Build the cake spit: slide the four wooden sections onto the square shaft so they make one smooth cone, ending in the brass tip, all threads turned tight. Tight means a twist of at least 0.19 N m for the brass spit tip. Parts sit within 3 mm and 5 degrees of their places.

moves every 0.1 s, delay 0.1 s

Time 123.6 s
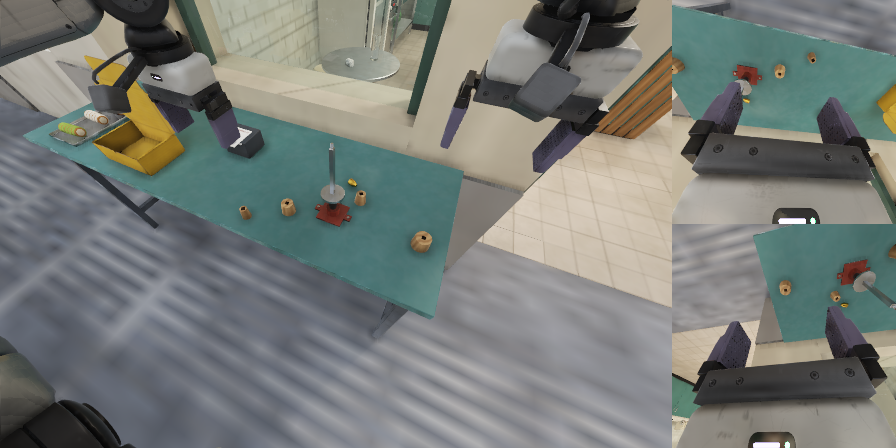C555 R546544307500600500410500543094e585513236 L443557336500600500410500543094e376528292 E525555

hold
B500500503
B499500509
B498500518
B498500528
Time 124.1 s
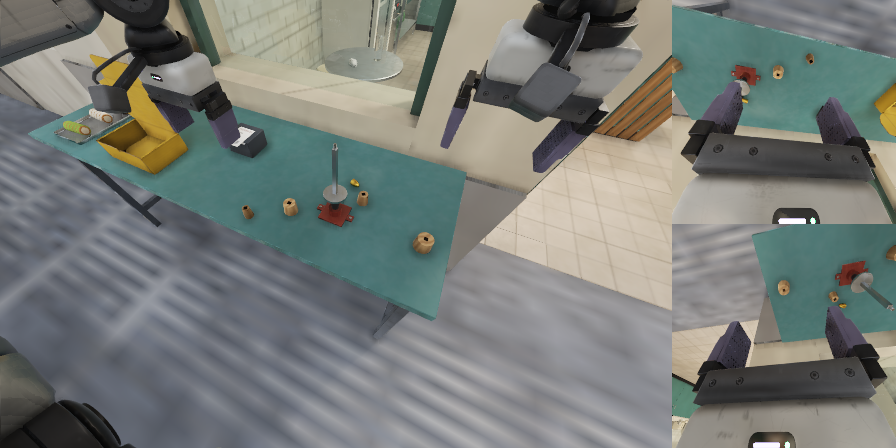C555 R545544307500600500409500542094e585513236 L442557336500600500409500542094e376528292 E525555

B497500537
B496500546
B496500553
B496501559
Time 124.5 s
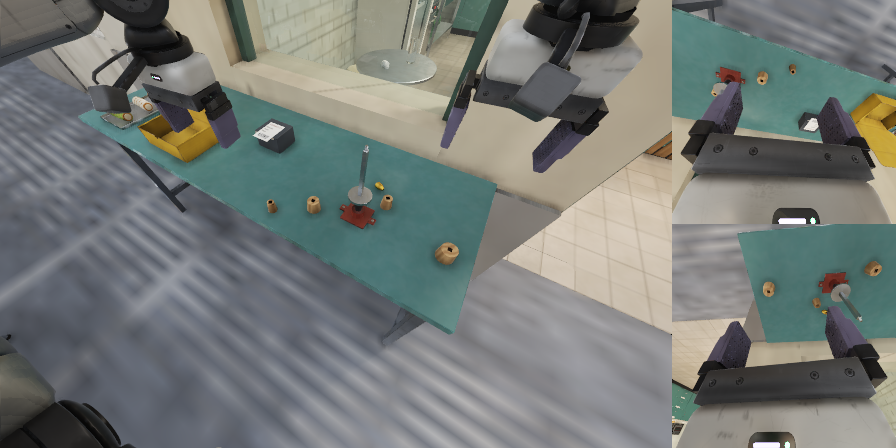C555 R544544308500600500409500541094e586512237 L441557335500600500409500541094e377527292 E525555

B495501565
B494501570
B493502574
B493502578
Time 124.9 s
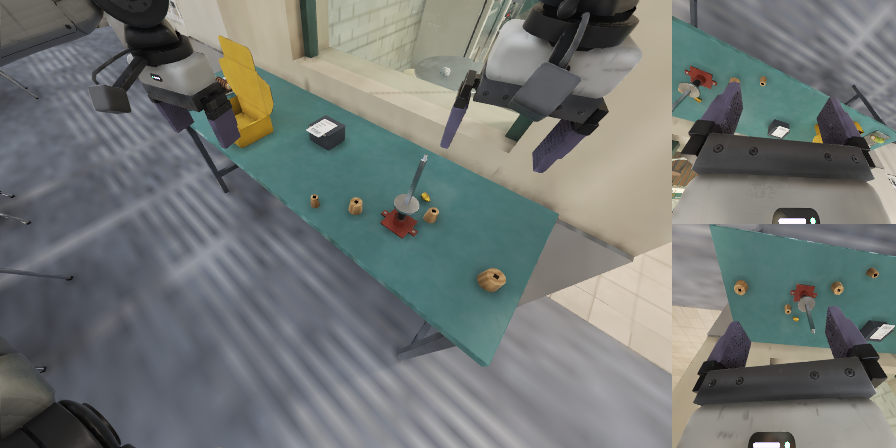C555 R544544311500600500408500539094e588512240 L441557335500600500408500539094e379527292 E525555

B494502579
B494503580
B494504580
B494504578
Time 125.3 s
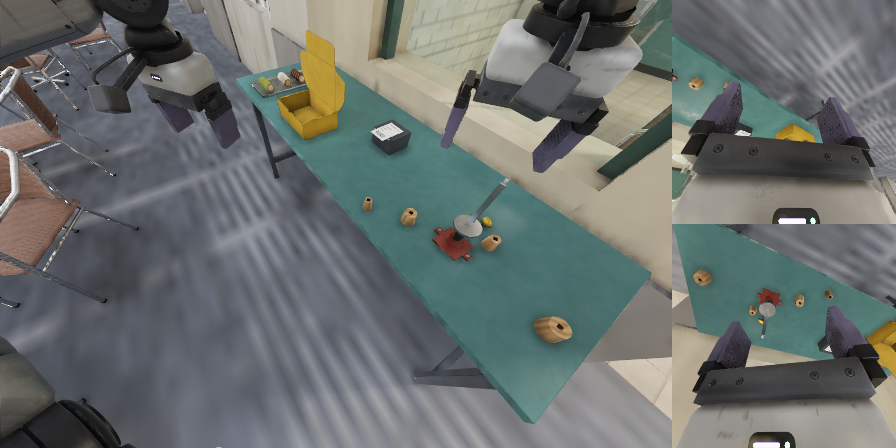C555 R541543311500600500408500539094e584511239 L437556336500600500408500539094e375526292 E525555

B495504576
B495504572
B495503567
B497503561
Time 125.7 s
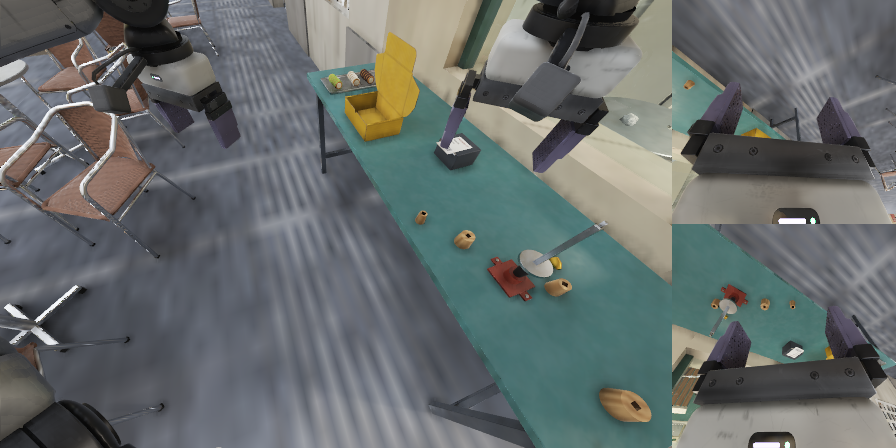C555 R549542307500600500409500540094e591510235 L446555333500600500409500540094e383526290 E525555

B498504555
B498503548
B498502540
B498502531
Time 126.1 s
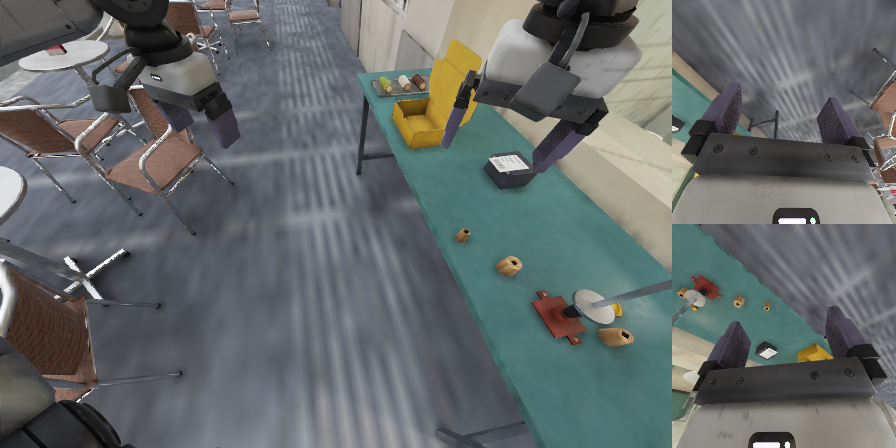C555 R545543310500600500409500541094e587511239 L442556337500600500409500541094e378527293 E525555

B499502522
B500501513
hold
hold
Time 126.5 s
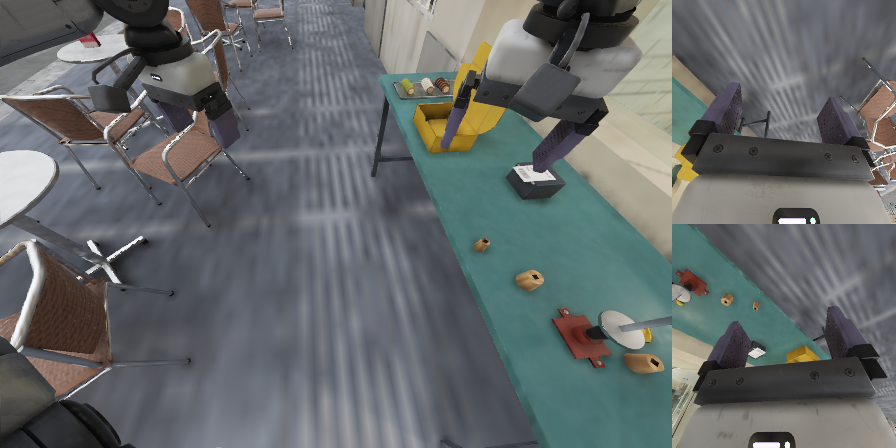C556 R548545309500600500409500542094e588513239 L445558337500600500409500542094e379529292 E525555

hold
hold
hold
hold
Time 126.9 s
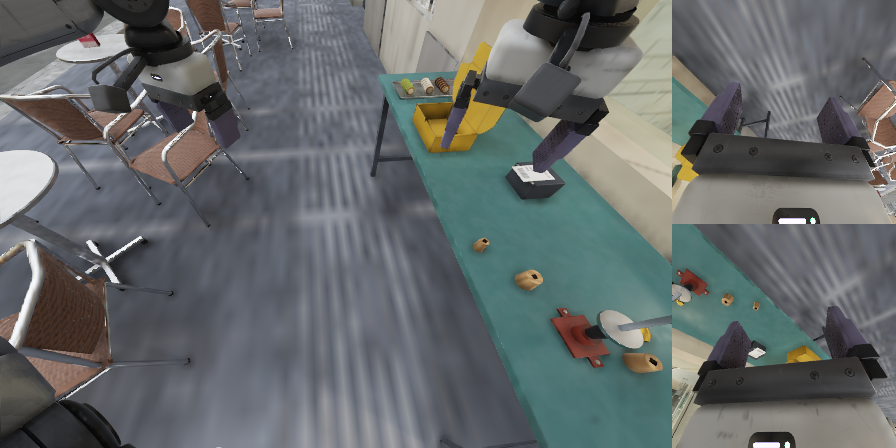C556 R549546306500600500409500541094e589514236 L445559333500600500409500541094e379530288 E525555

hold
E490499
E468495
E437491
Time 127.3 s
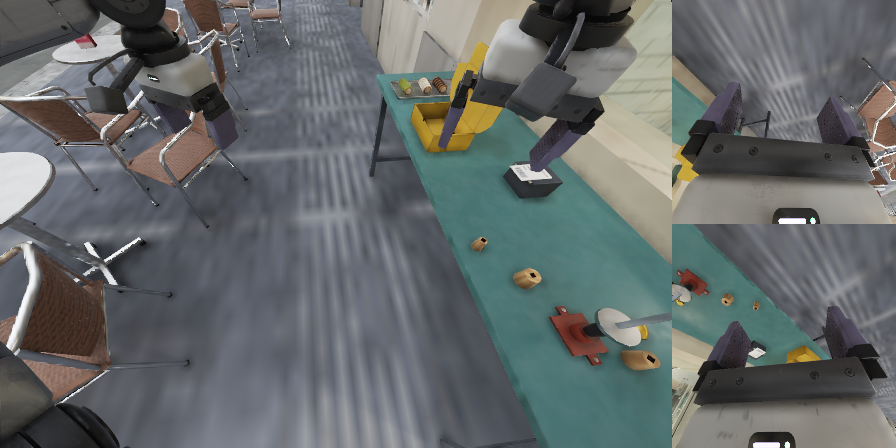C556 R548546306500600500409500540094e589514237 L445559332500600500408500540094e379530287 E524555

E405486
E378483
E359480
E350479
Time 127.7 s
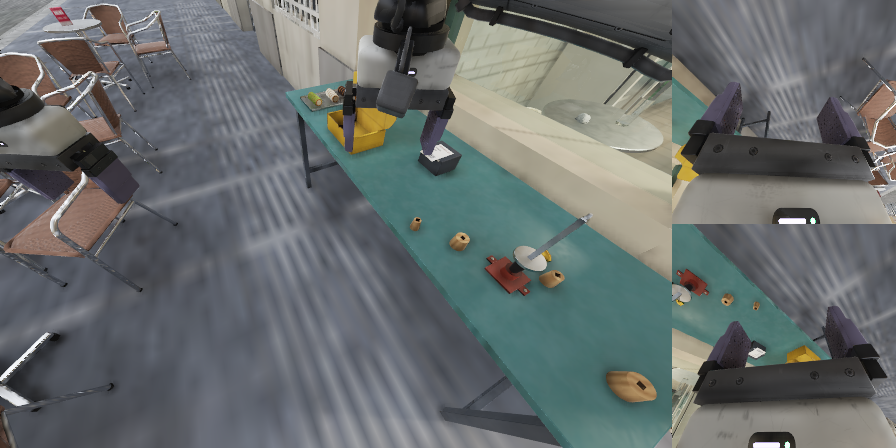C553 R520548314500600500400500508094e582516262 L414561305500600500400500508094e367532240 E500552

E353479
E366481
E388484
E418488
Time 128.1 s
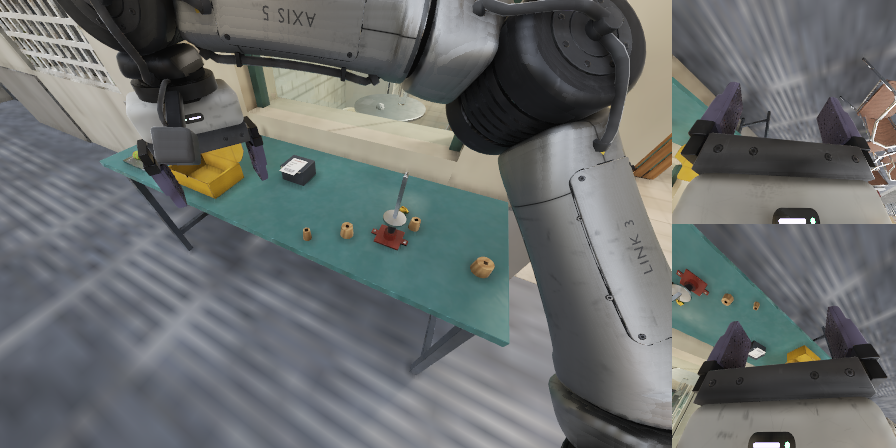C548 R463546310500600500416500446094e543514306 L384559238500600500416500446094e386530158 E464547

hold
hold
hold
hold
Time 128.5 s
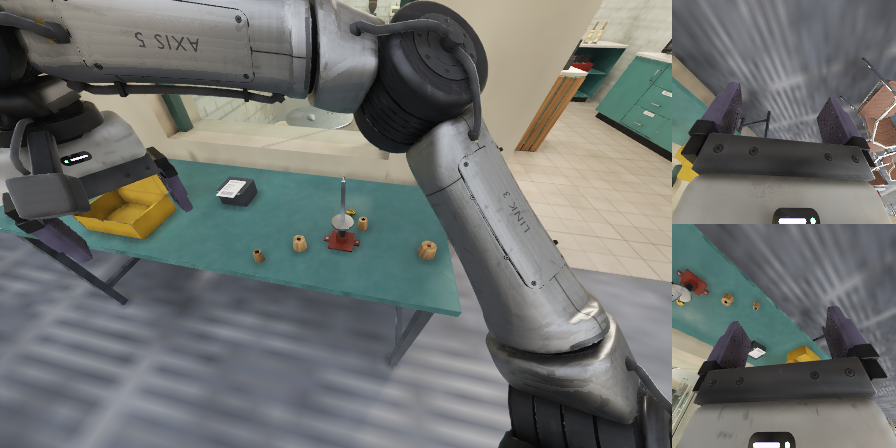C545 R440546297500600500433500425094e518514314 L383559206500600500433500425094e406529130 E451545

hold
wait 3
R500500502499501500500
R501501505496503501500
R502502510493505502500
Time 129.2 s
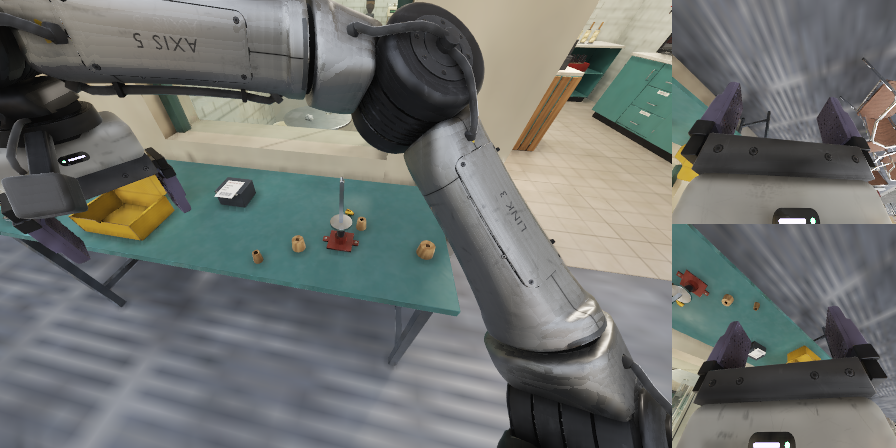C545 R439546297500600499433499426094e518514315 L383559205500600500434500425094e407529129 E451545

R503503516490508503500e509516519
R504504523487511504500e512523525
R506507529484514504500e516527528
R509508535482517504500e521531530
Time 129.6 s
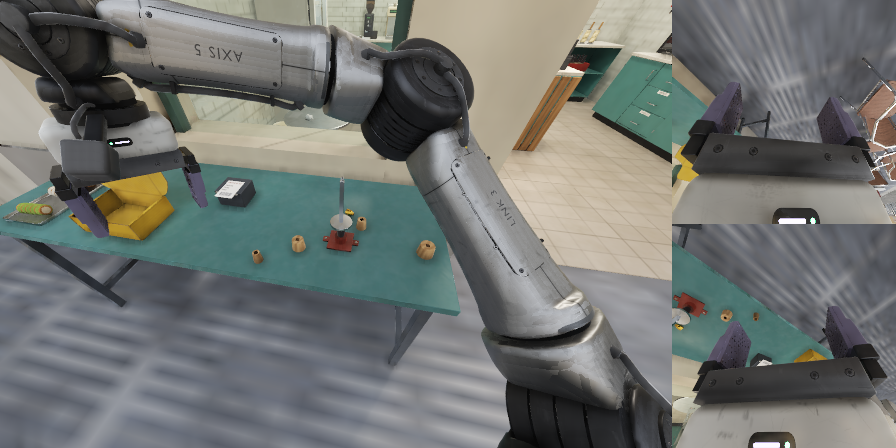C545 R441548305493598482424483437094e522521322 L383559205500600500434500425094e407529129 E451545

R513510541479520504500e526536532
R517512547478522504500e531539531
R522514554477525503500e536542529
R528516558476526502500e540544526
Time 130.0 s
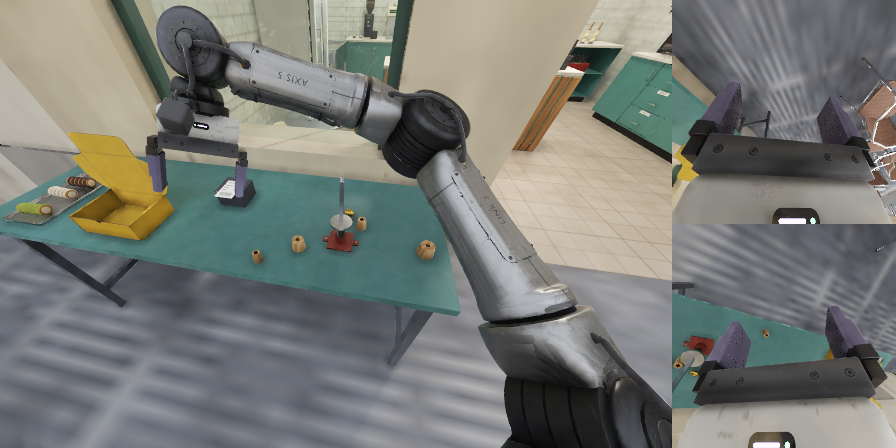C545 R447552324477587457411463473094e533536336 L383559205500600500434500425094e407529129 E451545

R534519561476528502500e545544522
R541520562476529501500e548542517
R547521562476529500500e553539510
R553522561477529500500e552534506
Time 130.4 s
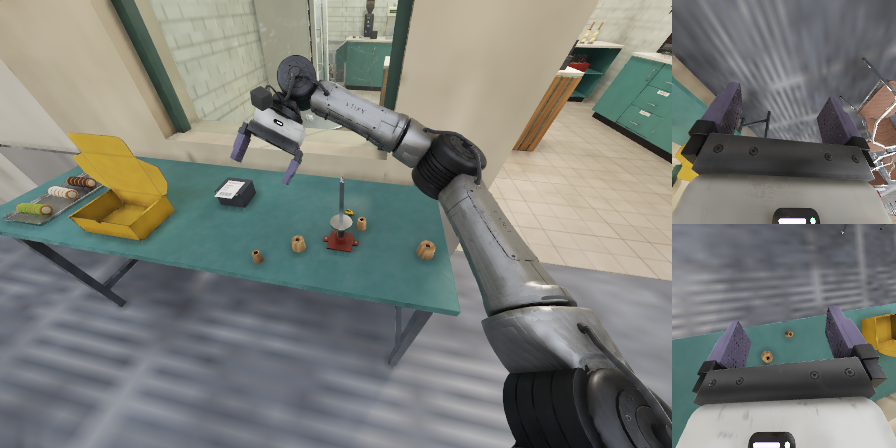C545 R464561351453567443412461527094e553555345 L383559205500600500434500425094e407530129 E451545

R557521558479528499500e554530499
R560519552481527498500e551524496
R560515546483525499500e548519493
R559513540485523499500e546514490
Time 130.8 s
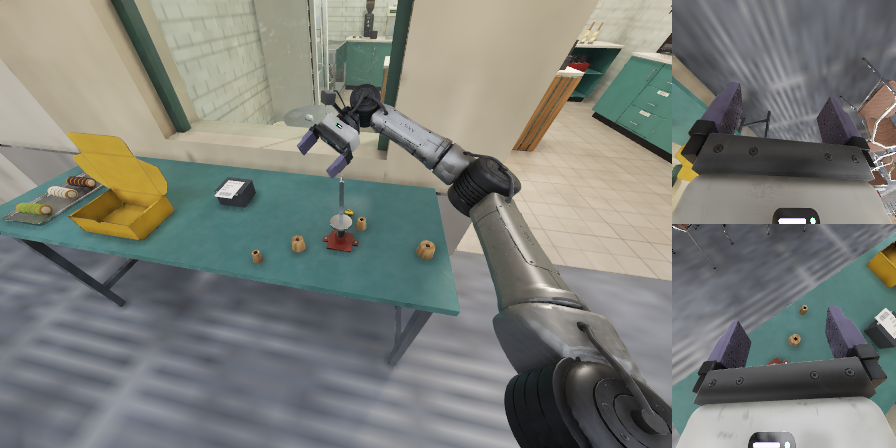C545 R489569376430550449433478571094e576568346 L383559205500600500434500425094e407529129 E451545

R555510533488521498500e540510489 Le500500500
R549506526490518498500e533505489
R542504520491515499500e528504488
R533502515493512500500
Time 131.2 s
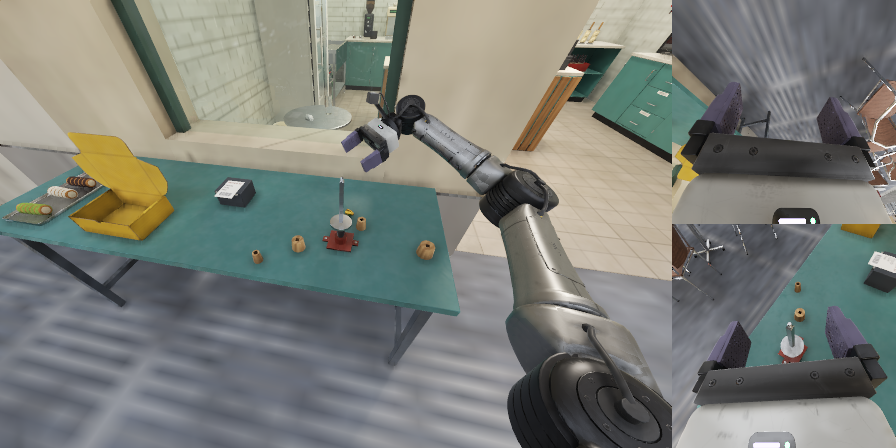C545 R513573389418544464457494590094e593573341 L383559205500600500434500425094e407529129 E451545

R524501510496508499500
R514500506498504499500
hold
R500500500
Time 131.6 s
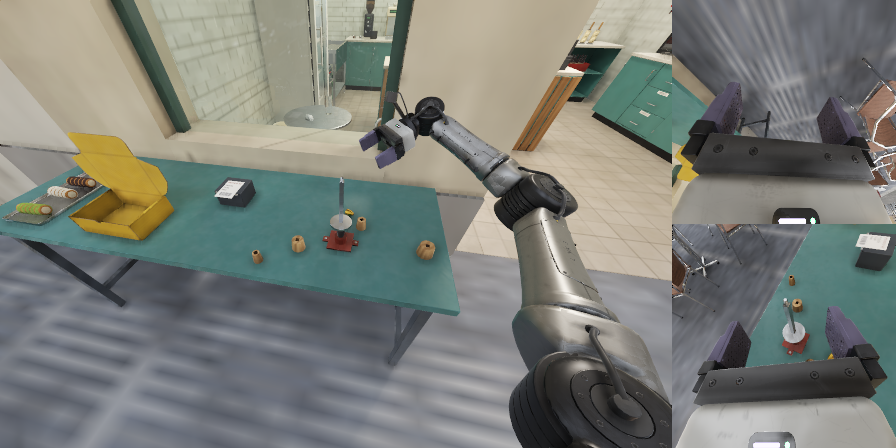C545 R522573393414542470467500594094e600573338 L383559205500600500434500425094e407529129 E451545

R499500499500500500500
hold
R500501500500500500482
R502506498
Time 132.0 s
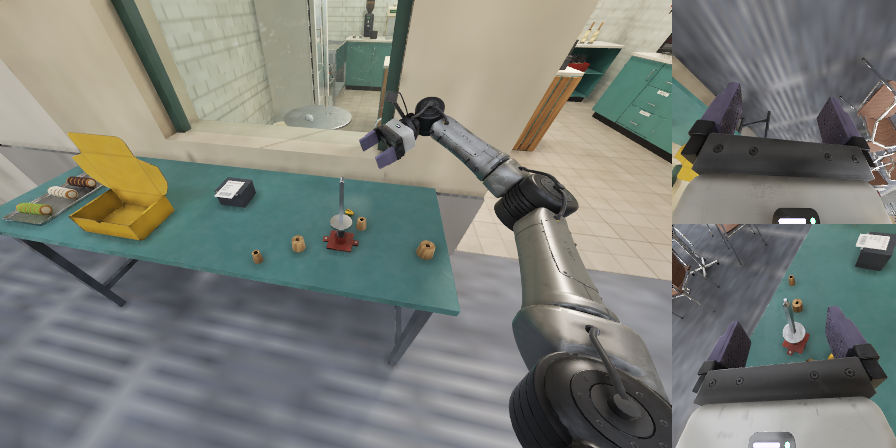C545 R522573393414542470467500594094e601573338 L383559205500600500434500425094e407529129 E451545

R506513495
R513523488500503500500
R520529481500506500500
R522528480500511500500
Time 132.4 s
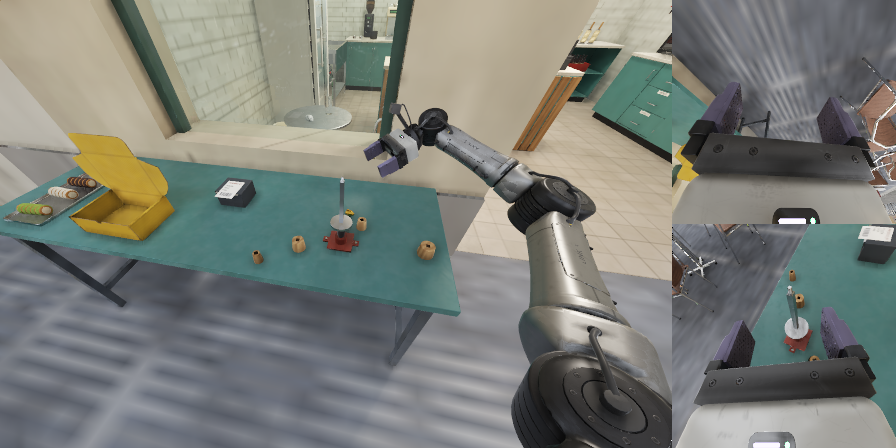C545 R526581389414542473470500595078e607574335 L383559205500600500434500425094e407530129 E451545

R519523483500515500500
R517520486500517500500
R516519488500518500500
R516518488500518500500
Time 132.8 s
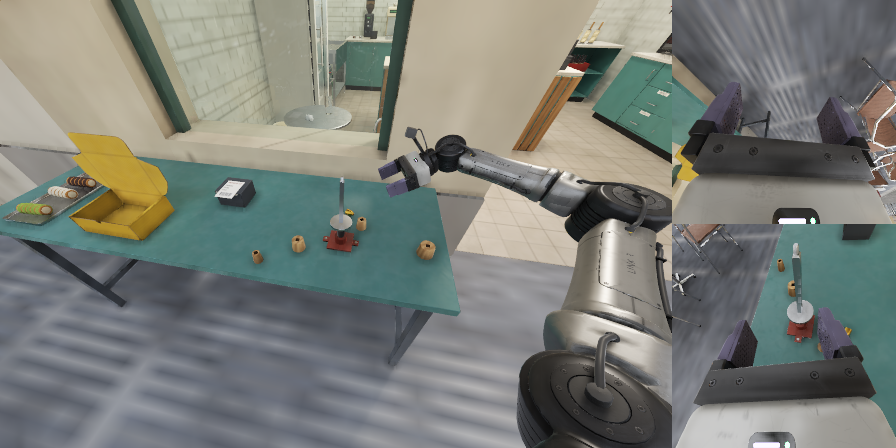C545 R534591382410542494493500600076e624567322 L383559205500600500434500425094e407529129 E451545

R517517488500518500500
R517517488500518500500
R517517488500518500500
R517517488500518500500
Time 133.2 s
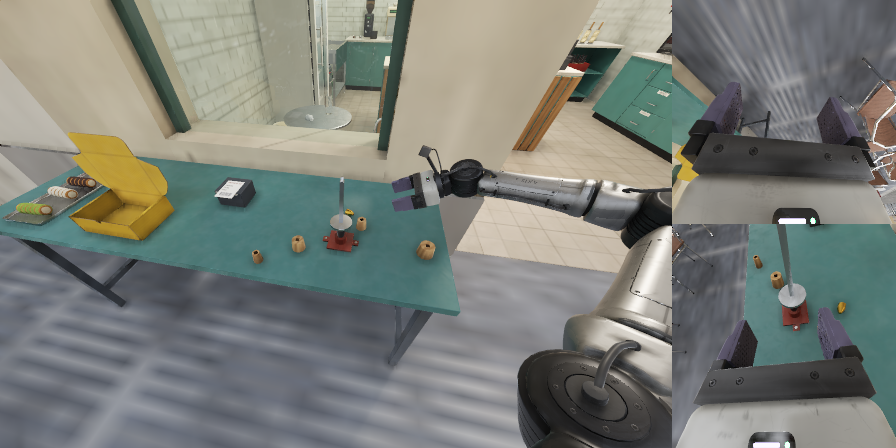C545 R541599377411542519521500598076e634560310 L383559205500600500434500425094e407529129 E451545

R517517488500517500500
R517518488500517500500
R517518488500518500500
R518517488500518500500
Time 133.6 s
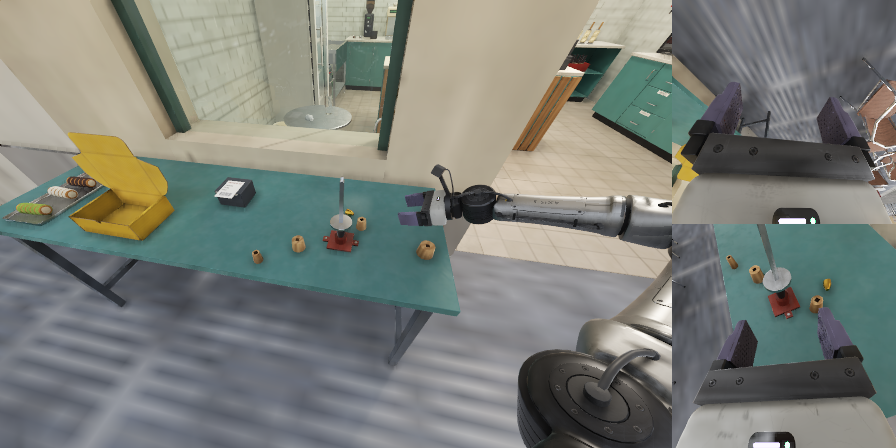C545 R549607371420542542546500589076e640557300 L383559205500600500434500425094e407529129 E451545

R518517489500518500500
R518518489500518500500
R518518489500517500500
R519519489500517500500
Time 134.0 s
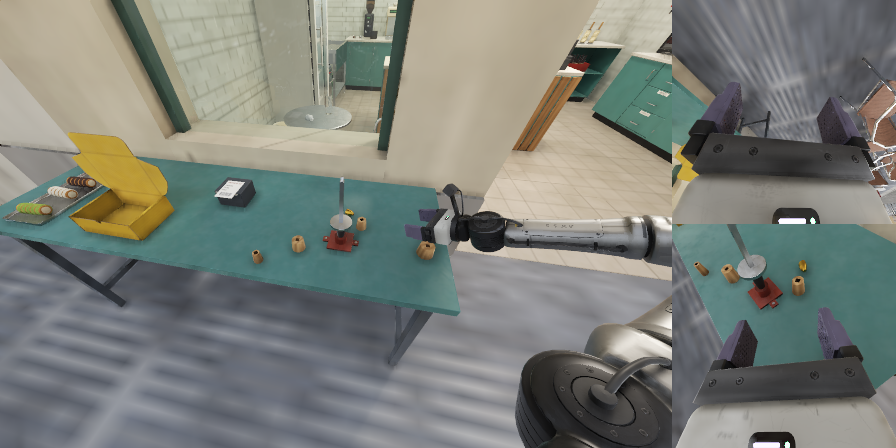C545 R557614366434542562569500573076e644557293 L383559205500600500434500425094e407529129 E451545

R519519489500518500500
R518519489500518499500
R519520490500518499500
R519521491500518500500
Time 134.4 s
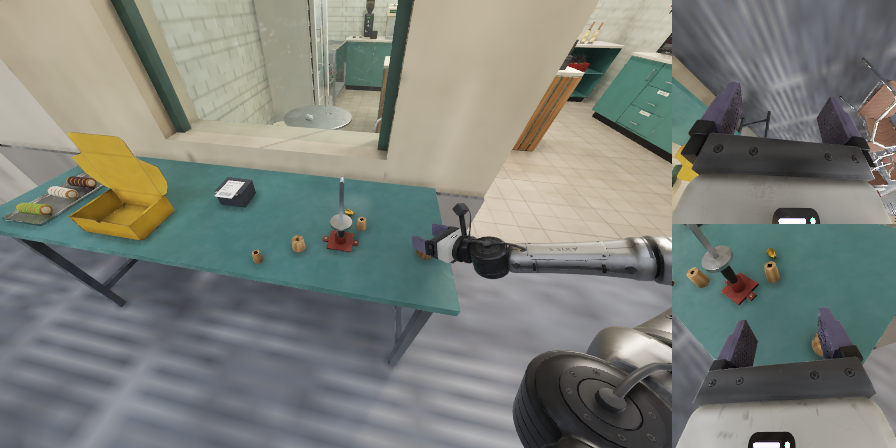C545 R565623361453542578586500552076e646560289 L383559205500600500434500425094e407529129 E451545

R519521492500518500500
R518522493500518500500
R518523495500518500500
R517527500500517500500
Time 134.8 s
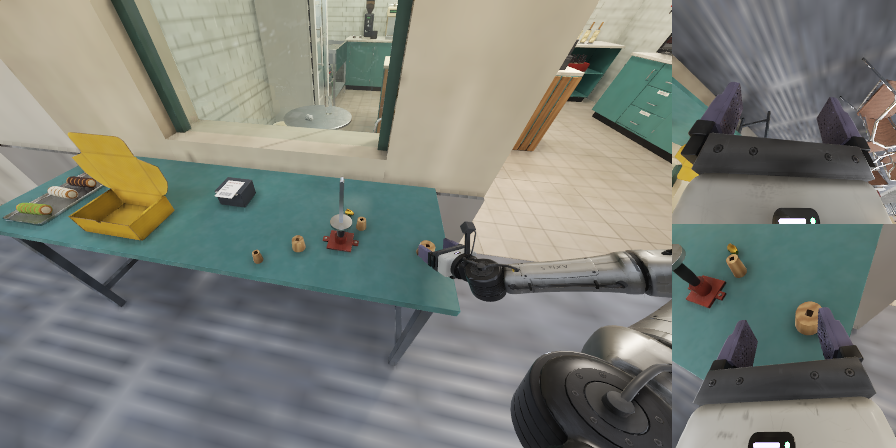C545 R574632358476542588597500526076e646565291 L383559205500600500434500425094e407529129 E451545

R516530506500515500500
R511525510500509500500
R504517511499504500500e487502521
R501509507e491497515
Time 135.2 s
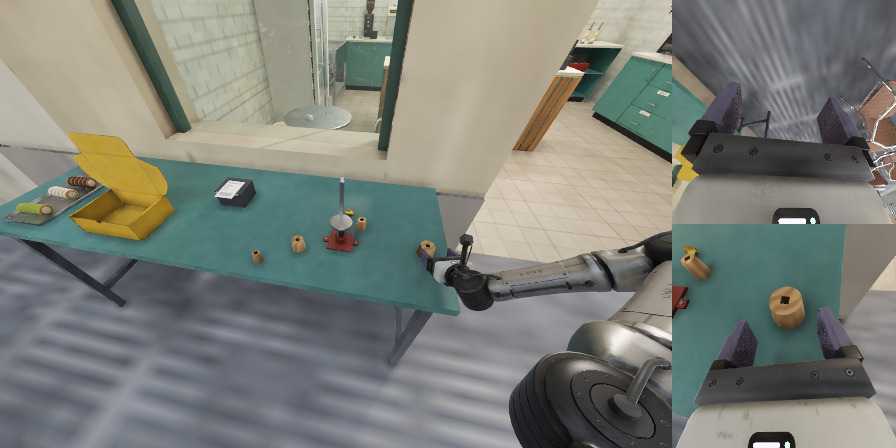C545 R579644360492541591600500509076e642570299 L383559205500600500434500425094e407529129 E451545

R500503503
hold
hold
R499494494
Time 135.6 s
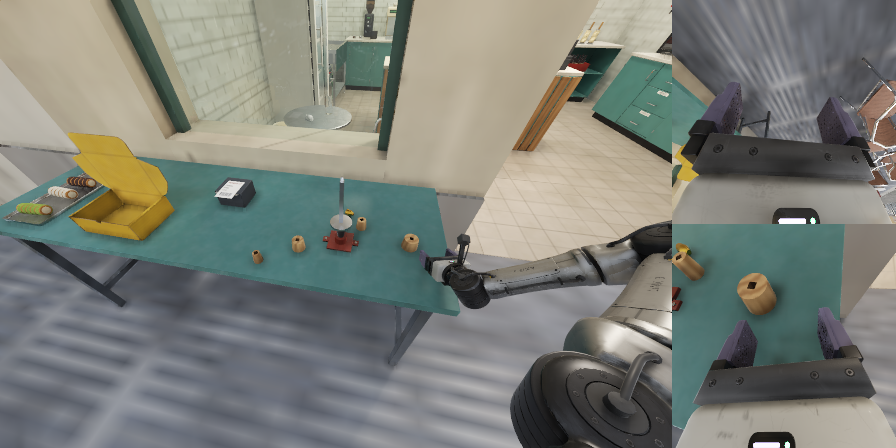C545 R579645362493542590600500508076e640570303 L383559205500600500434500425094e407530129 E451545

R498488490500499500500
R493486496500495499500
R486487506500491499500
R483498517500486500500
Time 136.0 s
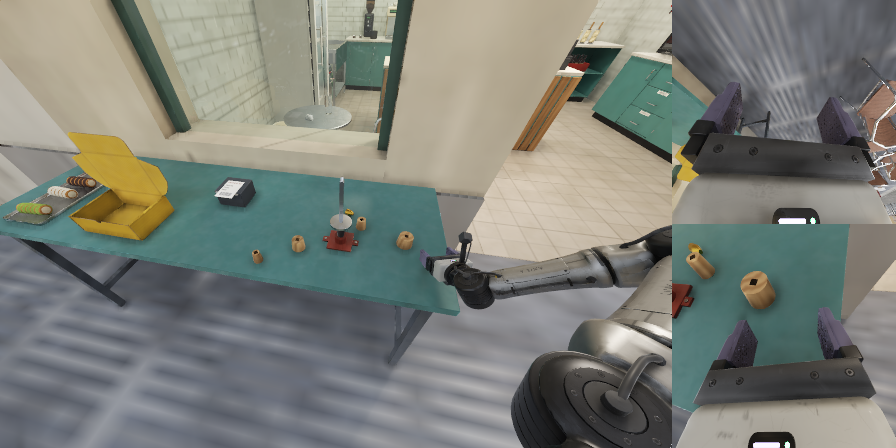C545 R577640360488542590599499513076e641568300 L383559205500600500434500425094e407530129 E451545

R485511522500484500500
R489515520500488500500
R493512515500492500500
R496506508
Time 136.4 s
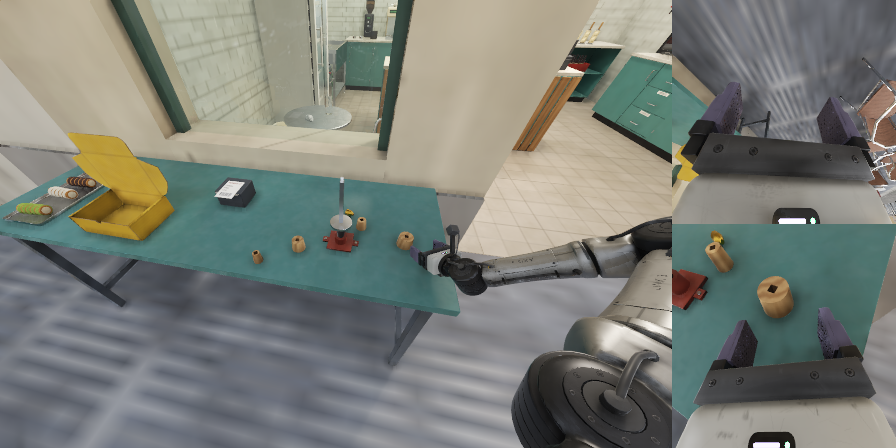C545 R571644368471542586595499532076e639568304 L383559205500600500434500425094e407530129 E451545

R499502502
hold
hold
R501497495e505501493
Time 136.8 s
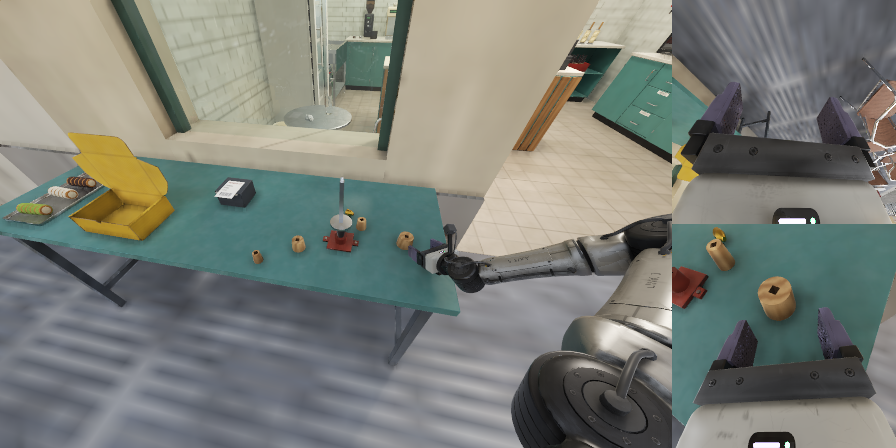C545 R571645370470542585594499534076e638569306 L383559205500600500434500425094e407530129 E451545

R501492490
R497485485500501500500
R491482488500503500500
R488496505500505501500
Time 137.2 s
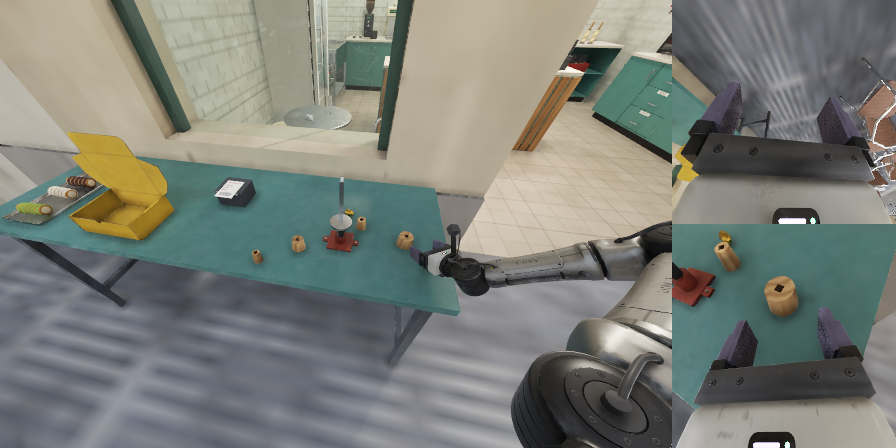C545 R570640365471542586595499532076e640568302 L383559205500600500434500425094e407529129 E451545

R489513522500506501500
R492516523500505500500
R496511514
R499506505
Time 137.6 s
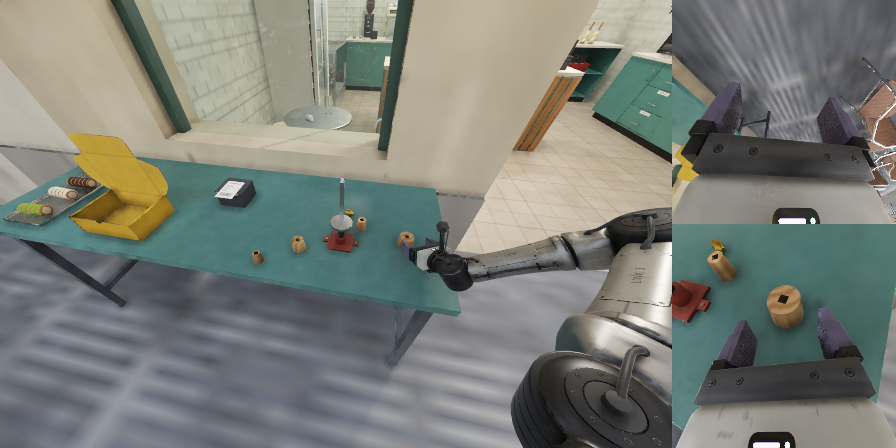C545 R566644372477542588597500525076e635571310 L383559206500600500434500425094e407530129 E451545

R500502501
hold
hold
R499504506
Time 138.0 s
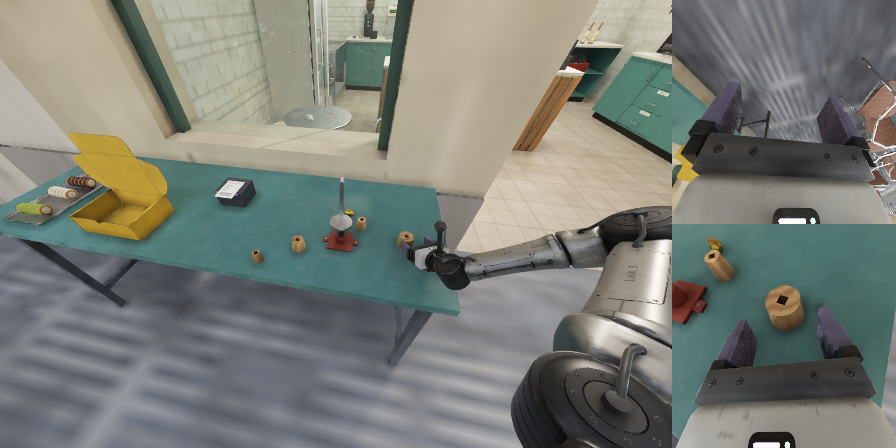C545 R565645373477542588597500525076e634571312 L383559205500600500434500425094e407529129 E451545

R497508514
R493512523
R491514529
R493510526
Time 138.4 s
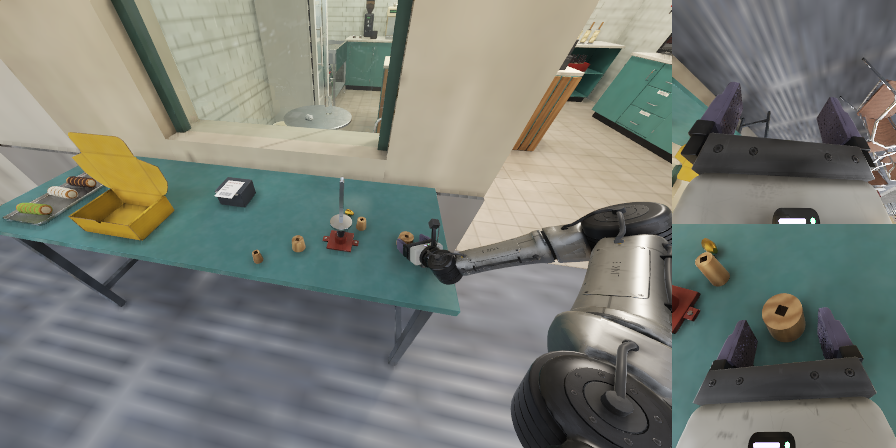C545 R563649380477542588597500525076e630573316 L383559205500600500434500425094e407529129 E451545

R495505519500500500460
R498502510500500500460
R499501504501500500460
R499500501500500500460
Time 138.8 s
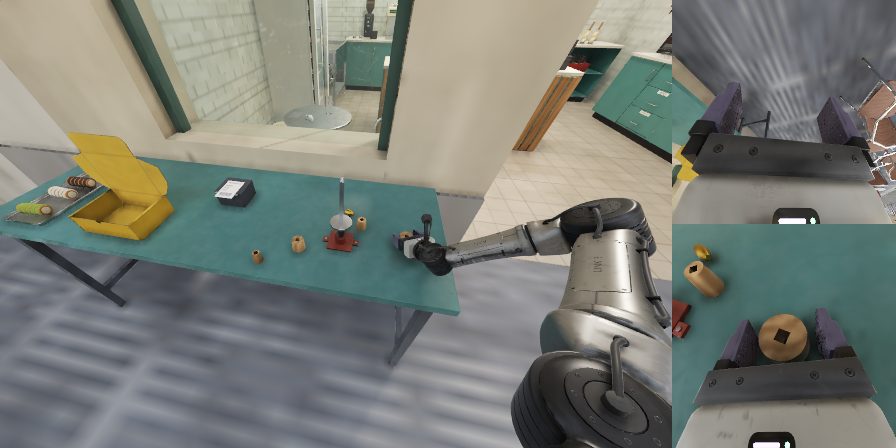C545 R562651388477542588597500525066e625575321 L383559205500600500434500425094e407529129 E451545

R500500500500500500460
R500500500500500500460
R500500500500500500490
R500499500500500500490
R500500500500500500490
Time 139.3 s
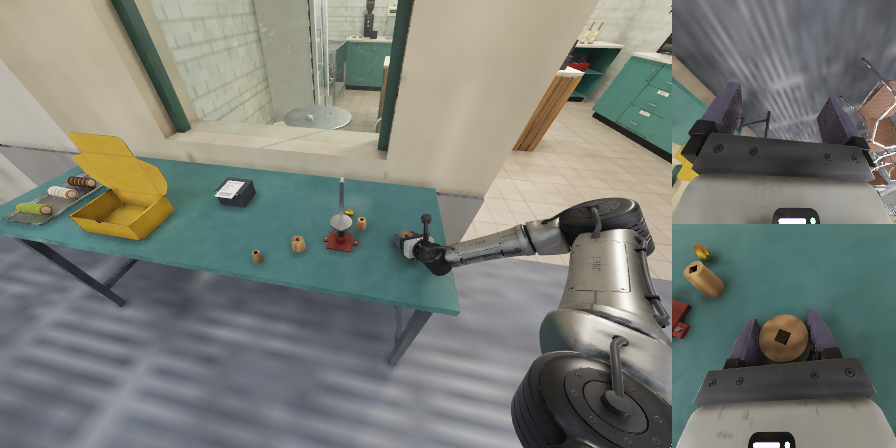C545 R562651388477542588597500525054e625575321 L383559205500600500434500425094e407529129 E451545

R500500500
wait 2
R500491500
R500481500
R499468499
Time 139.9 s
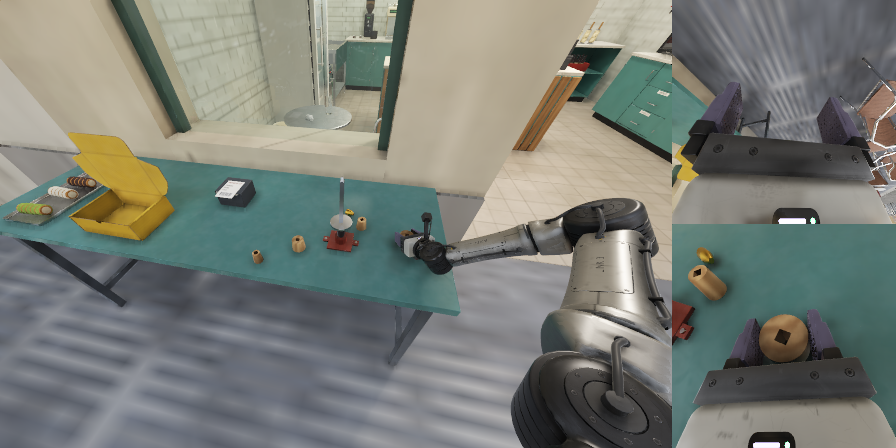C545 R561649388477542588597500525054e625574321 L383559205500600500434500425094e407529129 E451545

R496455499e518493480
R493449499e519495479
R491447498500499500500
R489448497
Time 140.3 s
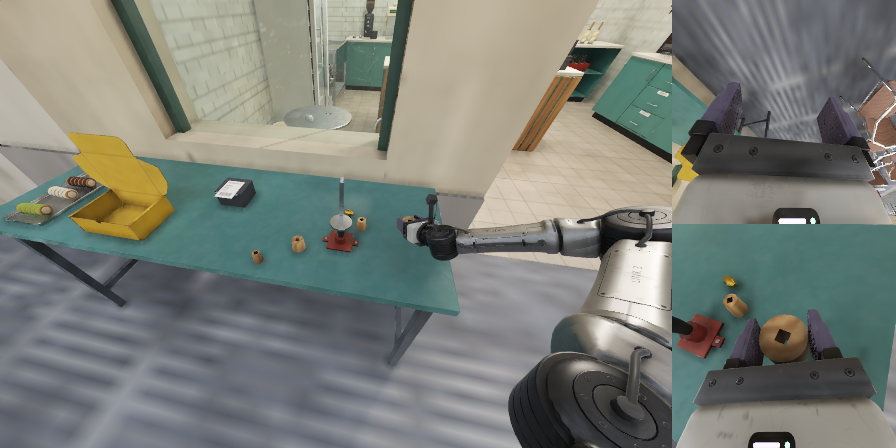C545 R559629387477542588597500525054e633572313 L383559205500600500434500425094e407530129 E451545

R486448497501498500500
R483449497
R481450496
R479451495500499501500e496502505
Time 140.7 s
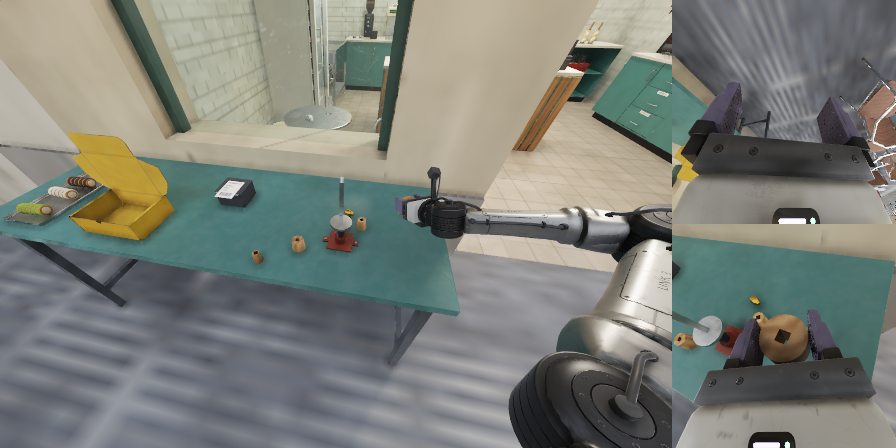C545 R553607385475542587596500527054e635568309 L383560205500600500434500425094e407530129 E451545

R475452494
R471455493500498500500
R467459493
R463463492501499500500
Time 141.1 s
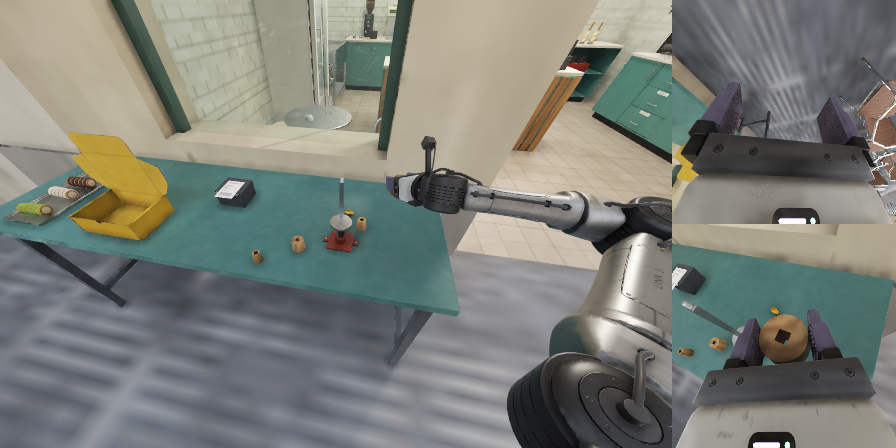C545 R541586383473542587596500529054e632569314 L383559205500600500434500425094e407530129 E451545

R459469490501499500500
R454478489
R450487488500499500500
R450498488
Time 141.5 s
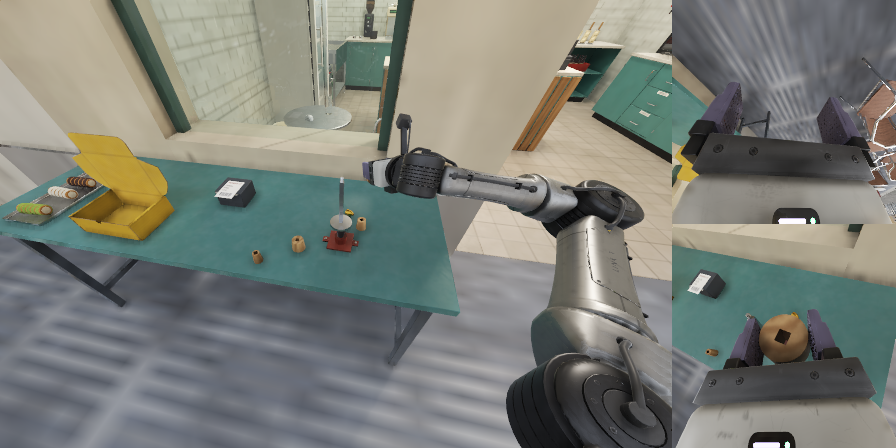C545 R522574378472542587595500531054e618570328 L383559205500600500434500425094e407530129 E451545

R454507489500499500500
R466510492
R479509494
R491506497
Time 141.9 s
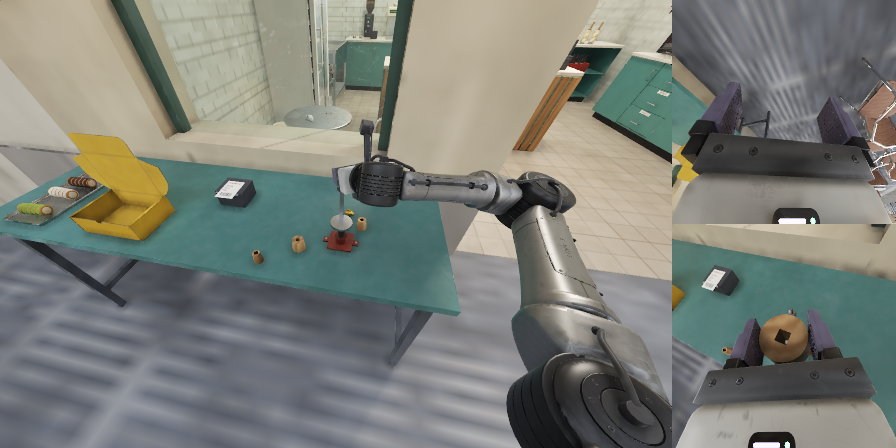C545 R505577374471542586595500532054e599572339 L383559205500600500434500425094e407530129 E451545

hold
hold
hold
R499500512
R499500525
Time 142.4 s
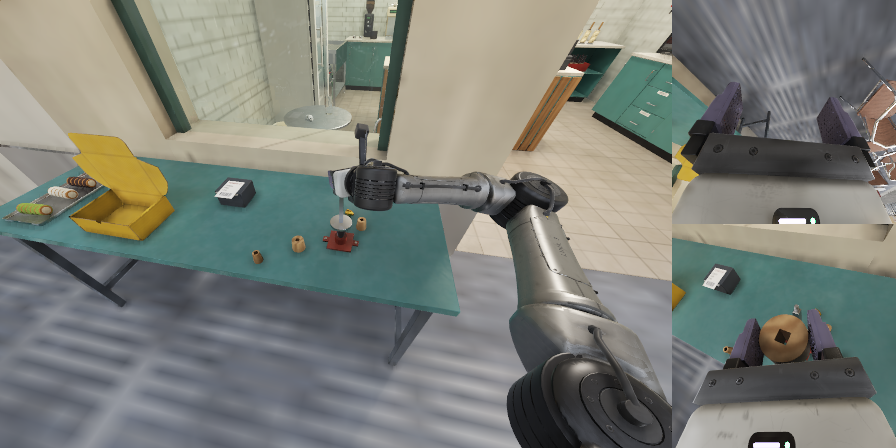C545 R503578373471542586595500532054e597573340 L383559205500600500434500425094e407530129 E451545

R498500533500499500500
R498501534
R498503527
R499504516
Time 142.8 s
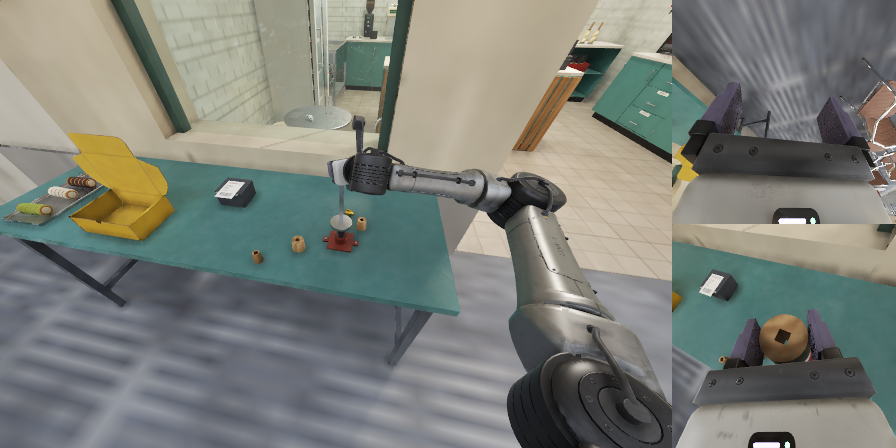C545 R503578386471542586595500532054e596573340 L383559205500600500434500425094e407530129 E451545

R500506507
R500508502
R500511500
R500513500
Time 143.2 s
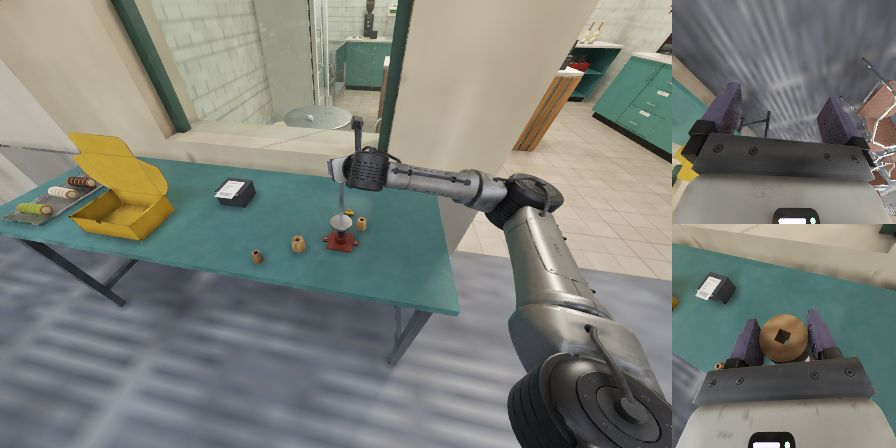C545 R502581391471542586595500533054e596574340 L383559205500600500434500425094e407530129 E451545

R500514500
R500516500
R500523500e503503499
R500530500e503504499
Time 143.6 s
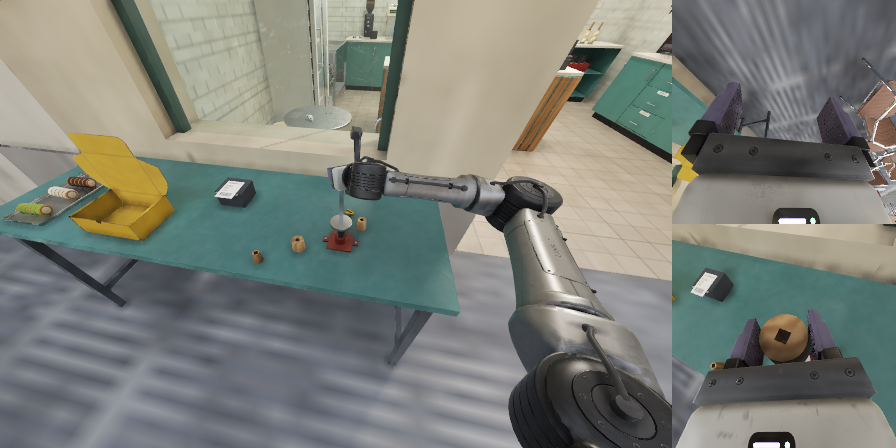C545 R502587391471542586595500533054e597576340 L383559205500600500434500425094e407530129 E451545

R500540500e502508499
R500547500e499510500
R500549500
R500547500
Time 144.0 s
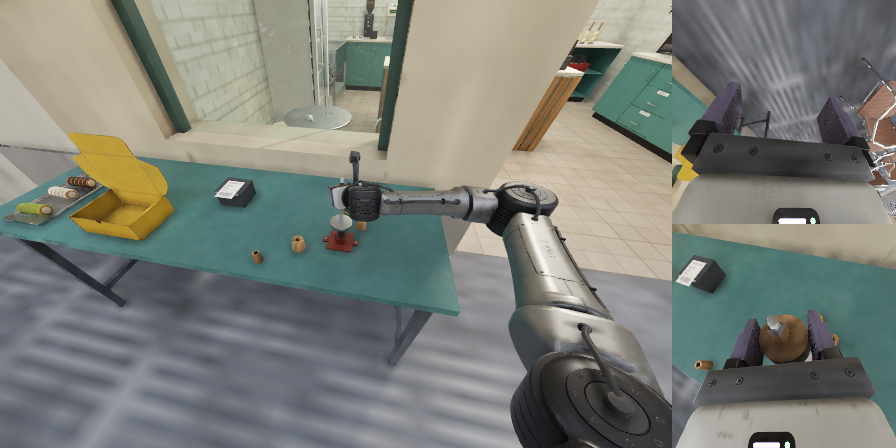C545 R502604391471542586595500532054e597579340 L383559205500600500434500425094e407530129 E451545

R500542500
R500534500
R500521500
R500511500500500500514
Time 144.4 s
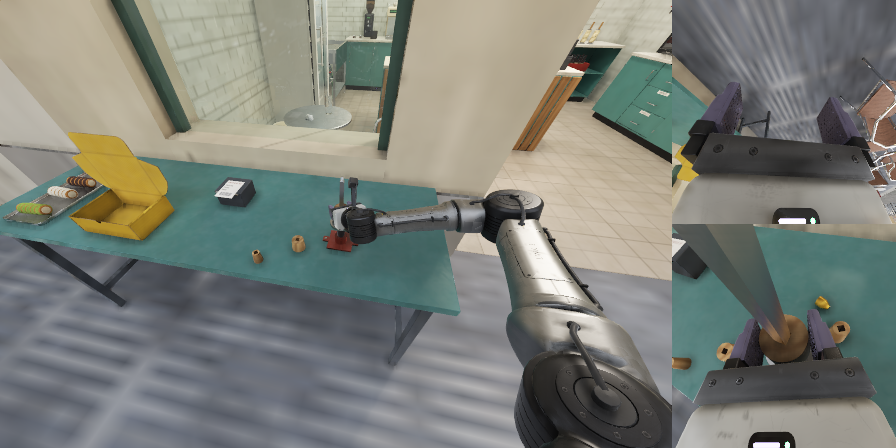C545 R502622391471542586595500532054e595584340 L383559205500600500434500425094e407529129 E451545

R500505500
hold
hold
hold
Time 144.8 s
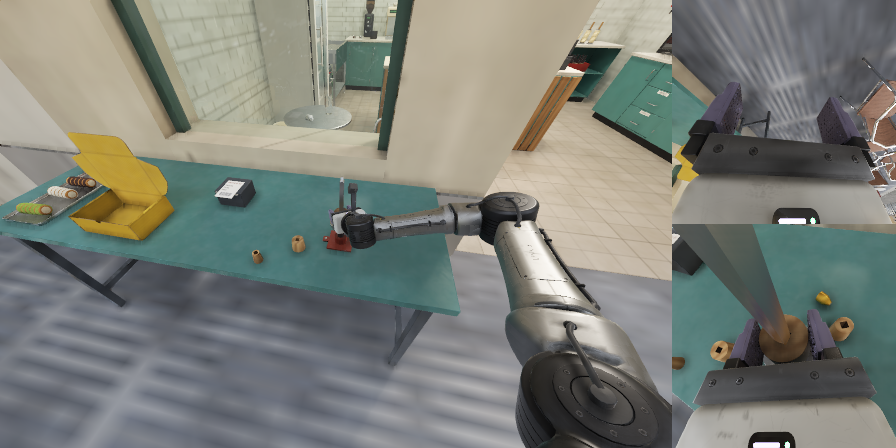C545 R502625391471542586595500532054e594585340 L383559205500600500434500425094e407529129 E451545

hold
hold
hold
R502499494
R504498485
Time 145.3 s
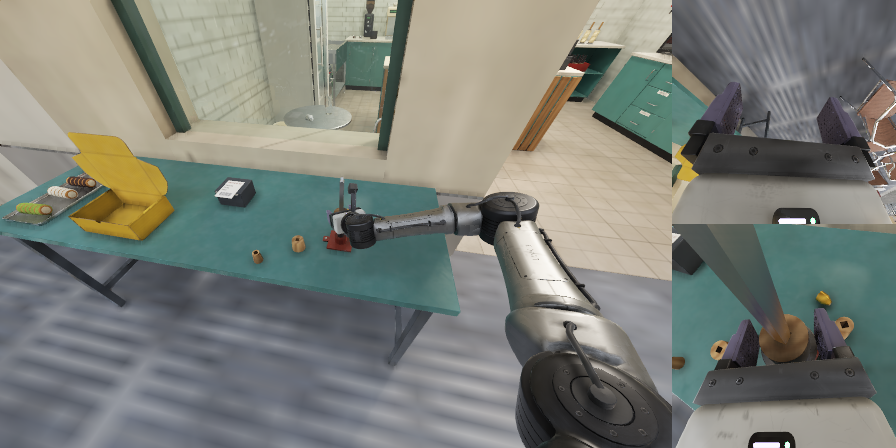C545 R502625391471542586595500532068e594585340 L383559205500600500434500425094e407529129 E451545

R505499472500498500500
R503500461500497500500
R493503457499494500500
R480508459499491500500
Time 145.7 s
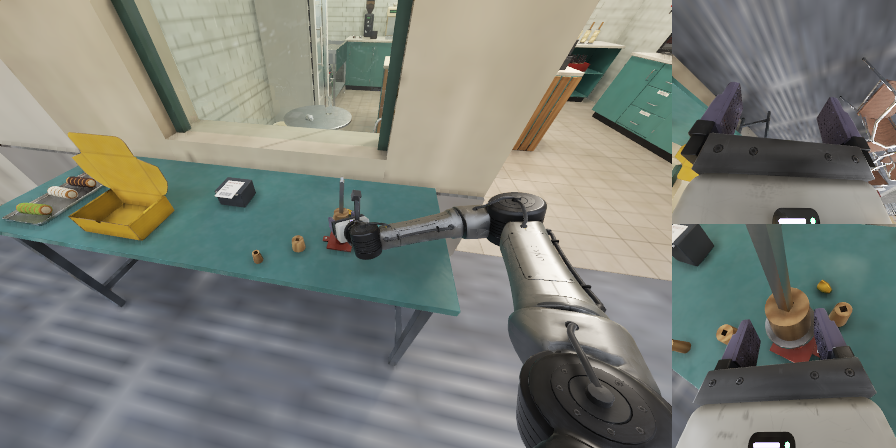C545 R504625379468542585594500535068e597584338 L383559205500600500434500425094e407529129 E451545

R467513469500489500500
R459518481500489500500
R457522493500489500500e468513508
R458525503500489500500
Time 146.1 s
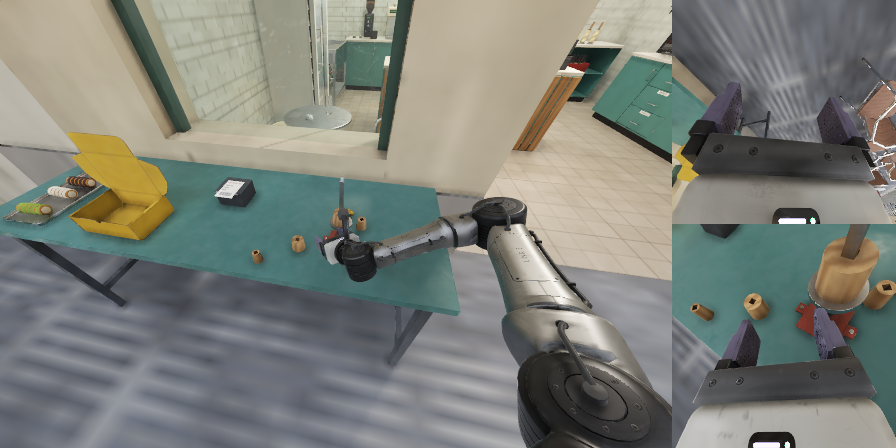C545 R491630365456542579587500549068e590590341 L383559205500600500434500425094e407529129 E451545

R463526511500490500500
R469526516500491500500
R480520515500494500500
R489513511
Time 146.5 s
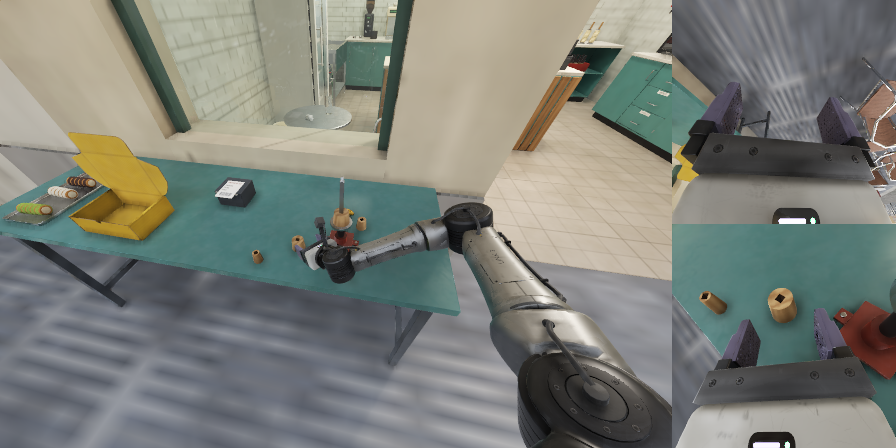C545 R474641369445542572579500561068e577595343 L383559205500600500434500425094e407529129 E451545

R496506506
hold
hold
hold
R496504505
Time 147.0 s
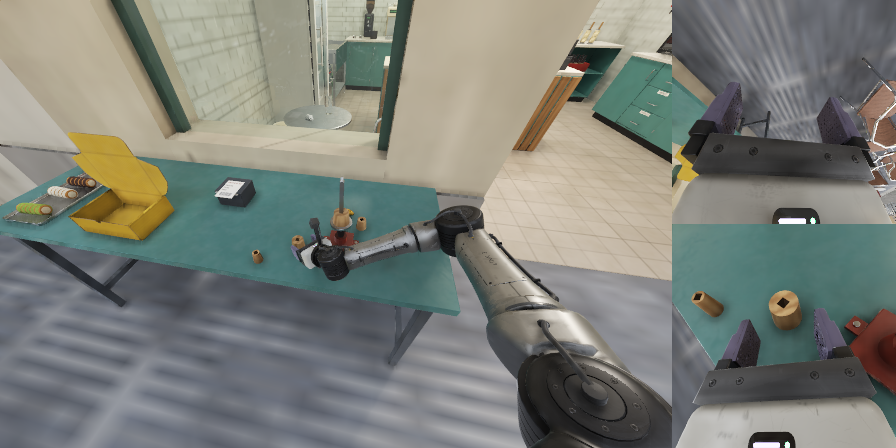C545 R471645372443542571578500563068e574597343 L383559205500600500434500425094e407529129 E451545

R492508511
R486512517
R483514521
R485511519
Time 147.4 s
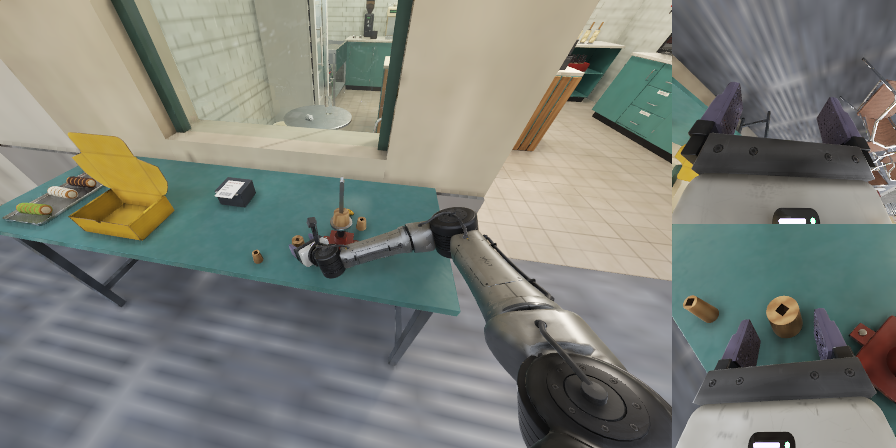C545 R468648377443542571578500563068e570599343 L383559205500600500434500425094e407529129 E451545

R489505514499500500460
R494502508499500500460
R498501503500500500460
R500500501500500500460
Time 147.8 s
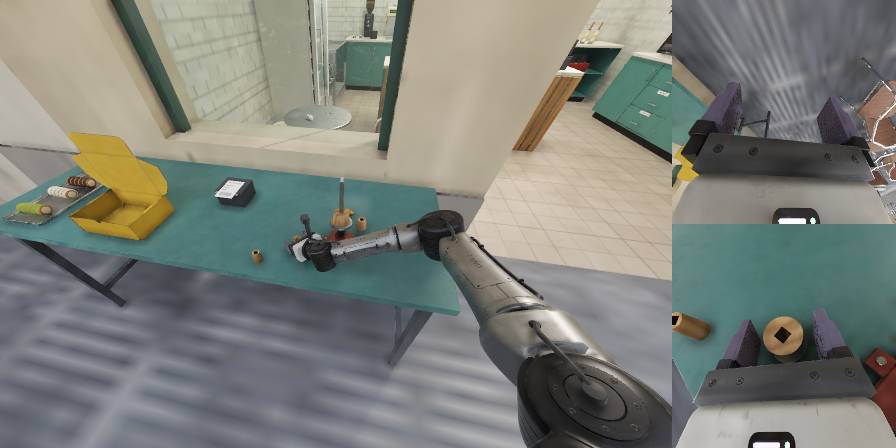C545 R463651383443543570578500563062e564601342 L383559205500600500434500425094e407529129 E451545

R500500500500500500460
R500500500500500500490
R500500500500500500490
R500500500500500500490
hold
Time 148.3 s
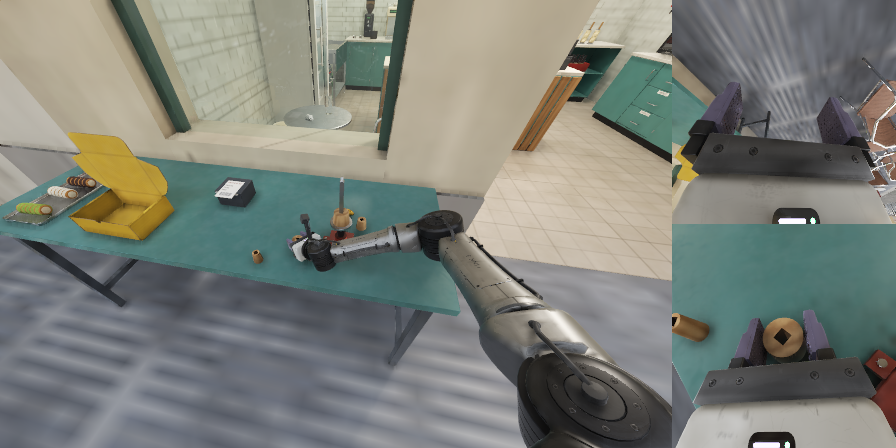C545 R463651383443543570578500563046e564601342 L383559205500600500434500425094e407529129 E451545

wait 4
R500492500
R501482500
R502468501
R502457501
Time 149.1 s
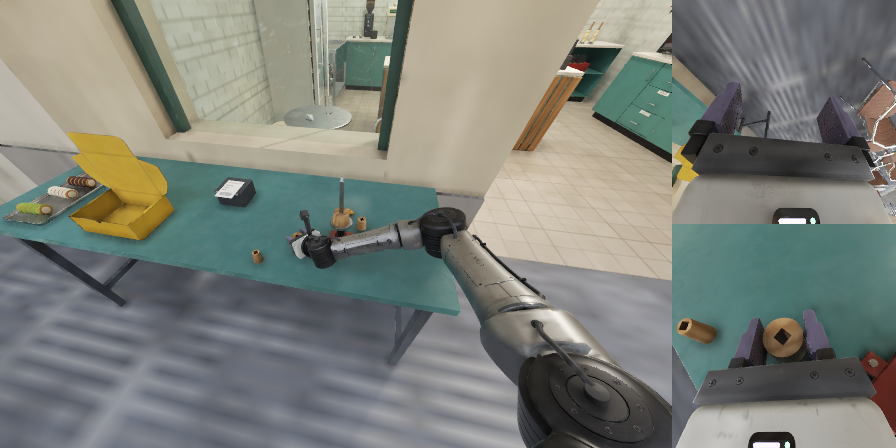C545 R463646383443543570578500563046e565599343 L383559205500600500434500425094e407529129 E451545

R504450501500501500500
R505448501
R507448502500501500500
R509449502500502500500e513475502
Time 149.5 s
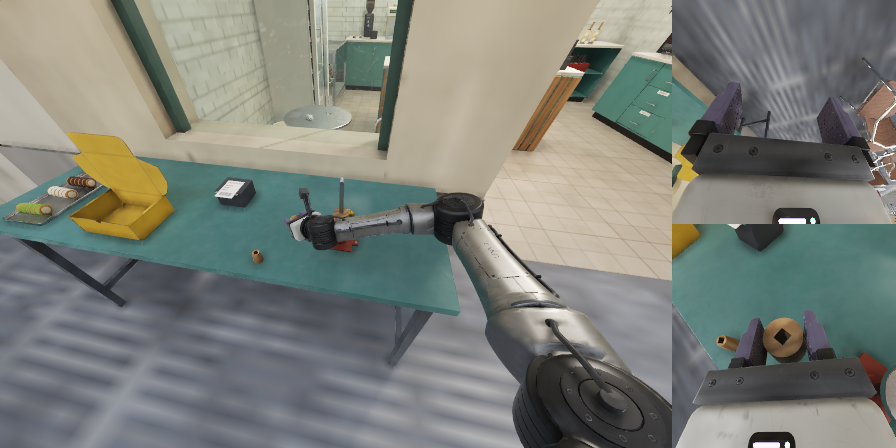C545 R465624383444543571578500562046e570589345 L383559205500600500434500425094e407529129 E451545

R511449502e514476501
R512450503500501500500e515478500
R515451503500502500500e515480499
R517451504e517481498
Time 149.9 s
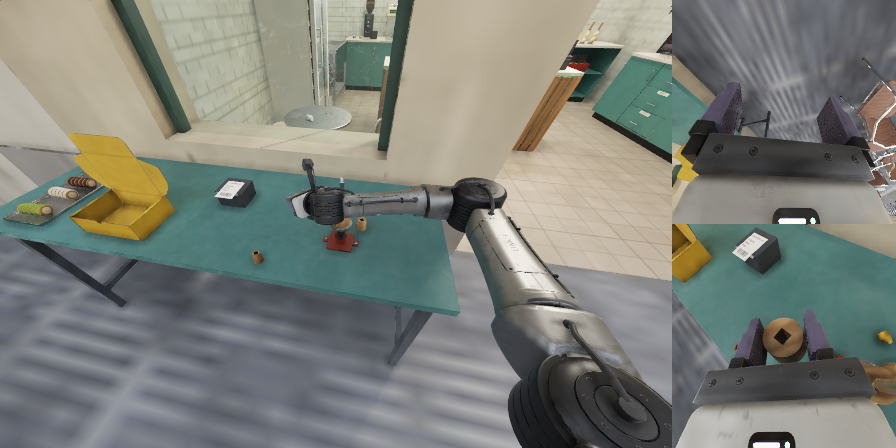C545 R470602385445543572580500560046e576579345 L383560205500600500434500425094e407530129 E451545

R520453504500501500500e518482497 Le501500500
R525455505500501500500
R532460506500502500500
R538468507
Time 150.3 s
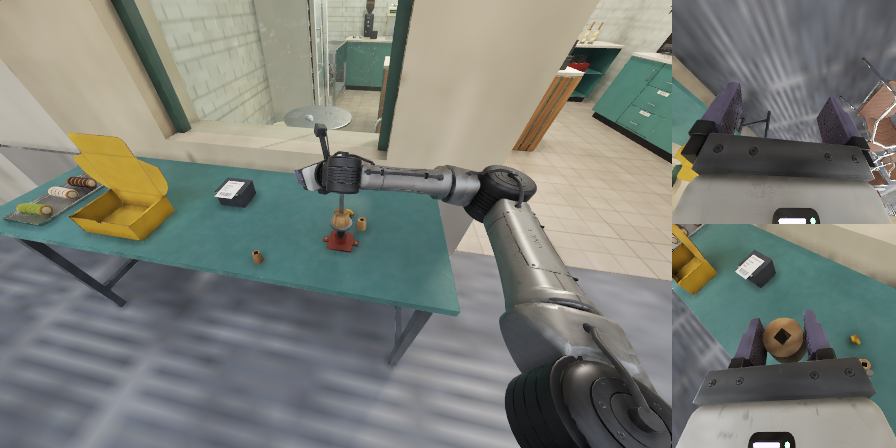C545 R480582386447543573581501559046e584571344 L383559205500600500434500425094e407529129 E451545

R542485507500501500500
R542500508
R532508506500501500500
R519510503
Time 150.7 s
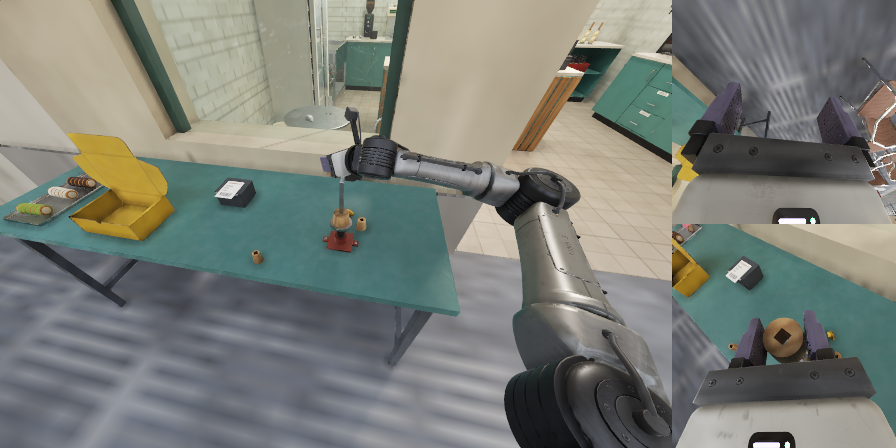C545 R498577390448543574582500557046e599570339 L383560205500600500434500425094e407529129 E451545

R507507502
hold
R500500500
hold
R500500500
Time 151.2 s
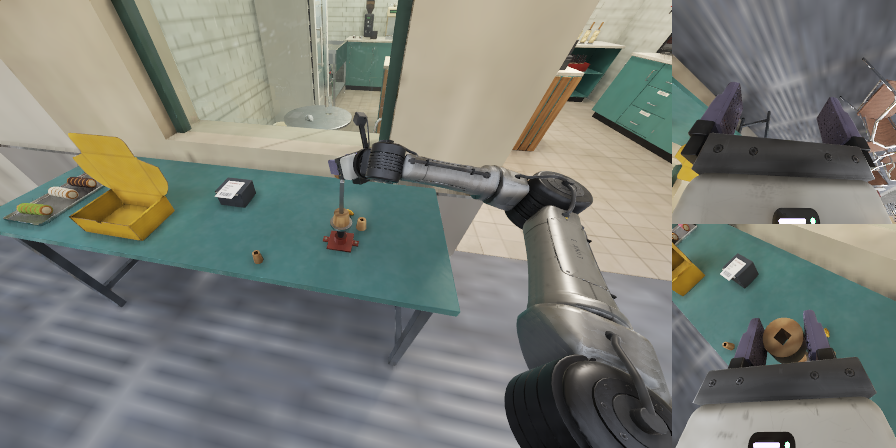C545 R502579390449543574582501557046e604571336 L383560205500600500434500425094e407529129 E451545

R499504500
R499508499500499500500
R500511499
R501513500
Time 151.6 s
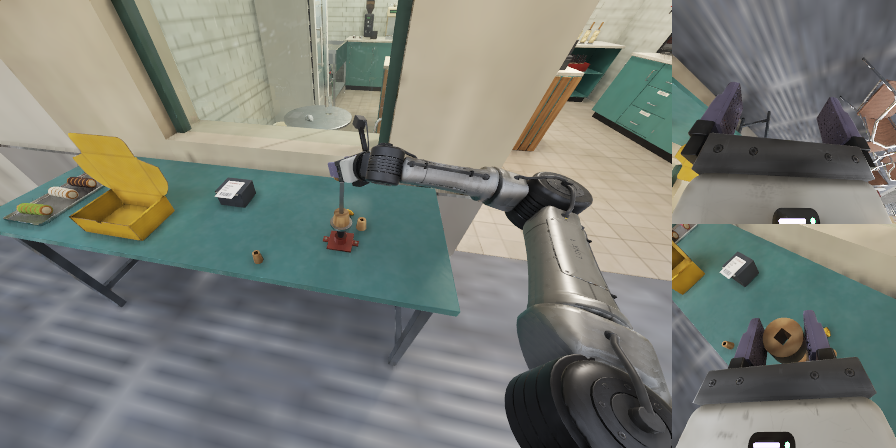C545 R501581390448543574582501557046e604571336 L383560205500600500434500425094e407529129 E451545

R500515500
R500517500
R500523500
R500531500
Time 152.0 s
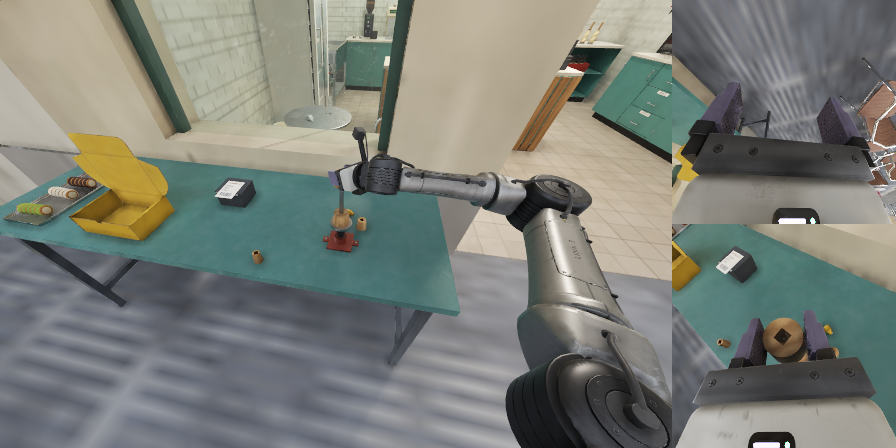C545 R501588390448543574582501557046e605572336 L383560205500600500434500425094e407529129 E451545

R500540500
R500546500500499500500
R500543500
R500534499
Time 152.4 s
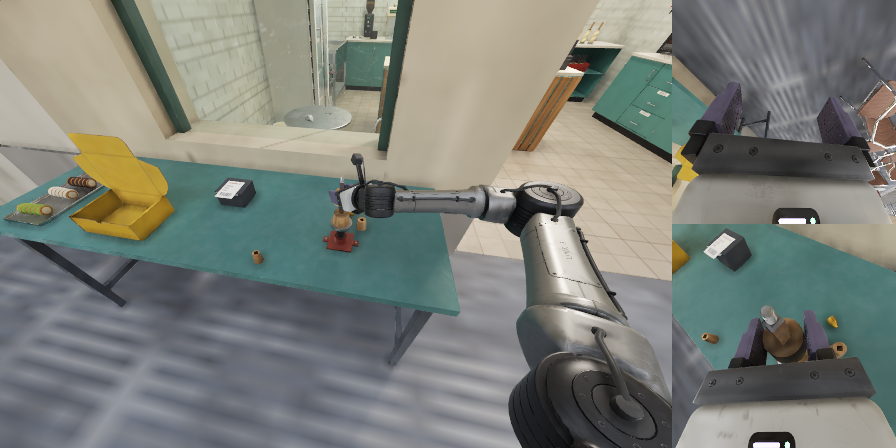C545 R501607390447543573581500558046e604575336 L383560205500600500434500425094e407529129 E451545

R500522499
R500512500500499500513
hold
R500501500
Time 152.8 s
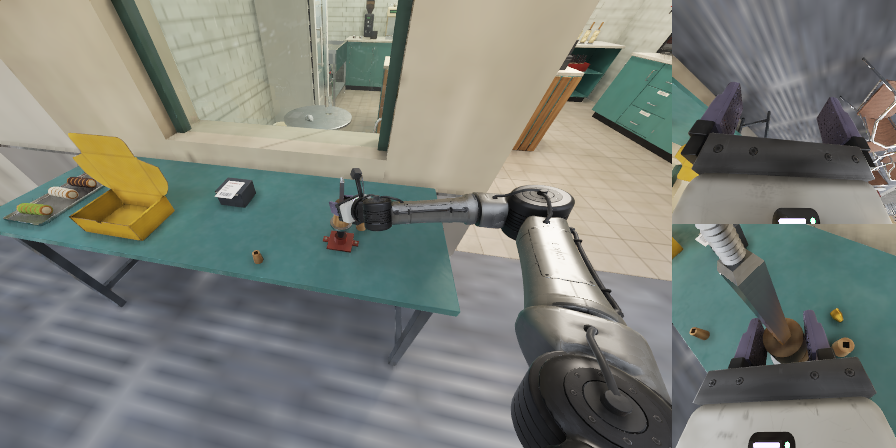C545 R501615390446543573581500559046e603578336 L383560205500600500434500425094e407529129 E451545

hold
hold
hold
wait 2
R505499494
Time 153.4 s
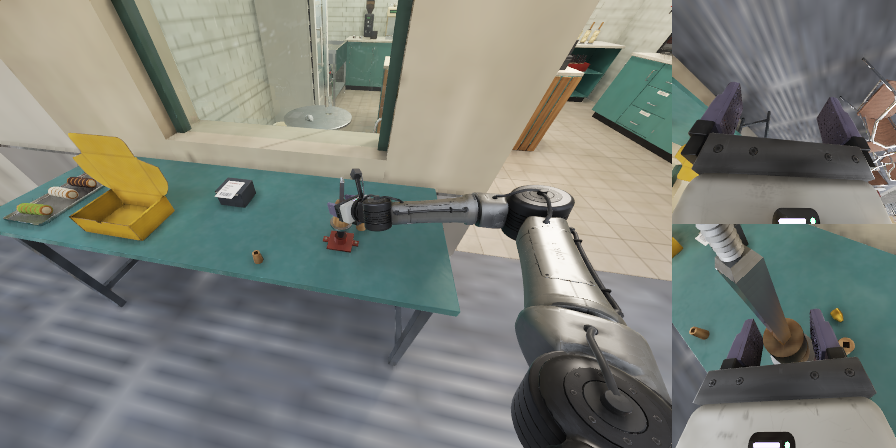C545 R501615390447543573581500559059e603578336 L383560205500600500434500425094e407529129 E451545

R512499486
R524501478
R534504475500498500500
R542511481500496500500
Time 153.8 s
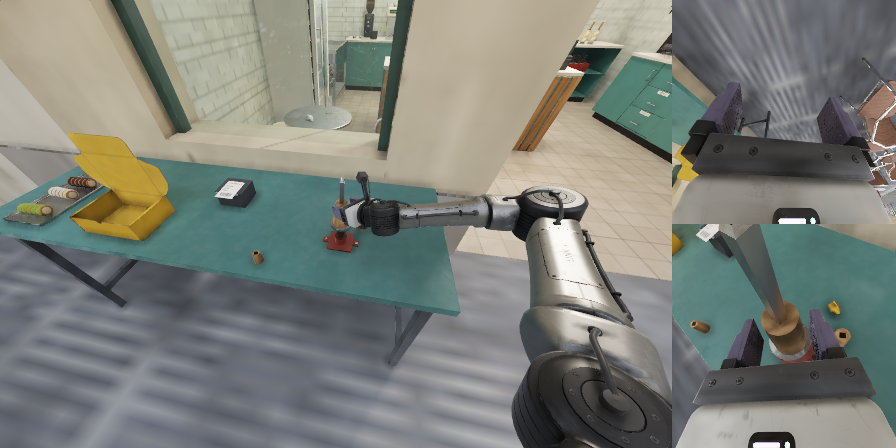C545 R507615384447543573581500559059e609577333 L383559205500600500434500425094e407529129 E451545

R545517492500494500500e535489473
R542524506500494500500e527494477 Le499502501
R537528517500494500500
R528532525500494501500
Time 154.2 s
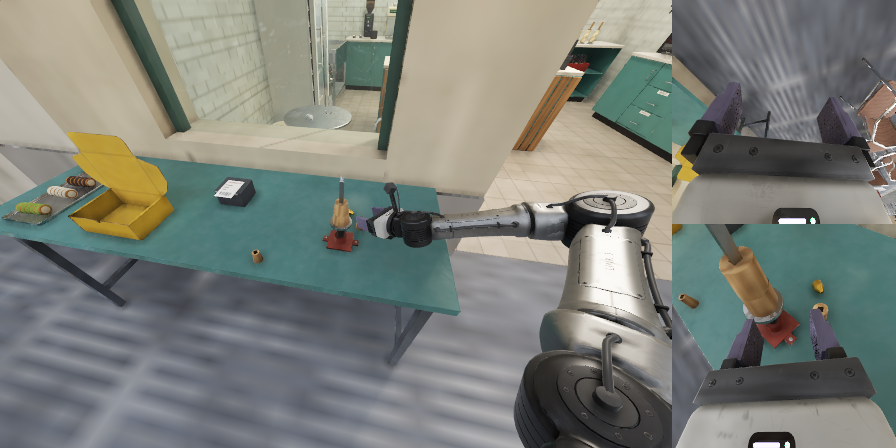C545 R525622380441543569576500565059e624572322 L383559205500600500434500425094e407529129 E451545

R520536529500494500500
R508534528500495499500
R498532526500496499500
R492526521500497500500
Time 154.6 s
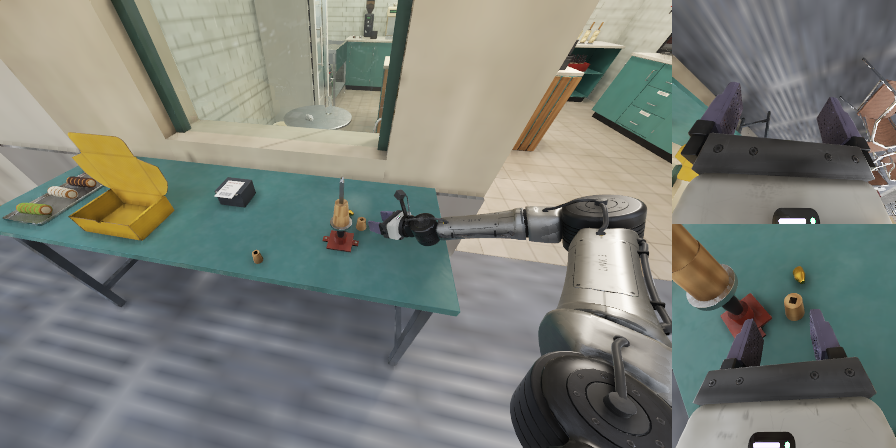C545 R534636392435542563570500571059e622574324 L383559205500600500434500425094e407530129 E451545

R490518515
R494511508
hold
R500500500
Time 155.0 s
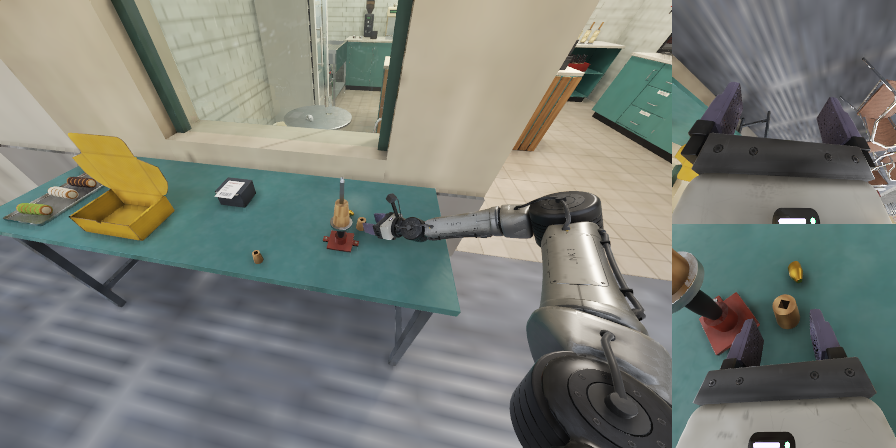C545 R531645399434543561568500573059e614577330 L383559205500600500434500425094e407530129 E451545

hold
hold
R497502503
R494506506500499500500
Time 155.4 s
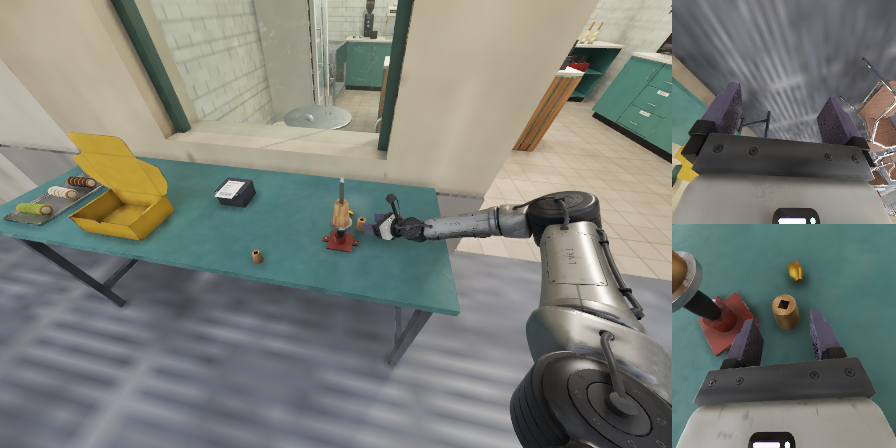C545 R531645399434542562568500573059e614577330 L383559205500600500434500425094e407530129 E451545

R488510512
R482514517
R481512518501500500500
R485508514501500500460
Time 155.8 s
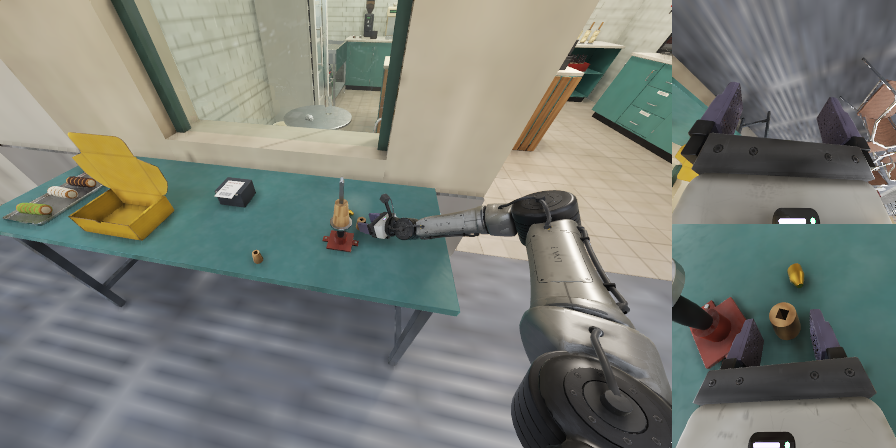C545 R526649404433543561567500574059e607580334 L383559205500600500434500425094e407530129 E451545

R492504508500500500460
R496501504500500500460
R499500502500500500460
R500500501500500500460
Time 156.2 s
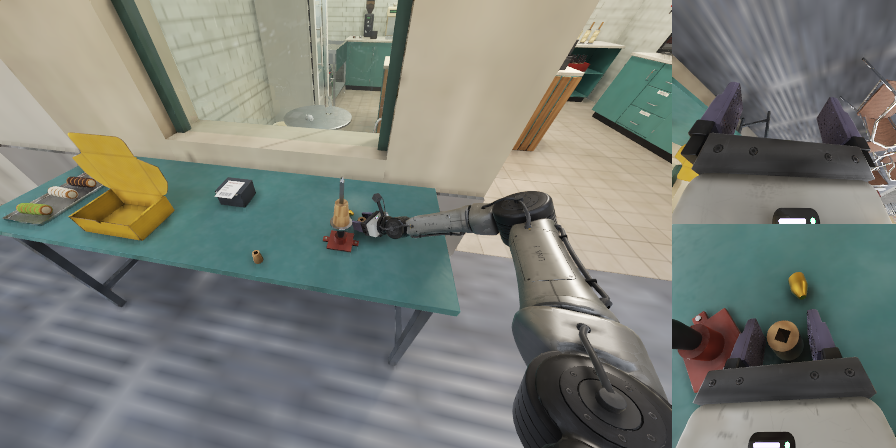C545 R521652408433542561567500574049e601583337 L383559205500600500434500425094e407530129 E451545

R500500500500500500460
hold
hold
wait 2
R500492500
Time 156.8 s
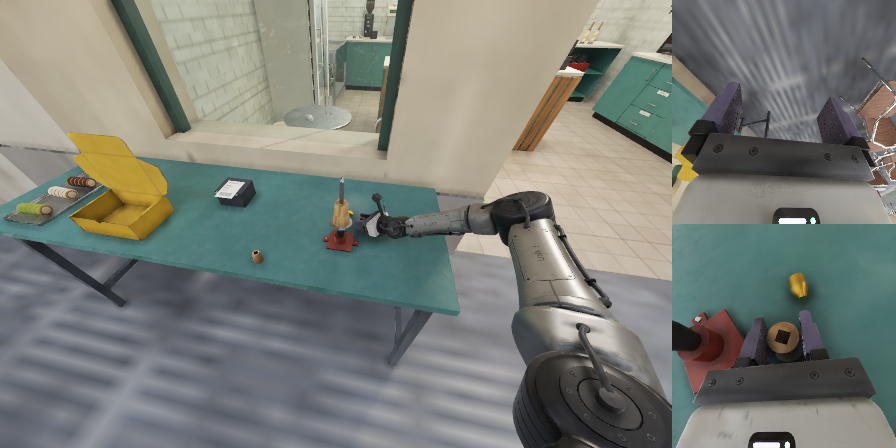C545 R521652408433542561567500574037e601583337 L383559205500600500434500425094e407530129 E451545

R500482500
R499467499500497500500
R498458498500494500500
R498468498500494500500
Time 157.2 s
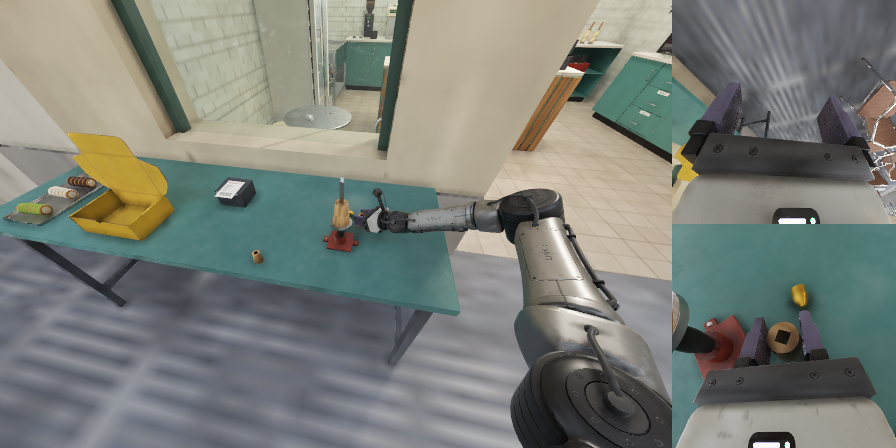C545 R521644408432542560566500575037e604580336 L383559205500600500434500425094e407530129 E451545

R498482498500496500500
R497490498500496500500
R498491498500496501500
R500491499500496500500e507508495 Le500500500
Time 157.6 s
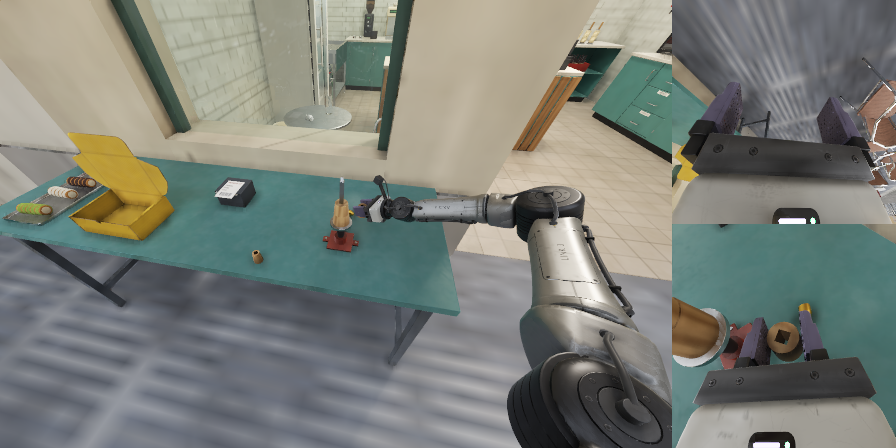C545 R520633407428542555560500580037e608577334 L383559205500600500434500425094e407530129 E451545

R500490500500496500500e505507496
R500490500500496500500e505505496
R499488500501496501500e503503497
R499489499500496501500e503501497
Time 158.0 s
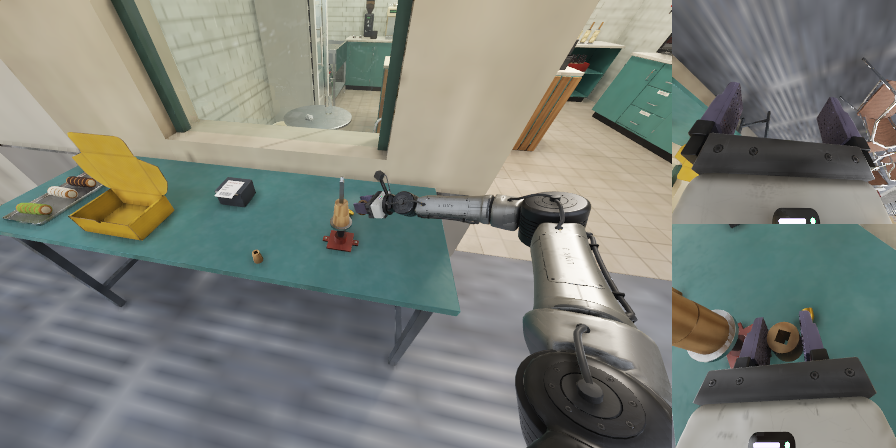C545 R520629407425542550555500583037e610579332 L383559205500600500434500425094e407530129 E451545

R498484498500494500500e503498498
R495470496500489500500
R494456494500484500500
R494452493500481500500
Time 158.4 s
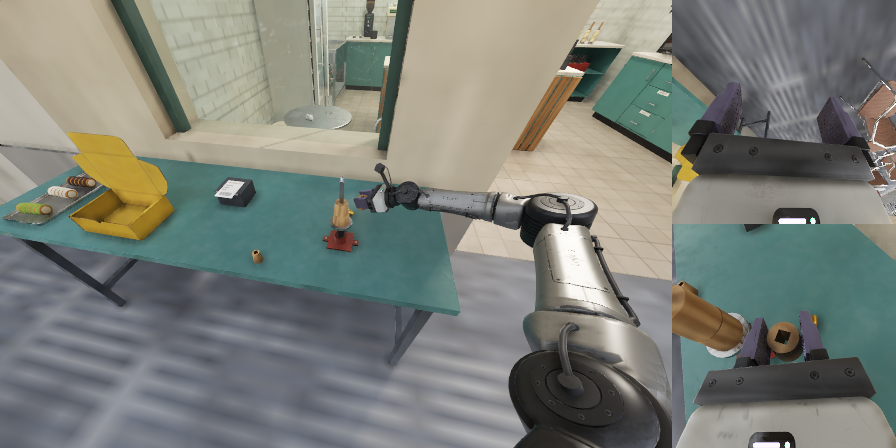C545 R519621406419542542546500589037e612579331 L383559205500600500434500425094e407530129 E451545

R493453492500481501500
R491455491500482501500
R491455490500482500500
R490456488500482500500
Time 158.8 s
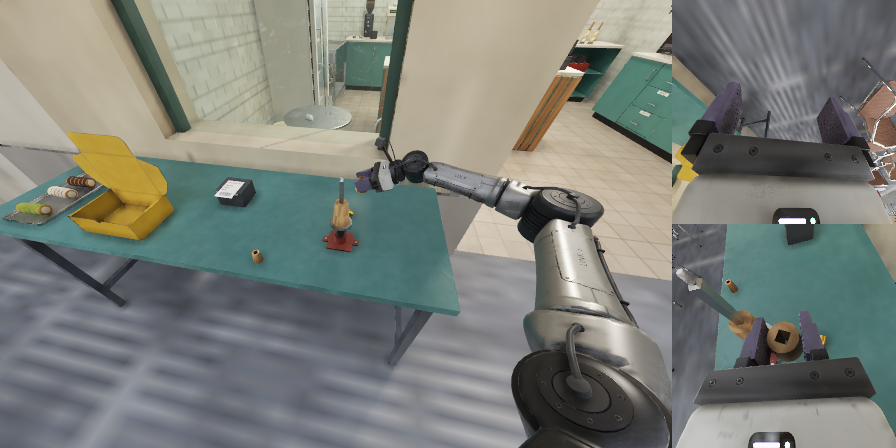C545 R516600402411541518520500598037e611577332 L383559205500600500434500425094e407530129 E451545

R488457486500481500500
R485458484500481500500
R480465480500483500500
R474479475500485500500
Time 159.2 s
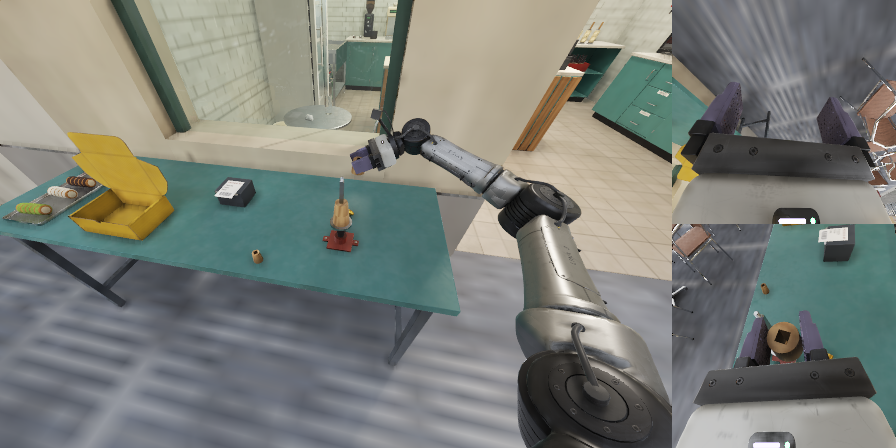C545 R511581396409542492491500600037e602578337 L383559205500600500434500425094e407530129 E451545

R474494474500489500500
R481506481500494500500
R489510490
R496506497
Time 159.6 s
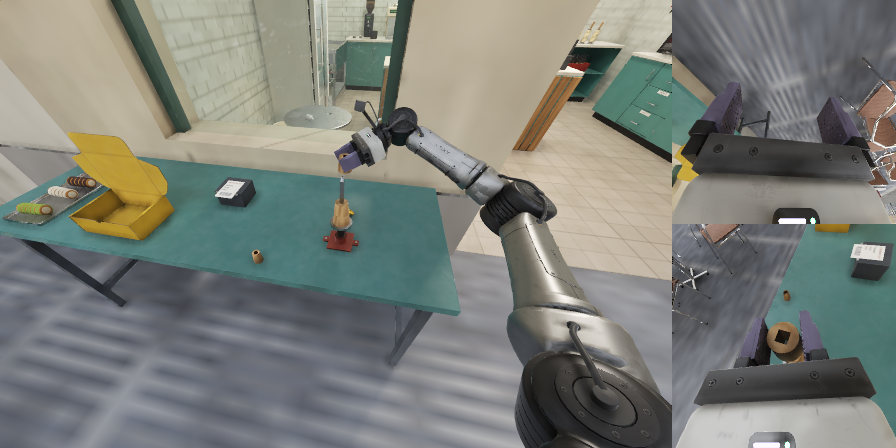C545 R501577386412542477475499597037e596579340 L383559205500600500434500425094e407530129 E451545

hold
hold
hold
R501505500
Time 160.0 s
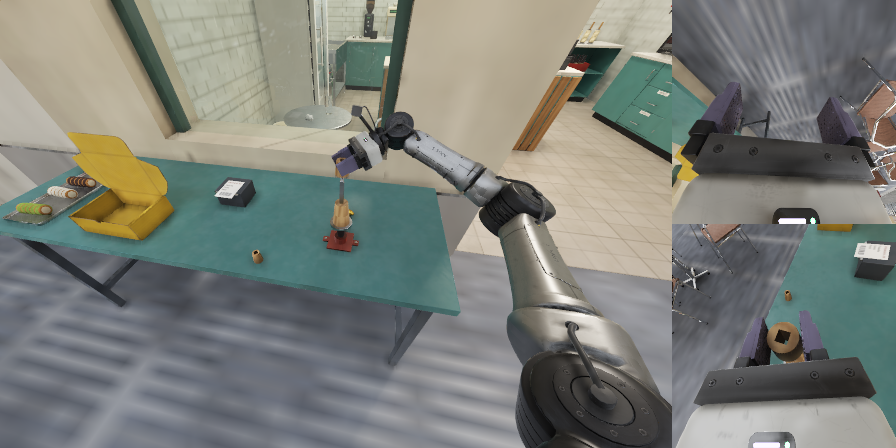C545 R499578386412542477475500597037e596580340 L383559205500600500434500425094e407530129 E451545

R501510500500501499500
R500512500
R500513500
R500515500
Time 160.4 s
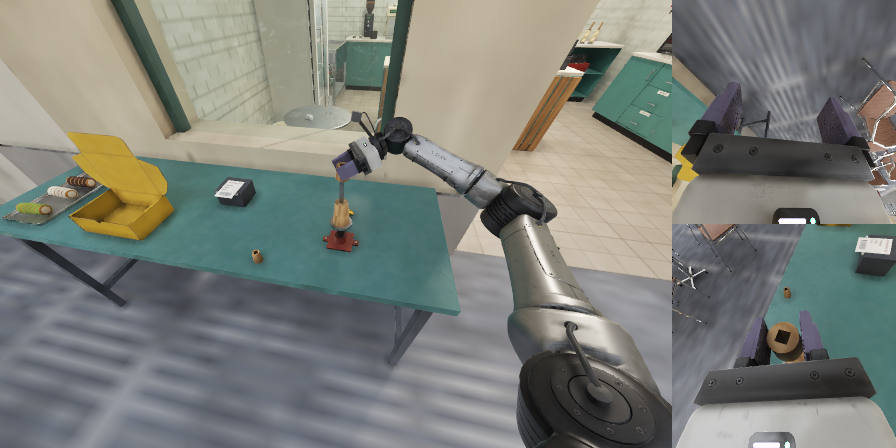C545 R500582386412542478476500597037e597580339 L383559205500600500434500425094e407530129 E451545

R500517500
R500523500
R500531500500499500500
R500535500
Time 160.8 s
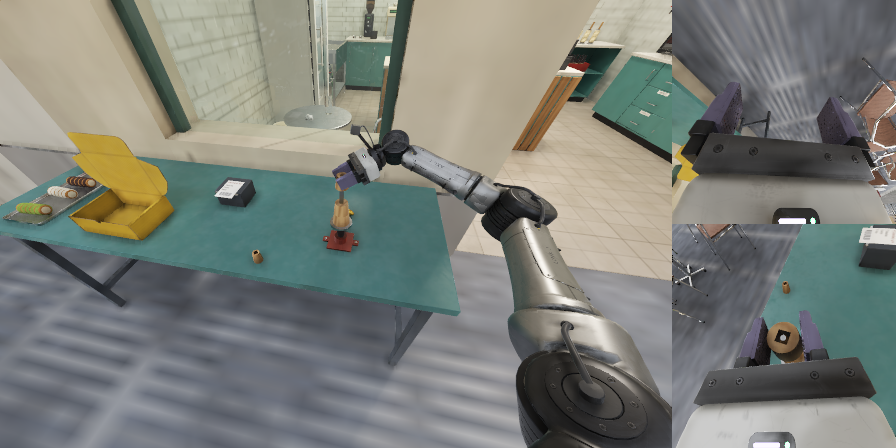C545 R500592386412543478475500597037e598582339 L383559205500600500434500425094e407530129 E451545

R500533500500499500500
R500523499
R500511500500499500514
R501504500
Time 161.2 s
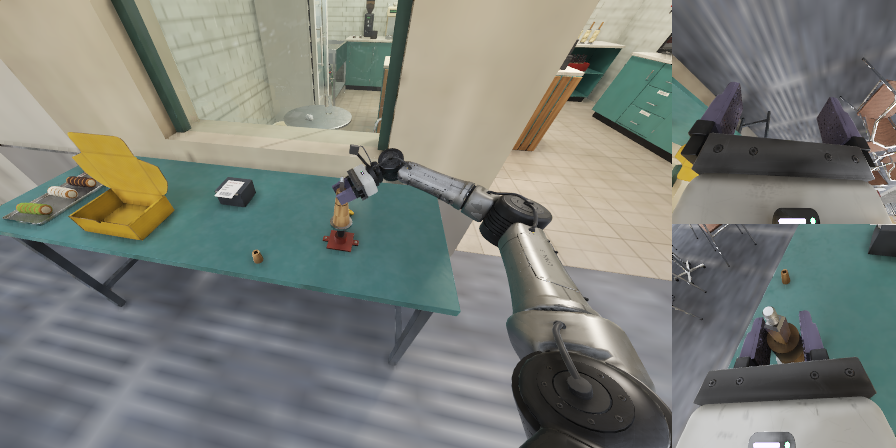C545 R500604385412542476474500597037e598586338 L383559205500600500434500425094e407530129 E451545

R500501500
hold
hold
hold
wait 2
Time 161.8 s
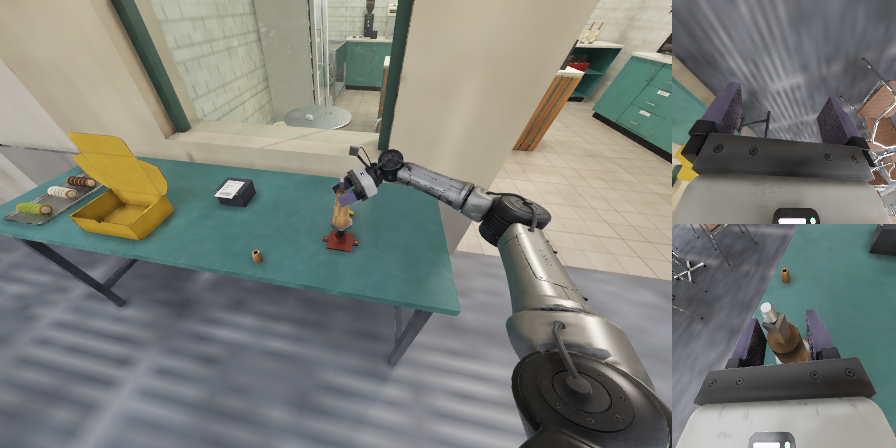C545 R500604385413542476473500596051e597586338 L383559205500600500434500425094e407530129 E451545

R508498502
R516493504
R521478505500500499500
R519462504500500498500
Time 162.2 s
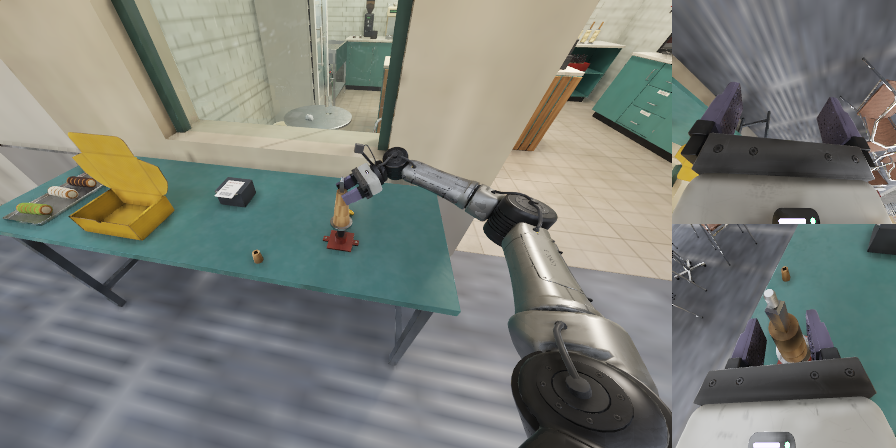C545 R504602386413543476473500596051e599585338 L383559205500600500434500425094e407530129 E451545

R505453500501501497500
R489451495502501495500e490488506
R475456491502501494500e480490510
R465464489501501493500e472492512
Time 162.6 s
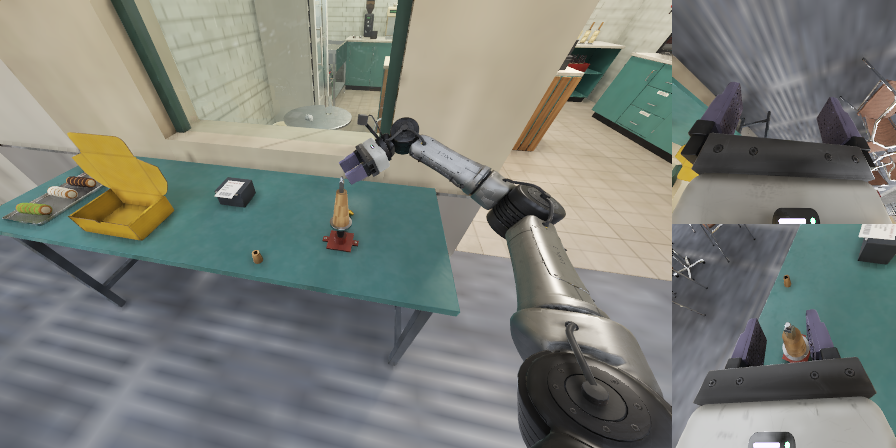C545 R504582386415548478475500597051e599580338 L383559205500600500434500425094e407530129 E451545

R458476487501501493500
R453486486502501493500
R450501485502502493500
R450513485501502494500
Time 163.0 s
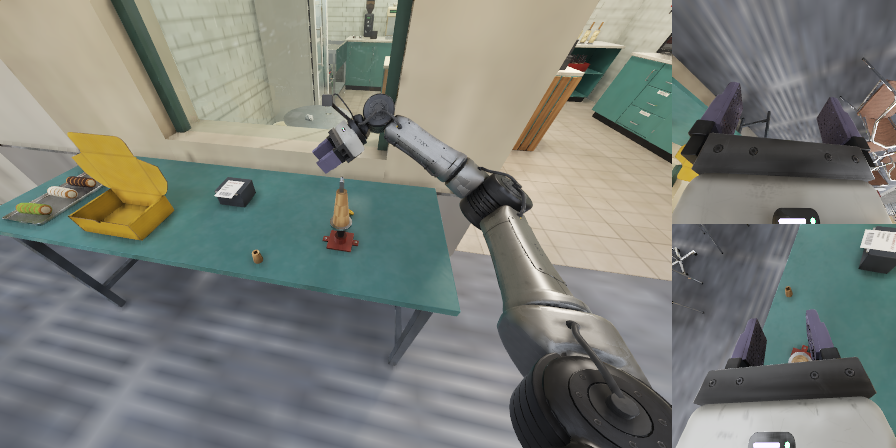C545 R485572380421558481476500597051e585577344 L383559205500600500434500425094e407529129 E451545

R454524486501501494500
R458531487502501493500
R462537488502501493500
R465540490502502493500
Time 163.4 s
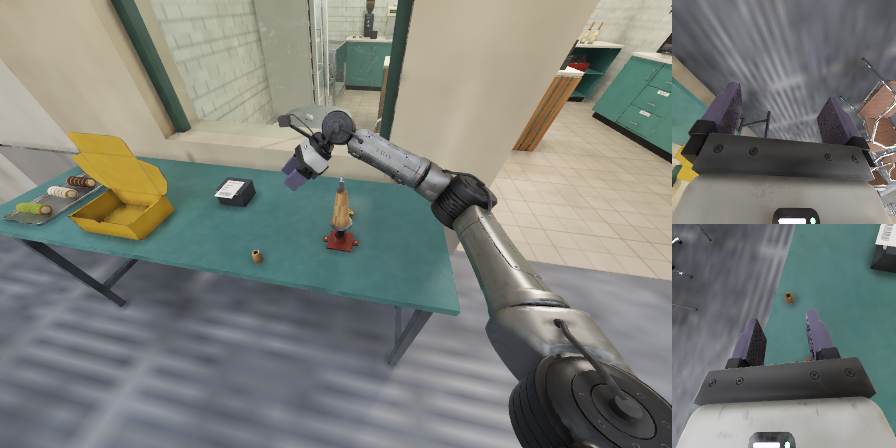C545 R465584374427566483478500598051e570579346 L383559205500600500434500425094e407529129 E451545

R468543491502502493500
R471545492501502494500
R473547492501501493500
R475548493502501493500
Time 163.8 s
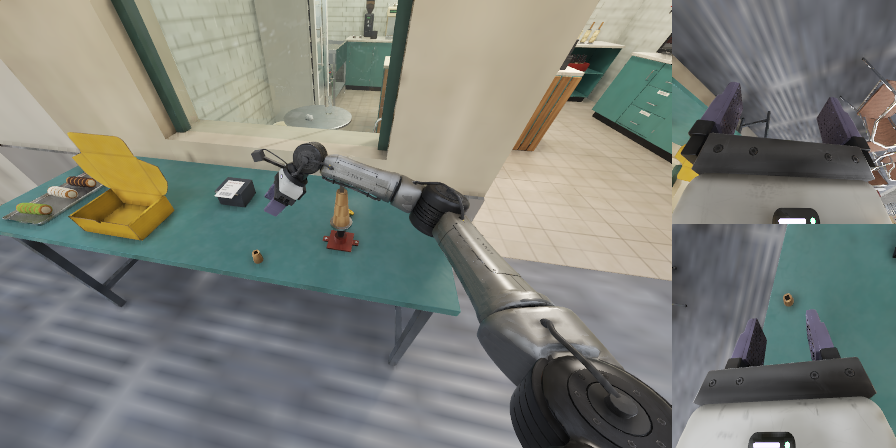C545 R451603370434574487481501598051e558584346 L383559205500600500434500425094e407529129 E451545

R477550494502502493500
R480549495502502494500
R482549495501501495500
R484547496501501496500e479513493
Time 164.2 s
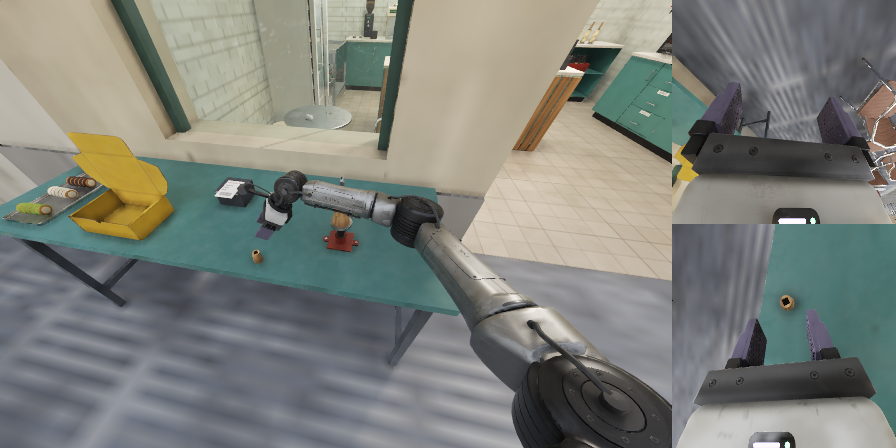C545 R441625368441580490483500599051e546591344 L383559205500600500434500425094e407529129 E451545

R489536498
R494523499501500499500
R498511500
hold
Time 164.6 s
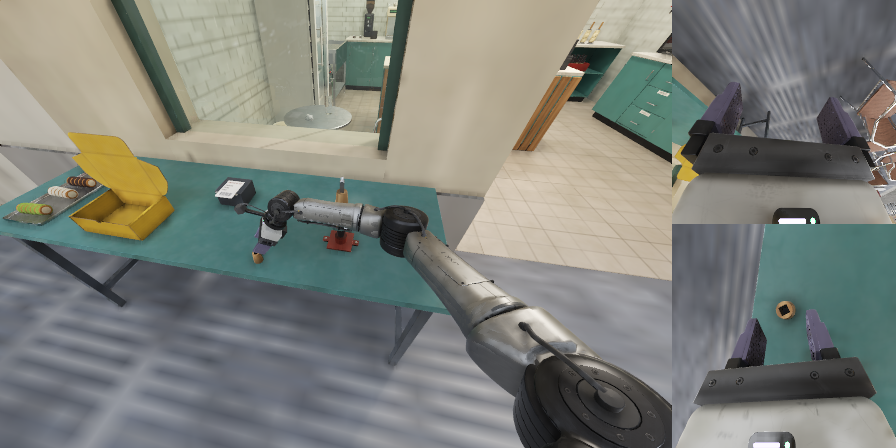C545 R437639366444582491483500599051e539596342 L383559205500600500434500425094e407530129 E451545

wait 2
R500500500
hold
R499504500
R497510499
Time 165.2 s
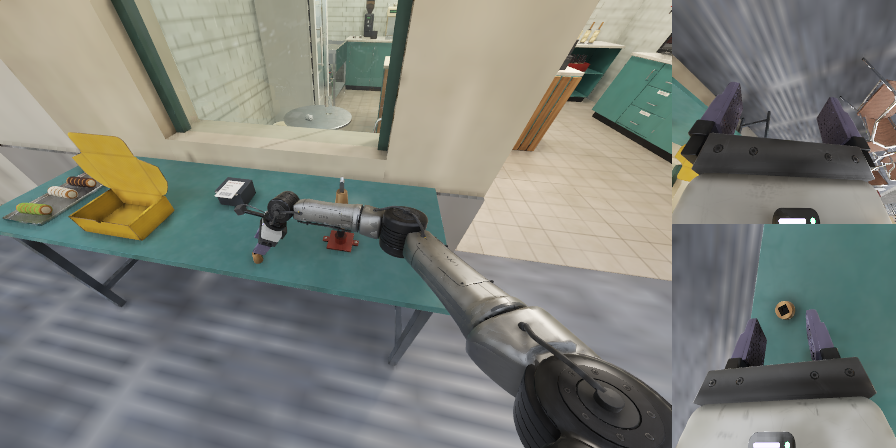C545 R437639367444582491483500599051e539596341 L383559205500600500434500425094e407530129 E451545

R493518498
R488527497499500501500
R486528497
R487520497
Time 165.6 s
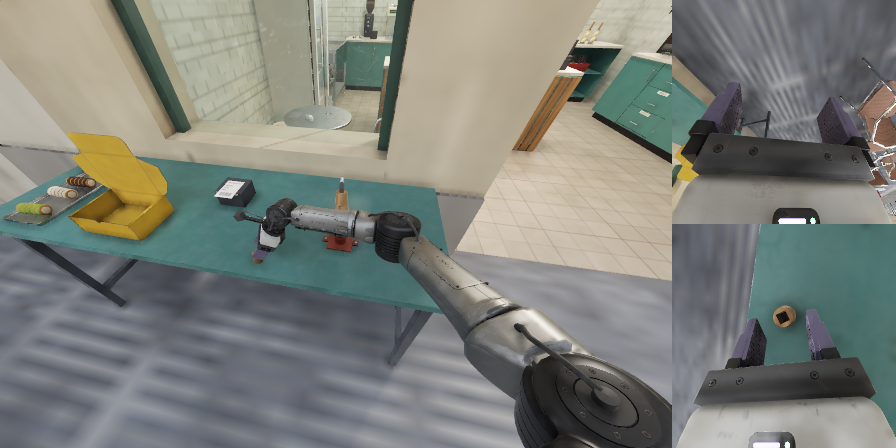C545 R434647366443582490483500599051e535600339 L383559205500600500434500425094e407530129 E451545

R491510498500501500460
R495505500500501500460
R498502500501500500460
hold
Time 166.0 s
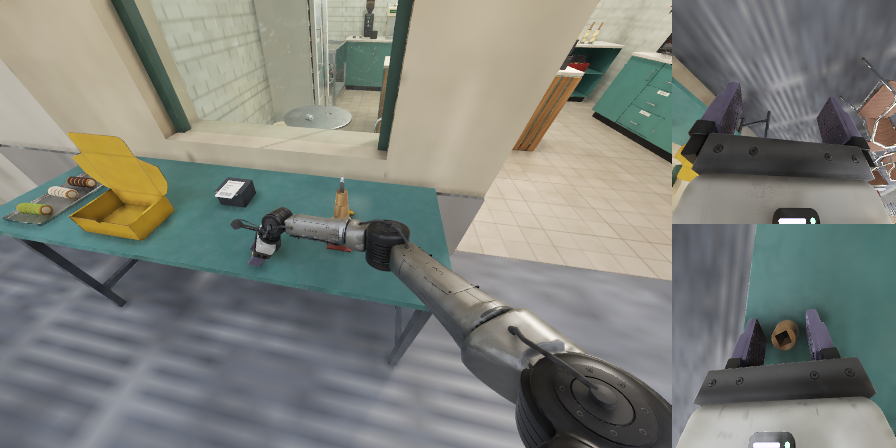C545 R430653365443582490484501599051e530603336 L383559205500600500434500425094e407530129 E451545

R500500500500500500460
R500500501500500500467
hold
hold
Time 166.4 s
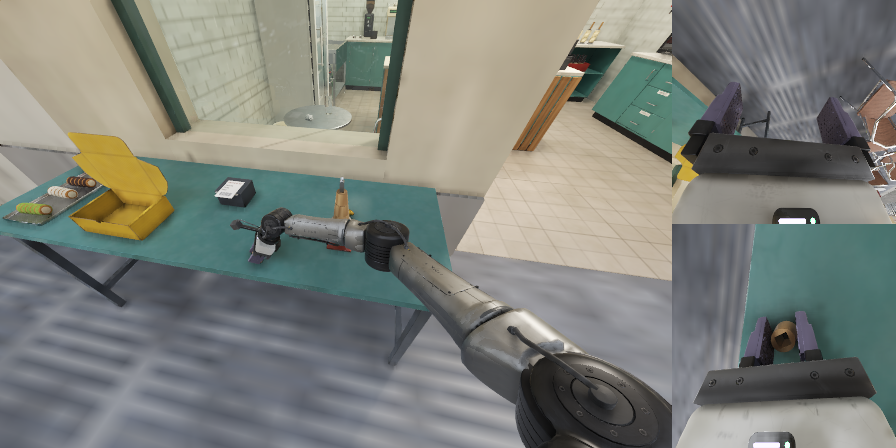C545 R429653365443582491484500599029e529603336 L383559205500600500434500425094e407530129 E451545

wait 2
R501491500
R501481500
R503467501500501500500
R505456502499503500500
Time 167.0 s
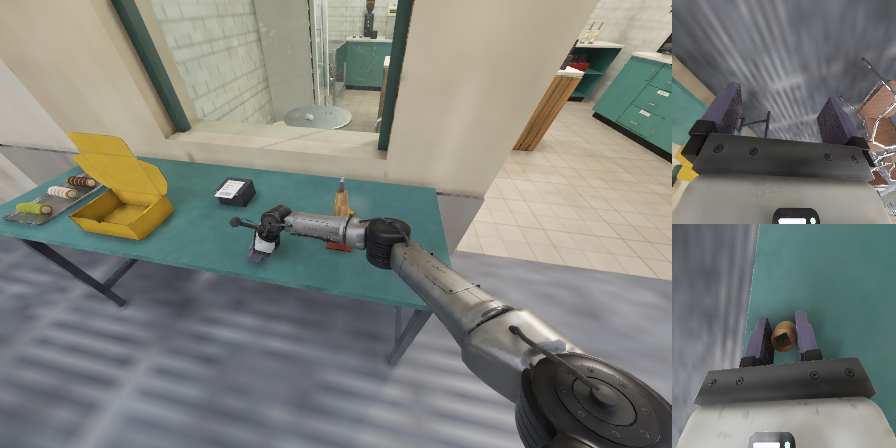C545 R430649365443582491484500599029e530601338 L383559205500600500434500425094e407530129 E451545

R508450503499505500500
R510449504500507500500
R513449505500509500500
R516450506500510500500
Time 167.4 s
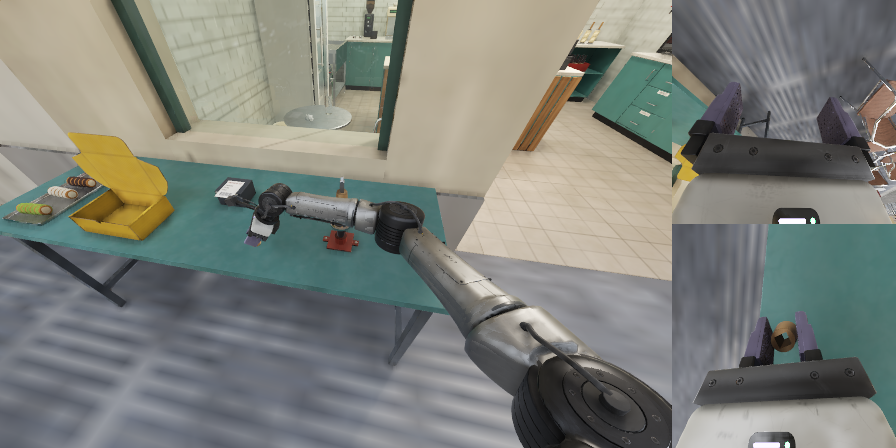C545 R433629366443582495491500600029e537591342 L383559205500600500434500425094e407530129 E451545

R519451507500510500500
R521452507500510500500
R525454508500510500500
R528457509500509500500
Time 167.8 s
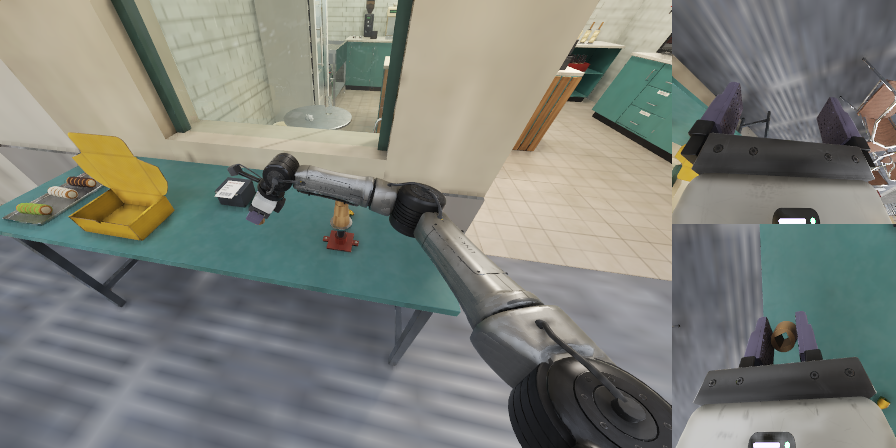C545 R441607369442582504507500600029e546581346 L383559205500600500434500425094e407530129 E451545

R531459511500509500500
R534462511500510500500
R538465512500510500500
R541470513499510500500
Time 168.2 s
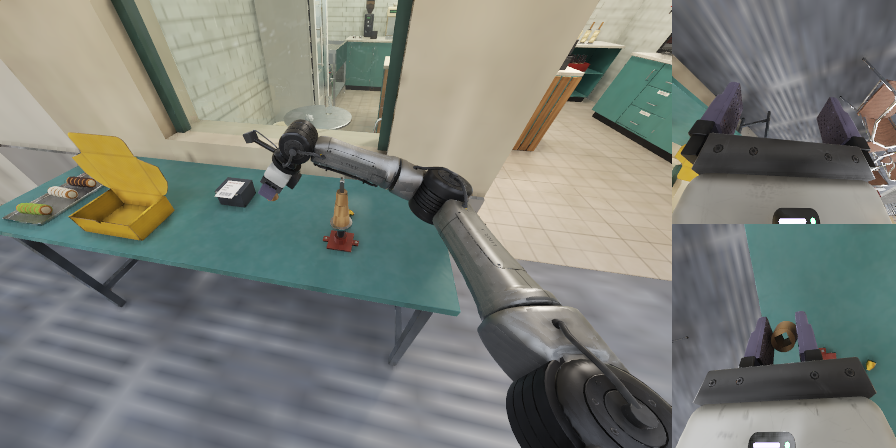C545 R455588374443581513522500598029e557573347 L383559205500600500434500425094e407530129 E451545

R545476514499510500500
R547483515500509499500
R549490516500509499500
R550496515500509500500
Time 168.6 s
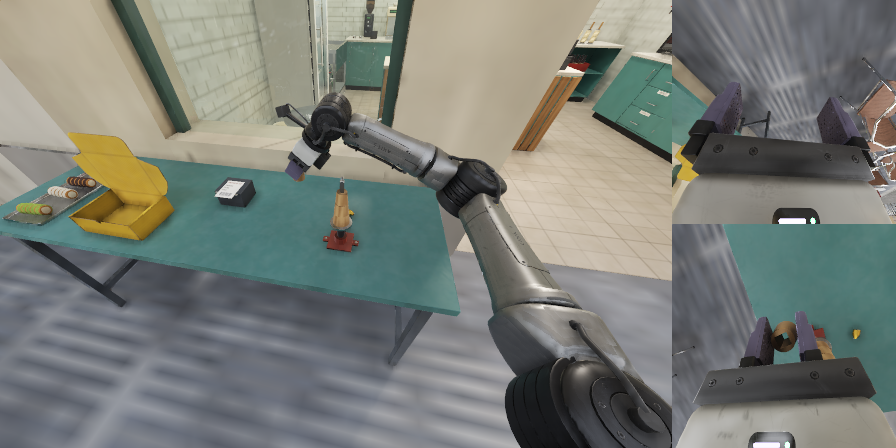C545 R475577380446582521536500593029e572569346 L383559205500600500434500425094e407530129 E451545

R549504515500508500500e542499490
R545510514500506500500
R533510510
R520509506
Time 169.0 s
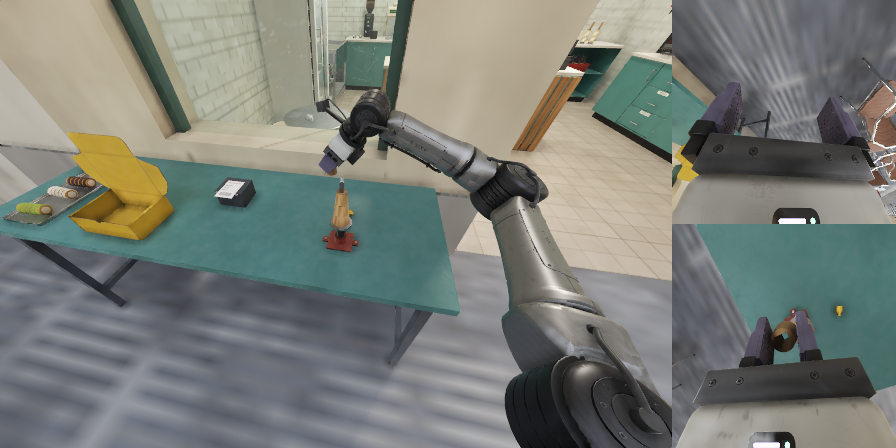C545 R496578386449581527547500588029e589569342 L383559205500600500434500425094e407530129 E451545

R509505503
hold
hold
R500503500
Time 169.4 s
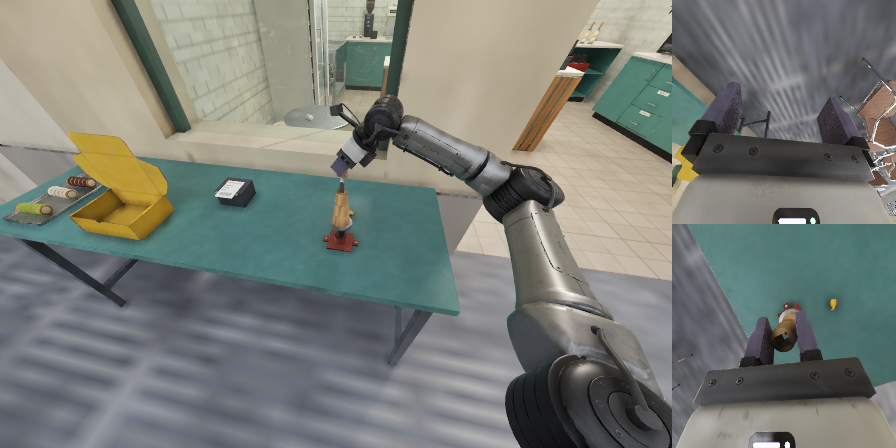C545 R501581388449582527547500588029e594570341 L383559205500600500434500425094e407530129 E451545

R500508500
R500511500
R500513500
R500515500
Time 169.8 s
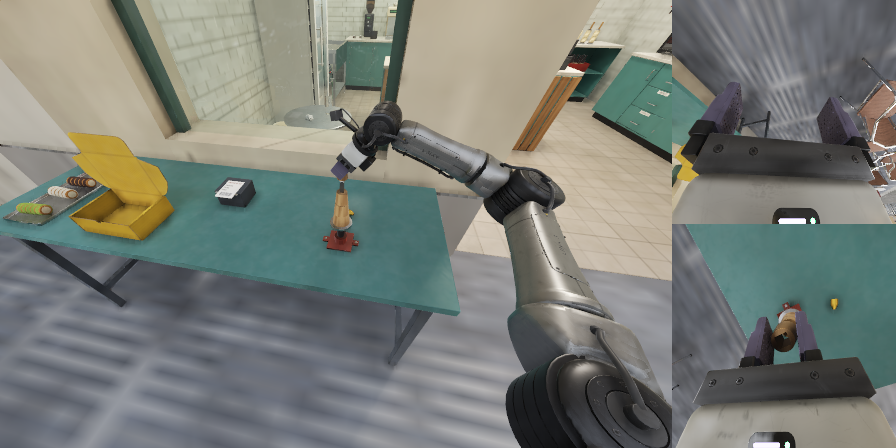C545 R501584388449582527547500588029e595571341 L383559205500600500434500425094e407530129 E451545

R500516500
R500518500501499501500
R500519500500498500500
R500515500500498500500
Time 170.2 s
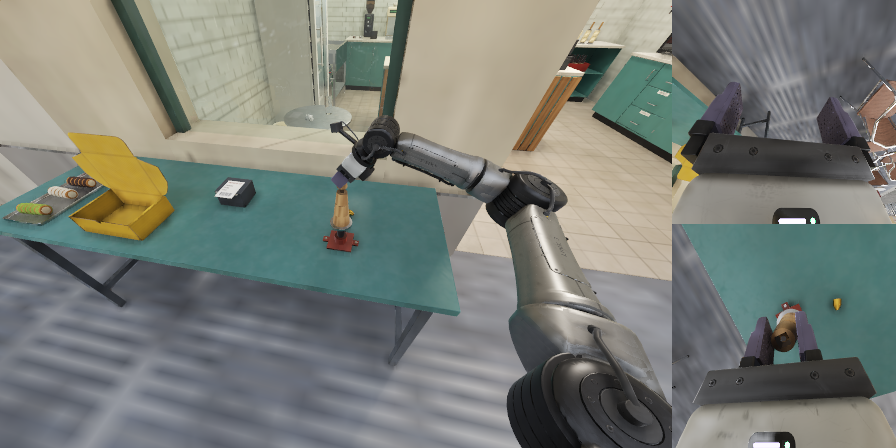C545 R501592388448581527546500589029e596573340 L383559205500600500434500425094e407530129 E451545

R500510500500498500513
hold
R500501500
hold
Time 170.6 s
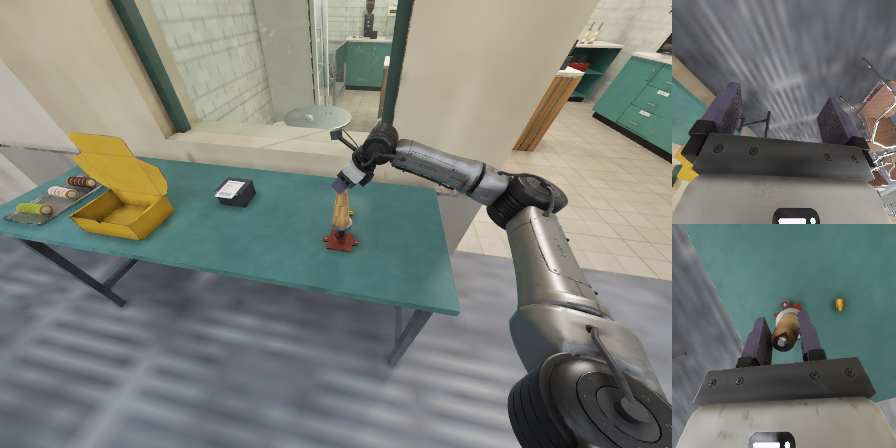C545 R501596388448581526544500590038e597574340 L383559205500600500434500425094e407530129 E451545

hold
hold
R505494498500500500496
R511486495
R521475491
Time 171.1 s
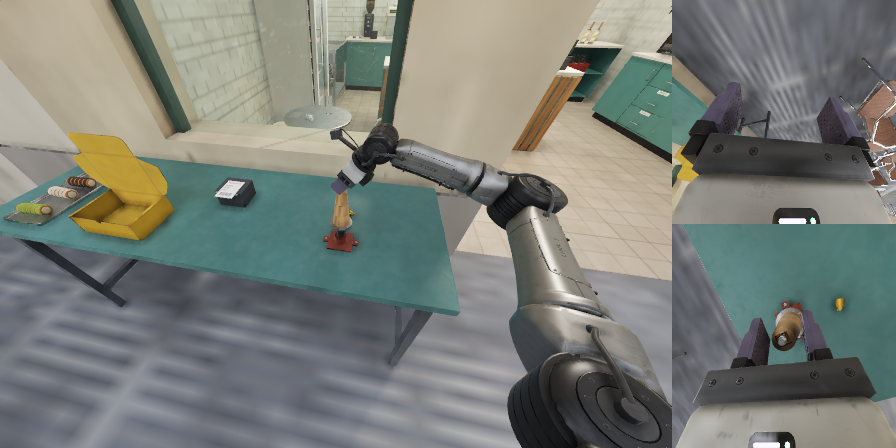C545 R502595387448581526544500590042e598573339 L383559205500600500434500425094e407530129 E451545

R529467490501500501500
R537471498502501503500
R539484508501502504500
R529507520501502504500
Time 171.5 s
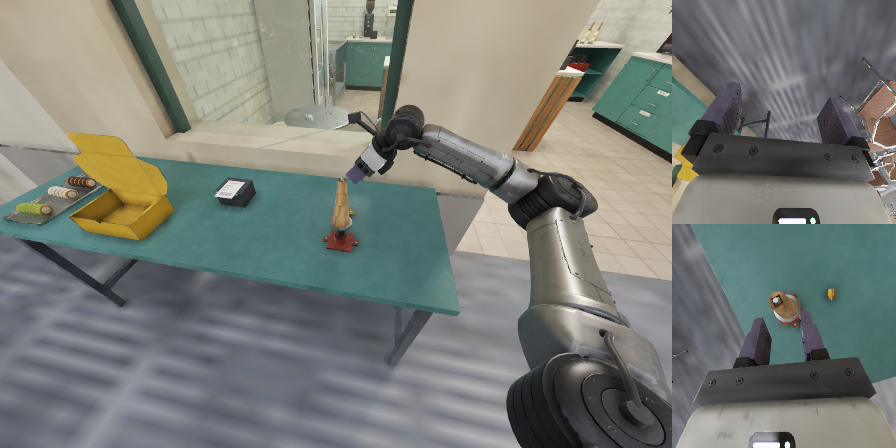C545 R514583385446580528545499589038e607571334 L383559205500600500434500425094e407530129 E451545

R515529530502501504500
R505541534503501504500
R501544533503502504500
R498545531502502504500
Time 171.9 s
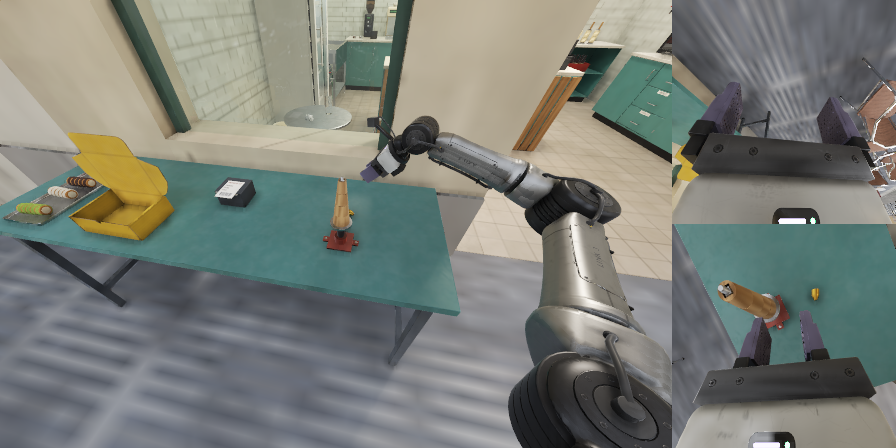C545 R523592396442575531547500588038e612571331 L383559205500600500434500425094e407530129 E451545

R495546530502502504500
R493546529503503504500
R491547527503502504500
R491548525503502504500e478514511
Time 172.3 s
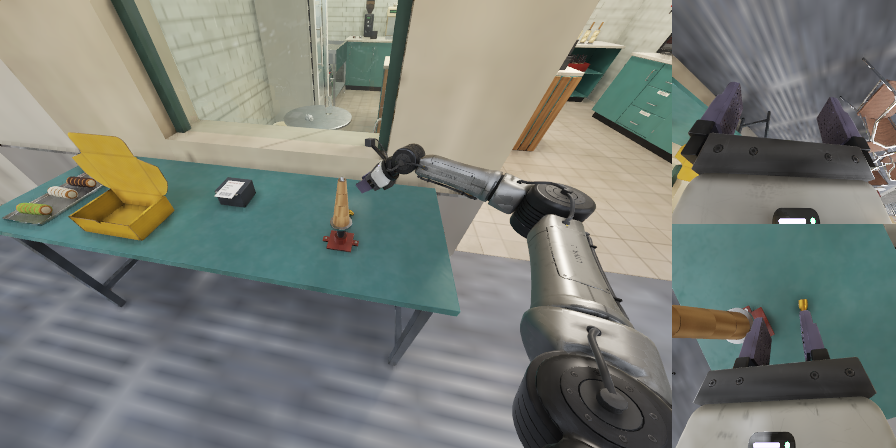C545 R521612410439571536550500587038e607576335 L383559205500600500434500425094e407530129 E451545

R490548524502502504500e475516511
R489547522502502504500
R489547518502502503500
R490536511
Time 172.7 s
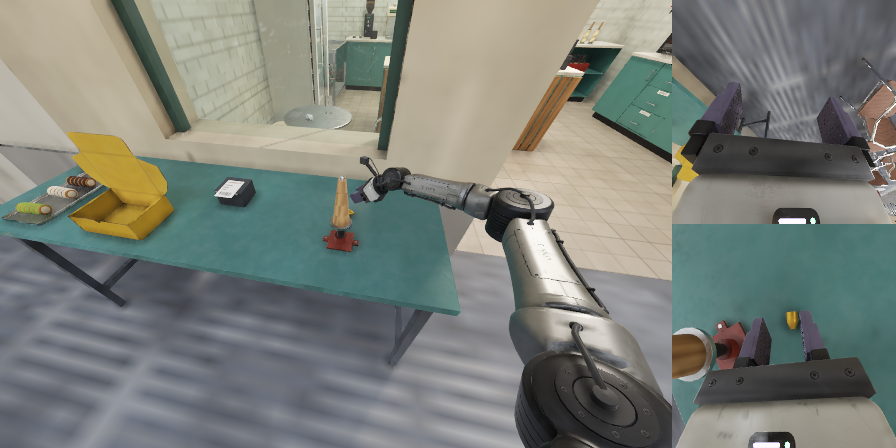C545 R517632420436566539552500585038e596583339 L383559205500600500434500425094e407529129 E451545

R493524505
R496512502
R499504501
hold
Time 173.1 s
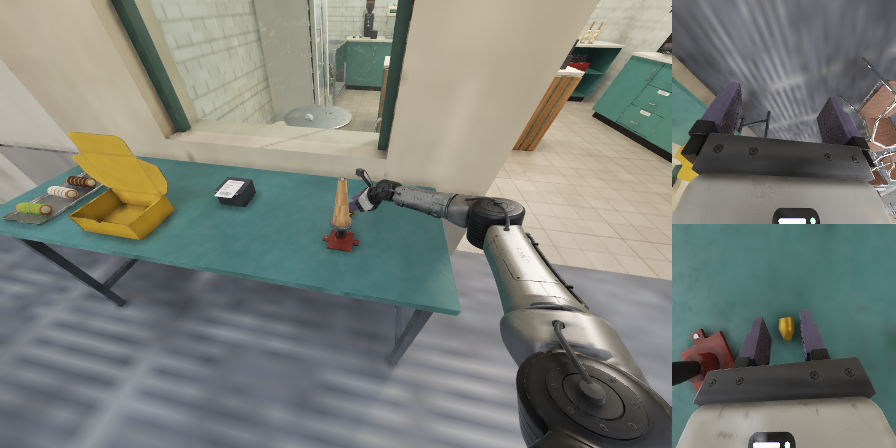C545 R514643423435564541553500585038e590589341 L383559205500600500434500425094e407529129 E451545

hold
R498504501500501500500
R495510502500502501500
R492517503500503501500
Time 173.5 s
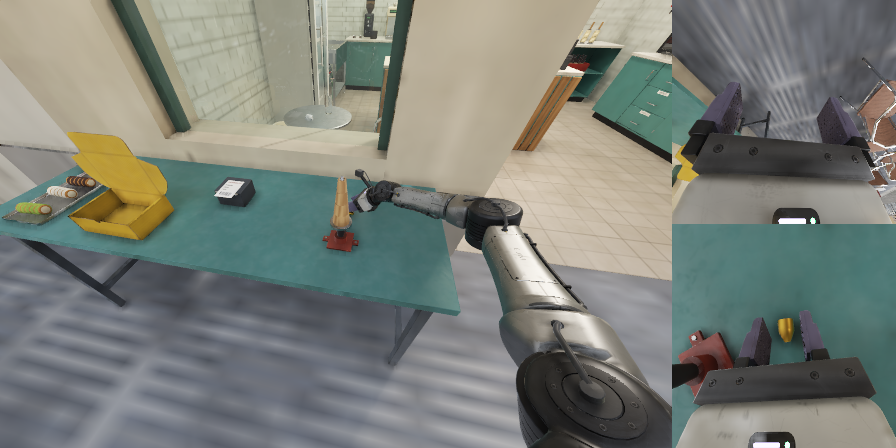C545 R514644424436564541554500584038e589590341 L383559205500600500434500425094e407529129 E451545

R491520504500503500500
R493518504
R495513503
R498507502
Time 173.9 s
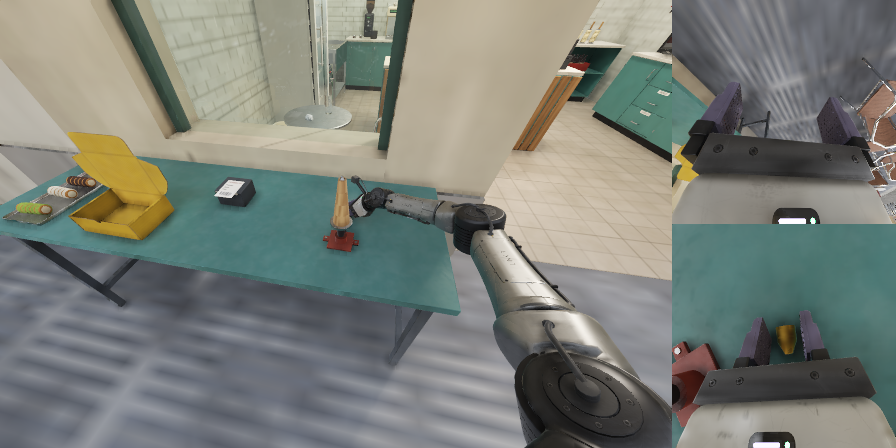C545 R511652425437564543556500583038e583595341 L383559205500600500434500425094e407529129 E451545

hold
hold
R500499500500500500462
hold
R500500500
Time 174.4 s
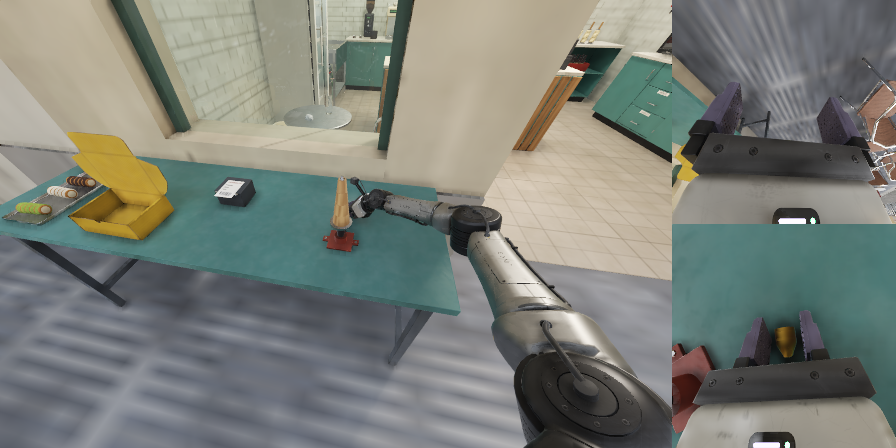C545 R510653426437564543556500583038e582596341 L383559205500600500434500425094e407529129 E451545

hold
hold
hold
hold
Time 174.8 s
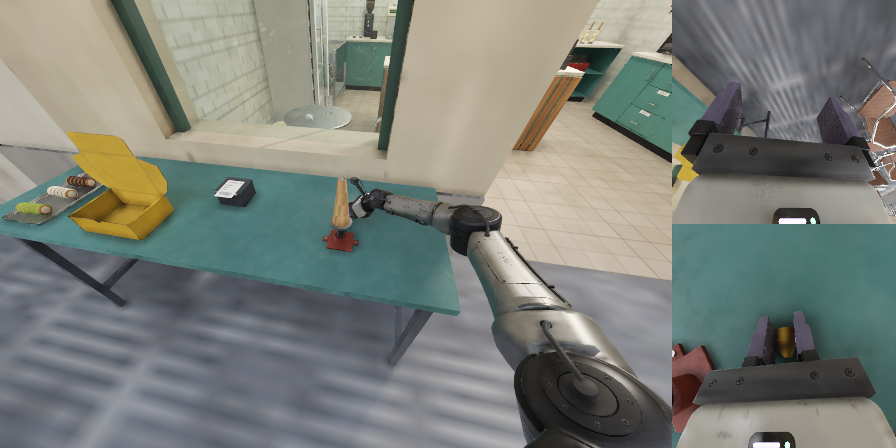C545 R510653426437564543556500583025e582596341 L383559205500600500434500425094e407529129 E451545

hold
R500492500
R500482500500501500500
R500470500497503500500
R500464499493506501500
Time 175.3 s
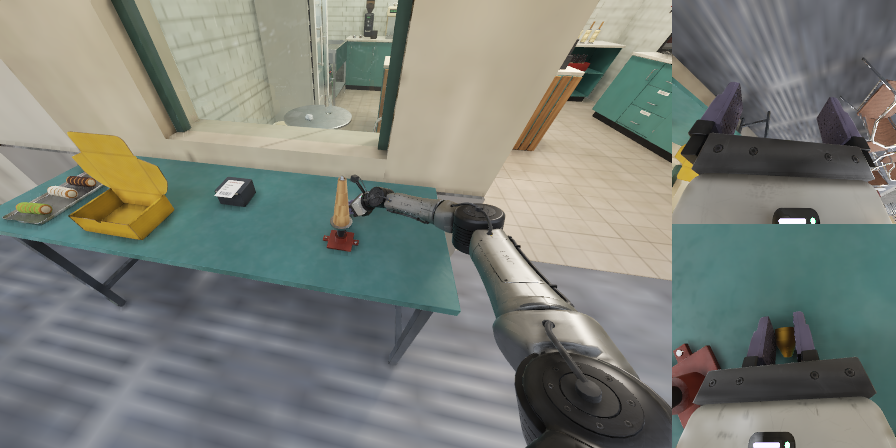C545 R510650426437564544557500582025e583593342 L383559205500600500434500425094e407529129 E451545

R501467498489509502500
R501476497487511502500
R500481497486513502500
R499481497486513502500
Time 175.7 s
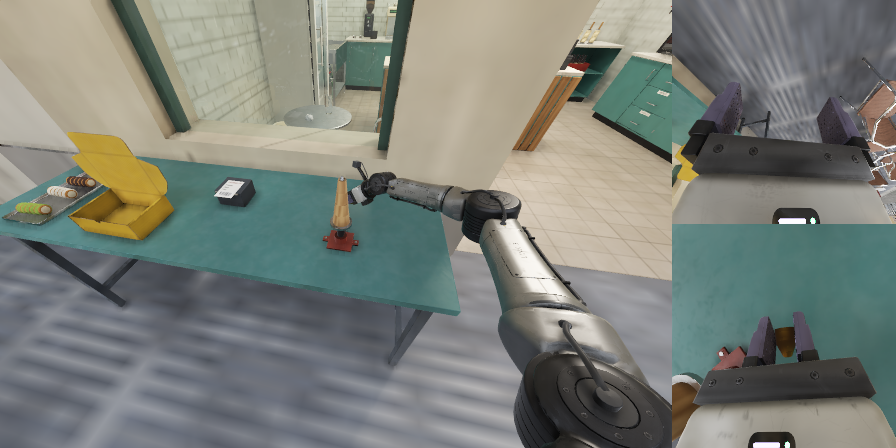C545 R511636425441569542567513573025e586585342 L383559205500600500434500425094e407529129 E451545

R500481498487512502500
R501482498487512502500
R500482497486512502500
R500481496486512501500
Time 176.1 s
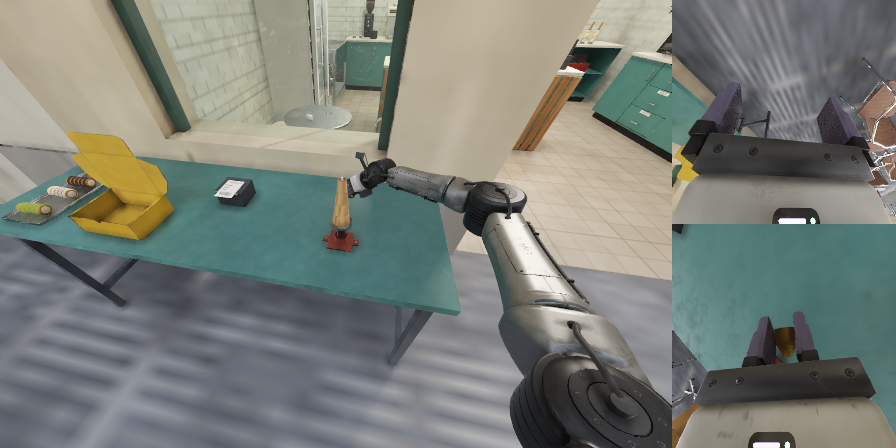C545 R511628423446576538579529555025e586580343 L383559205500600500434500425094e407529129 E451545

R499481496486512501500
R499482496486512502500
R500482496486513502500
R500481495487513502500
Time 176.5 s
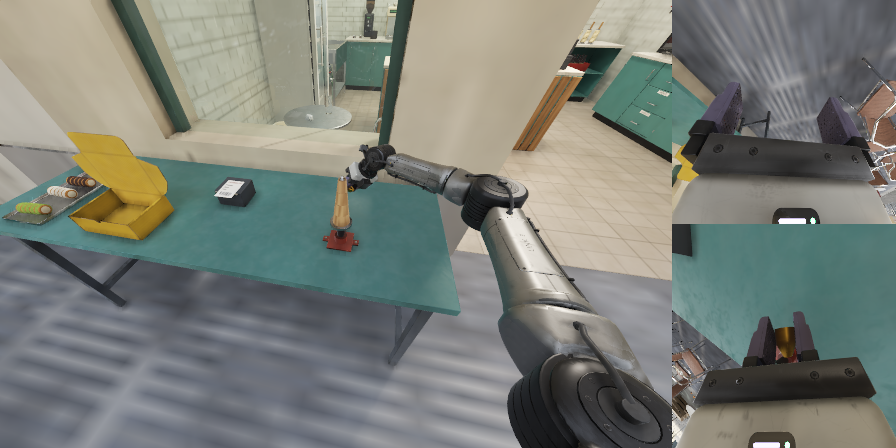C545 R511620422451582530586540532025e584577344 L383559205500600500434500425094e407529129 E451545

R499481495487512502500
R499482495486512502500
R499482494486512502500e494489503
R499482493487512502500
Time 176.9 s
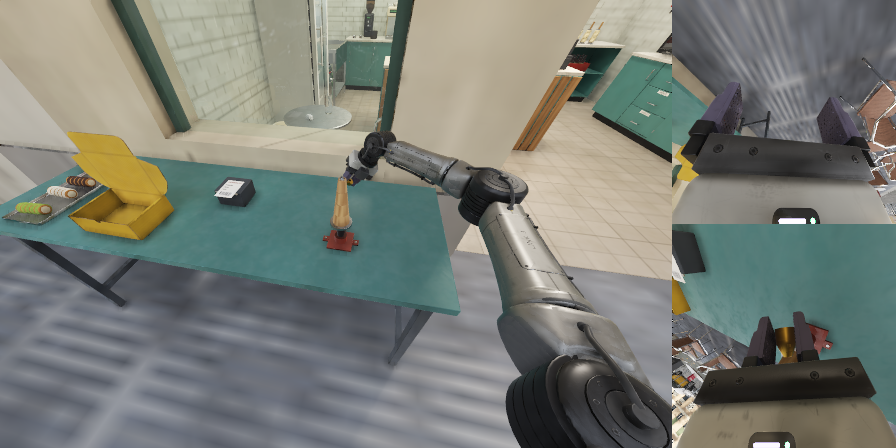C545 R510612420453586522588547505025e582573345 L383559205500600500434500425094e407529129 E451545

R500482494487512501500
R499482493486512501500
R498482493486512502500
R499482493487512502500
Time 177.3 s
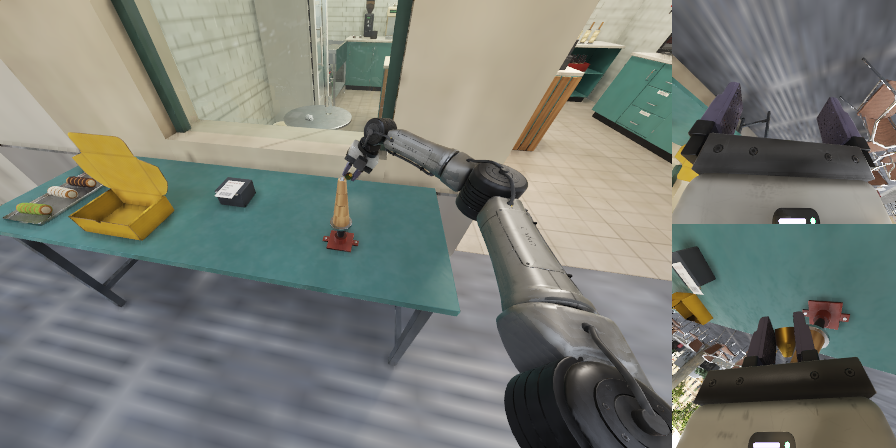C545 R510605416454588512586547479025e580570345 L383559205500600500434500425094e407530129 E451545

R499482492487512502500
R499482491486512502500
R498483491486512502500
R498482491487512502500
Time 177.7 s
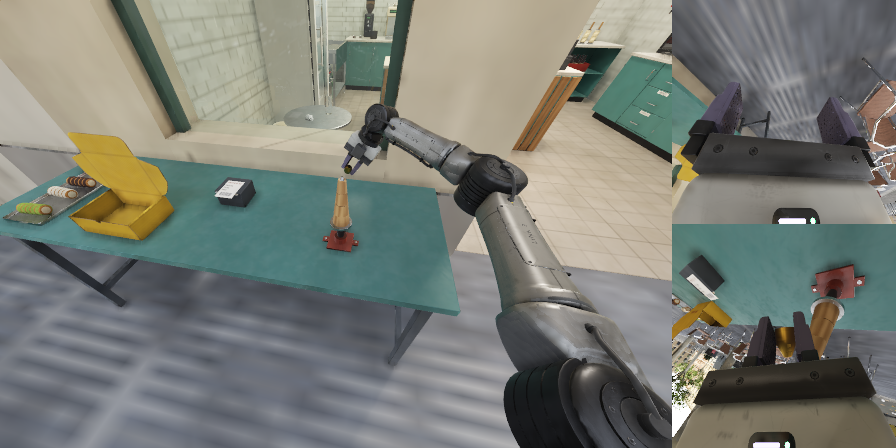C545 R510597413453588503578543454025e578567345 L383559205500600500434500425094e407530129 E451545

R498483490486512502500
R498484489486512502500
R498484487486512502500
R498485487487512501500
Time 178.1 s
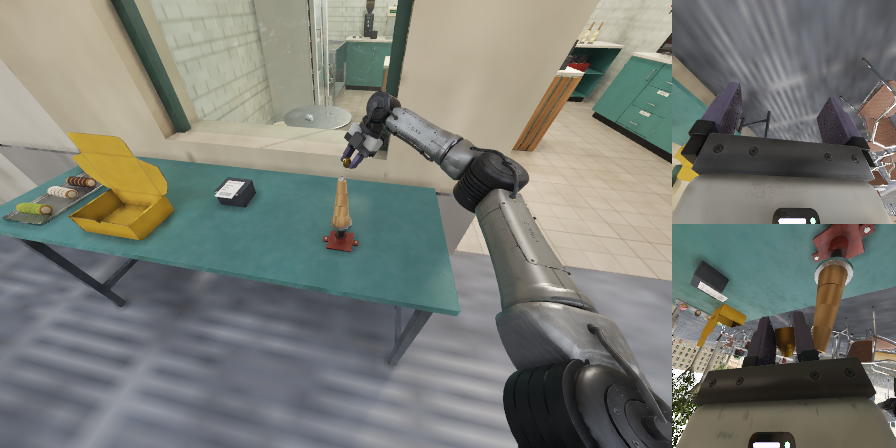C545 R509589408450586493566533432025e577565345 L383559205500600500434500425094e407530129 E451545

R498486486487512502500
R497487484486512502500
R497490483486512502500
R496493481486512502500
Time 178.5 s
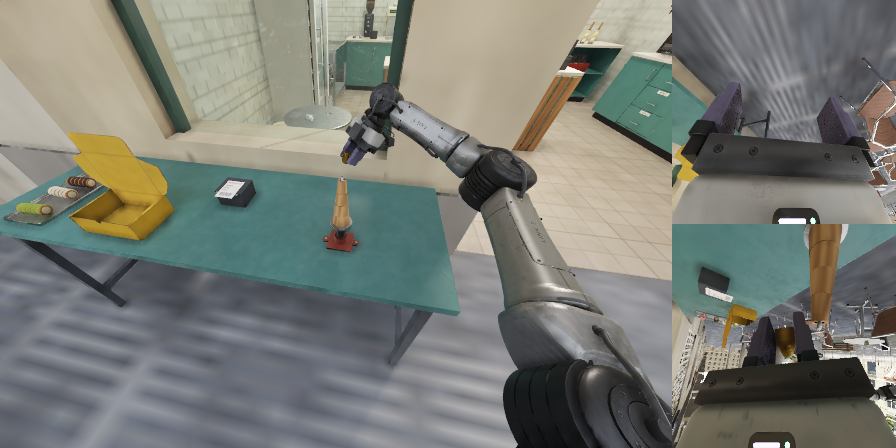C545 R508583402446583486551519416025e580564345 L383559205500600500434500425094e407530129 E451545

R496499476487512502500
R495505472488510502500
R496510476493506501500
R498511483497502500500
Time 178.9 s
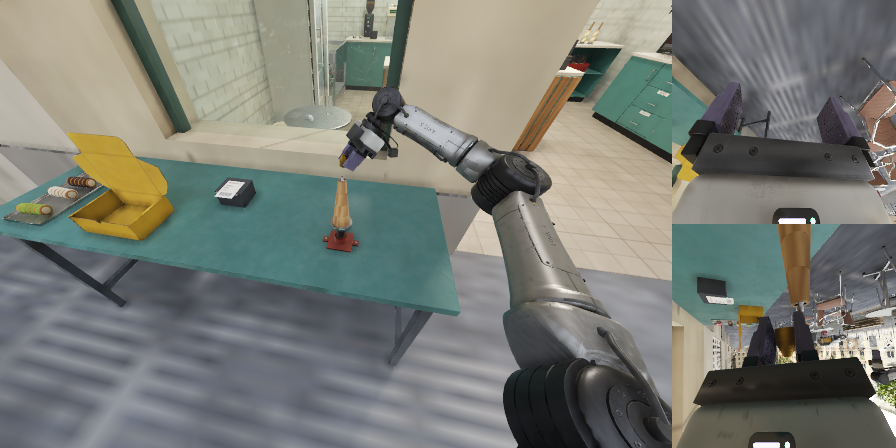C545 R506582392440578480535503406025e587566343 L383559205500600500434500425094e407530129 E451545

R499507492
hold
hold
hold
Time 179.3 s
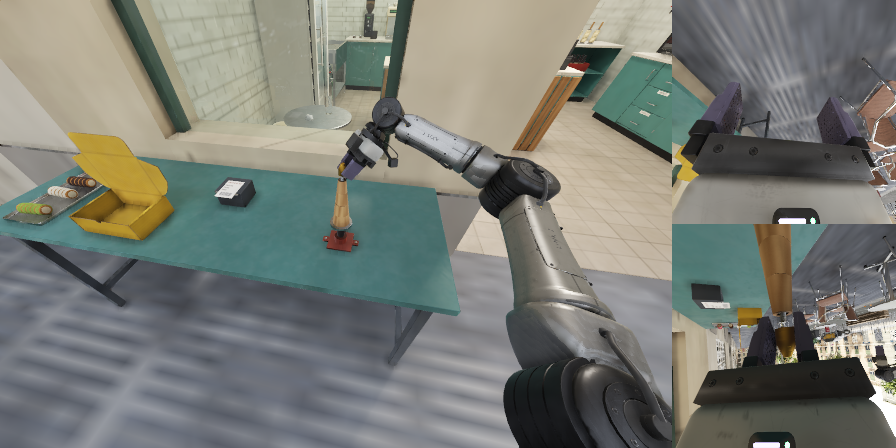C545 R505585387440577479533500406025e591567342 L383559205500600500434500425094e407530129 E451545

hold
R500503499500500501500
R499505499
R500506500
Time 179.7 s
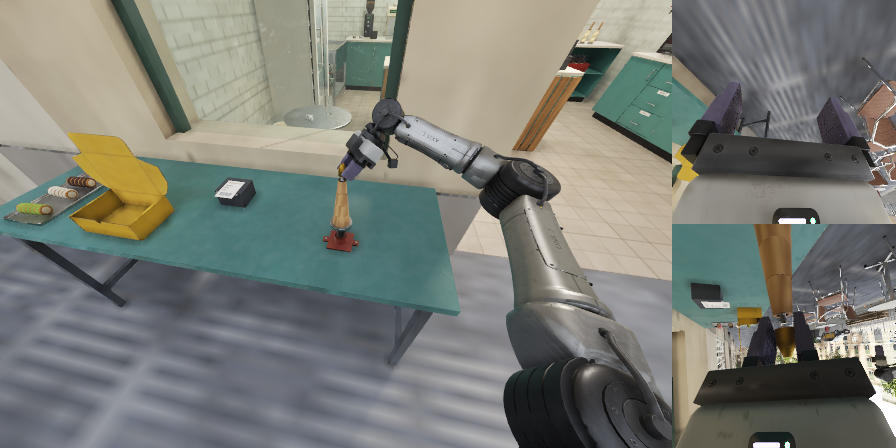C545 R505586387440577479533500406025e591567342 L383559205500600500434500425094e407530129 E451545

R500505500
R500505500
R500504500
R501503500
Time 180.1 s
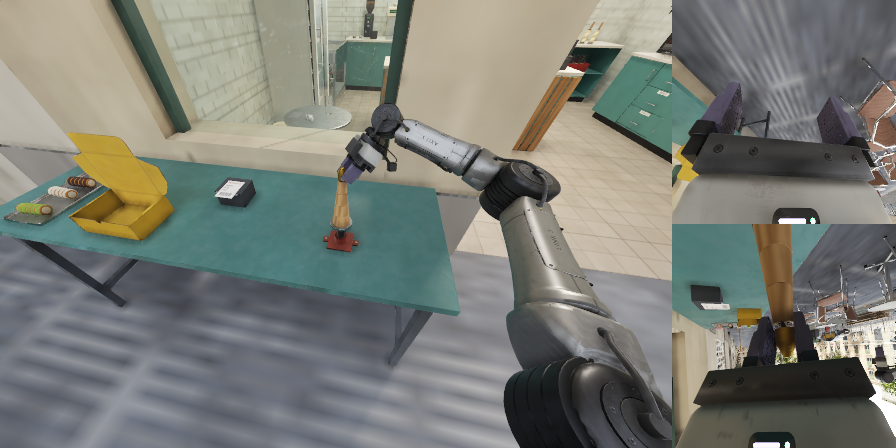C545 R505589387440577479533500406025e591568342 L383559205500600500434500425094e407530129 E451545

hold
hold
R500501500500500500515
hold
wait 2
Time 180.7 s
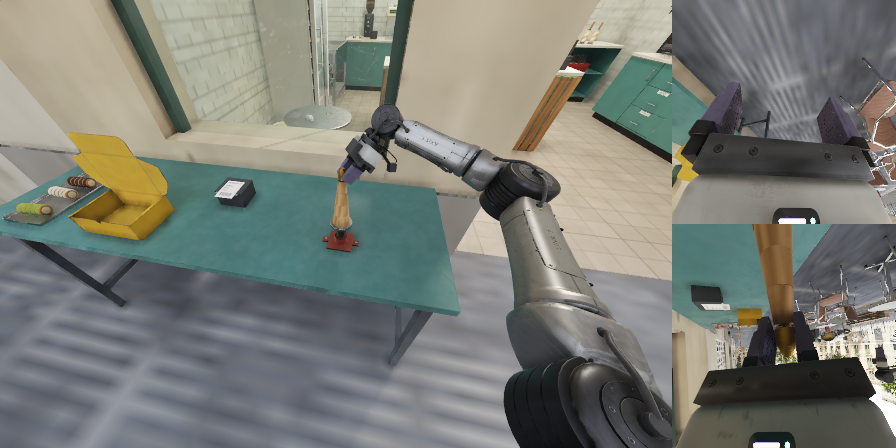C545 R505589387439577479533500406025e591568342 L383559205500600500434500425094e407530129 E451545

hold
hold
R500500500501500498500
R500500500502500495500
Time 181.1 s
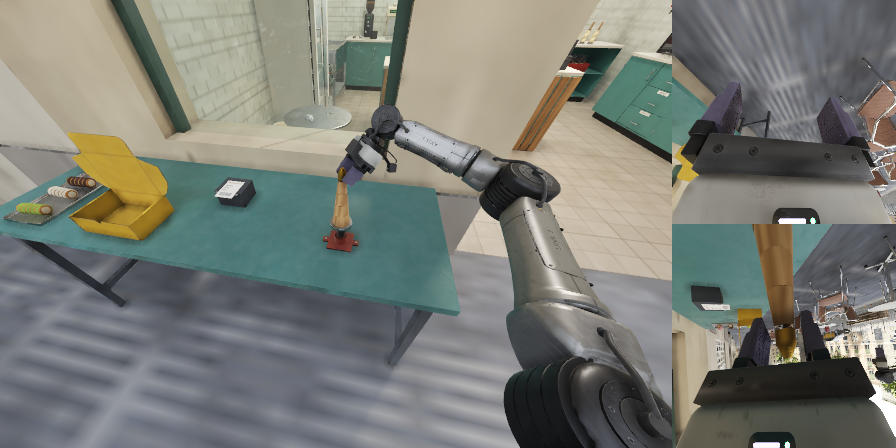C545 R505589387439577479533500406040e592568342 L383559205500600500434500425094e407530129 E451545

R499499499503500491500
R498499499505500486500
R498499499506500483500e486488503
R498499500506500483500
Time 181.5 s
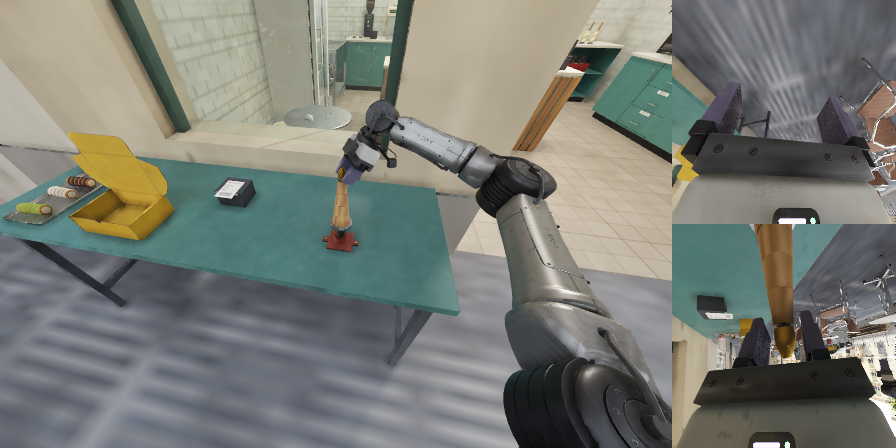C545 R504589387451585483533500406040e588566343 L383559205500600500434500425094e407530129 E451545

R499499500506500483500
R499499500506500482500
R499498499506500483500
R499498499506500483500
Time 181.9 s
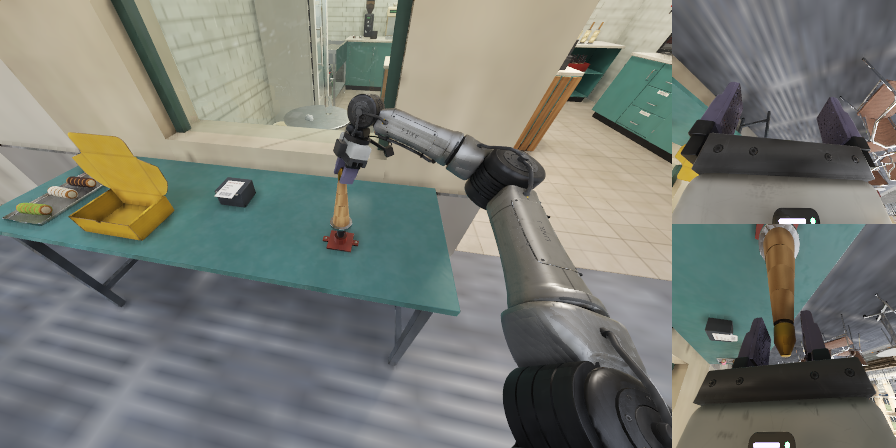C545 R504589387475596492533500406040e581561344 L383559205500600500434500425094e407530129 E451545

R499498500505500485500
R499498500504500488500
R500498500503500492500
hold
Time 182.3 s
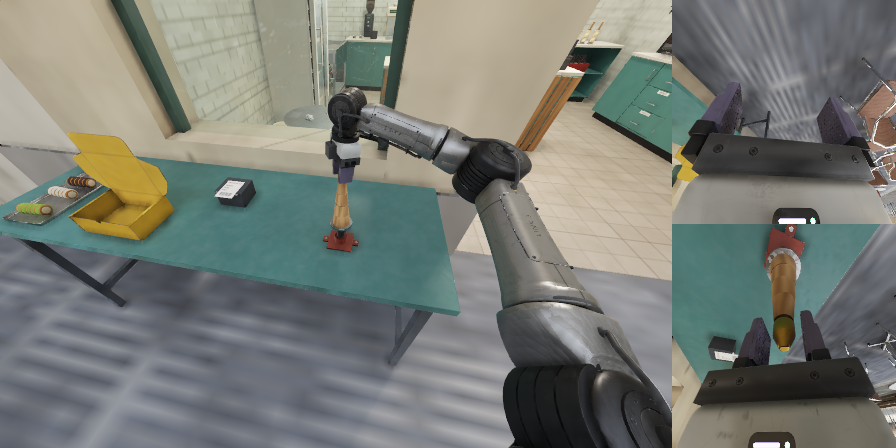C545 R504588386497600499533500406040e573558345 L383559205500600500434500425094e407530129 E451545

hold
hold
R500501500499497500500
R500501500499481500500
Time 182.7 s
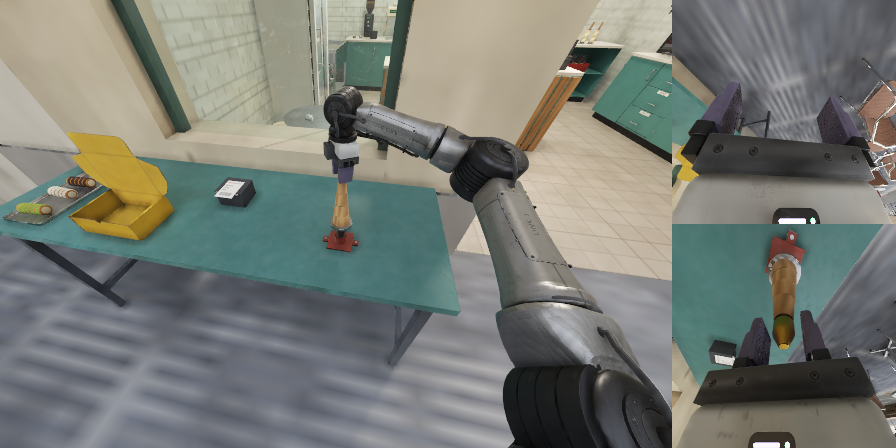C545 R504587386500600500533500406040e572557345 L383559205500600500434500425094e407530129 E451545

R500500500500463500500
R500500500500455500500
R500500500500454500500
R500500500500454500500e500498500
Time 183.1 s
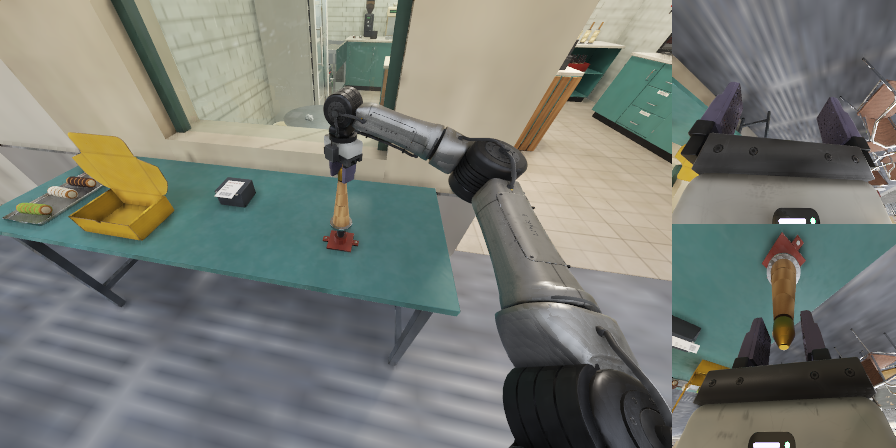C545 R504588386500600500572500430040e572558345 L383559205500600500434500425094e407530129 E451545

R500500500500454500500
R500500500500454501500
R500500500500454500500
R500500500500455500500
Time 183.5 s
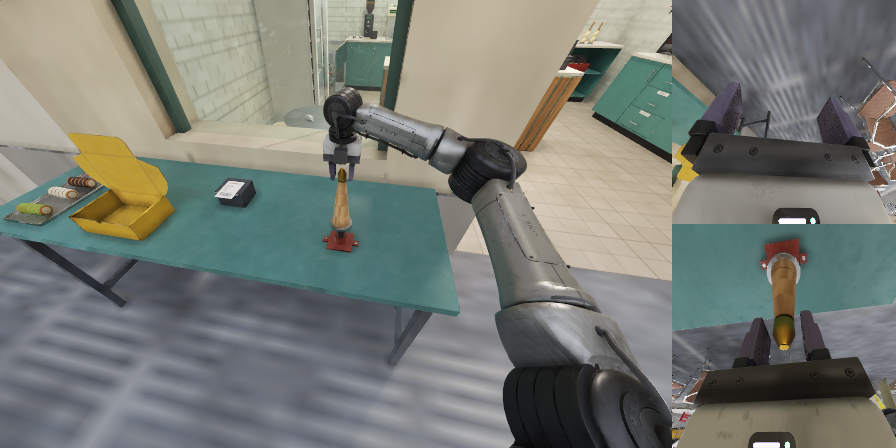C545 R504588386500600500600500493040e572559345 L383560205500600500434500425094e407530129 E451545

R500500500500454500500
R500500500500454500500
R500500500500457500460e501497499
R500500500500474500500
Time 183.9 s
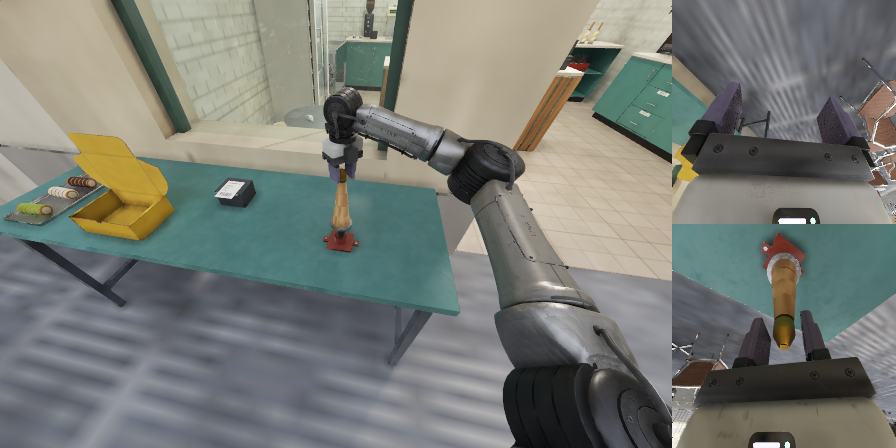C545 R504588386500600500581500559040e572559346 L383559205500600500434500425094e407530129 E451545

hold
hold
hold
hold
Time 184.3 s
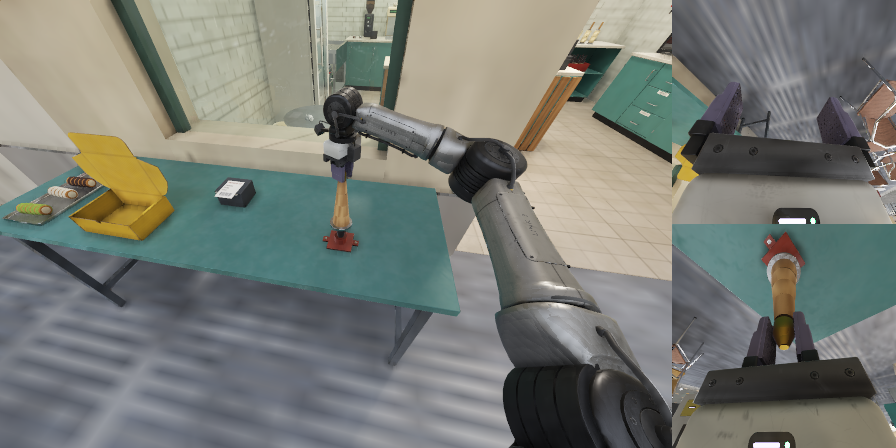C545 R504588386500600500565500576025e572558345 L383559205500600500434500425094e407530129 E451545

hold
hold
R500500500500521500500
R500500500500541500500
R500500500500548500500
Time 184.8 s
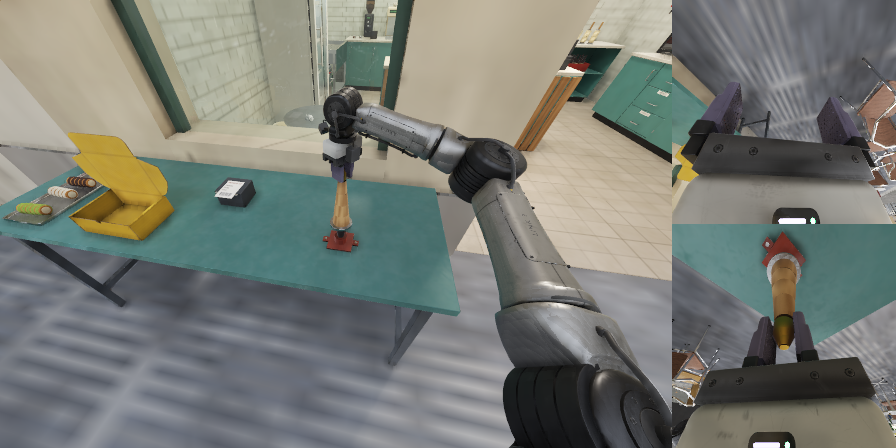C545 R504588386500600500580500560024e572558345 L383559205500600500434500425094e407530129 E451545

R500500500500549500500
R500500500500550500500
R500500500500550500500
R500500500500550500500e502498499
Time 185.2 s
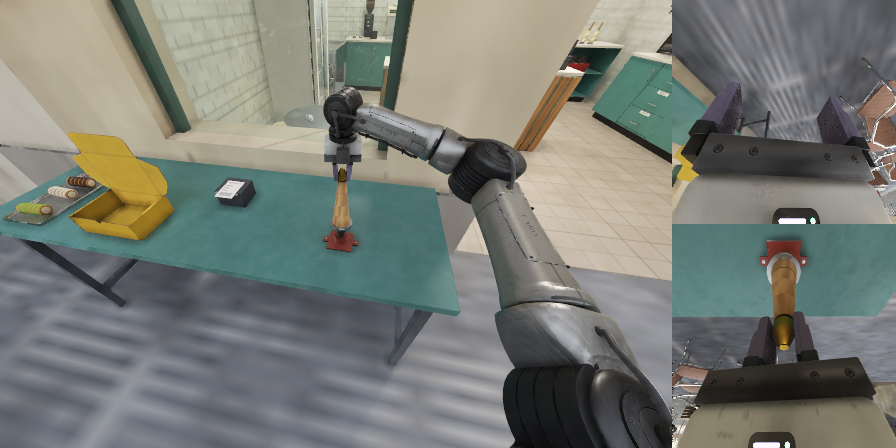C545 R504588386500600500599500489024e572558345 L383559205500600500434500425094e407530129 E451545

R500500500500549500500
R500500500500549500500
R500500500500549500500
R500500500500549500500
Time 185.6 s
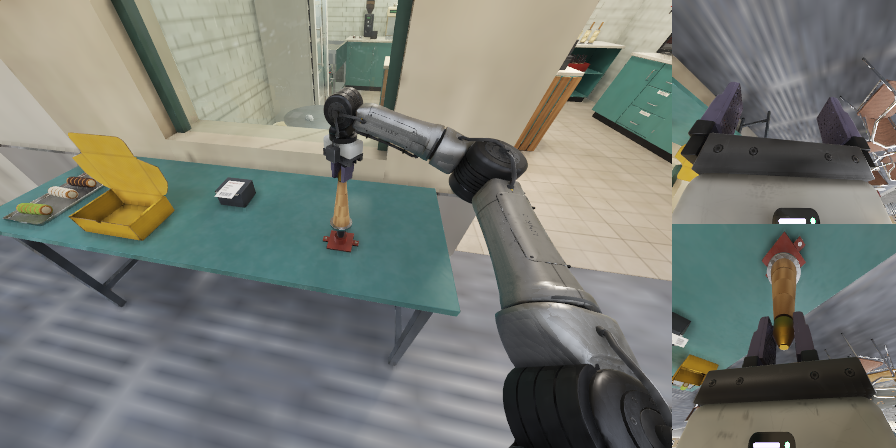C545 R504588386500600500566500425024e572558345 L383559205500600500434500425094e407530129 E451545

R500500500500549500500e501495499
R500500500500550500500
R500500500500546500510
R500500500500528500508
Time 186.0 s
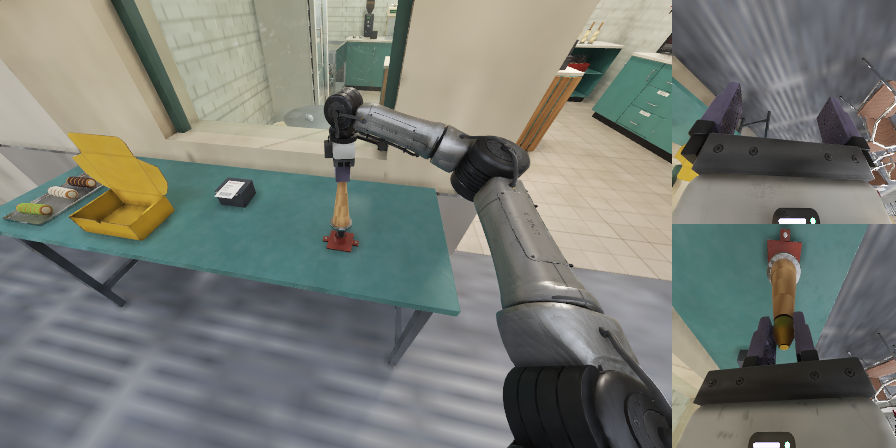C545 R503588386499600500497500400024e573557345 L383559205500600500434500425094e407530129 E451545

R500500500500510500500
hold
hold
hold
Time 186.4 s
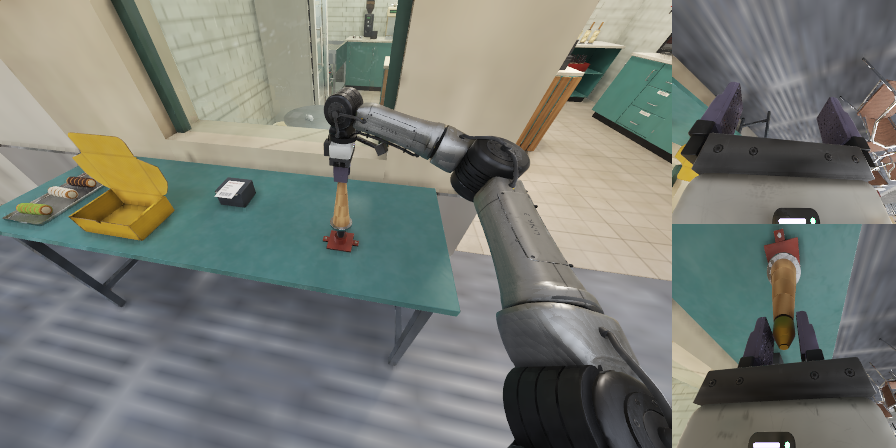C545 R503588387499600500480500402032e573557345 L383559205500600500434500425094e407530129 E451545

R500500500500496500500
R500500500500477500500
R500500500500457500500
R500500500500448500500
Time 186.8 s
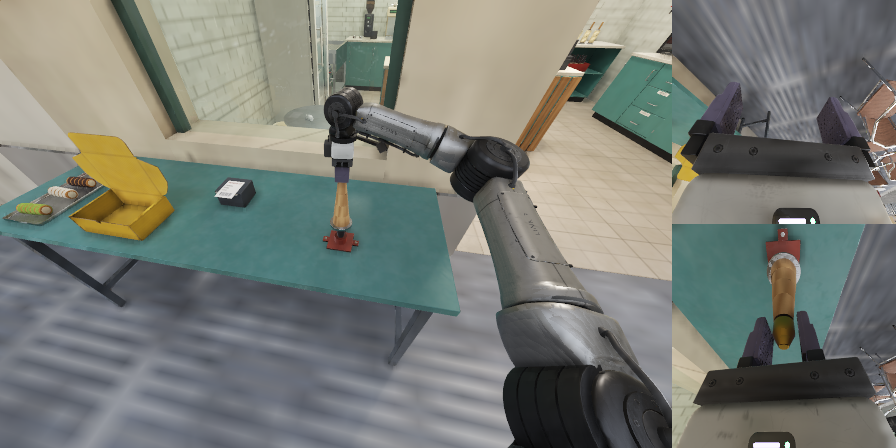C545 R503588387499600500504500400032e573557345 L383559205500600500434500425094e407530129 E451545

R500500500500446500500
R500500500500446500500
R500500500500446500500
R500500500500446500500e499498500
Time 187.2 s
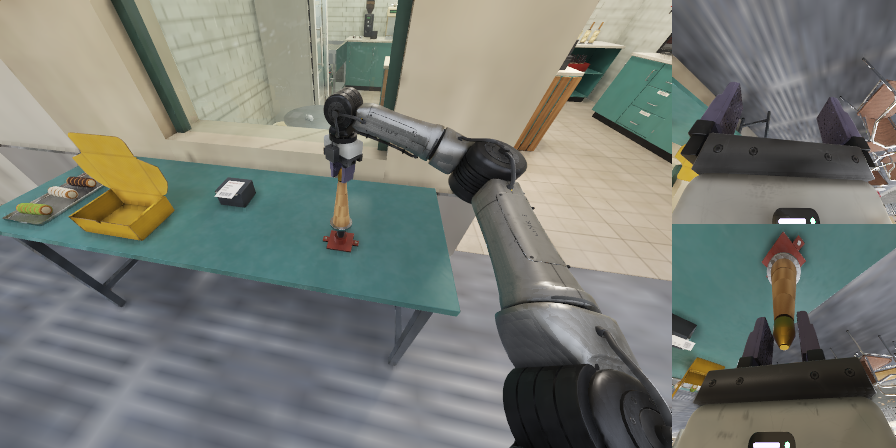C545 R504588387500600499576500435032e572558345 L383559205500600500434500425094e407530129 E451545

R500501500500446500500
R500500500500446500500
R500500500500446500500
R500500500500446500500
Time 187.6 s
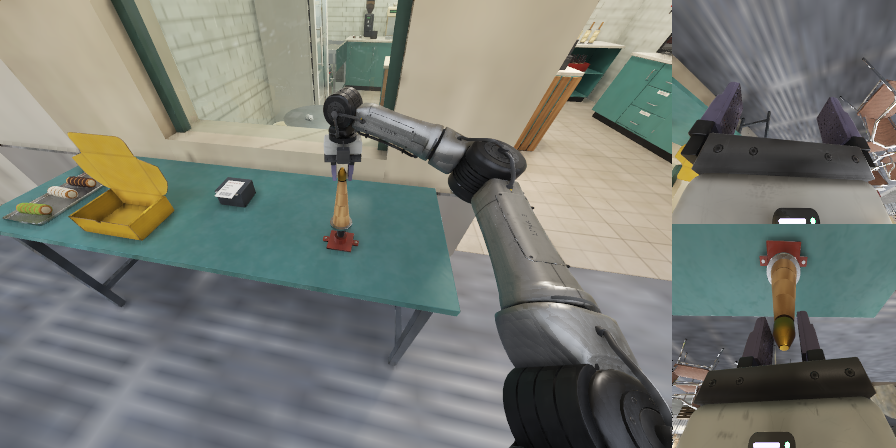C545 R504588387500600499599500511032e572558345 L383559205500600500434500425094e407530129 E451545

R500500500500446500500
R500500500500446500500e500499500
R500500500500446501500
R500500500500446501500
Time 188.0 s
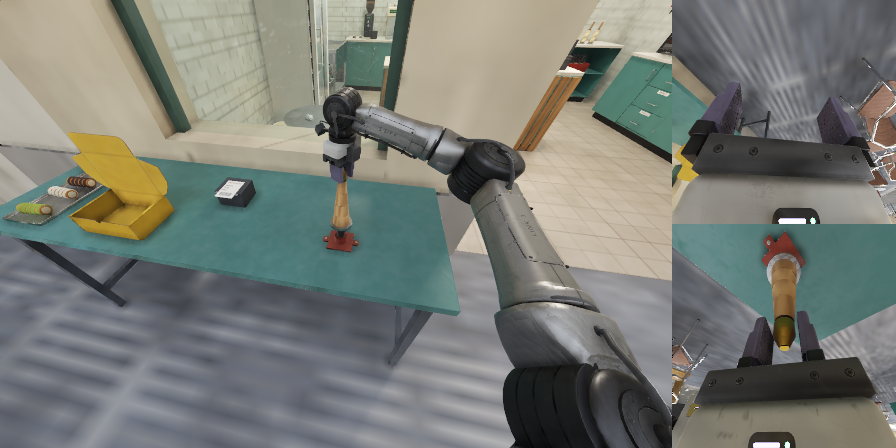C545 R503588387500600500559500580032e572559346 L383559205500600500434500425094e407530129 E451545

R501501500500446500500
R500500500500446500500
R500500500500445500500e500498500
R500500500500445500500
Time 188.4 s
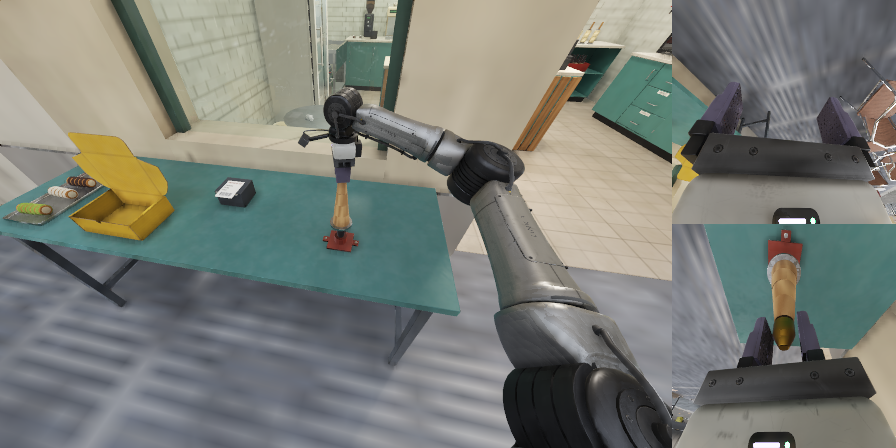C545 R504588387500600500481500598032e572560346 L383559205500600500434500425094e407530129 E451545

R500500500500446500500
R500500500500446500500
R500500500500446500500
R500501500500446500500
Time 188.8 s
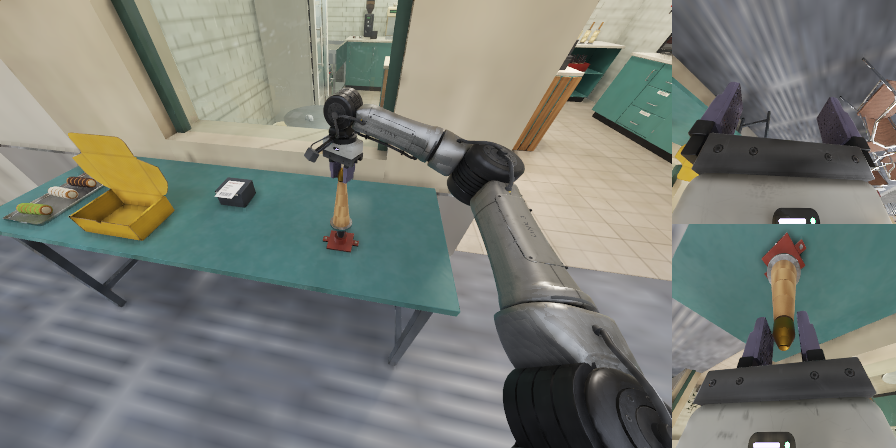C545 R504588387500600500415500553032e572560346 L383559205500600500434500425094e407530129 E451545

R500500500500446500500e500499500
R500500500500446500500
R500500500500446500500
R500501500500446500500
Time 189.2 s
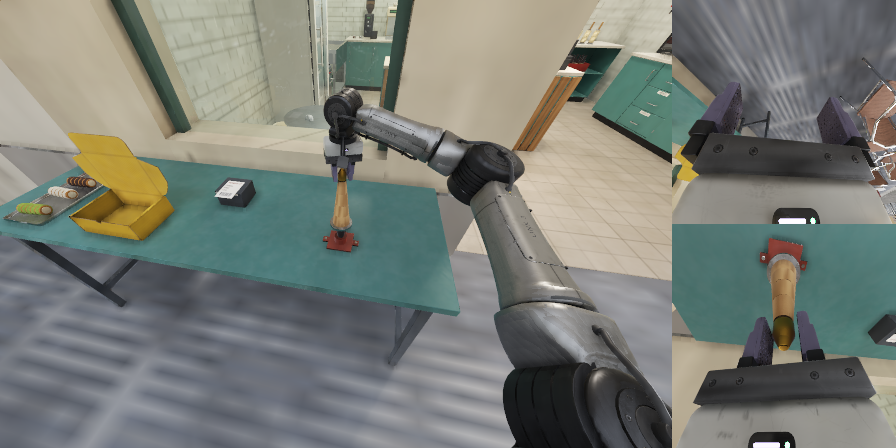C545 R504588387500600500403500474032e572560346 L383559205500600500434500425094e407530129 E451545

R500500500500450500468
R500500500500469500500
hold
R500500500500499500500
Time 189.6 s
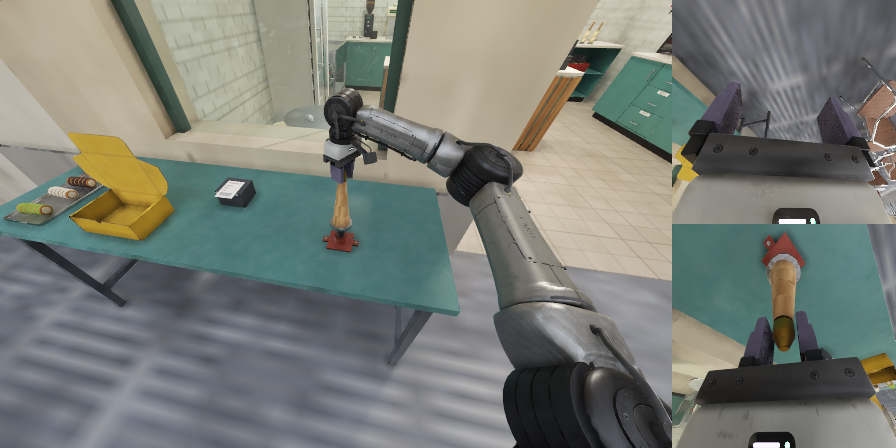C545 R504588386500600500434500425026e572561346 L383559205500600500434500425094e407530129 E451545

hold
hold
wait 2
R500500500500523500500e501495499
R500500500500546500500
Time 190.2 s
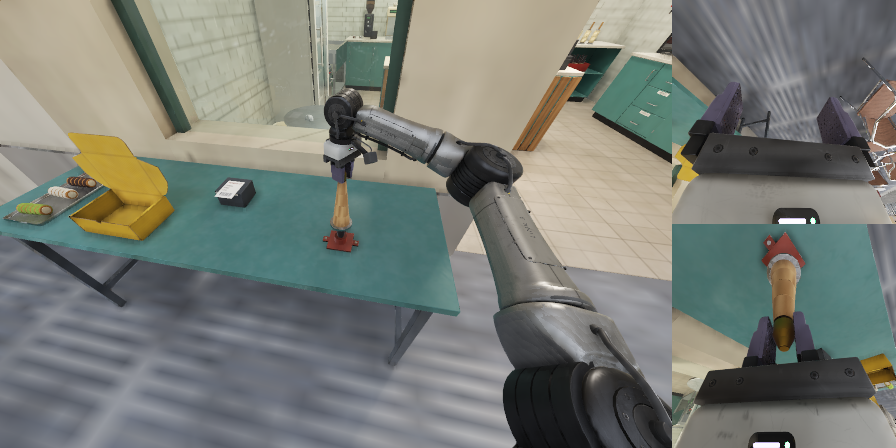C545 R504588387500600500431500428025e572561346 L383559205500600500434500425094e407530129 E451545

R500500500500553500500
R500500500500553500500
R500500500500554500500
R500500500500555500500
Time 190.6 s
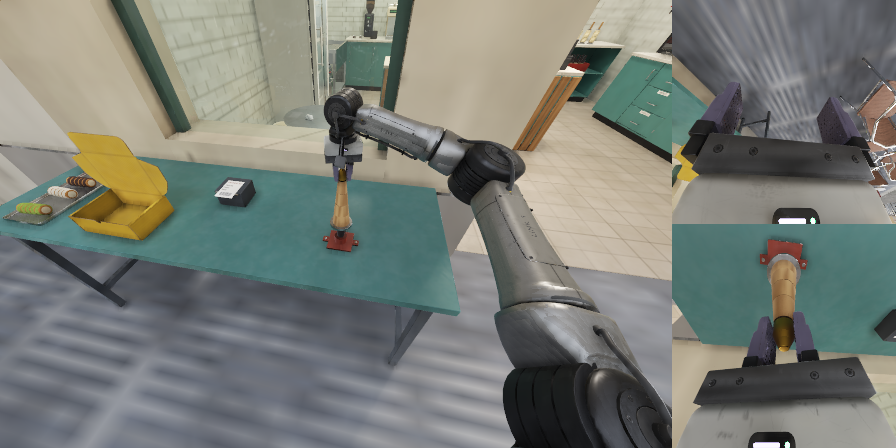C545 R504588387500600500400500500025e572560346 L383559205500600500434500425094e407530129 E451545

R500500500500555500500
R500500500500554500500e500498500
R500500500500554500500
R500500500500554500500
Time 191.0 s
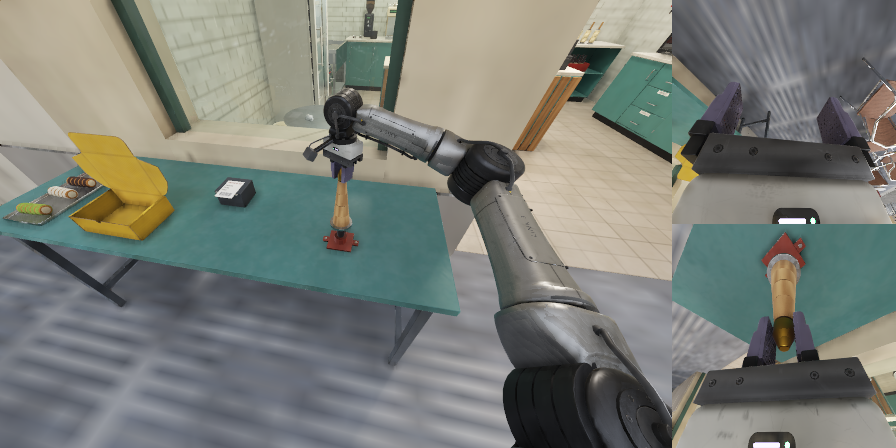C545 R504588387500600500432500574025e572560346 L383559205500600500434500425094e407530129 E451545

R500500500500554500500
R500500500500554500500e499497500
R500500500500554500500
R500500500500554500500
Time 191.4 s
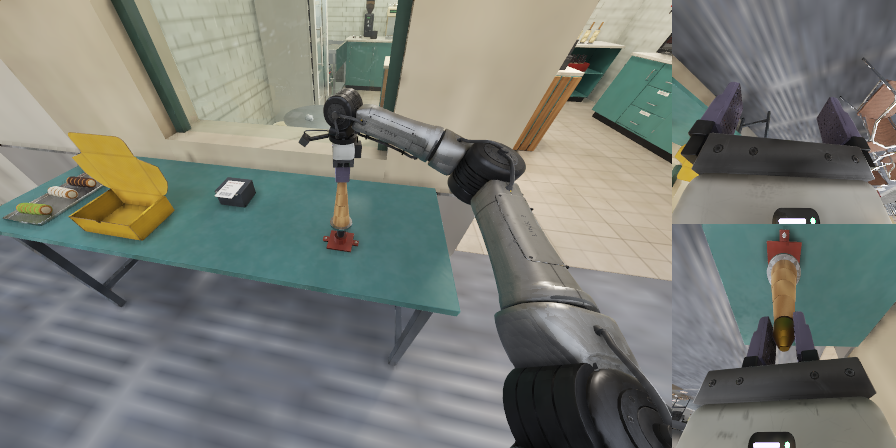C545 R504588387500600500508500600025e572559346 L383559205500600500434500425094e407530129 E451545

R500500500500554500500
R500500500500554500500
R500500500500554500500e500498500
R500500500500554500500
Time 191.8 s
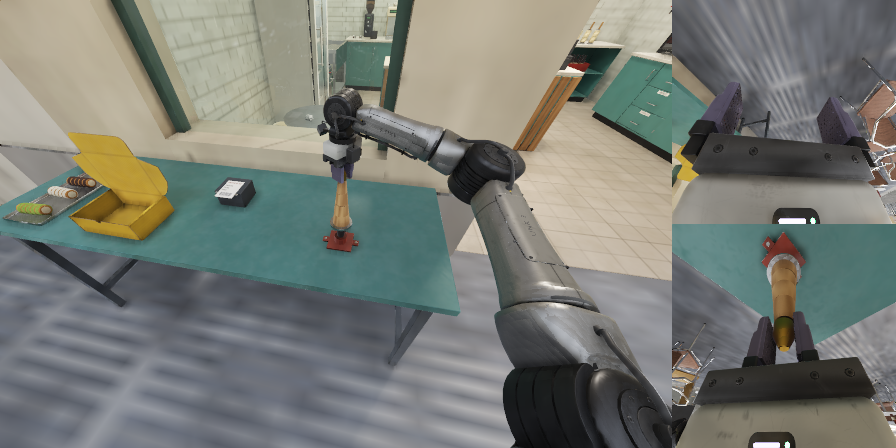C545 R504588387500600500578500562025e572559346 L383559205500600500434500425094e407530129 E451545

R500500500500554500500
R500500500500554500500
R500500500500555500500e501497499
R500500500500554500500
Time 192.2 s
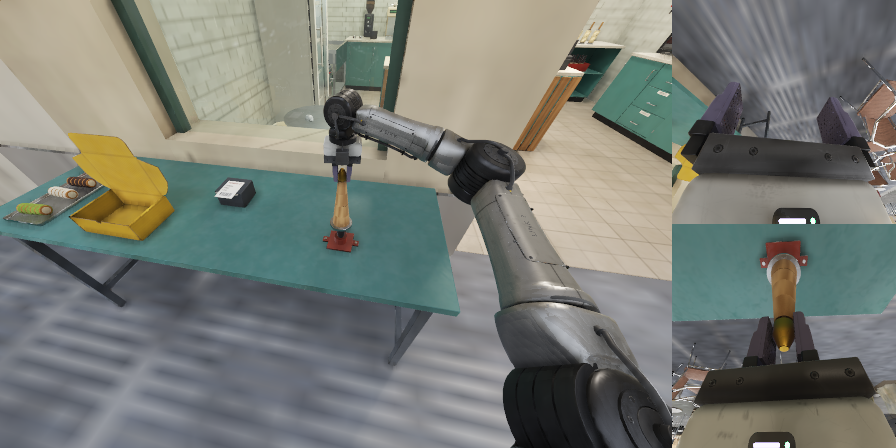C545 R504589387500600500599500485025e572559346 L383559205500600500434500425094e407530129 E451545

R500500500500554500500
R500500500500554500500
R500500500500554500500
R500500500500554500500
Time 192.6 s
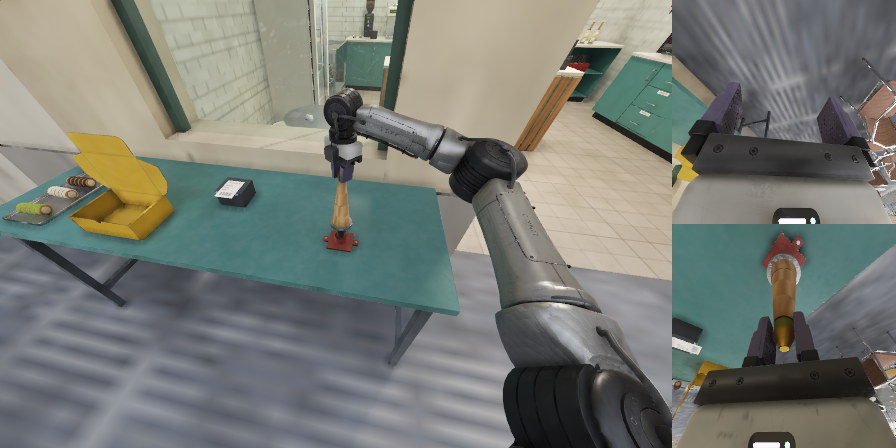C545 R504588387500600500556500417025e572558345 L383559205500600500434500425094e407530129 E451545

R500500500500554500500e501495499
R500500500500550500510
R500500500500531500507
R500500500500511500500
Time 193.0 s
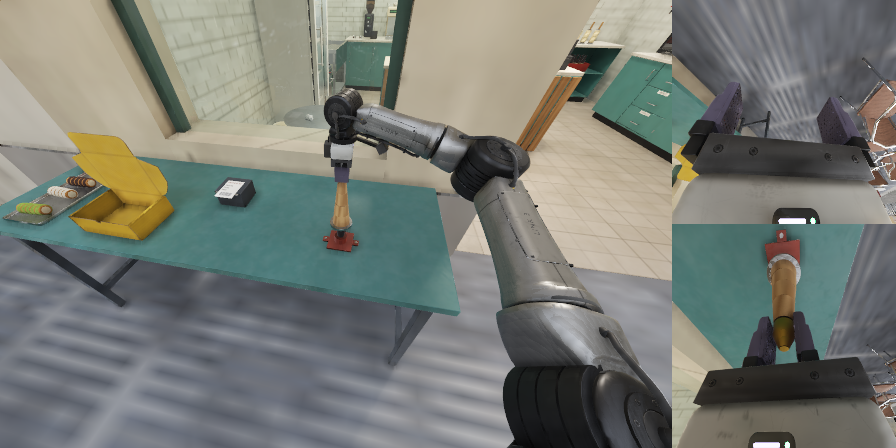C545 R504588386500600500484500401025e573557345 L383559205500600500434500425094e407530129 E451545

hold
hold
hold
R500500500500496500500
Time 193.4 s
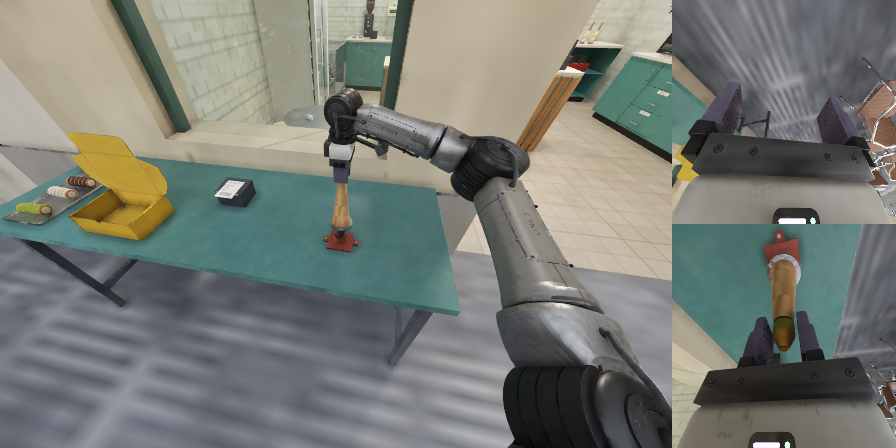C545 R504588387500600500480500402032e573557345 L383559205500600500434500425094e407530129 E451545

R500500500500477500500
R500500500500457500500
R500500500500448500500
R500500500500446500500
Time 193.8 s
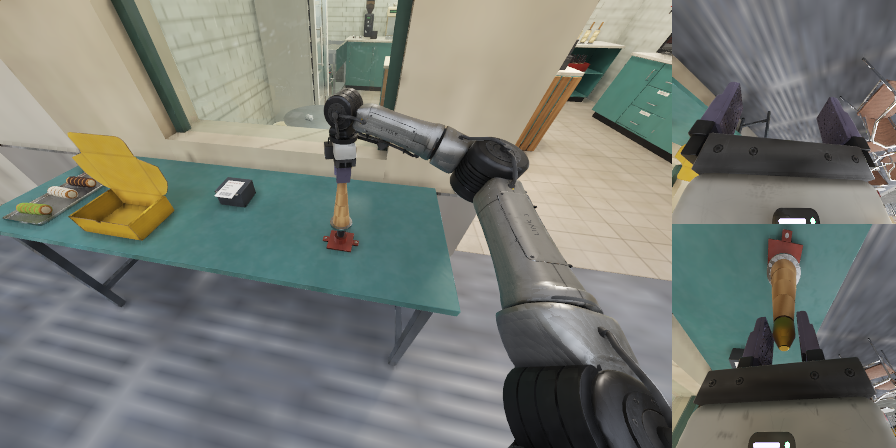C545 R504588387500600500524500403032e573557345 L383559205500600500434500425094e407530129 E451545

R500500500500446500500
R500500500500446500500
R500500500500446500500e500499500
R500500500500446500500
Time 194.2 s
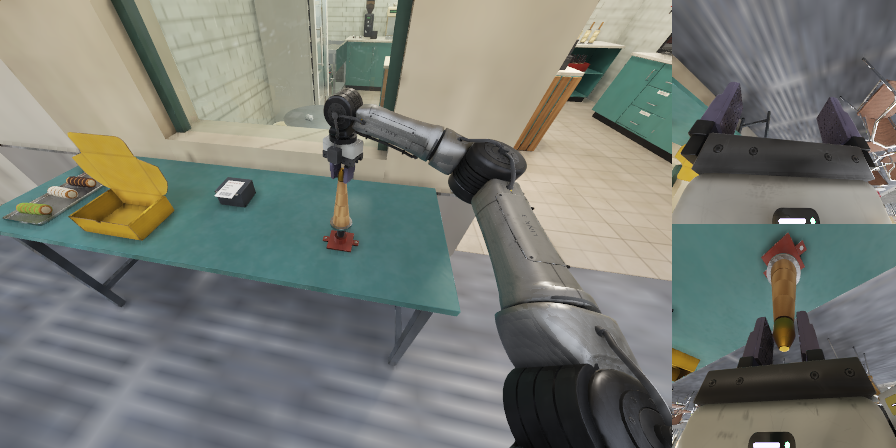C545 R504588387500600499587500451032e572559345 L383559205500600500434500425094e407530129 E451545

R500500500500446500500
R500501500500446500500
R500500500500446500500
R500500500500446500500e501497499
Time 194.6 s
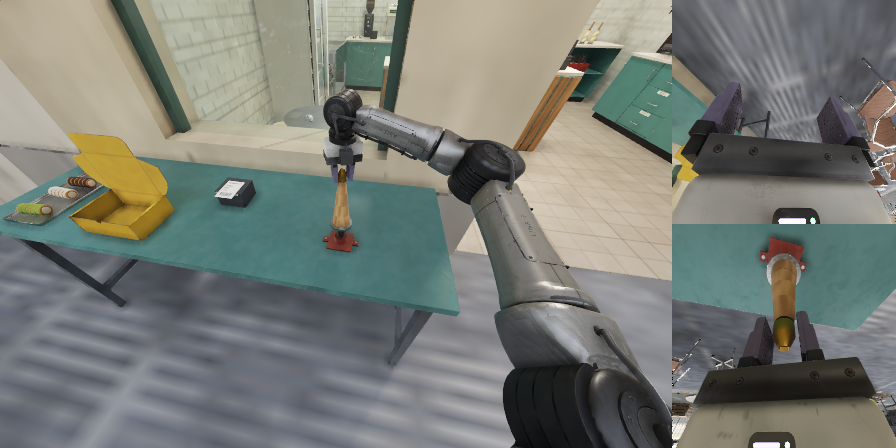C545 R504589387500600500595500531032e572559346 L383559205500600500434500425094e407530129 E451545

R500500500500446500500
R500499500500446500500
R500500500500446500500
R500500500500446500500
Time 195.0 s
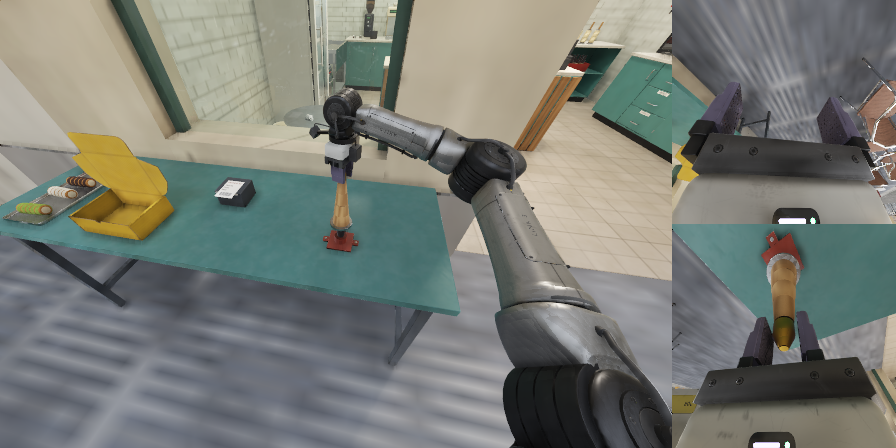C545 R504588386501600500542500591032e572558345 L383559205500600500434500425094e407530129 E451545

R500500500500446500500
R500500500499446500500
R500500500499446500500
R500500500500446500500e500497500
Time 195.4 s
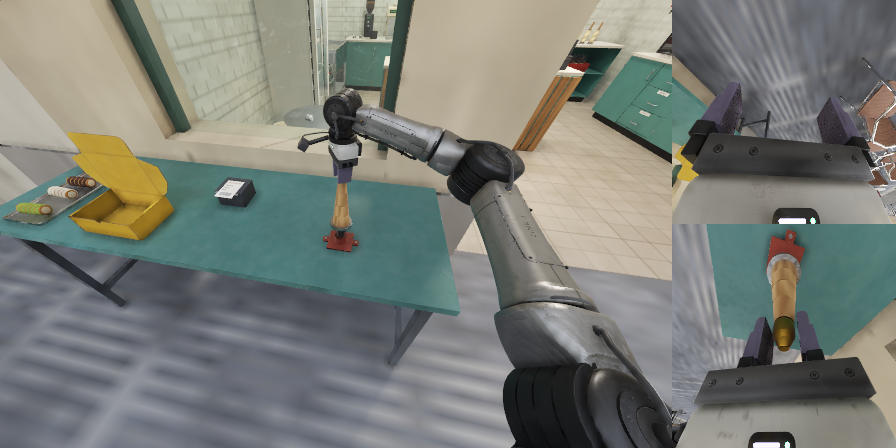C545 R504588387500600500462500593032e572560346 L383559205500600500434500425094e407530129 E451545

R500500500500446500500
R500500500500446500500
R500500500500446500500
R500500500500446500500
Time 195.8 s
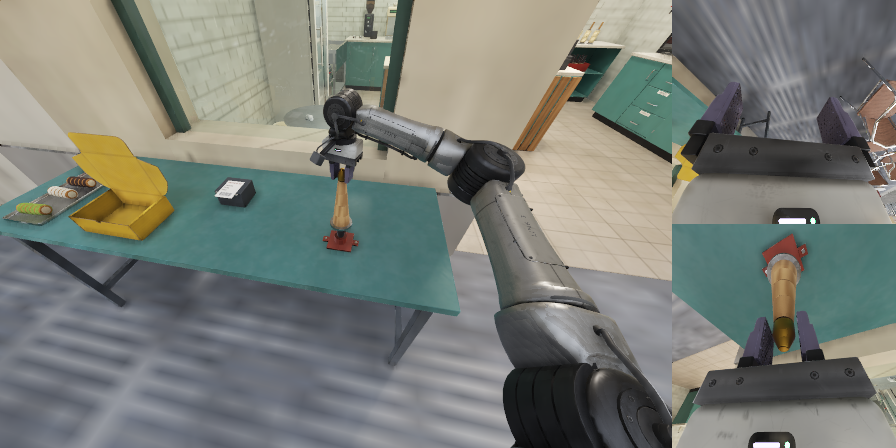C545 R504589387500600500406500535032e572559346 L383559205500600500434500425094e407530129 E451545

R500500500500446500500
R500500500500446500500
R500500500500446500500e500498500
R500500500500450500468
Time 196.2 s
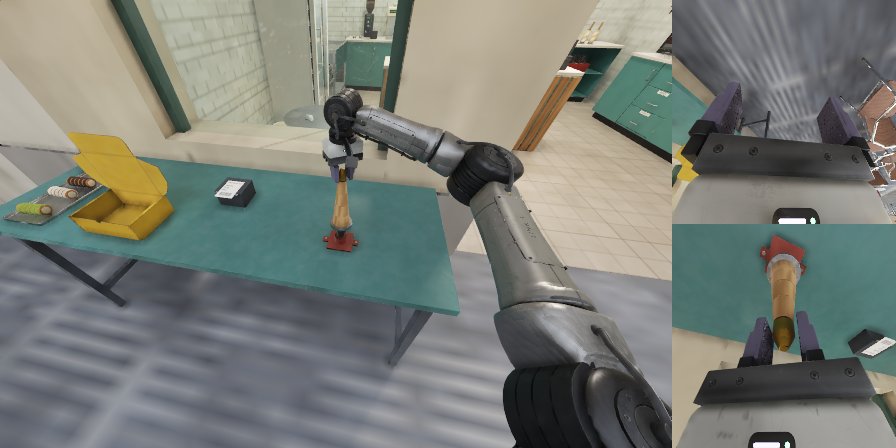C545 R503588386500600500411500455032e572560346 L383559205500600500434500425094e407530129 E451545

R500500500500469500500
hold
R500500500
R500500500500500500500
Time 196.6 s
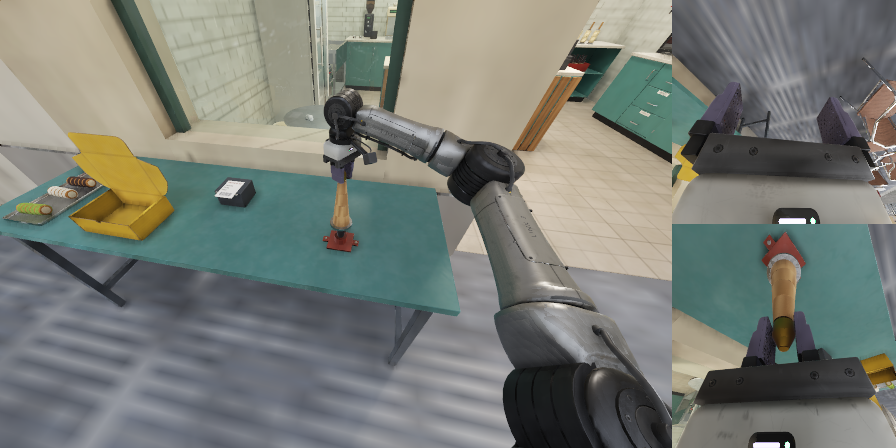C545 R504588387500600500433500426025e572560346 L383559205500600500434500425094e407530129 E451545

hold
hold
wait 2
R500500500500523500500
R500500500500546500500
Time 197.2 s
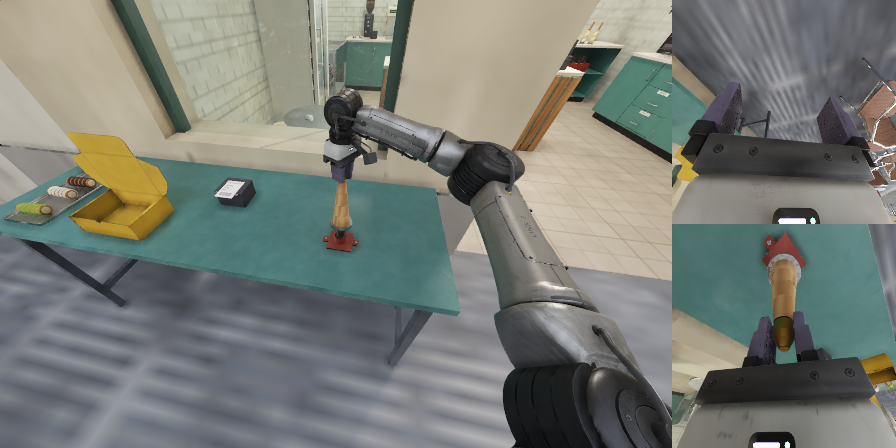C545 R504588387500600500430500429024e572560346 L383559205500600500434500425094e407530129 E451545

R500500500500553500500
R500500500500554500500
R500500500500554500500e499496500
R500500500500554500500
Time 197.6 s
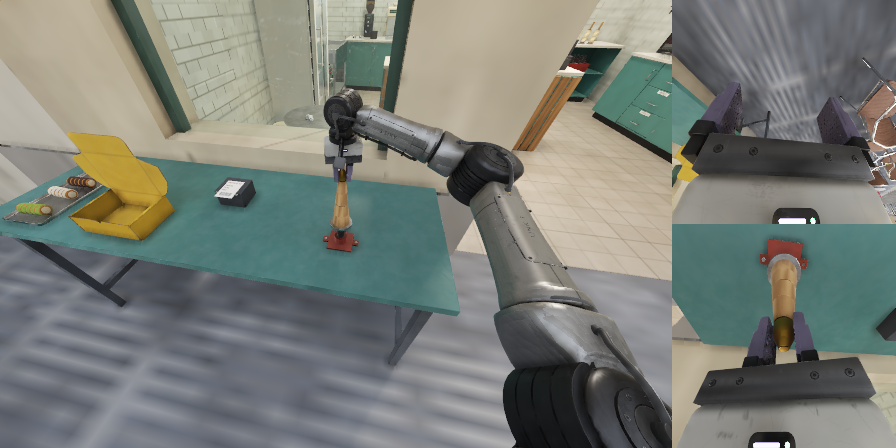C545 R504589387500600500400500501024e572560346 L383559205500600500434500425094e407530129 E451545

R500500500500554500500
R500500500500554500500
R500500500500554500500
R500500500500554500500
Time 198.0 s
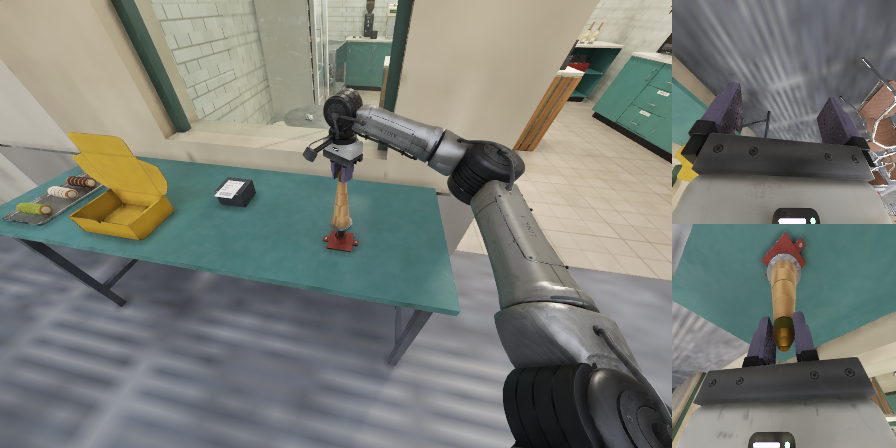C545 R504588387500600500433500574024e572559346 L383559205500600500434500425094e407530129 E451545

R500500500500554500500e500498500
R500500500500554500500
R500500500500554500500
R500500500500554500500
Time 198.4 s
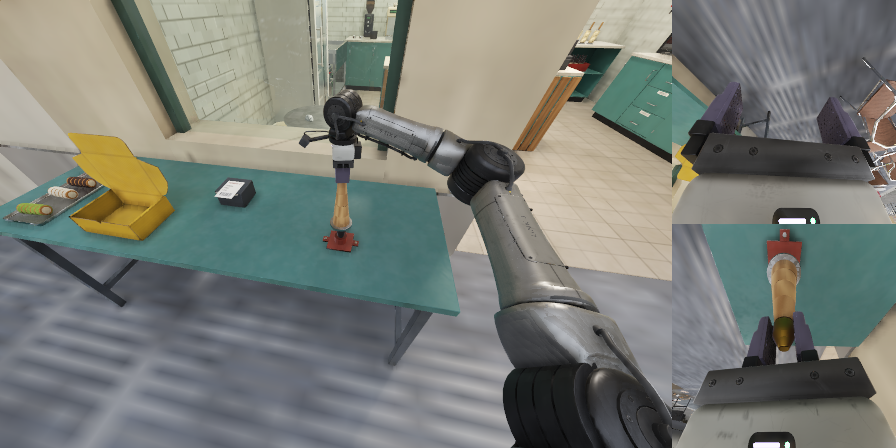C545 R504589387500600500508500600024e572560346 L383559205500600500434500425094e407530129 E451545

R500500500500554500500e501496499
R500500500500555500500
R500500500500554500500
R500500500500554500500
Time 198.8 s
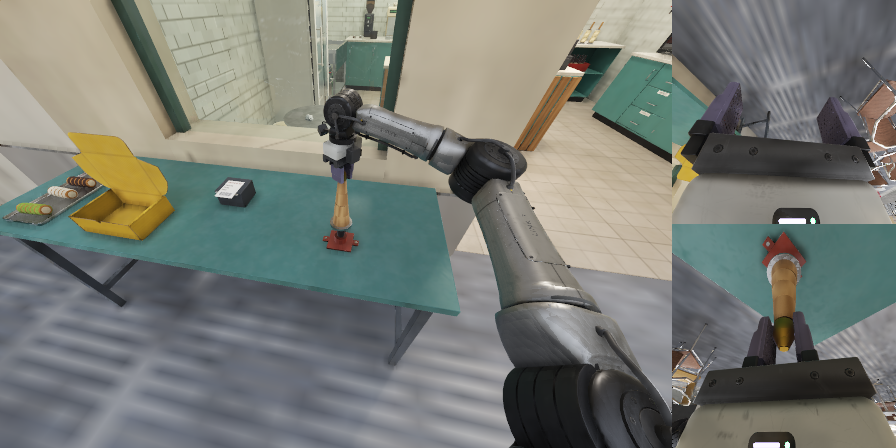C545 R504589386500600500579500561024e572558345 L383559205500600500434500425094e407530129 E451545

R500500500500554500500
R500500500500554500500
R500500500500554500500
R500500500500554500500e500497500
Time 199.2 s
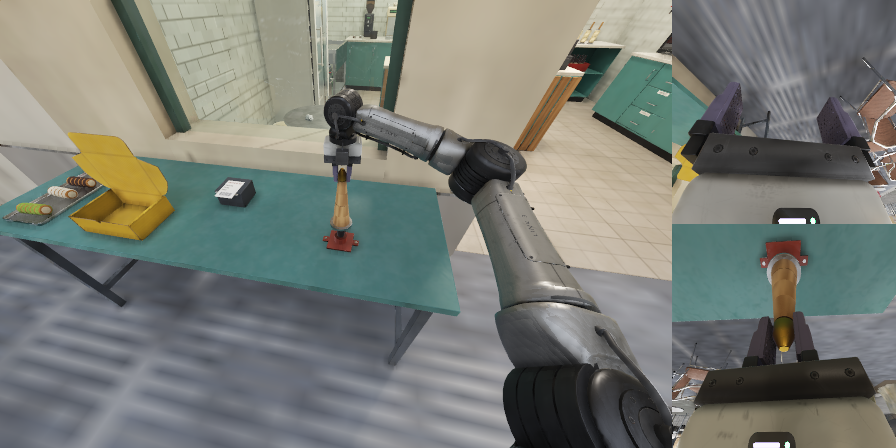C545 R504589386500600500599500484024e572559345 L383559205500600500434500425094e407530129 E451545

R500500500500554500500
R500500500500554500500
R500500500500554500500
R500500500500554500500
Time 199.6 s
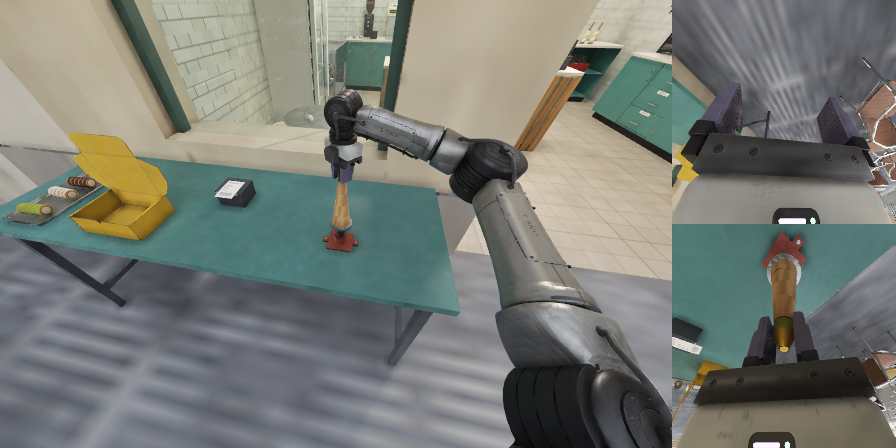C545 R504589386499600500556500417024e573558345 L383559205500600500434500425094e407530129 E451545

R500500500500554500500e501496499
R500500500500551500510
R500500500500532500508
hold
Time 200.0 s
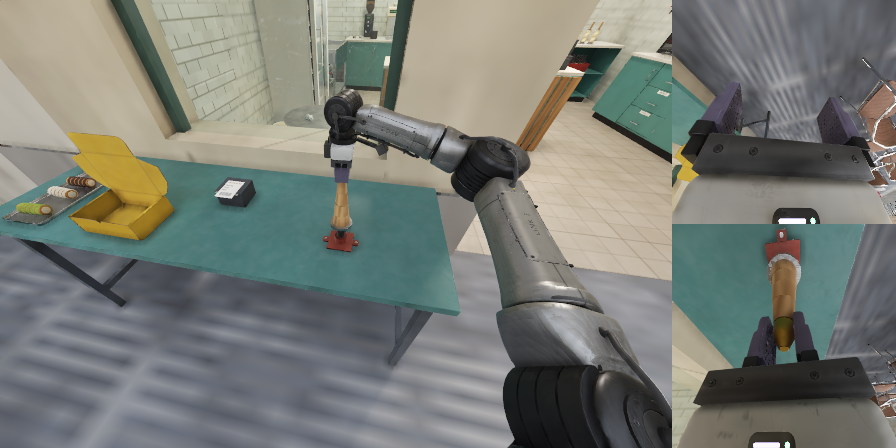C545 R504589386499600500483500401024e573557345 L383559205500600500434500425094e407530129 E451545

hold
R500500500500496500500
R500500500500477500500
R500500500500457500500
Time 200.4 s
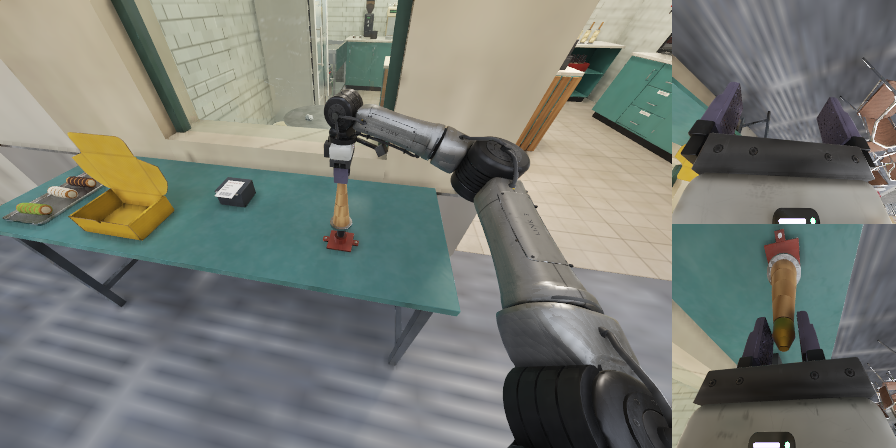C545 R504589386499600500487500401032e573557345 L383559205500600500434500425094e407530129 E451545

R500500500500448500500
R500500500500446500500
R500500500500446500500
R500500500500446500500e499497500
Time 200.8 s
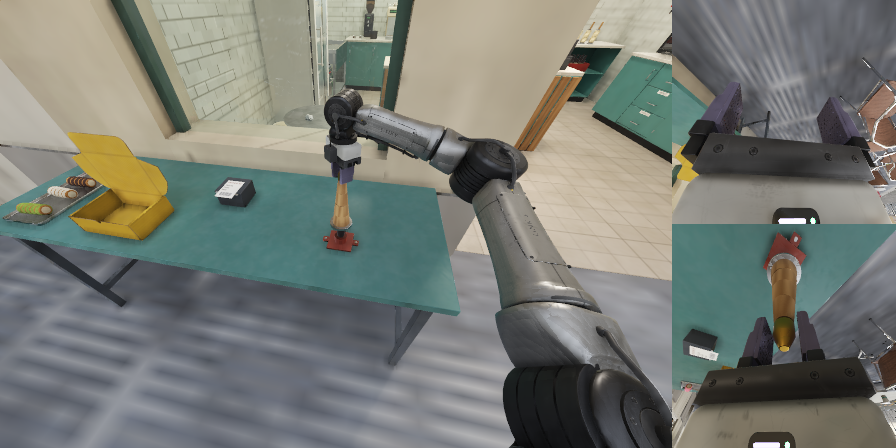C545 R504589387499600500560500420032e573558345 L383559205500600500434500425094e407530129 E451545

R500500500500446500500
R500500500500446500500
R500500500500446500500
R500500500500446500500
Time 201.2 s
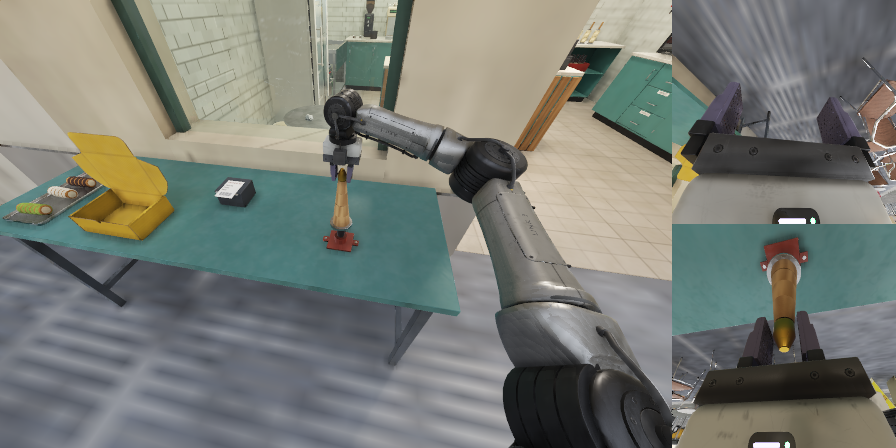C545 R504589387500600499600500490032e572558345 L383559205500600500434500425094e407530129 E451545

R500500500500446500500
R500500500500446500500
R500500500500446500500
R500500500500446500500e500499500
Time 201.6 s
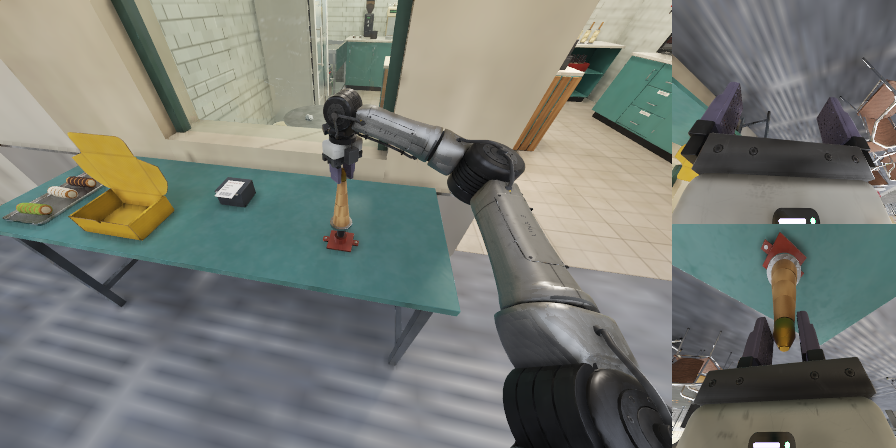C545 R504589387500600499575500566032e572559346 L383559205500600500434500425094e407530129 E451545

R500500500500446501500
R500500500500446501500
R500500500500446500500
R500500500500446500500
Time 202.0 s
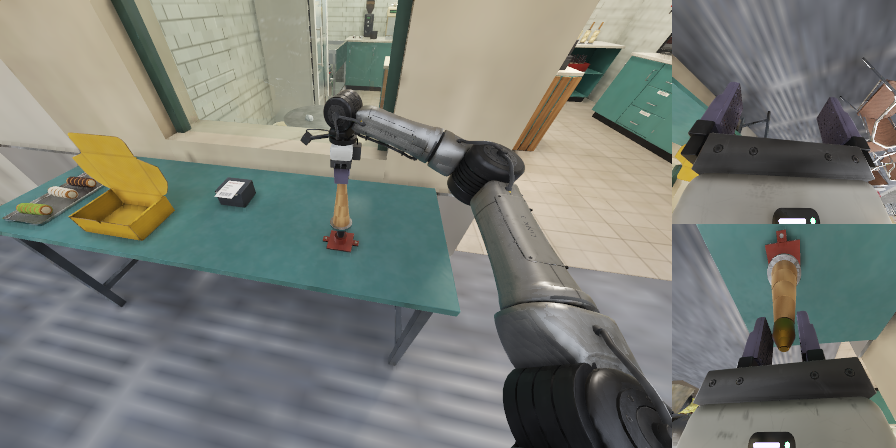C545 R504589387500600500503500600032e572560346 L383559205500600500434500425094e407530129 E451545

R500500500500446500500e500499500
R500500500500446500500
R500500500500446500500
R500500500500446500500
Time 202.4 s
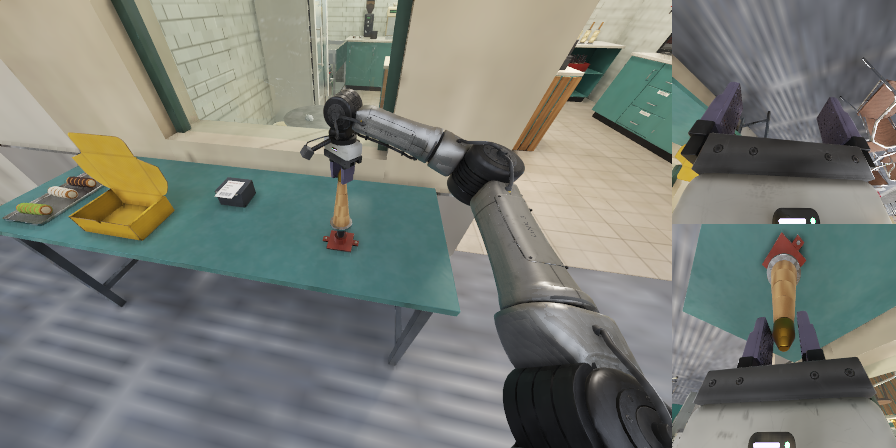C545 R503589387500600500428500570032e572560346 L383559205500600500434500425094e407530129 E451545

R500500500500446500500e500499500
R500500500500446500500
R500500500500446500500
R500500500500447500500
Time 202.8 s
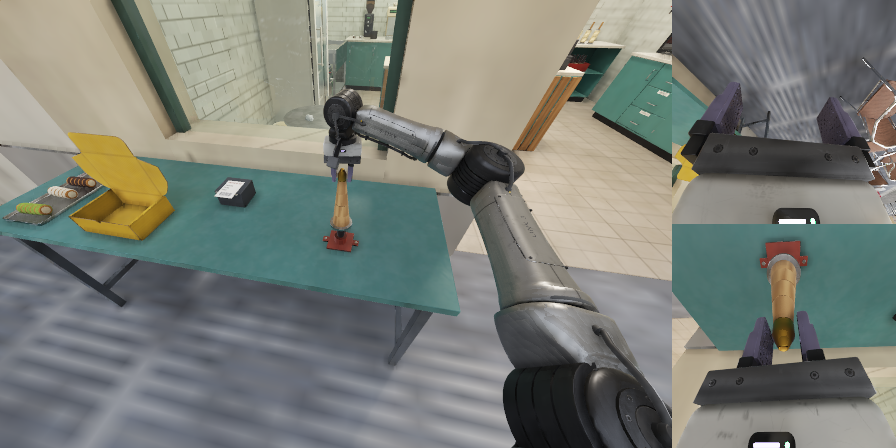C545 R503589387500600500400500495032e572560346 L383559205500600500434500425094e407530129 E451545

R500500500500446500500
R500500500500450500468e500498500
R500500500500469500500
hold
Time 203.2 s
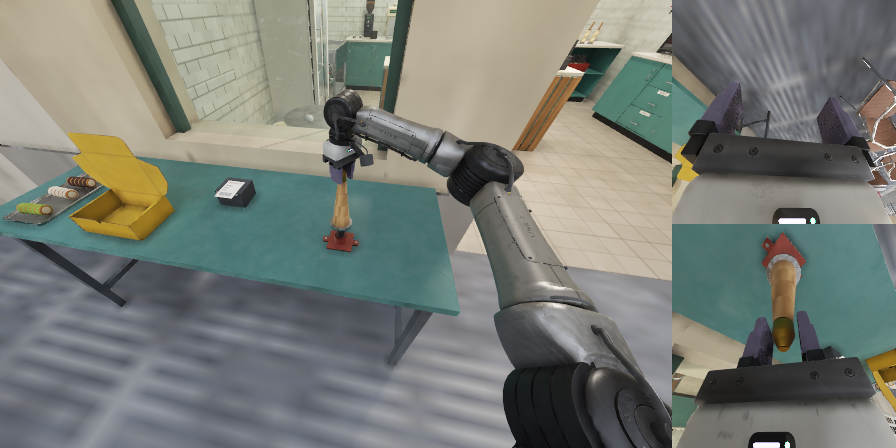C545 R503589387500600500430500428032e572560346 L383559205500600500434500425094e407530129 E451545

hold
hold
hold
hold
R500500500500523500500
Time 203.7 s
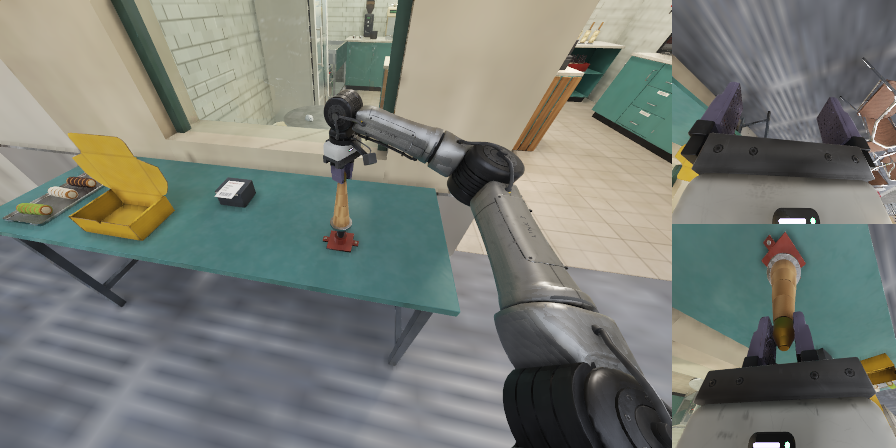C545 R503589387500600500433500426024e572560346 L383559205500600500434500425094e407530129 E451545

R500501500500545500500
R500501500500553500500
R500501500500554500500
R500501500500554500500
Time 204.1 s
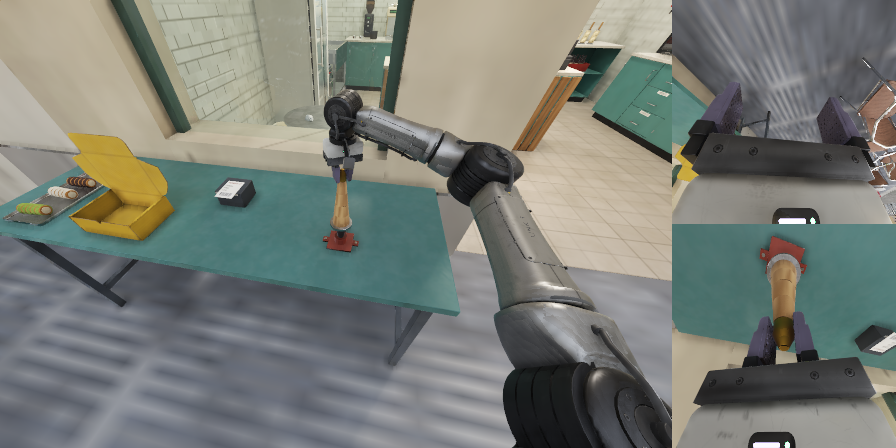C545 R504589387500600500402500481024e572560346 L383559205500600500434500425094e407530129 E451545

R500501500500554500500e501496499
R500501500500554500500
R500501500500555500500
R500501500500554500500
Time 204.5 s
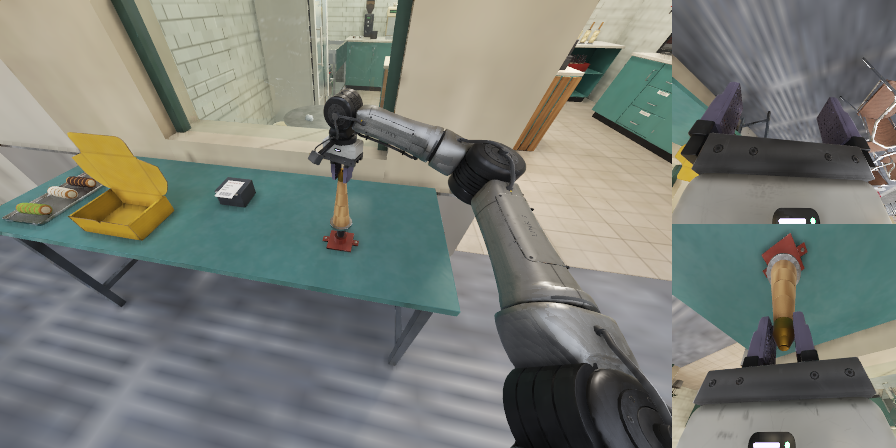C545 R504589387500600500419500559024e572559345 L383559205500600500434500425094e407530129 E451545

R500501500500554500500
R500501500500554500500
R499501500500554500500
R499501500500554500500e499497500
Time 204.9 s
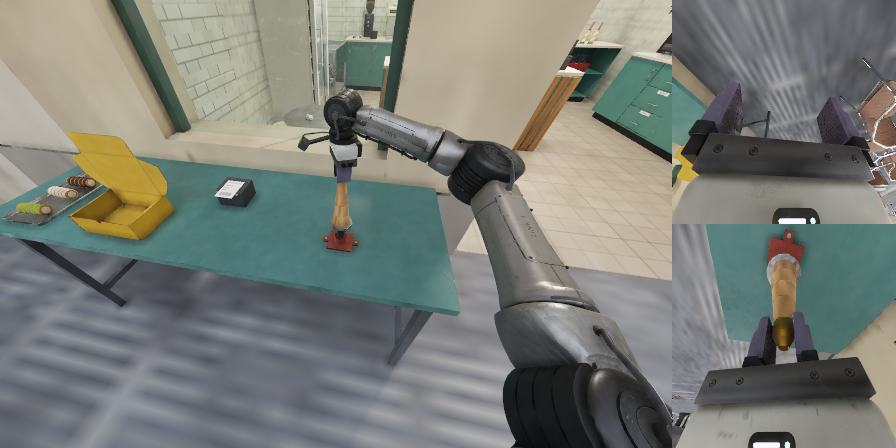C545 R504589387500600500488500599024e572560346 L383559205500600500434500425094e407530129 E451545

R499501500500554500500
R500501500500554500500
R500501500500554500500
R499501500500555500500
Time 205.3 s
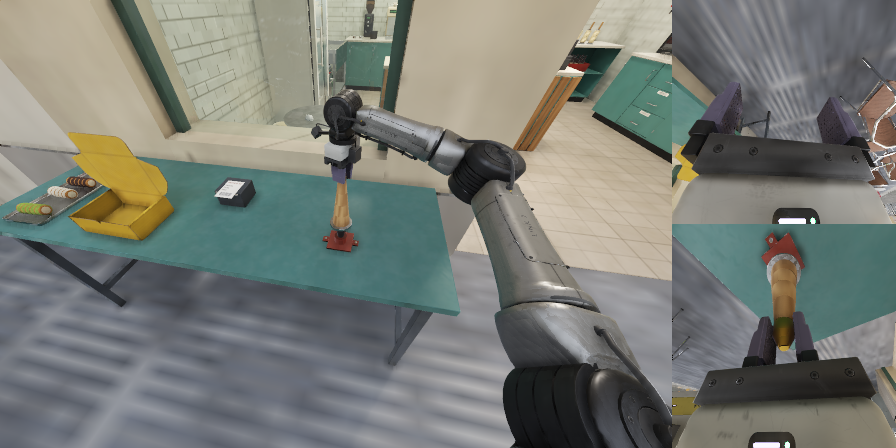C545 R504589386500600500565500576024e572559345 L383559205500600500434500425094e407530129 E451545

R499501500500554500500
R500501500500554500500e502497499
R500501500500554500500
R500501500500554500500
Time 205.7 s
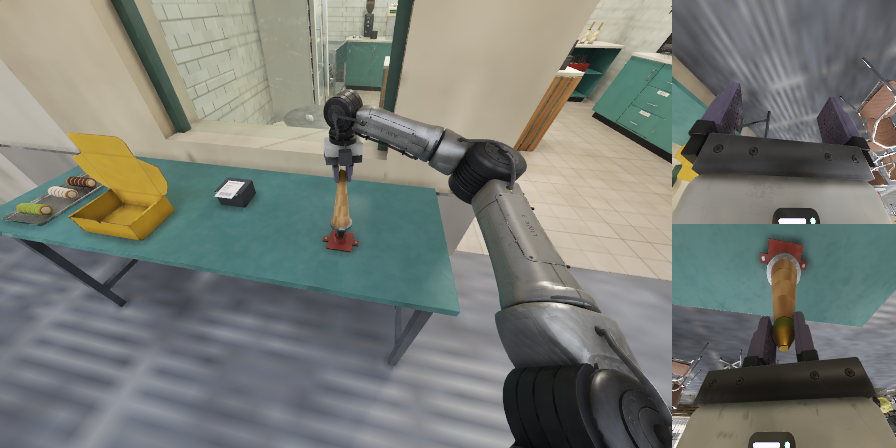C545 R504589386500600500600500504024e572559345 L383559205500600500434500425094e407530129 E451545

R500501500500554500500
R500501500500555500500
R500501500500555500500
R500501500500554500500e501495499
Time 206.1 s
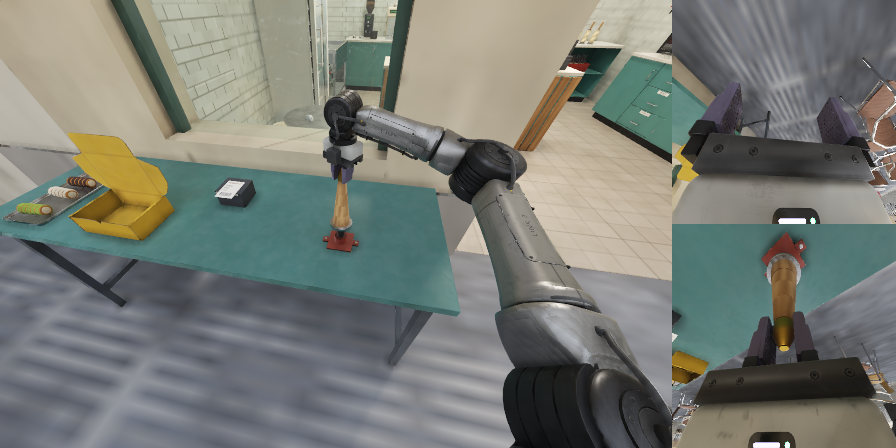C545 R504589386500600500571500429024e572559345 L383559205500600500434500425094e407530129 E451545

R500501500500554500500
R500501500500554500500
R500501500500550500510
R500501500500531500508
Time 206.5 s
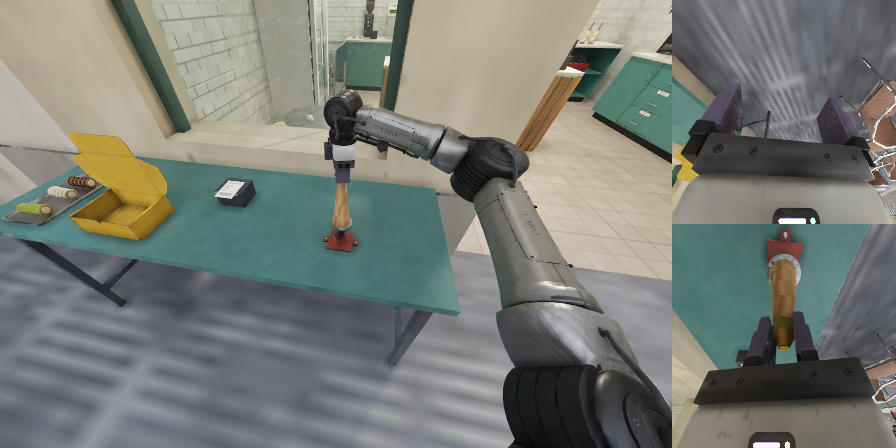C545 R503589386500600500497500400024e573558345 L383559205500600500434500425094e407530129 E451545

R500501500500511500500
hold
hold
hold
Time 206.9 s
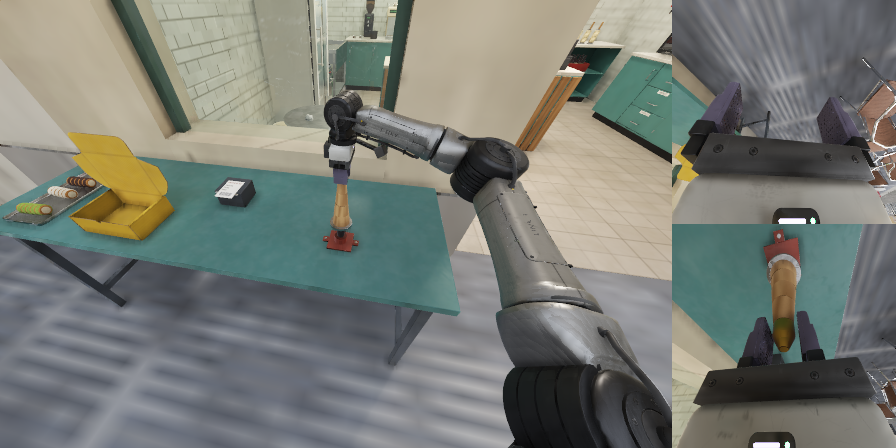C545 R503589387500600500479500402032e573558345 L383559205500600500434500425094e407530129 E451545

R500499500500496500500
R500499500500477500500
R500500500500457500500
R500501500500448500500
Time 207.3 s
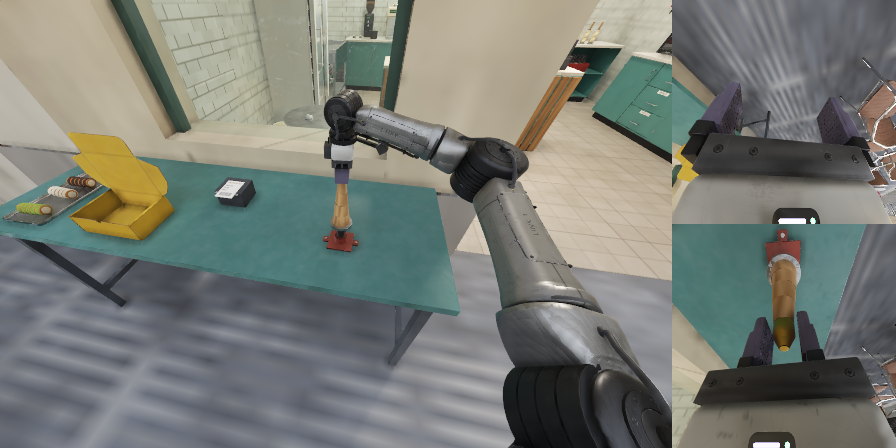C545 R504589387500600500503500400032e573558345 L383559205500600500434500425094e407530129 E451545

R500500500500446500500
R500500500500446500500
R500500500500446500500e499497500
R500500500500446500500
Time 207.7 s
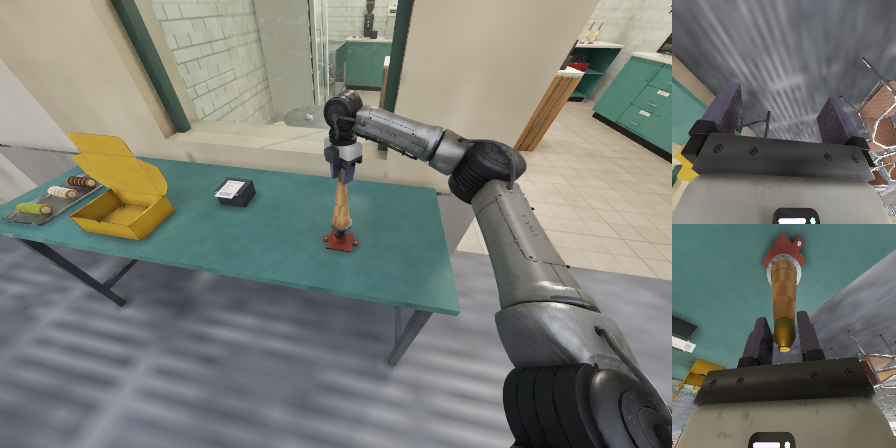C545 R504589387500600499575500434032e572559345 L383559205500600500434500425094e407530129 E451545

R500499500500446500500
R500500500500446500500
R500500500500446500500
R500500500500446500500
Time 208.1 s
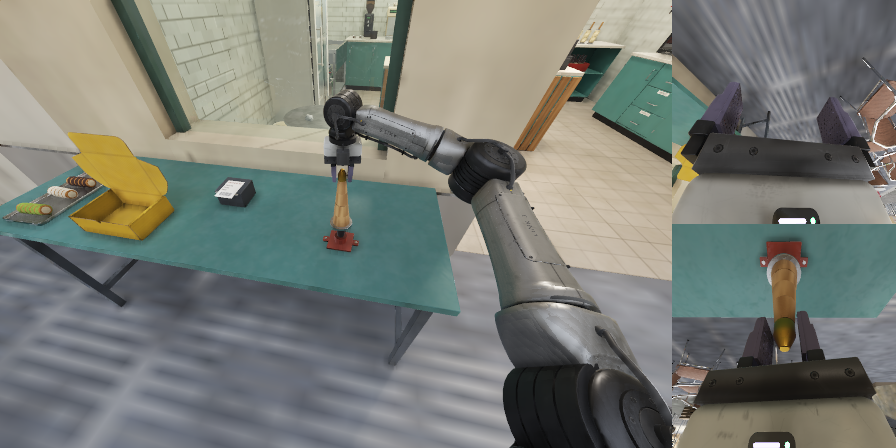C545 R503589387500600500599500510032e572559345 L383559205500600500434500425094e407530129 E451545

R500500500500446500500
R500500500500446500500e500499500
R500500500500446500500
R500500500500446501500
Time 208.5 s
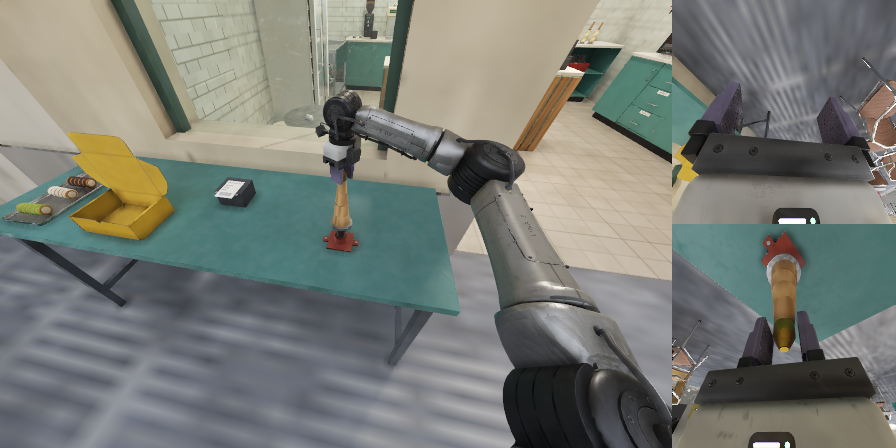C545 R504589387501600500560500580032e572559346 L383559205500600500434500425094e407530129 E451545

R500500500500446500500
R500500500500446500500
R500500500500446500500e500498500
R501500500500446500500
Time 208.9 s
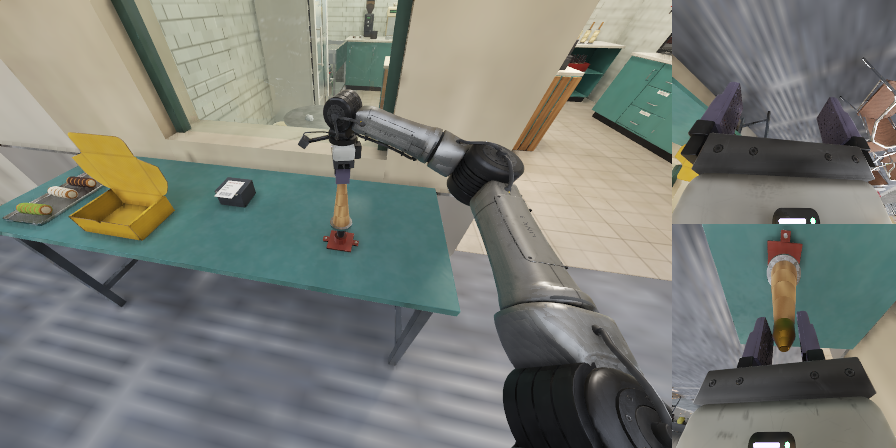C545 R503589387500600500483500598032e572560346 L383559205500600500434500425094e407530129 E451545

R500500500500446500500
R500500500500446500500
R500500500500446500500
R500500500500446500500
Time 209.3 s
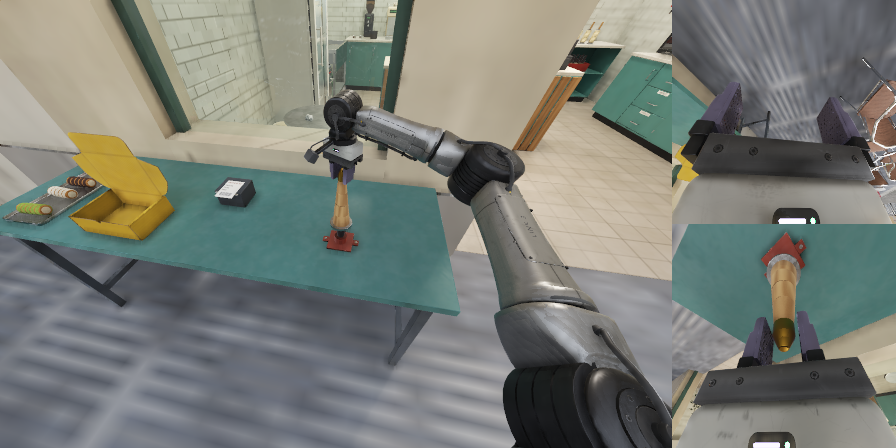C545 R504589387500600501416500554032e572560346 L383559205500600500434500425094e407530129 E451545

R500500500500446500500e500498500
R500500500500446500500
R500500500500446500500
R500501500500446499500
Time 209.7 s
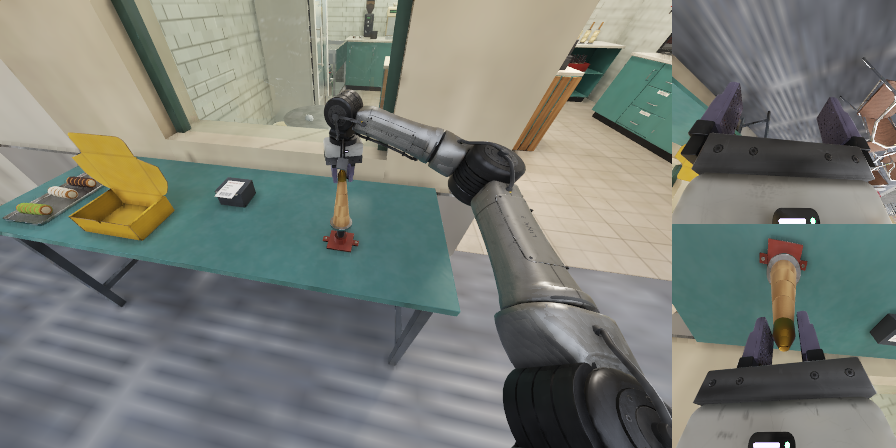C545 R504589387499600500403500475032e573560346 L383559205500600500434500425094e407530129 E451545

R500500500500450499468
R500500500500469500500
hold
R500500500
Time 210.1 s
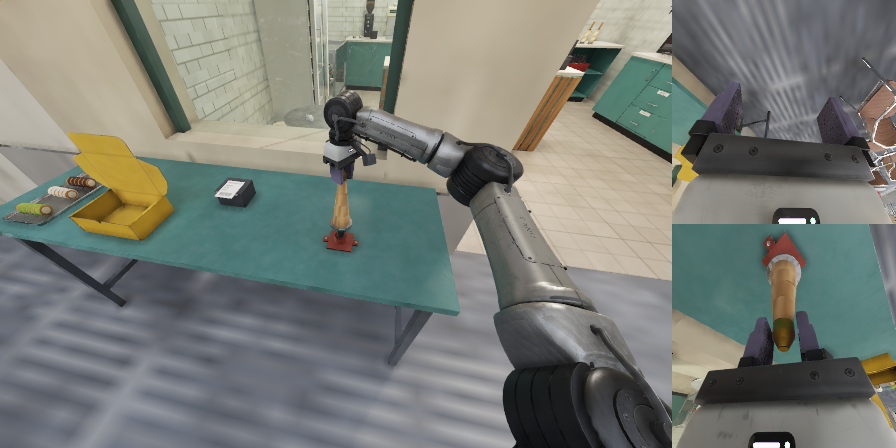C545 R504589387500600500433500426026e572561346 L383559205500600500434500425094e407530129 E451545

hold
hold
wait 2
R500500500500523500500
R500500500500546500500e500498500
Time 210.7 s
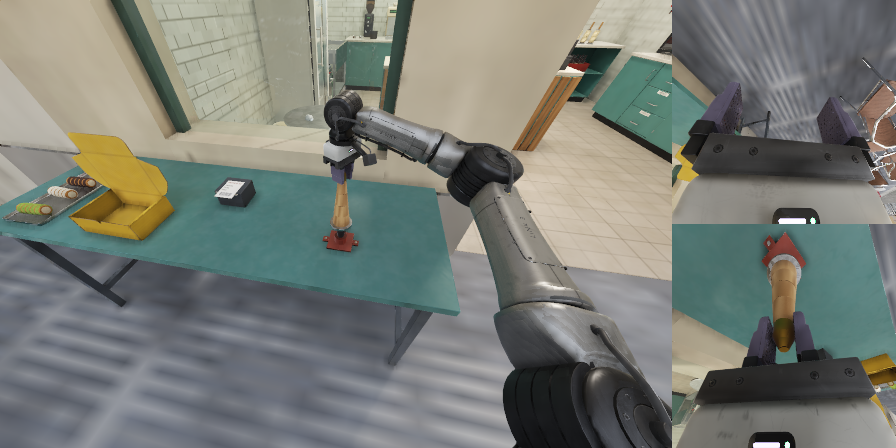C545 R504589387500600500433500426025e572561346 L383559205500600500434500425094e407530129 E451545

R500500500500553500500
R500500500500554500500
R500500500500554500500
R500500500500554500500e501497499
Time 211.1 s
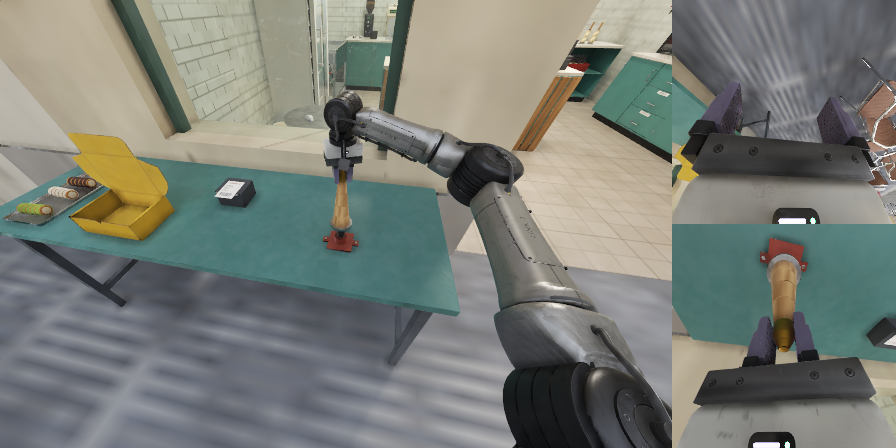C545 R504590387500600500400500492025e572561346 L383559205500600500434500425094e407530129 E451545

R500500500500554500500
R500500500500554500500
R500500500500554500500
R500500500500554500500
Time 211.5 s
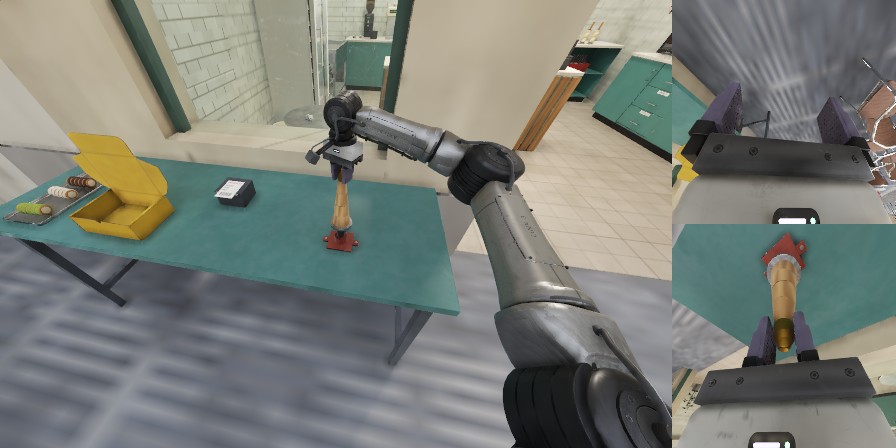C545 R504589387500600500426500568025e572560346 L383559205500600500434500425094e407530129 E451545

R500500500500554500500
R500500500500554500500e501495499
R500500500500554500500
R500500500500554500500
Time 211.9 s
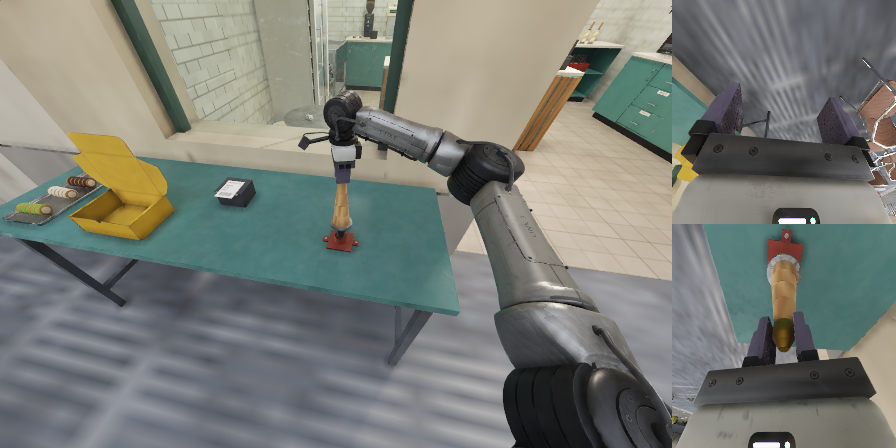C545 R504589387500600500499500600025e572559346 L383559205500600500434500425094e407530129 E451545

R500500500500554500500
R500500500500554500500
R500500500500554500500
R500500500500554500500
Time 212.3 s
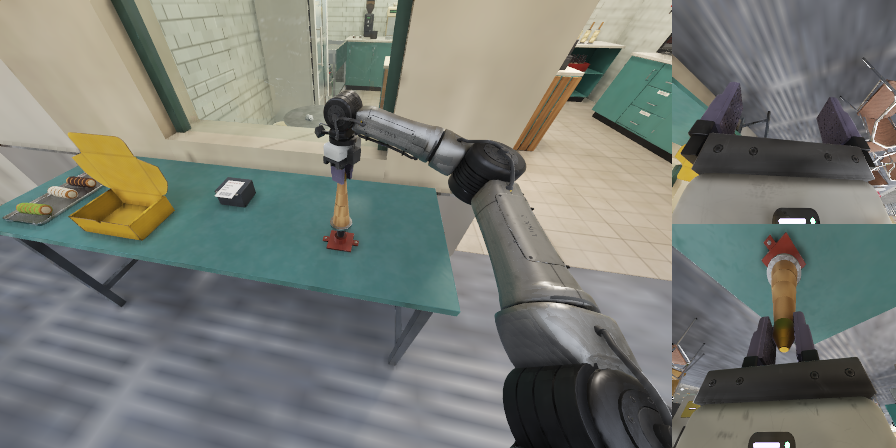C545 R504589387500600500573500569025e572559346 L383559205500600500434500425094e407530129 E451545

R500500500500554500500
R500500500500554500500e500497500
R500500500500554500500
R500500500500554500500
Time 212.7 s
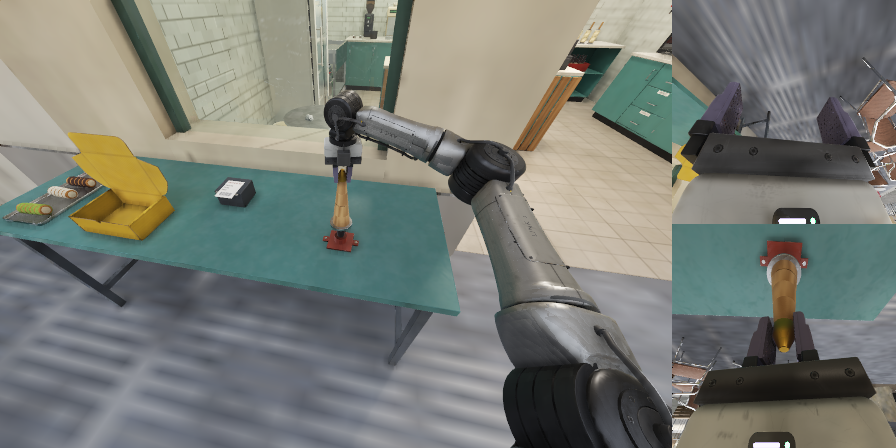C545 R504589387500600500600500493025e572559345 L383559205500600500434500425094e407529129 E451545

R500500500500554500500
R500500500500554500500
R500500500500554500500e501495499
R500500500500555500500
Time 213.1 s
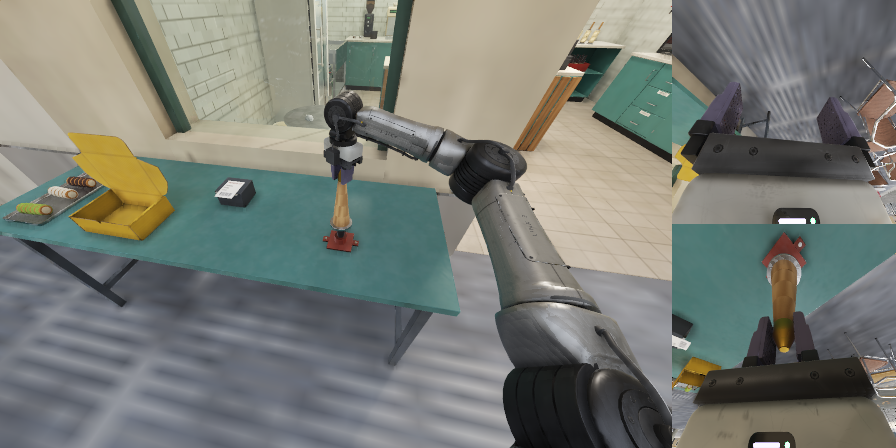C545 R504590387500600500563500423025e573559345 L383559205500600500434500425094e407530129 E451545

R500500500500555500500
R500500500500551500500
R500500500500532500500
hold
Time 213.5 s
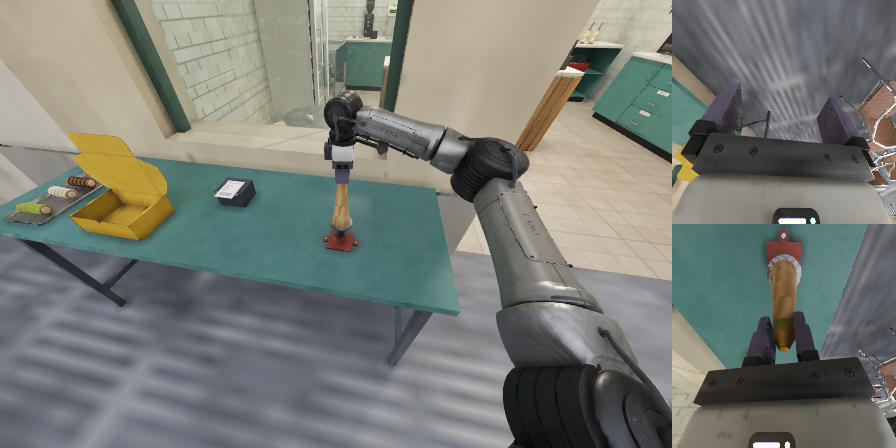C545 R503589387500600500489500401025e573558345 L383559205500600500434500425094e407530129 E451545

R500500500500502500500
hold
R500500500500501500510
R500500500500501500507
hold
R500500500500500500500
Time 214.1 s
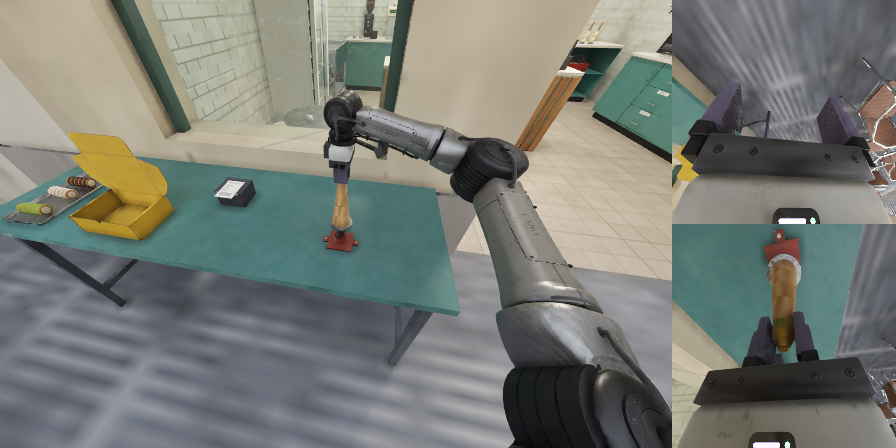C545 R503589387500600500479500402025e573558345 L383559205500600500434500425094e407530129 E451545

hold
hold
R500500500500497500500
R500500500500477500500
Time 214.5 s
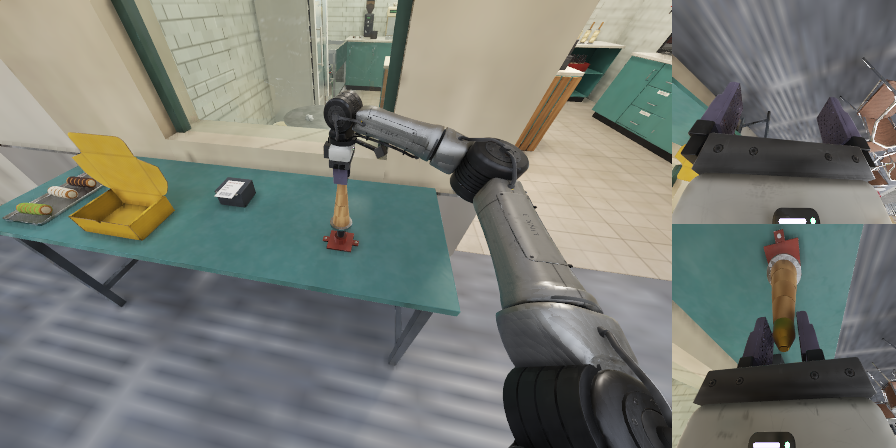C545 R503589387500600500479500402032e573558345 L383559205500600500434500425094e407530129 E451545

R500500500500457500500
R501500500500448500500
R500500500500446500500
R500500500500446500500
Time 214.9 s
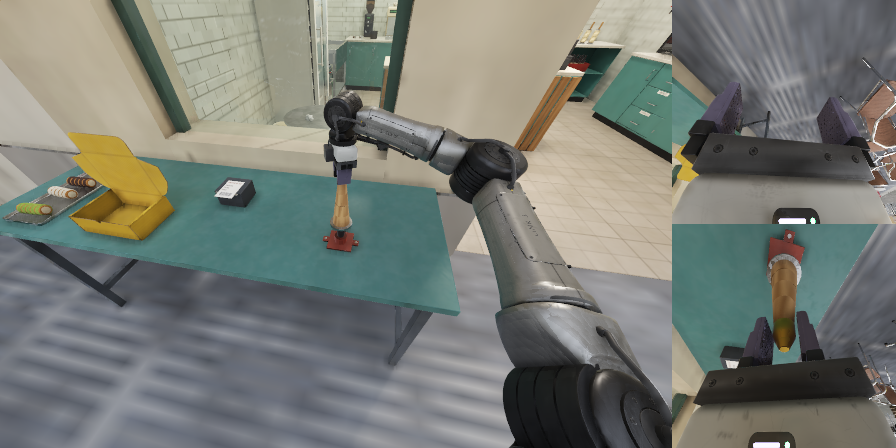C545 R504589387500600500532500405032e573559345 L383559205500600500434500425094e407530129 E451545

R500500500500446500500e500498500
R500500500500446500500
R500500500500446500500
R500500500500446500500
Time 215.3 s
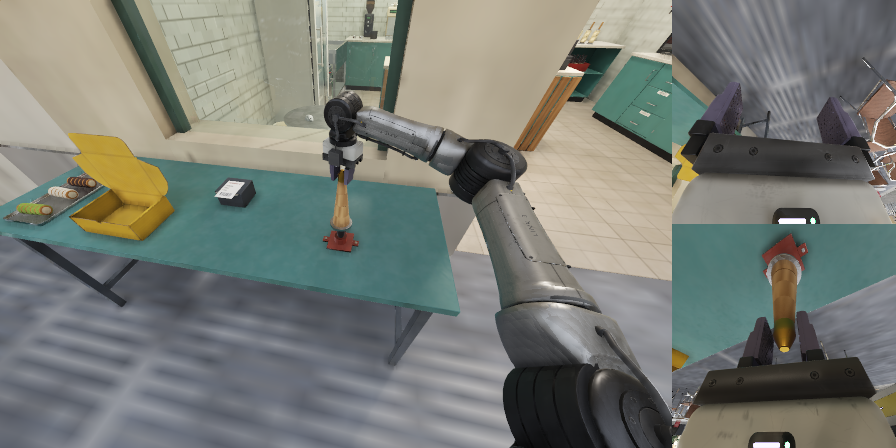C545 R504590387500600500591500459032e573559345 L383559205500600500434500425094e407530129 E451545

R500499500500446500500
R500500500500446500500
R500500500500446500500e501498499
R500500500500446500500
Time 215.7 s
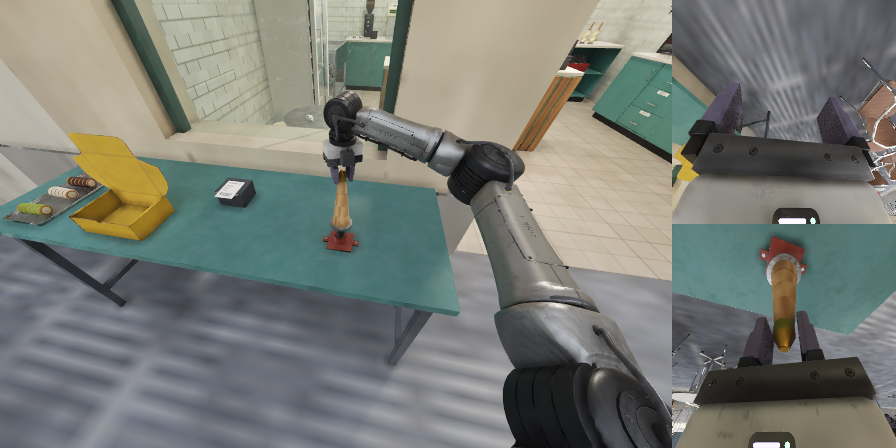C545 R504590387500600499592500539032e572560346 L383560205500600500434500425094e407530129 E451545

R500500500500446500500
R500500500500446500500
R500500500500446500500
R500500500500446500500
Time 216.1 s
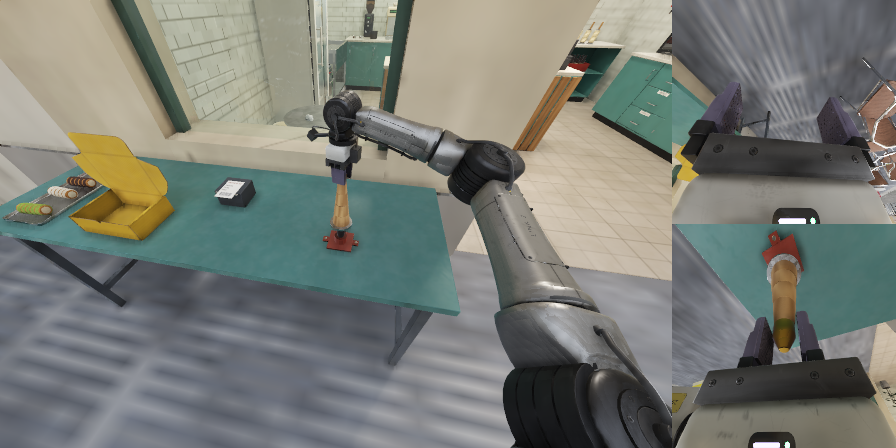C545 R503589387500600500534500594032e572559346 L383559205500600500434500425094e407530129 E451545

R500500500500445500500
R500500500500446500500e500497500
R500500500500446500500
R500500500500446500500
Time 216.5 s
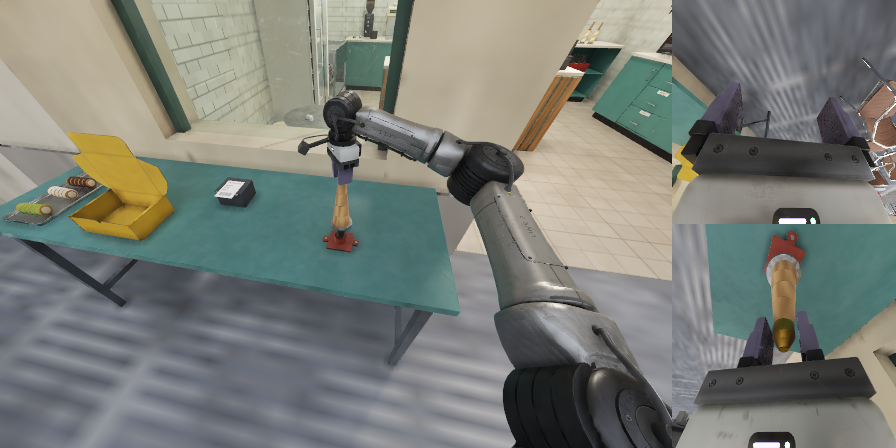C545 R504590387501600500454500589032e572560346 L383559205500600500434500425094e407530129 E451545

R500500500499446500500
R500500500499446500500
R500500500500446500500
R500500500500446500500
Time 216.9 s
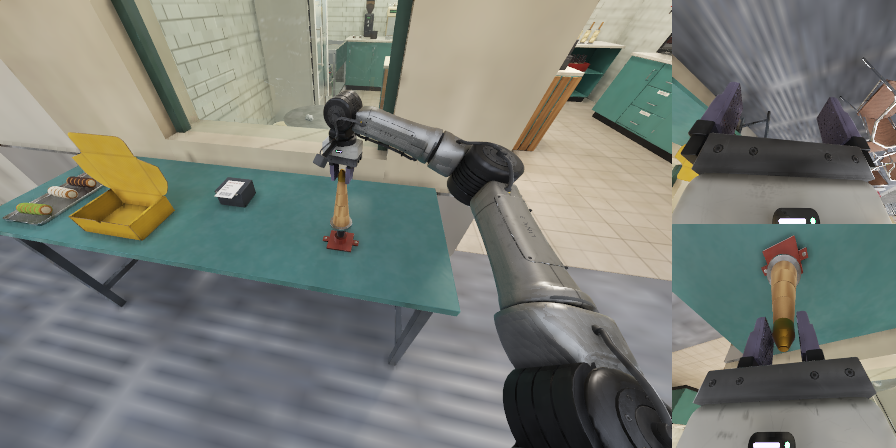C545 R503589387500600500404500527032e572560346 L383559205500600500434500425094e407530129 E451545

R500500500500446500500e500499500
R500500500500446500500
R500500500500450500468
R500500500500469500500
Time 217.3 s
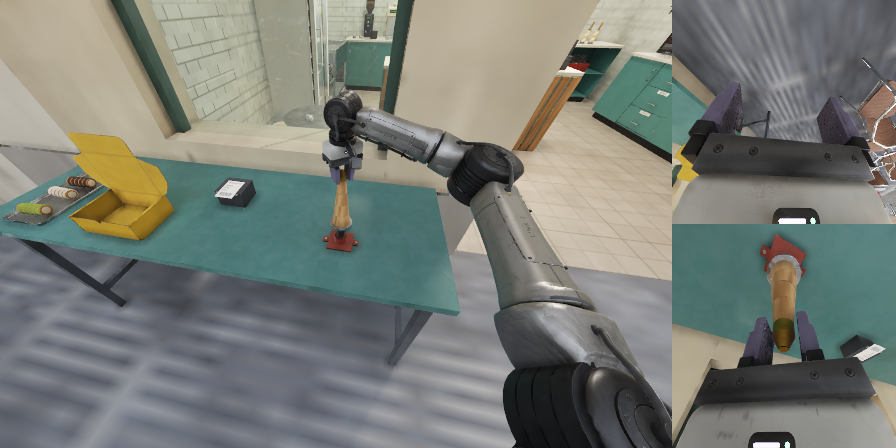C545 R503589387500600500415500447032e572561346 L383559205500600500434500425094e407530129 E451545

hold
hold
hold
hold
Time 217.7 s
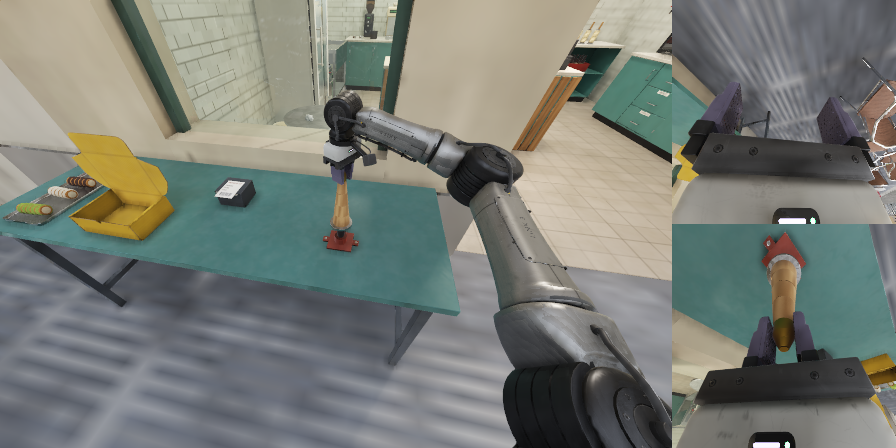C545 R504589387500600500433500426024e572561346 L383559205500600500434500425094e407530129 E451545

hold
R500500500500510500500
R500500500500519500500
R500500500500523500500
R500500500500522500500
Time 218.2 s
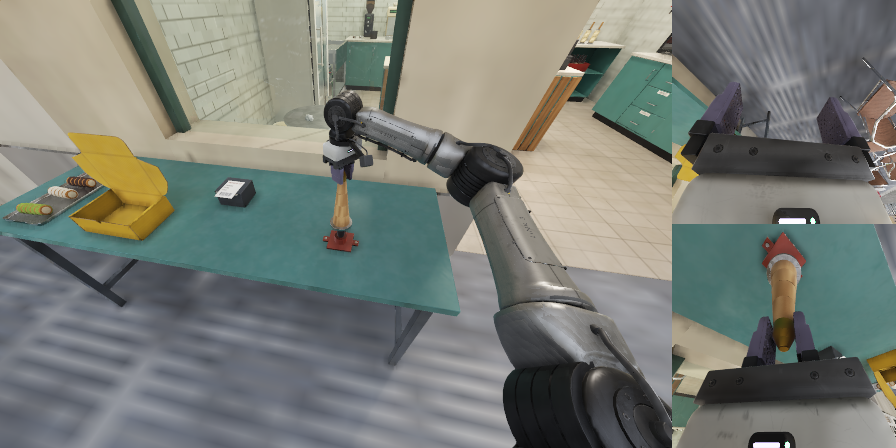C545 R504589387500600500423500436025e572561346 L383559205500600500434500425094e407530129 E451545

R500500500500515500500
R500500500500507500500
R500500500500504500500
R500500500500504500500
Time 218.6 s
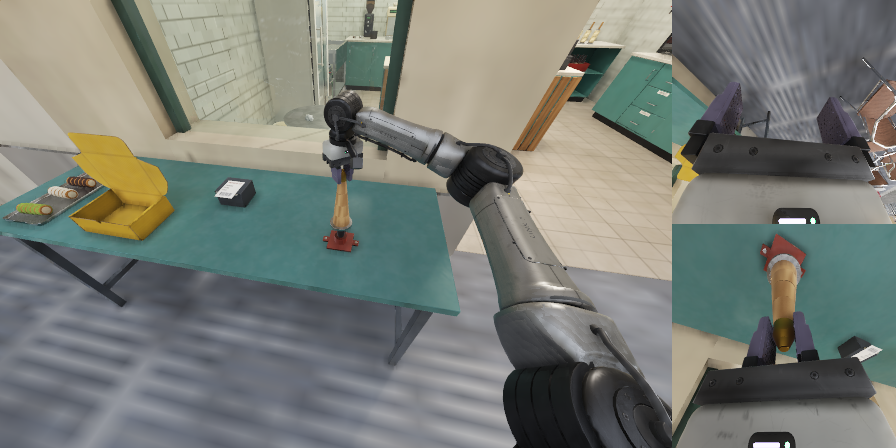C545 R504589387500600500411500455025e572561346 L383559205500600500434500425094e407530129 E451545

R500500500500504500500
R500500500500503500500
R500500500500503500500
R500500500500504500500
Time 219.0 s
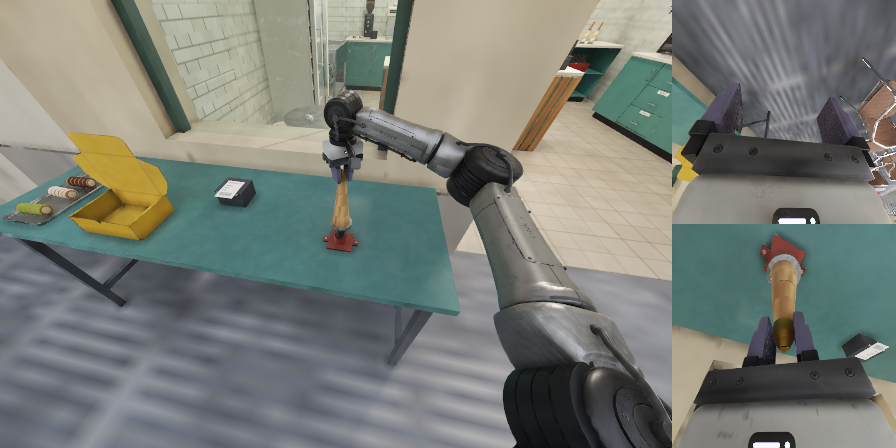C545 R504589387500600500409500459024e572561346 L383559205500600500434500425094e407530129 E451545

R500500500500504500500e501495499
R500500500500504500500e501495499
R500500500500504500500
R500500500500504500500
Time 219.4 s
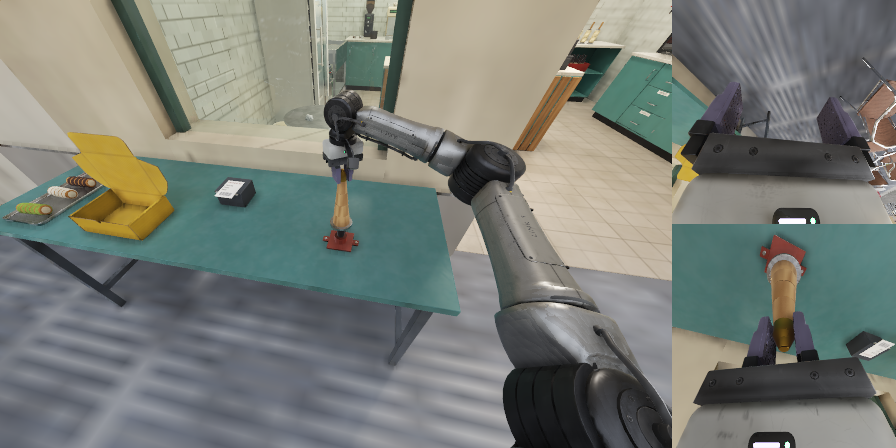C545 R504589387500600500407500463024e572560346 L383559205500600500434500425094e407530129 E451545

R500500500500504500500
R500500500500504500500
R500500500500504500500
R500500500500504500500
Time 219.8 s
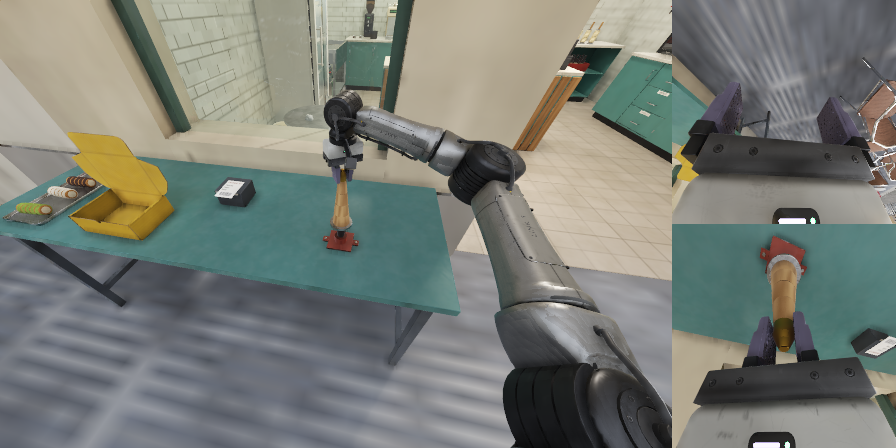C545 R504589387500600500405500467024e572560346 L383559205500600500434500425094e407529129 E451545

R500500500500504500500
R500500500500503500500
R500500500500503500500
R500500500500504500500
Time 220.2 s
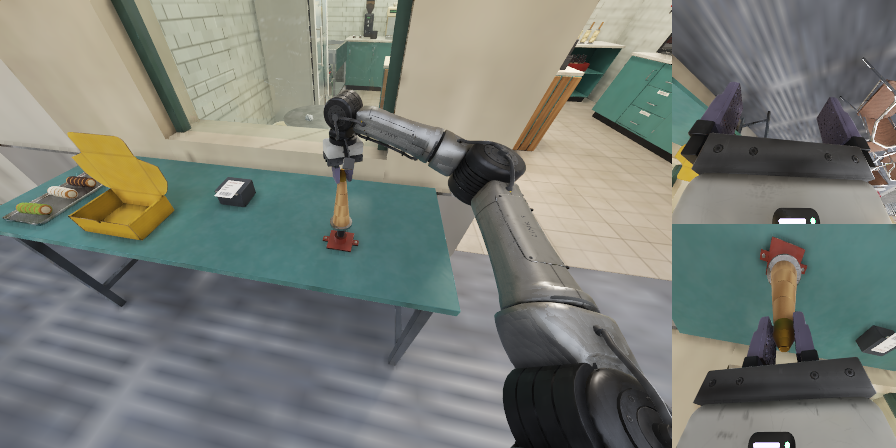C545 R504589386500600500404500472024e572560346 L383559205500600500434500425094e407529129 E451545

R500500500500504500500
R500500500500504500500
R500500500500504500500
R500500500500504500500
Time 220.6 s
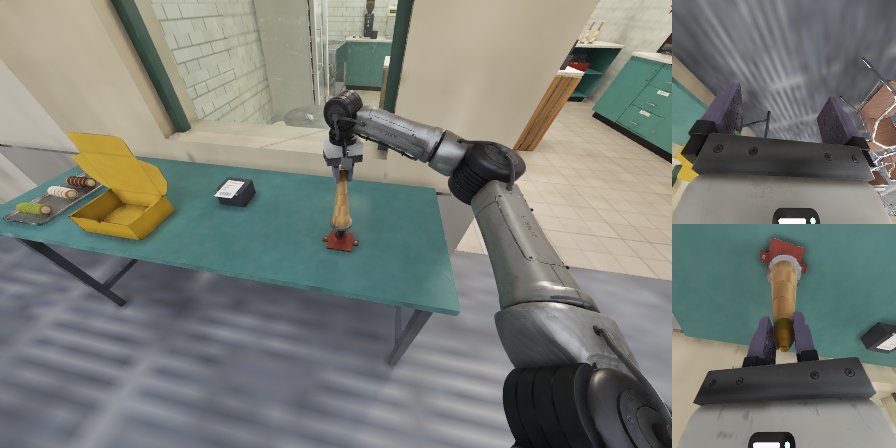C545 R504589386500600500403500477024e572560346 L383559205500600500434500425094e407529129 E451545

R500500500500504500500
R500500500500504500500
R500500500500504500500
R500500500500503500500
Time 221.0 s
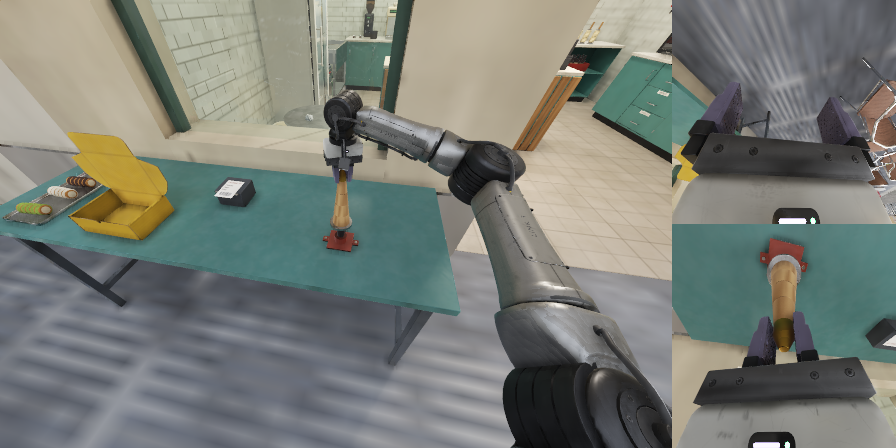C545 R504589386500600500402500481024e572560346 L383559205500600500434500425094e407529129 E451545

R500500500500504500500
R500500500500504500500
R500500500500504500500
R500500500500504500500
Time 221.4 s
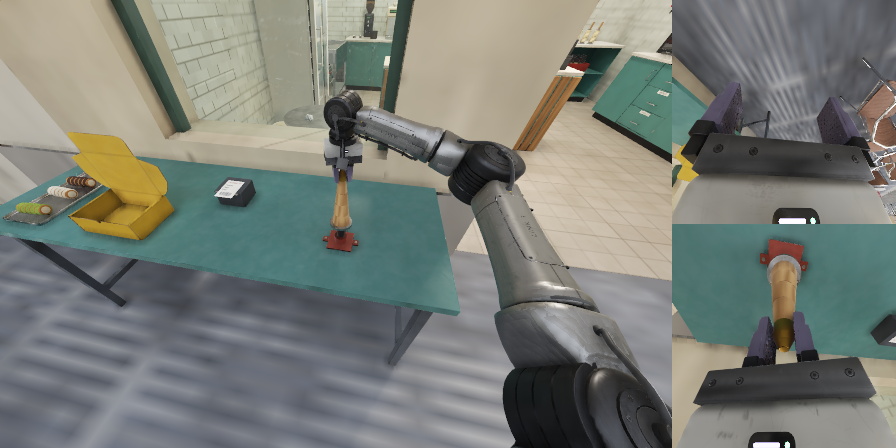C545 R504589386500600500401500486024e572560346 L383559205500600500434500425094e407529129 E451545

R500500500500504500500
R500500501500504500500
R500500501500504500500
R500500501500504500500
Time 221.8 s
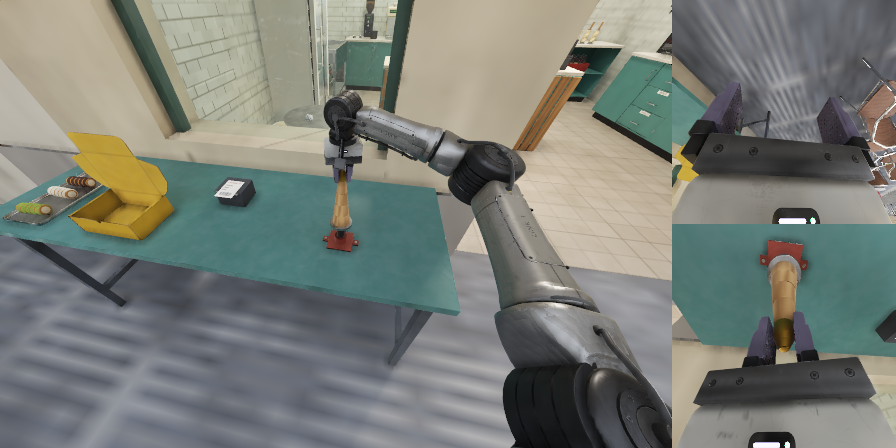C545 R504589386500600500400500490024e572560346 L383559205500600500434500425094e407529129 E451545

R500500501500504500500
R500500500500504500500
R500500500500504500500
R500500500500504500500
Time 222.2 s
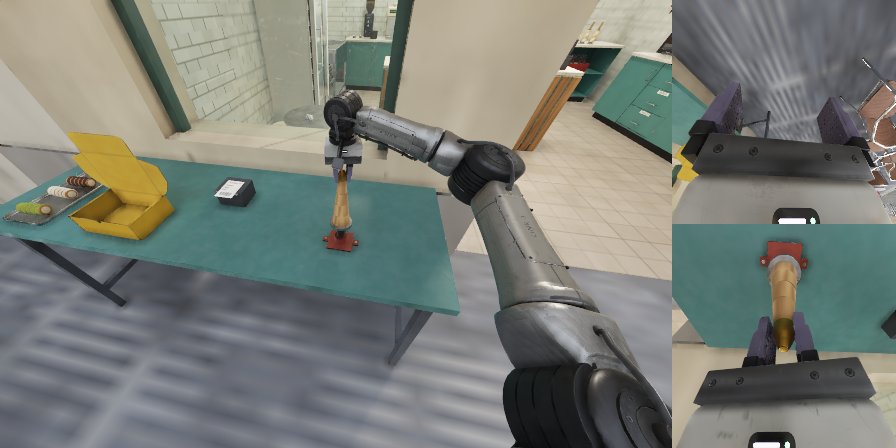C545 R504589387500600500400500495024e572560346 L383559205500600500434500425094e407529129 E451545

R500500500500504500500
R500500500500503500500
R500500500500504500500
R500500500500504500500
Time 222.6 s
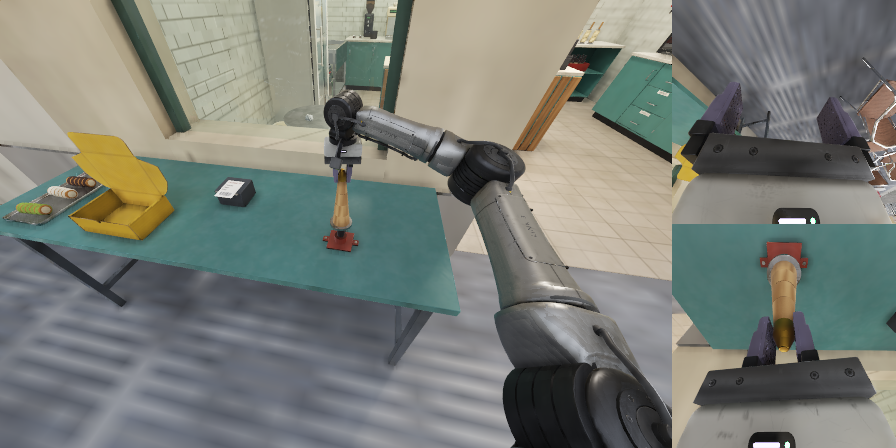C545 R504589386500600500400500500025e572560346 L383559205500600500434500425094e407529129 E451545

R500500500500504500500
R500500500500504500500
R500500500500503500500
R500500500500503500500
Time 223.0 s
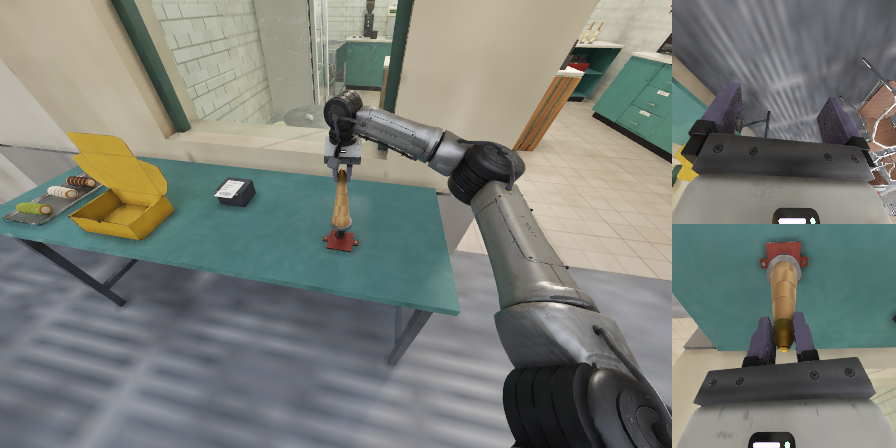C545 R504589386500600500400500505025e572560346 L383559205500600500434500425094e407529129 E451545

R500500500500504500500
R500500500500504500500
R500500500500504500500
R500500500500504500500
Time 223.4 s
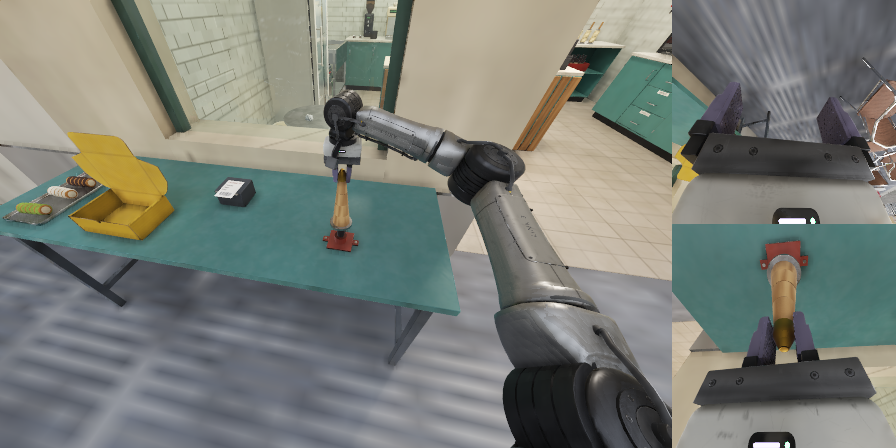C545 R504589386500600500400500509025e572560346 L383559205500600500434500425094e407529129 E451545

R500500500500504500500
R500500500500504500500
R500500500500503500500
R500500500500503500500
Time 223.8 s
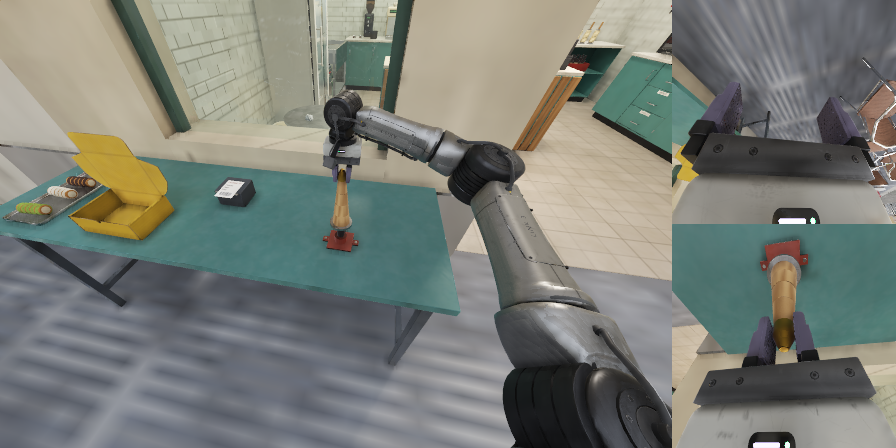C545 R504589386500600500401500514025e572560346 L383559205500600500434500425094e407529129 E451545

hold
hold
R500500500500502500500
R500500500500504500500
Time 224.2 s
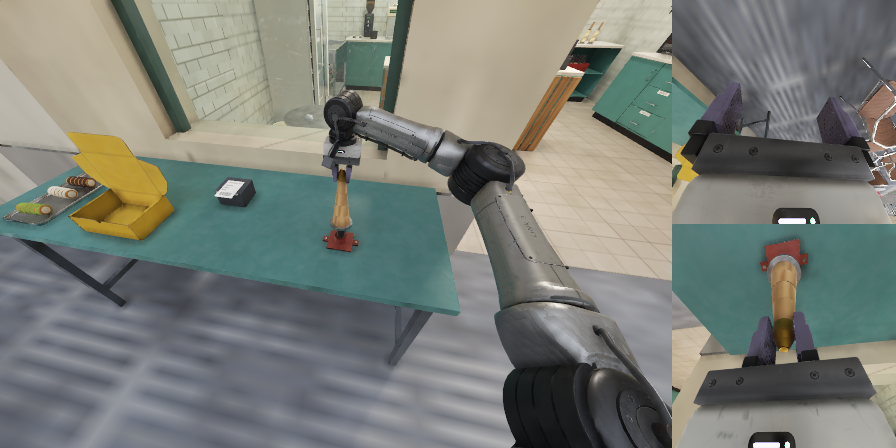C545 R504589386500600500401500516025e572560346 L383559205500600500434500425094e407529129 E451545

R500500501500504500500
R500500501500504500500
R500500501500504500500
R500500500500504500500
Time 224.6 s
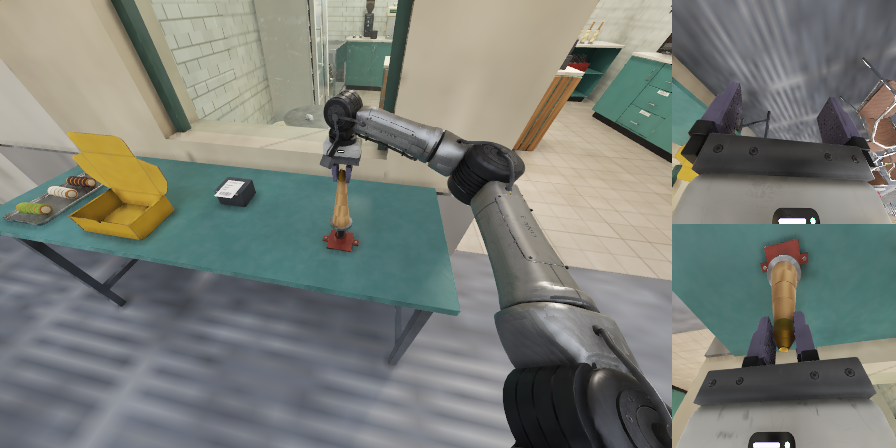C545 R504589387500600500402500521025e572560346 L383559205500600500434500425094e407529129 E451545

R500500500500503500500
R500500500500503500500
R500500500500504500500
R500500500500504500500
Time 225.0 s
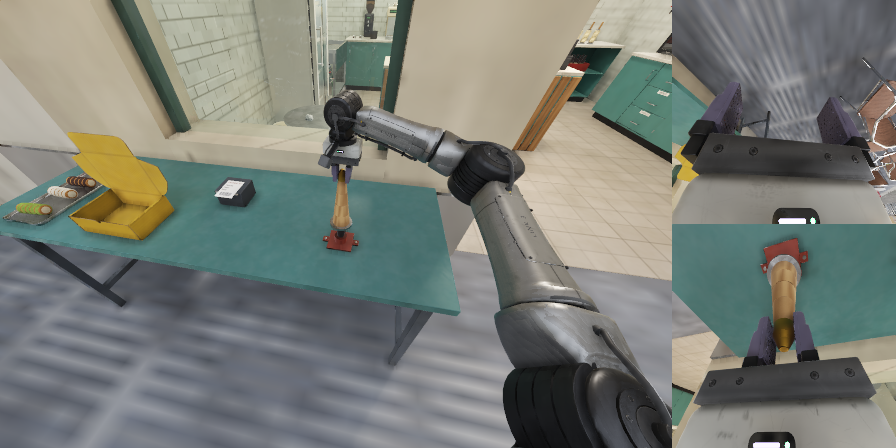C545 R504589386500600500403500525025e572560346 L383559205500600500434500425094e407529129 E451545

R500500500500504500500
R500500500500503500500
R500500500500503500500
R500500500500504500500
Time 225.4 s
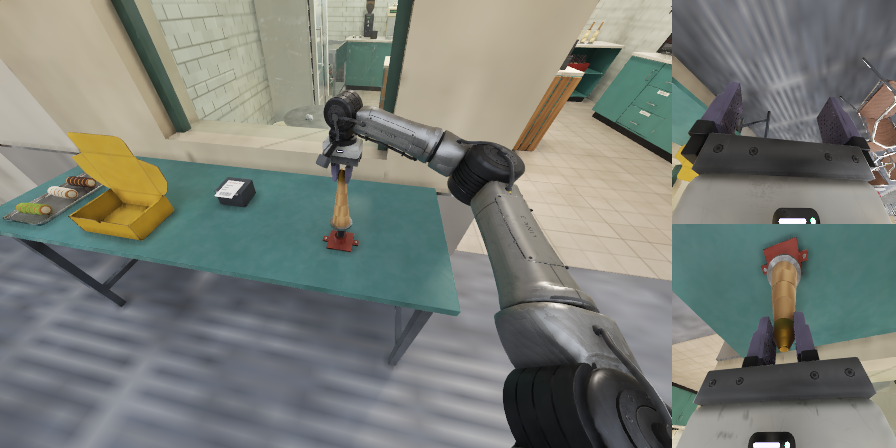C545 R504589386500600500405500530025e572560346 L383559205500600500434500425094e407529129 E451545

R500500500500504500500
R500500500500503500500
R500500500500503500500
R500500500500504500500
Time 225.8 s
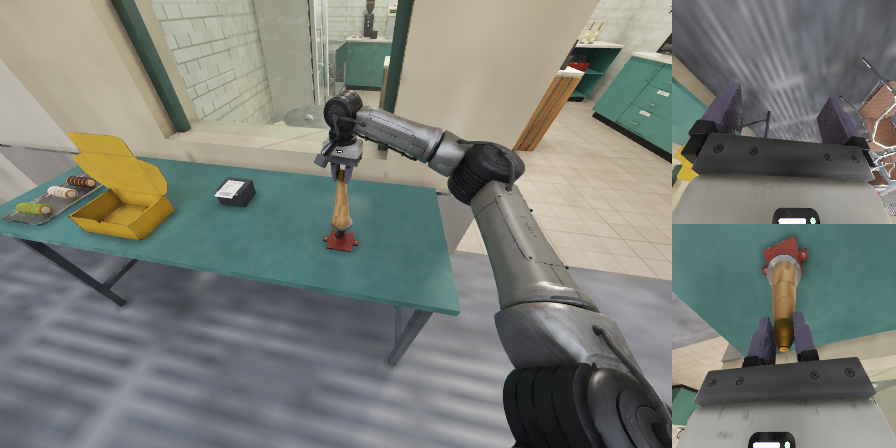C545 R504589386500600500406500535024e572560346 L383559205500600500434500425094e407529129 E451545

R500500500500504500500
R500500500500503500500
R500500500500503500500
R500500500500504500500
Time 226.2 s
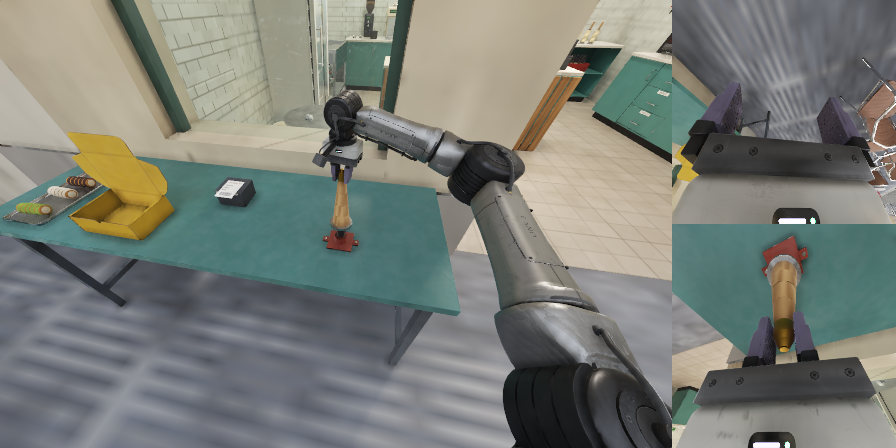C545 R504589386500600500408500539024e572560346 L383559205500600500434500425094e407529129 E451545

R500500500500504500500
R500500500500504500500
R500500500500504500500
R500500500500504500500
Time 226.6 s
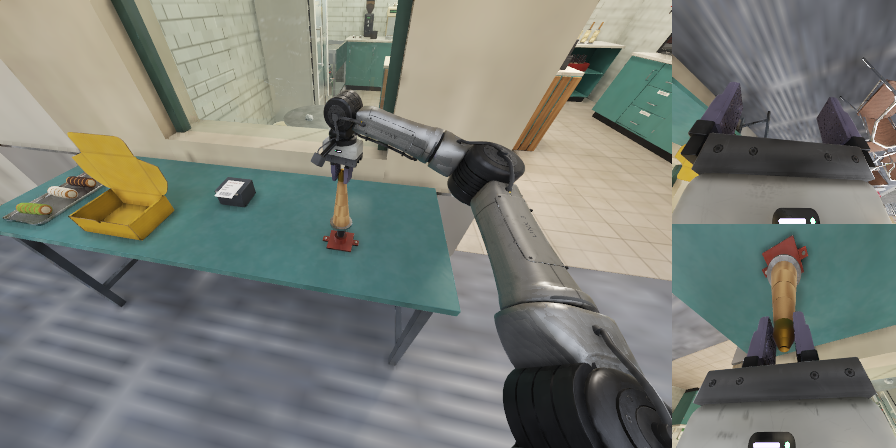C545 R504589386500600500410500543024e572560346 L383559205500600500434500425094e407529129 E451545

R500500500500504500500
R500500500500504500500
R500500501500504500500
R500500501500504500500
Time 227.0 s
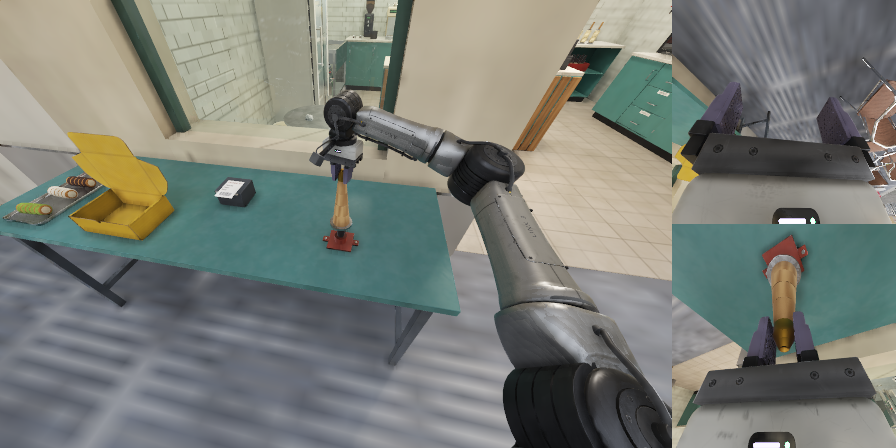C545 R504589386500600500412500547024e572560346 L383559205500600500434500425094e407529129 E451545

R500500500500504500500
R500500500500504500500
R500500500500504500500
R500500500500504500500
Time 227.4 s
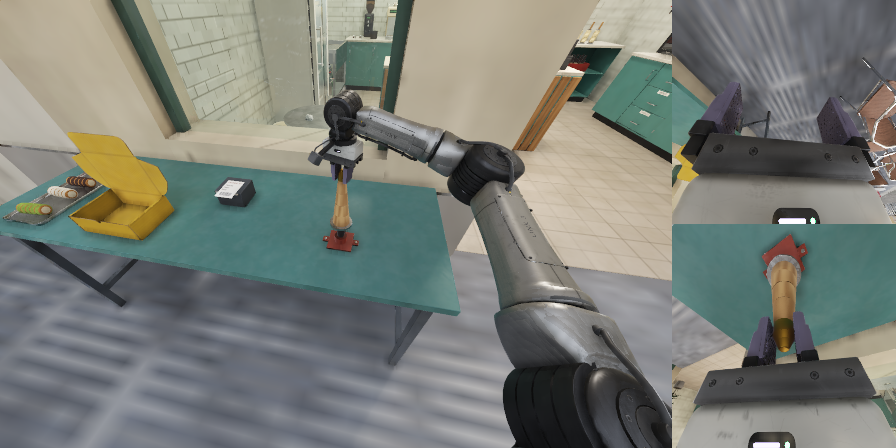C545 R504589386500600500414500552024e572560346 L383559205500600500434500425094e407529129 E451545

R500500500500504500500
R500500500500504500500
R500500500500504500500
R500500501500504500500
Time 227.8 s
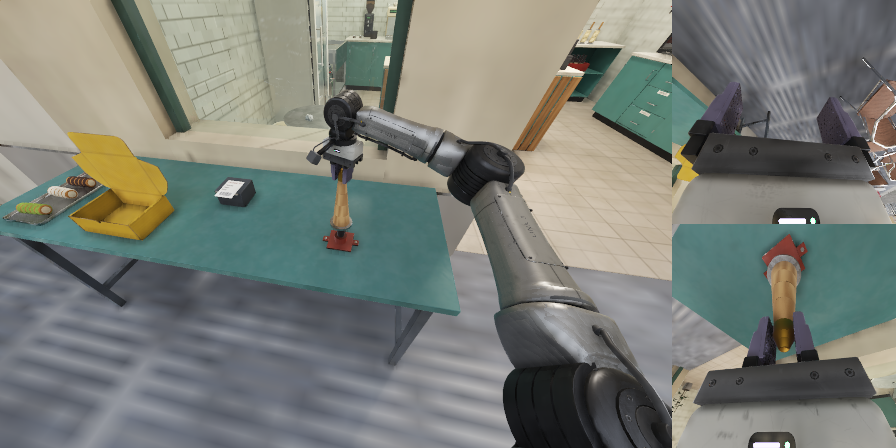C545 R504589386500600500417500556024e572560346 L383559205500600500434500425094e407529129 E451545

R500500501500504500500
R500500501500504500500
R500500500500503500500
R500500500501503500500
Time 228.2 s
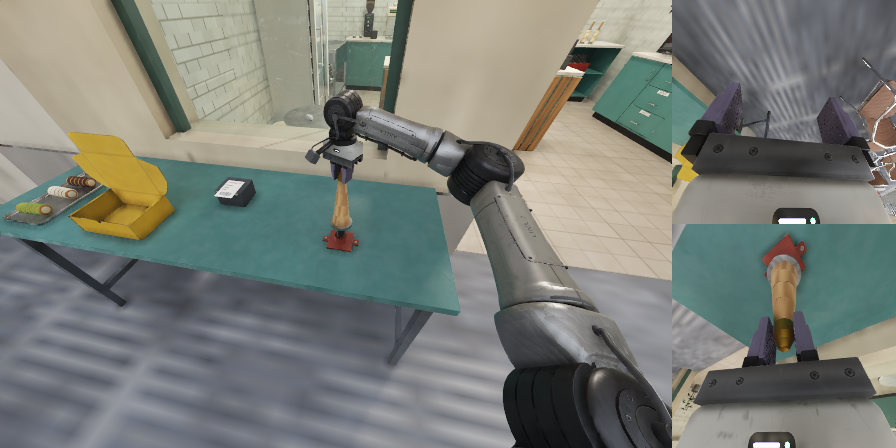C545 R504589387500600500420500560024e572560346 L383559205500600500434500425094e407529129 E451545

R500500500500504500500
R500500500500504500500
R500500500500504500500
R500500500500504500500
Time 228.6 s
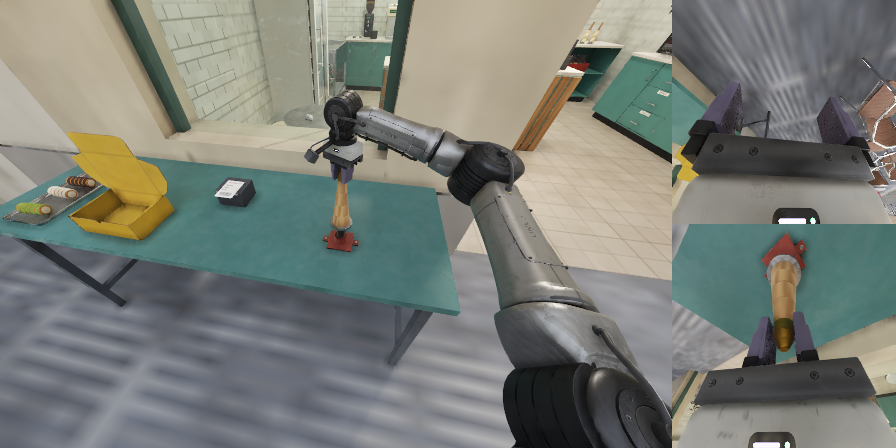C545 R504589387500600500422500563024e572560346 L383559205500600500434500425094e407529129 E451545

R500500500500504500500
R500500500500504500500
R500500500500503500500
R500500500500503500500
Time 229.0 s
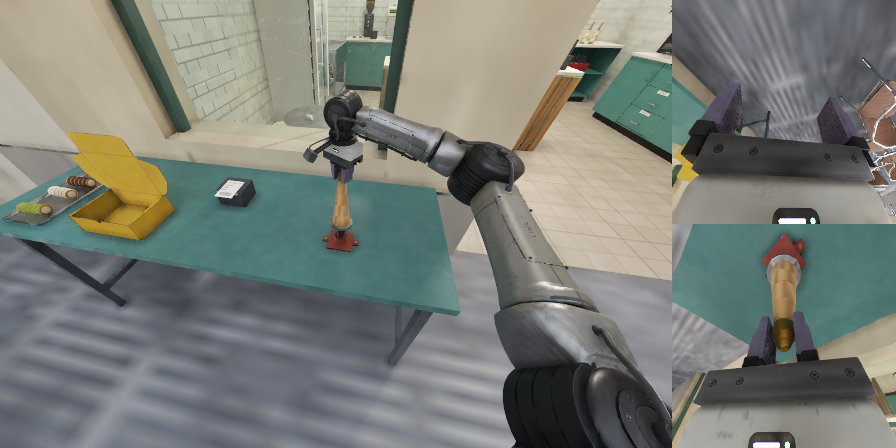C545 R504589386500600500426500567024e572560346 L383559205500600500434500425094e407529129 E451545

R500500500500504500500
R500500500500504500500
R500500500500504500500
R500500500500504500500
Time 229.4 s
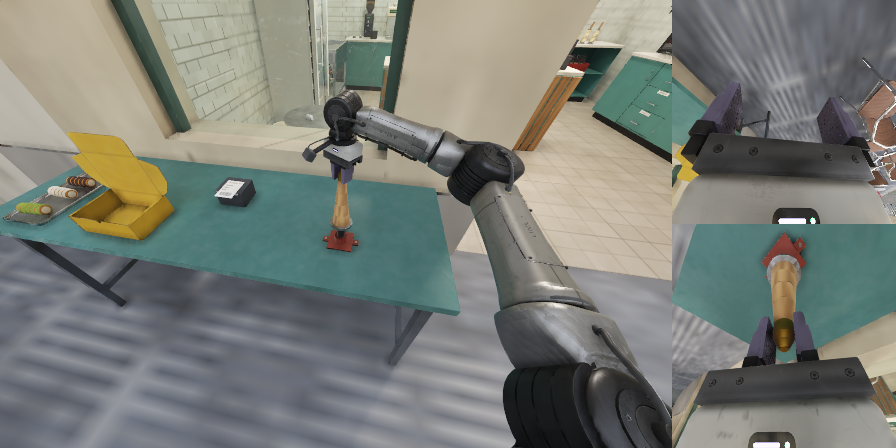C545 R504589386500600500429500570024e572560346 L383559205500600500434500425094e407529129 E451545

R500500500500504500500
R500500500500504500500
R500500500500504500500
R500500500500504500500
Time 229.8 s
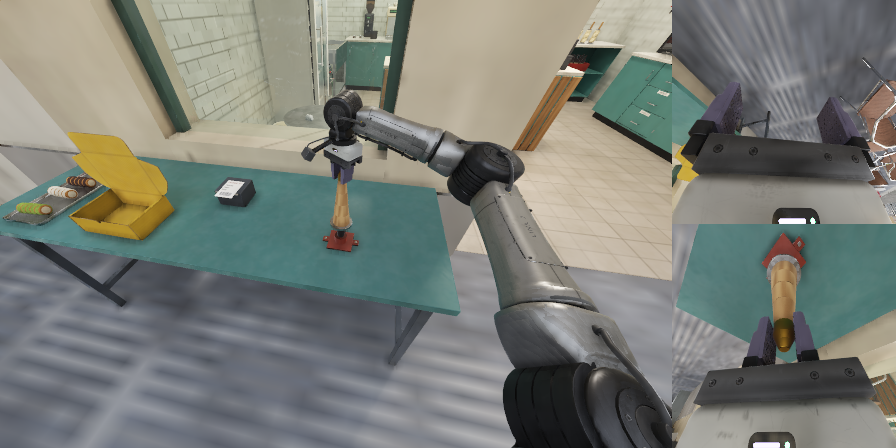C545 R504589386500600500432500573025e572560346 L383559205500600500434500425094e407529129 E451545

R500500500500504500500
R500500500500503500500
R500500501500502500500
hold
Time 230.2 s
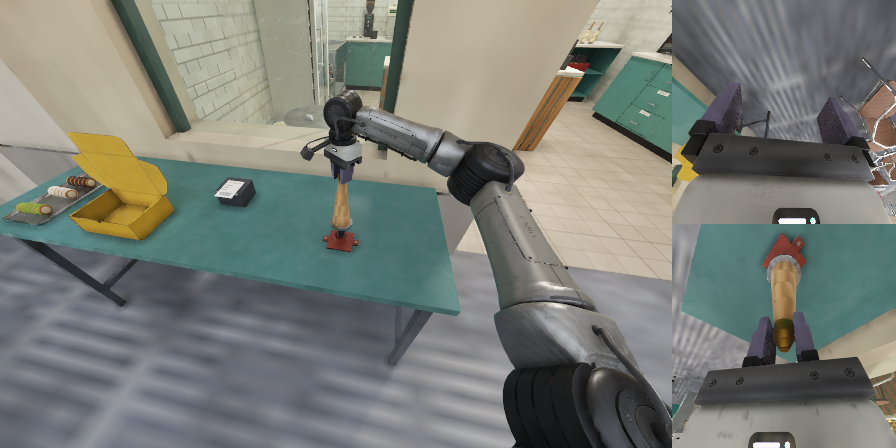C545 R503589386500600500435500576025e572560346 L383559205500600500434500425094e407529129 E451545

hold
R500500500500502500500
R500500500500504500500
R500500500500504500500
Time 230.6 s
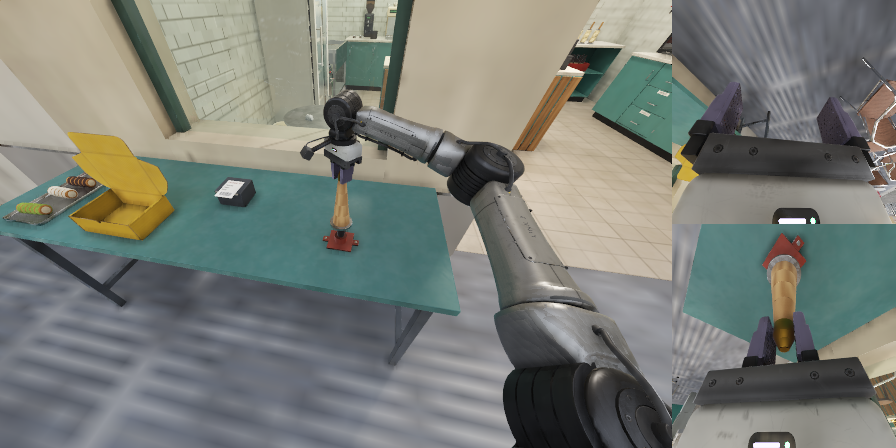C545 R503589386500600500437500577025e572560346 L383559205500600500434500425094e407529129 E451545

R500500500500504500500
R500500500500504500500
R500500500500504500500
R500500500500504500500
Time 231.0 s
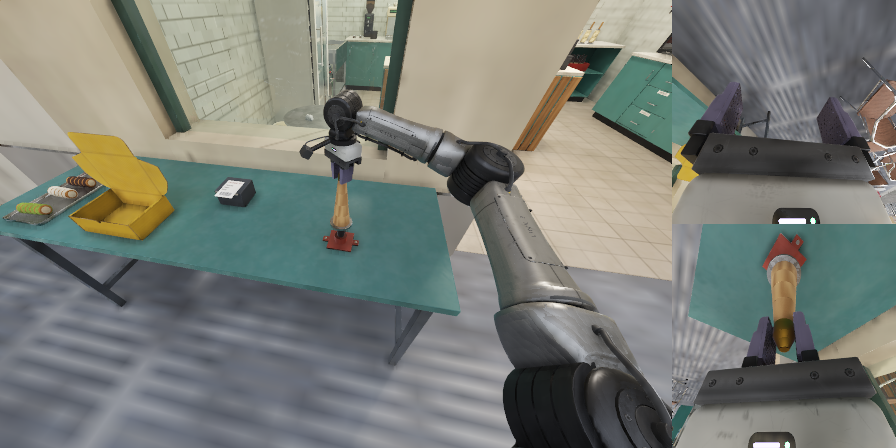C545 R503589386500600500441500581025e572560346 L383559205500600500434500425094e407529129 E451545

R500500500500503500500
R500500500500503500500
R500500500500504500500
R500500500500504500500
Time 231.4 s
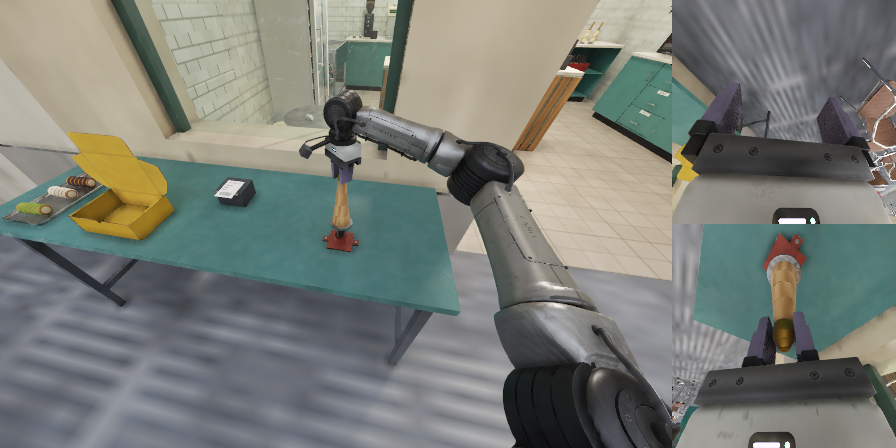C545 R503589386500600500444500583025e572560346 L383559205500600500434500425094e407529129 E451545

R500500500500504500500
R500500500500504500500
R500500500500503500500
R500500500500503500500
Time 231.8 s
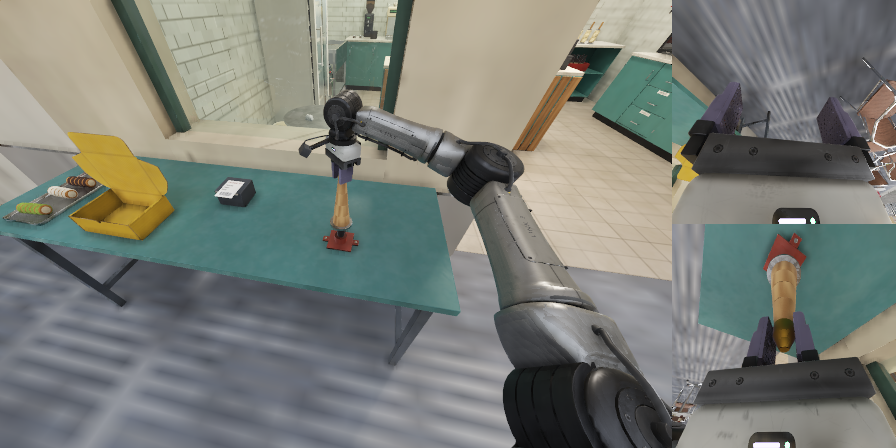C545 R503589386500600500449500586025e572560346 L383559205500600500434500425094e407529129 E451545

R500500500500504500500
R500500500500504500500
R500500500500503500500e500497500
R500500500500503500500e500497500
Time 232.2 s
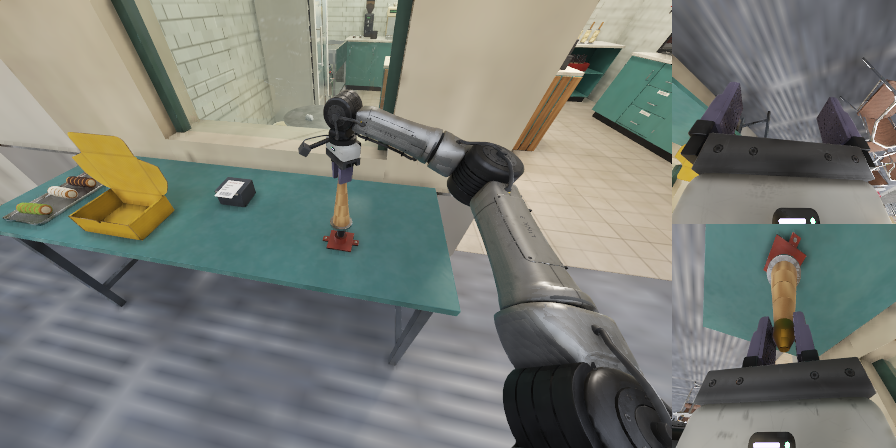C545 R503589386500600500453500588025e572560346 L383559205500600500434500425094e407529129 E451545

R500500500500504500500e500498500
R501500500500504500500
R501500500500504500500
R500500500500504500500
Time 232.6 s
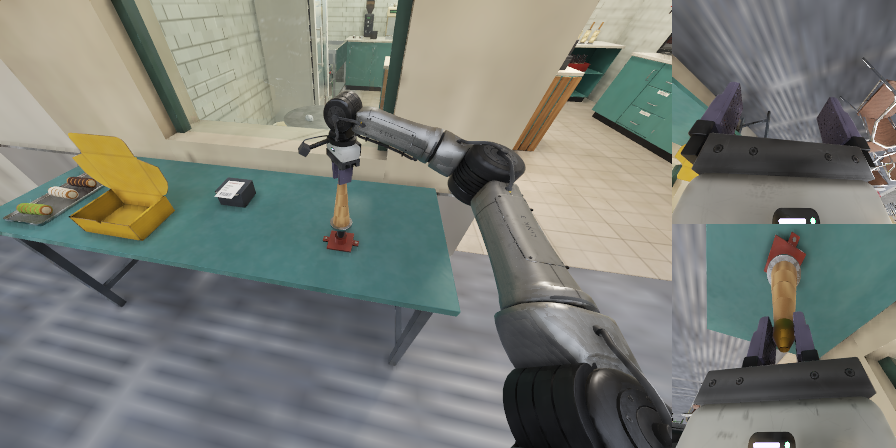C545 R503590386500600500457500590025e572560346 L383559205500600500434500425094e407530129 E451545

R500500500500503500500
R500500500500503500500
R500500500500504500500
R500500500500504500500
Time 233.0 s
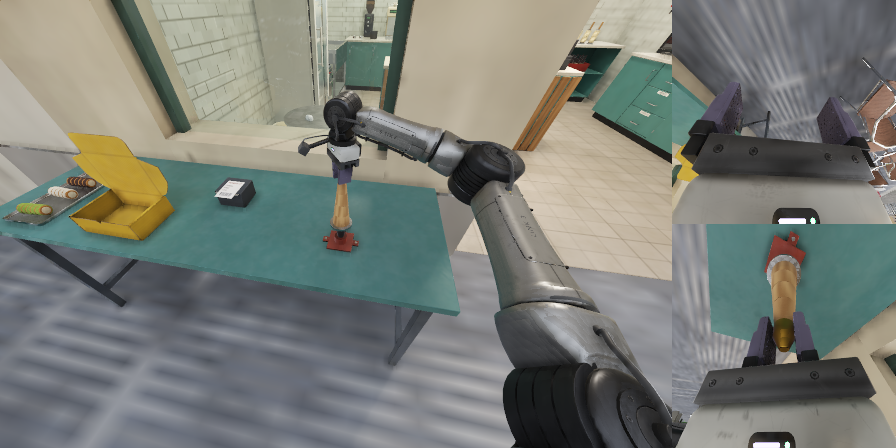C545 R503590386500600500461500592024e572560346 L383559205500600500434500425094e407530129 E451545

R500500500500504500500
R500500500500504500500
R500500500500504500500
R500500500500504500500
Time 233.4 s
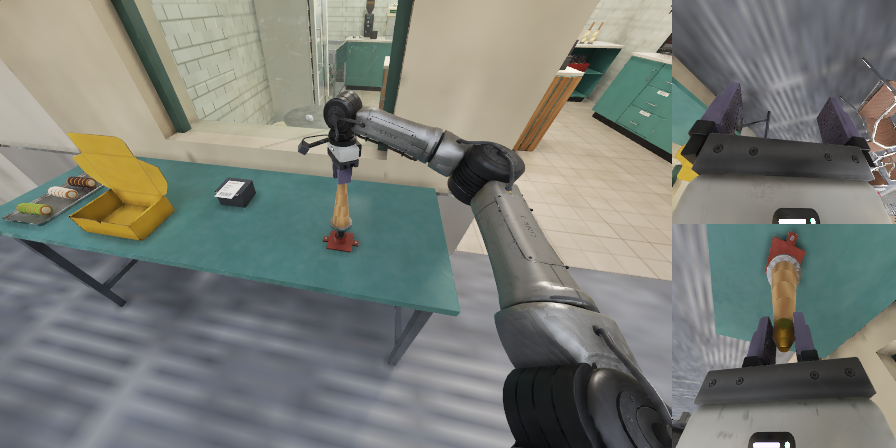C545 R503590386500600500466500594024e572560346 L383559205500600500434500425094e407530129 E451545

R500500500500504500500
R500500500500504500500
R500500500500504500500
R501500500500503500500
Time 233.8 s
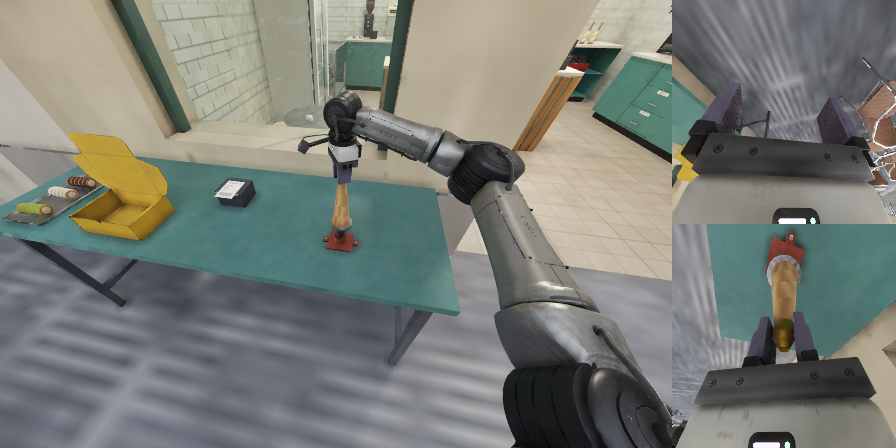C545 R503590386500600500470500595024e572560346 L383559205500600500434500425094e407530129 E451545

R501500500500504500500
R501500500500504500500
R500500500500504500500
R500500500500504500500
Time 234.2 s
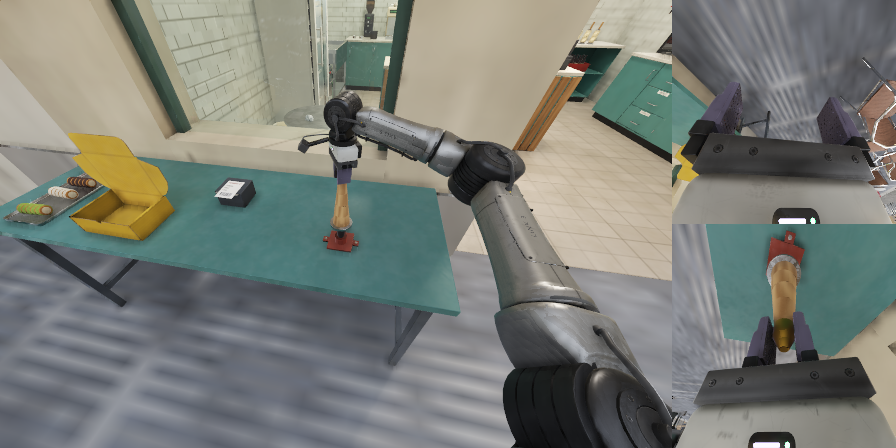C545 R504590386500600500474500597024e572560346 L383559205500600500434500425094e407530129 E451545

R500500500500503500500
R500500500500503500500
R500500500500504500500
R500500500500504500500
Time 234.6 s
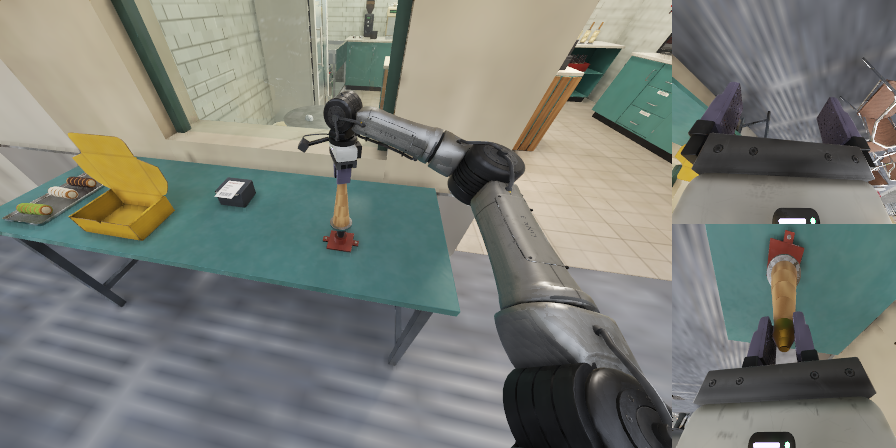C545 R503590386500600500479500598024e572560346 L383559205500600500434500425094e407530129 E451545

R500500500500504500500
R500500500500504500500
R500500500500504500500
R500500500500504500500
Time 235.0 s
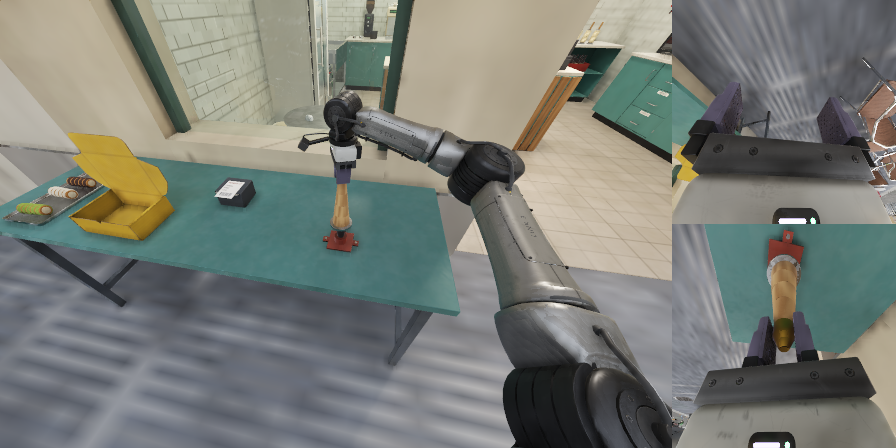C545 R504590387500600500484500599024e572560346 L383559205500600500434500425094e407530129 E451545

R500500500500503500500
R500500500500503500500
R500500500500504500500
R500500500500504500500
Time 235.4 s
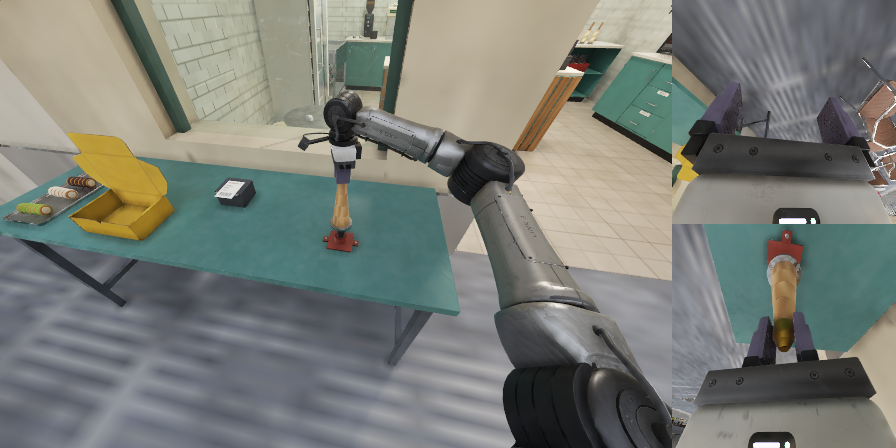C545 R504590387500600500488500599024e572560346 L383559205500600500434500425094e407530129 E451545

R500500500500504500500
R500500500500504500500
R500500500500504500500
R500500500500504500500
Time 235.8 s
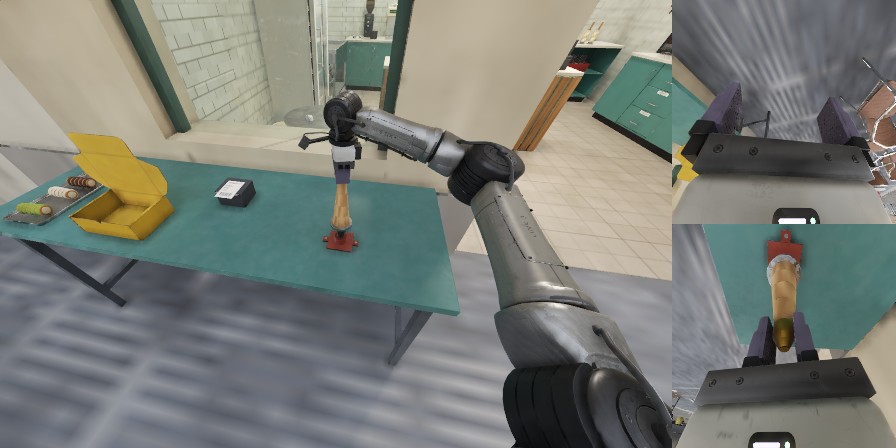C545 R503590387500600500493500600024e572560346 L383559205500600500434500425094e407530129 E451545

R500500500500504500500
R500500500500504500500
R500500500500504500500
R500500500500504500500
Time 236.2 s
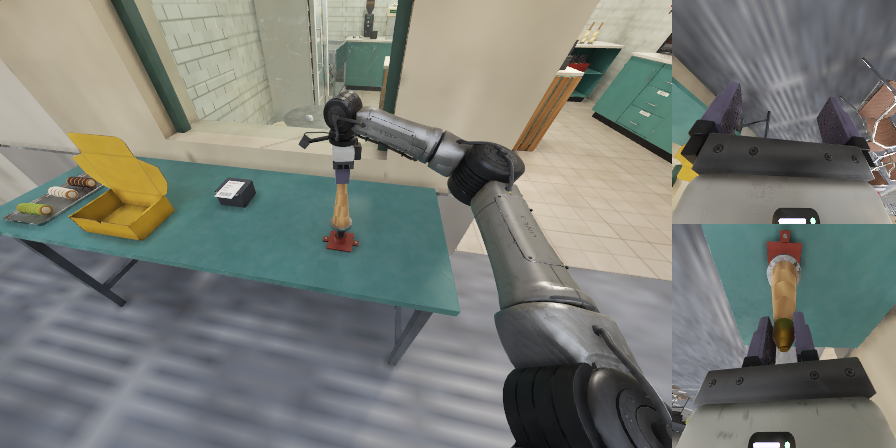C545 R504590387500600500497500600024e572560346 L383559205500600500434500425094e407530129 E451545

R500500500500504500500
hold
hold
R500500500500502500500
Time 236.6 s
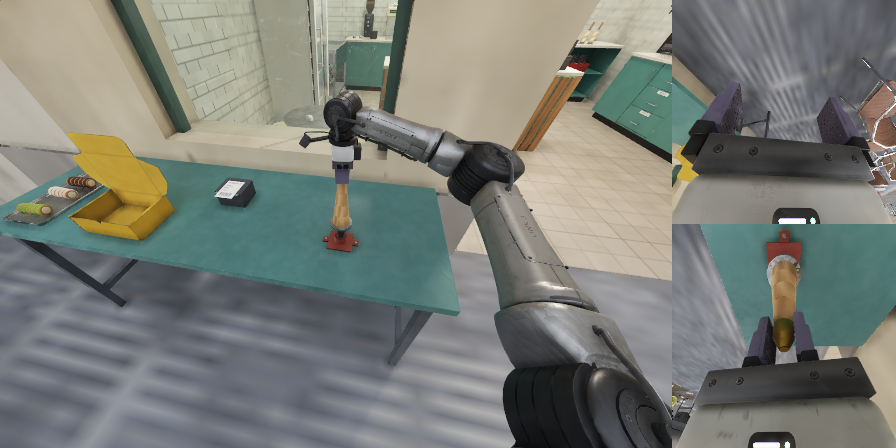C545 R504590387500600500501500600024e572560346 L383559205500600500434500425094e407530129 E451545

R500500500500504500500
R500500500500504500500
R500500500500504500500
R500500500500504500500
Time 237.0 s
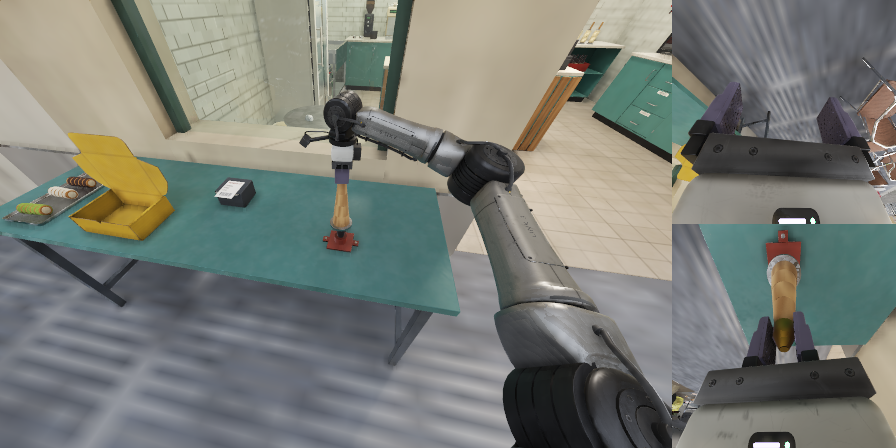C545 R503590387500600500505500600025e572560346 L383559205500600500434500425094e407530129 E451545

R500500500500504500500
R500500500500503500500
R500500500500503500500
R500500500500504500500
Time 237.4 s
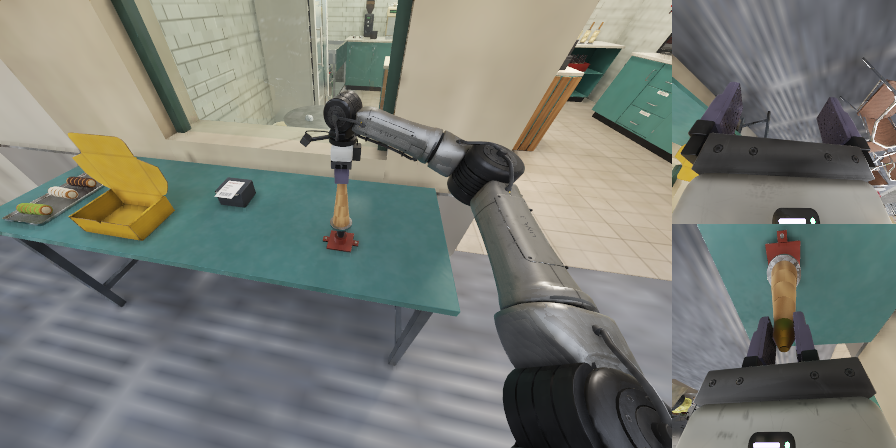C545 R503590387500600500509500600025e572560346 L383559205500600500434500425094e407530129 E451545

R500500500500504500500
R500500500500504500500
R500500500500504500500
R500500500500504500500
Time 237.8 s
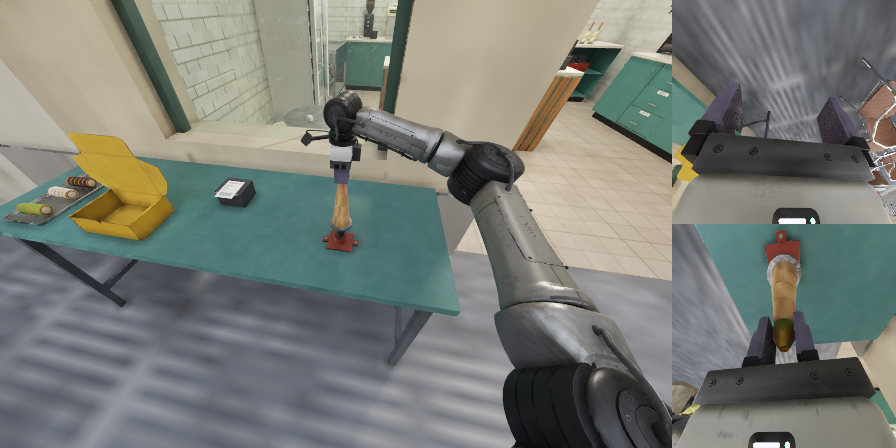C545 R503590387500600500514500599025e572560346 L383559205500600500434500425094e407530129 E451545

R500500500500504500500
R500500500500503500500
R500500500500503500500
R500500500500504500500
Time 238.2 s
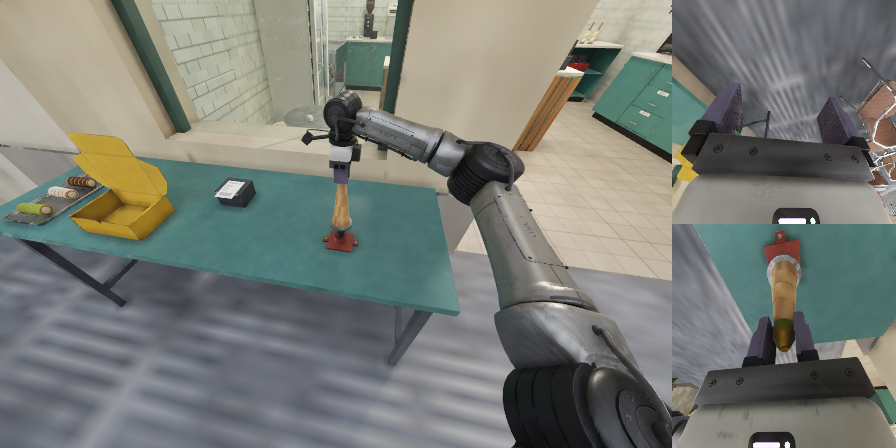C545 R503590387500600500519500598025e572560346 L383559205500600500434500425094e407530129 E451545

R500500500500504500500
R500500500500504500500
R500500500500504500500
R500500500500504500500
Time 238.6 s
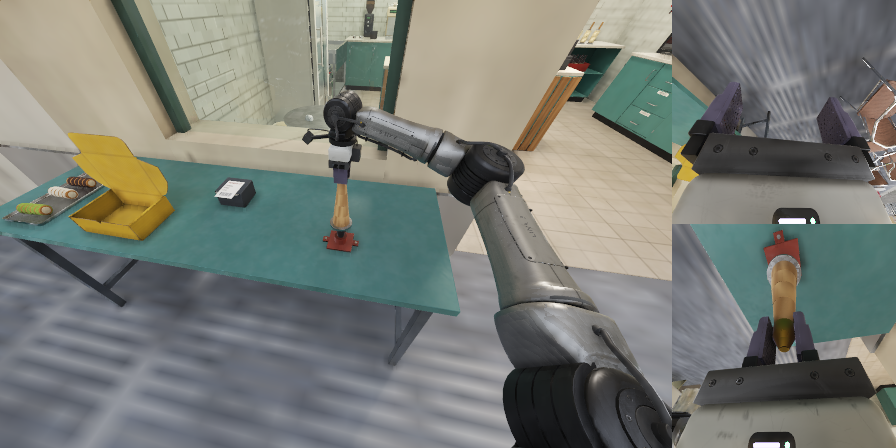C545 R503590387500600500524500597025e572560346 L383559205500600500434500425094e407530129 E451545

R500500500500504500500
R500500500500503500500
R500500500500503500500
R500500500500504500500
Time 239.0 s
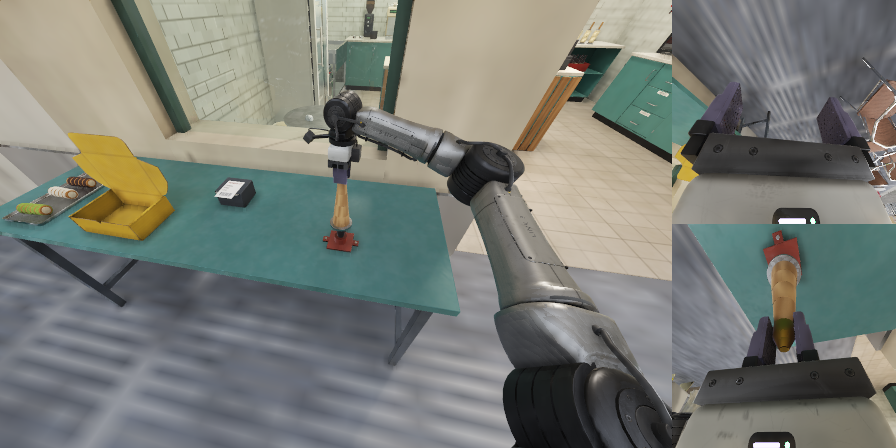C545 R503590387500600500528500596025e572560346 L383559205500600500434500425094e407530129 E451545

R500500500500504500500
R500500500500504500500
R500500500500504500500
R500500500500503500500
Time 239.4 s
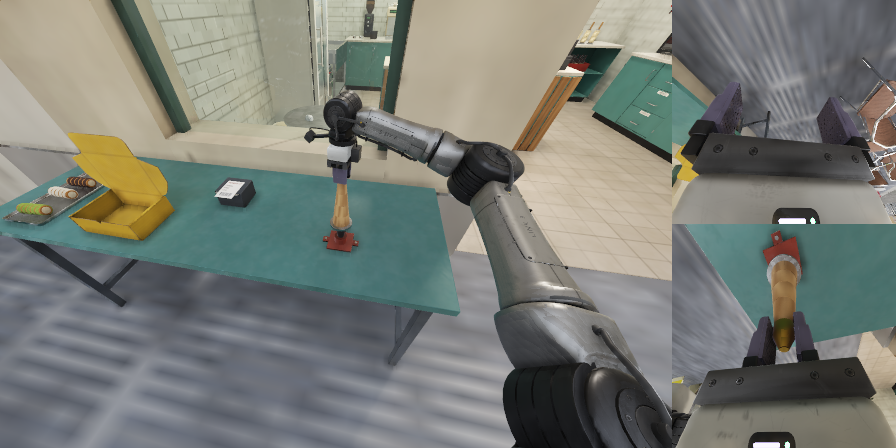C545 R503590387500600500533500594025e572560346 L383559205500600500434500425094e407530129 E451545

R500500500500503500500
R500500500500504500500
R500500500500504500500
R500500500500503500500
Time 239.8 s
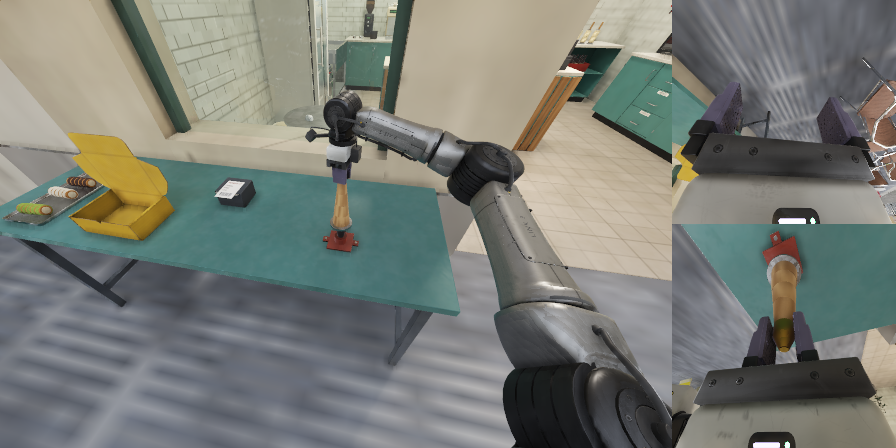C545 R503590387500600500537500593025e572560346 L383559205500600500434500425094e407530129 E451545

R500500500500503500500
R500500500500504500500
R500500500500504500500
R500500500500503500500
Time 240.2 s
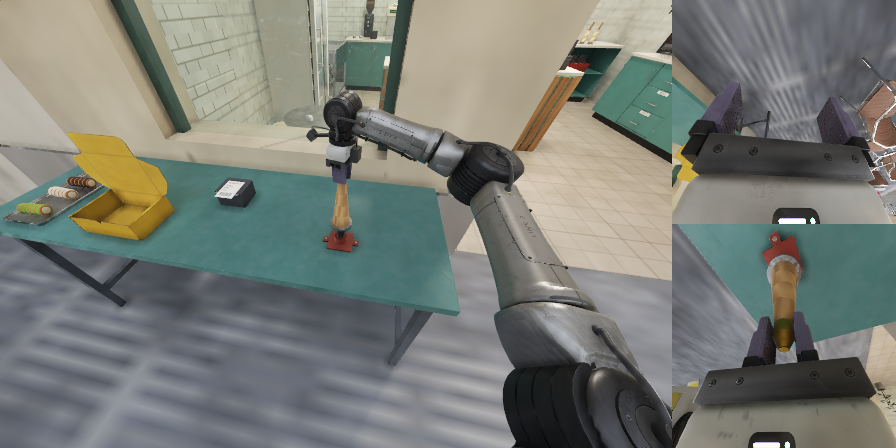C545 R503590387500600500542500591024e572560346 L383559205500600500434500425094e407530129 E451545

R500500500500503500500
R500500500500504500500
R500500500500504500500
R500500500500504500500
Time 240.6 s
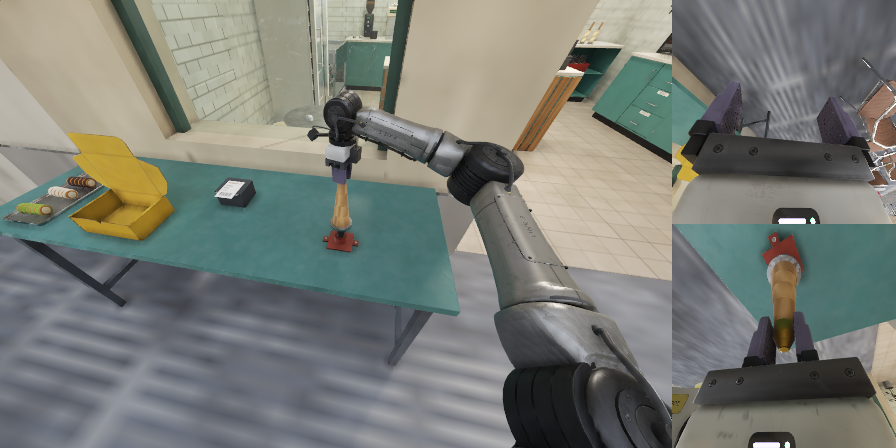C545 R503590387500600500546500589024e572560346 L383559205500600500434500425094e407530129 E451545

R500500500500504500500
R500500500500504500500
R501500500500504500500
R501500500500504500500
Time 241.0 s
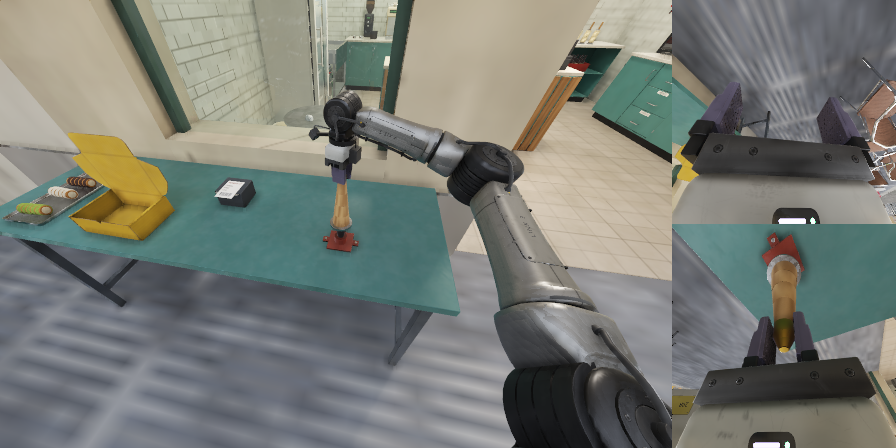C545 R503590387500600500550500587024e572560346 L383559205500600500434500425094e407530129 E451545

R500500500500504500500
R500500500500504500500
R500500500500504500500
R500500500500504500500e501495499
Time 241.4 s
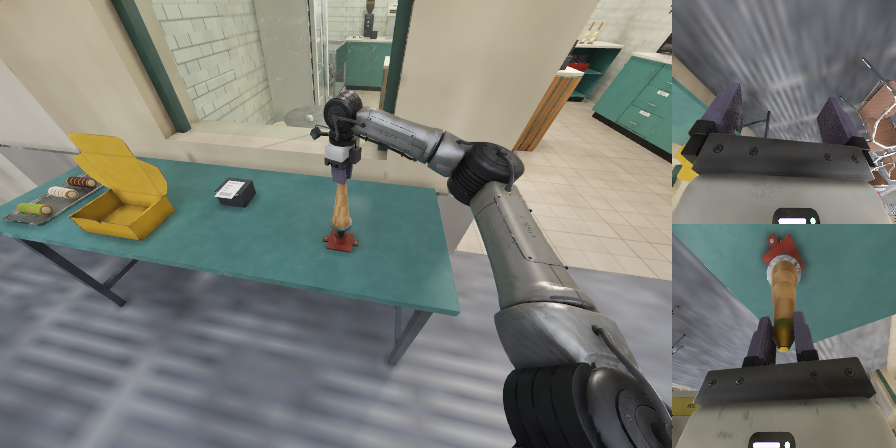C545 R503590387500600500554500584024e572560346 L383559205500600500434500425094e407530129 E451545

R500500500500504500500e501495499
R500500500500504500500
R500500500500504500500
R500500500500504500500
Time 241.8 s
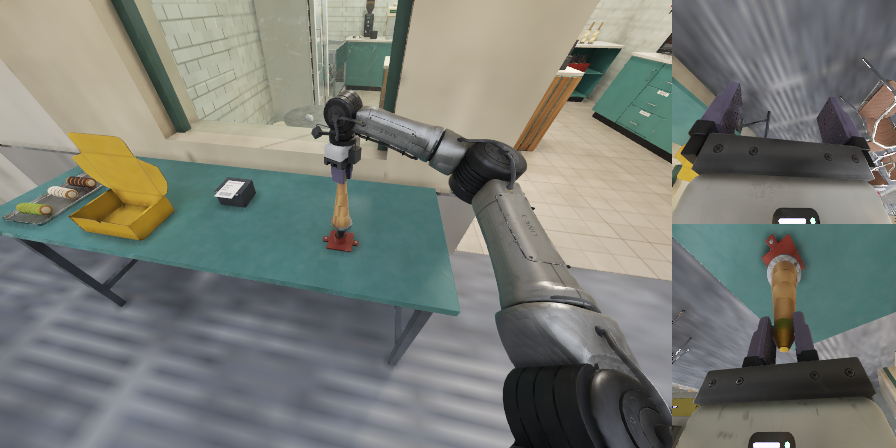C545 R503589387500600500558500582024e572559345 L383559205500600500434500425094e407530129 E451545

R500500500500504500500
R500500500500504500500
R500500500500504500500
R501500499500504500500
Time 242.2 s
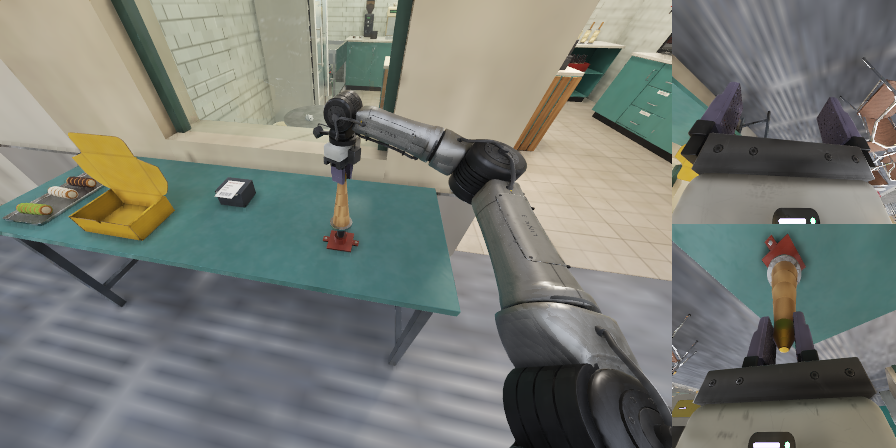C545 R503589387500600500562500579024e572559345 L383559205500600500434500425094e407530129 E451545

R501500499500503500500
R501500499500503499500
R501500499500504499500
hold
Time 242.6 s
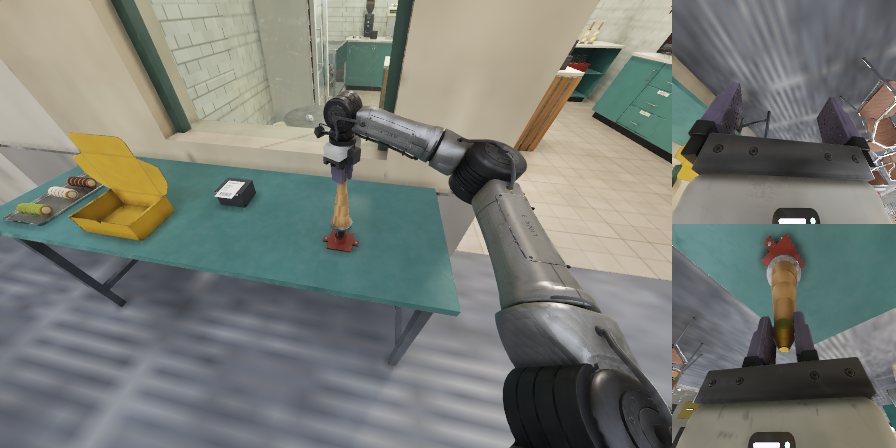C545 R504589387500600500565500576024e572559345 L383559205500600500434500425094e407530129 E451545

hold
R500500500500502500500
R500500500500503500500
R500500500500503500500
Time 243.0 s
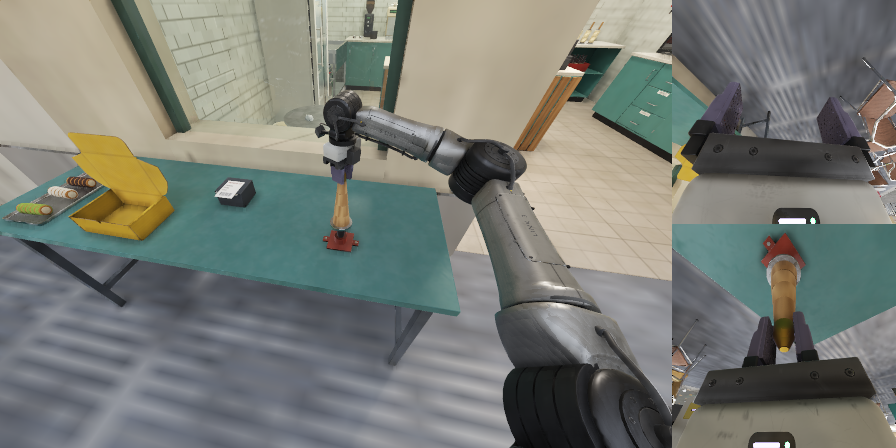C545 R504589387500600500567500574024e572559345 L383559205500600500434500425094e407530129 E451545

R500500500500504500500
R500500500500504500500
R500500500500503500500
R500500500500504500500
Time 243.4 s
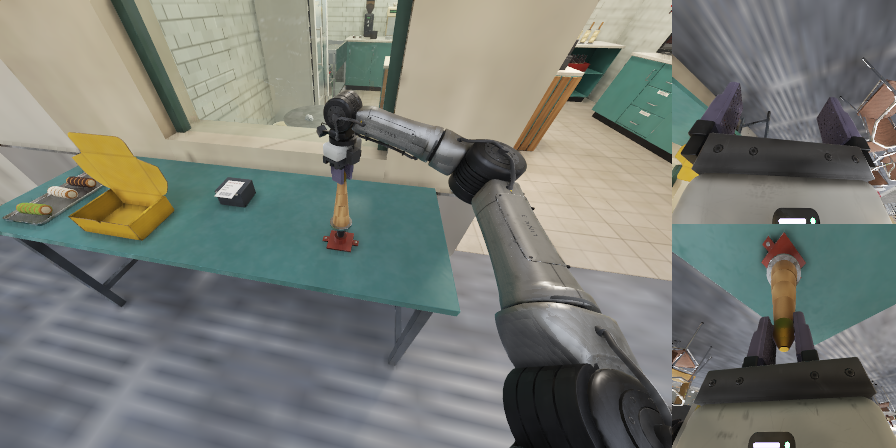C545 R504589387500600500570500571024e572559345 L383559205500600500434500425094e407530129 E451545

R500500500500504500500
R500500500500504500500
R500500500500504500500
R500500500500504500500
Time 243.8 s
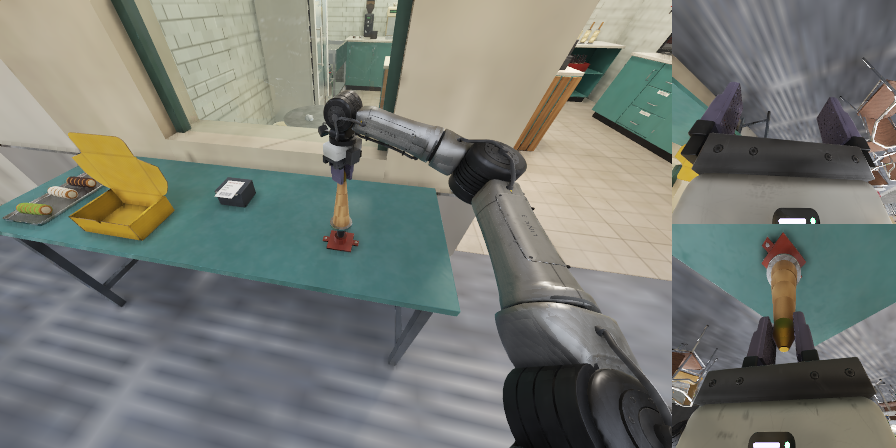C545 R504589387500600500574500568025e572559345 L383559205500600500434500425094e407530129 E451545

R500500500500504500500
R500500500500504500500
R500500500500503500500
R500500500500504500500
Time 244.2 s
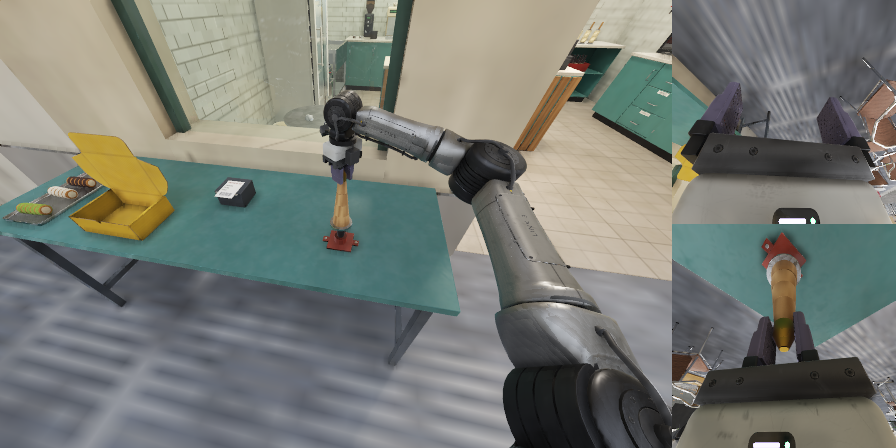C545 R504589387500600500577500564025e572559345 L383559205500600500434500425094e407530129 E451545

R500500500500504500500
R500500500500504500500
R500500500500504500500
R500500500500504500500
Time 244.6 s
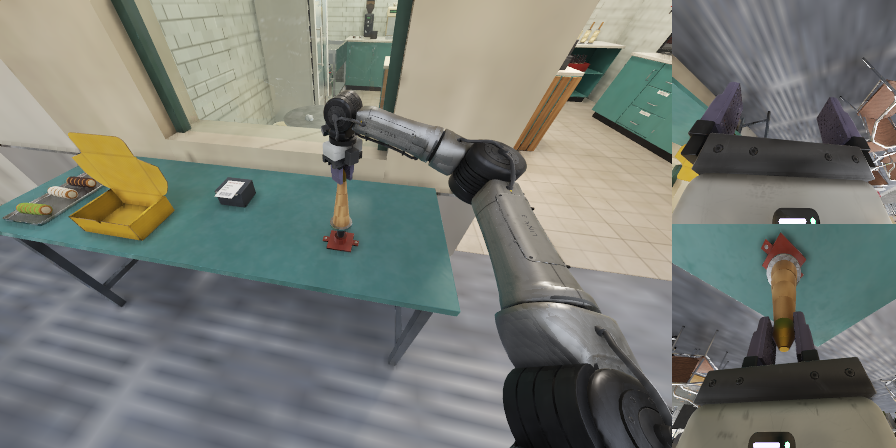C545 R504589387500600500580500560025e572559345 L383559205500600500434500425094e407530129 E451545

R500500500500504500500
R500500500500504500500
R500500500500503500500
R500500500500504500500
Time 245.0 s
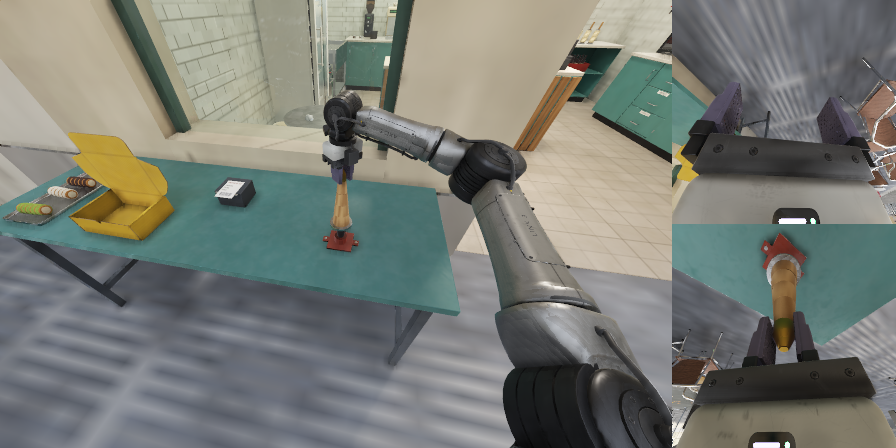C545 R504589386500600500582500557025e572559345 L383559205500600500434500425094e407530129 E451545

R500500500500504500500
R500500500500504500500
R500500500500504500500
R500500500500503500500
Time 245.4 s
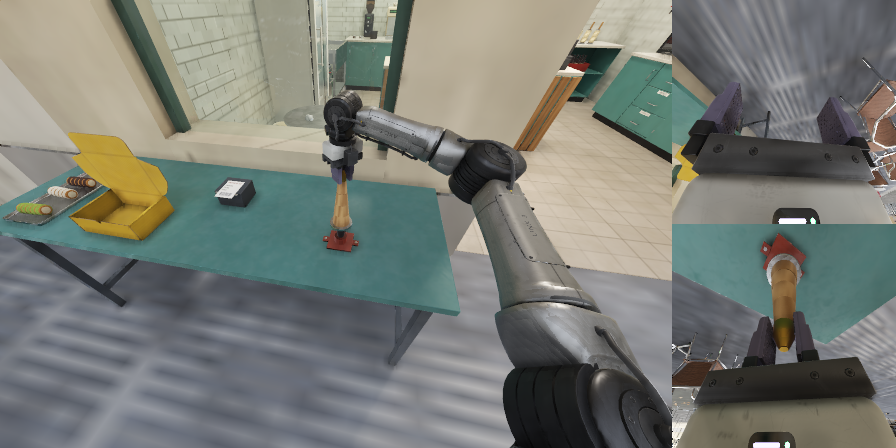C545 R504589386500600500585500552025e572559345 L383559205500600500434500425094e407530129 E451545

R500500500500503500500
R500500500500504500500
R500500500500504500500
R500500500500504500500
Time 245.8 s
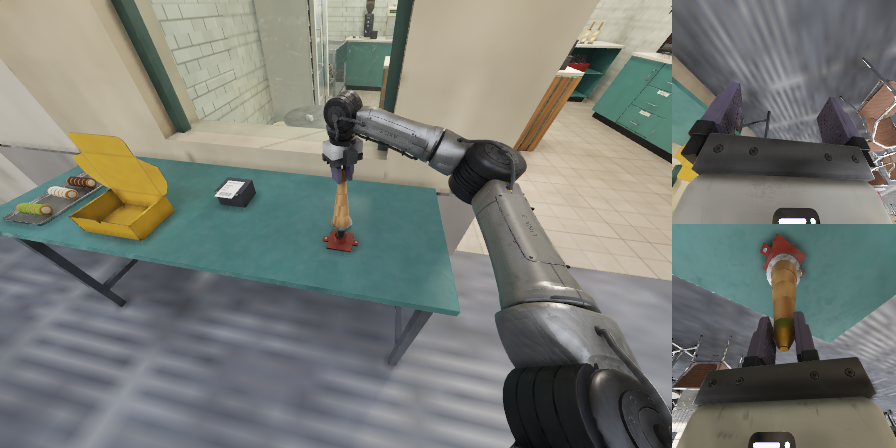C545 R504589386500600500587500549025e572559345 L383559205500600500434500425094e407530129 E451545

R500500500500503500500
R500500500500503500500
R500500500500504500500
R500500500500504500500
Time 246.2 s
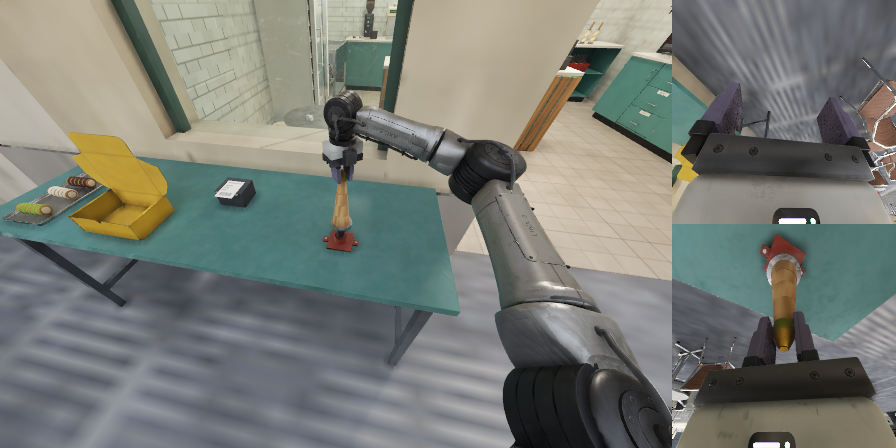C545 R504589386500600500590500544025e572559345 L383559205500600500434500425094e407530129 E451545

R500500500500503500500
R500500500500503500500
R500500500500504500500
R500500500500504500500
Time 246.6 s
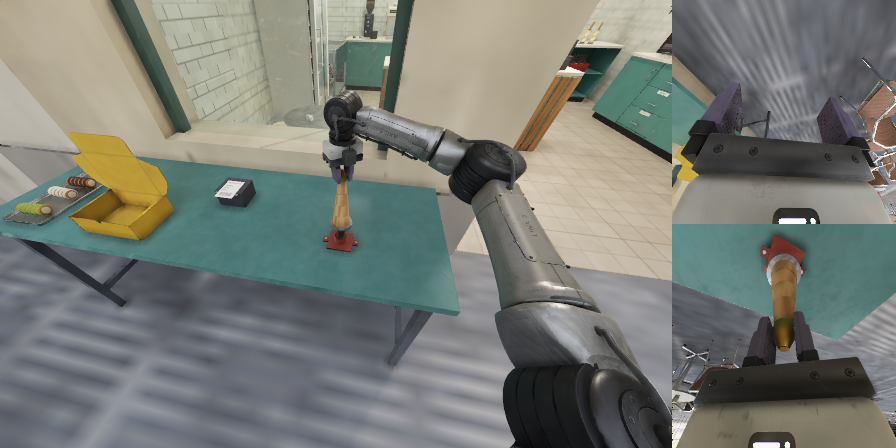C545 R504589386500600500591500540025e572559345 L383559205500600500434500425094e407530129 E451545

R500500500500504500500
R500500500500504500500
R500500500500503500500
R500500500500503500500
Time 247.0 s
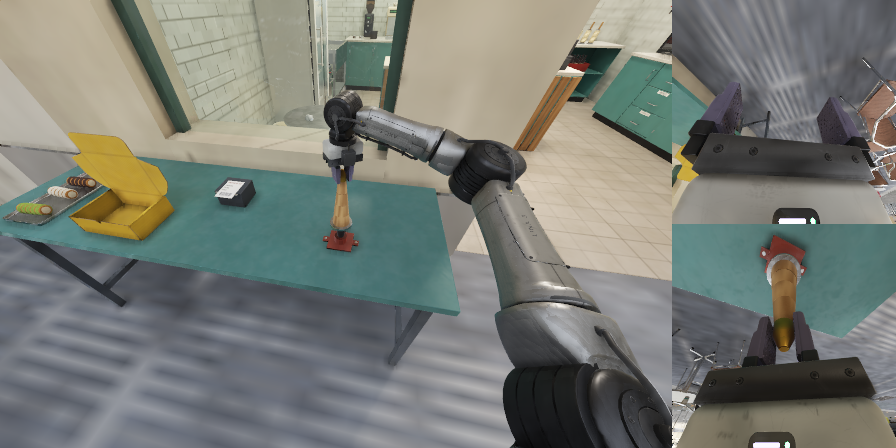C545 R504589386500600500593500536024e572559345 L383559205500600500434500425094e407530129 E451545

R500500500500504500500
R500500500500504500500
R500500500500504500500
R500500500500504500500
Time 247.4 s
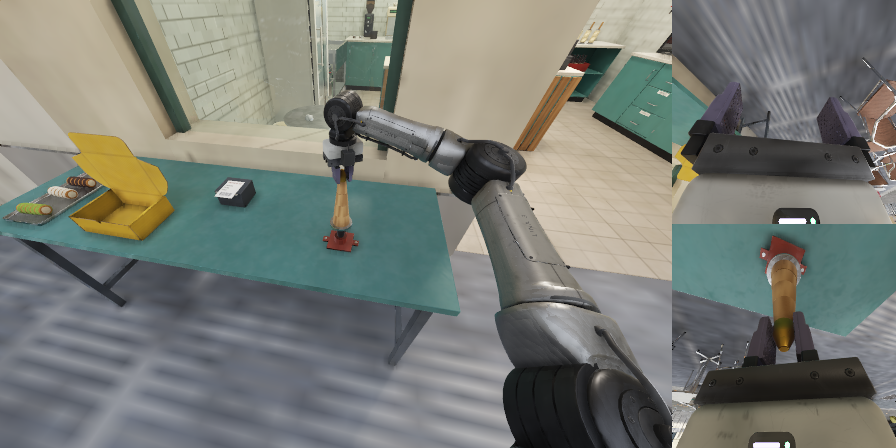C545 R504589386500600500595500532024e572559345 L383559205500600500434500425094e407530129 E451545

R500500500500504500500
R500500500500504500500
R500500500500504500500
R500500500500504500500
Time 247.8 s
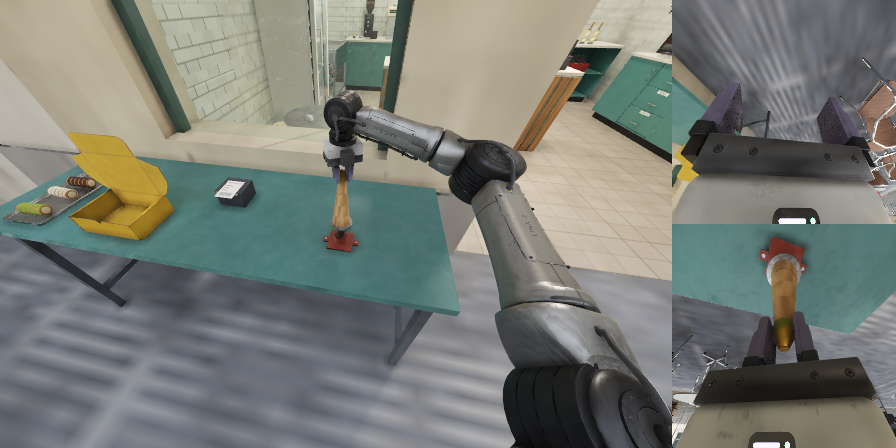C545 R504589386500600500596500527024e572559345 L383559205500600500434500425094e407530129 E451545

R500500500500504500500
R500500501500503500500
R500500501500503500500
R500500501500504500500
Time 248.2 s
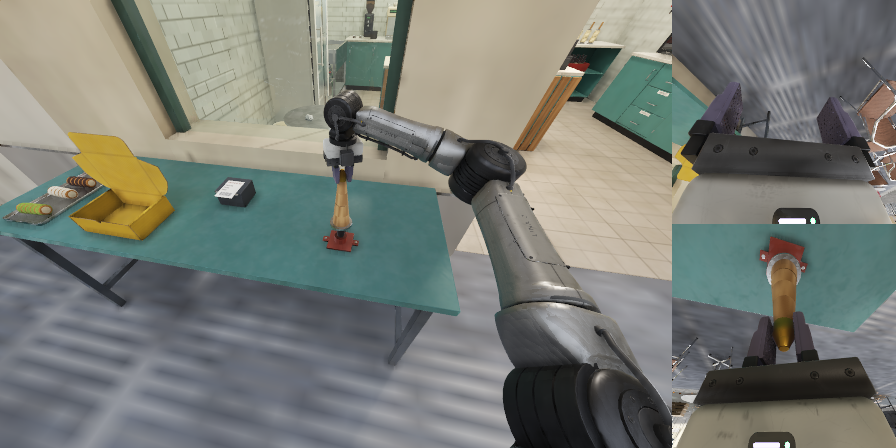C545 R504589386500600500597500523024e572559346 L383559205500600500434500425094e407530129 E451545

R500500501500504500500
R500500500500504500500
R500500500500504500500
R500500500500504500500
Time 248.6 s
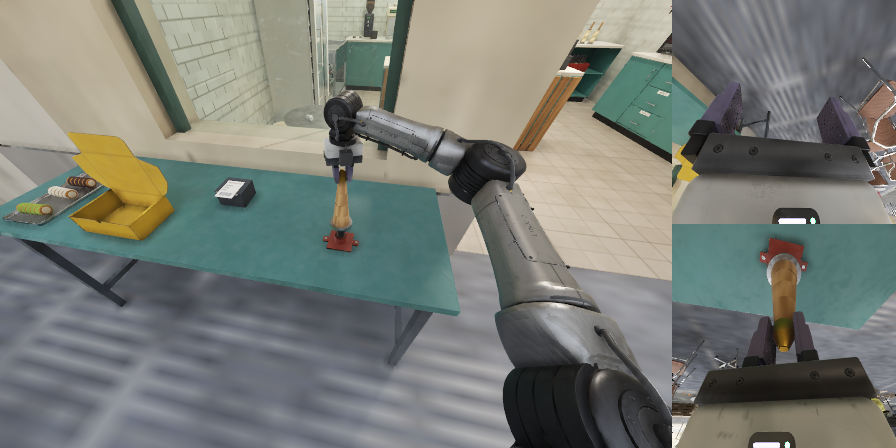C545 R504589386500600500598500518024e572559346 L383559205500600500434500425094e407530129 E451545

R500500500500503500500
R500500500500502500500
hold
hold
R500500500500502500500
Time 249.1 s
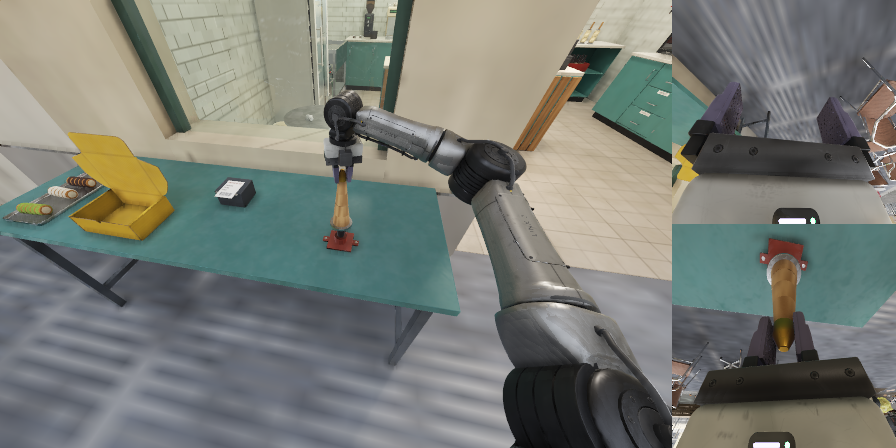C545 R504589386500600499599500515024e572559345 L383559205500600500434500425094e407530129 E451545

R500500500500503500500
R500500500500504500500
R500500500500504500500
R500500500500504500500
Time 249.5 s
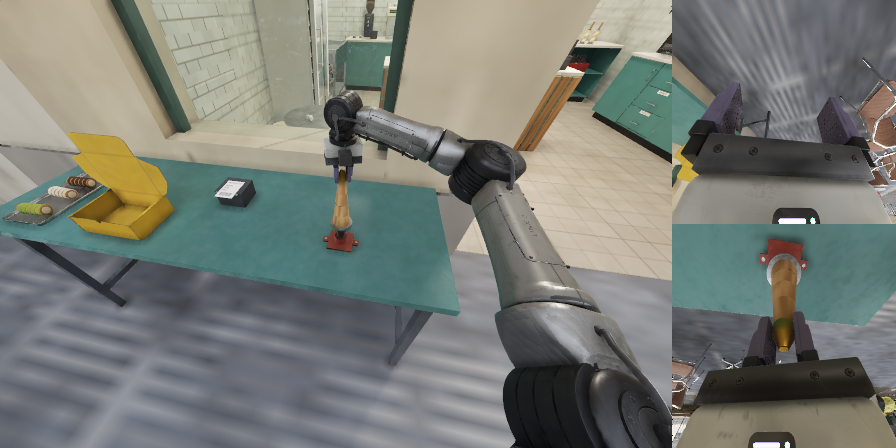C545 R504589386500600499599500511024e572559345 L383559205500600500434500425094e407530129 E451545

R500500500500504500500
R500500500500504500500
R500500500500504500500
R500500500500504500500
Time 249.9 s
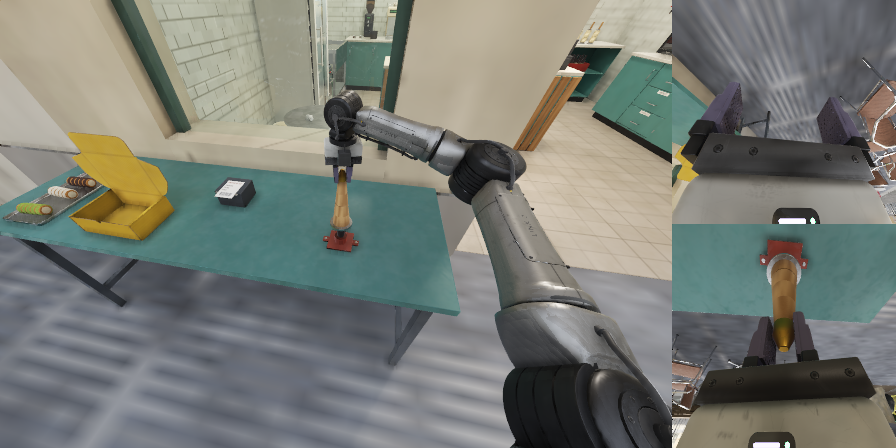C545 R504589386500600499600500507024e572559346 L383559205500600500434500425094e407530129 E451545

R500500500500504500500
R500500500500504500500
R500500500500504500500
R500500500500504500500
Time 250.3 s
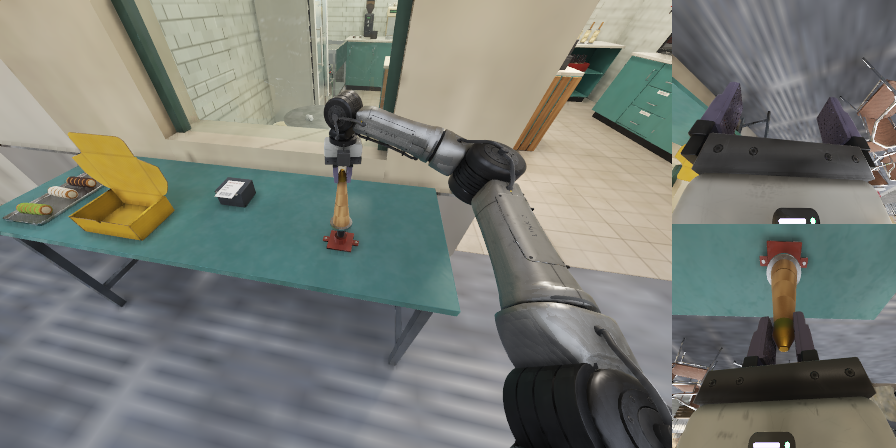C545 R504589386500600500600500502024e572559346 L383559205500600500434500425094e407530129 E451545

R500500500500504500500
R500500500500504500500
R500500500500504500500
R500500500500504500500
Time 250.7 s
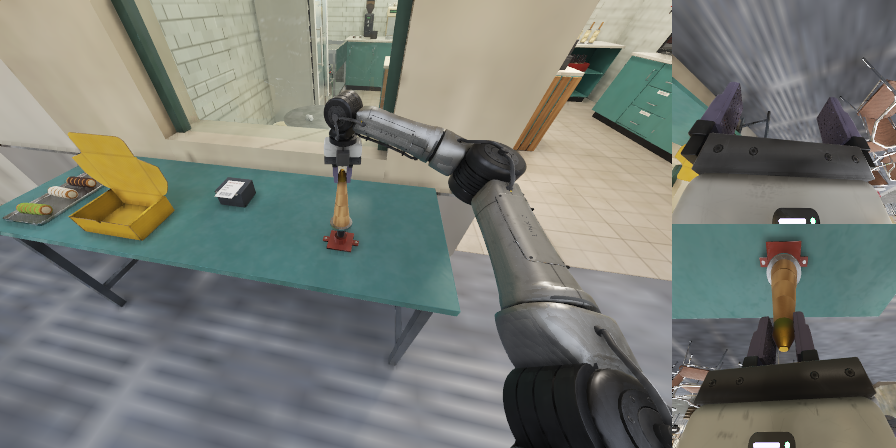C545 R504589386500600499600500497024e572559346 L383559205500600500434500425094e407530129 E451545

R500500500500504500500
R500500500500504500500
R500500500500503500500
R500500500500503500500
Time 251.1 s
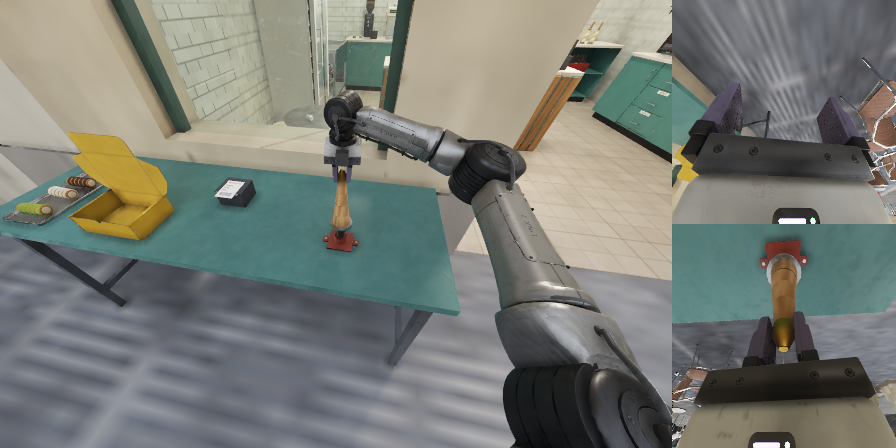C545 R504589386500600500600500492025e572559346 L383559205500600500434500425094e407530129 E451545

R500500500500504500500
R500500500500504500500
R500500500500504500500
R500500500500504500500
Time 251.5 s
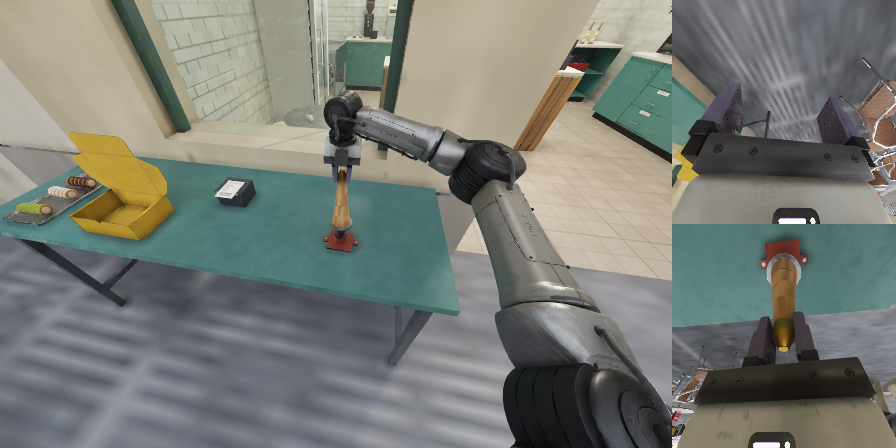C545 R504589386500600500599500488025e572559346 L383559205500600500434500425094e407530129 E451545

R500500501500504500500
R500500501500504500500
R500500500500504500500
R500500500500503500500
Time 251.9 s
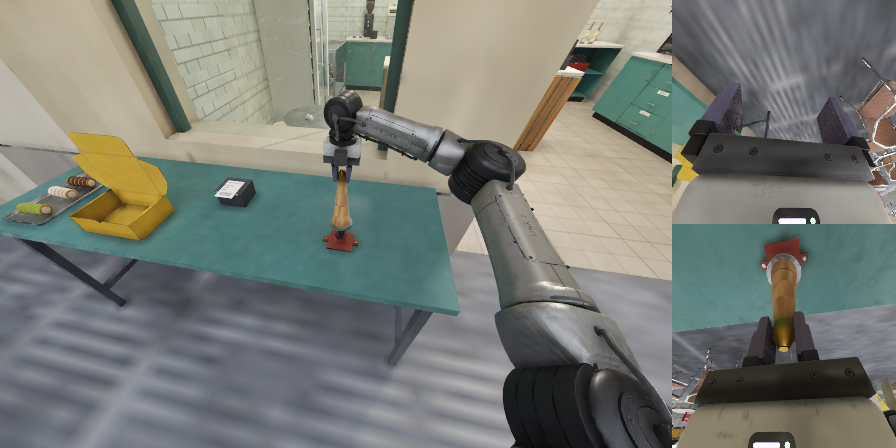C545 R504589387500600499599500483025e572559346 L383559205500600500434500425094e407530129 E451545

R500500500500503500500
R500500500500504500500
R500500500500504500500
R500500500500504500500
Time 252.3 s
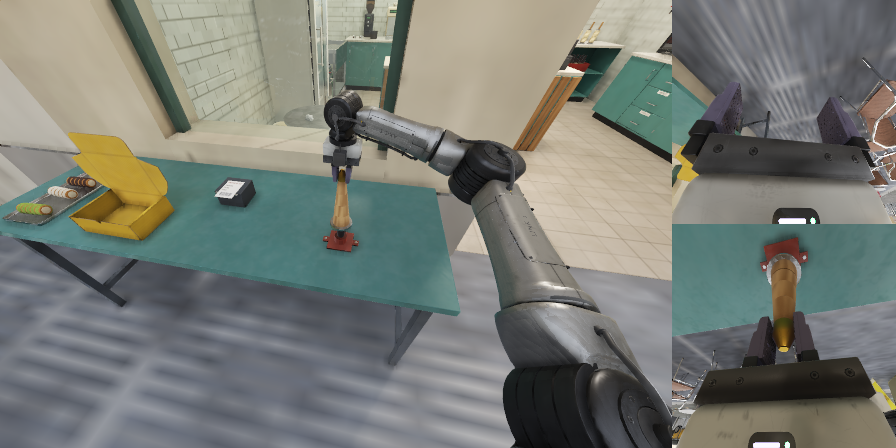C545 R504589386500600499598500479025e572559346 L383559205500600500434500425094e407530129 E451545

R500500500500504500500
R500500500500504500500
R500500500500503500500
R500500500500503500500
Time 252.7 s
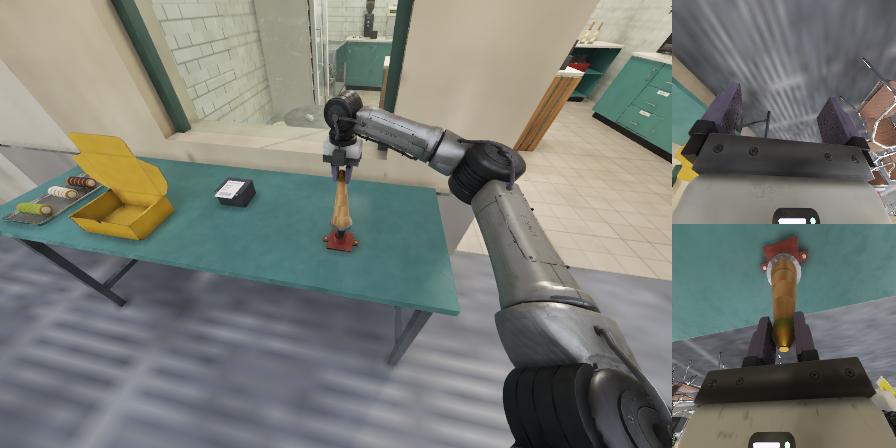C545 R504589386500600499596500474025e572559346 L383559205500600500434500425094e407530129 E451545

R500500500500504500500
R500500500500504500500
R500500500500504500500
R500500500500504500500
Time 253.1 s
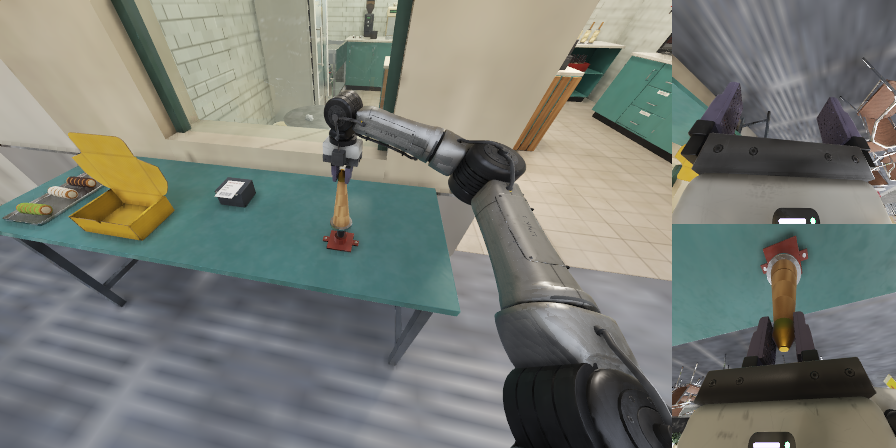C545 R504589386500600499595500470025e572559346 L383559205500600500434500425094e407530129 E451545

R500500500500504500500
R500500500500504500500
R500500500500503500500
R500500500500503500500
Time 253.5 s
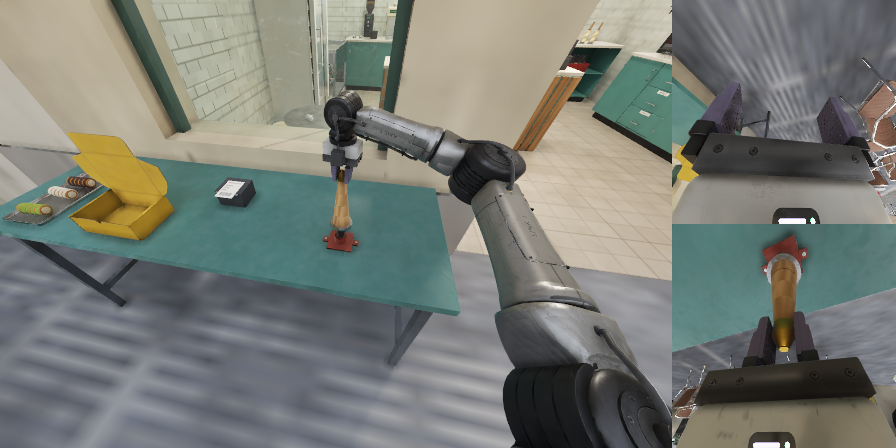C545 R504589386500600499594500465025e572559346 L383559205500600500434500425094e407530129 E451545

R500500500500504500500
R500500500500504500500
R500500500500503500500
R500500500500503500500
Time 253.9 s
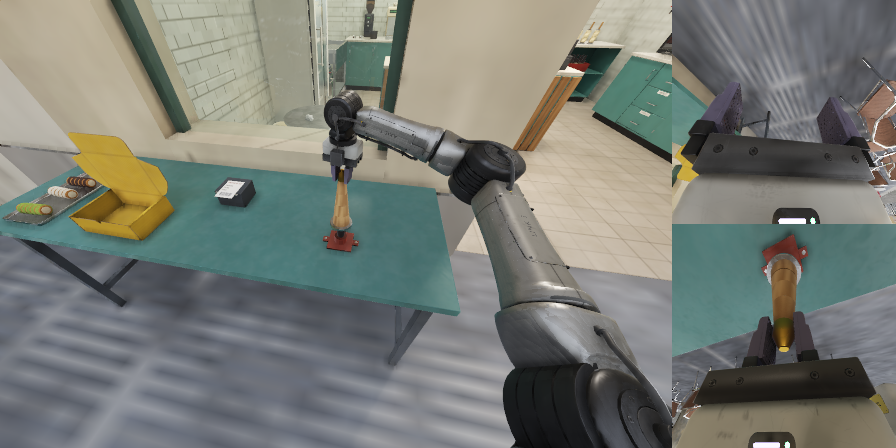C545 R504589386500600499592500460025e572559346 L383559205500600500434500425094e407530129 E451545

R500500500500504500500
R500500500500504500500
R500500500500503500500e501495499
R500500500500503500500e501495499
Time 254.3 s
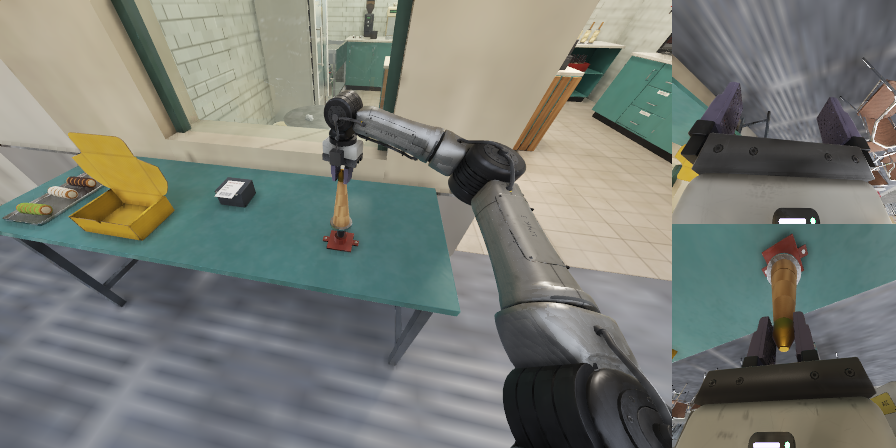C545 R504589386500600500590500456024e572559346 L383559205500600500434500425094e407530129 E451545

R500500500500504500500e500499500
R500500500500504500500
R500500500500504500500
R500500500500504500500
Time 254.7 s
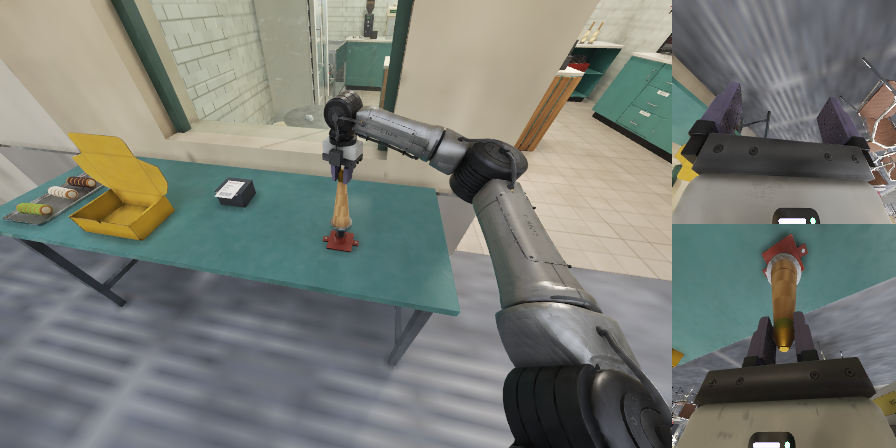C545 R504590386500600500588500452024e573558345 L383559205500600500434500425094e407530129 E451545

R500500500500503500500
R500500500500503500500
R500500500500504500500
hold
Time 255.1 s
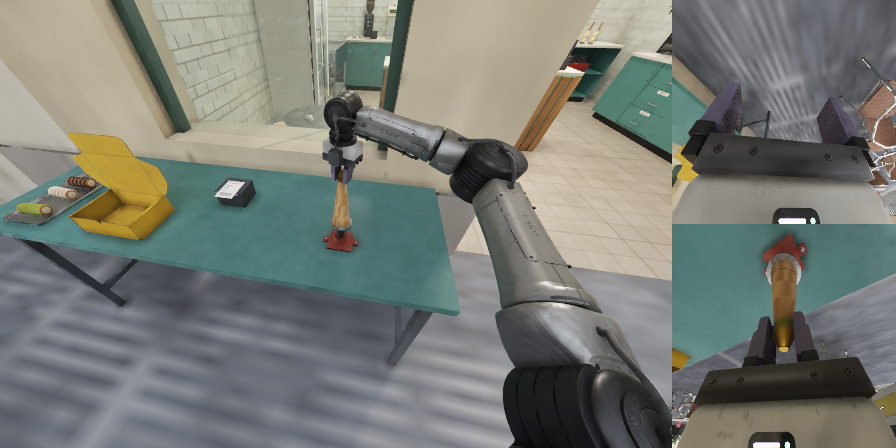C545 R504590386500600500586500449024e573558345 L383559205500600500434500425094e407530129 E451545

hold
R500500500500502500500
R500500500500504500500
R500500500500504500500
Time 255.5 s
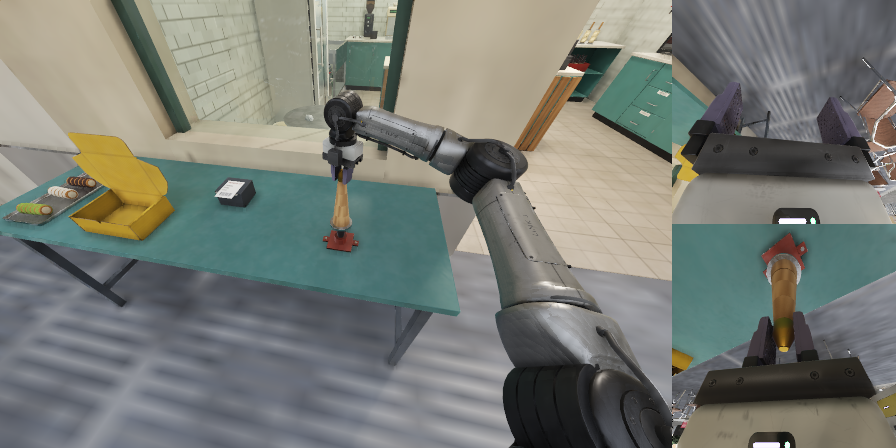C545 R504590386500600500584500446024e573558345 L383559205500600500434500425094e407530129 E451545

R500500500500504500500
R500500500500504500500
R500500500500504500500
R500500500500504500500
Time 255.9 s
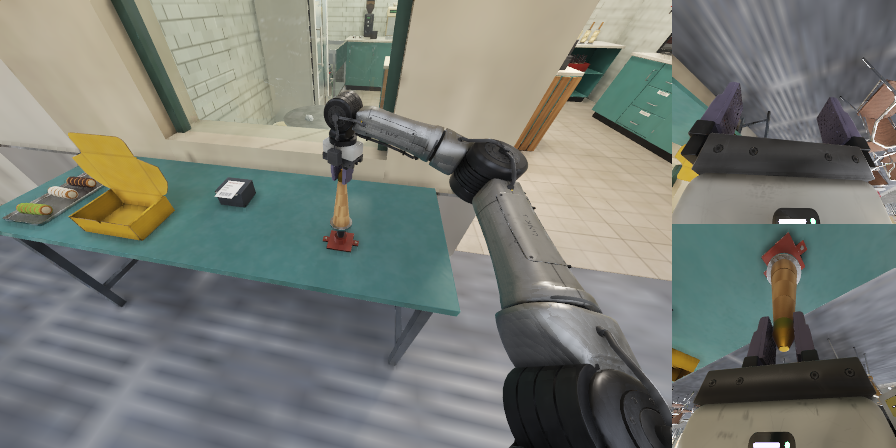C545 R503590386500600500582500442024e573558345 L383559205500600500434500425094e407530129 E451545

R500500501500504500500
R500500501500504500500
R500500500500504500500
R500500500500504500500
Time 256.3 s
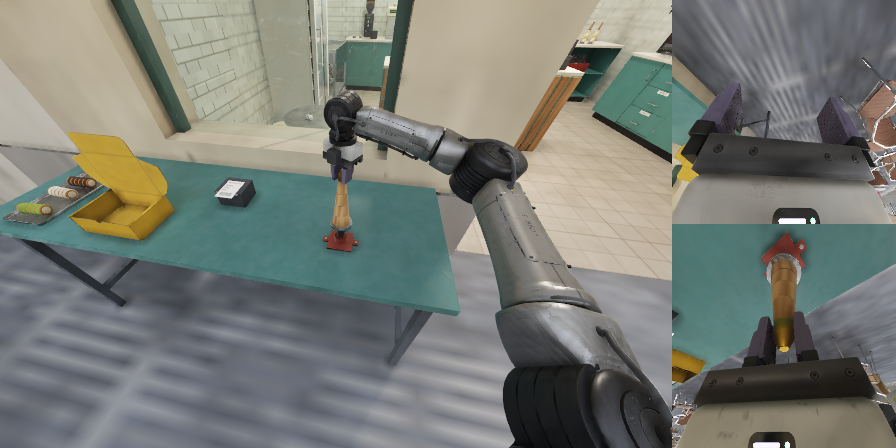C545 R503590386500600500579500439024e573558345 L383559205500600500434500425094e407530129 E451545

R500500500500504500500
R500500500500504500500
R500500500500504500500
R500500500500504500500
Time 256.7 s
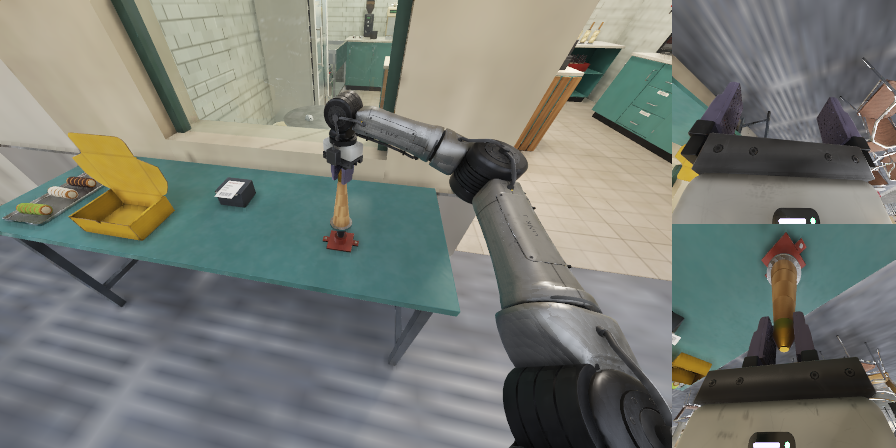C545 R504590387500600500576500435024e573558345 L383559205500600500434500425094e407530129 E451545

R500500500500504500500
R500500500500503500500
R500500500500503500500
R499500500500504500500
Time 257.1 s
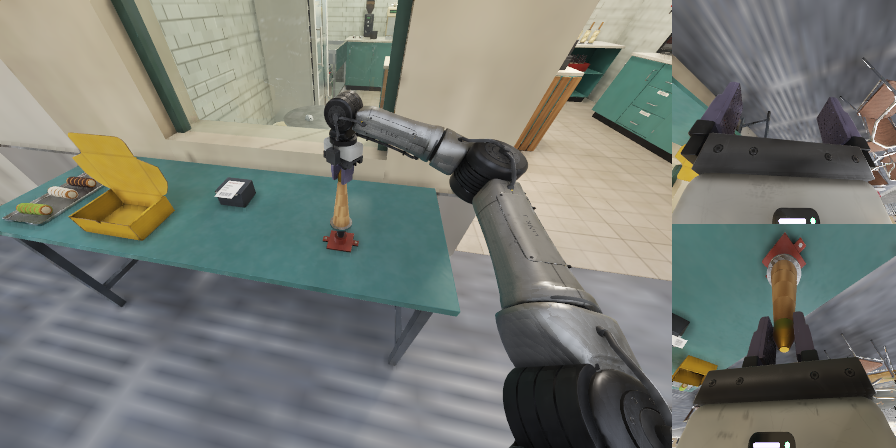C545 R504590387500600500573500431024e573558345 L383559205500600500434500425094e407530129 E451545

R499500500500504500500
R500500500500504500500
R500500500500504500500
R500500500500504500500
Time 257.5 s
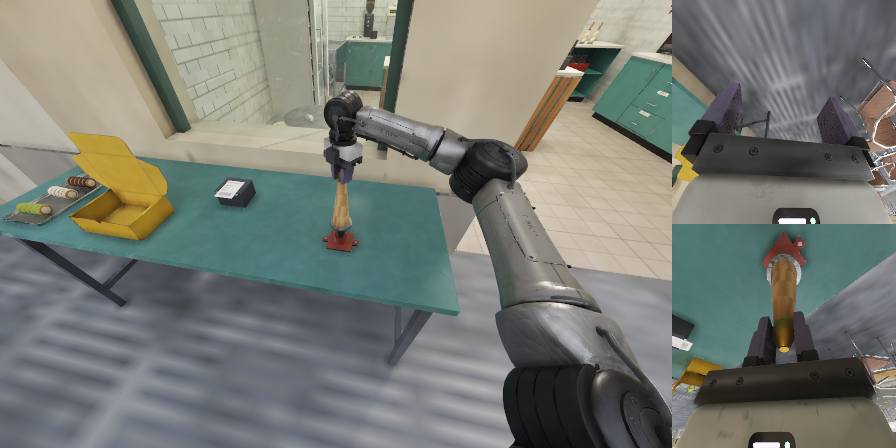C545 R504590387500600500569500428024e573558345 L383559205500600500434500425094e407530129 E451545

R500500500500504500500
R500500500500503500500
R500500500500503500500
R500500500500504500500
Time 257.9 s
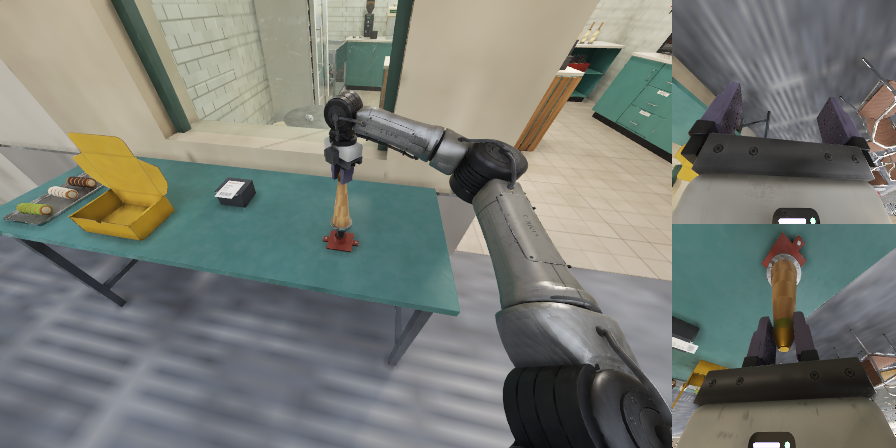C545 R504590386500600500566500425024e573558345 L383559205500600500434500425094e407530129 E451545

R500500500500504500500
R500500500500504500500
R500500500500504500500
R500500500500504500500
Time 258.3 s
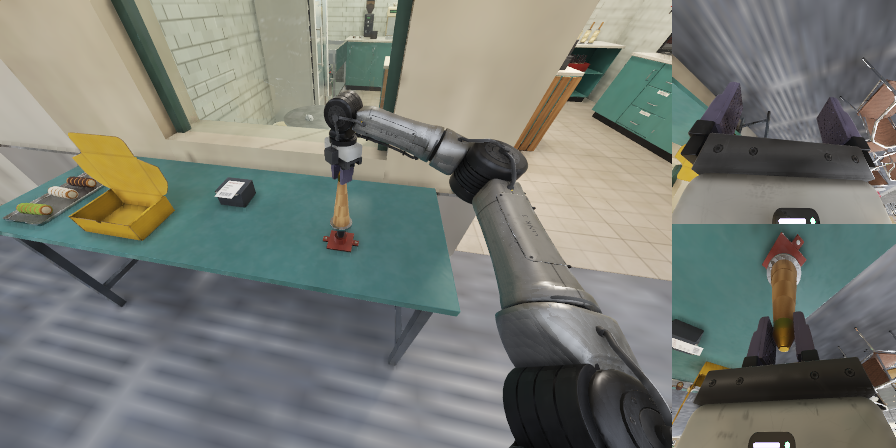C545 R504590386500600500563500422025e573559345 L383559205500600500434500425094e407530129 E451545

R500500500500504500500
R500500500500504500500
R500500500500504500500
R500500500500504500500
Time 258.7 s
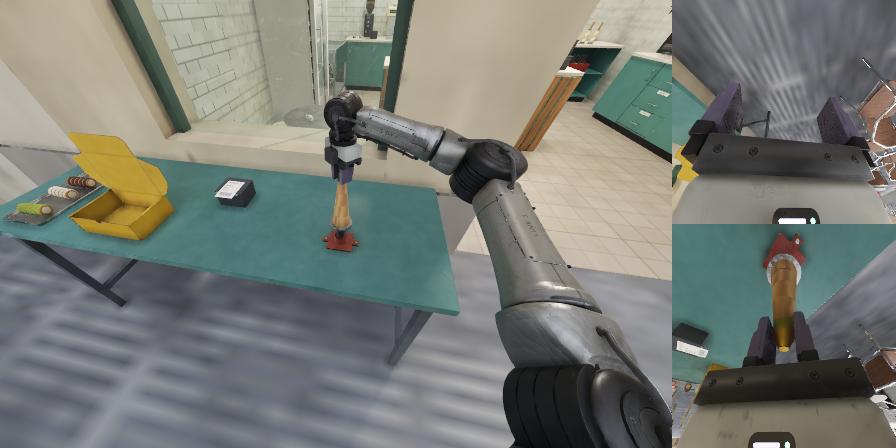C545 R503590386500600500559500419025e573559345 L383559205500600500434500425094e407530129 E451545

R500500500500504500500
R500500500500504500500
R500500500500504500500
R500500500500504500500
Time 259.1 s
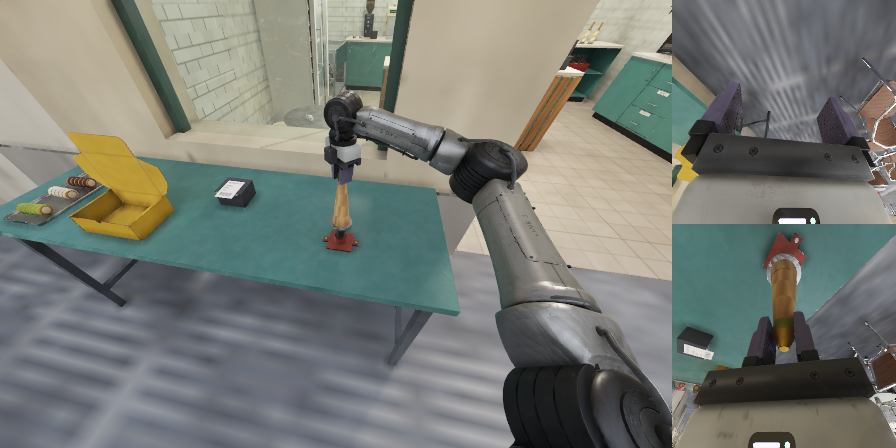C545 R503590386500600500555500416025e573559345 L383559205500600500434500425094e407530129 E451545

R500500500500504500500
R500500500500504500500
R500500500500503500500
R500500500500503500500
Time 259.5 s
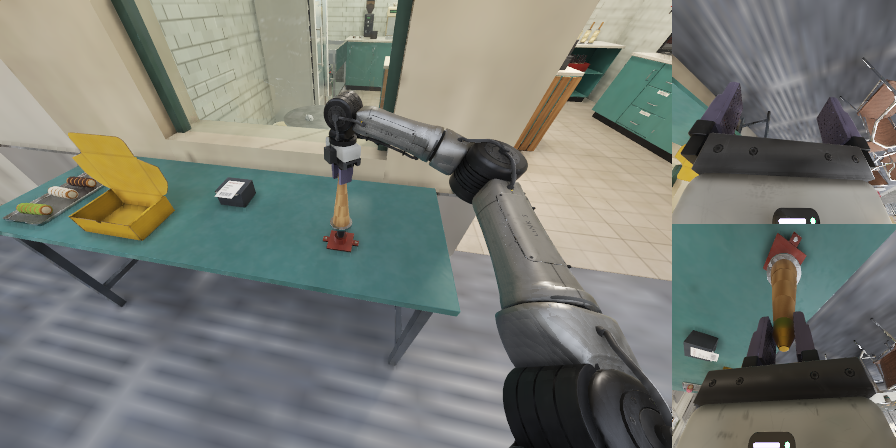C545 R503590386500600500550500414025e573559345 L383559205500600500434500425094e407530129 E451545

R500500500500504500500
R501500500500504500500
R501500500500504500500
R500500500500504500500
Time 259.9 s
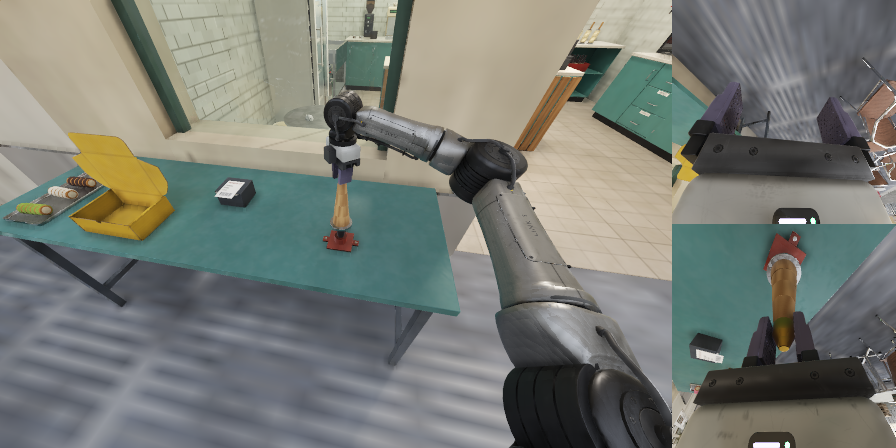C545 R503590386500600500546500411025e573559345 L383559205500600500434500425094e407530129 E451545

R500500500500503500500
R500500500500503500500
R500500500500504500500
R500500500500504500500
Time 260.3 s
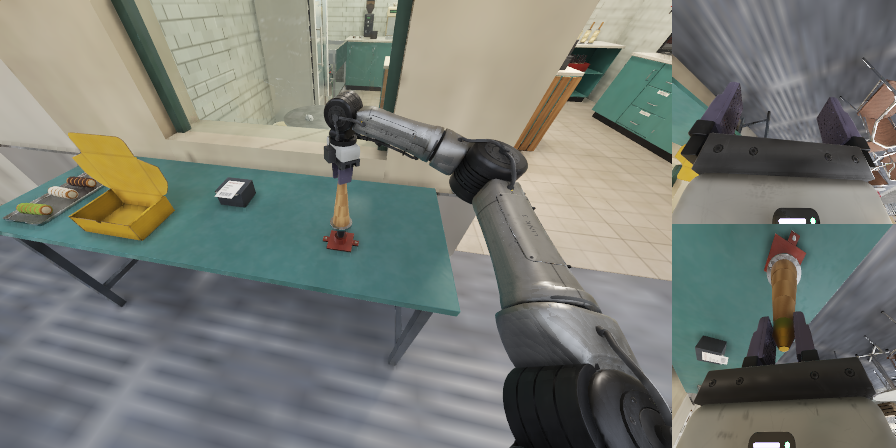C545 R503590386500600500542500409025e573559345 L383559205500600500434500425094e407530129 E451545

R500500500500503500500
R500500500500503500500
R500500500500504500500
R500500500500504500500
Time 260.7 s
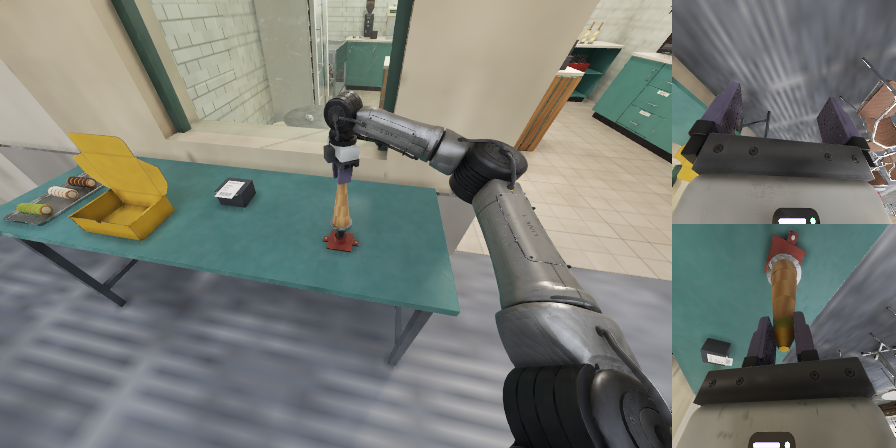C545 R503590386500600500538500408025e573559345 L383559205500600500434500425094e407530129 E451545

R500500500500503500500
R500500500500503500500
R500500500500504500500
R500500500500504500500
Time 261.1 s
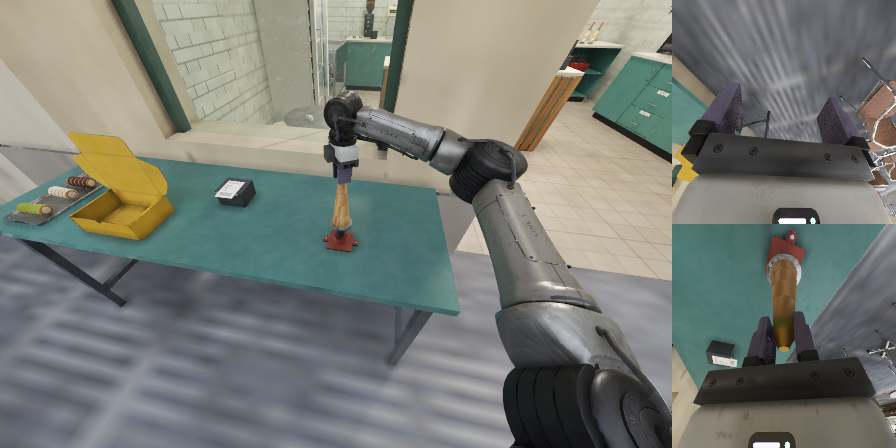C545 R503590386500600500534500406024e573559345 L383559205500600500434500425094e407530129 E451545

R500500500500504500500
hold
hold
R500500500500502500500
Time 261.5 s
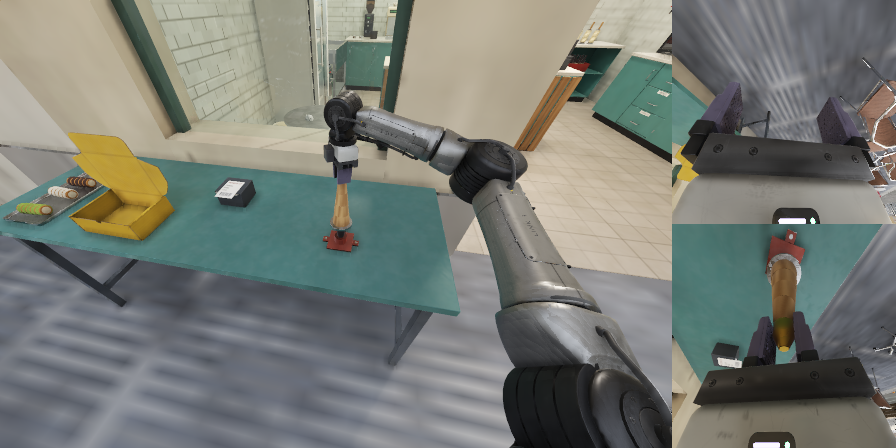C545 R503590386500600500530500405024e573559345 L383559205500600500434500425094e407530129 E451545

R500500500500503500500
R500500500500504500500
R500500500500504500500
R500500500500504500500
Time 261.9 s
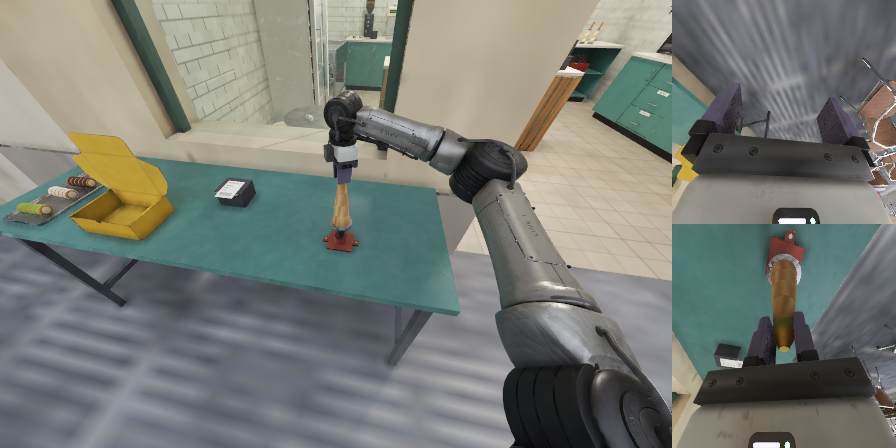C545 R503590386500600500527500404024e573559345 L383559205500600500434500425094e407530129 E451545

R500500500500504500500
R500500500500504500500
R500500500500504500500
R500500500500504500500
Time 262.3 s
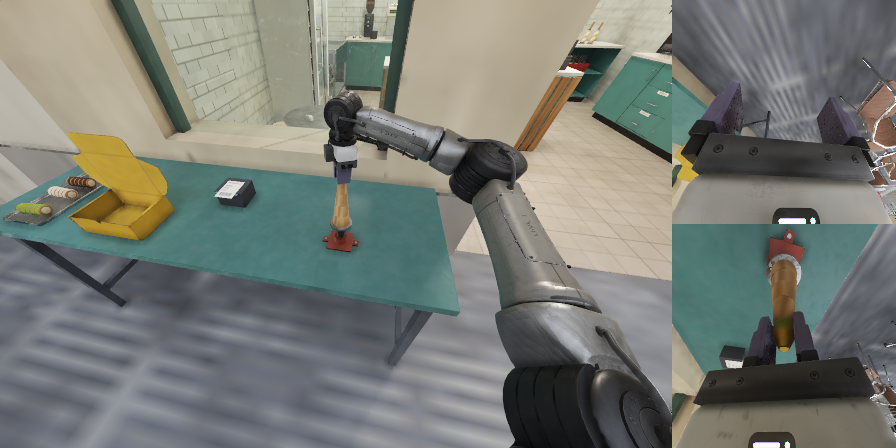C545 R503590387500600500522500402024e573559345 L383559205500600500434500425094e407530129 E451545

R500500500500503500500
R500500500500503500500
R500500500500504500500
R500500500500504500500
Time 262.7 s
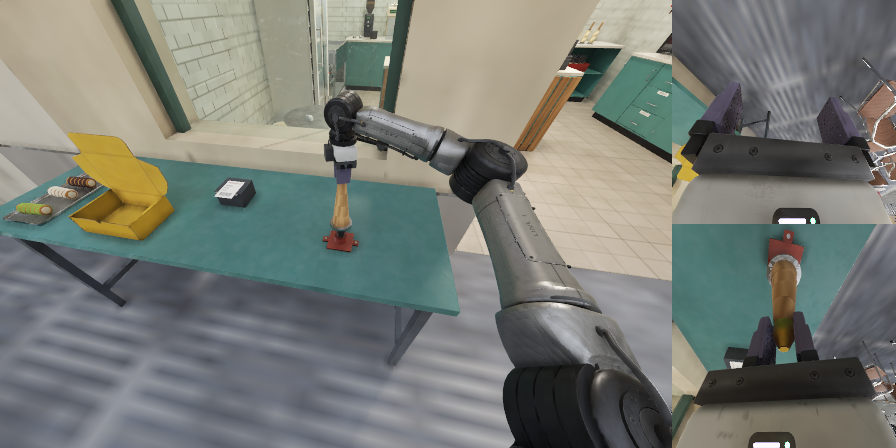C545 R504590387500600500518500402024e573559345 L383559205500600500434500425094e407530129 E451545

R500500500500504500500
R500500500500504500500
R500500500500504500500
R500500500500504500500
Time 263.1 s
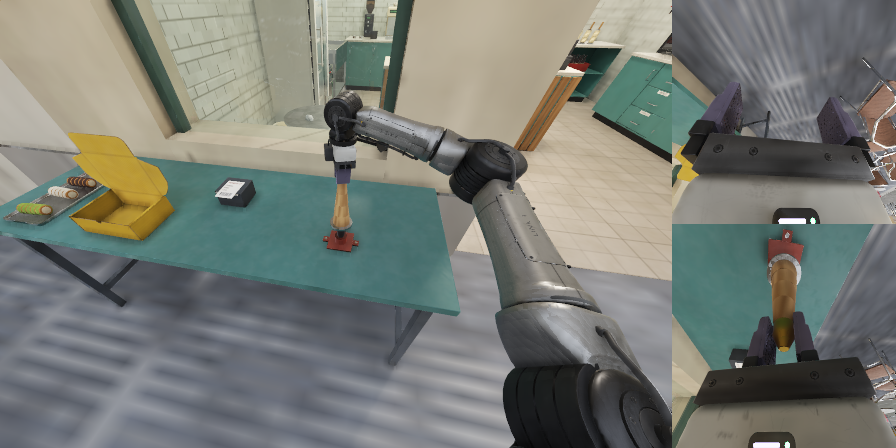C545 R504590387500600500513500401024e573559345 L383559205500600500434500425094e407530129 E451545

R500500500500503500500
R500500500500503500500
R500500500500504500500
R500500500500504500500
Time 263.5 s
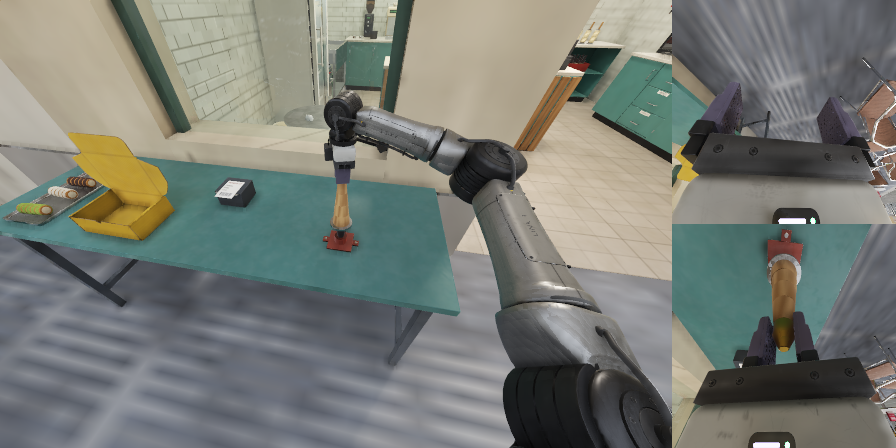C545 R503590387500600500509500400024e573559345 L383559205500600500434500425094e407530129 E451545

R500500500500504500500
R500500500500504500500
R500500500500504500500
R500500500500504500500
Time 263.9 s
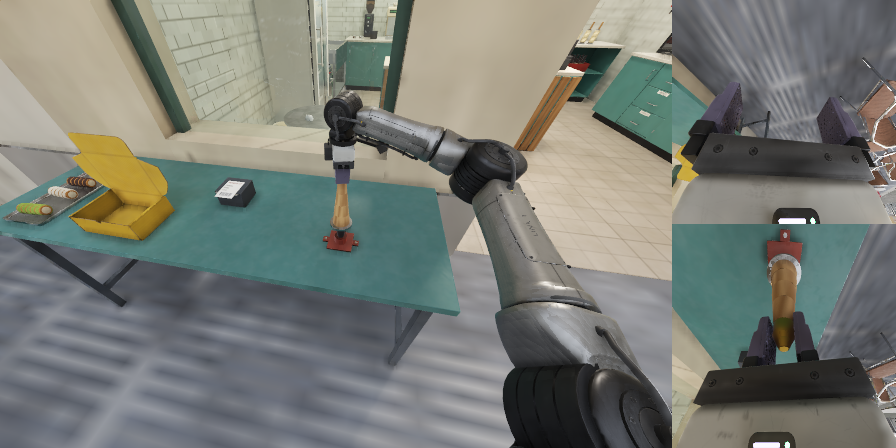C545 R503590387500600500504500400024e573559345 L383559205500600500434500425094e407530129 E451545

R500500500500504500500
R500500500500504500500
R500500500500504500500
R500500500500504500500
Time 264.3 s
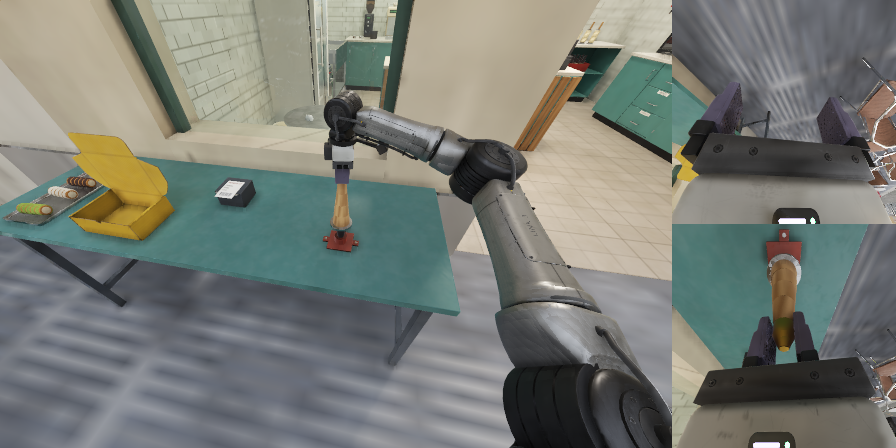C545 R503590387500600500499500400024e573559345 L383559205500600500434500425094e407530129 E451545

R500500500500504500500
R500500500500504500500
R500500500500504500500
R500500500500504500500
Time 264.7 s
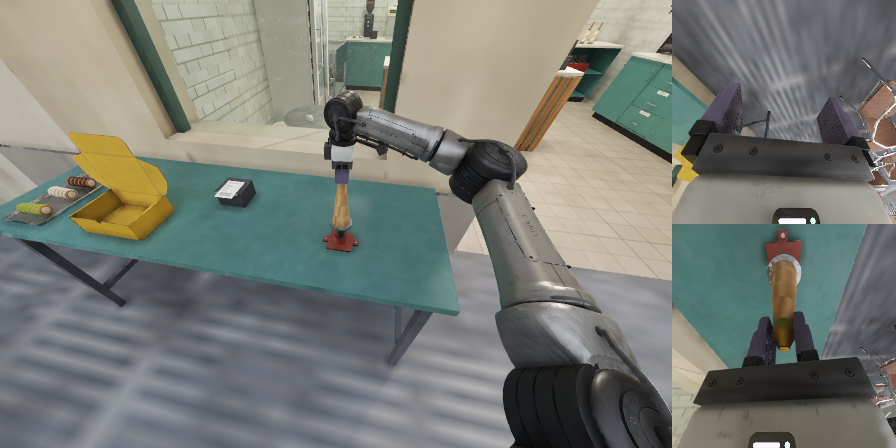C545 R503590387500600500494500400024e573559345 L383559205500600500434500425094e407530129 E451545

R500500500500504500500
R500500500500504500500
R500500500500503500500
R500500500500503500500
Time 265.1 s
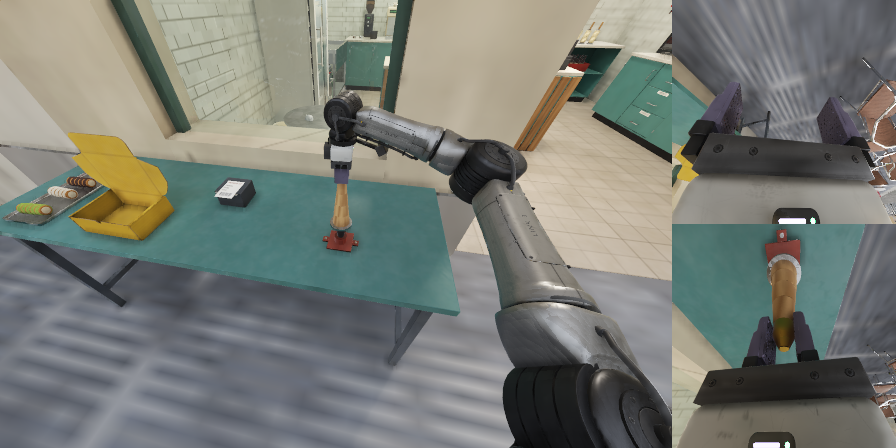C545 R503590387500600500489500401025e573559345 L383559205500600500434500425094e407530129 E451545

R500500500500504500500
R500500500500504500500
R500500500500504500500e501496499
R500500500500504500500
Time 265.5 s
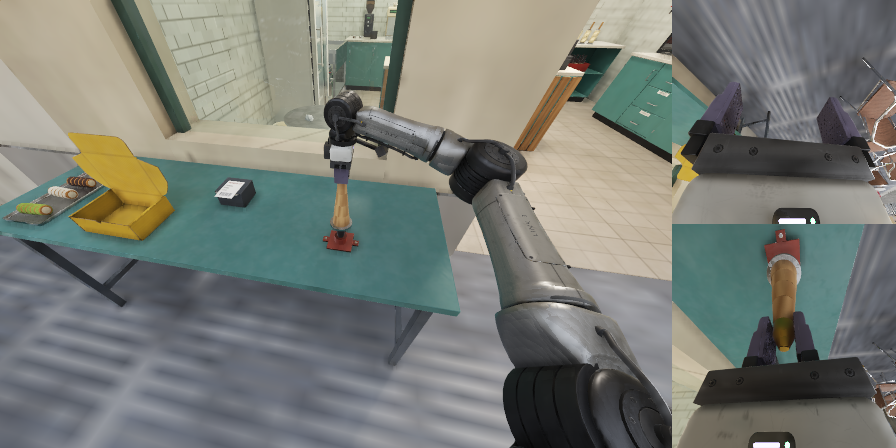C545 R503590387500600500485500401025e573559345 L383559205500600500434500425094e407530129 E451545

R500500500500504500500
R500500500500504500500
R500500500500503500500
R500500500500502500500
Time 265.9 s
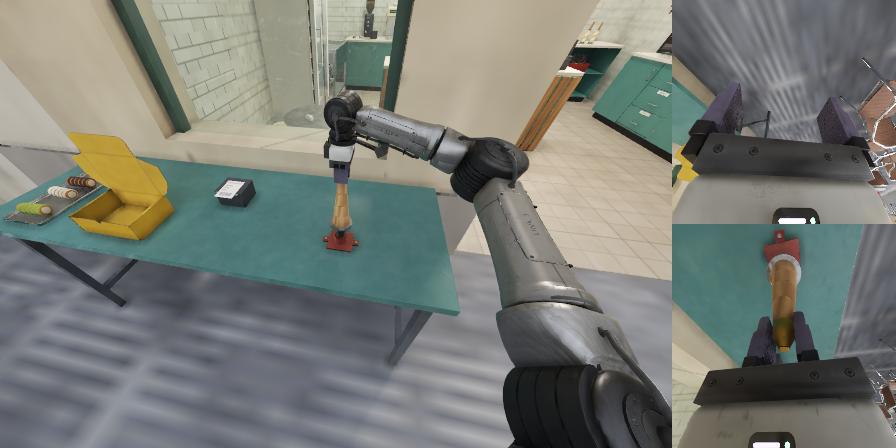C545 R503589387500600500480500402025e573558345 L383559205500600500434500425094e407530129 E451545

hold
hold
R500500500500501500516
hold
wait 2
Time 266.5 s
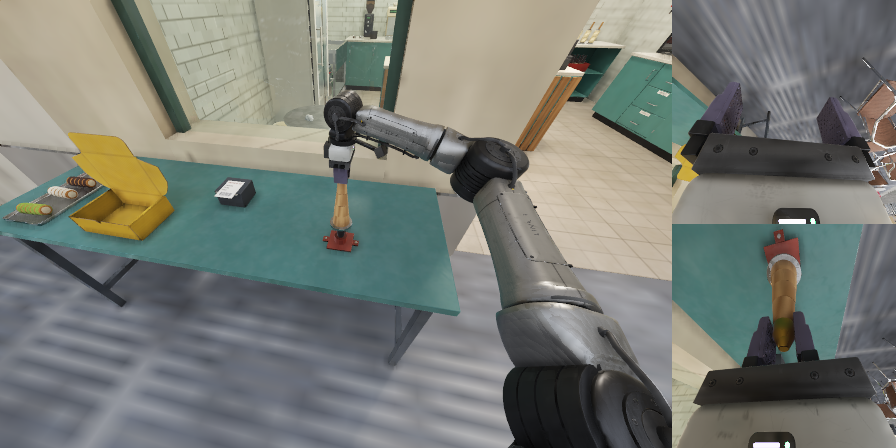C545 R503589387500600500478500402025e573558345 L383559205500600500434500425094e407530129 E451545

hold
hold
hold
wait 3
R500493500500500500519
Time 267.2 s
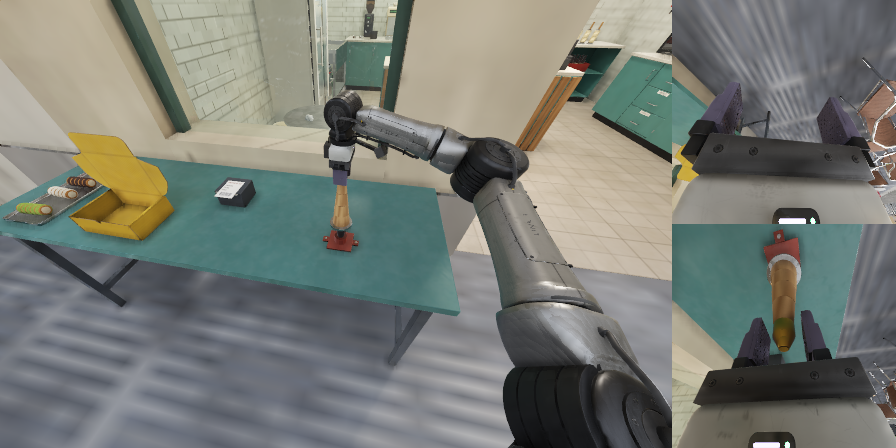C545 R503589387500600500478500402041e573558345 L383559205500600500434500425094e407530129 E451545

R500483500
R500470500
R500463500
R500468500
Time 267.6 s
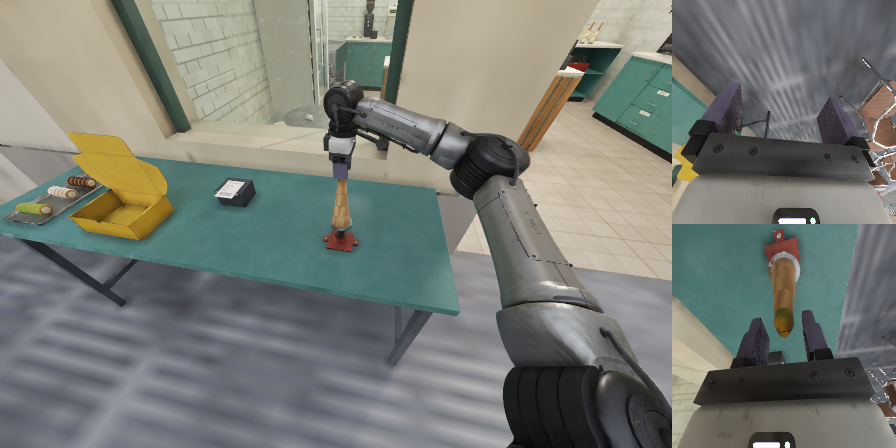C545 R504582387500600500478500402047e572555345 L383559205500600500434500425094e407530129 E451545

R500478500
R500490500
hold
hold
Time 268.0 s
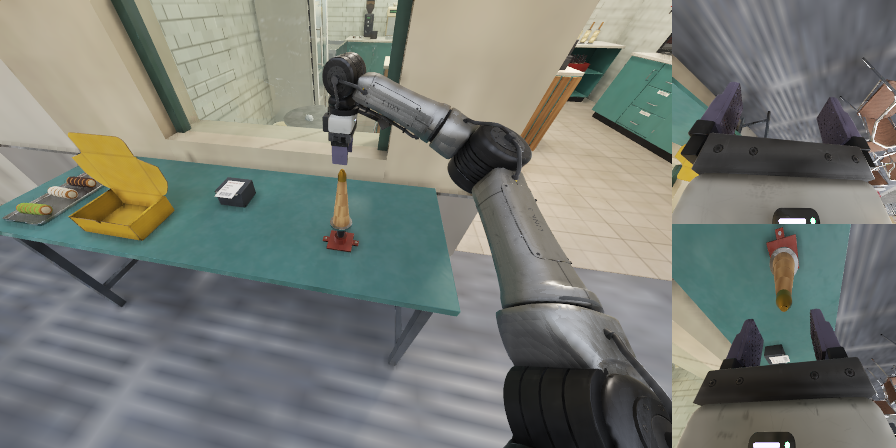C545 R504572387500600500478500402060e569551344 L383559205500600500434500425094e407530129 E451545

hold
R500500500
hold
hold
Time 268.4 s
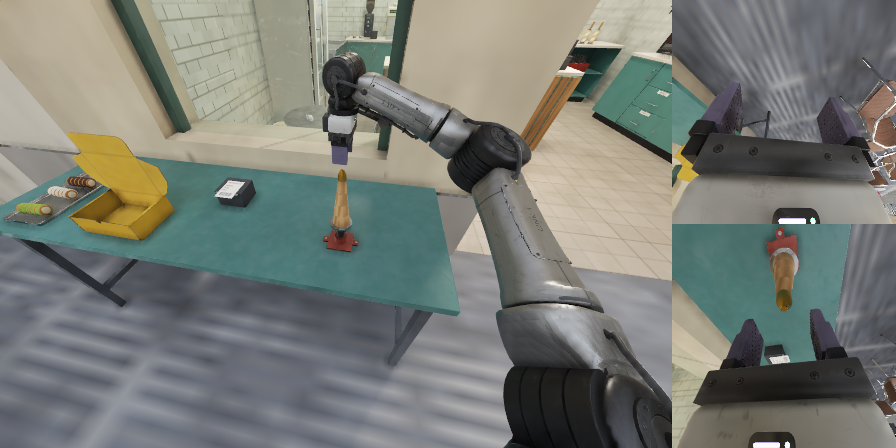C545 R504572387500600500478500402060e569551344 L383559205500600500434500425094e407530129 E451545

hold
hold
hold
hold
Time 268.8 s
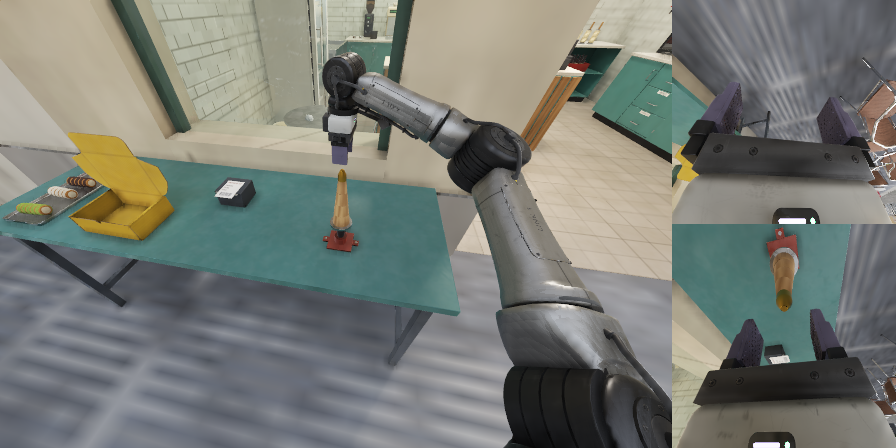C545 R504572387500600500478500402060e569551344 L383559205500600500434500425094e407530129 E451545

done
